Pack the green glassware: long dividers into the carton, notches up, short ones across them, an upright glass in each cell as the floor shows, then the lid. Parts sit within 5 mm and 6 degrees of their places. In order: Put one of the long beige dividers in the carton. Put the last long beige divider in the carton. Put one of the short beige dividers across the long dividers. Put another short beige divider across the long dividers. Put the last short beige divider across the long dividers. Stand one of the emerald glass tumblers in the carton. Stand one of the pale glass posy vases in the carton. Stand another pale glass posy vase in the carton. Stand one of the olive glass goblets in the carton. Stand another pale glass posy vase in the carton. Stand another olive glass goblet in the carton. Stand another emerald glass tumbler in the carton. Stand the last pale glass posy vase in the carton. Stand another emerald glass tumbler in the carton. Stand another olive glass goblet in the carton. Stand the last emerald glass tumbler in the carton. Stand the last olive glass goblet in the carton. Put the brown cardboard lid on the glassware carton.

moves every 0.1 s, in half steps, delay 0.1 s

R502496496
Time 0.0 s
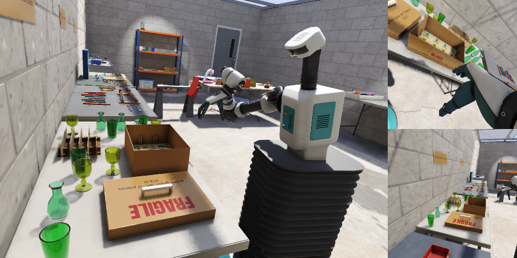C518 R530574532500600500401500483096t515488623i521606624m504606625r487607622l472604602e567577594

R502492496
R503482498e508484504
R503468498e513470505
R503454498500500503500e518458505
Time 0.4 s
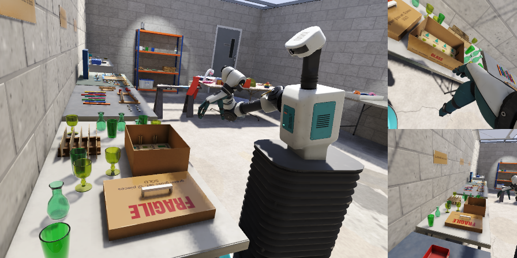C518 R530570532500600500401500483096t515488623i521606624m504606625r487607622l472604602e567574593

R503448498e513458498
R503442498e507456495
R502444499e509456496
R500450497e513456498
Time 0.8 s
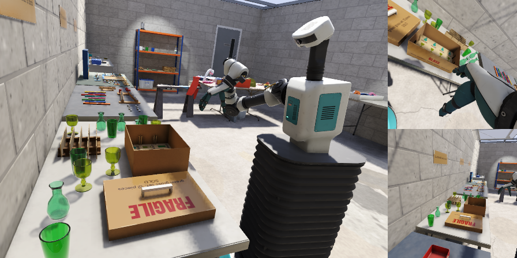C518 R530560532499600499401499483096t515488623i521606624m504606625r487607622l472604602e567566592

R500454497e517458500
R503452498e516456501
R503452498e516456501
R502452496e513456501
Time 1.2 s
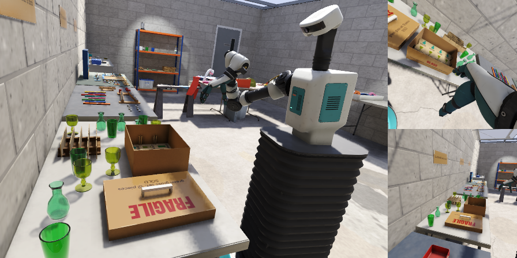C518 R531551532499600499401499483096t515488623i521606624m504606625r487607622l472604602e570558590

R500450497e513454501
R500450497e514454502
R500452497e514454502
R500450497e511454502
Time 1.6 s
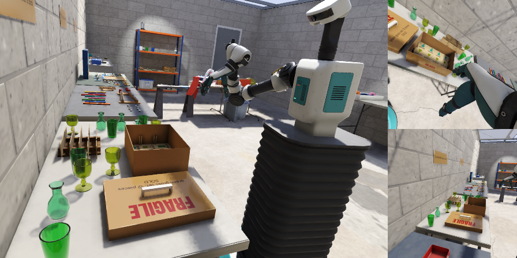C518 R530542532499600499401499483096t515488623i521606624m504606625r487607622l472604602e571549589

R502450499e511452502
R503452498e510454503
R502456496e511456502
R500464497e516460506
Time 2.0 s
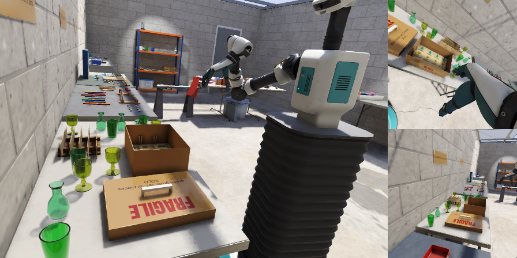C518 R530532532499600499401499483096t515488623i521606624m504606625r487607622l472604602e572541588

R500476497e519468509
Re514480510
hold
hold
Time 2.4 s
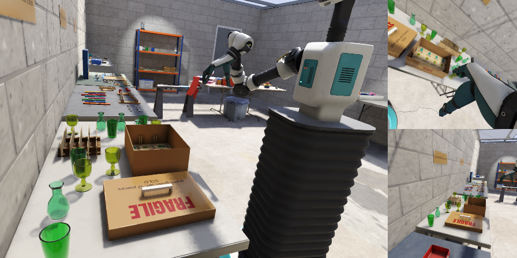C518 R530530532499600500401499483096t515488623i521606624m504606625r487607622l472604602e575537588

R500494497500500500500
hold
hold
R502494496t500511501i500489501m500488500r500488500l500491504
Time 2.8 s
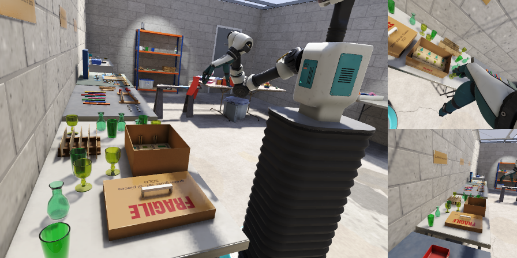C518 R530530532500600499401499483096t515488623i521606624m504606625r487607622l472604602e574537588

R503492498
R502492499t500513501i500487501m500488500r500489500l500493504
Rt500512500i500489500m500488500r500489500l501494503
Rt500512500i500489500m500488500r500488500l501483503
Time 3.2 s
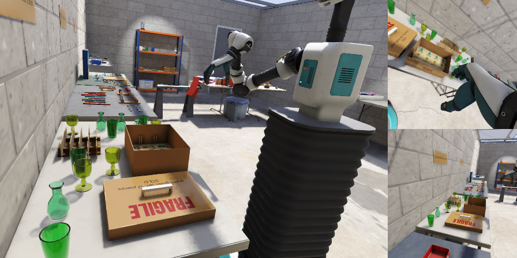C518 R530529532499600499401499483069t515505625i521588626m504589625r488590622l472594607e574537588

Rt500512500i500490500m500488500r500489500l501482502
Rt500511500i500489500m500488500r500488500l500488501
Rt500511500i500488500m500488500r500488500l500490500
Rt500509500i500488500m500488500r500488500l500488500
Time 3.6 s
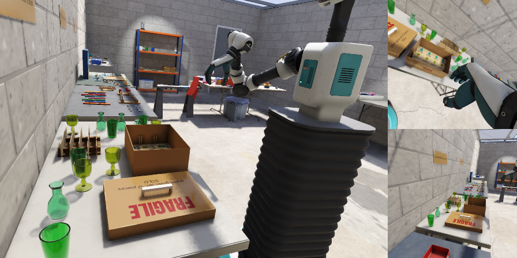C518 R530529532499600499401499483045t515516625i521577626m504576625r488577622l473577610e574537588

Rt500509500i500487500m500488500r500488500 B500499502
Rt500510500i500487500m500488500r500487500l500490500 B499496505
Rt500510500i500493500m500494500r500494500l500495500 B498493508
Rt500509500i500495500m500495500r500494500l500496500 B497490512
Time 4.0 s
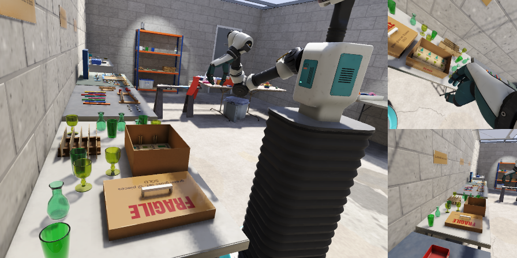C518 R530529532499600500402499482019t515528625i521562626m504562626r488563622l473564609e573537589

Rt501508498i500493498m500497499 B496487516
Rt500503500i500498500m500498500 B495484519
Rt500508498i500496499m500497499 B494482522
Rt499499500i500503500m500500501 B494479526
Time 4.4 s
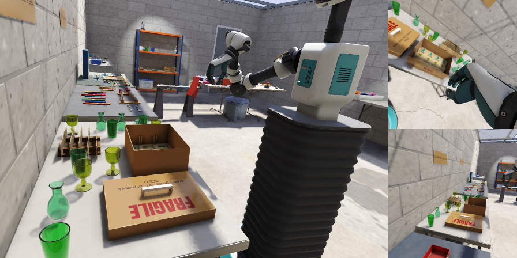C518 R529529533500600499403499477009t515535624i521558625m504560625r488560622l473562609e569537593

Rt500499500i500502500m500501500 B494477529
Rm500501500 B493474532
R500496497 B492472534
B491469538
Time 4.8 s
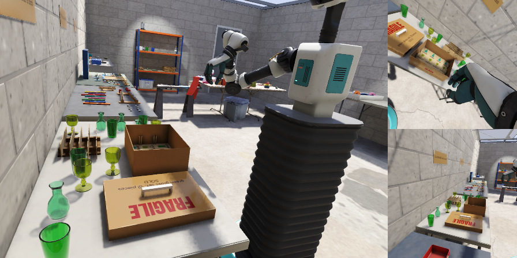C518 R526529534500600499405499467011t515534624i521560625m504560625r488560622l473562609e560537597

B491467540
B490465543
B490462546
B490461548
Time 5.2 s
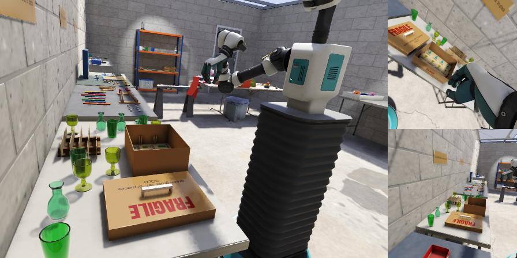C518 R523529536500600499410499456011t515534624i521560625m504560625r488560622l473562609e549537602

B490460549
B489458551
B488456554
B488455555
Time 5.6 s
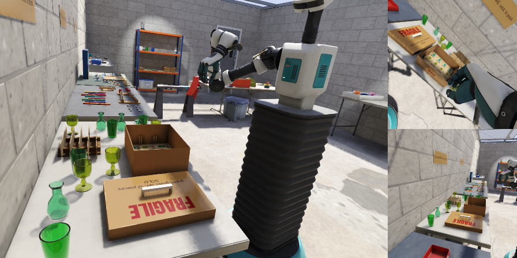C518 R519529536500600499418499442011t515534624i521560625m504560625r488560622l473562609e534537606

B488455555
B488454556
B488453557
B488452558
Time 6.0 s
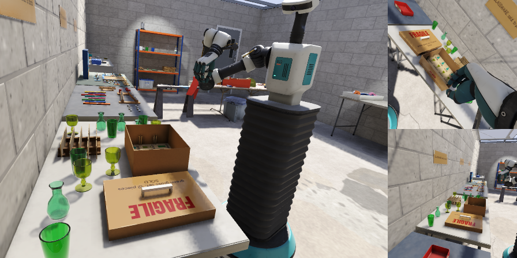C518 R514529537500600499429499430011t515534624i521560625m504560625r488560622l473562609e518537608

B488452559
B488452559
B487452559
B487452559
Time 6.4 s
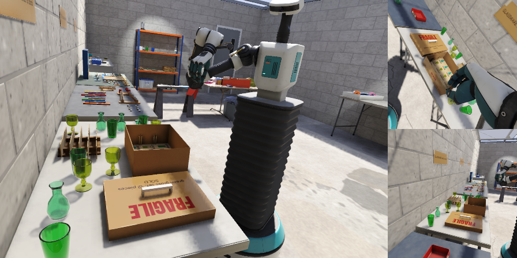C518 R509529537500600499444499417011t515534624i521560625m504560625r488560622l473562609e500537607

B488453557
B488453557
B488454556
B488455555
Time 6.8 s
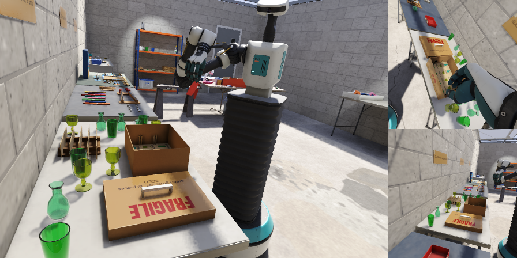C518 R504529535500600499459499409011t515534624i521560625m504560625r488560622l473562609e484537603

B489456554
B489457553
B489459550
B489460548
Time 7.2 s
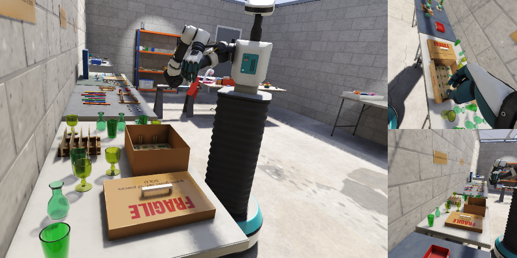C518 R500529533500600499474499403011t515534624i521560625m504560625r488560622l473562609e470537597

B490462546
B491464544
B491466542
B491468540
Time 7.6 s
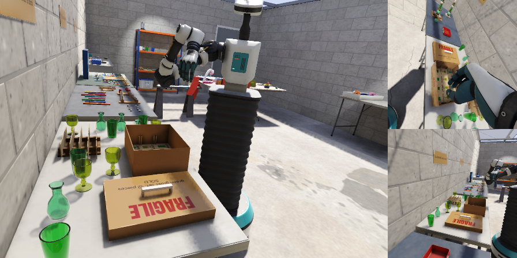C518 R497529531500600499487499401011t515534624i521560625m504560625r488560622l473562609e458537590

B491471536
B492473533
B493475530
B494478527
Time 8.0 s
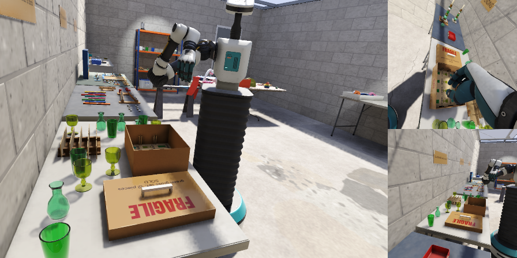C518 R495529530500600499496499400011t515534624i521560625m504560625r488560622l473562609e451537584

B494480524
B495483521
B496486518
B497489514
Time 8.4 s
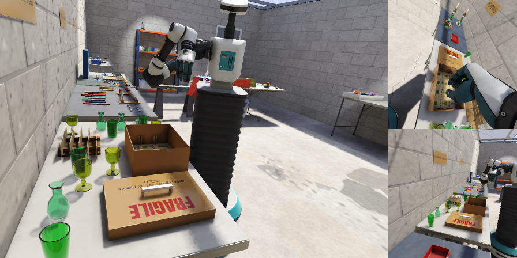C518 R494529528501600499503499400011t515534624i521560625m504560625r488560622l473562609e446537579

B497491511
B498494507
hold
hold
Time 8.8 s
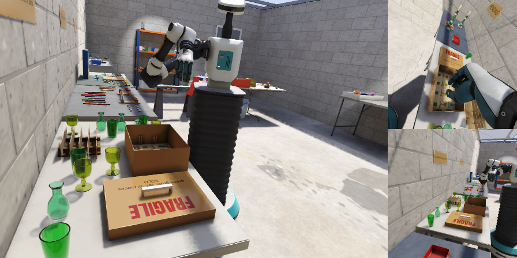C518 R494529528501600499504499400011t515534624i521560625m504560625r488560622l473562609e444537578

hold
hold
hold
hold
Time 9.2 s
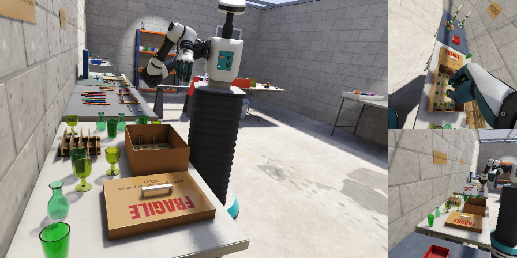C518 R494529528500600499504499400011t515534624i521560625m504560625r488560622l473562609e444537578

hold
hold
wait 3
R506498501500500497500
R510498500501502492500
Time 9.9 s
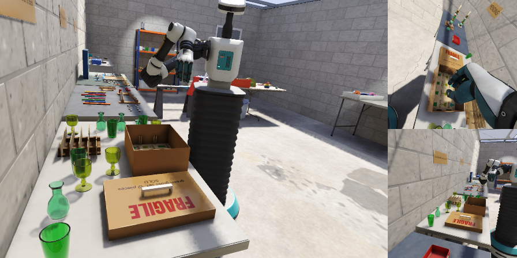C518 R494529528501600499504499400011t515534624i521560625m504560625r488560622l473562609e444537578

R516500499502502486500
R519500499503502483500
R524502500503504480500
R527500500506504477500
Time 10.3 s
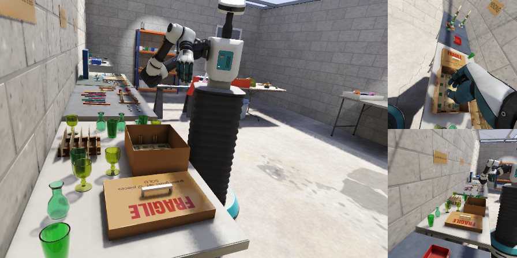C518 R498530527512599501502501400011t515534624i521560625m504560625r488560622l473562609e444537579

R532500500507506471500
R533498499510508466500
R536496499512510462500
R539492500513510456500
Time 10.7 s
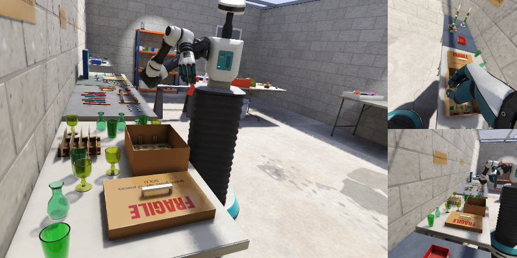C518 R504530527531595506499506400011t515534624i521560625m504560625r488560622l473562609e443539581

R542490500516512452500
R540484498520514449500
R539478497524518444500
R537472494530522438500
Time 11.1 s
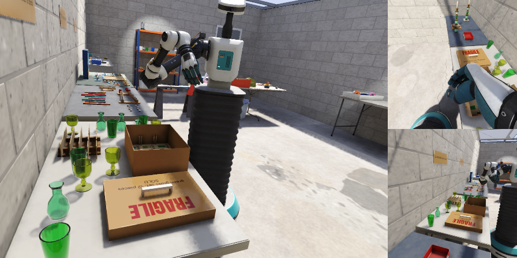C518 R512527527561578512494519402011t515534624i521560625m504560625r488560622l473562609e443540585

R531468493535524434500
R524462486538526432500
R515456480543528429500
R505452472548530425500
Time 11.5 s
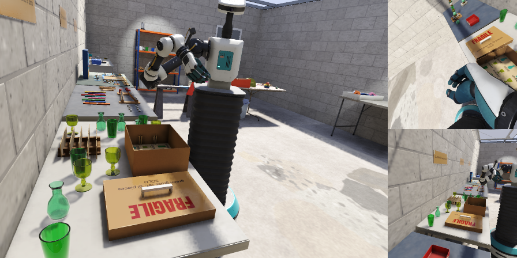C518 R519520525591540513493545411011t515534624i521560625m504560625r488560622l473562609e441542589

R491450462553532422500
R477450453559536420500
R460454443565538415500
R442462435566538412500
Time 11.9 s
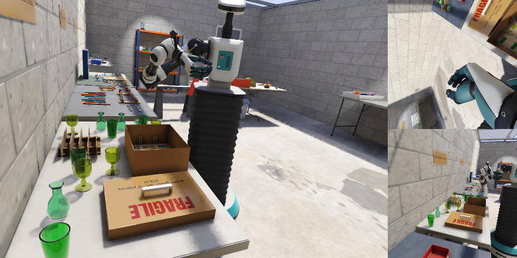C518 R514507514597478490512578438011t515534624i521560625m504560625r488560622l473562609e440543595

R423472425569540407500
R403488421572540408500
R385506417573542405500
R367526418574544400500
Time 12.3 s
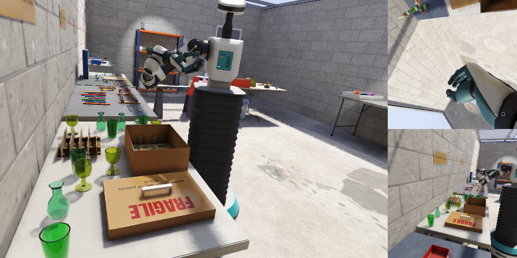C518 R494503497559441445552580469011t515534624i521560625m504560625r488560622l473562609e438544601

R349546420573548395500
R333564426569552393500
R328572440560554397500
R330570453547558403500
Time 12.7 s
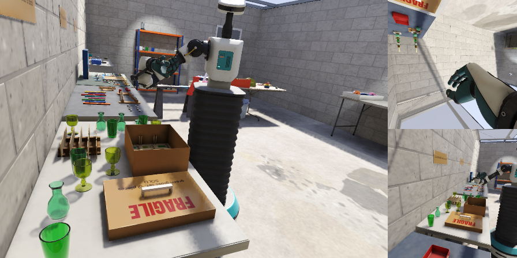C518 R463513482500452412586545476011t515534624i521560625m504560625r488560622l473562609e437544606

R341558468532560417500
R357540481521562432500
R371526490514560444500
R381516498510560451500
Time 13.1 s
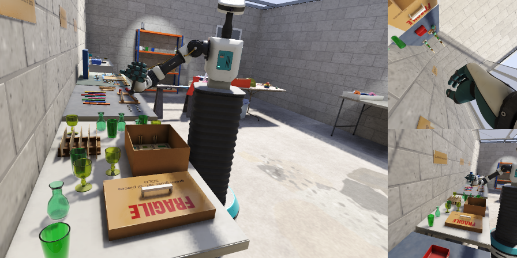C518 R425527477442489419581501441011t515534624i521560625m504560625r488560622l473562609e437545607

R389516505508558455500
R400520514507558458500
R411526523508556460500
R421532531511554460500
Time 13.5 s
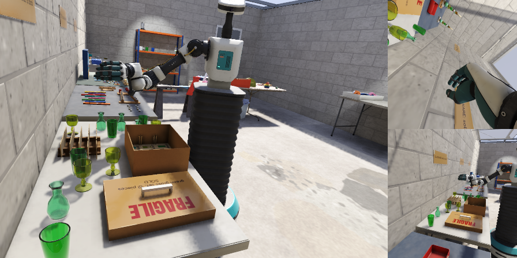C518 R405532480418512444554486417011t515534624i521560625m504560625r488560622l473562609e439546603

R432536538511552460500
R444540542510550459500
R454546547508550455500
R469548546503550452500
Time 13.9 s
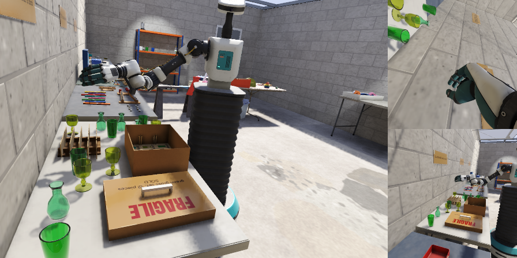C518 R390544490413545481512482402011t515534624i521560625m504560625r488560622l473562609e440546599

R484548543497554446500
R496548537488556445500
R507540527482554447500
R511532519477550453500
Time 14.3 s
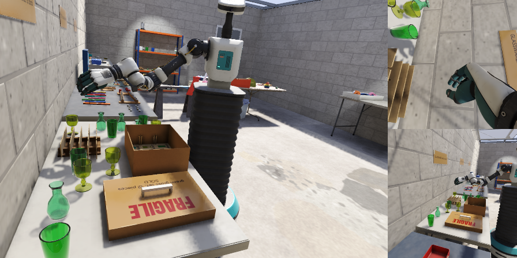C518 R388556499433574506469479407011t515534624i521560625m504560625r488560622l473562609e444547593

R515526514476548458500
R517522510478546464500
R517516507478542469500
R519514506478540472500
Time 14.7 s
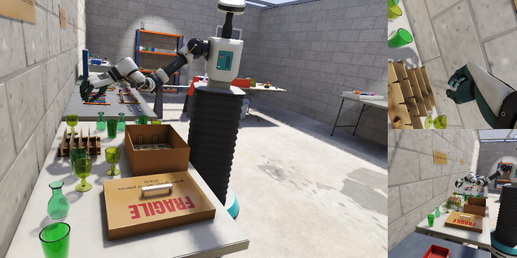C518 R392561501455589510439477424011t515534624i521560625m504560625r488560622l473562609e447548589

R516512506480538475500
R518512505483536475500
R518510505485534479500
R517506503486532483500
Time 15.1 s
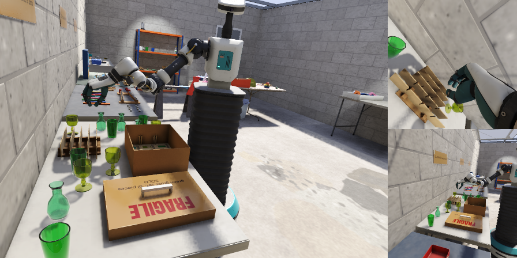C518 R395565501473596506418481445011t515534624i521560625m504560625r488560622l473562609e449548585

R515506504487530485500
R512504504490526485500
R512502504491522487500
R512502504493520490500
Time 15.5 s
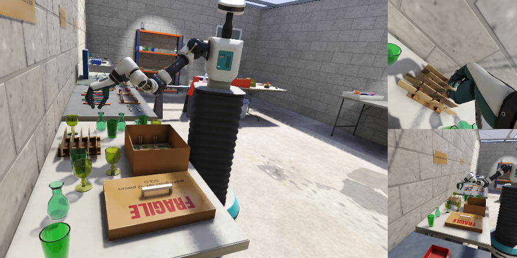C518 R399567501486599502407487466011t515534624i521560625m504560625r488560622l473562609e451548583

R510500503493518493500
R510500503494514495500
R507500503497510495500
R507498503497508495500
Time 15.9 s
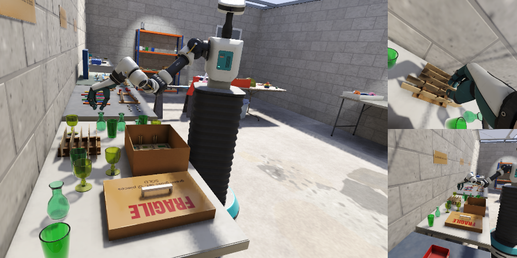C518 R400568501490600499403490476011t515534624i521560625m504560625r488560622l473562609e452548581

hold
hold
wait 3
R502494503
R503492505
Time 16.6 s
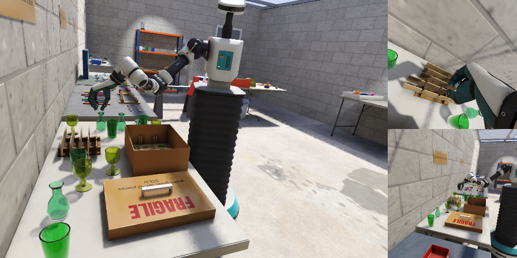C518 R401568501492600498403491478011t515534624i521560625m504560625r488560622l473562609e452548581

hold
hold
hold
R483500497500494500500
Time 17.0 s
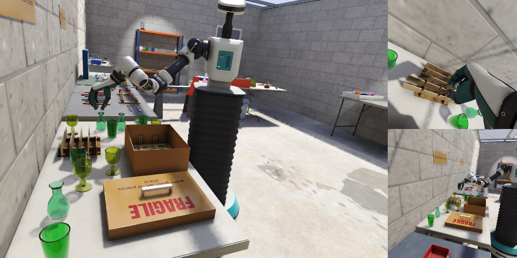C518 R401567502492600498403491478011t515534624i521560625m504560625r488560622l473562609e452548581

R462506495500486500500
R445526492500480500500
R444548493500478500500
R459576494498484501500
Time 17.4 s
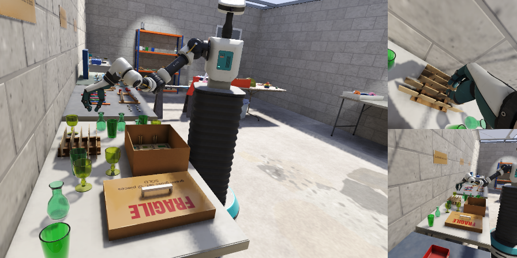C518 R392573500492600498406492467011t515534624i521560625m504560625r488560622l473562609e449546583

R479588498498490501500
R496578501
R501554502
R504526502
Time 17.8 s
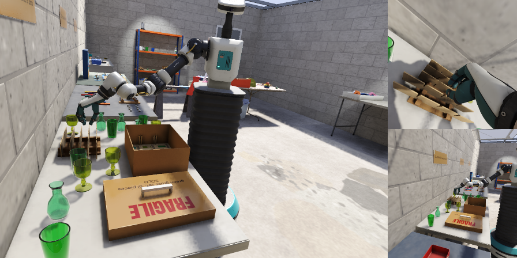C518 R388588499492600497408492463011t515534624i521560625m504560625r488560622l473562609e451548583

R502508503
hold
hold
hold
R501512502
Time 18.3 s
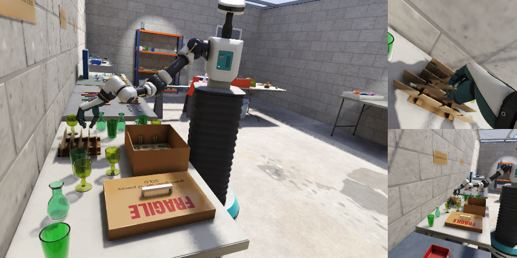C518 R388590499492600497408491463011t515534624i521560625m504560625r488560622l473562609e451549583

R501530502
R504544502
R503546500
R503538500
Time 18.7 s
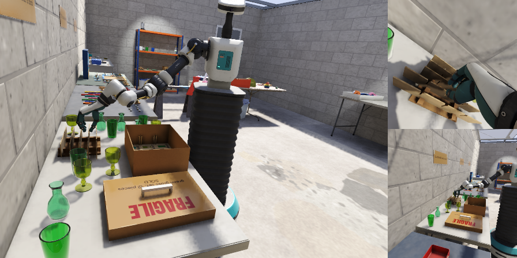C518 R388598499492600497408492463011t515534624i521560625m504560625r488560622l473562609e454550582

R504528502t500504500i500495500m500495500r500494500l500495500
R502514503
Ri500495500m500495500r500494500l500495500
R501498502t500503500i500495500m500495500r500495499l500494500
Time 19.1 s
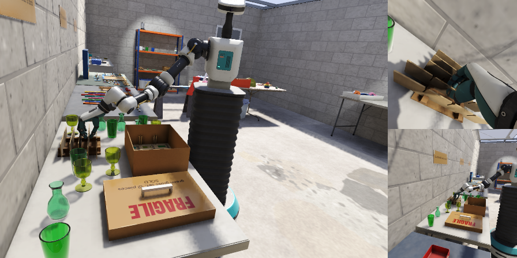C518 R388603499492600497408492463003t515537624i521555625m504555625r487555622l472557609e455551581

Rt500503500i500495500m500495500
Rt500501500i500499500m500500499r500499499l500495500
Rt500502499i500500499m500501499r500499500
Rt500503499
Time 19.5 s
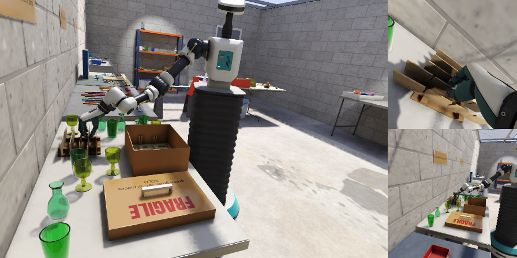C518 R388603499492600497408491463001t515537624i521553626m504554625r487553622l472552610e455550581

R502484503t500505499i500497499m500498500l500497500
R502462503
R504430502r501498499
R510398500
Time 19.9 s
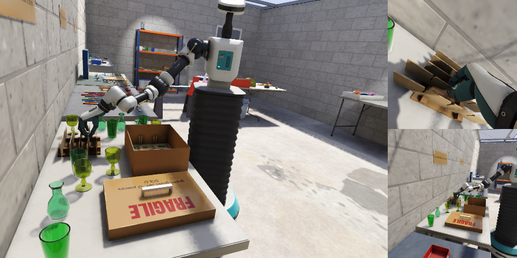C518 R389597499492600497408491463000t515538625i521553625m504553625r487553622l472549610e453550582

R532386497
R565390491502502499500
R597414486502504499500
R618444481502506499500
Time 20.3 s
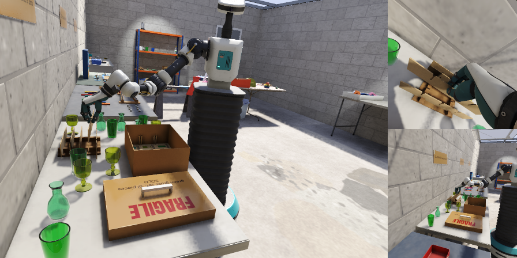C518 R397578498492600497407492464000t515538625i521553626m504553625r488552622l472549610e453550582

R633470477503506498500
R636486475502506496500
R636494475502506496500
R636496478502506496500
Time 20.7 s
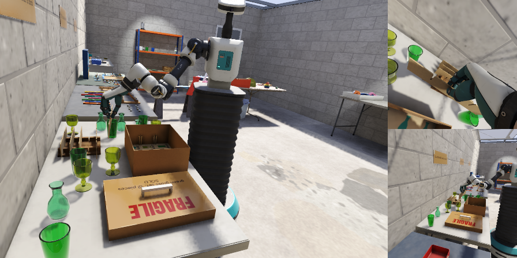C518 R422573493493600498406493468000t515538625i521553626m504553625r488552622l472549610e470555575

R634498479503506498500
R630496480502506499500
R615496483500506497500
R587496488500504497500
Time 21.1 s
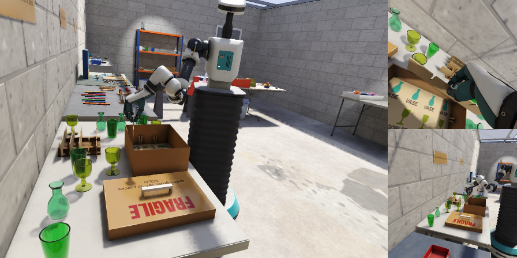C518 R451573488495600500404495472000t515538625i521553626m504553625r488552622l472549610e490557568

R551498493
R523498498
hold
hold
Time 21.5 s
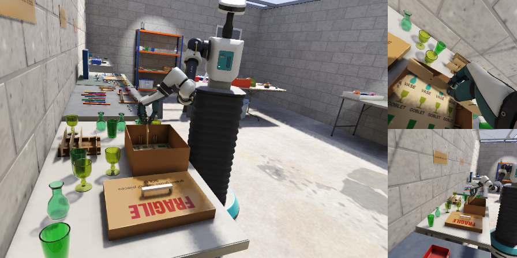C518 R457573487496600500404496473000t515538625i521553626m504553625r488552622l472549610e495556567

hold
hold
R503498500497504500500
R503502500496508501500
R501510502t501505498i499498499r499500500
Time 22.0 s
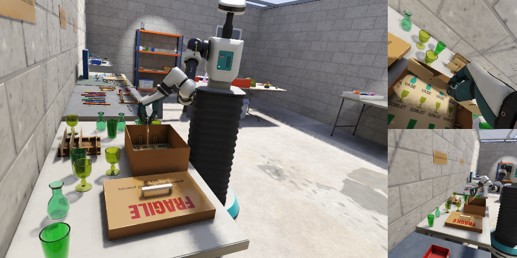C518 R458573486496600499403496475000t515538625i521553626m504553625r488552622l472549610e496556567

R501518502
R501524502500498500500
R502528503500494500500
R505530504498482501500
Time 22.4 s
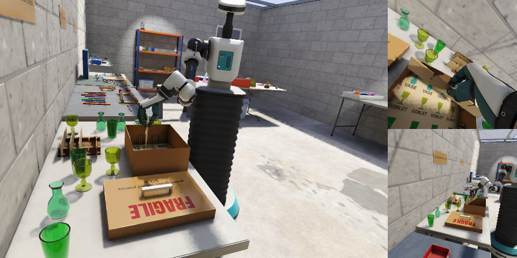C518 R457578486496600499403496475000t515538624i521554625m504553625r487552622l472549610e496558569

R505530504498472501500
R505528504500468500500
R505526504500472500500
R504524502500486500500
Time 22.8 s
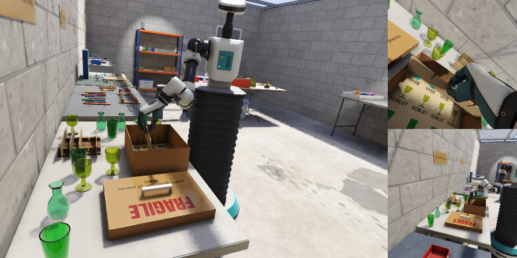C518 R458585486496600498410495456000t515538624i521554625m504553625r487552622l472549610e494562575

R504522502498500501500
R501512502
hold
hold
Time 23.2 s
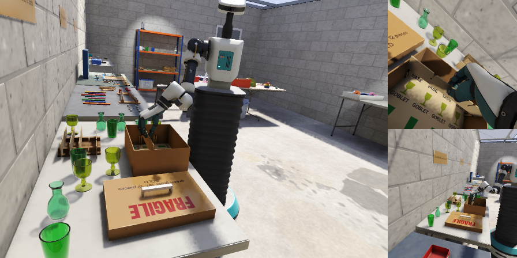C518 R458589486495600497410495456000t515538624i521554625m504553625r487552622l472549610e494563576

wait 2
R504500502500500507500
R506504501499500513500
R506510501
R503512500
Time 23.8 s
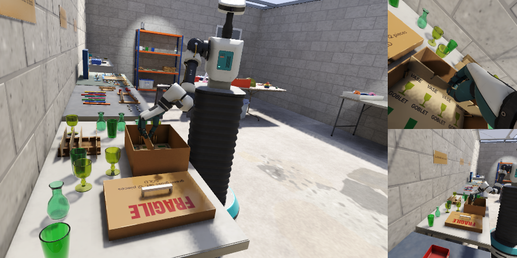C518 R459590486490599497411490456000t515538624i521554625m504553625r487552622l472549610e496564576

R501518502
R501524502
R502534503
R502542503
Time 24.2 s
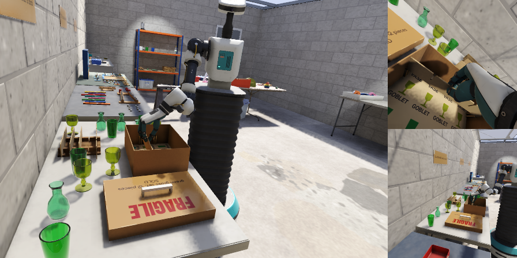C518 R458594486490599497411489456000t515538624i521553625m504553625r487552622l472549610e497564577

R502548503t500504499r501499500l501499499
R502544503
R502530503
R502514503t500503500i500499500
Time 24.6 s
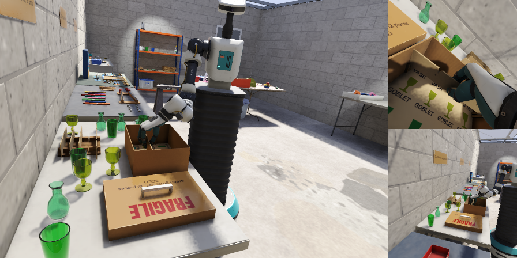C518 R459603486490599497411490456000t516538624i521553625m504552625r488551622l472550609e497565578

R501504502t500501500
Rt500499500i500501500m500501500r500501500l500501500
Rt500497499i500503500m500504500r500504500l500502500
R502498503t500496499i500505500m500505500r500505500l501503500
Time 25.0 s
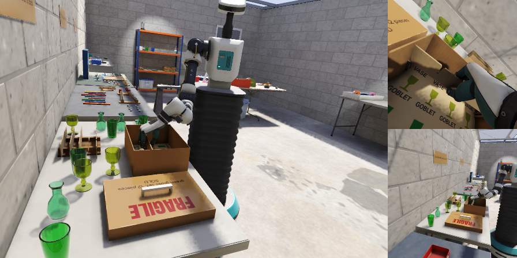C518 R459604486490599497411490456002t515536625i521554625m504553625r488552622l472550609e497565578

Rl500504500
Rt500499500i500504500m500504500r500506500l500507500
Rl500509500
hold
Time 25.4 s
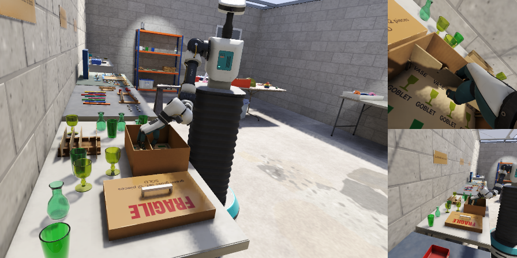C518 R459604486490599497411490456010t515533624i521559625m504558625r488558622l472556609e497565579

Rl500505500
Rm500501500
hold
hold
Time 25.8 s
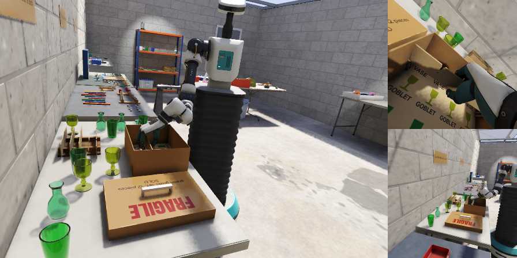C518 R459604486490599497411490456011t515534624i521560625m504560625r488560622l473563609e497565579

R500488500501500502500
R499478498502500503500
R498470497504500502500
R498470497
R496472498504500502500
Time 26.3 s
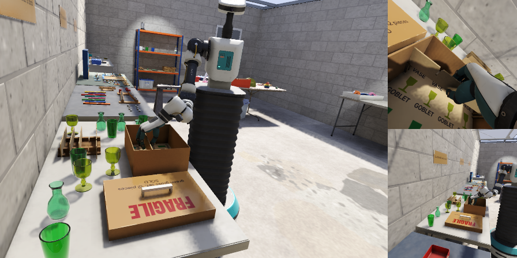C518 R458600486489599499411490456011t515534624i521560625m504560625r488560622l473563609e497564577

R496474498
R499482498
hold
hold
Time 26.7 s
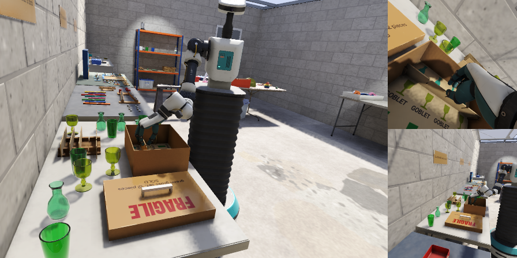C518 R457597485488599500411489456011t515534624i521560625m504560625r488560622l473563609e496563575

hold
R501496502
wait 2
R500474503
R492452506
R470436509
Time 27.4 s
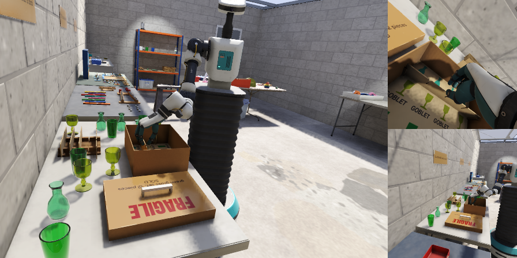C518 R457593485488599500411489456011t515534624i521560625m504560625r488560622l473563609e496563575

R445436516500502500500
R414452524499504498500
R393476531498504497500
R379492536498504497500
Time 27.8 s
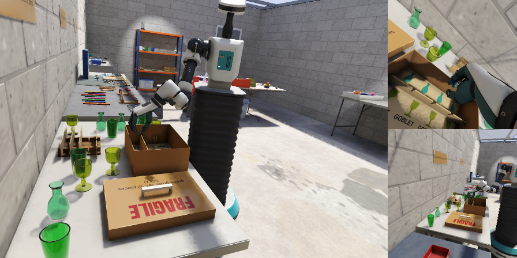C518 R444584489489599500410490458011t515534624i521560625m504560625r488560622l473563609e483561576

R377496537499504498500
R376494536497506500500
R379496533497506500500
R382496534496506498500
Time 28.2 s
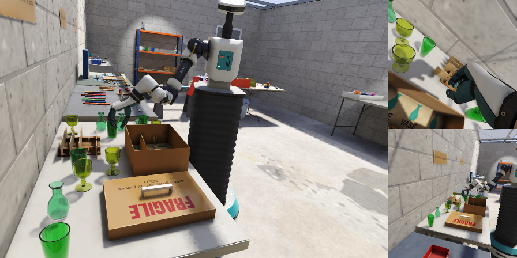C518 R419584496491600499409491461011t515534624i521560625m504560625r488560622l472563609e463557583

R388504532
R411524526497504500500
R441546520
R471552511
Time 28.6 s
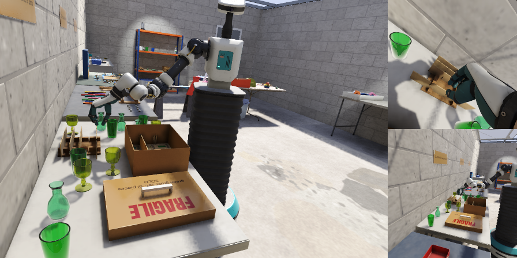C518 R397589502492600497407492464011t515534624i521560625m504560625r488560622l472563609e453553588

R491546504
R501528502500500500500
R504510502
hold
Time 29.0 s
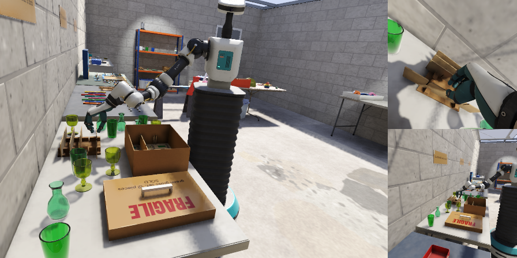C518 R396596502492600497407492464011t515534624i521560625m504560625r488560622l472563609e454554588

hold
hold
R505508504
R506522505498498501500
R505530507
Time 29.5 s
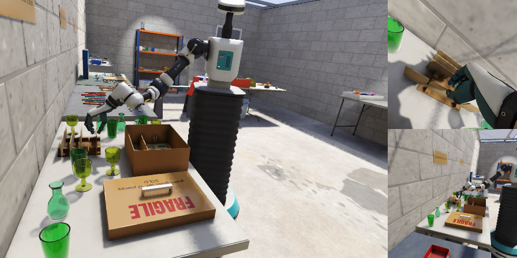C518 R396599502492600497407491463011t515534624i521560625m504560625r488560622l472563609e455555588

R502524503t500504500i500495500m500496500r500495500l500495500
R501514502
R503504500i500494500m500496500r500495500l500495500
Rt499503500i500494499m500495500r500495500l500495500
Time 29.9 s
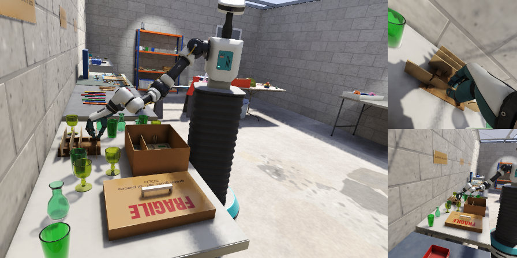C518 R396603503492600497408491463003t516537624i521555626m504556625r488556622l472558609e456555588

Rt499503500r500495500l500495500
Rt500499500i500499500m500495500
Rt500503499i500498500m500501500r500499499l500495500
Rr500499499l500497500
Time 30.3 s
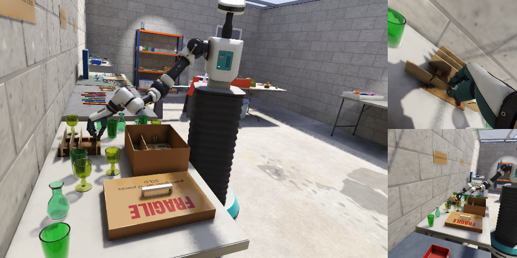C518 R397603503492600496408491463001t515536624i521553626m504552625r488552622l472553609e456555588

R501486502t500506499i500497499m500501500l500496500
R501466502m500499500r499500500
R504434502r500499500
R508404501
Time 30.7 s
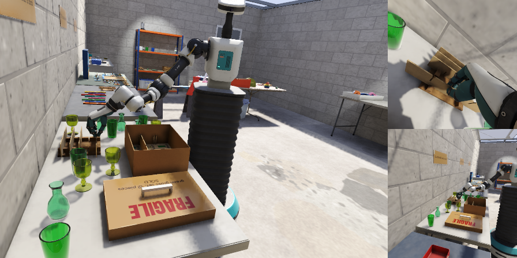C518 R397597502492600496408491463000t515538625i521553626m504553625r487553622l472549609e454554589

R529388499
R558392496502502499500i500496499
R587414492
R611440488502504496500
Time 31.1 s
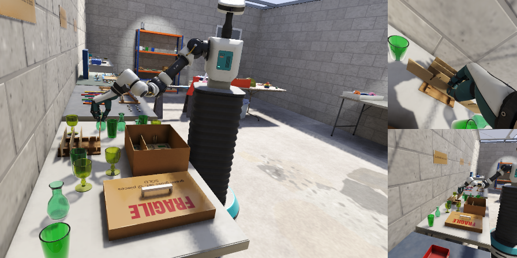C518 R409576501492600497407491464000t515538625i521553626m504553625r487552622l472549609e453553588

R626466488502506496500
R632482486502506496500
R633494487
R633496487502504499500
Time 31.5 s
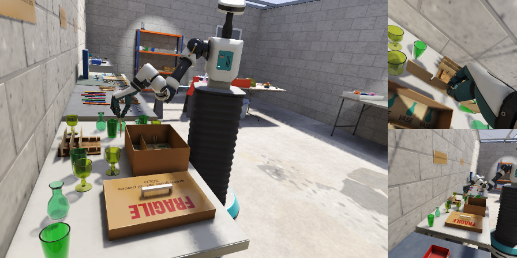C518 R435573498494600498406493467000t515538625i521552626m504553625r487552622l472549609e471560580

R633498487503506498500
R633496487502506496500
R628496488502504496500
R624498489500504497500
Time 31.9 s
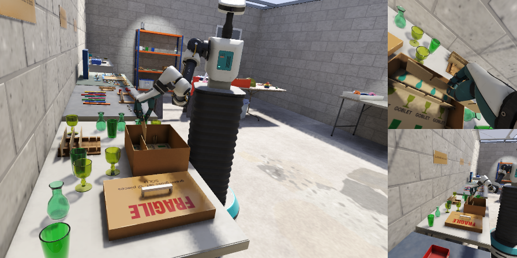C518 R461573495496600500405496471000t515538625i521552626m504553625r487552622l472549609e494562574

R605496490502504499500
R579498494
R549496497500502497500
R522498499
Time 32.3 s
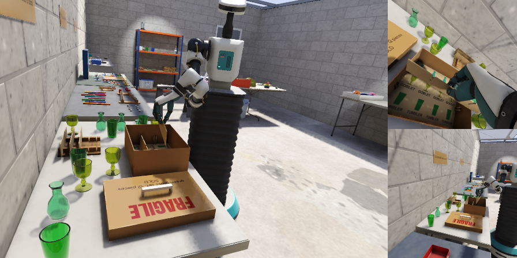C518 R474573493496600500404496472000t515538625i521552626m504553625r487552622l472549609e509560572

hold
hold
hold
hold
R501498502498504501500
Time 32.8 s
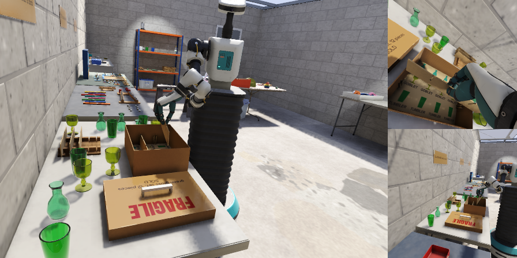C518 R475573493497600500404497473000t515538625i521552626m504553625r487552622l472549609e509560572

R501498502497508502500
R501498502495510503500
R501500502495510503500
R501508504
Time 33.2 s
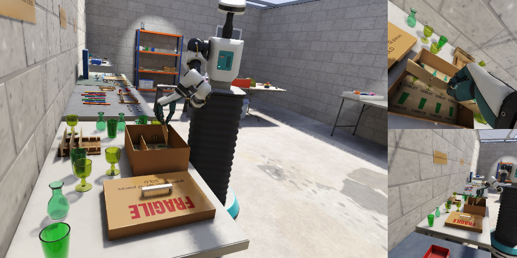C518 R475573493495600498402495479000t515538625i521552626m504553625r487552622l472549609e510560572

R502516503
R502524503500498500500
R503528500500494500500
R504530502500482500500
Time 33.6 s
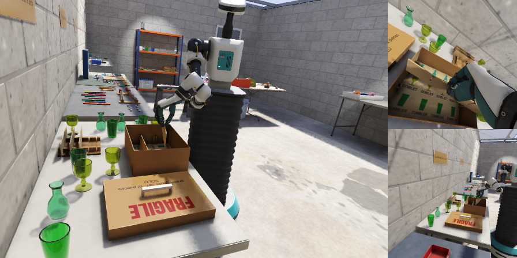C518 R475578493495600498403495478000t515538625i521552626m504553625r487552622l472549609e510562574

R505530504500472500500
R506528505500468500500
R505528504500472500500
R504524502
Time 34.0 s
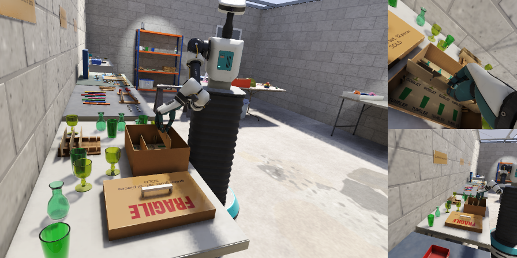C518 R476584494496600497408495461000t515538625i521552626m504553625r487552622l472549609e509565580

R501522502497500500500
R501512502497506500500t501504499
R501502502500504500500
hold
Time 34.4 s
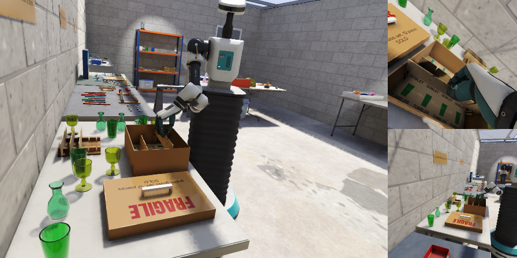C518 R475588493496600496409495460000t515538625i521552626m504553625r487552622l472549609e509566581

hold
hold
R502500503
R501506504499500498500
R501510504
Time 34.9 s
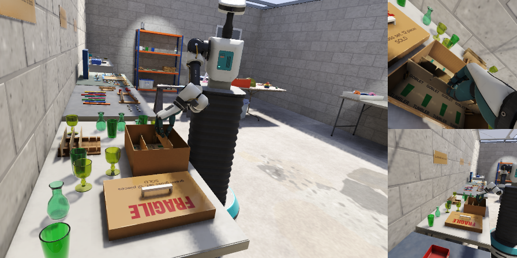C518 R476590494497600497409495460000t516538625i521552626m504553625r487552622l472549609e509566582

R501512502
R503518500
R502526503
R502536503
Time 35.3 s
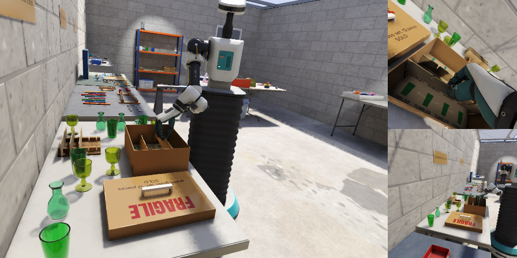C518 R476593494497600496409496460000t516538625i521552626m504553625r487552622l472549609e508567583

R501542502
R501542502
R501536502
R501522502
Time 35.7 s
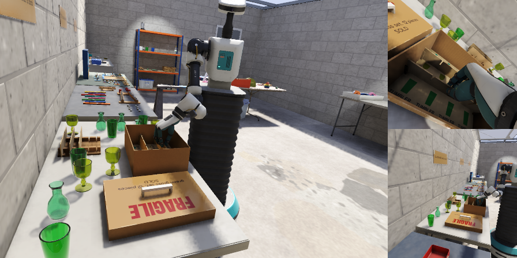C518 R476602494497600496409496460000t516538625i521552626m504553625r487552622l472549609e508568585

R502510503t500503499i500498499
Rt500501500i500499500
R504498502t500499500i500501500m500501500r500501500l500501500
Rt500497500i500503500m500504500r500504500l500504500
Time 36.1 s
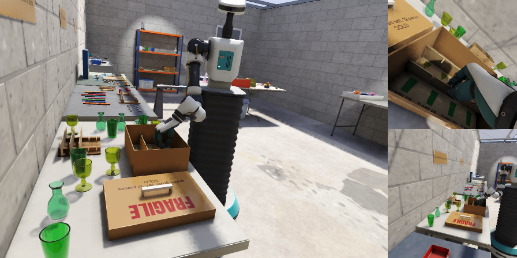C518 R476604494497600496409495460001t515537625i521553626m504553625r487552622l472549609e508568585

R501498502t500495500i500508501m500506500r500504500l499505500
R501498502t500495500i500509500m500506500r500508500l500512500
Rt500498500i500505499r500505500
Rl501506500
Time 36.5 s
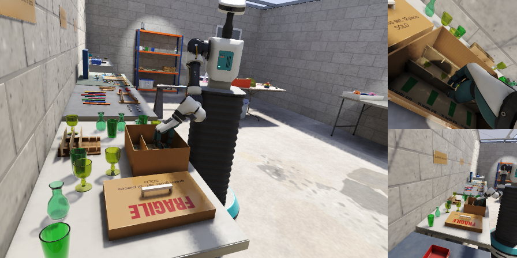C518 R476604494497600496409496460013t515532625i521561626m504560625r487559622l472559609e508568585

Ri500499499l500503500
Rt500501500
hold
hold
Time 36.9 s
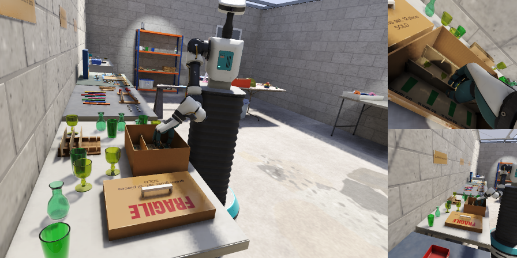C518 R476604494497600496409496460012t515533625i521560625m504560625r487560622l472562609e508568585

hold
hold
R501474502
R498450501
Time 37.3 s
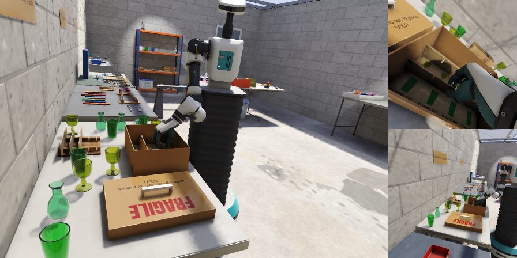C518 R476603494497600497409496460012t515533625i521560625m504560625r487560622l472562609e508568585

R487422502
R469412507
R435420512
R407446517500500503500
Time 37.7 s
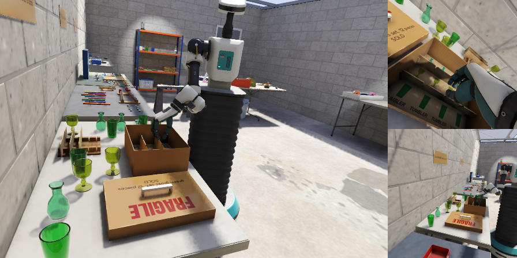C518 R467587495497600496409495460012t515533625i521560625m504560625r487560622l472562609e503567582

R386474519
R376488521501502502500
R374494522501502502500
R374494522500502503500
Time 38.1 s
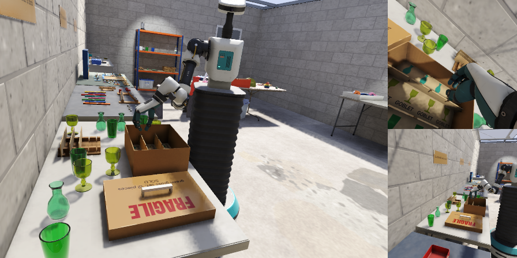C518 R445585499496600497408495461012t515533625i521560625m504560625r487560622l472562609e481566585

R376496521
R374496522500502503500
R374496522
R376496521500502503500
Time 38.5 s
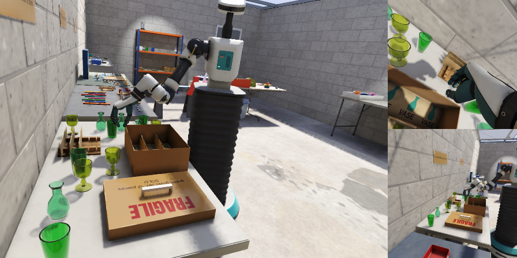C518 R416585503494600497408494461012t515533625i521560625m504560625r487560622l472562609e460560591

R373494521
R373494521500502503500
R374494522
R377496523500502503500
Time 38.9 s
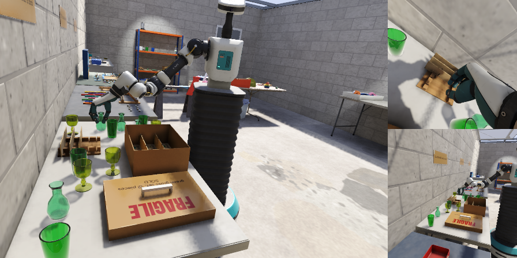C518 R391585508493600497408493462012t515533625i521560625m504560625r487560622l472562609e445550595

R380496521
R389496519
R411496516500500503500
R439494511
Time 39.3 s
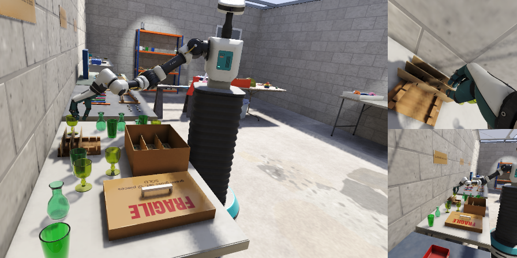C518 R371585511493600497408492463012t515533625i521560625m504560625r487560622l472562609e439542592

R472496505
hold
hold
hold
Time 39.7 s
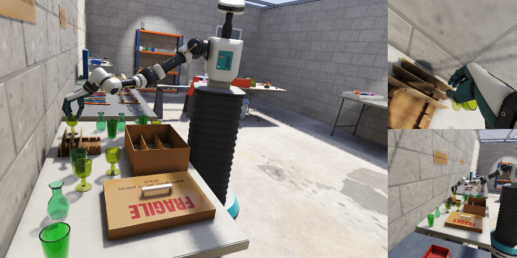C518 R367585512492600497408491463012t515533625i521560625m504560625r487560622l472562609e439540590

hold
hold
B507498500
B518496501
B529493501
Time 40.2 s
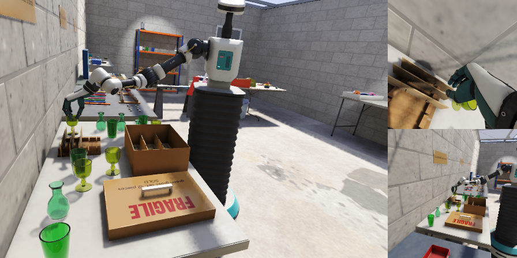C518 R367584511492600496408491463012t515533625i521560625m504560625r487560622l472562609e439541587

B534491502
B535491502
B529493502
B518496501
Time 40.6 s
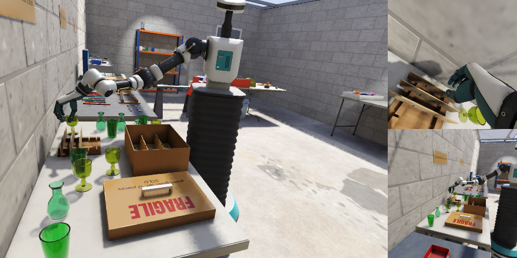C518 R364586493492600497408492462012t515533625i521560625m504560625r487560622l472562609e436541572

hold
hold
hold
hold
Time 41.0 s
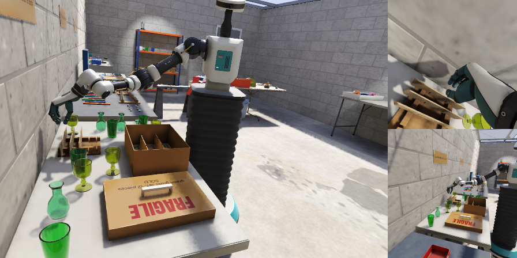C518 R364584492492600497408491462012t515533625i521560625m504560625r487560622l472562609e435540572

hold
hold
hold
hold
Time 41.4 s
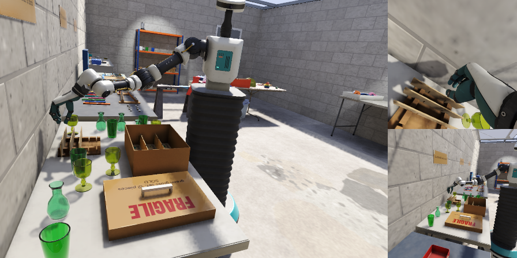C518 R364585491492600497408491462012t515533625i521560625m504560625r487560622l472562609e436541571

hold
hold
hold
hold
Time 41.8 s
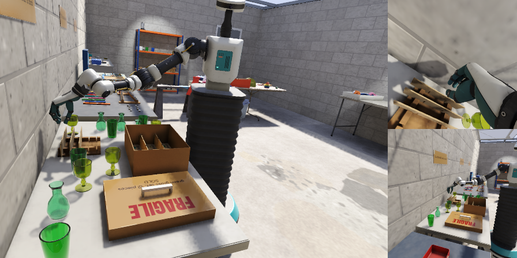C518 R364585491492600497408491462012t515533625i521560625m504560625r487560622l472562609e436541571

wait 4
R504518502
R503544500
R504566499500502500500
R504568499
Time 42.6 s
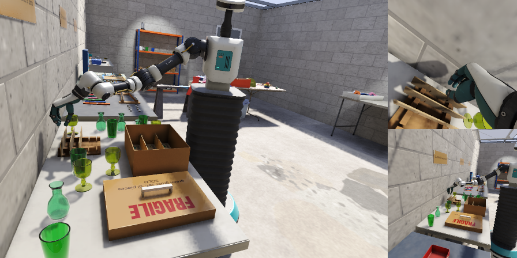C518 R364593491492600497408492462012t515533625i521560625m504560625r487560622l472562609e439543568

R506558501
R504540502t500506500i500496500m500495500r500494500l500494500
R502520503
R502508503t500506500i500496500m500495500r500494500l500494500
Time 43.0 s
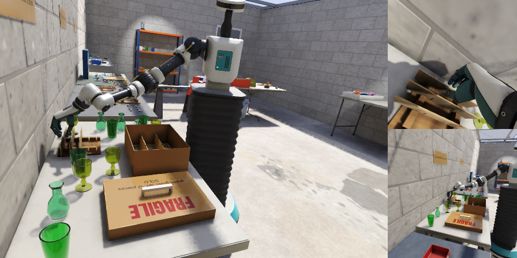C518 R364602491492600497408492463007t515536625i521558625m504558626r487558622l472560610e443544564

Rt500506499i500495500m500494500r500495499l500495500
Rt500502499m500495500r500499499
Ri500495500m500499499
Rt500507498i499499499m500499499r500499500l500497500
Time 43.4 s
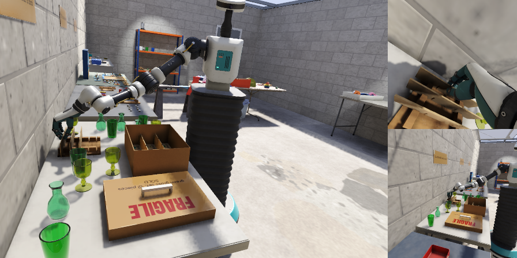C518 R364603491492600497408491463000t515538625i522553626m504553626r487554621l472553610e443544563

hold
R502482503
R502460503r501498499
R505428504r501497499
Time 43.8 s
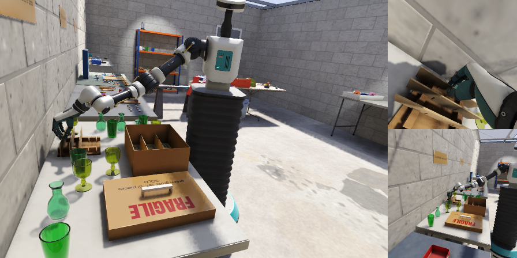C518 R364602491492600497408491463000t515539625i521555625m504554626r487554622l472551610e442544565

R514398502500496500500
R532386500500488500500
R561394496500478500500
R589416494502468499500
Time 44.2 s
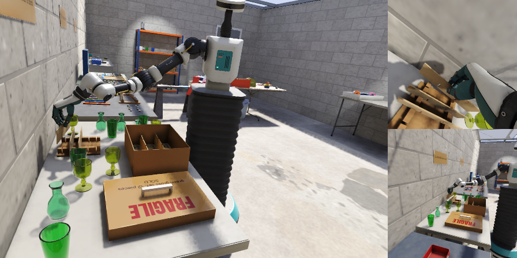C518 R370581490492600496411491456000t515540625i521556625m504554626r488552622l472551610e434541576

R615444490503458498500
R630468487503452498500
R639486486503450498500
R641492484502448499500
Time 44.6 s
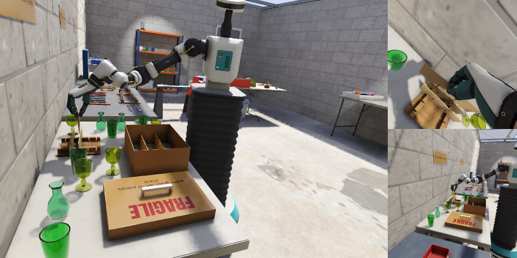C518 R390573488493600496425492434000t515540625i521556625m504554626r488552622l472551610e429538587

R641496484502448499500
R639498486502448496500
R641500484502448496500
R638498484502450499500
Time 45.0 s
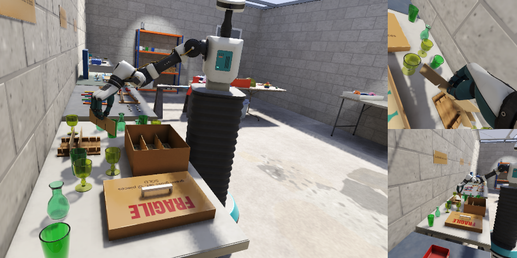C518 R418573485495600495452493412000t515540625i521556625m504554626r488552622l472551610e433544588

R639498483502450499500
R639496483502448499500
R639496483503448498500
R636496485502450499500
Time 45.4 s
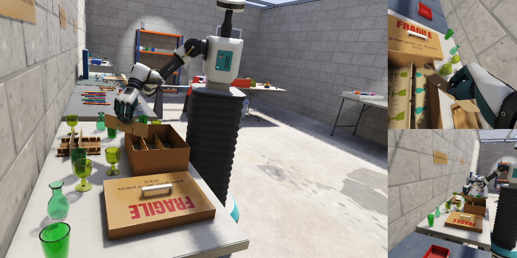C518 R445573481497600495485495401000t515540625i521556625m504554626r488552622l472551610e448557581

R633496485502452499500
R620496487502456499500
R592496492502466499500
R560498495502478499500
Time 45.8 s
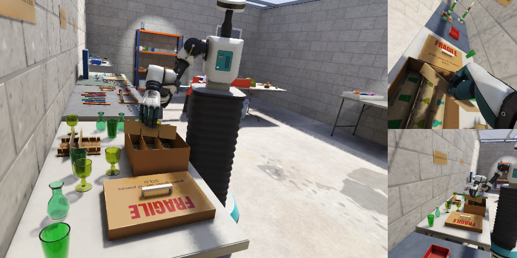C518 R470573478499600496517496402000t515540625i521556625m504554626r488552622l472551610e468565572

R529498499500488500500t499504499i500497499
hold
hold
hold
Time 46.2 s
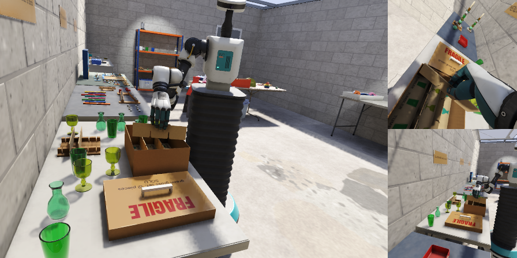C518 R476573477500600496525496403000t515540625i521555625m504554626r488552622l472551610e471566570

hold
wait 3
R503498500
hold
hold
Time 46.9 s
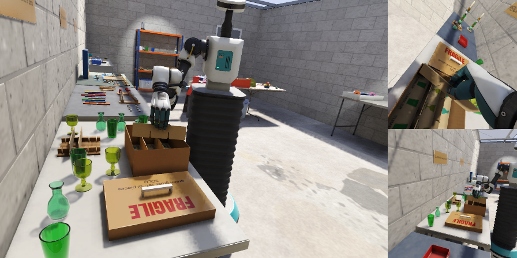C518 R476573477500600496524496403000t515540625i521555625m504554626r488552622l472551610e471566570

hold
R501502502501498502500
R502506503501494502500
R504512502
R504516502
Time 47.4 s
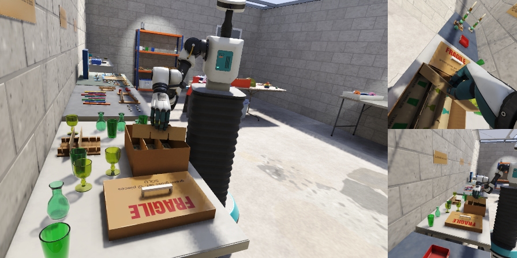C518 R476575477499600497527497404000t515540625i521555625m504554626r488552622l472551610e471566571

R504524502500496500500
R501528502500492500500
R500532503500480500500
R499532506500468500500
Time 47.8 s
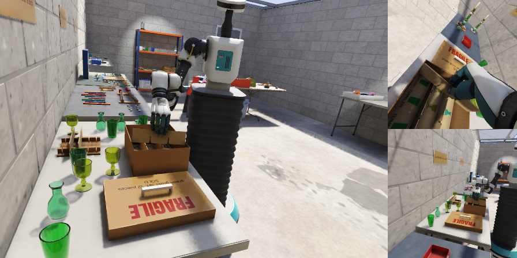C518 R476581477499600497533497406000t515540625i521555625m504554626r488552622l472551610e470567573

R500530507498462501500
R499528506498466501500
R502530503500484500500
R503530500500500500500
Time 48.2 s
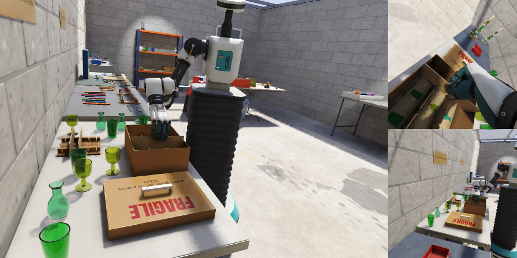C518 R475588478500600497552497415000t515540625i521555625m504554626r488552622l472551610e466565574

R504530502500506500500
R501526502
R501516502
hold
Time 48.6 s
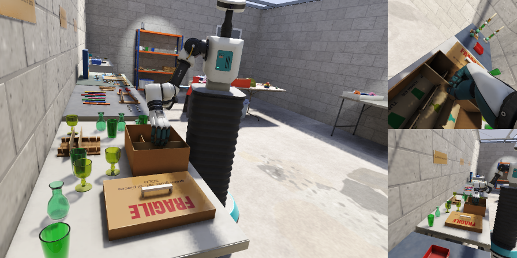C518 R476593478500600497550497413000t515540625i521555625m504554626r488552622l472551610e468567576

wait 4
R503496500
hold
hold
hold
R501500502
R501506502
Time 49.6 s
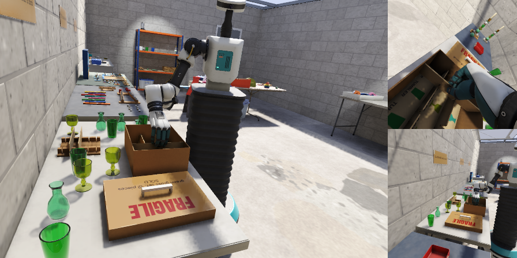C518 R476593478500600497550497413000t515540625i521555625m504554626r488552622l472551610e468567576

R502512503
R502516503
R501524502
R501530502
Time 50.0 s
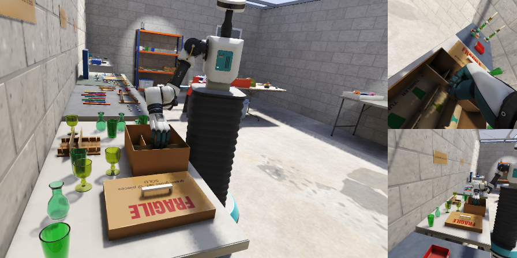C518 R476598478500600497550497413000t515540625i521555625m504554626r488552622l472551610e469567576

R501534502500500500500
R501532502
R501522502
R501510502t500503499i500498499r499500500
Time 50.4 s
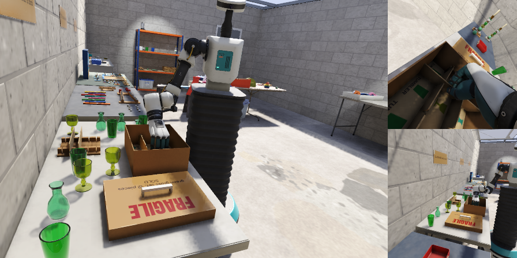C518 R476604478500600497550497413000t515540625i521555625m504554626r488552622l472551610e470568577

Rt500501500i500499500m500499500r499500500
R501500502t500499500i500501500m500501500r500501500l500501500
Rt500497500i500504500m500504500r501504500l500504500
Rt500495500i500506500m500506500r501506500l500505500
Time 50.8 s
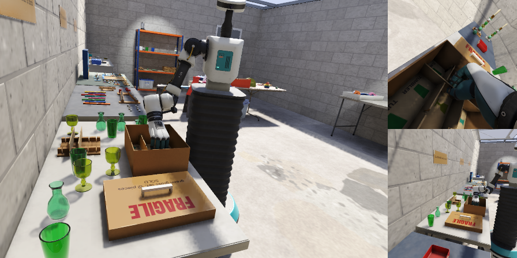C518 R475605478500600497550497413002t515538625i521557625m504555626r487553622l472552610e471568577

R503498500t500494500i500506500m500506500r500508500l500508500
Rt500496499i500501500l500505499
Rl500506500
R501482502r500501500l500504500
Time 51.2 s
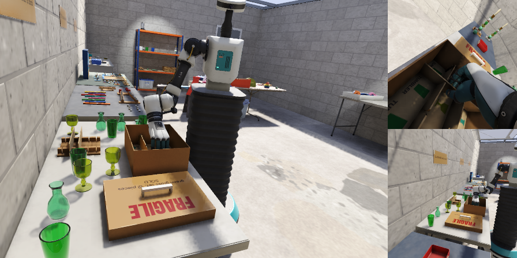C518 R476605478500600497550497413012t515533624i521561625m504560626r488560622l473559609e471568577

R501458502m500499499
R495426503500502500500
R483400504500508500500
R457398508500522500500
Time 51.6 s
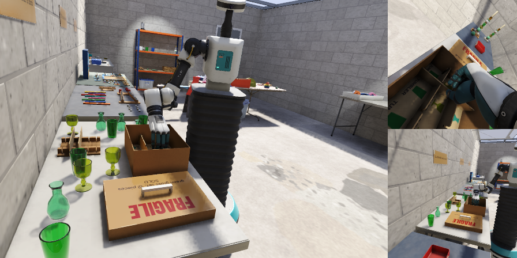C518 R474593478500600497548497412011t515533624i521560625m504560625r488561622l473562609e466566576

R422420513497538500500
R392456520497552500500
R371478522497562500500
R364492522497566500500
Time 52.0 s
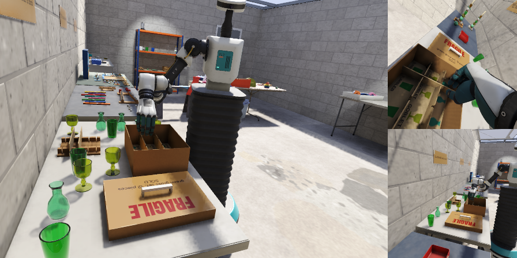C518 R451582482499600495511495401011t515533624i521560625m504560625r488561622l473562609e448558584

R366496521498566501500
R367498520498566501500
R365496519498566501500
R363498520496566501500
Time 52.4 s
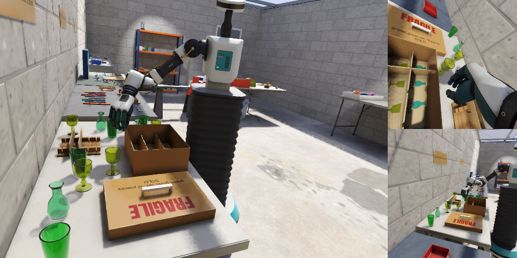C518 R423582486496600495467494406011t515533624i521560625m504560625r488561622l473562609e434546592

R363496520496566501500
R363498520498568501500
R363496520498568501500
R367498520497566502500
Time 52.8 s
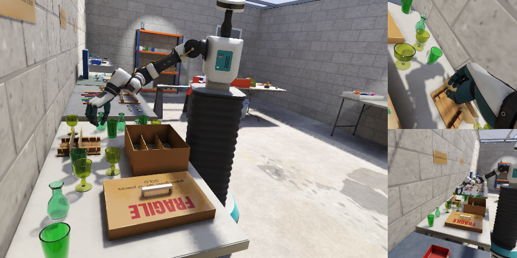C518 R395582491494600495428493431011t515533624i521560625m504560625r488561622l473562609e429540591

R367502520497566502500
R386520519498558501500
R415546515498544501500
R451566510500526500500
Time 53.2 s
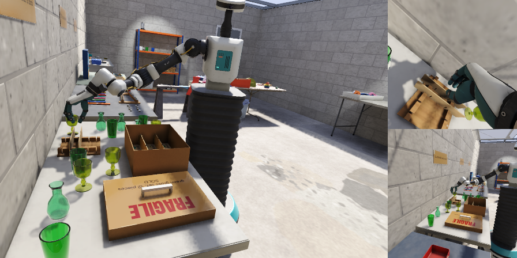C518 R373588494492600496409491460011t515533624i521560625m504560625r488561622l473562609e433543582

R483566504500512500500
R500548500
R506524501
hold
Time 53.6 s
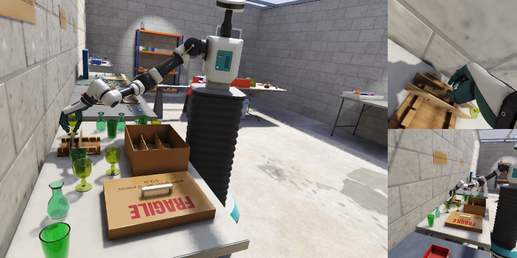C518 R372596494492600497407492463011t515533624i521560625m504560625r488561622l473562609e438547577

hold
hold
hold
R503510500
R503524500501500502500
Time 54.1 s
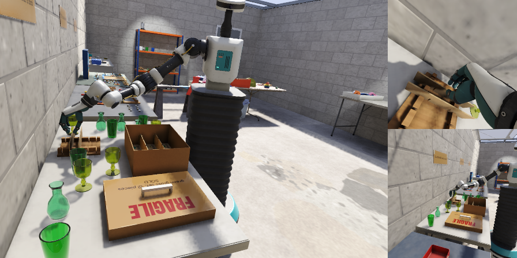C518 R372596494492600497407491463011t515533624i521560625m504560625r488561622l473562609e439547577

R501530502
R501524502t500504500i500495500m500496500r500495500l500495500
R503514500
R504504502i500495500m500496500r500495500l500495500
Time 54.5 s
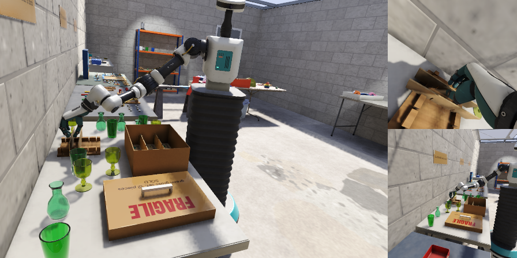C518 R372603494492600497407491463008t515535624i521558625m504558625r488558622l473560609e441549574

R502498503t500504500i500495500m500496500r500495500l500494500
Ri500495500m500496500r500495500
Rt500504500m500496500
Rt500503499i500498499m501500500r500495500l500496500
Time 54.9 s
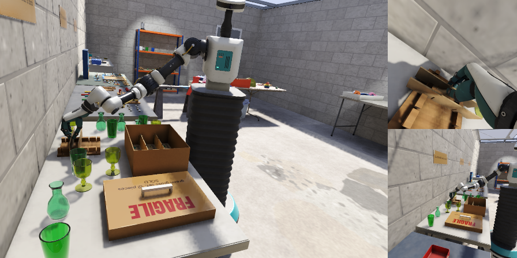C518 R372603494492600497408491463000t515537625i521552626m503553625r487552622l473553609e441549575

Rr500499499
R501486502r500498499
R501468502
R503436500r500499500
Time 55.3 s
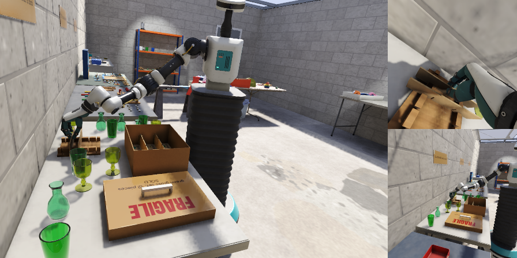C518 R372602494492600497407491463001t515537624i521553625m504554625r487552622l472550610e440548575

R506406501
R516388499500494500500r501498499
R534386496500484500500
R561404489502470499500
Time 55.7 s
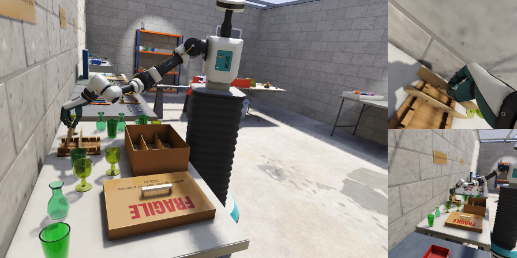C518 R374584494491600497408491461001t515538624i521553626m504554625r487551622l472550610e432541581

R588434482502458499500r499500500
R608466480503448498500
R621486484503442498500
R626494488503442498500
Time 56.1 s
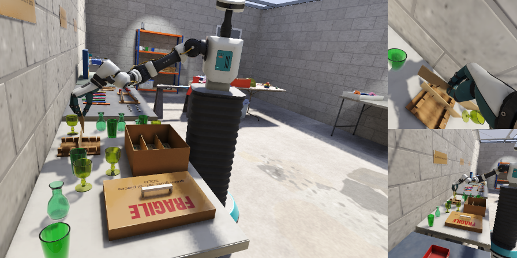C518 R391573490493600496424492436001t515538624i521553626m504554625r487551622l472550610e426535589

R629498493502442499500
R633498497500442497500
R633500502502444496500
R633498505503446498500
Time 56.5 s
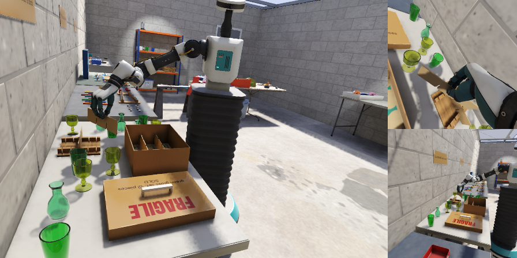C518 R417573489495600495454493411001t515538624i521553626m504554625r487551622l472550610e425534594

R631498506502446499500
R627498511502448499500
R628498515500450497500
R626498519500452497500
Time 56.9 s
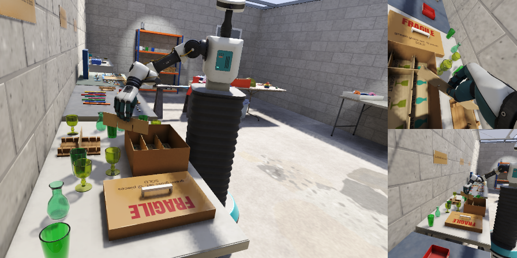C518 R446573491498600495494495400001t515538624i521553626m504554625r487551622l472550610e431543594

R620496521502454499500
R603496518502462499500
R578498514502472499500
R547498508502484499500
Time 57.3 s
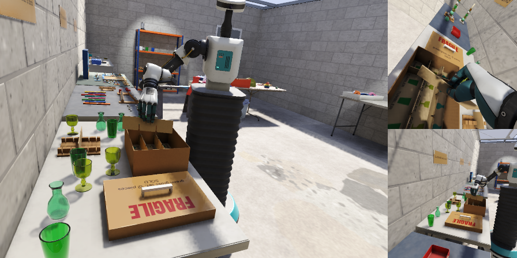C518 R466573494499600496520496402001t515538624i521553626m504554625r487551622l472550610e444556592

R522498504502492499500
hold
hold
hold
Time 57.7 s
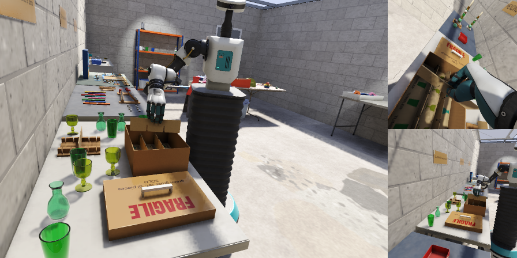C518 R468573495500600496523496403001t515538624i521553626m504554625r487551622l472550610e446558591

hold
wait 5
R503502498498502501500
R505506497500506503500
R504512499
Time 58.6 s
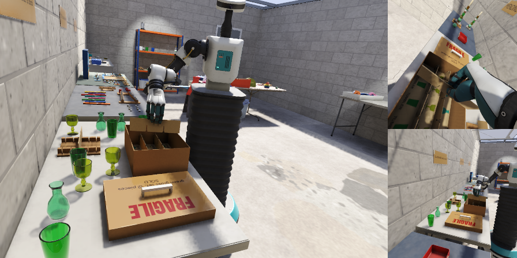C518 R469574494499600496521496402001t515538624i521553626m504554625r487551622l472550610e448560591

R504516499
R503524500498496501500
R501530502498492501500
R500532503500480500500
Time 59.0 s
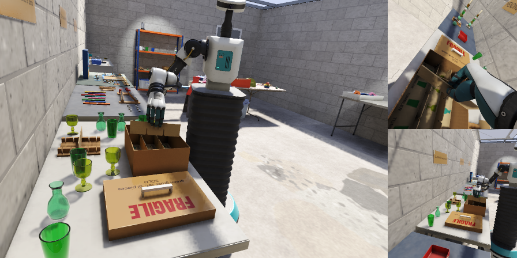C518 R469579494499600495523496403001t515538624i521553626m504554625r487551622l472550610e451562593

R501532504500468500500
R501530504500464500500
R502528503500466500500
R503530500500484500500
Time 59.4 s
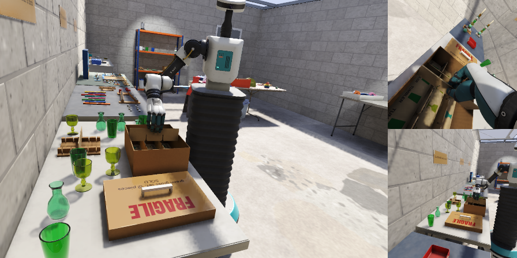C518 R468586495500600496544496410001t515538624i521553626m504554625r487551622l472550610e446558594

R503532500500500500500
R504532502
R503528500
R503516500
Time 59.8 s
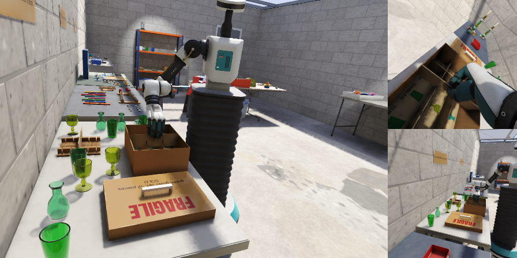C518 R469592495500600496544496411001t515538624i521553626m504554625r487551622l472550610e449561596

R503504500
hold
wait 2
R500500500500502500500
R500504500
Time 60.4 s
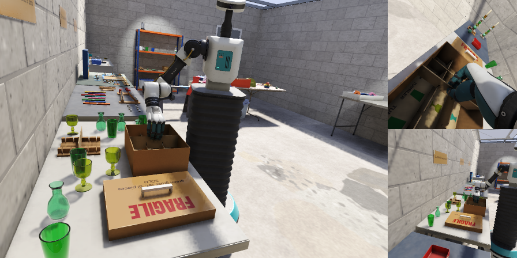C518 R469593495500600496544496410001t515538624i521553626m504554625r487551622l472550610e450562596

R501510502
R501516502
R503524500
R503530500
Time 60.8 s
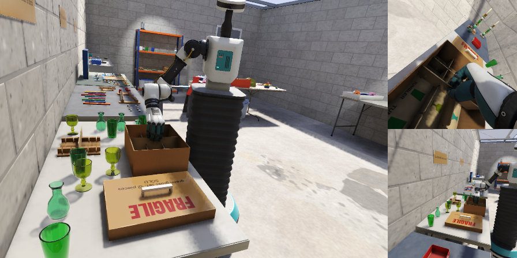C518 R468597495500600496544496410001t515538624i521553626m504554625r487551622l472550610e452563597

R503534500
R503534500t500504499i500497499m500499500r501499500
R503524500
Rt500503499i500498499
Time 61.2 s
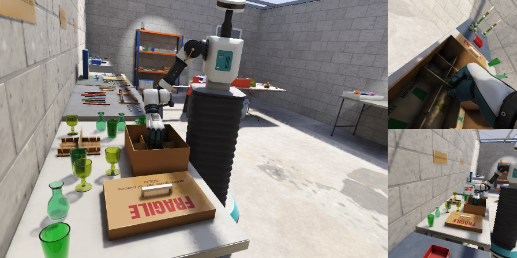C518 R469604495500600496544496410000t515538624i521553626m504553625r487551622l472550610e455565597

R500500500t500501500i500499500m500501500
R500500500t500499500i500501500m500502500r499501500l500501500
Rt500496500i500503500m500504500r499504500l500504500
R503498500t500495500i500505500m500505500r499505500l500505500
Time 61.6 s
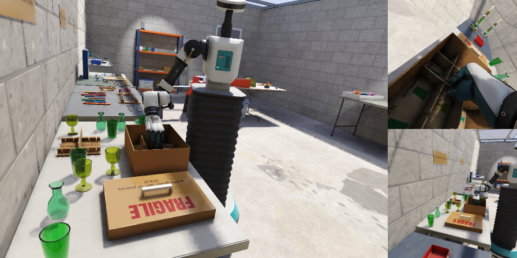C518 R468604495500600496544496410003t515536624i521554626m504555625r487552622l473551609e455565597

Rt500496500
Rt500499500i500504500m500503500r500507500l500509500
Rr501505500l499508500
R503492500l500506500
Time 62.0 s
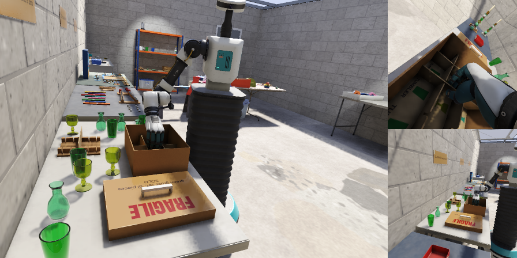C518 R468604495500600496544496410011t515533624i521559626m504559625r486558622l473558609e456565597

R503470500
R497444500500502500500
R481414501500510500500
R460406502500522500500
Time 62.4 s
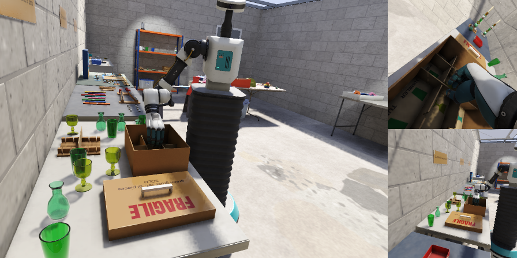C518 R468597495500600496542496410011t515534624i521560626m504560625r487561622l473562609e449561597

R426426503500540500500
R399454502497556500500
R380478503497566500500
R375490502497570500500
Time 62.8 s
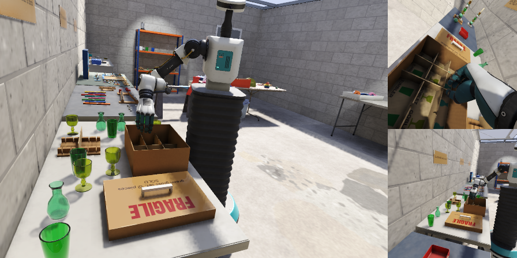C518 R448584496498600495508495400011t515534624i521560626m504560625r487561622l473562609e430543601

R372496502497572500500
R374498501497572500500
R374498501498572501500
R369498501498572501500
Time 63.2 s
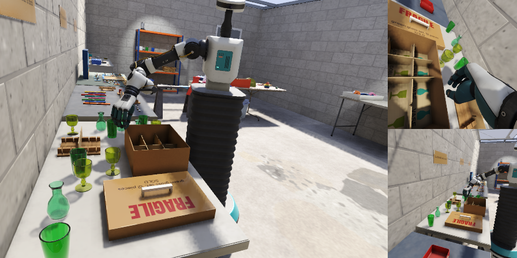C518 R425584496497600495466494406011t515534624i521560626m504560625r487561622l473562609e422530602

R369496501497572502500
R369498501497572502500
R373500504498570501500
R380506503497568500500
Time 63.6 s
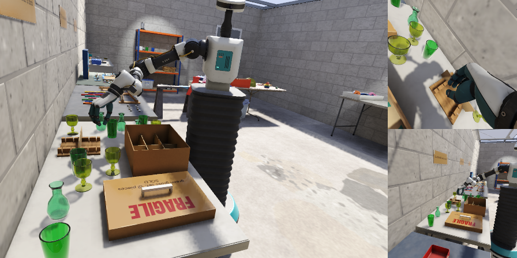C518 R395584497493600495422492438011t515534624i521560626m504560625r487561622l473562609e426536596

R405526503498554501500
R435550502500540500500
R471560501500520500500
R494554499500508500500
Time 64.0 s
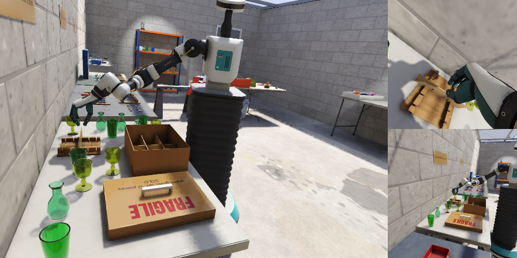C518 R380592498493600497407492463011t515534624i521560626m504560625r487561622l473562609e434545586

R506532501
hold
hold
R503498500
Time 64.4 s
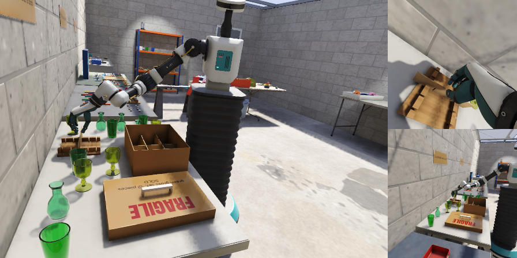C518 R380596498492600497407492464011t515534624i521560626m504560625r487561622l473562609e437548585

R503498500
hold
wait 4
R501494502
hold
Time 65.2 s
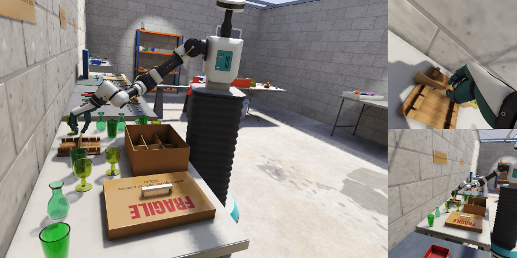C518 R380596498492600497407492464011t515534624i521560626m504560625r487561622l473562609e437548584

hold
hold
R501510502501500502500
R501524502
R501530502
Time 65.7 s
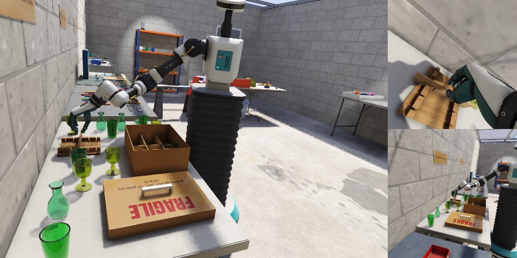C518 R380599498492600497407491464011t515534624i521560626m504560625r487561622l473562609e438549584

R503524500t500505500i500494500m500495500r500494499l500494500
R501514502
Rt500505500i500494500r500494500l500494500
R501498502498500501500t500505500i500494500m500495500r500495500l500495500
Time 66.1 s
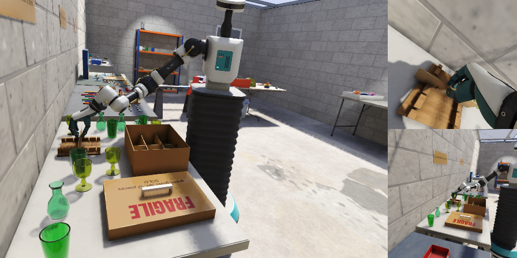C518 R380603498492600497407491464002t515538624i521555626m504555625r487555621l473557610e440551583

Rt500501500i500497500m500497500r500495500l500495500
Rt500503499i499497499m500500499r500495500l500495500
Rm500501499r500499500
Rt500505498r501499499
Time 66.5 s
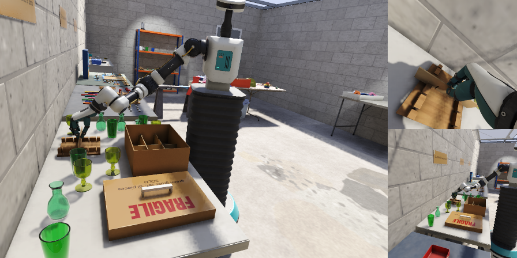C518 R380602498491600497407491464001t515537625i521552626m504553625r487552622l472552610e440551583

R503486500t500504498i500499499r501498499
R503462500r501498499
R504428499r500499500
R512396499500496500500
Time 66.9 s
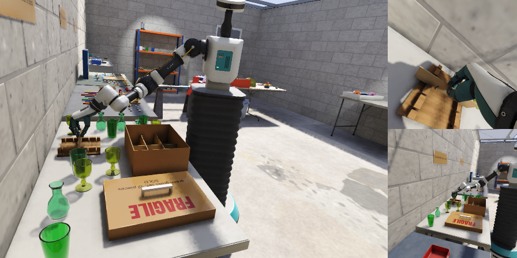C518 R380598497492600497407491464001t515538624i521553625m504554625r488552622l473551610e437548584

R535384490500488500500
R567392477502476499500
R598420466502466499500r500499499
R618448456502458499500
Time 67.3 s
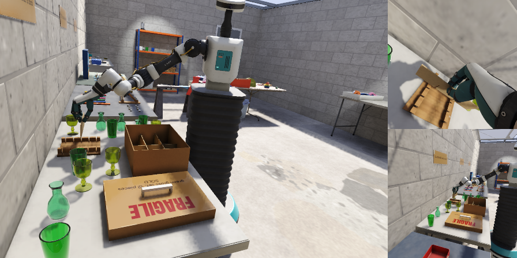C518 R391576493492600496414491451001t515538624i521554626m504554625r487552622l473551610e430540588

R627474455502454499500
R632488451503450498500
R630496453503450500500
R634498450502450499500
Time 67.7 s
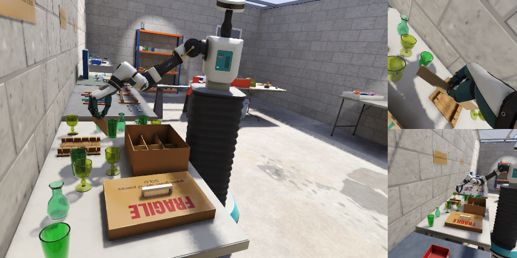C518 R413573485494600496431492428001t515538624i521554626m504554625r487552622l473551610e440550582

R635498452502452499500
R632496451502452499500
R632496451502450499500
R630496453502452499500
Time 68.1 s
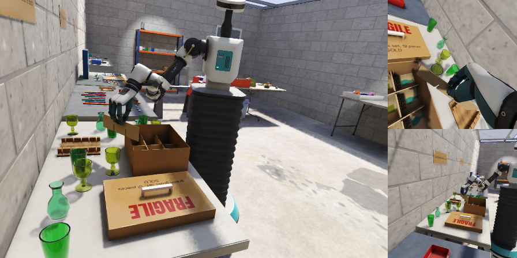C518 R440573474496600495459493409001t515538624i521554626m504554625r487552622l473551610e459560571

R632498454502452499500
R633498453502450499500
R633498453502450499500
R633496453502450499500
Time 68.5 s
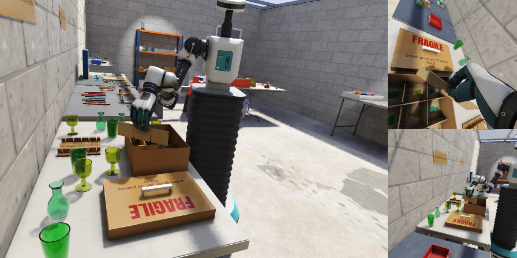C518 R469573463498600495496495400001t515538624i521554626m504554625r487552622l473551610e479563559

R632496454500452500500
R627496455500454500500
R612496461502460499500
R583496471502468499500
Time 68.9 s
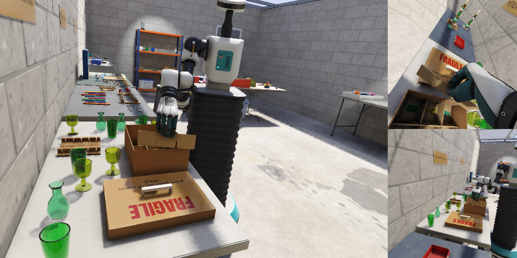C518 R491574454499600496524496403001t515538624i521554626m504554625r487552622l473551610e496558549

R550496484500480500500
R524496496
hold
hold
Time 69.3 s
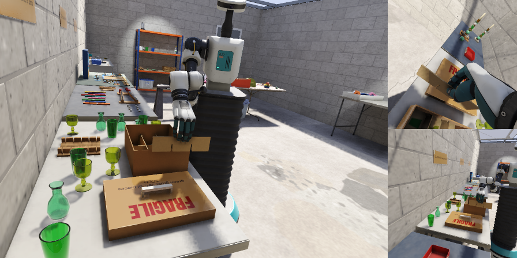C518 R500573451500600497535497407001t515538624i521554626m504554625r487552622l473551610e500556547

R501498502
hold
B494498498
B484494495
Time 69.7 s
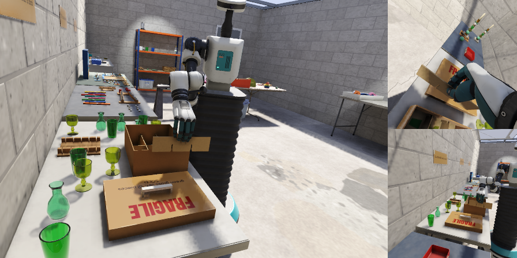C518 R500574451500600497535497406001t515538624i521554626m504554625r487552622l473551610e499556548

B473490491
B463487488
B455485485
B449482483
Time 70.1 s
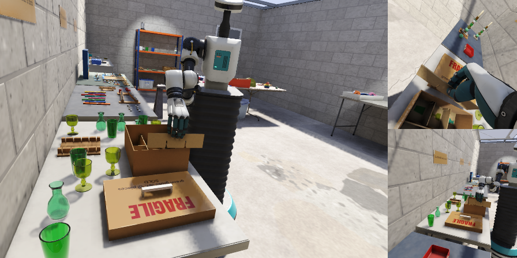C518 R488573468500600496532497405001t515538624i521554626m504554625r487552622l473551610e491557564

B446481482
B445481482
B446482482
B452483484
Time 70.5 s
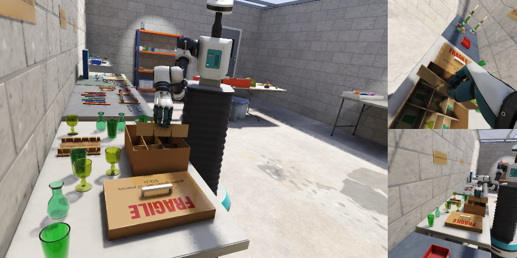C518 R473574491500600496527497404001t515538624i521554626m504554625r487552622l473551610e480556590

B458485486
B466488489
B476492492
B487495496
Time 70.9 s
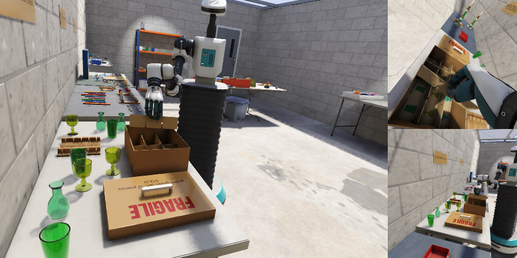C518 R462573512500600496523496403001t515538624i521554626m504554625r487552622l473551610e474556606

hold
hold
hold
hold
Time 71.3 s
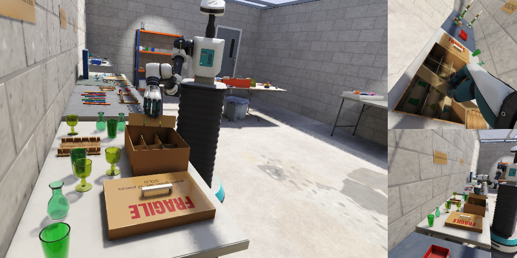C518 R462574512500600497523497403001t515538624i521554626m504554625r487552622l473551610e473556607

hold
hold
hold
hold
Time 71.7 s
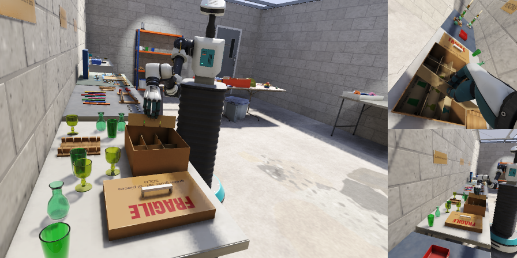C518 R461573513500600496523497403001t515538624i521554626m504554625r487552622l473551610e473556608

hold
hold
hold
hold
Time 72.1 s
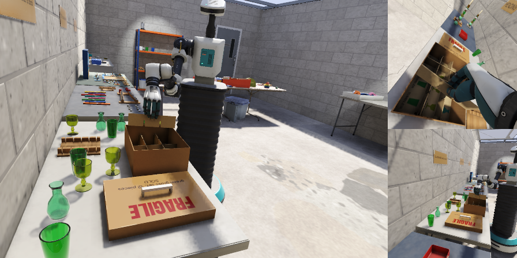C518 R461574512500600496523497403001t515538624i521554626m504554625r487552622l473551610e473556608

hold
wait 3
R499500498496502501500
R498504497493504500500
R496510498
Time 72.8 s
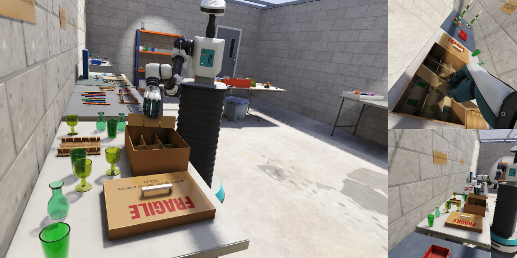C518 R461574512499600494522494403001t515538624i521554626m504554625r487552622l473551610e473557608

R500516500497500500500
R501524502498496501500
R502530503498492501500
R502530503498480501500
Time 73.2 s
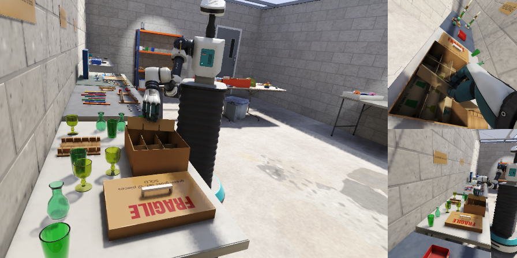C518 R461580512500600493525493404001t515538624i521554626m504554625r487552622l473551610e472558610

R501530504500468500500
R501530504500462500500
R501528504499468498500
R502528503500484500500
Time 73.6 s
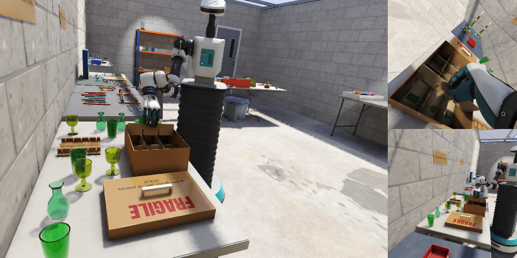C518 R461587512502600493546493412001t515538624i521554626m504554625r487552622l473551610e467558610

R501530502500500500500
R503530500
R501528502500504500500
R501516502
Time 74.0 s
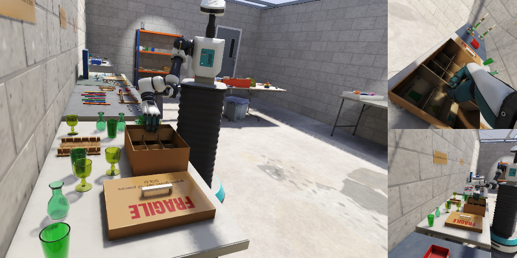C518 R461592512501600493545493411001t515538624i521554626m504554625r487552622l473551610e467558611

hold
hold
hold
R502500503497500500500
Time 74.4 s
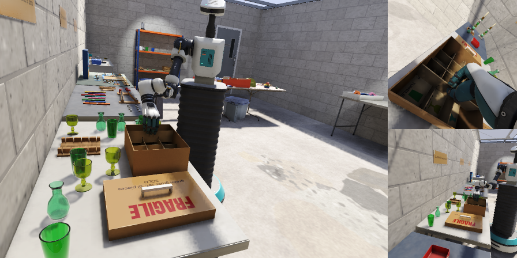C518 R461593512501600493544493411001t515538624i521554626m504554625r487552622l473551610e467559611

R500504503493498497500
R500510503
R501514502
R502524503
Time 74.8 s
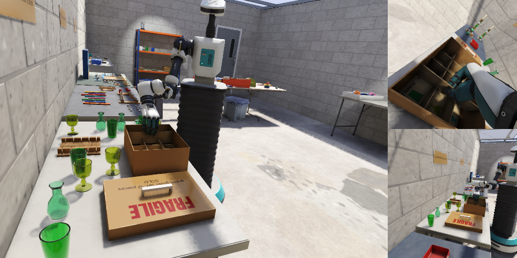C518 R460596512503599490545490411001t515538624i521554626m504554625r487552622l473551610e467560613

R503530500
R501534502
R503532500
R502522503
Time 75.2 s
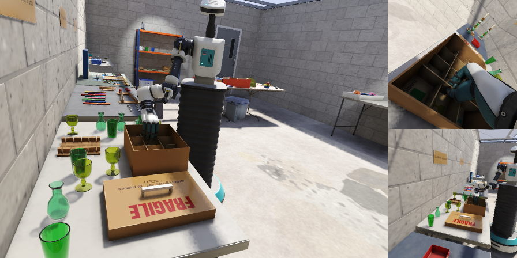C518 R460604512503599490545490411001t515538624i521554626m504554625r487552622l473551610e467560613

R501508502t500502500i500498499
R501502502t500501500i500499500
Rt500499500i500501500m500501500r500501500l500501500
Rt500497500i500503500m500504500r500504500l500504500
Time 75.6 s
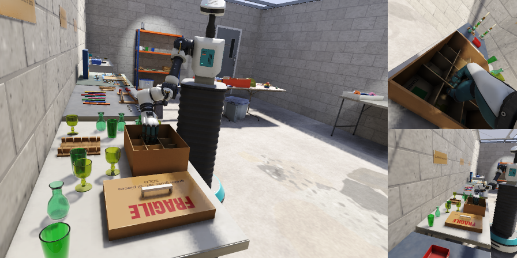C518 R460605512503599490545490411002t515537624i521555626m504555625r487552621l473551610e467560613

Rt500496500i500504500
hold
Rt500499500i500504500m500502500r500506500l500508500
R502496503
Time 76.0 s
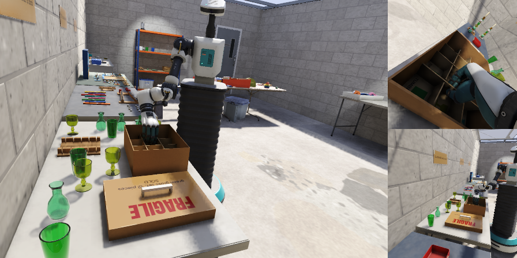C518 R460605512503599490545490411009t515534624i521558626m504558625r487556621l473556610e467560613

R502484503
R502460503t500499500m500501501l500503500
R503426500
R501396502
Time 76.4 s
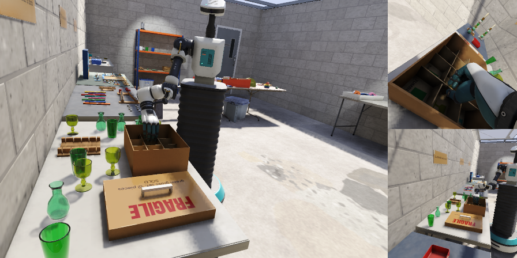C518 R461595512503599490545490411011t515534624i521560626m504560626r487560621l473562610e467560613

R501392502
R501412502
R503444500
hold
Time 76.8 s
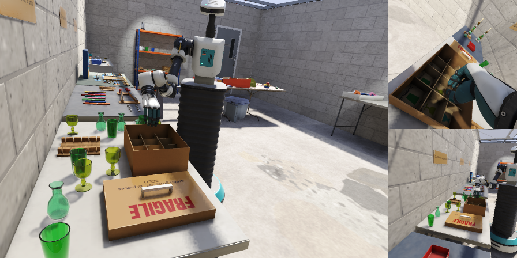C518 R460581512502599490545490411011t515534624i521560626m504560626r487561621l473562610e466558610

hold
R501496502
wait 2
Rt500495502i500506502m500497497r500499500
Rt499482503i498521503m500487485r501489492l501495498
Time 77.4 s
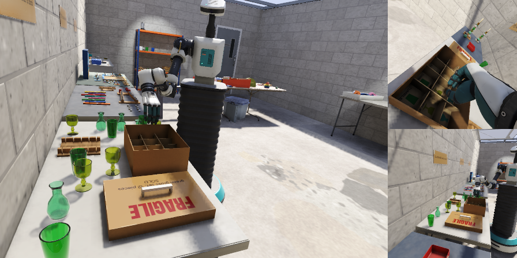C518 R460580512503599490545490411011t515534624i521560626m504560626r487560621l473562610e466557610

Rt499467502i496536501m501482466r502480474l506481486
Rt500462498i495538496m502488457r503481458l507477469
Rt501470496i496525495m501497465r501491458l504483456
Rr501499474l501495465
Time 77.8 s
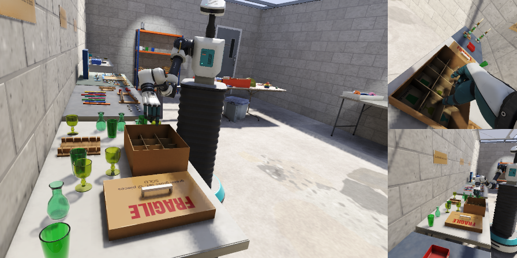C518 R460580512503599490545490411056t515499626i517597626m506542586r490539587l479540588e466557610

Ri499506498m500501494
Rr500500497l500501495
Rr500500498l500500498
R495496506t500515501i500488501r500501496
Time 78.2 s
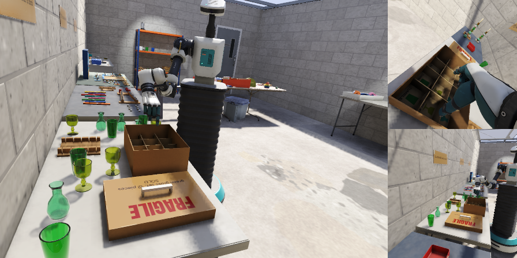C518 R460580512503599490545490411071t515488623i515605624m506544575r490540570l479539561e466557610

R476496514501498502500t500516501i500488501
R449496528503494500500t500515501i500487501
R419498542504490502500t500502500i500497500m500500499r500500499
R400498553504490502500t500504500i500494500m500500497r500500498l500501498
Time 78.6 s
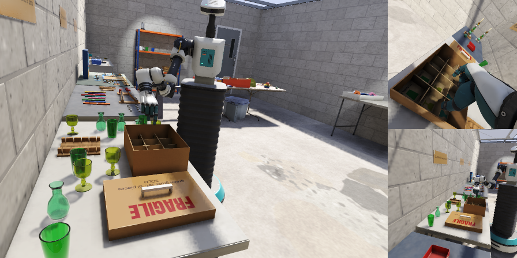C518 R451580517502600492548492413048t515504624i515591625m506544575r490541566l479539560e457558613

R389496558504488502500i500499500m500500499r500500499l500501500
R389496558506488501500t500507500i500497500m500500499r500500499l500500499
R388496556507488503500t500501500m500500502r500500501l500500501
R389496558507488503500t500502500i500495500m501500500r499500500l501500500
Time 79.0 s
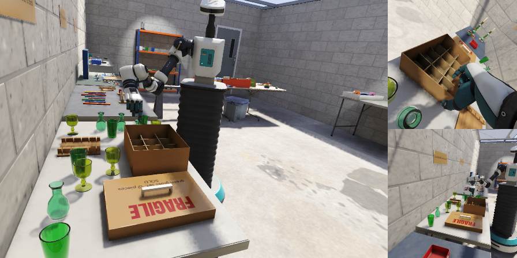C518 R431580527502600495554495416043t515508624i516589625m506544573r490540565l479539559e437554622

R389496558507488503500t500498500i500499500m500500501r500500501l500500501
R397498555504488502500
R407502548504490502500
R430512537503492500500
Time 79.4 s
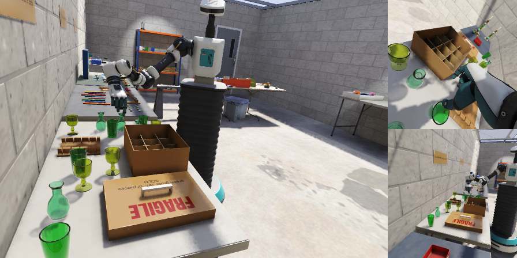C518 R410581538500600499561499421043t515507624i516587625m506544574r490540566l478539560e422546629

R462524522
R485526510501498502500
R498516504
hold
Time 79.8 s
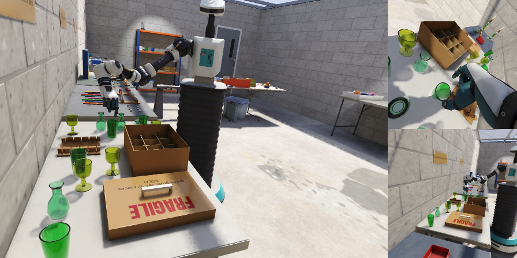C518 R402586542500600500564500423044t515506624i516587625m506544574r490540566l478539560e421545629

hold
hold
hold
R502520503
R502542503
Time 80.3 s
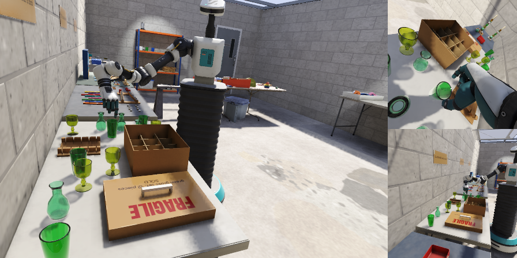C518 R402587542500600500564500423044t515506624i516587625m506544574r490540566l478539560e421545629

R501554504
R501544502t500505500i500494500
R502526503t500511500i500488500
R502508503t500511500
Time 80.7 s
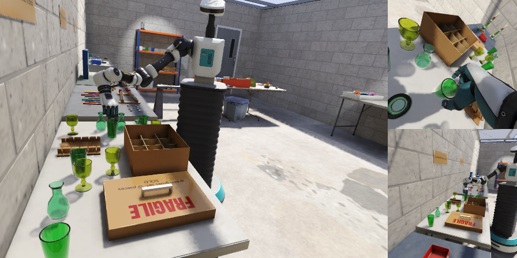C518 R402596542500600500564500423040t515508624i516584626m506544574r490540566l478539560e423547628

Rt500501500i500499500
Rt500503500i500496500m500500499r500500498l501500499
Rt500505499i500494499m500500497r500500497l501500497
Rt500507499i500492499
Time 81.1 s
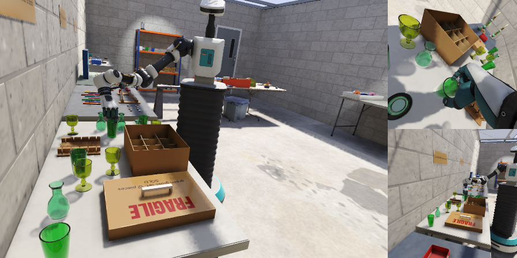C518 R402597543500600500564500423033t515513625i515579626m506544573r490540565l479539559e423547628

Rt501507499i501492499m500500497r500500497
R503484500t501508499m500500497r500500497l500500498
R503460500m500500497l500500498
R509426499m500500497r500500497l500500498
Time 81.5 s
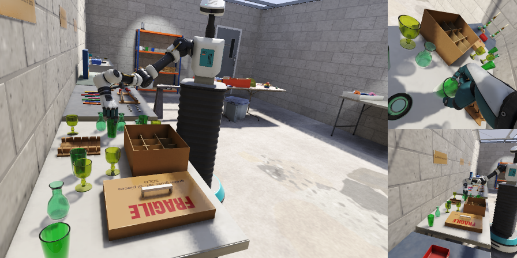C518 R402594542500600500564500423032t516514624i516578625m506544569r490540561l479539556e423547629

R521396495t500508500m500500497r500500497l500501498
R542384487499498498500
R566390476m501500497r499501498l500501498
R591410466500496500500
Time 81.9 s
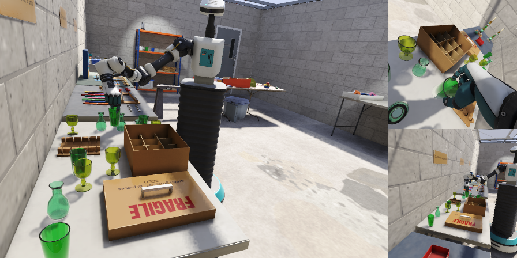C518 R411572539500600499564500423033t515513625i516578625m506544565r490541558l478541553e421544628

R609440457
R622462451m500501500r500502499l500501499
R626482450500498500500
R626490450500496500500
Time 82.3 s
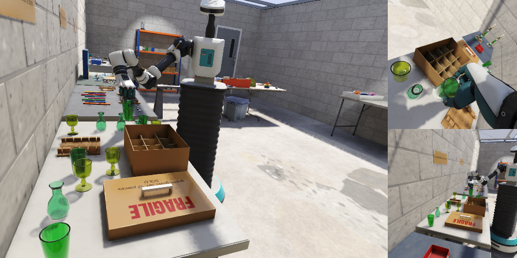C518 R431566530500600500565500424033t515513625i516578625m507544565r490542557l478541552e436548616

R626494450
R625494452500496500500
R626496453
R623496453
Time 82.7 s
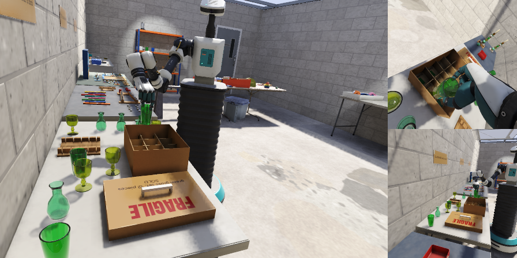C518 R456566519500600500567500426033t515513625i516578625m507545565r490543557l478542552e458550604

R623496453500498500500
R606494460500496500500
R580494471
R547496484
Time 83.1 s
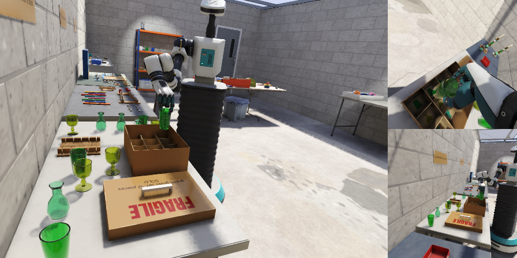C518 R477566511500600501569501427033t515514625i516578625m507545565r490543557l478542552e475546597

R520496493497500500500
hold
hold
R502496503
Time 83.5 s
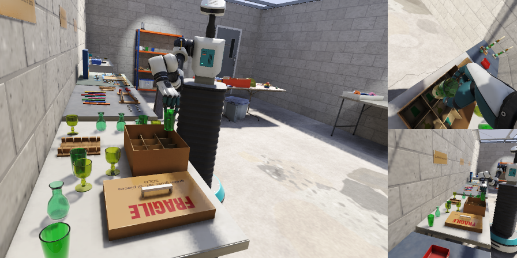C518 R479566509500600500569500427033t515514625i516578625m507545565r490543557l478542552e477545597

hold
hold
hold
hold
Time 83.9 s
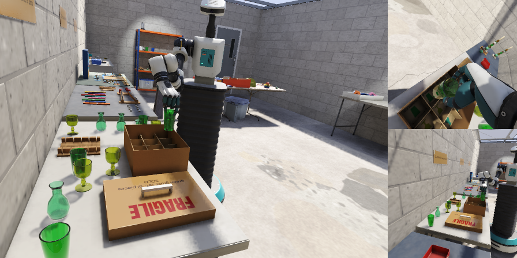C518 R479566509500600500569499427033t515514625i516578625m507545565r490543557l478542552e477545597

hold
R502498503
hold
R502496503
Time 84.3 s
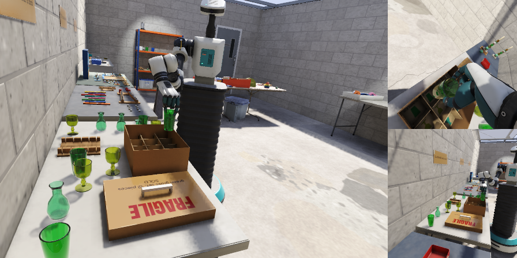C518 R479566510500600500569500427033t515514625i516578625m507545565r490543557l478542552e477546597

hold
hold
R500514503
R500536503501500502500
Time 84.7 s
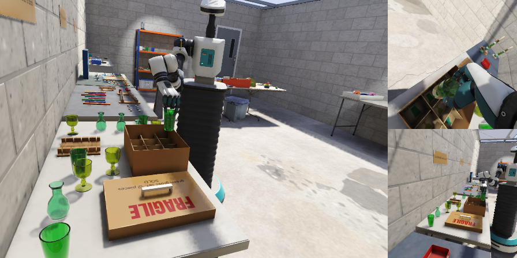C518 R479567510500600499569499427033t515514625i516578625m507545565r490543557l478542552e477546598

R500560503
R501570502
R502578503
R502576503
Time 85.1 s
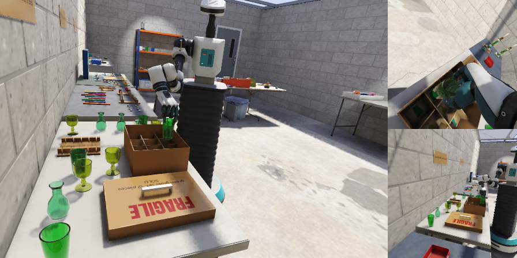C518 R479583510500600501569501427033t515514625i516578625m507545565r490543557l478542552e477549601

R501566502
R501554502
R503540500
R504530502
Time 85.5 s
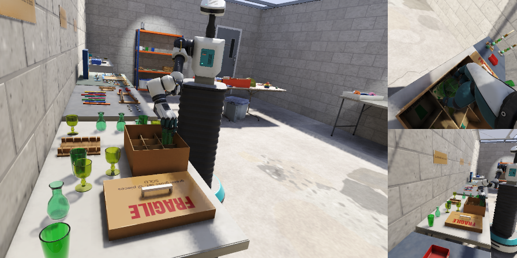C518 R479593510500600500569500427033t515514625i516578625m507545565r490543557l478542552e477551602

R502516503
R502504503t500506499i500494499
R501500502t500502500i500498500
Rt500499500i500501500
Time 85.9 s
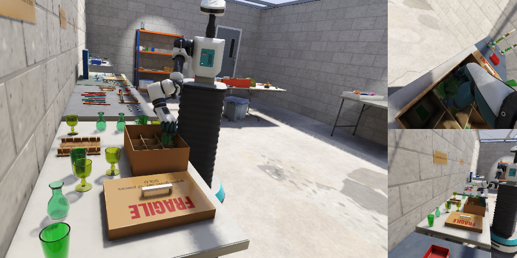C518 R479596510500600500569500427033t515513624i515579625m507545565r490543557l478542552e477552603

Rt500497500i500503500
Rt500496500i500504500
hold
Rt500498500m500499502r500500502l500500501
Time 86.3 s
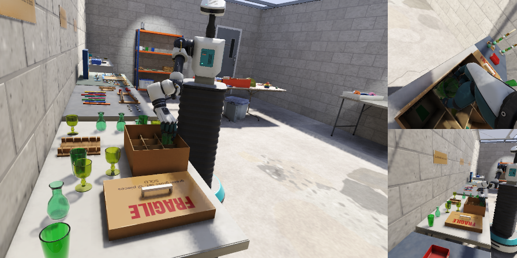C518 R479596510500600500569500427039t515510625i515583625m507545565r490543557l478542552e477552603

Ri500501500m500499505r500498503l500498504
R502484503m500499507r500499503l500499503
R502462503t500501500m500500506r500497504l501498505
R499444506500502500500m500500504r500498504l501499504
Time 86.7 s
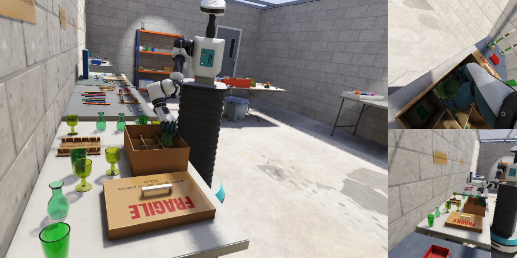C518 R479593510500600500569500427039t515509625i515583625m507543571r490541561l478540556e477552603

R491436511500504500500m499500503
R471450528500508500500t500504500i500495500r500501504l500500502
R444472549500514500500
R421490568500522500500t500504500i500495500r500501502
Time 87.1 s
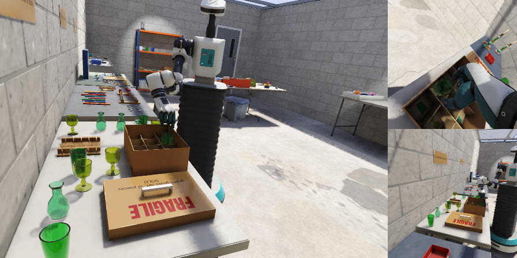C518 R473584515500600500565500424034t515512625i515580625m506543574r490540566l478539559e473555606

R405496581500526500500t500504500i500497500
R402498586500526500500
R400498587500526500500i500496500m500500499r500500499l501500500
R402498586502526499500i500499500m501500500r500499500
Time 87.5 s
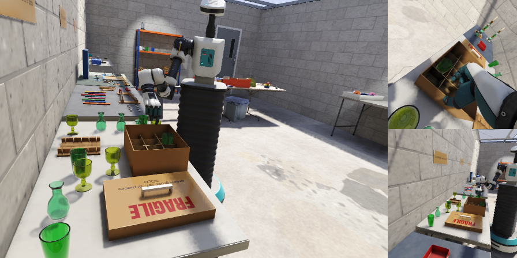C518 R453584531500600499550500413029t515516625i515577625m506543574r490540566l478539559e458564623

R402496583502526499500t500504500i500496500m500500499r500500499
R417496573500524500500t500501500i500501500m500500501r500500501
R439496555500518500500
R467498533500510500500
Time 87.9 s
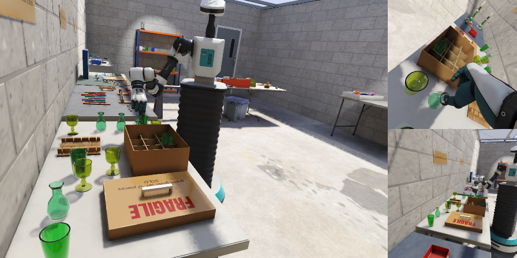C518 R437584546500600499535499406027t515517625i515576625m506543574r490540566l479539559e437563642

R486498515
hold
R502496499
hold
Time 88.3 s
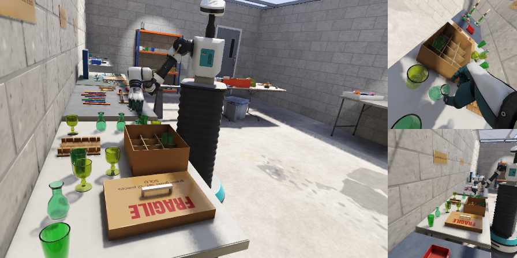C518 R435584548500600500534500406028t515517625i515577625m506543575r490540566l479539559e434562644

hold
hold
R503514500
R500530500
R500542500
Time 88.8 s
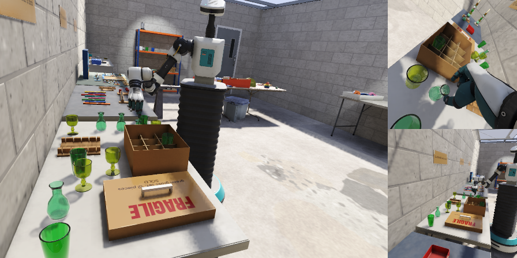C518 R435586548500600500534500406028t515517625i515577625m506543575r490540566l479539559e436563645

R500542500
R503540500
R501532502t500506500i500494500
R501518502501500502500t500512500i500488500
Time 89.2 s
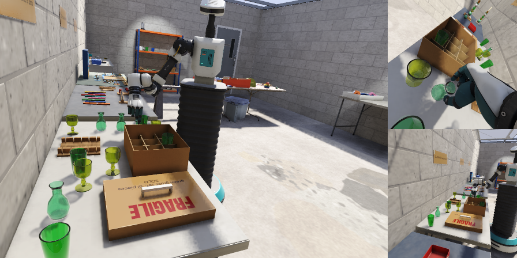C518 R434595548500600500534500406028t515517625i515577625m506543575r490540566l479539559e438565646

R503506500t500512500
R503498500i500492500
Rt500504499i500495499m500500499r500500499
Rt500507498i500493498m500500497r500500497l500500497
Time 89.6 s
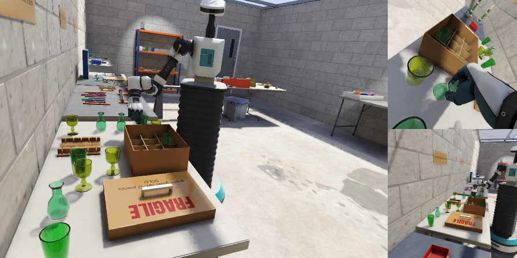C518 R434597548500600500534501406010t516529625i516565626m506543574r490540566l479539559e439565646

Ri501493498
Rm500500497r500500497
R503496500m500500497r500500497l501500498
Rm500500497r500500497l501501498
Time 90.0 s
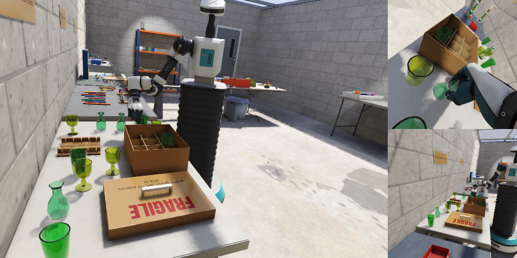C518 R434597548500600500534501406008t515530624i516564625m506543571r490540563l479539557e439565646

R504496499m500500497r500500497l500501498
Rm500500497r500500497l500500498
Rm500500497l500500498
hold
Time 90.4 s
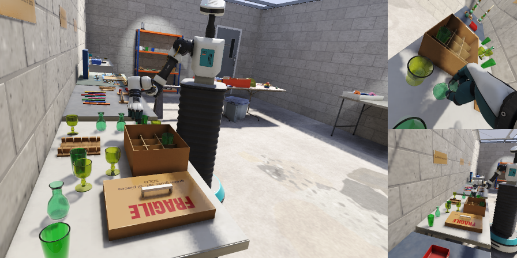C518 R435597547500600500534501406008t515530624i516564625m506544566r490540559l479540553e440566645

Rm500501498r500501499l500501499
hold
R503484500
R503462500t501506499m500500499r499501499
R501430494500504500500
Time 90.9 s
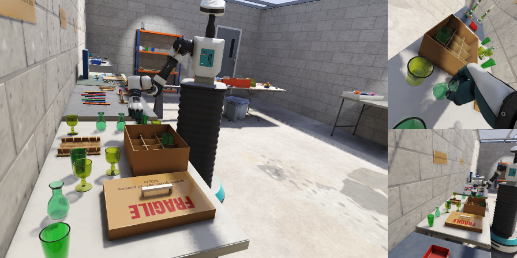C518 R435594547499600500534500406009t515530624i516564625m506545565r490541558l479541553e439565645

R502400486500510500500
R504386468500520500500
R507388444500534500500
R510408420499548498500
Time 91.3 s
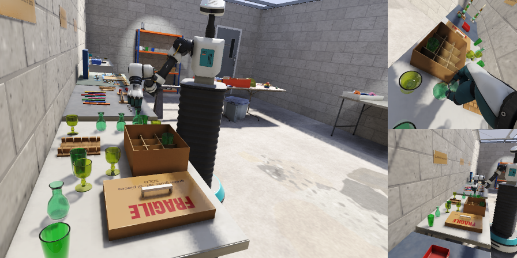C518 R435574541500600500521500402009t516530624i516564625m506544564r490541558l478541553e440562634

R513434403498560501500
R513460396498564501500
R514480398498564501500
R510492417500554503500
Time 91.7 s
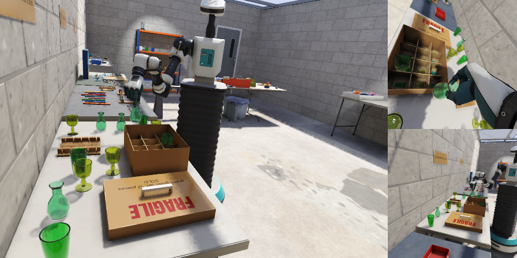C518 R436565521501600499479500402009t516530624i516564625m506544564r490541558l478541553e459557611

R510498441500538503500
R504500468498522504500
R504500488
hold
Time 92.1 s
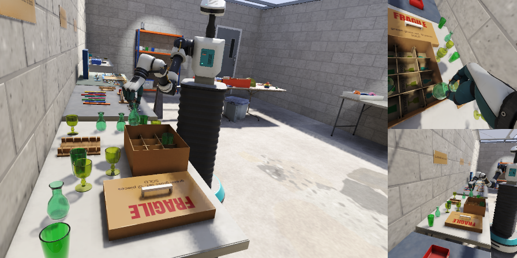C518 R437565513499600499461499408009t516530624i516564625m506544564r490541558l478541553e466552604

hold
R501498502500500500500
hold
hold
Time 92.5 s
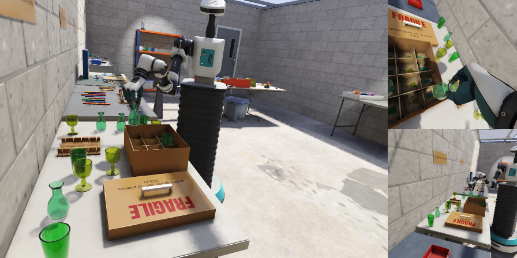C518 R437566513499600499461499408009t516530624i516564625m506544564r490541558l478541553e466552604

hold
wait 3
R501496504
hold
hold
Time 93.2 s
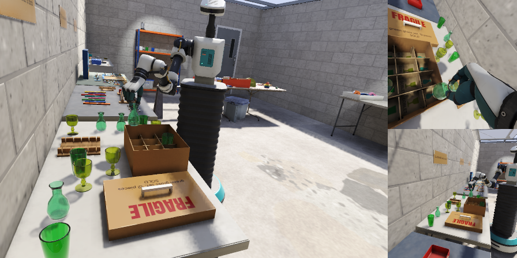C518 R437566513499600499461499408009t516530624i516564625m506544564r490541558l478541553e466552605

hold
R504514502
R506534501
R506558501
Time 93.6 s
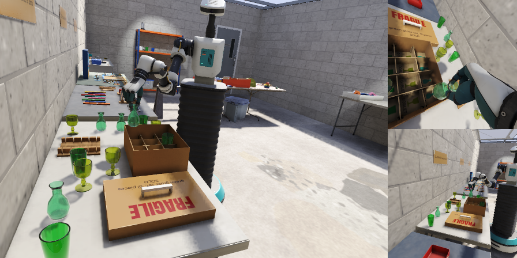C518 R437570513499600499461499408009t516530624i516564625m506544564r490541558l478541552e467554606

R504570502
R502580503
R502578503
R501568502
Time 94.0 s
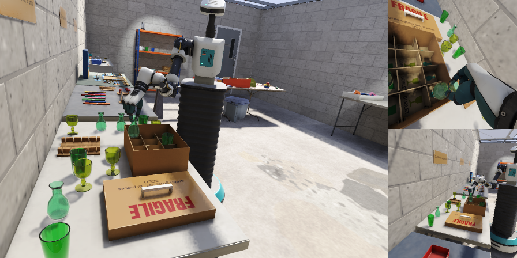C518 R437585513499600499461499408009t516530624i516564625m506544564r490541558l478541552e467557610

R504556502
R503540500
R502530503
R501514502
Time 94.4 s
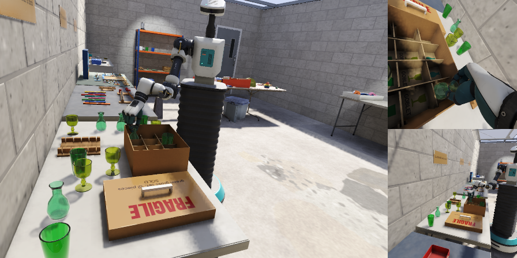C518 R437595513499600499461499408009t516530624i516564625m506544564r490541558l478541553e468559612

R501506502501500502500t500505499i500495499r500501500
Rt500501500i500498500
Rt500499500i500501500r500499500
R502500503t500496500i500503500r500499500
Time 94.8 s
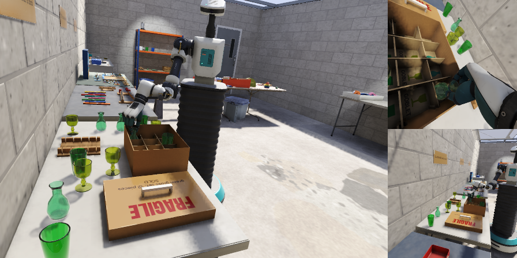C518 R437596513498600500461499408010t516529624i516565625m506544564r490541558l478541553e468559612

Rt500495500i500505500
Rt500489500i500512500m500499504r500500503l500499502
Ri500508500m500500506r500499504
Rm500500506l500499505
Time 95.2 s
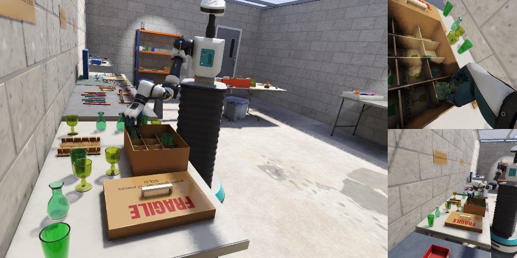C518 R437596513498600500461499408025t516519624i516575625m506544569r490540561l478540554e468559612

R503484500t499498500m500500506
R503464500r500500502l501499504
R501444502i499500500r500500502
R501438504m500500501r500500502
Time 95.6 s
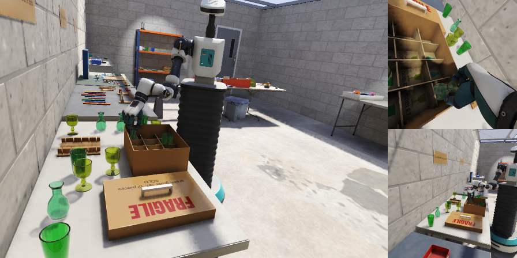C518 R437591513498600500461499408026t515518624i515575625m506543573r490540563l479539559e468558611

R490446514500506500500t500498500i499502500m500500501r500500502l500500501
R469466529500514500500i500502500r500500502
R442486550500524500500
R420496571500532500500
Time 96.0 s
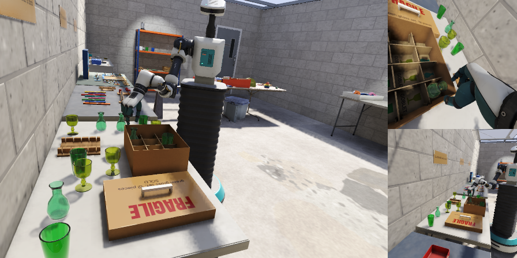C518 R429584520499600499451499413028t515517624i515577625m506543574r490540565l478539560e464559613

R408498581500536500500
R402496586500540500500
R402496586502540499500
R400496587502540499500
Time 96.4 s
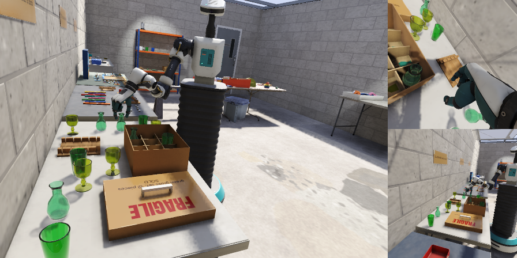C518 R412584535499600500432499427029t515517624i515577625m506543574r490540566l478539560e450563626

R402496586500540500500
R403496588500540500500
R404496587500540500500
R405496584500540500500
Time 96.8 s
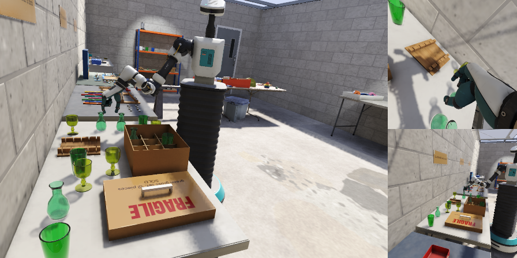C518 R392584552500600500414500448029t515517624i515577625m506543574r490540566l478539560e433560640

R418496572500534500500
R439496555500526500500
R463496534500516500500
R484496516
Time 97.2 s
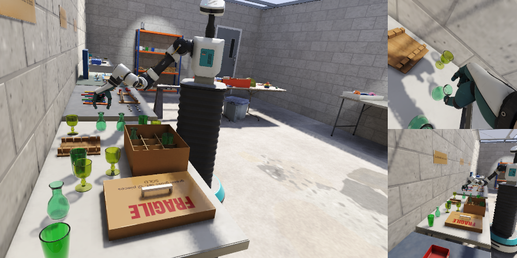C518 R379584564500600499406500466029t515517624i515577625m506543574r490540566l478539560e422554650

hold
hold
hold
hold
hold
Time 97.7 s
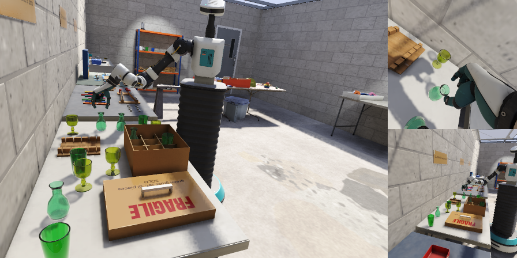C518 R378584564500600499406500466029t515517624i515577625m506543574r490540566l478539560e421554650

hold
hold
R503498500
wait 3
R502512499
R503530498502502499500
R504542499
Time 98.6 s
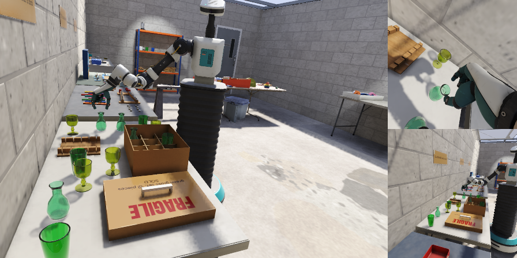C518 R379587564500600500406500466029t515517624i515577625m506543574r490540566l478539560e423555649

R503540500
R503538500
R501530502t500507500i500494500
R503518500t500513500i500488500
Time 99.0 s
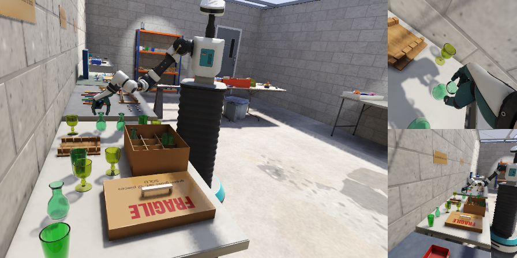C518 R379595564501600500406501467027t515517625i515576625m506543574r490540566l478539560e427558649

R501506502t500513500i500488500
Rt500505500i500494500
Rt501505499i501494499m500500499r500501499l501500499
Rt501506498i501493498m500500497r500500497l501500497
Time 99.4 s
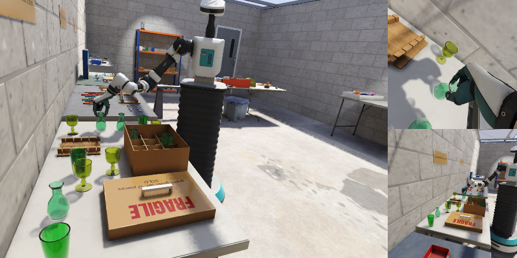C518 R379597564500600500406500467010t515529624i515565625m506543574r490540565l479539559e427558649

Rt501505499i501495499
Rt500503499i500497499m500500497r500500497
R503484500m500500497r500501498l500501498
R503462500m500500497
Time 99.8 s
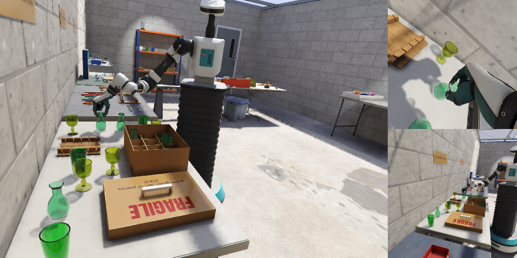C518 R379596564500600500406501467010t515529624i515565625m506544570r490540562l479539556e427558649

R507430495500498500500r500501498
R514400488500494500500t500504499i500496499
R529386472500488500500t500505499m500500499l500500499
R548390454500482500500i501495499m500500498r500501499
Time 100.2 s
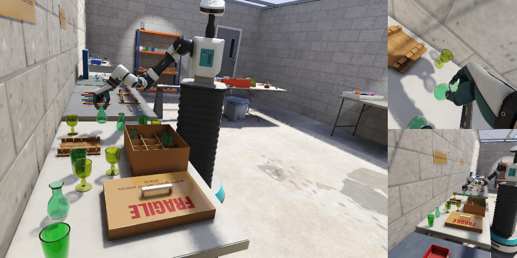C518 R381580561500600500407500463010t515529624i515564625m506544568r490541560l479540555e423554646

R567410436500474500500t500506499i501494499r500501498l500501498
R580436422501468502500m500501498
R587462412501464502500m500501498l500501498
R594478407498462501500t500507498i500493498r499500499
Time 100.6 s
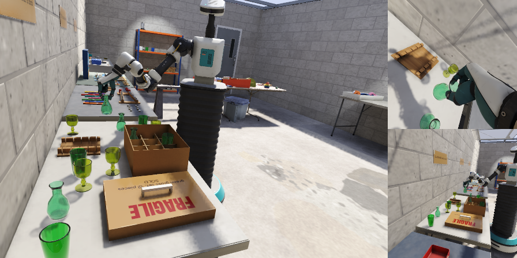C518 R395566546500600501416500445010t515530624i515564625m507544566r490542558l478541553e434556628

R594490407498462501500i501493498
R595494409498462501500
R595496409498462501500
R595496409498462501500
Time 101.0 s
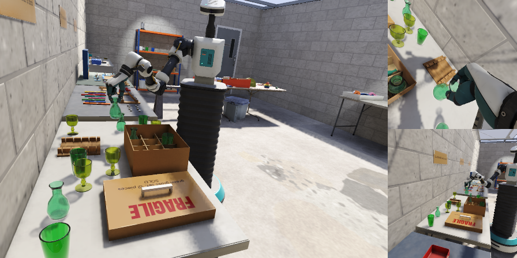C518 R416566525499600500436499423009t515530624i516564625m507545565r489542558l478541552e451555613

R594496407498464501500
R594496407498462501500
R593496410498464501500
R590496415498464501500
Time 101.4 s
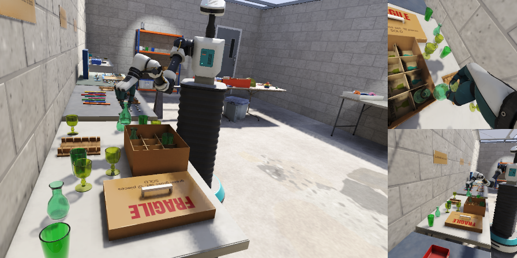C518 R432566508498600500455499411009t515530624i516564625m507545565r489542558l478541552e464548601

R578494426498470501500
R557494445497476500500
R534496469499486498500
R516496489
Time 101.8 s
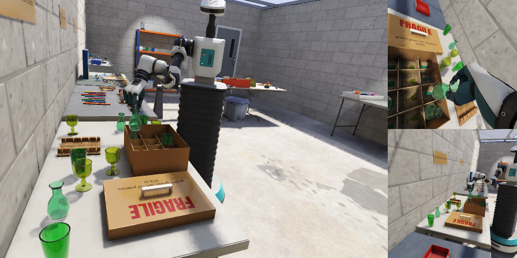C518 R444566496498600499471499404009t515530624i516564625m507545565r489542558l478541552e470540594

hold
hold
hold
hold
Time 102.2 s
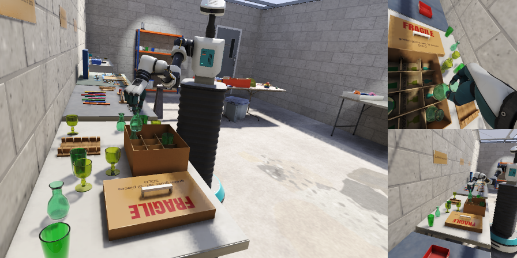C518 R444566495499600499471499404009t515530624i516564625m507545565r489542558l478541552e471540593

hold
hold
R500496503
hold
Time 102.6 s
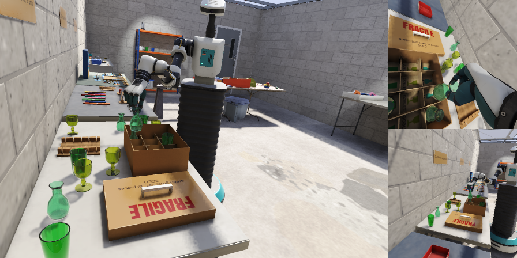C518 R444566495499600499471499404009t515530624i516564625m507545565r489542558l478541552e471540593

hold
hold
R502514503
R502534503t501507499m500500499r500501499
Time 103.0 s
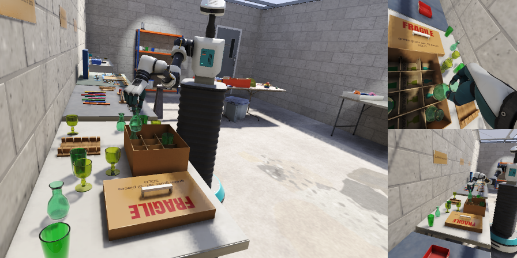C518 R444566495499600499471499404009t515530624i516564625m507545565r489542558l478541552e471540593

R502560503
R502570503
R502578503
R504576502
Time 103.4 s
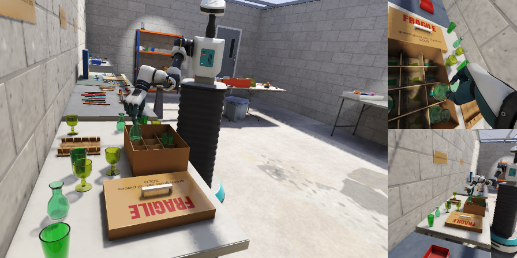C518 R444581496499600499471499404010t515530624i516564625m507545564r490543557l478541552e471544596

R503566500
R502556503
R501540502
R502528503
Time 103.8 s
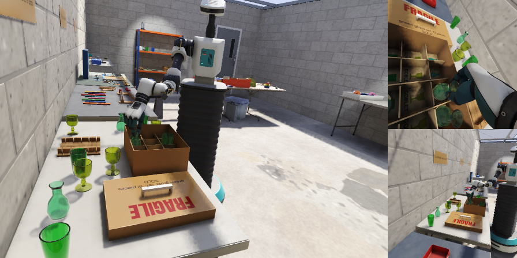C518 R444593496499600499471499404010t515530624i516564625m507545564r490543557l478541552e471545597

R501514502
Rt501505499i500495499
R501500502t500502500i500498500
Rt500499500i500501500
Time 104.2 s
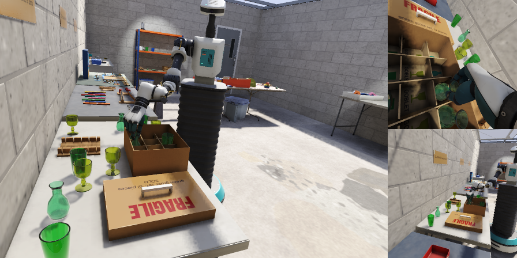C518 R444596496499600499471499404010t515529625i515564625m507545564r490543557l478541552e471545597

Rt500497500i500503500
Rt500495500i500505500
Rt500488500i500512500m500501503r500500502l501498502
Rt500491500i500509500m500500506r501497504l501498503
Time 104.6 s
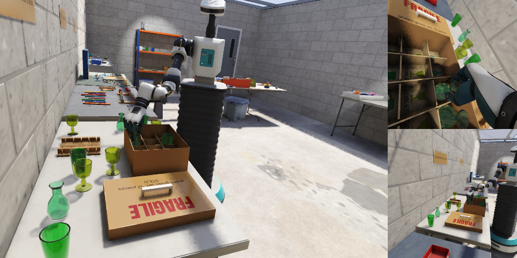C518 R444596496499600499471499404018t515524625i515570625m507545565r490543557l478541553e471545597

Rr501497504l500499503
Rt500499500i500501500m500500505r500498504l500500502
Rm500499505r500499503l500500502
R504496502
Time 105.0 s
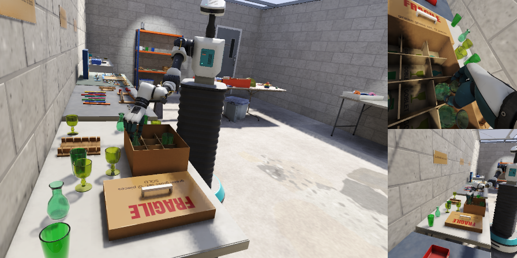C518 R444596496499600499471499404027t515518625i515575625m507544572r490540563l478539556e471545597

Rr500500502l500500502
Rr500500502
Rl500500502
Rr500501501
Rr500501501l501500501
R502484503l501500501
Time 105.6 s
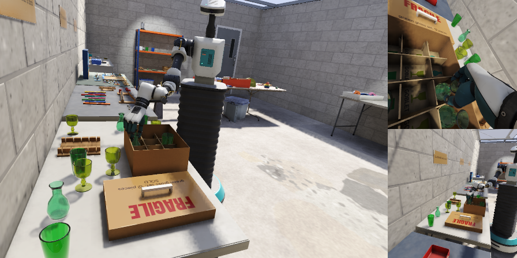C518 R444596496499600499471499404026t515518625i515575625m507544574r490540566l479539559e471545597

R502462503
R501446502
R498444504501500502500
R481456511501498504500t500488500i500512500
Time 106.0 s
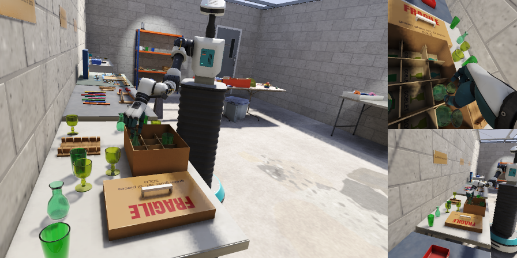C518 R444587496498600499471499404026t515518625i515576625m507544574r490540566l479539559e471545597

R457476523502496506500
R429492535501494509500
R407496545501492512500
R392496551502490513500
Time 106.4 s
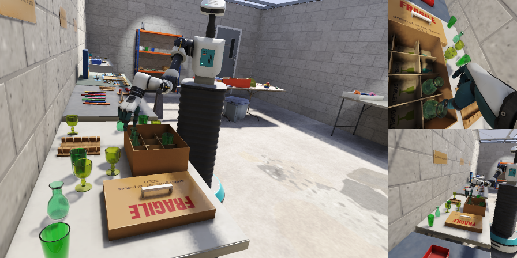C518 R431586502493600500475498403043t515507625i515587625m507544574r490540566l479539559e464548601

R387496555503490515500
R387496555503490515500
R389498554503490515500
R389496554503490515500
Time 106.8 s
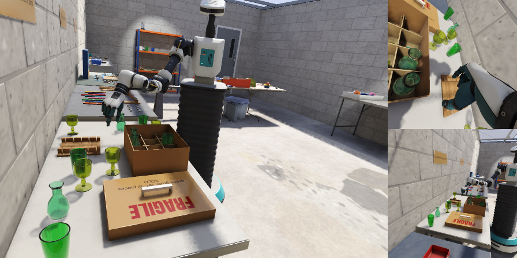C518 R405586514481598501483498401044t515506625i515587625m507544574r490540566l479539559e450551609

R387496552503490515500
R389496554503490515500
R389496554501490516500
R387498555501490516500
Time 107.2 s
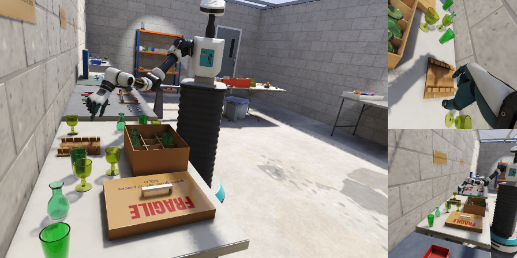C518 R384586523472596502489499401044t515506625i515587625m507544574r490540566l479539559e436549617

R389496554500490514500
R389496554502490513500
R395496552502490513500
R409496544502492513500
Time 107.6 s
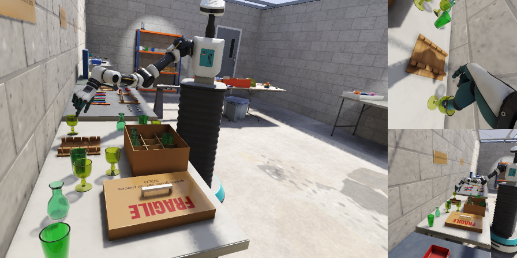C518 R361586534464593501497499400044t515506625i515587625m507544574r490540566l479539559e424544623

R434496534502494510500
R461494520
R485494510500498503500
hold
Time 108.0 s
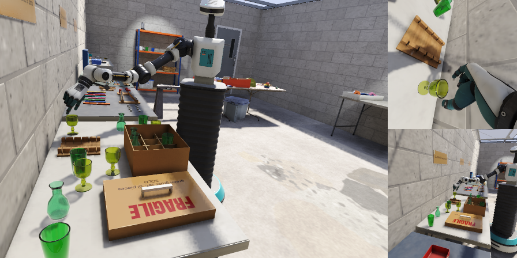C518 R351586538459591500500500400044t515506625i515587625m507544574r490540566l479539559e421540623

hold
hold
hold
R504516502
R507536503500502500500
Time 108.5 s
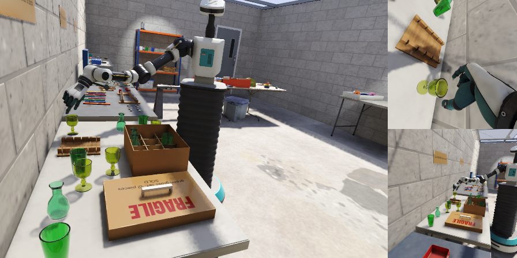C518 R351588538459591500500500400044t515506625i515587625m507544574r490540566l479539559e421541623

R507544503
R504536502t500505500i500494500
R502520503t500511500i500488500
R502508503i500488500
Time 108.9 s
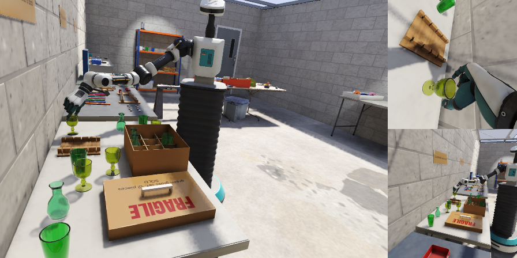C518 R352595538459591501499500400037t515510625i515582625m507544574r490540566l479539559e423541621

Rt500509500i500495500
Rt500500499
Rt501505499i501493499m500500497r500500497l500500498
Rt501504499
Rt501508499i501492499m500500497l501500497
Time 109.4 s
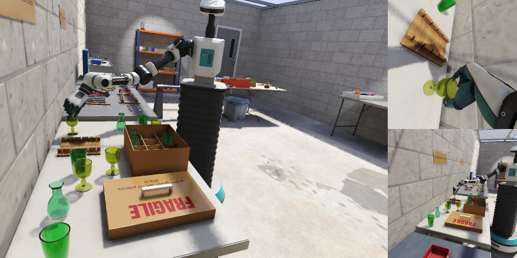C518 R351595538459591500499500400034t515512624i515578625m507544572r490540564l479539558e423541621

R505484504m500500497r500500497
R505462504t501509500m500500497l501500498
R508430501500498500500m500500497r500500497l500500498
R517400500500492500500
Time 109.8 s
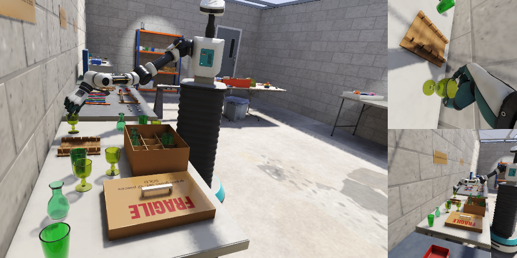C518 R352587538459591500500500400034t515512624i516578625m507544568r491540561l479539555e422542624

R538388498500484500500t500508500m500500497r500501497l500500498
R563390495500474500500
R589410491499462498500
R610432486499452498500t500508499m500501498r499501499l500501499
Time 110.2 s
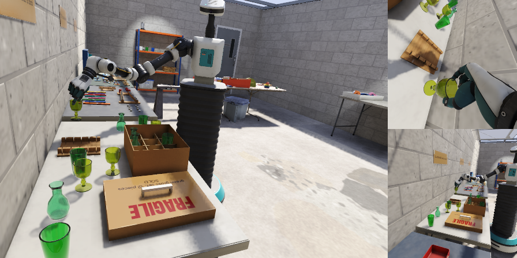C518 R366568536460591491520500402034t515512625i516578625m507544566r491541558l479539553e417541630

R620460487502446499500
R626480485502444499500
R629490483500442497500
R629496483499442498500
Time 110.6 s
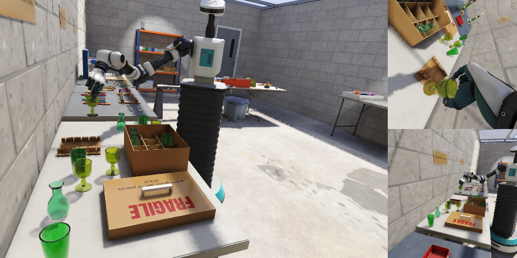C518 R387564533465591480551501414034t515512624i516578625m507545564r490541558l479540553e418543632

R629496483499442498500
R631496481499442498500
R631494481500442497500
R629496483502442499500
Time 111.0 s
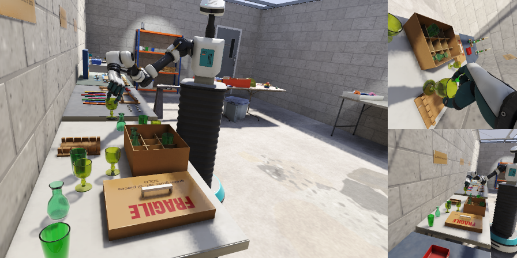C518 R416564528477591466583500444034t515512624i516578625m507545564r490541558l479540553e425548626

R627496482500442500500
R627496482500442500500
R627494482499444498500
R619494482500446497500
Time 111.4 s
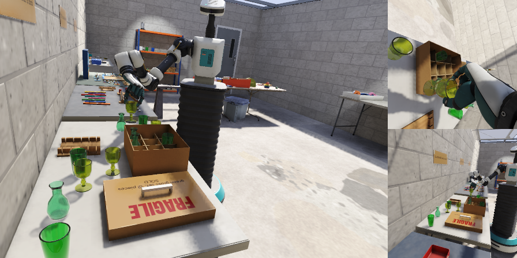C518 R441564523492591460598500480034t515512624i516578625m507545564r490541558l479540553e439550615

R603496486502454499500
R576496490500466500500
R548496496500478500500
hold
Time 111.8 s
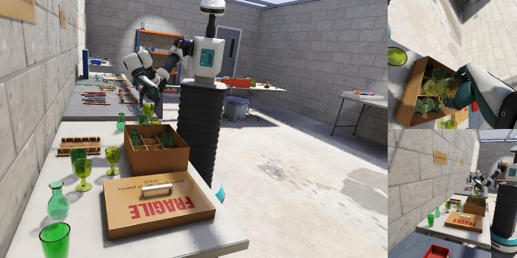C518 R455564521501591459600500501034t515512624i516578625m507545564r490541558l479540553e450549607

hold
hold
hold
hold
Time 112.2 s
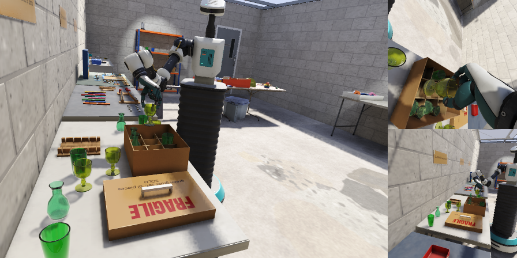C518 R455564521501591460600500502034t515512624i516578625m507545564r490541558l479540553e450549606

R503514500
R503536500
R501560502498500501500
R501572502
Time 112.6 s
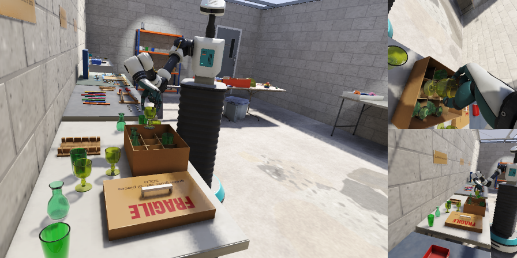C518 R455571520501591459600500502034t515512624i516578625m507545564r490541558l479540553e451550608

R501580502
R502580503
R502568503
R502556503
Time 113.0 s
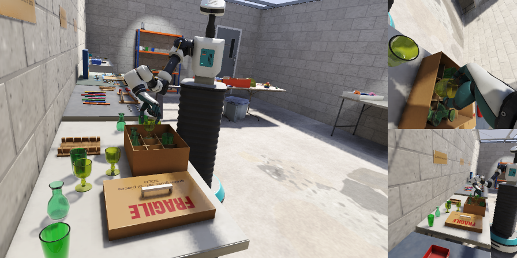C518 R455587521501591459600500502034t515512624i516578625m507545564r490541558l479540553e453554611

R503540500
R503528500
R501514502
R502506503t500506500i500494500r500501499l500501499
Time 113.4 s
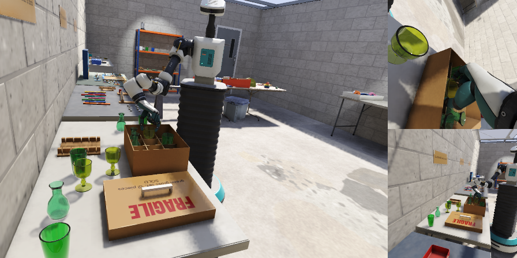C518 R455594520501591459600500502034t515512624i516578625m507545564r490541558l479540553e454555611

Rt500502500i500498500r500501500l500501500
R502502503t500499500i500501500r500499500l500499500
R501502502t501497500i501503500r500499501l500499501
Rt501496500i501504500
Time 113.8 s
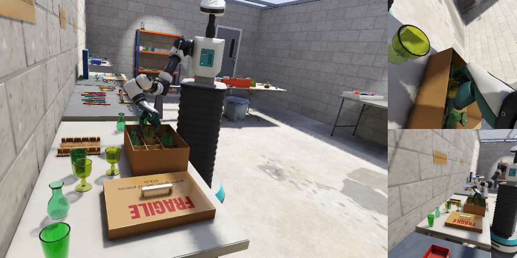C518 R455595521501591459600500502037t515510624i516580625m507545564r490541558l478540553e454555611

Ri500503500
Rt500499500i500503500m500499503r500500502l501500502
Ri499502500m500500506r500499504l501499503
R503484508t500501500r500499504l501498503
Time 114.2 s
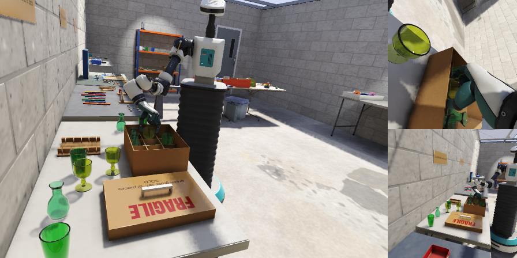C518 R455595520501591459600500502041t515508624i516584625m507544567r490541560l478540555e454555611

R501464516m500500506r500500504l501499503
R498448526m500499505r500501503l500500502
R496444529r500500502l500500502
R482456537504502499500t500505500i500495500r500500503l500500502
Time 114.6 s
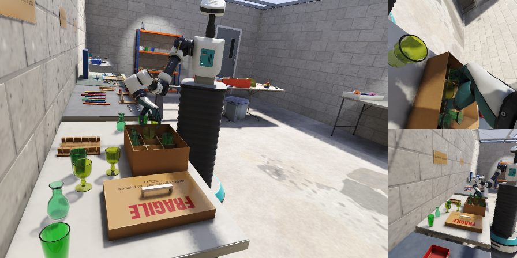C518 R454586525501591459600500502040t515509624i515584625m507543574r490540564l479539558e451557615

R462474546512506499500
R438490561516508499500i500495500r500500501
R418496575520510498500t500504500i500496500
R408496584523510498500
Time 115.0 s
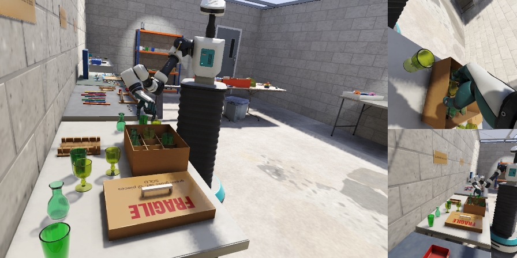C518 R441584538499595470600499496031t515514624i515578625m507543574r490540566l479539559e439556623

R403494588525512497500t500501500
R404494589525512497500t500505499i501493499m500500498r500500498l500501498
R406494588526512499500t500501500i500498500m499500500r499500500l501500500
R409496586524510500500i500501500r500500501
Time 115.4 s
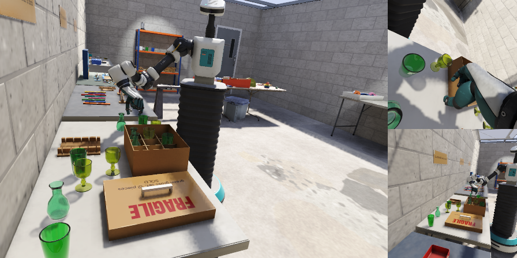C518 R421584557499599487599499488026t515517624i515574625m506543573r490540565l479539559e421549636

R411496582523510498500m500500501r500500501l500500501
R421496572520510498500
R440496554516508499500
R467496533
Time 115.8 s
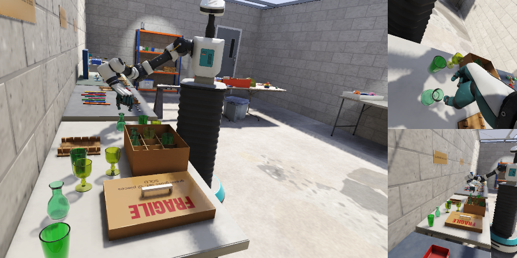C518 R408584569500600498598500482029t515516624i515576625m506543574r490540566l478539559e411540645

R486496515
hold
hold
hold
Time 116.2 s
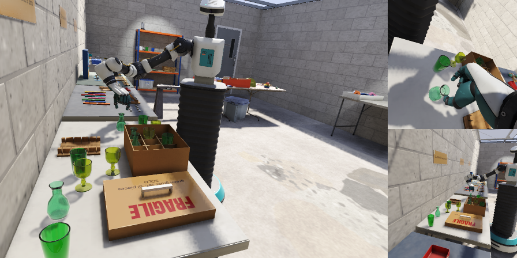C518 R406584571500600500598500482029t515516624i515576625m506543574r490540566l478539559e409538646

hold
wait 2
R503514500503500500500
R503532500
R501544502
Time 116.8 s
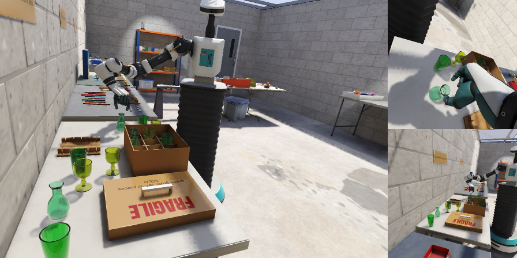C518 R406587571500600501598500482029t515516624i515577625m506543574r490540566l478539559e411541645

R501544502
R501540502
R503532500t500507500i500495500
R503518500t500513500i500489500
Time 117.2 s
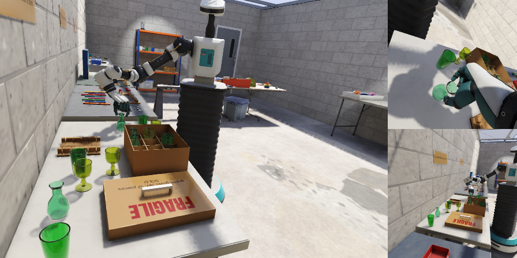C518 R406596571500600501598500482025t515519624i515574625m506543574r490540566l478539559e415544643

R501506502i500489500
Rt500510500i500489500
Rt500503499i500496499r500500499
Rt501505498i501495498m500500497r500500497l501500497
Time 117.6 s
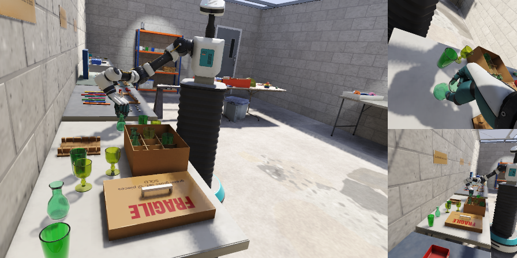C518 R405597571500600501598500482010t515529625i515564625m506543574r490540566l478539559e415545643

hold
Rt501507499i501494499m500500497r500500497
R504486502t500506499m500500497r500500497l501500498
R504466502m500500497l500500498
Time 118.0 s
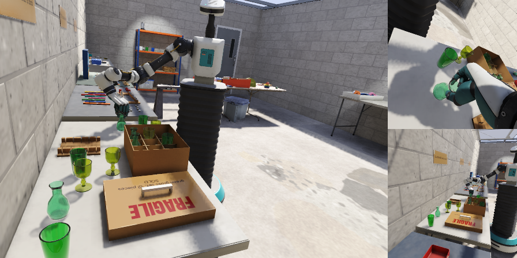C518 R406597571500600501598500482009t516530624i516564625m507543570r490540562l479539556e415545643

R504438499m500500497r500500497l500500498
R509410496500502500500t500506499m500500497r500500497l500501498
R520392491500506500500
R537386484499510498500m500500497r500501498l500501498
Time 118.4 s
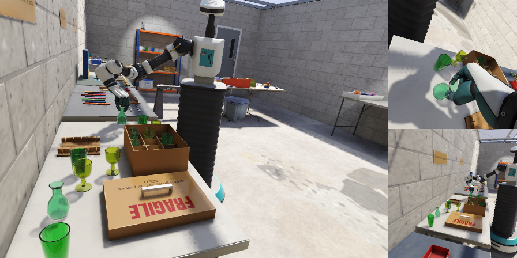C518 R408579570500600501598501479008t515530624i516564625m507544566r490540559l479540553e410538645

R557400473499514498500
R573426461497518500500
R573454458497520500500t501507498i500493498m500501499r499501499l500501499
R559476469498516497500
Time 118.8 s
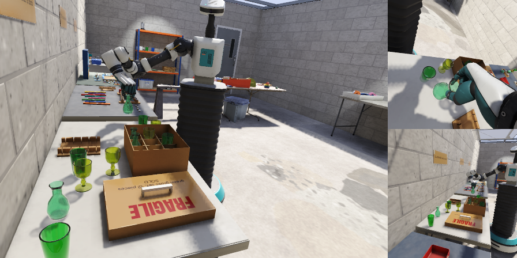C518 R419566563500600499595500469009t515530624i516564625m507544564r490541558l478541552e410537643

R538490481498510497500
R519496492
R504496499500502500500
hold
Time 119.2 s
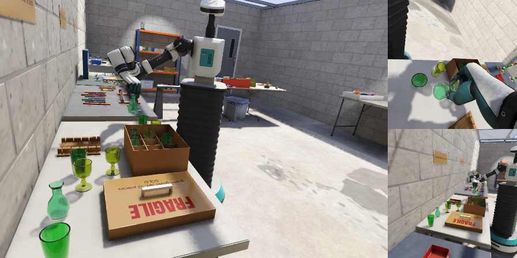C518 R424566560501600499594498465009t515530624i515564625m507545564r490542557l478541552e412540641

hold
hold
B503501500
B508504500
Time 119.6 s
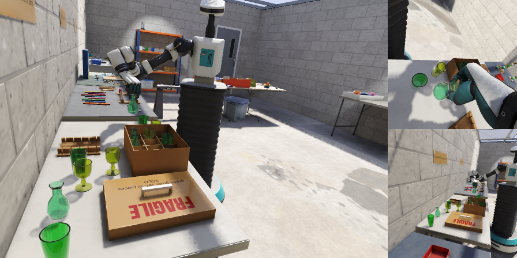C518 R424565560501600499594498465009t515530624i515564625m507545564r490542557l478541552e412540641

B514507499
B519510499
R505498494 B524512498
B530515498
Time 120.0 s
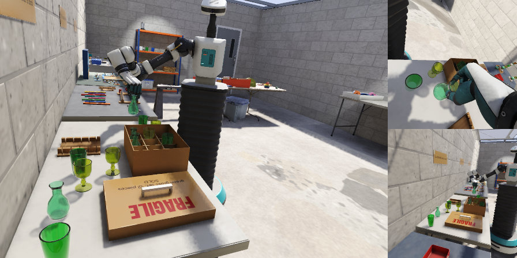C518 R428565551501600499593498464009t515530624i515564625m507545564r490542557l478541552e415540633

B535517498
B538518498
B541520498
B545522497
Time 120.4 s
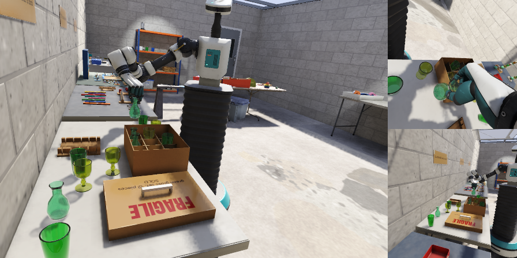C518 R434565534501600499593498464009t515530624i515564625m507545564r490542557l478541552e421540617

B547523497
B549524497
B551525497
B552525497
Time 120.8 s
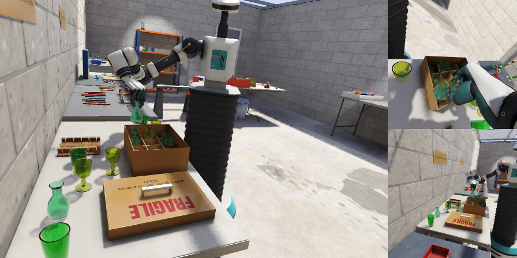C518 R441565513501600499593498463009t515530624i515564625m507545564r490542557l478541552e429540597

B552526497
B551525497
B550524497
B548523497
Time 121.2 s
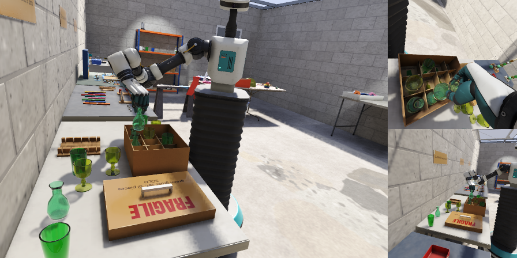C518 R448565493501600499593499462009t515530624i515564625m507545564r490542557l478541552e438540575

B545522497
B541520498
B537518498
B534517498
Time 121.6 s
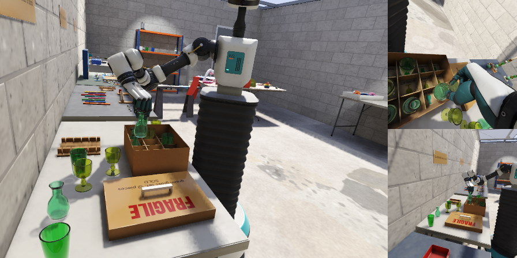C518 R454566475501600499592498461009t515530624i515564625m507545564r490542557l478541552e444539557

B529515498
B524512499
B519509499
B513506499
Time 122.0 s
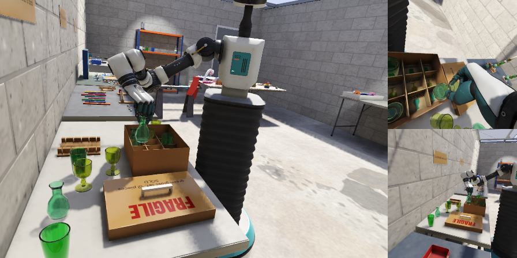C518 R458566464501600499592499461009t515530624i515564625m507545564r490542557l478541552e448539546

B508504499
hold
hold
hold
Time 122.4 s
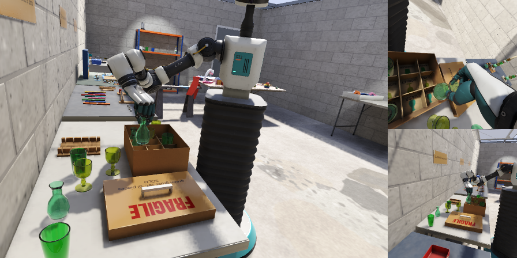C518 R458565463501600499592498461009t515530624i515564625m507545564r490542557l478541552e449539544

hold
hold
hold
hold
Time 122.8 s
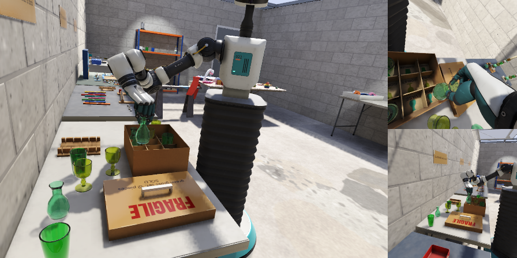C518 R458566462501600499592498461009t515530624i515564625m507545564r490542557l478541552e449540544

hold
hold
hold
R502514499
R502536496
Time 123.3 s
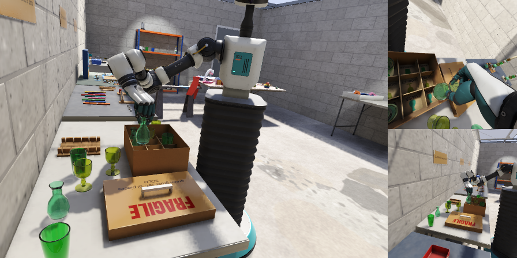C518 R458566462501600499592498461009t515530624i515564625m507545564r490542557l478541552e450540544

R502560496
R502572499501498502500
R503580500
R503576500
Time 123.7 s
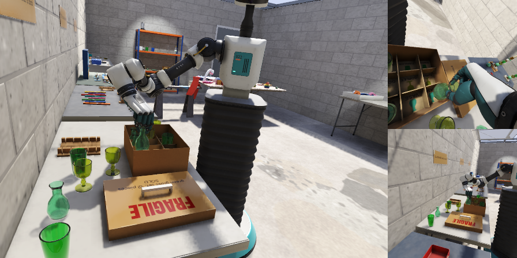C518 R458579462501600499592499461009t515530624i515564625m507545564r490542557l478541552e455547543

R503568500
R501554502
R502540503
R502530503
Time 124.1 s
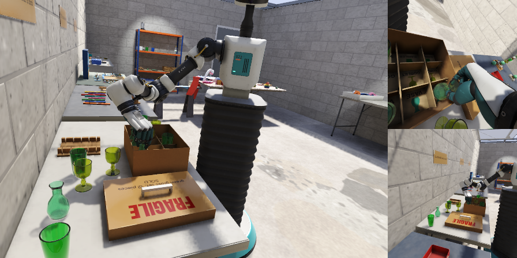C518 R458592461501600500592499462009t515530624i515564625m507545564r490542557l478541552e460552543

R501516502
R503506500t500504499i501495499
Rt500502500i500498500
R503498500t500499500i500501500
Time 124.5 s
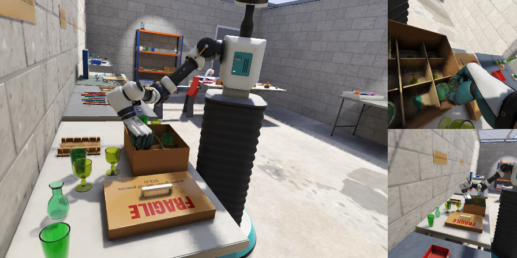C518 R458596462501600499592499462009t515530624i515564625m507545564r490542557l478541552e461553542

Rt500497500i500503500
Rt500495500i500505500
Rt500489500i500511500m500501503r500500503l500500502
Rt500491500i500509500m500500506r500499504l501498505
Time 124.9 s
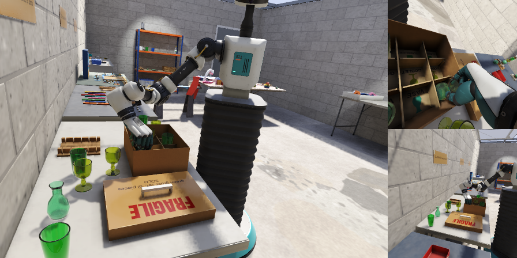C518 R458596461501600499592499462015t515526624i515568625m507545564r490542557l478541552e461553542

Rl500499503
R501486502m499500505r501498504l501497504
R501468502m499499505r501498503l501499503
R501448502500502500500r500499503l501499503
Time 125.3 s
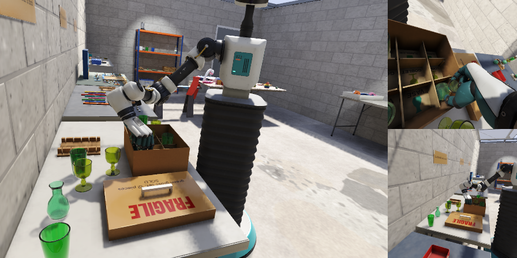C518 R458595462501600499592499462026t515519624i515576625m506545571r490540562l478539556e460552543

R501440502m500500502
R493446493498508501500t500489500i500510500m500500501r500501501l500500501
R477466477497518502500t500488500i500511500r500501501l500500501
R457486457496532505500i500510500r500501501
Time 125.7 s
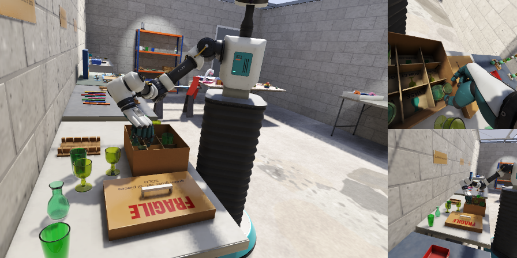C518 R457585461500600499591499458033t515514624i515580625m506544574r490540565l479539559e456548543

R435496435496548508500
R423498422492558510500r500500501
R416496415491564511500
R415496413492564513500
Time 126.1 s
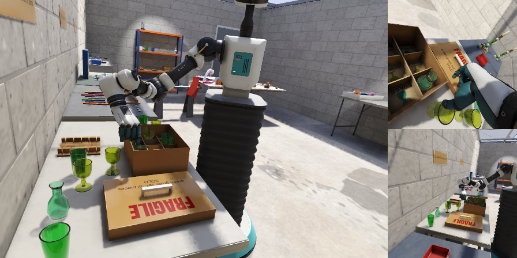C518 R441584445493600496568502427044t515506624i515587625m506544574r490540566l479539559e459547534

R413496414490564514500
R417496416490562514500
R424496424492560513500
R439498438492548510500
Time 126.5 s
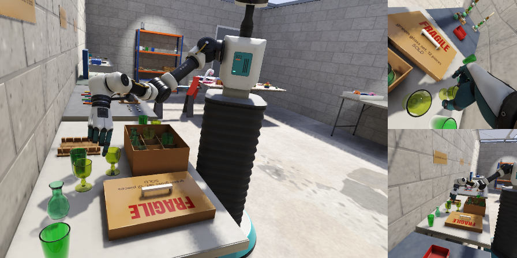C518 R425584431485599496536501407044t515506624i515587625m506544574r490540566l479539559e465543519

R459504458494532509500
R480506478497518507500
R493504493
hold
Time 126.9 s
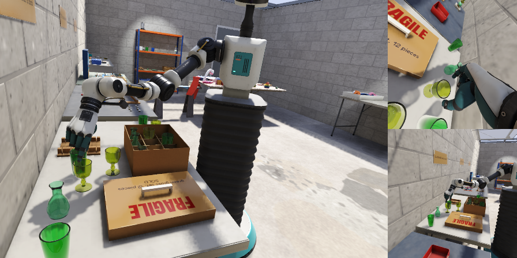C518 R417586423480598497517500401044t515506624i515587625m506544574r490540566l479539559e468539511

hold
hold
hold
R505514504
R505534504
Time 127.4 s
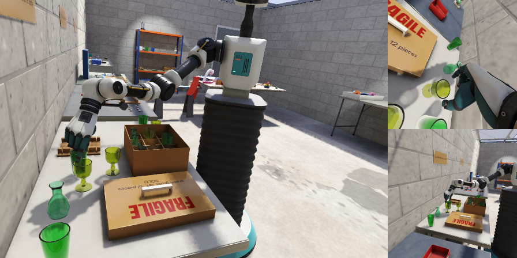C518 R417587423480598497516500401044t515506624i515587625m506544574r490540566l479539559e469539512

R506544505
R504538502t500506500i500494500
R504522502t500512500i500488500
R504506502t500512500i500488500
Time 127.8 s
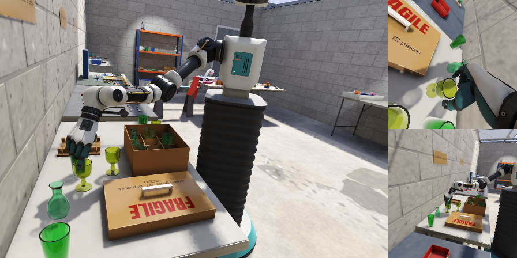C518 R418595423480598497516500401037t515511624i515582625m506544574r490540566l479539559e470540511

Rt500503500i500498500
R502496503t501505500i501495500m500500497r500500497l500501498
Rl501500497
Rt501507499i501492499m500500497r500500497
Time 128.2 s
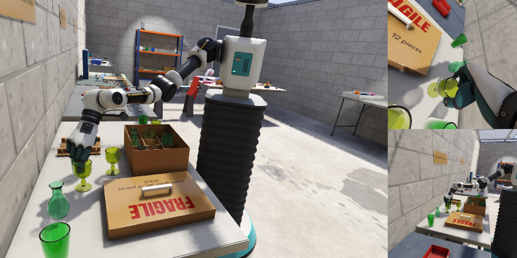C518 R417595423480598497516500401034t515513625i515581626m506544572r490540564l479539558e470540511

Rt500507499m500500497r500500497l501501497
R502482503i500492499m501500497r500500497l500500498
R504458502498498501500m501500497l500500498
R510424508498496501500m500500497r500500497l500500498
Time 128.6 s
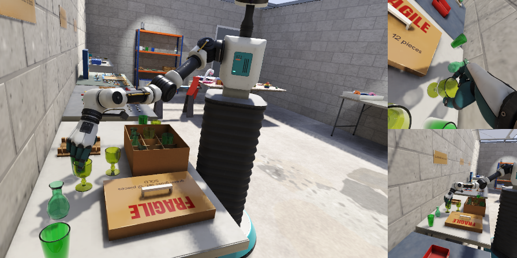C518 R417593423480598497517500401034t515513624i515580625m507544568r490540561l479539555e469540511

R520392518500490500500
R535382532500480500500m500500497r500501498l500501498
R558390547500468500500
R578414565500456500500
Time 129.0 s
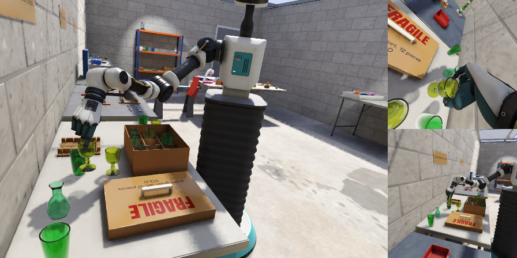C518 R426570429480598493532500405034t515513624i515580625m507544565r490541558l479540553e464543520

R594440578502446499500m500501499r499501499l500501499
R604464586502440499500
R612482590500436497500
R612492590500436497500
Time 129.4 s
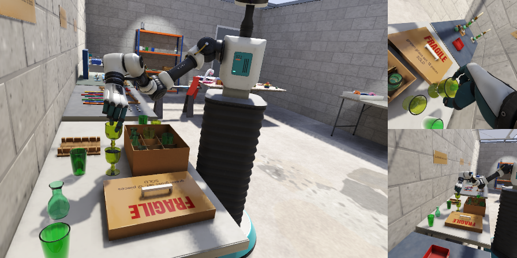C518 R443564443483597486563500422034t515513624i515580625m507545564r490541557l478541552e454544539

R612496590500436497500
R611496588502436499500
R608496588502436499500
R596498577500444497500
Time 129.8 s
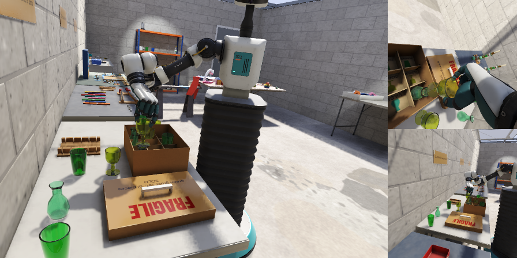C518 R468564462491598480592501461034t515513624i515580625m507545564r490541557l478541552e447538554

R573498559502458496500
R545498537502474496500
R523496516502486499500
R508496504
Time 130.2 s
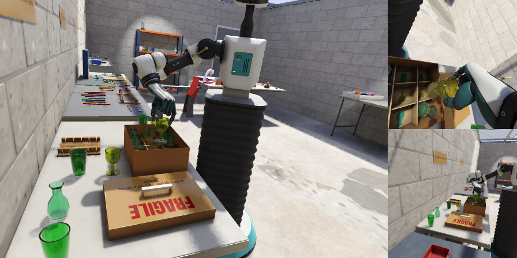C518 R476564469495598479597500476034t515513624i515580625m507545564r490541557l478541552e444535558

hold
hold
hold
Rt499507500r500501500
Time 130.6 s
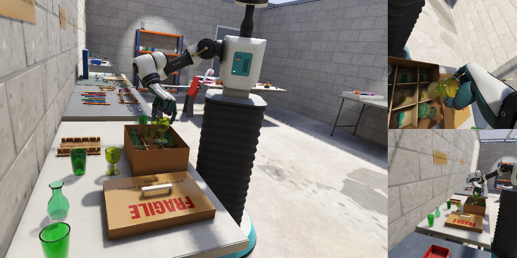C518 R476564469495598480597500476034t515513624i515580625m507545564r490541557l478541552e444535557

hold
R503498498
R502498496
hold
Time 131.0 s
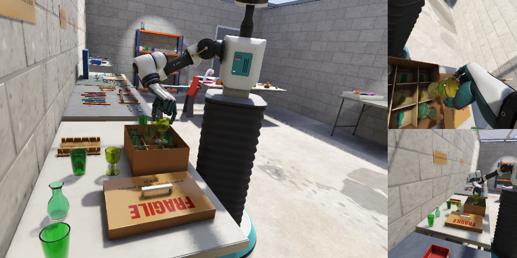C518 R476564468495598479597500476035t514513625i515580625m507545564r490542557l478541552e445536557

hold
hold
R503516500
R503538498
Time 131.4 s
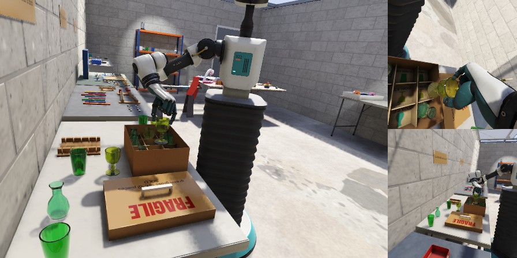C518 R476565468495598479597500476035t514513625i515580625m507545564r490542557l478541552e446537557

R503560498
R502572499
R503580500
R503578500
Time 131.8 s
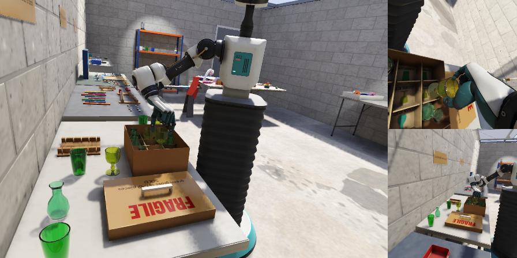C518 R476579468495598480597500476035t514513625i515580625m507545564r490542557l478541552e453547558

R503568500
R503556500
R503542500
R503530500
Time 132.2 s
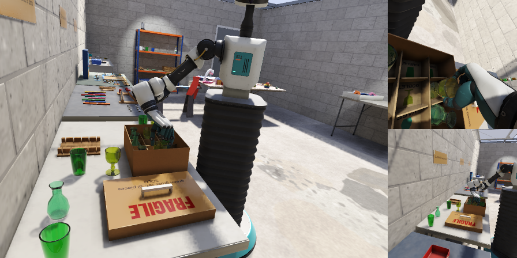C518 R476593468495598480597500476035t514513625i515580625m507545564r490542557l478541552e460555558

R501516502
R503506500t500506500i501495500
Rt500502500i500498500
R501500502t500499500i500501500
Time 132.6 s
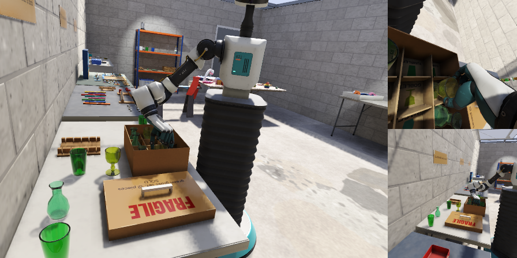C518 R476594468495598479597500476035t514513625i515581625m507545564r490542557l478541552e462556558

R501500502t501496500i500503500
hold
Ri500502500
Rm500499503r500500502l500499502
Ri500501500m500500506r500500504l501498503
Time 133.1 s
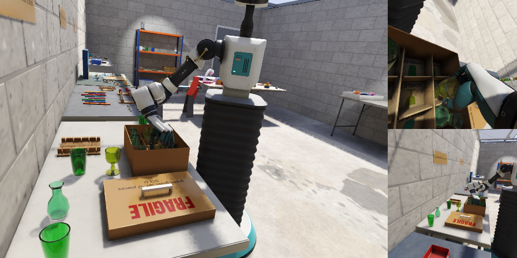C518 R476595468495598480597500476040t515509625i515584625m507545564r490542557l478541552e462556559

R501484502m500499507r500499503l501498505
R502462506m500500506
R496450508502506499500m500499504r500500502l500500503
R484454501504516495500m500500503r500500502l500500503
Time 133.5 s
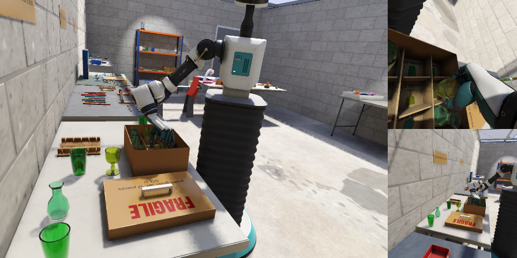C518 R476589469495598480597500475040t515509625i515584625m507544572r490541561l479539557e457552560

R461470490506530488500t500497500i500503500l500500502
R435486477507546483500r500500502l500500502
R415494469508560477500t500498500r500500502
R405498466510566476500
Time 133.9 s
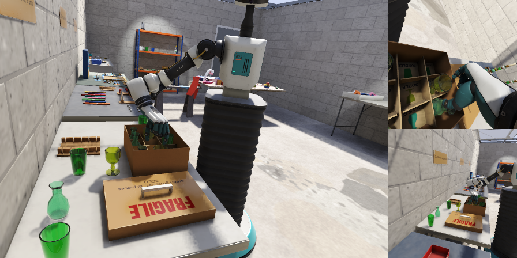C518 R466586466499599485588493454043t515507625i515587625m506544574r490541564l478539559e449542562

R403498466512568475500r500499501
R403496466510568476500r500499501
R404496465510568476500
R403496466510568476500
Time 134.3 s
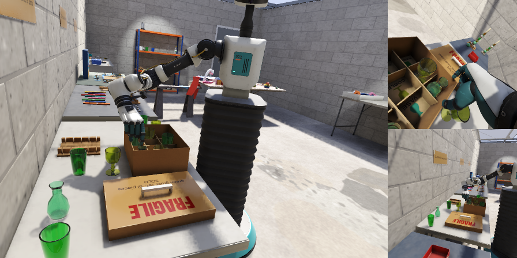C518 R447586460511599490556485418044t515506625i515587625m506544574r490541565l478539560e446538560

R405498466510566476500
R404498467511568478500
R405498469511566478500
R405498469511568478500
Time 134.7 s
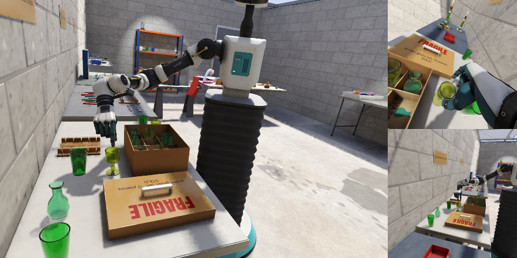C518 R425586453525596488504487401044t515506625i515587625m506544574r490540566l478539560e447539553

R408498469511566478500
R411498470511564478500
R423498474509556481500
R443498479508544487500
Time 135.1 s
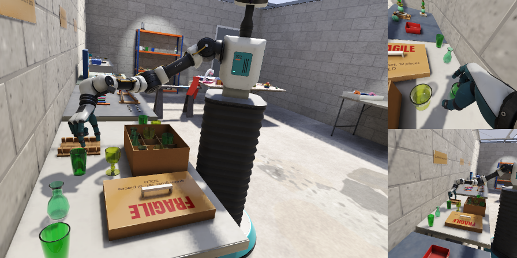C518 R409586447534593483464496407044t515506625i515587625m506544574r490540566l478539560e450539541

R466498487504528492500
hold
hold
R504494502501500502500
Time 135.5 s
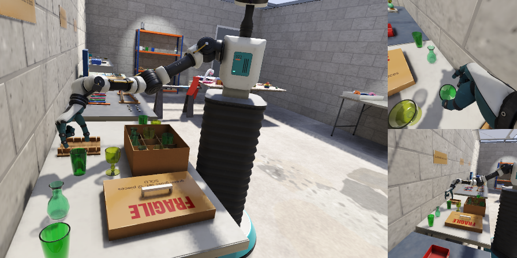C518 R402586445536591479449500414044t515506625i515587625m506544574r490540566l478539560e451538536

hold
hold
hold
hold
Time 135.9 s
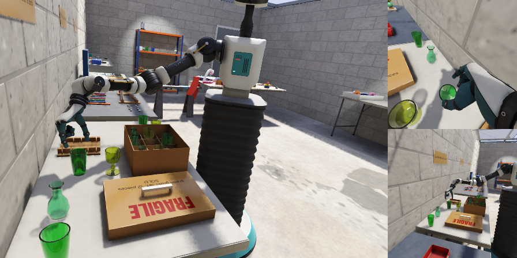C518 R402586445535591480449501414044t515506625i515587625m506544574r490540566l478539560e451538536

hold
R503496505
R505494507
hold
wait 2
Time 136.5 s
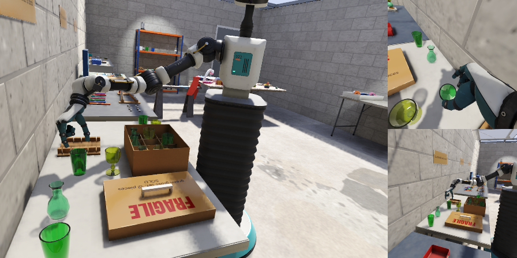C518 R402586445535591480449500414044t515506625i515587625m506544574r490540566l478539560e451538537

R504520502
R505542504498500501500
R507552503
R505542504t500505500i500494500
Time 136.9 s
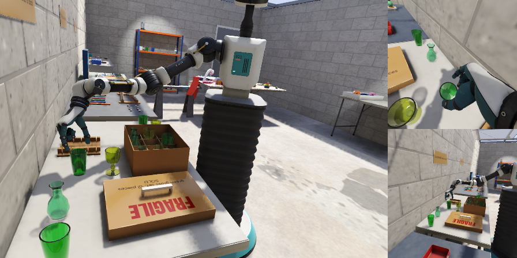C518 R403593445535591479449500414044t515506625i515587625m506544574r490540566l478539560e453540535

R504526502t500511500i500488500
R502510503i500488500
Rt500509500i500499500
Rt500501500i501498500m500500499l501500499
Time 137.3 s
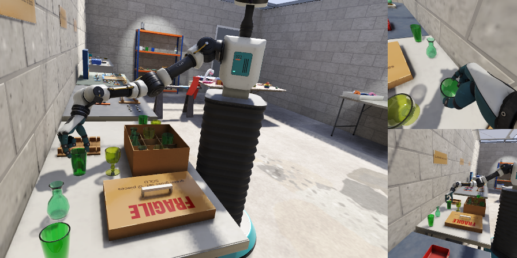C518 R403597445535591479449500414035t515512625i515579626m506544574r490540566l478539560e454540533

Rt500505499i501494499m500500497r500500497l501500497
Rt500503499i501492499
Rt500506499i500491499m500500497r500500497
R504484502t500507500m500500497r500500497l501500497
R505460504t500508500m500500497
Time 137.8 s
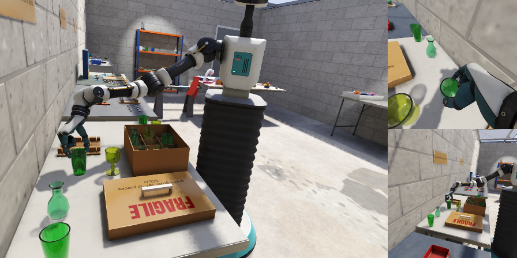C518 R403596445535591479449500414034t515512624i515579625m507544570r490540562l479539556e454541534

R509428506500496500500m500500497r500500497
R517396510500490500500m500500497r500501497l500501498
R535384522500480500500
R557388533500468500500m500500497
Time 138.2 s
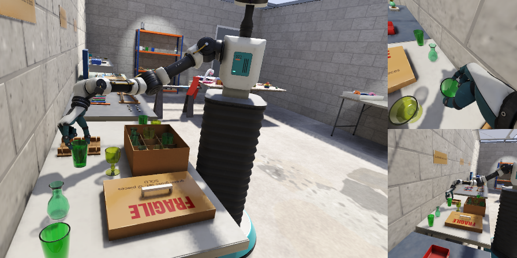C518 R406580447536592482455500411034t515512625i515579625m507544567r490541559l479540553e448537542

R581410546500454500500
R599434555499444498500m500501498r500501499l500501499
R611460561500436497500
R617478562500434497500
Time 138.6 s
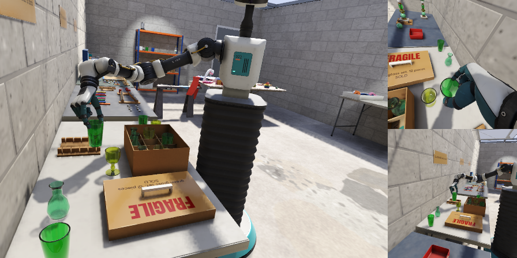C518 R421567456539592493483500401034t515512625i515579625m507544564r490541558l479541553e439525557

R617490562500432497500
R618494564499432498500
R618494564499432498500
R618494564499434498500
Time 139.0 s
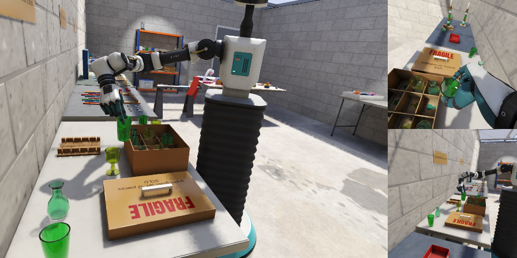C518 R447566470538592514534500406035t515512625i515579625m507545564r490542558l478541552e436516563

R621496564502432499500
R621496564502432499500
R619496561499434498500
R615496559499436498500
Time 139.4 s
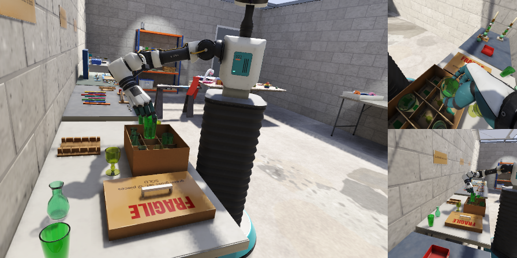C518 R467566481529591528568501427035t515512625i515579625m507545564r490542558l478541552e437520563

R600496552499444498500
R575496538502458499500
R546496524502474499500
R520496508
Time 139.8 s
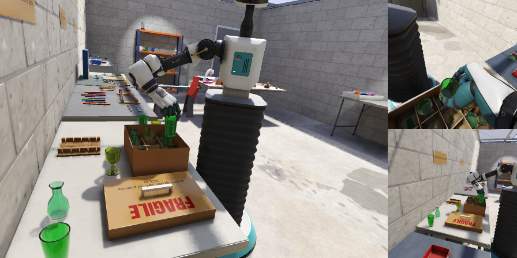C518 R485566491519591536589500454035t515512625i515579625m507545564r490542558l478541552e443533560

hold
R502496499500500500500
hold
hold
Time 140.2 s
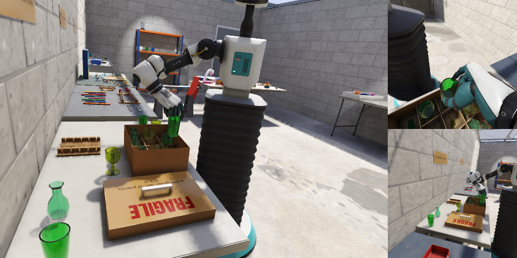C518 R486566492518591537590500457035t515512625i515579625m507545564r490542558l478541552e444534559

hold
hold
R503498498
hold
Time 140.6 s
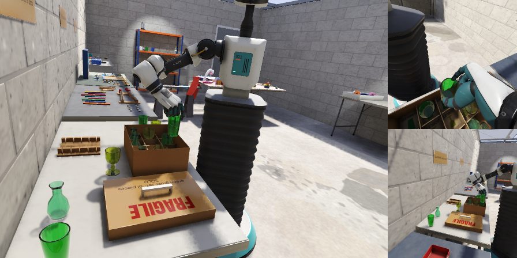C518 R486566492518591537590500457035t515512625i515579625m507545564r490542558l478541552e444535559

hold
hold
R501516502
R502538503
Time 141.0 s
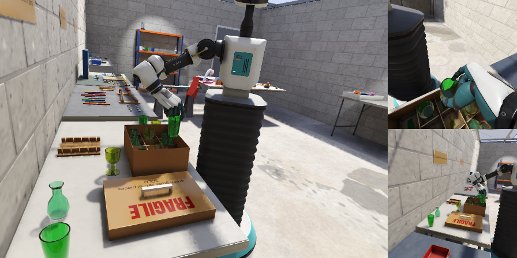C518 R486566491518591537590500457035t515512625i515579625m507545564r490542558l478541552e444536559

R502560503499500498500
R501572502
R501580502
R503580500
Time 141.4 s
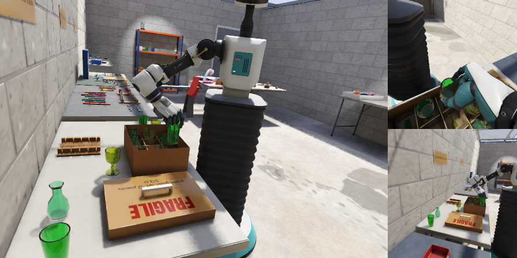C518 R486581492519591537590499457035t515512625i515579625m507545564r490542558l478541552e451545561

R503568500
R502556499
R502542499
R503530500
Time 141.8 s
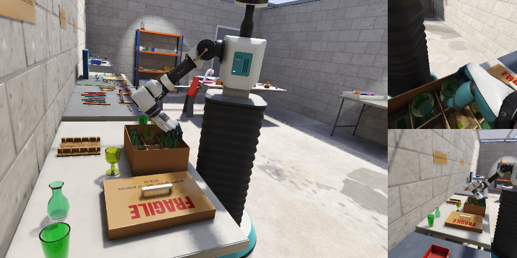C518 R486594492519591537590499457035t515512625i515579625m507545564r490542558l478541552e459554561

R503516500
R502506499t500506500i501494500
R500502500t499502500i500498500
R500502500t500499500i500501500
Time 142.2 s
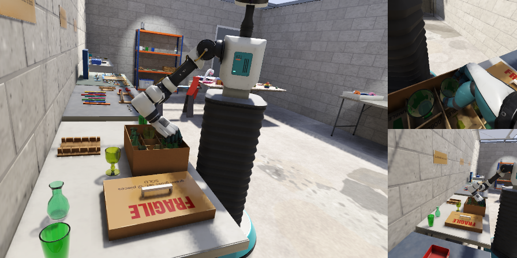C518 R486596492519591536590499457035t515512625i515579625m507545564r490542558l478541552e461556561

Rt500496500i500503500
Rt500496500i500503500
Rt500498500
Ri500502500m500500501r500500501l500500501
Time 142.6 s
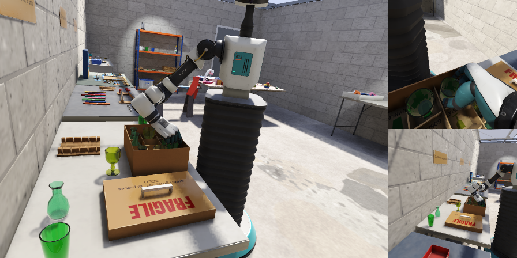C518 R486597492518591536590499457040t515509625i515583625m507545564r490542558l478541552e461556561

Rm500499505r500500503l500498503
R502486496m500499507r500499504l501497503
R496466488m500499507l501498503
R488448479500502503500m500500505l501499503
R479438473501506504500m500500503r500500502l500500502
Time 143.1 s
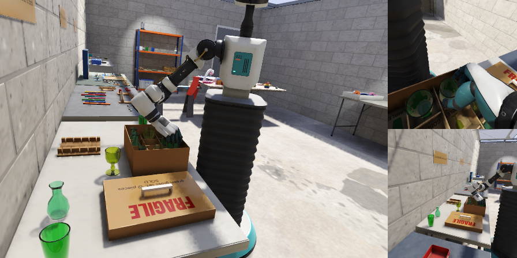C518 R485591490518591536590499456039t515509625i515584625m507543572r490541562l479538556e459554559

R464444469499516508500t500504500i500495500m500500502r500499505l500501503
R439466469497530517500
R418486470494544523500i500495500
R403496470493552529500t500503500i500497500l500500501
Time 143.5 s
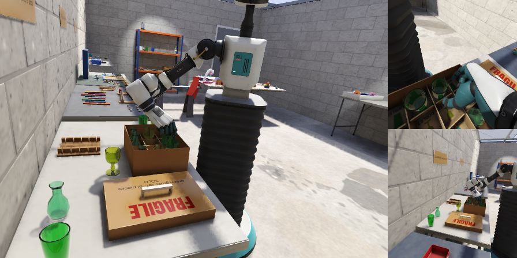C518 R476584484516593533583506444034t515512625i515579625m507543574r491540566l479539559e450544559

R395496466491556533500t500503500i500498500
R394496464492558535500t500504500
R393496463492560535500i500495500r500501499
R395498461492560535500t500500499i500499500
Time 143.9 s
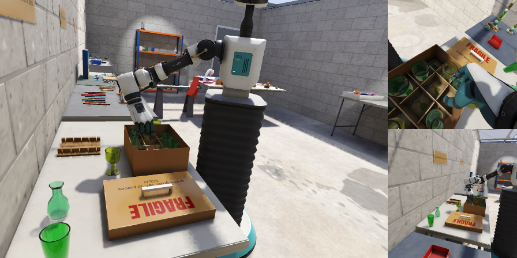C518 R454584477506597524552518417029t515516625i515577625m507543574r491540567l479539560e443533564

R396498463492560535500t500501500
R396498463491560533500i500502500
R392498461491560536500
R392500461491560536500
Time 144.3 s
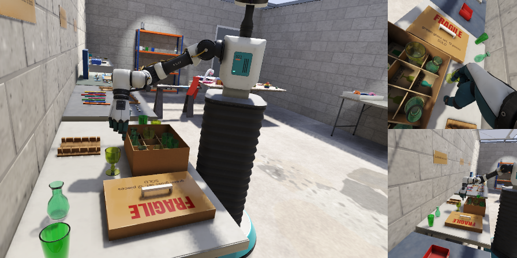C518 R432584470493598520510520403028t515517625i515576625m507543574r491541566l479539560e446538561

R394500460492560535500
R395498461492560535500
R398498462494560536500
R400500462495558535500
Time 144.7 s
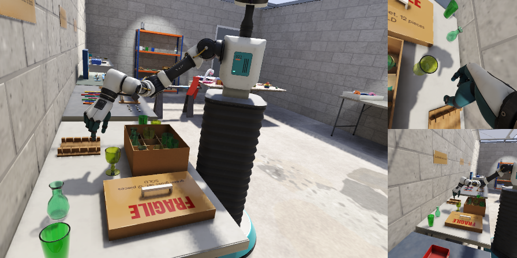C518 R406584461477595521461511409028t515517625i515577625m507543574r491541566l479539560e456549546

R418500467496548529500
R438500475496536522500
R465498485499522516500
R488498494499510508500
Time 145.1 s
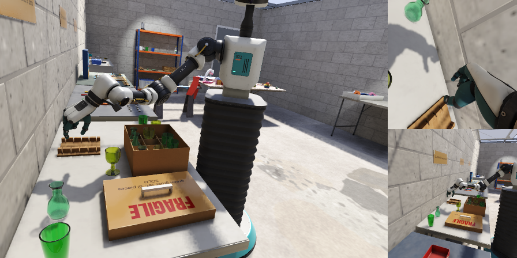C518 R393584457470592526438502421028t515517625i515577625m507543574r491541566l479539560e463549531

hold
R504498502
hold
hold
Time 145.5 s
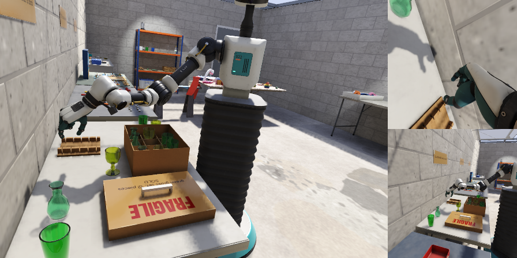C518 R392584456468591526436500423028t515517625i515577625m507543574r491541566l479539560e464550530

hold
R502496503
hold
hold
hold
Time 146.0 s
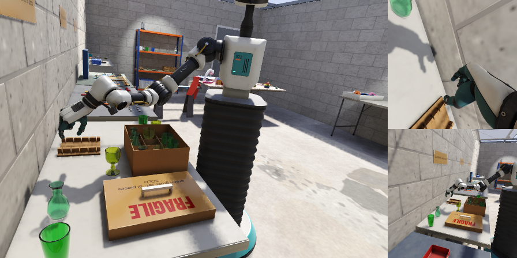C518 R392584456468591526436500423028t515517625i515577625m507543574r491541566l479539560e464550530

hold
B503502499
B508505498
B514509496
R505496497 B520513494
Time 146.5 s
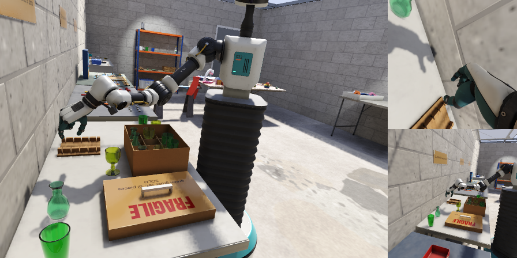C518 R393584454469591526436500423028t515517625i515577625m507543574r491541566l479539560e465550528

B526517493
B530520492
B535523490
B539525489
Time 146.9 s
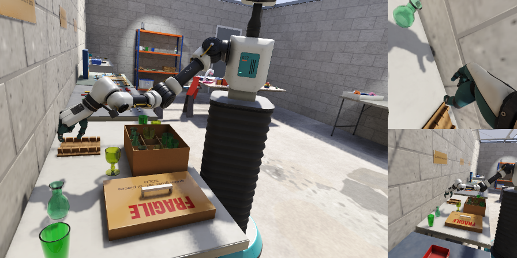C518 R397584445469591527434500425028t515517625i515577625m507543574r491541566l479539560e471550517

B543528488
B545529487
B548531486
R503496500 B550532486
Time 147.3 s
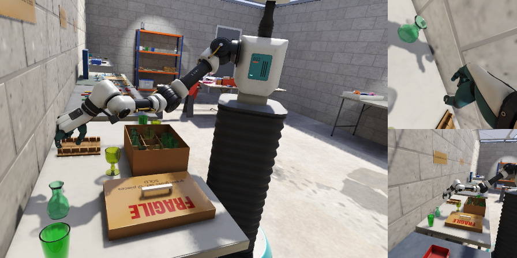C518 R402584431470591528431500428028t515517625i515577625m507543574r491541566l479539560e479550500

B551533486
B551533486
B550533486
B550532486
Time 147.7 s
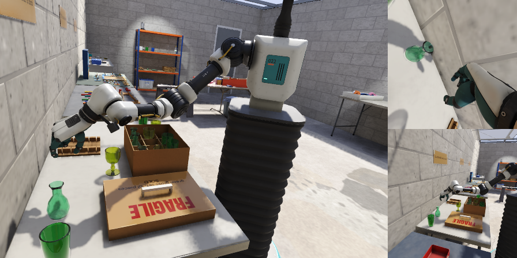C518 R408584414472591530428500431028t515517625i515577625m507543574r491541566l479539560e488550480

B547531487
B545529487
B542527488
B538524489
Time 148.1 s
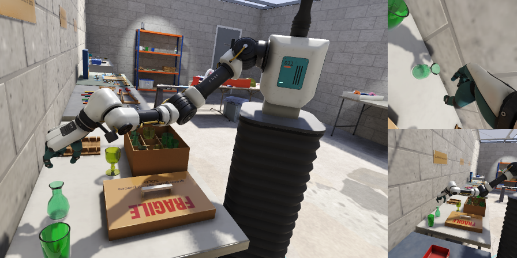C518 R413584399473591531425500433028t515517625i515577625m507543574r491541566l479539560e495550462

B534522491
B530520492
B525516493
B519512494
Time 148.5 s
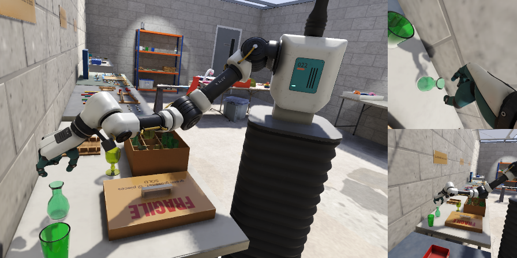C518 R416584388473591531424500435028t515517625i515577625m507543574r491541566l479539560e499550450

B513509496
B507505498
hold
hold
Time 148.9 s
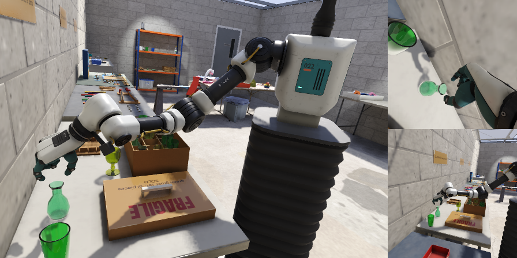C518 R416584386474591531423500436028t515517625i515577625m507543574r491541566l479539560e500550447

hold
hold
hold
R503496500
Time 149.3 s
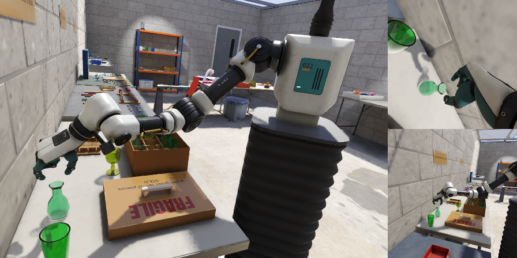C518 R416584386474591531423500436028t515517625i515577625m507543574r491541566l479539560e500550446

hold
hold
hold
hold
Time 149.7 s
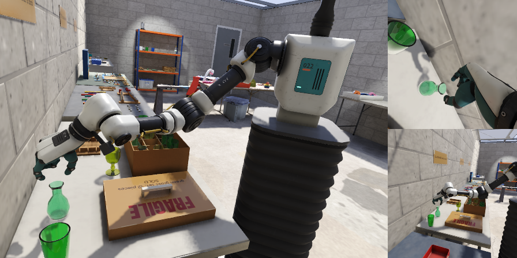C518 R416584387474591531423500436028t515517625i515577625m507543574r491541566l479539560e500550446

R502512503
R500528507
R500542507500502500500
R501542504
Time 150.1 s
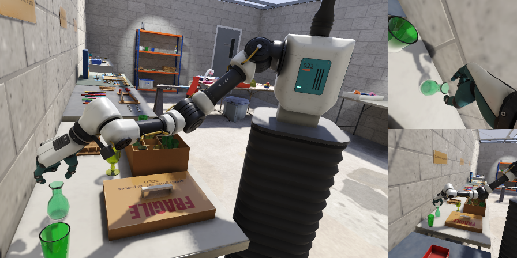C518 R416590387474591532423500436028t515517625i515577625m507543574r491541566l479539560e501551446

R502538503
R502530503t500507500i500494500
R503518500t500513500i500488500
R503506500i500488500
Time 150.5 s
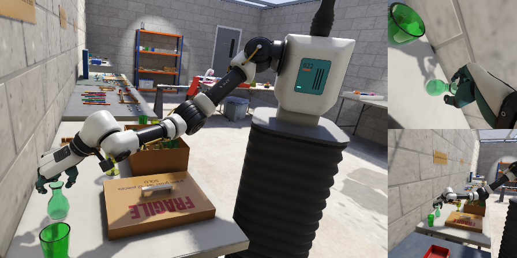C518 R416597387474591532423500436016t515525625i515569626m507543574r491541566l479539560e503552445

Rt500502500i500496500
Rt500506499i501494499m500500499r499500499l500500499
Rt500508498i501493498m500500497r499500497l501500497
hold
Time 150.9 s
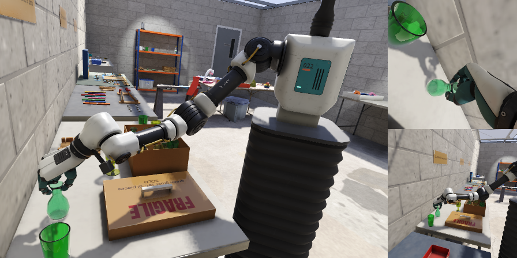C518 R416597387474591532423500436009t515530624i516564625m507543573r490541565l479539559e503552445

Rm500500497r500500497
Ri501494499m500500497r500500497l500500498
Rm500500497l500500498
R502494503m500500497r500500497l500500498
Rm500500497r500501497l501501498
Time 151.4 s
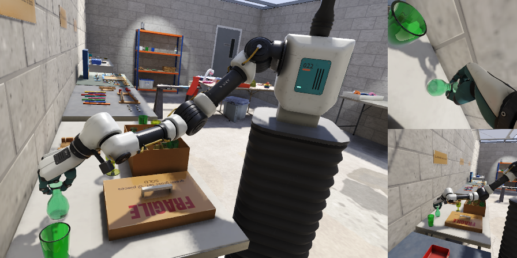C518 R416597387474591532423500436008t515530624i516564625m507544569r490540561l479539555e503552445

hold
Rm500500497l500501498
hold
Rm500501499r500501499l500501499
R503482500
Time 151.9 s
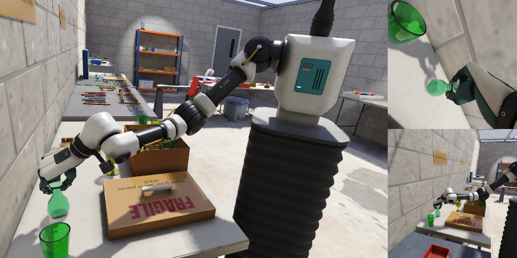C518 R416597388474591532423500436008t515530624i516564625m507544565r490541558l478540553e503552445

R501458502
R500424507500504500500
R499394520500510500500
R496382539500524500500
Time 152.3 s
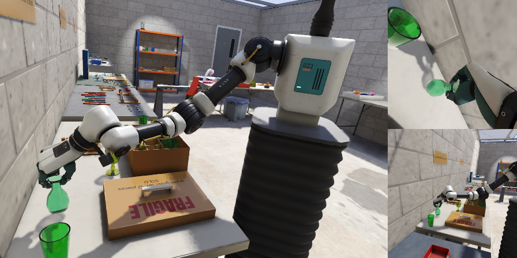C518 R415584389475591532421500439009t515530624i516564625m507545565r490542558l479541552e500550448

R491388567500540500500
R485410591500554500500
R483438607500564500500
R481466616500570500500
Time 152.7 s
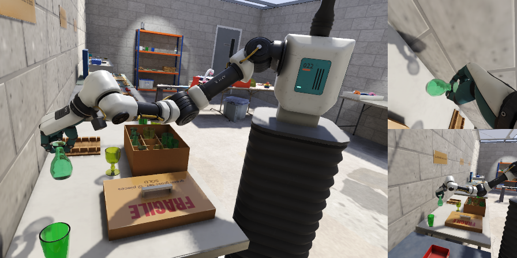C518 R413567405487591538405499468009t515530624i516564625m507545565r490542558l479541552e493543454

R480484621501572502500
R480494621503572500500
R481496619503568500500
R484496602501560502500
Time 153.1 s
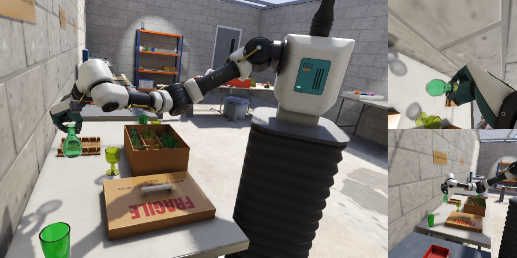C518 R410565426504591541401499510009t515530624i516564625m507545565r490542558l479541552e488538461

R489496578501546502500
R496496549502528499500
R502496523502512499500
hold
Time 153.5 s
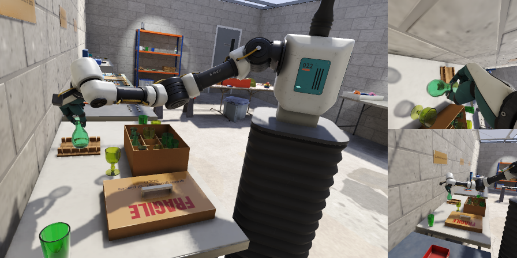C518 R408565440515591539407499538009t515530624i516564625m507545565r490542558l479541552e486534464

R503496500
hold
hold
hold
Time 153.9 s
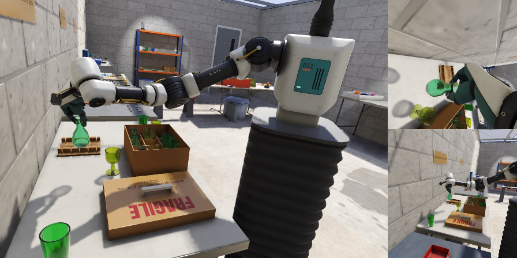C518 R408566440515591539407499538009t515530624i516564625m507545565r490542558l479541552e486535464

Rt501506498
B502502497
B507509487
B514519473
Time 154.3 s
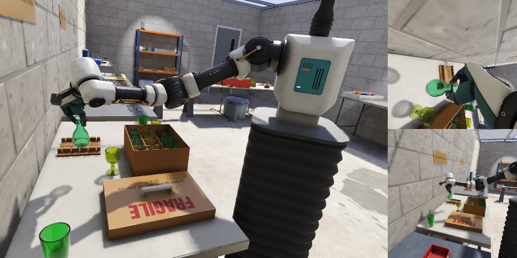C518 R408566441515591539408499538009t516530624i516564625m507545565r490542558l479541552e487535464

B522529460
B530537449
B536543439
B540547432
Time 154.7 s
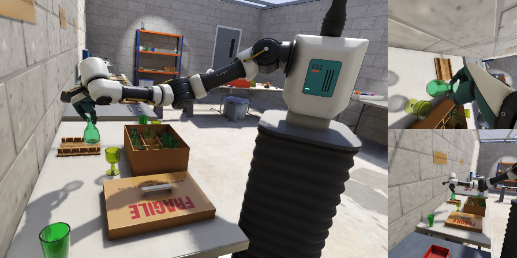C518 R417565452520591536413499550009t516530624i516564625m507545565r490542558l479541552e499535465

B541549429
B542550427
B541548428
B537544435
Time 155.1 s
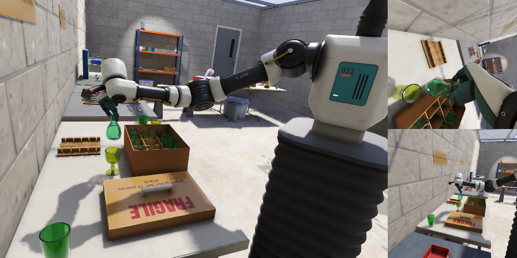C518 R436565470528591531428499569009t516530624i516564625m507545565r490542558l479541552e517535463

B532539444
B527533453
B519524465
B511514479
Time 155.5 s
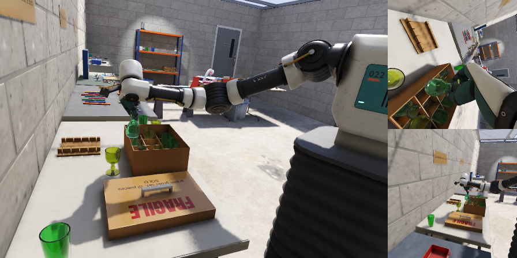C518 R448565476532591527437499578009t516530624i516564625m507545565r490542558l479541552e528535459

hold
hold
hold
hold
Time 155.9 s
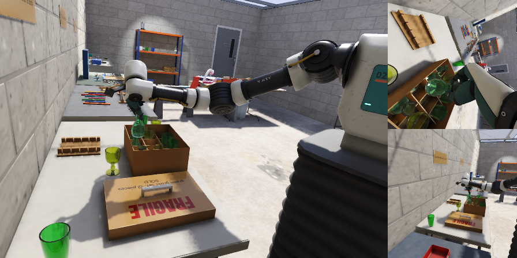C518 R450566479533591526439499580009t516530624i516564625m507545565r490542558l479541552e529534459

hold
hold
hold
hold
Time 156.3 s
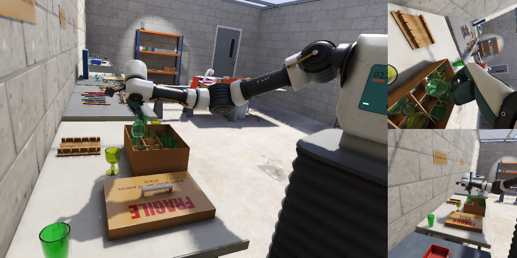C518 R450565478532591526439499579009t516530624i516564625m507545565r490542558l479541552e529535459

Rt500505499i501493498
hold
hold
hold
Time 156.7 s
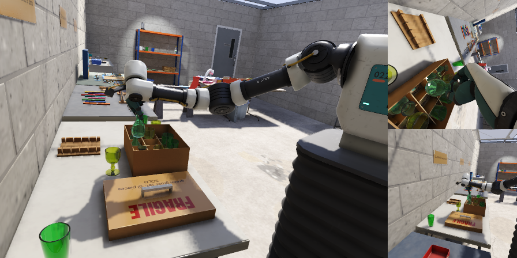C518 R450566478533591526439499579009t516530624i516563625m507545565r490542558l479541552e529535459

hold
hold
R506514498
R507534495
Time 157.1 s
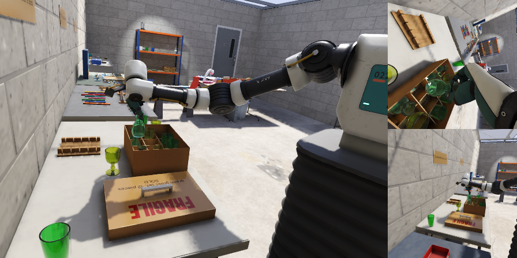C518 R450566478532591526439499579009t516530624i516563625m507545565r490542558l479541552e529535459

R507560495
R505572497
R504580499
R504580499
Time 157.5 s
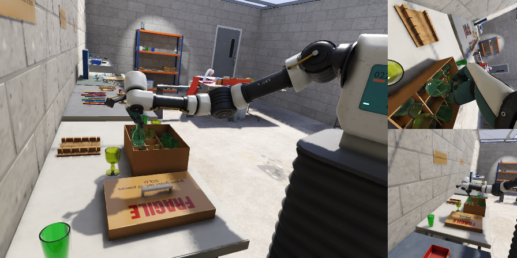C518 R451581478533591526439499579009t516530624i516563625m507545565r490542558l479541552e531540455

R504568499
R503554498
R502540499
R503530498
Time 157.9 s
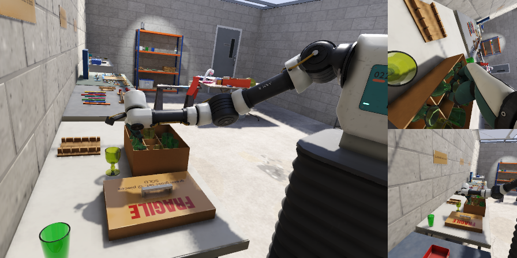C518 R451592478533591526439499580009t516530624i516563625m507545565r490542558l479541552e532544450

R503516500
R503504500t500504499i500495499
R503498500t500502500i500499500
R504500499t500499500i500501500
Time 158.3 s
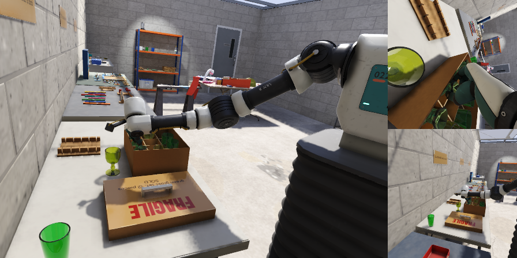C518 R451596478532591526439499579009t515530624i516563625m507545565r490542558l479541552e532544448

Rt500497500i500503500
Rt500495500i500505500
Rt501489500i500511500m500499503r500498503l500498502
Ri500509500m500500506r500497504l501498503
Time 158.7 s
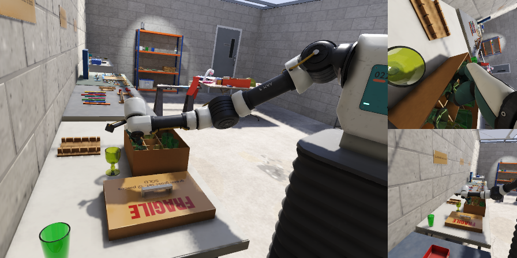C518 R451597478533591526439499579018t515524624i516569625m507544565r490542558l479541553e532544448

Rt500494500r500499506l500498505
R499484496m499500506l500500504
R493464490i499501500r500501503l500500503
R486448480r500500502
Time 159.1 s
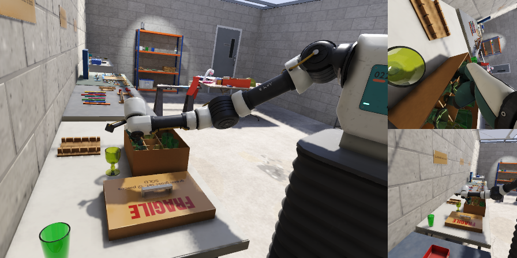C518 R450595477533591526439499579027t515518624i516575625m506544572r490540564l478539557e531544448

R484442467497496502500m500500501r500500502l500500502
R486452442492490503500t500489500i500512500m500500501
R491470414486484508500
R494488387480478509500t500490500l501500500
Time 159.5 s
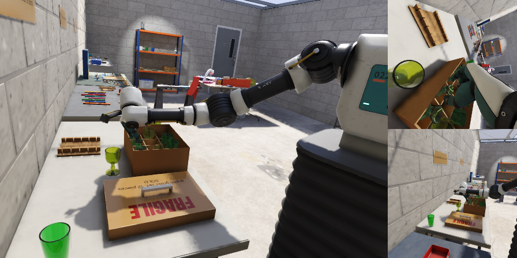C518 R446586469530592524436501577034t515513625i515581626m506544574r490540566l478539559e530543446

R496496376476476512500
R496496369476474512500
R496496369475474510500
R494496373475474510500
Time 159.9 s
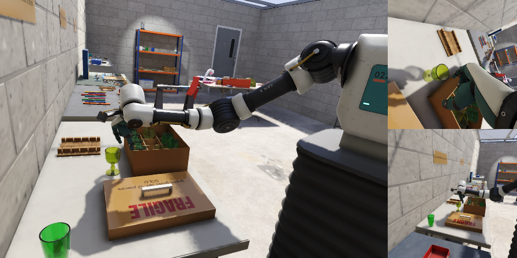C518 R444586444519597514424506564044t515506624i515587625m506544574r490540566l479539559e532548441

R494496373474474511500
R494496370475474513500
R495496371475474513500
R495496371475474513500
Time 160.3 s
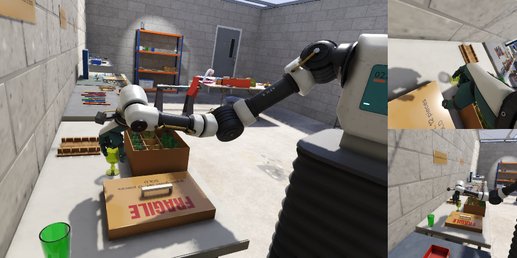C518 R442586414509600498412509546044t515506624i515587625m506544574r490540566l479539559e534552431

R494496373474474511500
R493496371475472510500
R494496373476474512500
R494498373475474513500
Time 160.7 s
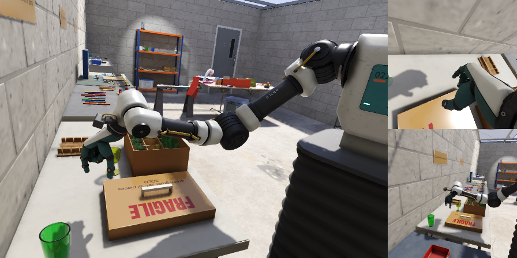C518 R439586391504599484405509529044t515506624i515587625m506544574r490540566l479539559e535553419

R494496373475474513500
R493496375475474513500
R493496378476476512500
R495498396480480509500
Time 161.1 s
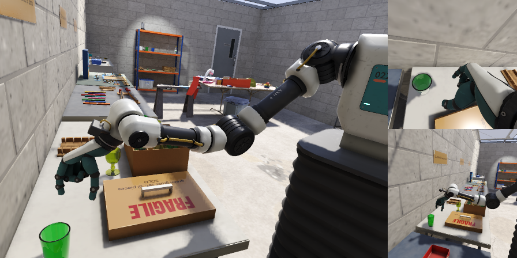C518 R437586365500595468401504511044t515506624i515587625m506544574r490540566l479539559e536550407

R497496419484484509500
R499498454489490505500
R499496481
hold
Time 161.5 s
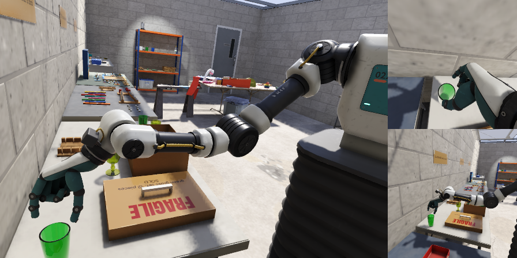C518 R436586350500591459400500501044t515506624i515587625m506544574r490540566l479539559e535547401

hold
hold
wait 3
R506498501
hold
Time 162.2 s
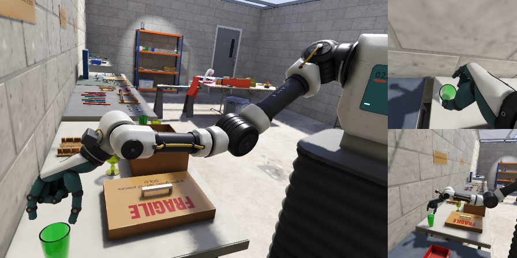C518 R435586350500591459400500501044t515506624i515587625m506544574r490540566l479539559e535547401

hold
hold
R504518499
R506540501
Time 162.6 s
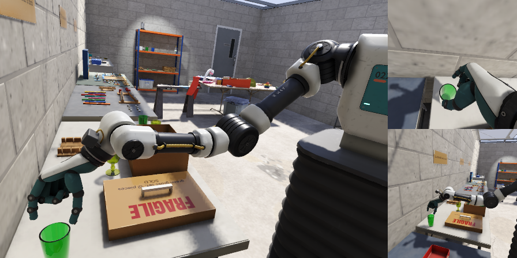C518 R436586350499591459400500501044t515506624i515587625m506544574r490540566l479539559e535548401

R506552501
R504544499t500506500i500494500
R504526499t500512500i500488500
R503508500t500512500i500488500
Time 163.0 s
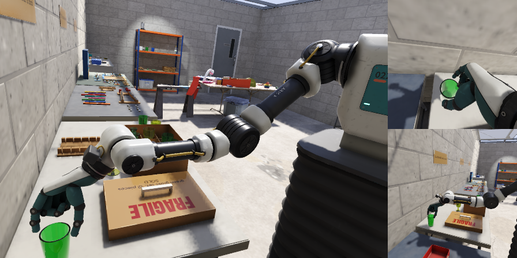C518 R436596350500591459400500501040t515509624i515584625m506544574r490540566l479539559e536548400

Rt500502500i500498500
Rt500503500i501496500m500500498r500500498l500500498
Rt500504499i501495499m500500497r500500497
Rt500507499i501492499l500500497
Rt500508499m500500497r500500497
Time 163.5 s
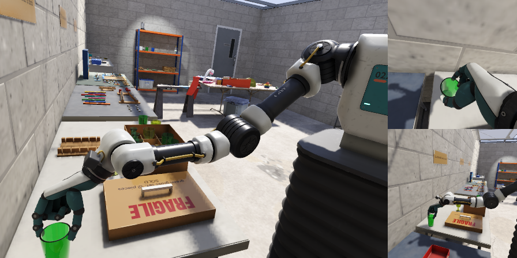C518 R436597350500591459400500501033t515513624i516579625m506544572r490540563l479539557e536548400

R503484500m500500497r500500497l501501498
R504464499m500500497l501501498
R507432503501496502500m500500497r500500497l500501498
R515402507501490502500
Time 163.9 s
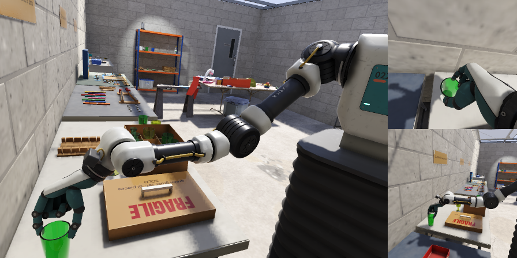C518 R436593350500591459400500501033t515514624i516579625m506544569r490540561l479540555e536549401

R529388514500482500500m500500497r500501498l500500498
R549388524499470498500
R570408537499454498500
R585430545500442500500m500501499r499501499l500501499
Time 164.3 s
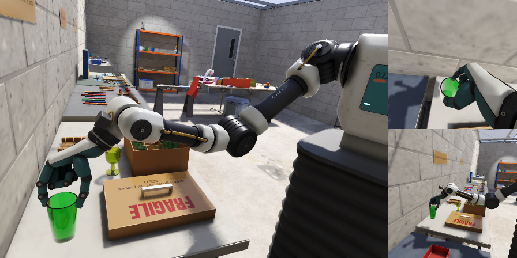C518 R445571355507591460402500481033t515514624i516579625m506544565r490541558l479540553e535552412

R598456549500434500500
R600476549502432499500
R602488548500432497500
R602494548499432498500
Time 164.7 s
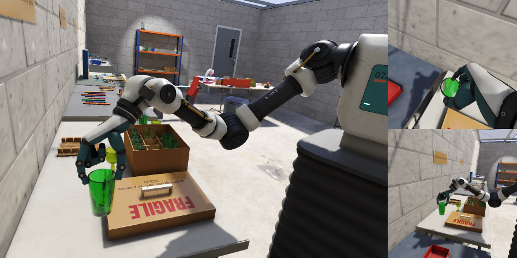C518 R462566363521592467416499446033t515514624i516579625m506545565r490542558l478541552e535553435

R604496547499432498500
R602496548499432498500
R599496548499434498500
R595496545499436498500t502508500i500493500
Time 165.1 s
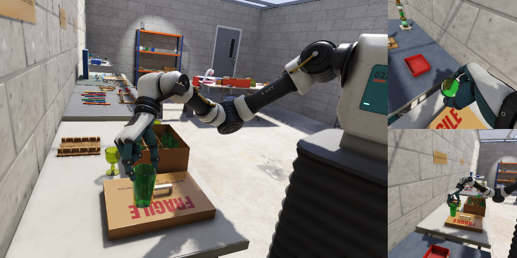C518 R485566374535592482454500411033t515514624i516579625m506545565r490542558l478541552e536546456

R582496537500446497500
R563496527500458497500
R539496517499474498500
R517496507
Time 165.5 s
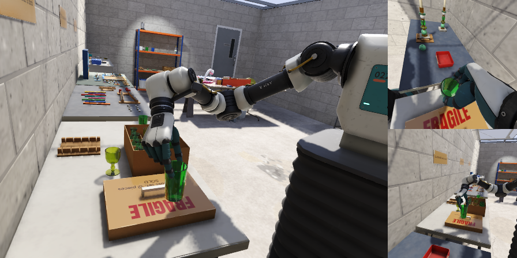C518 R498566381539592493482500402033t516514625i515579626m506545565r490542558l478541552e536540464

hold
hold
hold
hold
hold
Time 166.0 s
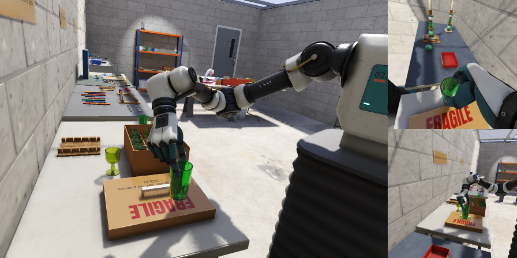C518 R499566381540591493483500401033t516514625i515579626m506545565r490542558l478541552e536539464

R500496497t500507499
hold
hold
hold
hold
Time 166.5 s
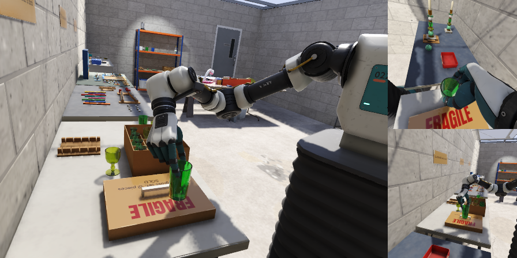C518 R498566381540591493483500401033t516514624i515579626m506545565r490542558l478541552e536540464

B498497499
B496493496
B493488493
B490483490
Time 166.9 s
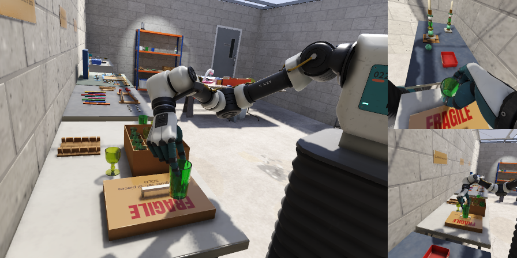C518 R498566384540591493482500402033t516514624i515579626m506545565r490542558l478541552e536539468

B487478488
B484474486
B482471484
B480468482
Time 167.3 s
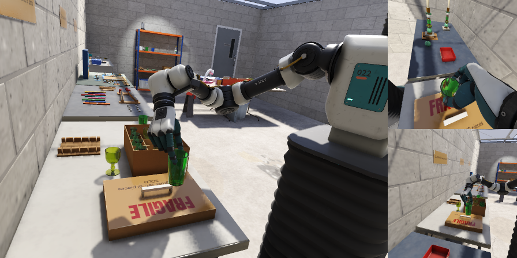C518 R494566406539591491477500403033t516514624i515579626m506545565r490542558l478541552e537539484

B480466481
B479465480
B478463479
B477463479
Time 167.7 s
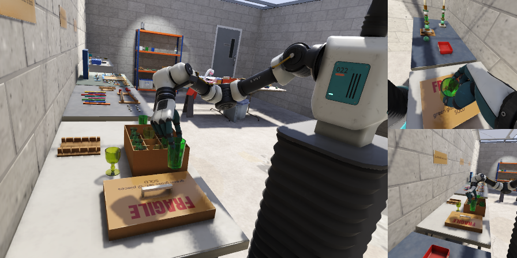C518 R492566428539591489472500404033t516514624i515579626m506545565r490542558l478541552e539540507

B478464479
B478465480
Rt499507499i501492499 B479467481
B482470483
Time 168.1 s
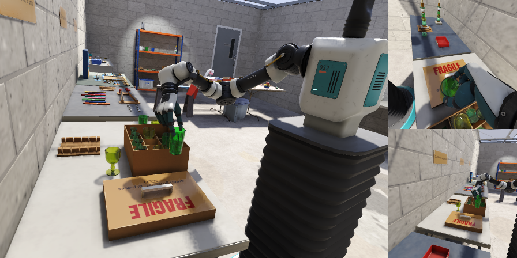C518 R492566454538591486467499406033t515514624i515579626m506545565r490542558l478541552e543540529

B484473485
B486476487
B488480489
B491485491
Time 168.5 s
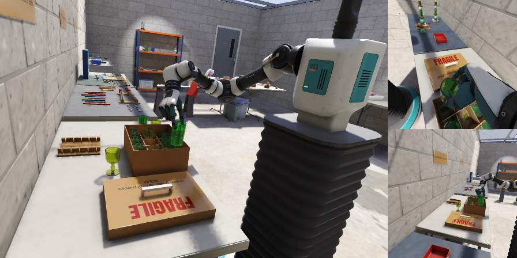C518 R492566471537591485463499407033t514513624i515578625m506545565r490542558l478541552e546540544

B494491494
B497495497
hold
Rt502508499
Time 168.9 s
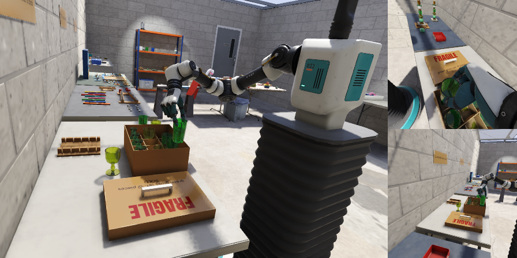C518 R492566476537592484462499408033t514513624i515578625m506545565r490542558l478541552e547540548

hold
hold
hold
hold
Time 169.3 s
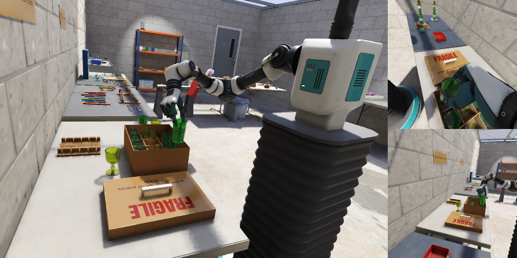C518 R492566475537591484462500408033t515514624i515579625m506545565r490542558l478541552e547540548

hold
hold
hold
hold
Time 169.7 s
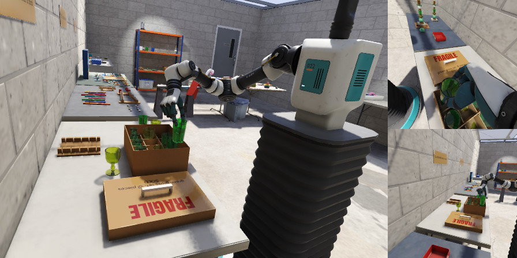C518 R492566475537591484462500408033t515514624i515579625m506545565r490542558l478541552e547540548

hold
hold
hold
R503514498
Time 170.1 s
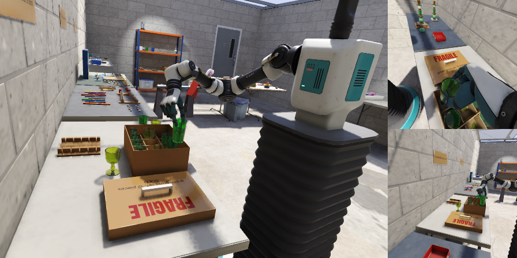C518 R492566475537592484462500408033t515514624i515579625m506545565r490542558l478541552e547540548

R503536498
R503558498
R502572499500502500500
R502580499
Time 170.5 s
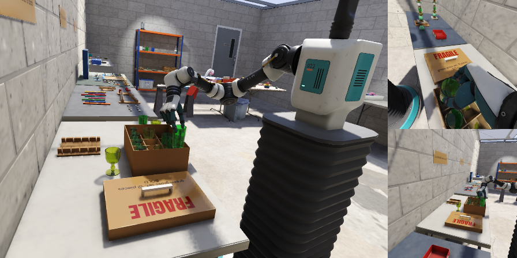C518 R492576475537591484462500408033t515514624i515579625m506545565r490542558l478541552e550546545

R502578499
R502566499
R502554499
R502540499
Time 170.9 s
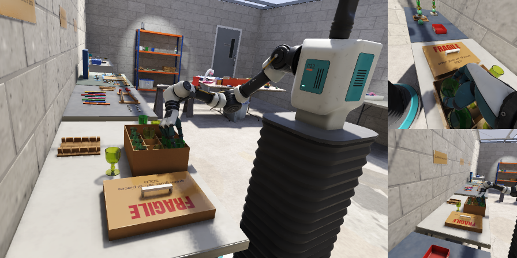C518 R492592475538591484461499408033t515514624i515579625m506545565r490542558l478541552e554553540

R503530498
R502516499
R502506499t500506500i500495500
Rt500502500i500498500
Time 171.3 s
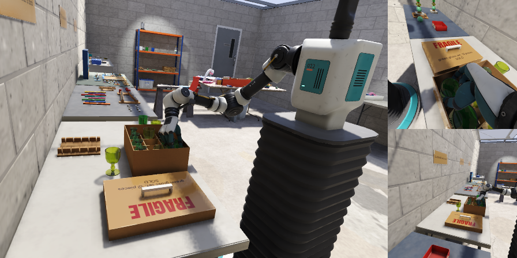C518 R492596475537591484461499408033t515514624i515579626m506545565r490542558l478541552e555555538

R502500499t500499500i500501500
Rt500497500i500503500
Rt500496500i500504500
hold
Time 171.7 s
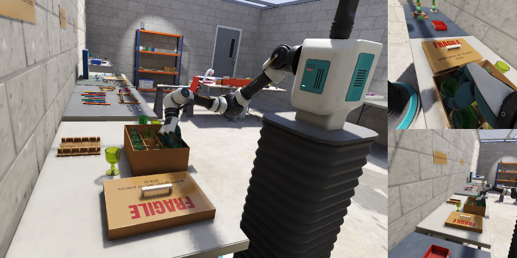C518 R492596475537591484461500408037t515511624i515581626m506545565r490542558l478541552e555555537

R502496499m500499502r500500502l500500502
Ri500501500m500499505r500499504
R498484501t500501500m500499507l501497503
R489466505m500500506r500500504l501498503
R472450502503504500500m500500505r500501503l500500503
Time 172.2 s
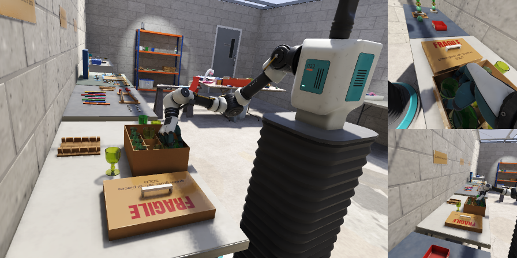C518 R492595476537591484461500408039t516509624i515583626m506544570r490541561l478540555e554554538

R451446493505512504500r500500502l500500503
R428456477509524509500t500496500i500504500r500500502
R406474461515536514500l500500502
R396490449519546516500r500500502l501500501
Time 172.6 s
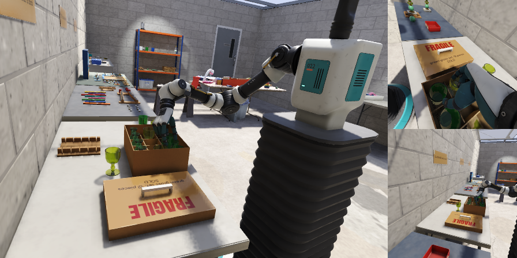C518 R480586474532593484451502413041t515509624i515585626m506544574r490541564l478539558e547554529

R389496443520550518500r500499501l501500501
R388496442519550521500r500499501
R388496442519550521500
R387496443521550519500
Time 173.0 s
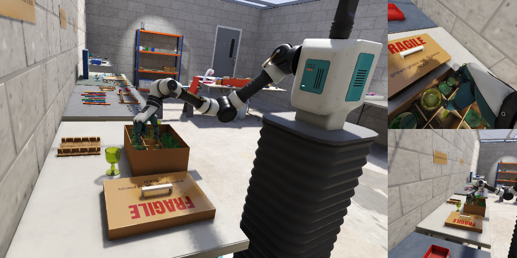C518 R454586462515598489422505438044t516506624i515587626m506544574r490540566l479539559e540556503

R392496446521550519500
R410496451520542518500
R434496461515532514500
R462496478510518510500
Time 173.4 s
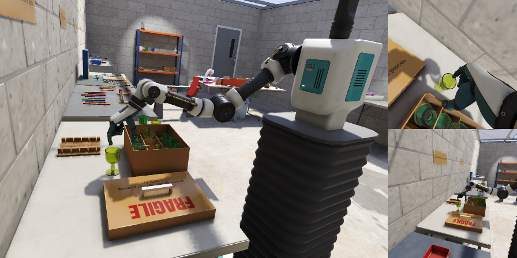C518 R436586454504600498408503461044t515506624i515587626m506544574r490540566l479539559e532546482

R484498491
hold
hold
hold
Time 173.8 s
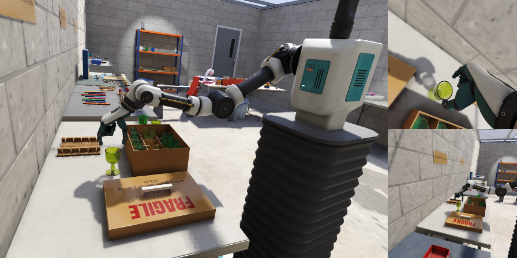C518 R432586452501600500406501466044t515506624i515587626m506544574r490540566l479539559e531544479

hold
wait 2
R506494501
hold
hold
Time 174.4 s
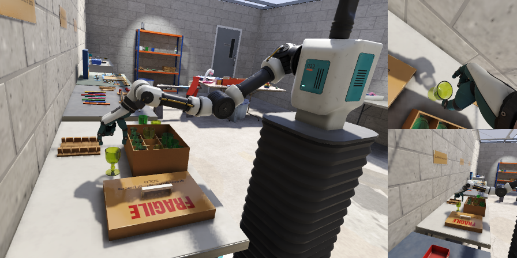C518 R432585452501600500406501466044t515506624i515587626m506544574r490540566l479539559e532545480

hold
R503518500
R503536500498502501500
R506546501
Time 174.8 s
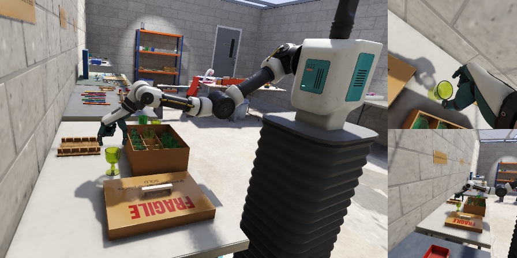C518 R432589453501600500406501466044t515506624i515587626m506544574r490540566l479539559e532545480

R504538499t499506500i500495500
R504522499t499512500i500489500
R502508499t500512500i500489500
Rt500501500i500499500
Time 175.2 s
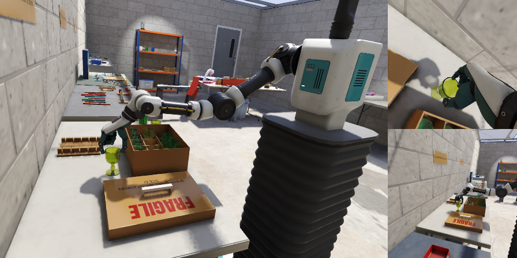C518 R432595453500600500406500467033t515513624i515580626m506544574r490540566l479539559e533546480

Rt501504500i501496500m500500498r500500498l500500499
Rt501506499i501495499m500500497r500500497l500500497
Rt500507499i500493499
R504496499t500508499i500493499m500500497r500500497
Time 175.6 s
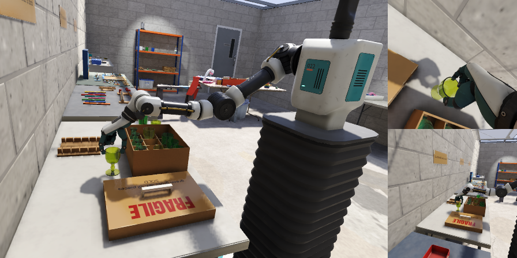C518 R432595453500600500406500467033t515514624i515580625m506544571r490540563l479539557e533545479

Rm500500497r500500497l501501498
Rm500500497l501501498
R503484500m500500497r500500497l501501498
R502462499m500500497l500500498
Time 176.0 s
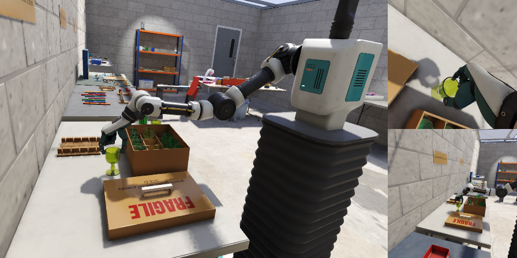C518 R432594453500600500406500467033t515514624i515580625m506544567r490540560l479540554e533546480

R502428499
R502396499i501493500m500501498r500501498l500501498
R509380509
R516380523500502500500
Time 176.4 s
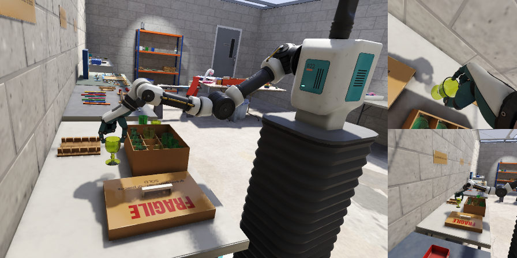C518 R433578453500600500406500467033t515514624i515580626m506545565r490541558l479541552e531544480

R531404547500506500500r500501499
R544434574500510500500
R557466599502512499500
R563484610502512499500
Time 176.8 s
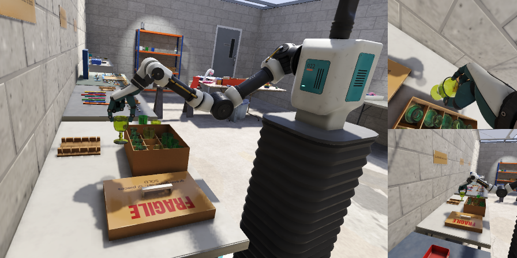C518 R442564469499600500404499474033t515514624i515580626m506545565r490542557l479541552e534550492

R566494612500514500500
R568498614500514500500
R566498612500514497500
R563496610500512497500
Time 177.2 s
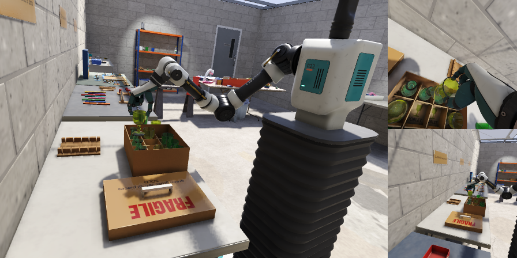C518 R455563491499600500402499483033t515514624i515580626m506545565r490542557l479541552e542554520

R552498588499510498500
R538500561500508500500
R523500533
R511498512
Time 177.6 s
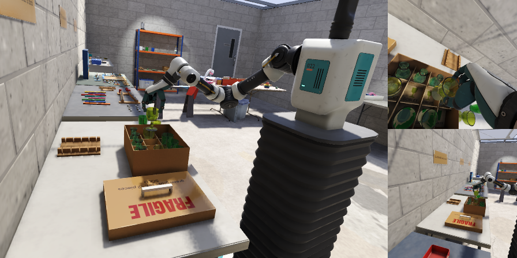C518 R461564503499600500401499487033t515514624i515580626m506545565r490542557l479541552e550545545

hold
hold
hold
hold
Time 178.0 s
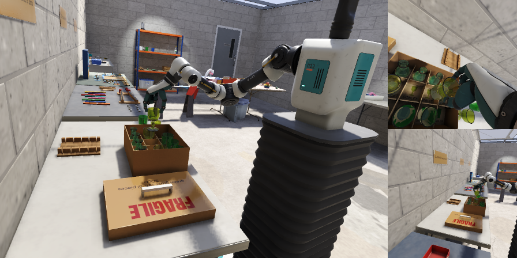C518 R461564503499600500401500487033t515514624i515580626m506545565r490542557l479541552e550545546

R502514499499500498500
R500536497
R500560497
R500572497
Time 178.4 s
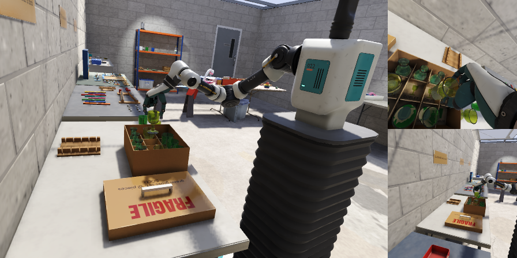C518 R461573503500600500401500487033t515514624i515580626m506545565r490542557l479541552e552548544

R502580499
R502578499
R502570499
R503556498
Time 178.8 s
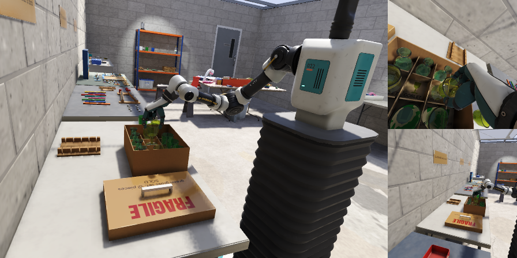C518 R461587503501600500401500487033t515514624i515580626m506545565r490542557l479541552e557556539

R503540498
R502530499
R502516499
R502506499t501505500i500494499
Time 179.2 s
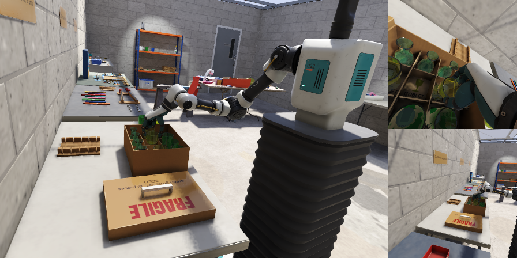C518 R461594503500600500401500487033t515514624i515580626m506545565r490542557l479541552e559559536

R502500499t500502500i500498500
Rt500499500i500501500
Rt500497500i500504500
Rt500496500i500504500
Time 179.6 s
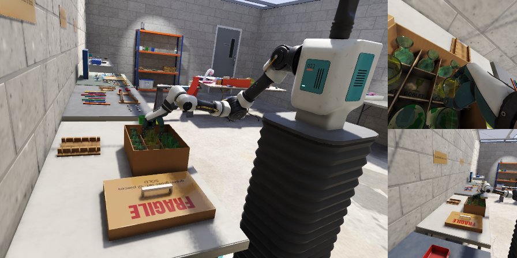C518 R461595503500600500401500487036t515512624i515582626m506545565r490542557l479541552e559559536

R502498499t500497500
Rm500499503r500500502l500499502
Rm500499505r500500504l500499504
R502484499m500500506r500499503l500499503
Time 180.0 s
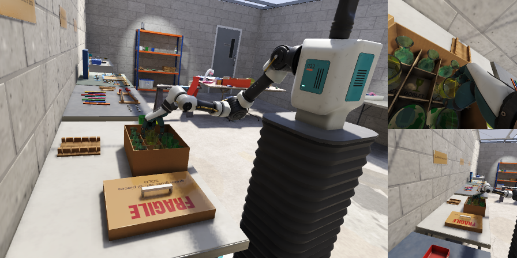C518 R461595503500600500401500487039t515510624i515584626m506544568r490542559l478540554e559559536

R502462499m500500506r500497504
R497448510503500500500r500498504l500500502
R491454529506500501500l500500503
R480468558508500501500t500497500i500503500m500500501l500500502
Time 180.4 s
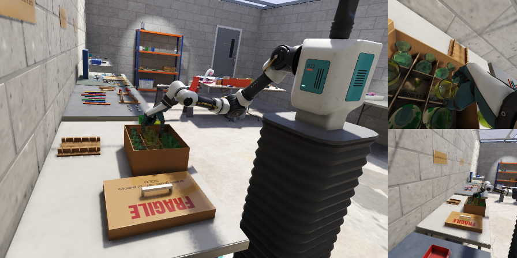C518 R460587506500600502401500487040t515509624i515584626m506544573r490539564l478540557e557555540

R467484592514498502500r500501501l500500502
R458494615520498503500r500501501
R455498624521498502500r500501501
R455496624522498504500l501499501
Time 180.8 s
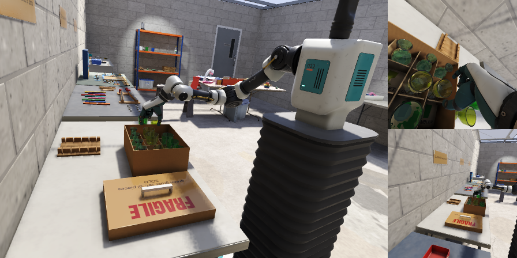C518 R453586527499599513401501486044t515507624i515587626m506544574r490540565l478540559e554544550

R455494624521498505500
R455496624521498505500
R455496624521498505500
R455498624522500504500
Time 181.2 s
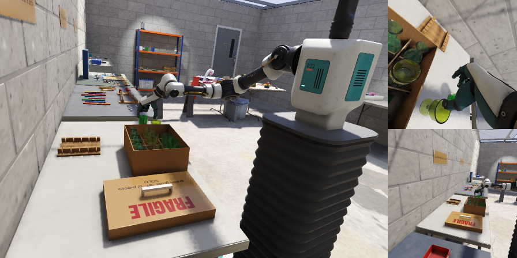C518 R443586552496596526401500484044t515506624i515587626m506544574r490540566l479539560e549538552

R457498620522500504500
R464498601520498503500
R472498576515498504500
R485498545510498503500
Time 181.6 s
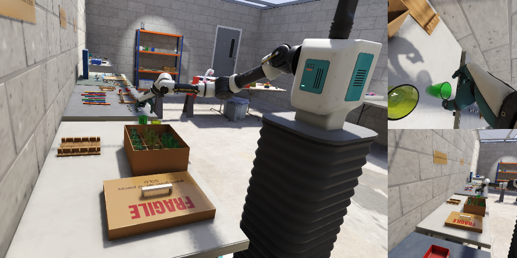C518 R436586574494592538401500484044t515506624i515587626m506544574r490540566l479539560e541536545

hold
R503496500503500500500
hold
hold
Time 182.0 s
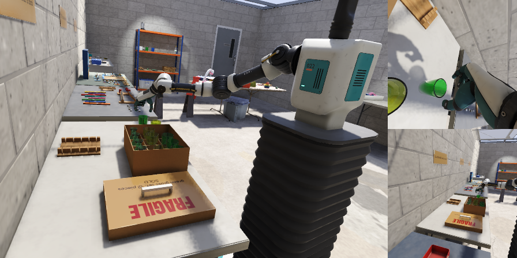C518 R435586577494591540401500484044t515506624i515587626m506544574r490540566l479539560e540536544

R503496498
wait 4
R505494497
hold
hold
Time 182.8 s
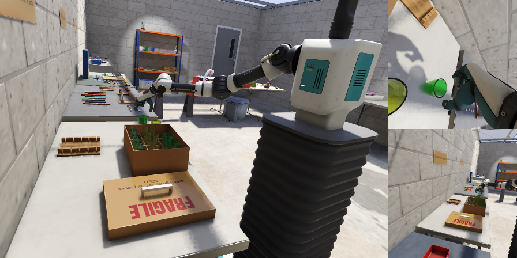C518 R435586577493591540401500484044t515506624i515587626m506544574r490540566l479539560e540536544

hold
R506518498
R506542498
R505554497
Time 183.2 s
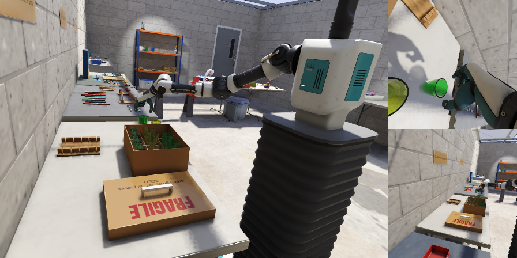C518 R435590577494591540401500484044t515506624i515587626m506544574r490540566l479539560e539537542

R503544498t500507500i500495500
R503526498t500513500i500489500
Ri500489500
R504496499t500501500i500500499
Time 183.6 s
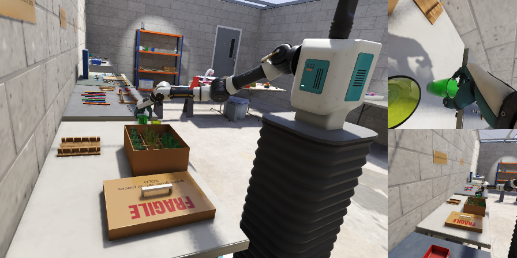C518 R435597577494591540401500484034t515513624i515581626m506544574r490540566l479539560e537539538

Rt501504500i501497500m500500498r500500498l500500498
Ri501495500m500500497r500500497
Rt501507500i501492500l501500497
Ri500492499m500500497r500500497
R506484498t500507499i500492499m500500497r500500497l501500498
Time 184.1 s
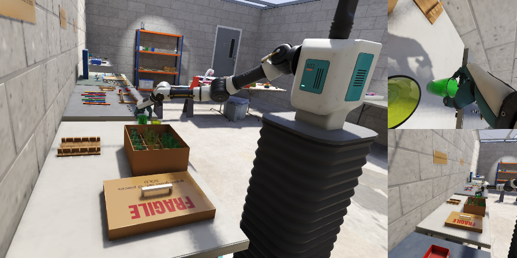C518 R435597577493591540401500484034t515514625i515581626m506544571r491540563l479539557e537539538

R506464498m500500497l500500498
R507434495m500500497r500500497l500500498
R511404488498504501500m500500497l500500498
R522388472498508501500
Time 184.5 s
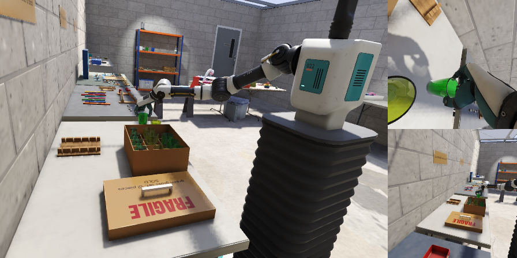C518 R435587576494591540401500484034t515513624i515580625m506544567r491540559l479539554e541537545

R537388455500514500500m500501498r499501499l500501499
R551406433500520500500
R562428418500526500500
R568454406500530500500t499508500r500501499l500501499
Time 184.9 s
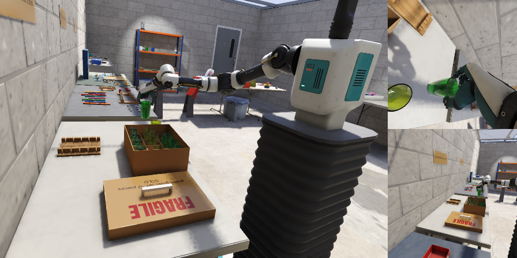C518 R444569564498591541400499497034t515513624i515580625m506545565r490541558l479540553e549529558

R572472401499532498500
R572486401499534498500
R572492401499534498500
R572496401499532498500
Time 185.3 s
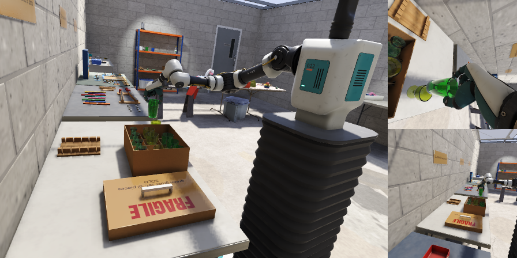C518 R456565547506591540401499516034t515513625i515580625m506545565r490541558l478541552e551538554

R570496402500532500500
R560496414500528500500
R545498435500520497500
R528498460500512497500
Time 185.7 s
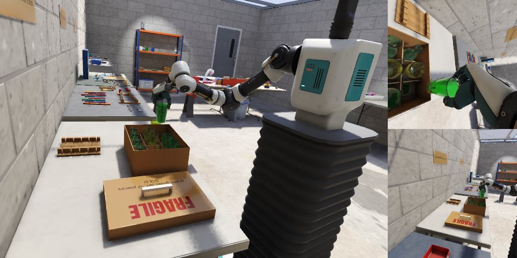C518 R469565529513592538406499535034t515513625i515580625m506545565r490541558l478541552e551554534

R513498484
R504496495
hold
hold
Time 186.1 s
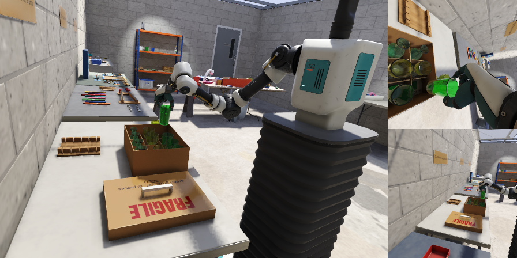C518 R471565526515591538408500538034t515513625i515580625m506545565r490541558l478541552e551556530

hold
hold
hold
R500498500
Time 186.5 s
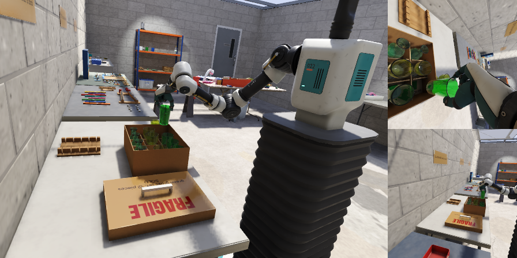C518 R471565526515591538408500538034t515513625i515580625m506545565r490541558l478541552e551556530

hold
hold
hold
R502514499
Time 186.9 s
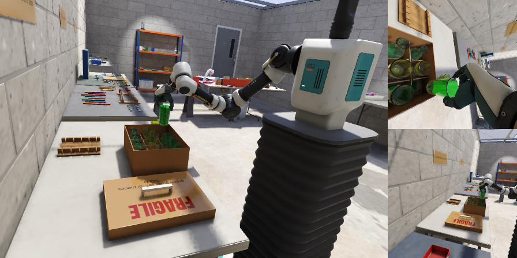C518 R471566526515591538408500538034t515513625i515580625m506545565r490541558l478541552e551556530

R500536500
R502560499
R502572499
R503582498
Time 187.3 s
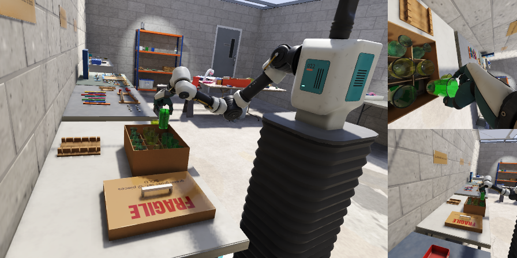C518 R471575526516591538408500538034t515513625i515580625m506545565r490541558l478541552e555560529

R502578499
R502568499
R502554499
R502540499
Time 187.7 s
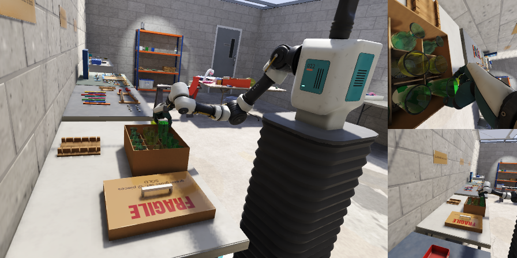C518 R471590526516591538408500538034t515513625i515580625m506545565r490541558l478541552e560563526

R503532498
R502516499
R502506499t499506499i501495500r500501500
Rt500502500i500498500
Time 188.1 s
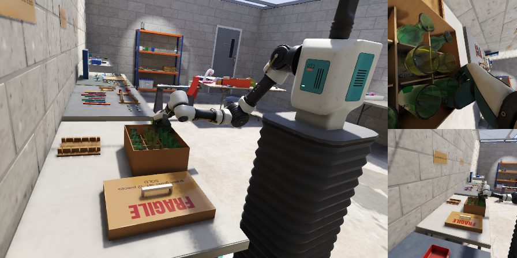C518 R471596526515591538408500538034t514514625i515580625m506545565r490542558l478541552e561564525

R502500499t501499500i500501500r500499500
Rt501496500i500503500r500499500
hold
hold
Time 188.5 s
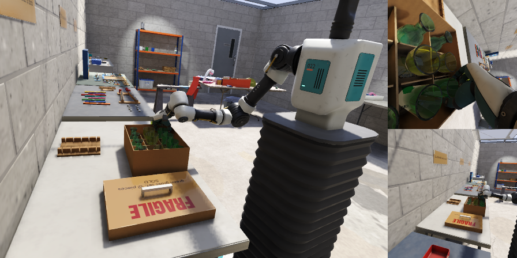C518 R471597527515591538408500538039t515510624i515583625m506545565r490541558l478541552e561565525

Rm500499503r500500502l500500502
Rm500499505l500499504
R501488494m500500506r500499506l500499503
R498470487m500500506
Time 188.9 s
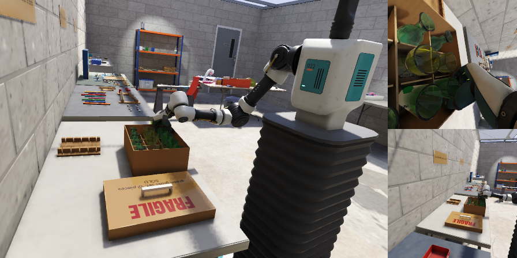C518 R471596526515591538408500538039t515510624i515584625m506544569r490541560l478540555e561565525

R493454483r500499504l500500502
R490444482m500499503r500500502
R487452502t500497500i500504500r500500502
R479468529l500500502
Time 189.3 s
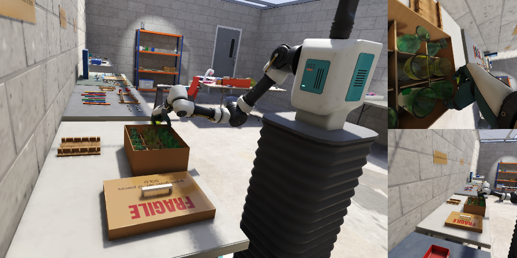C518 R468586525515591538408500538041t515508624i515586626m506543574r490540565l478540557e557563524

R473486563500498500500i500503500l501499502
R467494589l501499502
R465496603500496500500
R464496601
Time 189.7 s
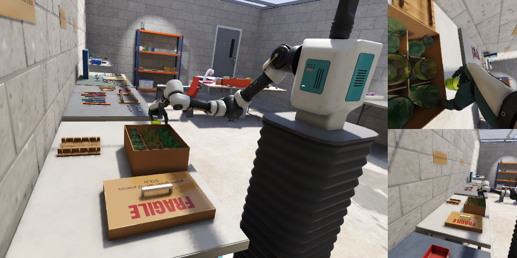C518 R461586543515591538407500536044t515506624i515587626m506543574r490540566l479539559e554555537

R469494585500496500500
R478496562
R488496535
R496496515
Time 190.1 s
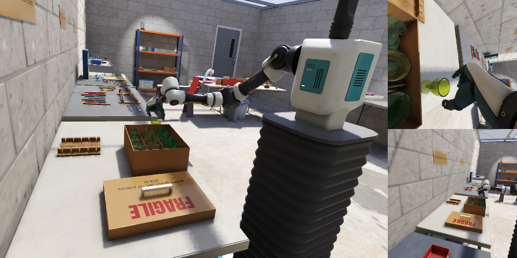C518 R457586554515591538406501535044t515506624i515587626m506543574r490540566l479539559e552548544

hold
hold
hold
hold
R502516499
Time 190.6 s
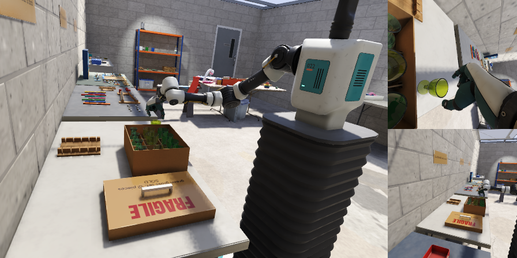C518 R457586555515591538406500535044t515506624i515587626m506543574r490540566l479539559e552547545

R500536500501498502500
R500544500
R502538499t500505500i500495500
R502524499t500511500i500489500
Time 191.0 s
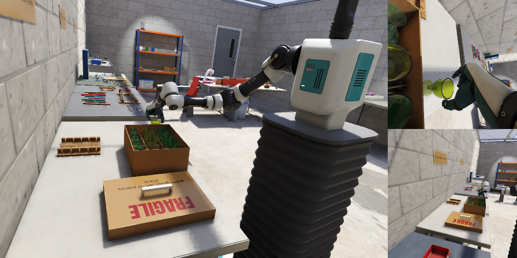C518 R457594555514591538406500534043t515507624i515586626m506543574r490540566l479539559e553551542

Rt500511500i500489500
R503498500t500501500i500499500
Rt500504500i500496500m500500498r500501498l500500499
Rt500505499i501494499m500500497r500500497l500500497
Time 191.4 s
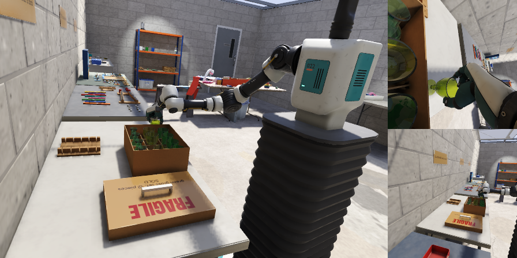C518 R457595555514591538406500534034t515513625i515580626m506543574r490540565l479539559e553551541

Rt500507499i501492499m500500497l501500497
Rt501508499i501492499m500500497r500500497
R500482497m500500497r500500497l501501498
R500458497m500500497l500500498
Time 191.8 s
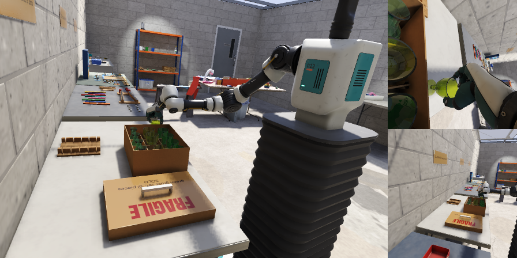C518 R457595555514591538406500534033t515513624i515579625m506543570r491540562l479539556e553551541

R501422494500498500500m500500497r500500497l500500498
R502390489500494500500m500500497l500500498
R498374472500484500500
R496380452500470500500m500501498r499501499l500501499
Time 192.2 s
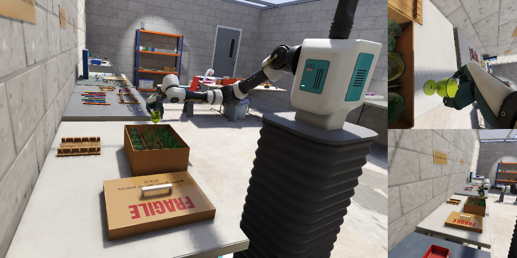C518 R456577553512591539405499530032t516514624i515579625m506543566r491540559l479540554e551543549

R494406429500454500500
R495446409500442500500
R499478394499432498500r500501499l500501499
R507492388499428498500
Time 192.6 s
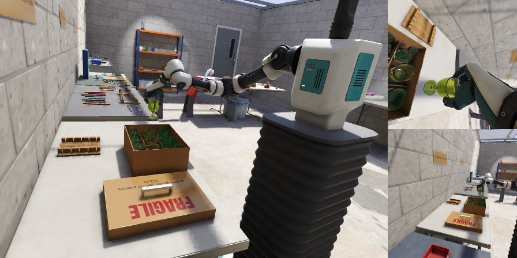C518 R454564533494591541401500486033t516514624i515579625m506544565r490541558l478541553e550538553

R516494386500428500500
R522496385498428501500
R531498383497428500500
R538498383499428498500
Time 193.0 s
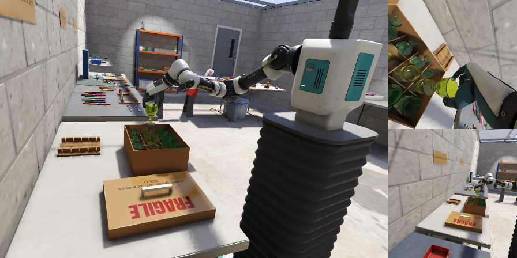C518 R457564514478591534416500446033t516514624i515579625m506544565r490541558l478541552e552541552

R545498383500428500500
R552498386498430501500
R550498401497440500500
R540496425499454498500
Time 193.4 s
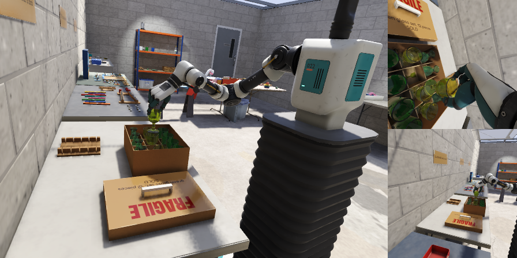C518 R466564491464591521449500414033t516514624i515579625m506544565r490541558l478541552e553546547

R526496450499470498500
hold
R504498492
R502498499
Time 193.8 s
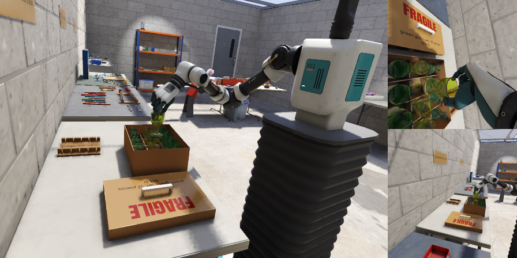C518 R469564485463591516461500408033t516514624i515579625m506544565r490541558l478541552e553549544

hold
hold
hold
R503516498
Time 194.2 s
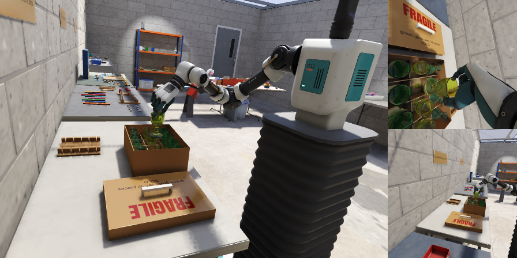C518 R469564485463591516461500408033t516514624i515579625m506544565r490541558l478541552e553549544

R503536498
R505560497
R503570498
R502580499
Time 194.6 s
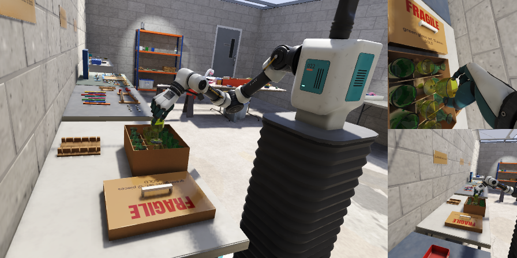C518 R469577485463592516461500408033t516514624i515579625m506544565r490541558l478541552e558554541

R502580499
R502570499
R502556499
R502540499
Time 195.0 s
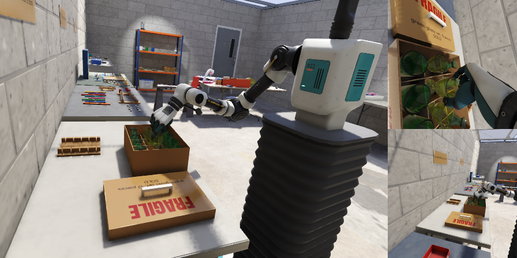C518 R469591485463592516461500408033t516514624i515579625m506544565r490541558l478541552e563561536

R503530498
R502516499
R502506499t499506500i500495500r500501500
R502500499t500502500i500498500
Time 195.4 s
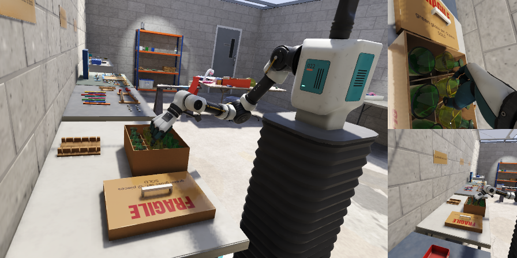C518 R469595485463591516461500408033t515514624i515579625m506544565r490542558l478541552e565562534

Rt500499500i500501500r500499500
Rt500497500i500503500r500499500
R502500499t500496500i500504500
hold
Rm500499503r500500502l500500502
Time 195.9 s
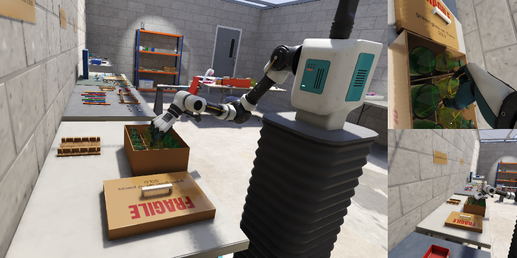C518 R469595485463591516461500408039t515510624i515583625m506544565r490541558l478541552e565562534

Ri500501500m500499505r500498503l501498503
R505488497m500500506r500499506l501498503
R511474495m500500506l500499502
R519454492l500500502
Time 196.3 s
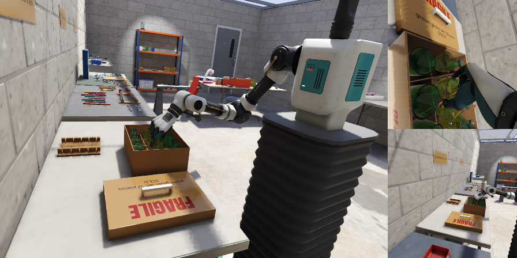C518 R470592484463591516461500408040t515509624i515584625m506544572r490540563l479539556e565562534

R526436489m500500503r500500502l500500502
R528434488r500500502
R523446491l500500502
R514466492
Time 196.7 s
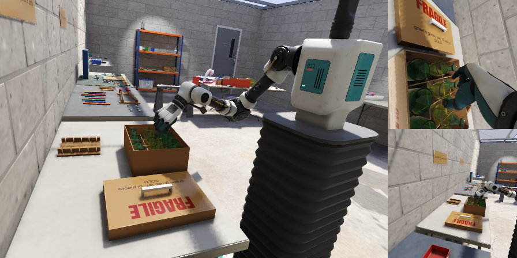C518 R474582483463591516461500408040t515509624i515584625m506544574r490540565l479539558e564559539

R507482495l500500502
Rr500500501
hold
hold
R502498499i500502500m500500501
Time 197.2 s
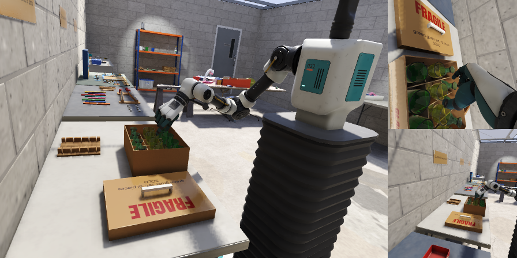C518 R475580482463591516461500408040t515509624i515584625m506544574r490540566l478539560e563559539

Rt500495501i501507501m500501512r500499505l501499501
Rt500488501i503511501m499512533r499502526l501497515
Rt500482499i505517499m498541547r497529551l499510539
Rt500484498i505512499m498554539r496554550l493542547
Ri503510498m499545518r498564528l492563529
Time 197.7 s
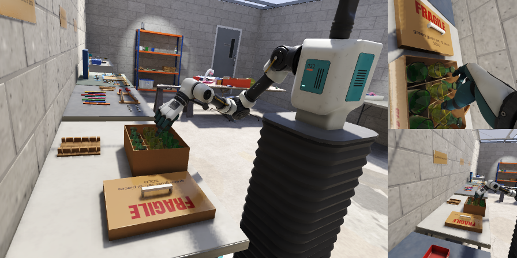C518 R475580482463591516461500408072t515495625i519599626m504565617r488550606l479539587e563559539

Rm500525502
Rm500514499r501517498l499526495
Rm500508500r500507499l500511494
Rr500503500
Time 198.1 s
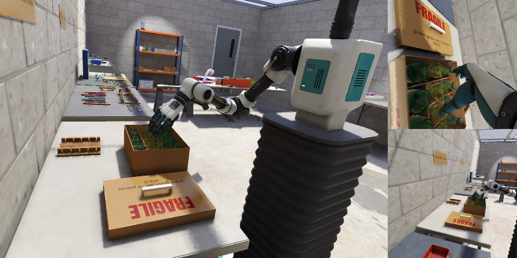C518 R475580482463591516461500408096t515488623i521606624m504605625r487604622l472599605e563559539

hold
R503496490500496500500t500512501i500493501m500492500r500491500l500491504
R505496469499490496500t500516501i500488501m500488500r500488500l500489505
R507496441499482491500t500515501i500486501m500489500r500489500l500488504
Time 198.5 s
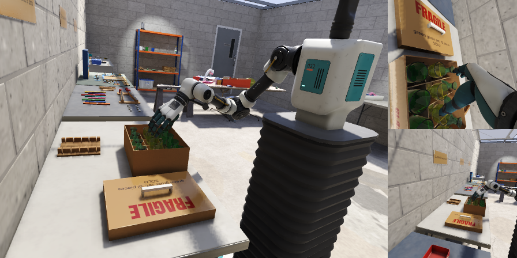C518 R475580481463592515463500407093t515494624i521601625m504602626r487602622l473596607e563560537

R509498408499470484500t500512500i500489500m500488500r500489500l500488501
R511498383498460480500t500513500i500489500m500488500r500489500l500489500
R512496367498456477500t500513500i500489500m500488500r500489500l500489500
R515494365498456477500t500512500i500489500m500488500r500489500l500489500
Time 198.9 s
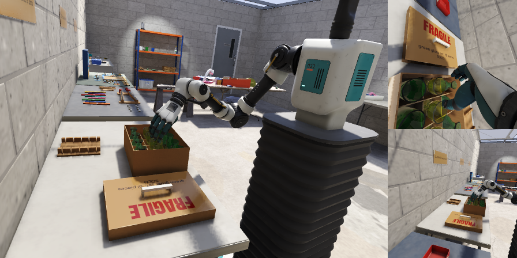C518 R477580462471596506484502401060t515511624i521586626m504586626r487587622l473580609e556566510

R517494364497454475500t500510500i500489500m500488500r500488500l500494500
R515494365496454476500t500509500i500488500m500488500r500488500l500496500
R515494365496454476500t500502500i500495500m500495500r500492500l500501500
R516498369497458478500t500503499i500497499m500498499r500493500l500498500
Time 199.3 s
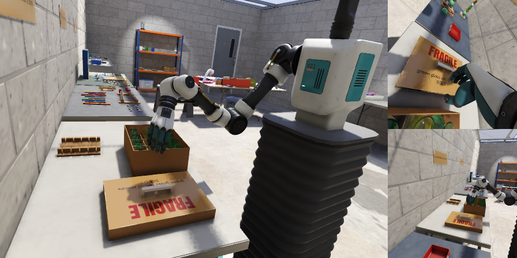C518 R480580431489599497519499402032t515523625i521571626m504571626r487572622l473572609e547559481

R515508385499462481500t500503500i500496500m500495500r500495500l500497500
R511522412500470486500
R508536445499482491500t500503500
R506540477498492497500t500504499i500498499m500499499
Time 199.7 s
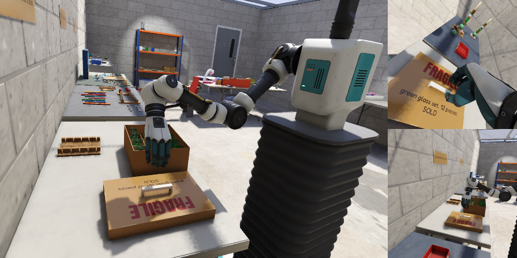C518 R482585412501600495540495408026t515526624i521567626m504567626r487567622l472569609e541548466

R504526495499498498500t500501500i500499500m500499500
hold
hold
hold
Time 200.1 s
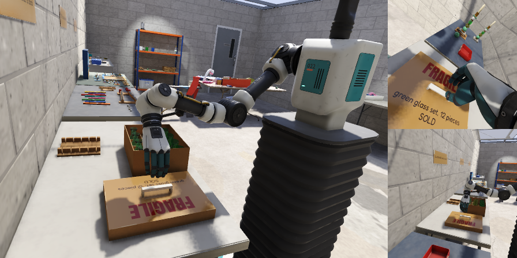C518 R482588412502600495541494409024t515527624i521566626m504566626r487567622l472569609e541548465

hold
R504516499
R506536501
R506554501
R504556502
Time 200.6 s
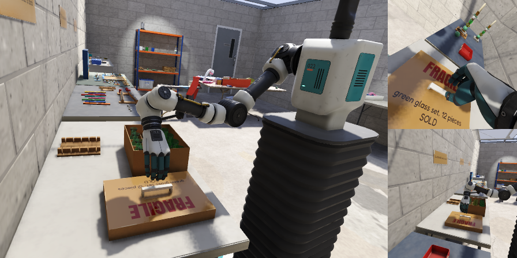C518 R483593412502600495540494409024t515527624i521566626m504566626r487567622l472569609e541548466

R504550502501502502500
R503536500t500505500i500494500m500494500r500494500l500495500
R502518499
R502506499i500494500m500494500r500494500l500495500
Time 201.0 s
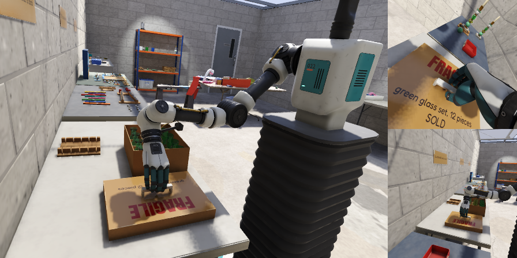C518 R483603412502600495540495408019t515529624i521564626m504563626r487564622l472567609e542549466

Rt500504500i500494500m500495500r500494500l500494500
Rt500501499i500498499m500499499r500493500l500492500
Rt500506499i500497499m500499499
Rt501511497i500496498m500499499r500497499
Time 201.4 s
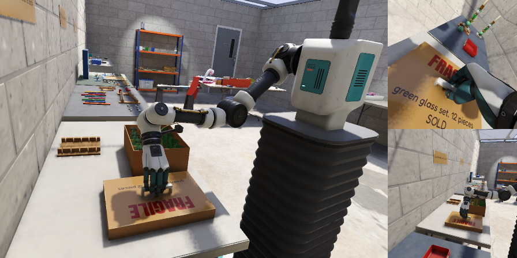C518 R483603412502600495540495408014t515530625i521559626m504559626r487558623l472559610e542549466

Rt501512497m500498499r500497499
Rt501512497i500495499m500497499l500499500
R503492500
R503474500
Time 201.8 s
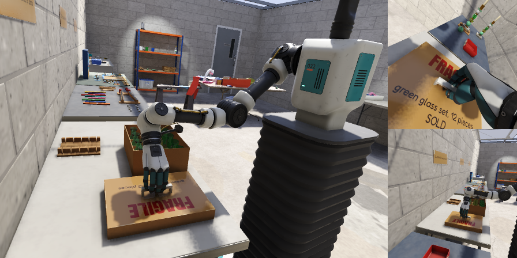C518 R483603412502600495540495408012t515532624i521559626m504559625r487558623l472556609e542549466

R502450499
R503416498i500493498r501497499
R503390500
R496380512500506500500
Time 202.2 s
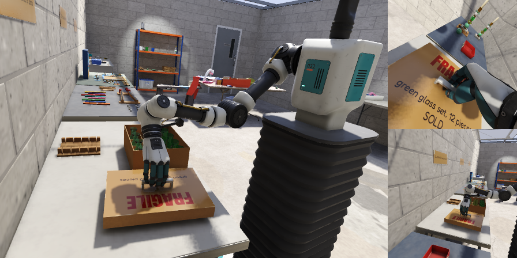C518 R483592412501600495540495408012t516532625i521559626m504559625r487556622l472556609e542549466

R489386530500514500500t499510497
R478414559499530498500
R468444586500542500500
R460474606500552500500
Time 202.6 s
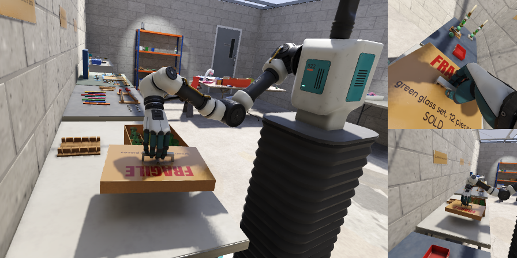C518 R480573420501600494527495404012t516532625i521559626m504558625r487556622l472556609e539551474

R455488617500558500500
R455496620500560500500
R455498617500558500500
R455498617500558500500
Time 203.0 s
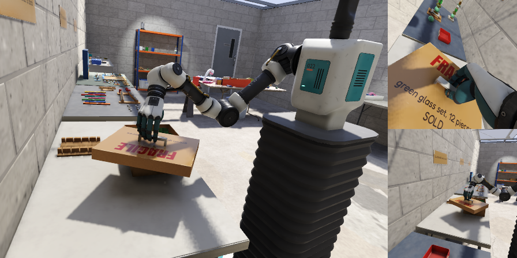C518 R469571446498600495483494402012t516532625i521559626m504558625r487556622l472556609e540556497

R453496618500560500500t498510497r500498499
R453496618501560502500
R455496617501558502500
R455496617501558502500
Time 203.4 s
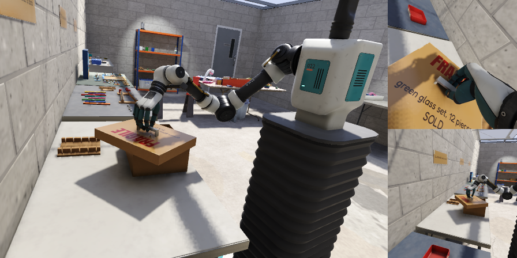C518 R461571467496600496449494414012t516532625i521559626m504558625r487556622l472556609e542554520

R453496618500560503500
R454496615500558503500
R460496606500554500500
R468496583500542500500
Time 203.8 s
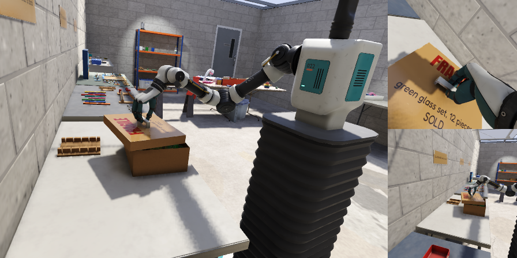C518 R451571491494600497420494441012t516532625i521559626m504558625r487556622l472556609e544548536

R479496557501530502500
R490496527
R499496508
R502496499500500500500
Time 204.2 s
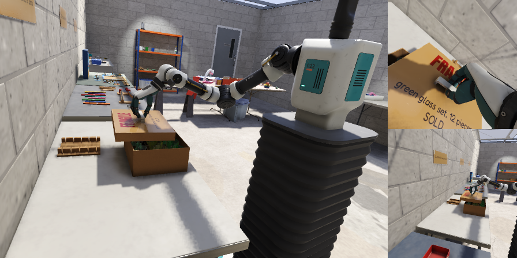C518 R447571502494600498410493456012t516532625i521559626m504558625r487556622l472556609e545546539

hold
hold
R524496488
R546496478499500498500
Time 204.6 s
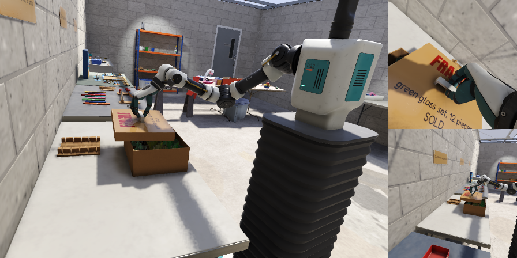C518 R447571501494600498410494456012t516532625i521559626m504558625r487556622l472556609e545546540

R566498468498498497500t497511497
R574498466
R567500467498498497500
R554506472
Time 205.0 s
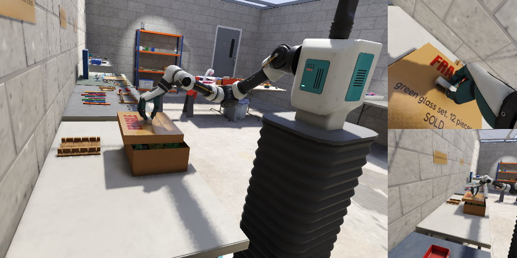C518 R460571495495600497411494455012t515532625i521559626m504558625r487557622l472556609e552547546

R532512483499498498500
R514518492
R503518498
R502520499
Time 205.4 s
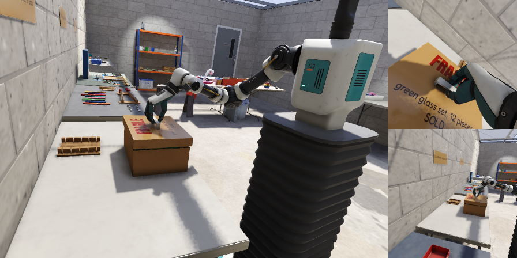C518 R465574493496600496411495455012t515532625i521559626m504558625r487557622l472556609e555548547

R500522497
R502530499
R502536499t501511497i499495498m500499500l501499500
R500530500r501497499
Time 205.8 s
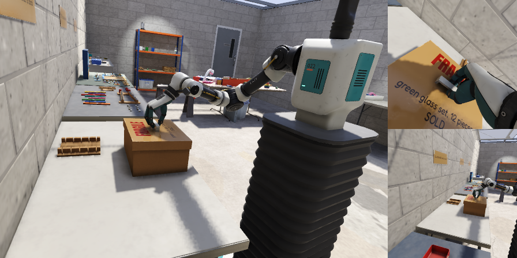C518 R465580492496600496411495454010t513533624i521558626m504558625r487557622l472556609e557552544

R502520499
R502508499t501507498i500497499r501498499
Rt500502500i500499500r500499500
R502500499t500499500i500501500m500501500r499501500l500501500
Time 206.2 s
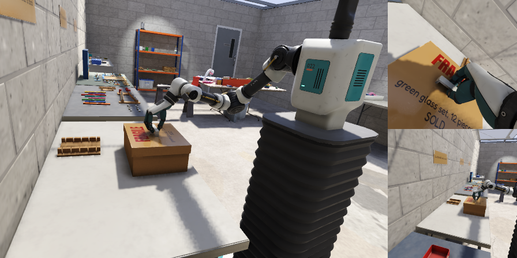C518 R465584493496600496411495454010t514533624i521558625m504558625r488557622l473555610e558553543

Rt500497500i500503500m500504500r499504500l500502500
Rt500495500i500505500m500506500r500504500l498506500
Rt501490499i500512499m500510500r500513499l500515500
Rr501509499l500513500
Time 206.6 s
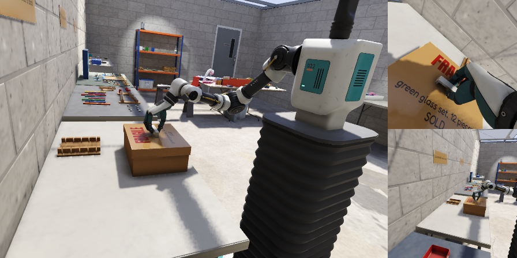C518 R465584493496600496411495454021t514527624i521564626m504564625r487562622l471562610e558553543

Rt501496500i500506500r500508499l501510500
R502488499t501500500
R503472498
R502448496i500499500
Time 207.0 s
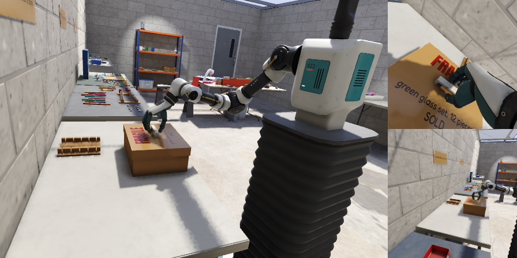C518 R465583493496600496411495455031t515523624i521570625m504569625r487570621l472571610e557552544

R500424497
R502406499t500489500i500510500m500512500r500511500l500512499
R502400499t500485500i500515500m500515500r500513501l501513500
R502410499r500513500
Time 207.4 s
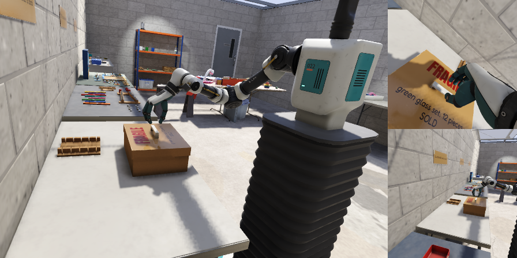C518 R465568493496600496411495455040t515519624i521574626m504575625r487575621l472577610e552543550

R500432497t500493500l501505500
R500458497l500503500
R502480496
R502492499
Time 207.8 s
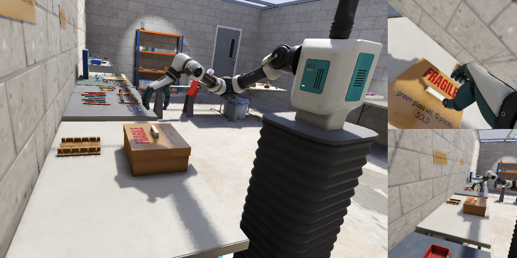C518 R465557493496600496411495455060t515509624i521584625m504584625r487585621l473586610e549537552

hold
hold
hold
hold
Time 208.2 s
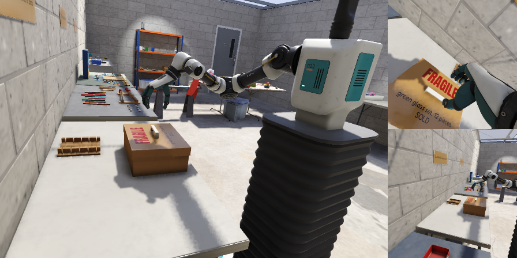C518 R465557493496600496411495455060t515509624i521585625m504584625r487585621l473587610e549537552

hold
hold
hold
hold
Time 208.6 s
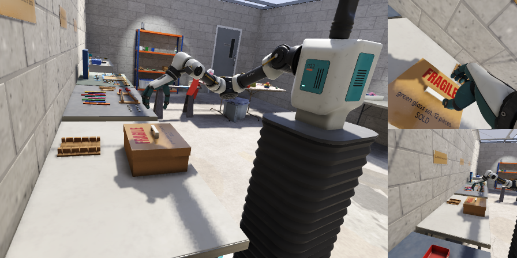C518 R465557493496600496411495454060t515509624i521585625m504584625r487585621l473587610e549537552

hold
hold
hold
hold
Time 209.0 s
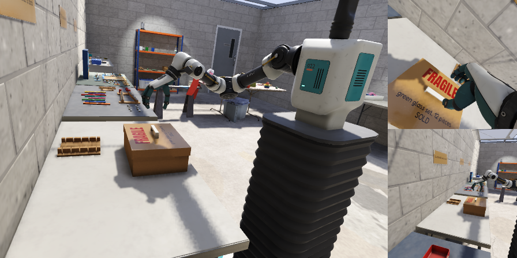C518 R465557493496600496411495454060t515509624i521585625m504584625r487585621l473587610e549537552

done
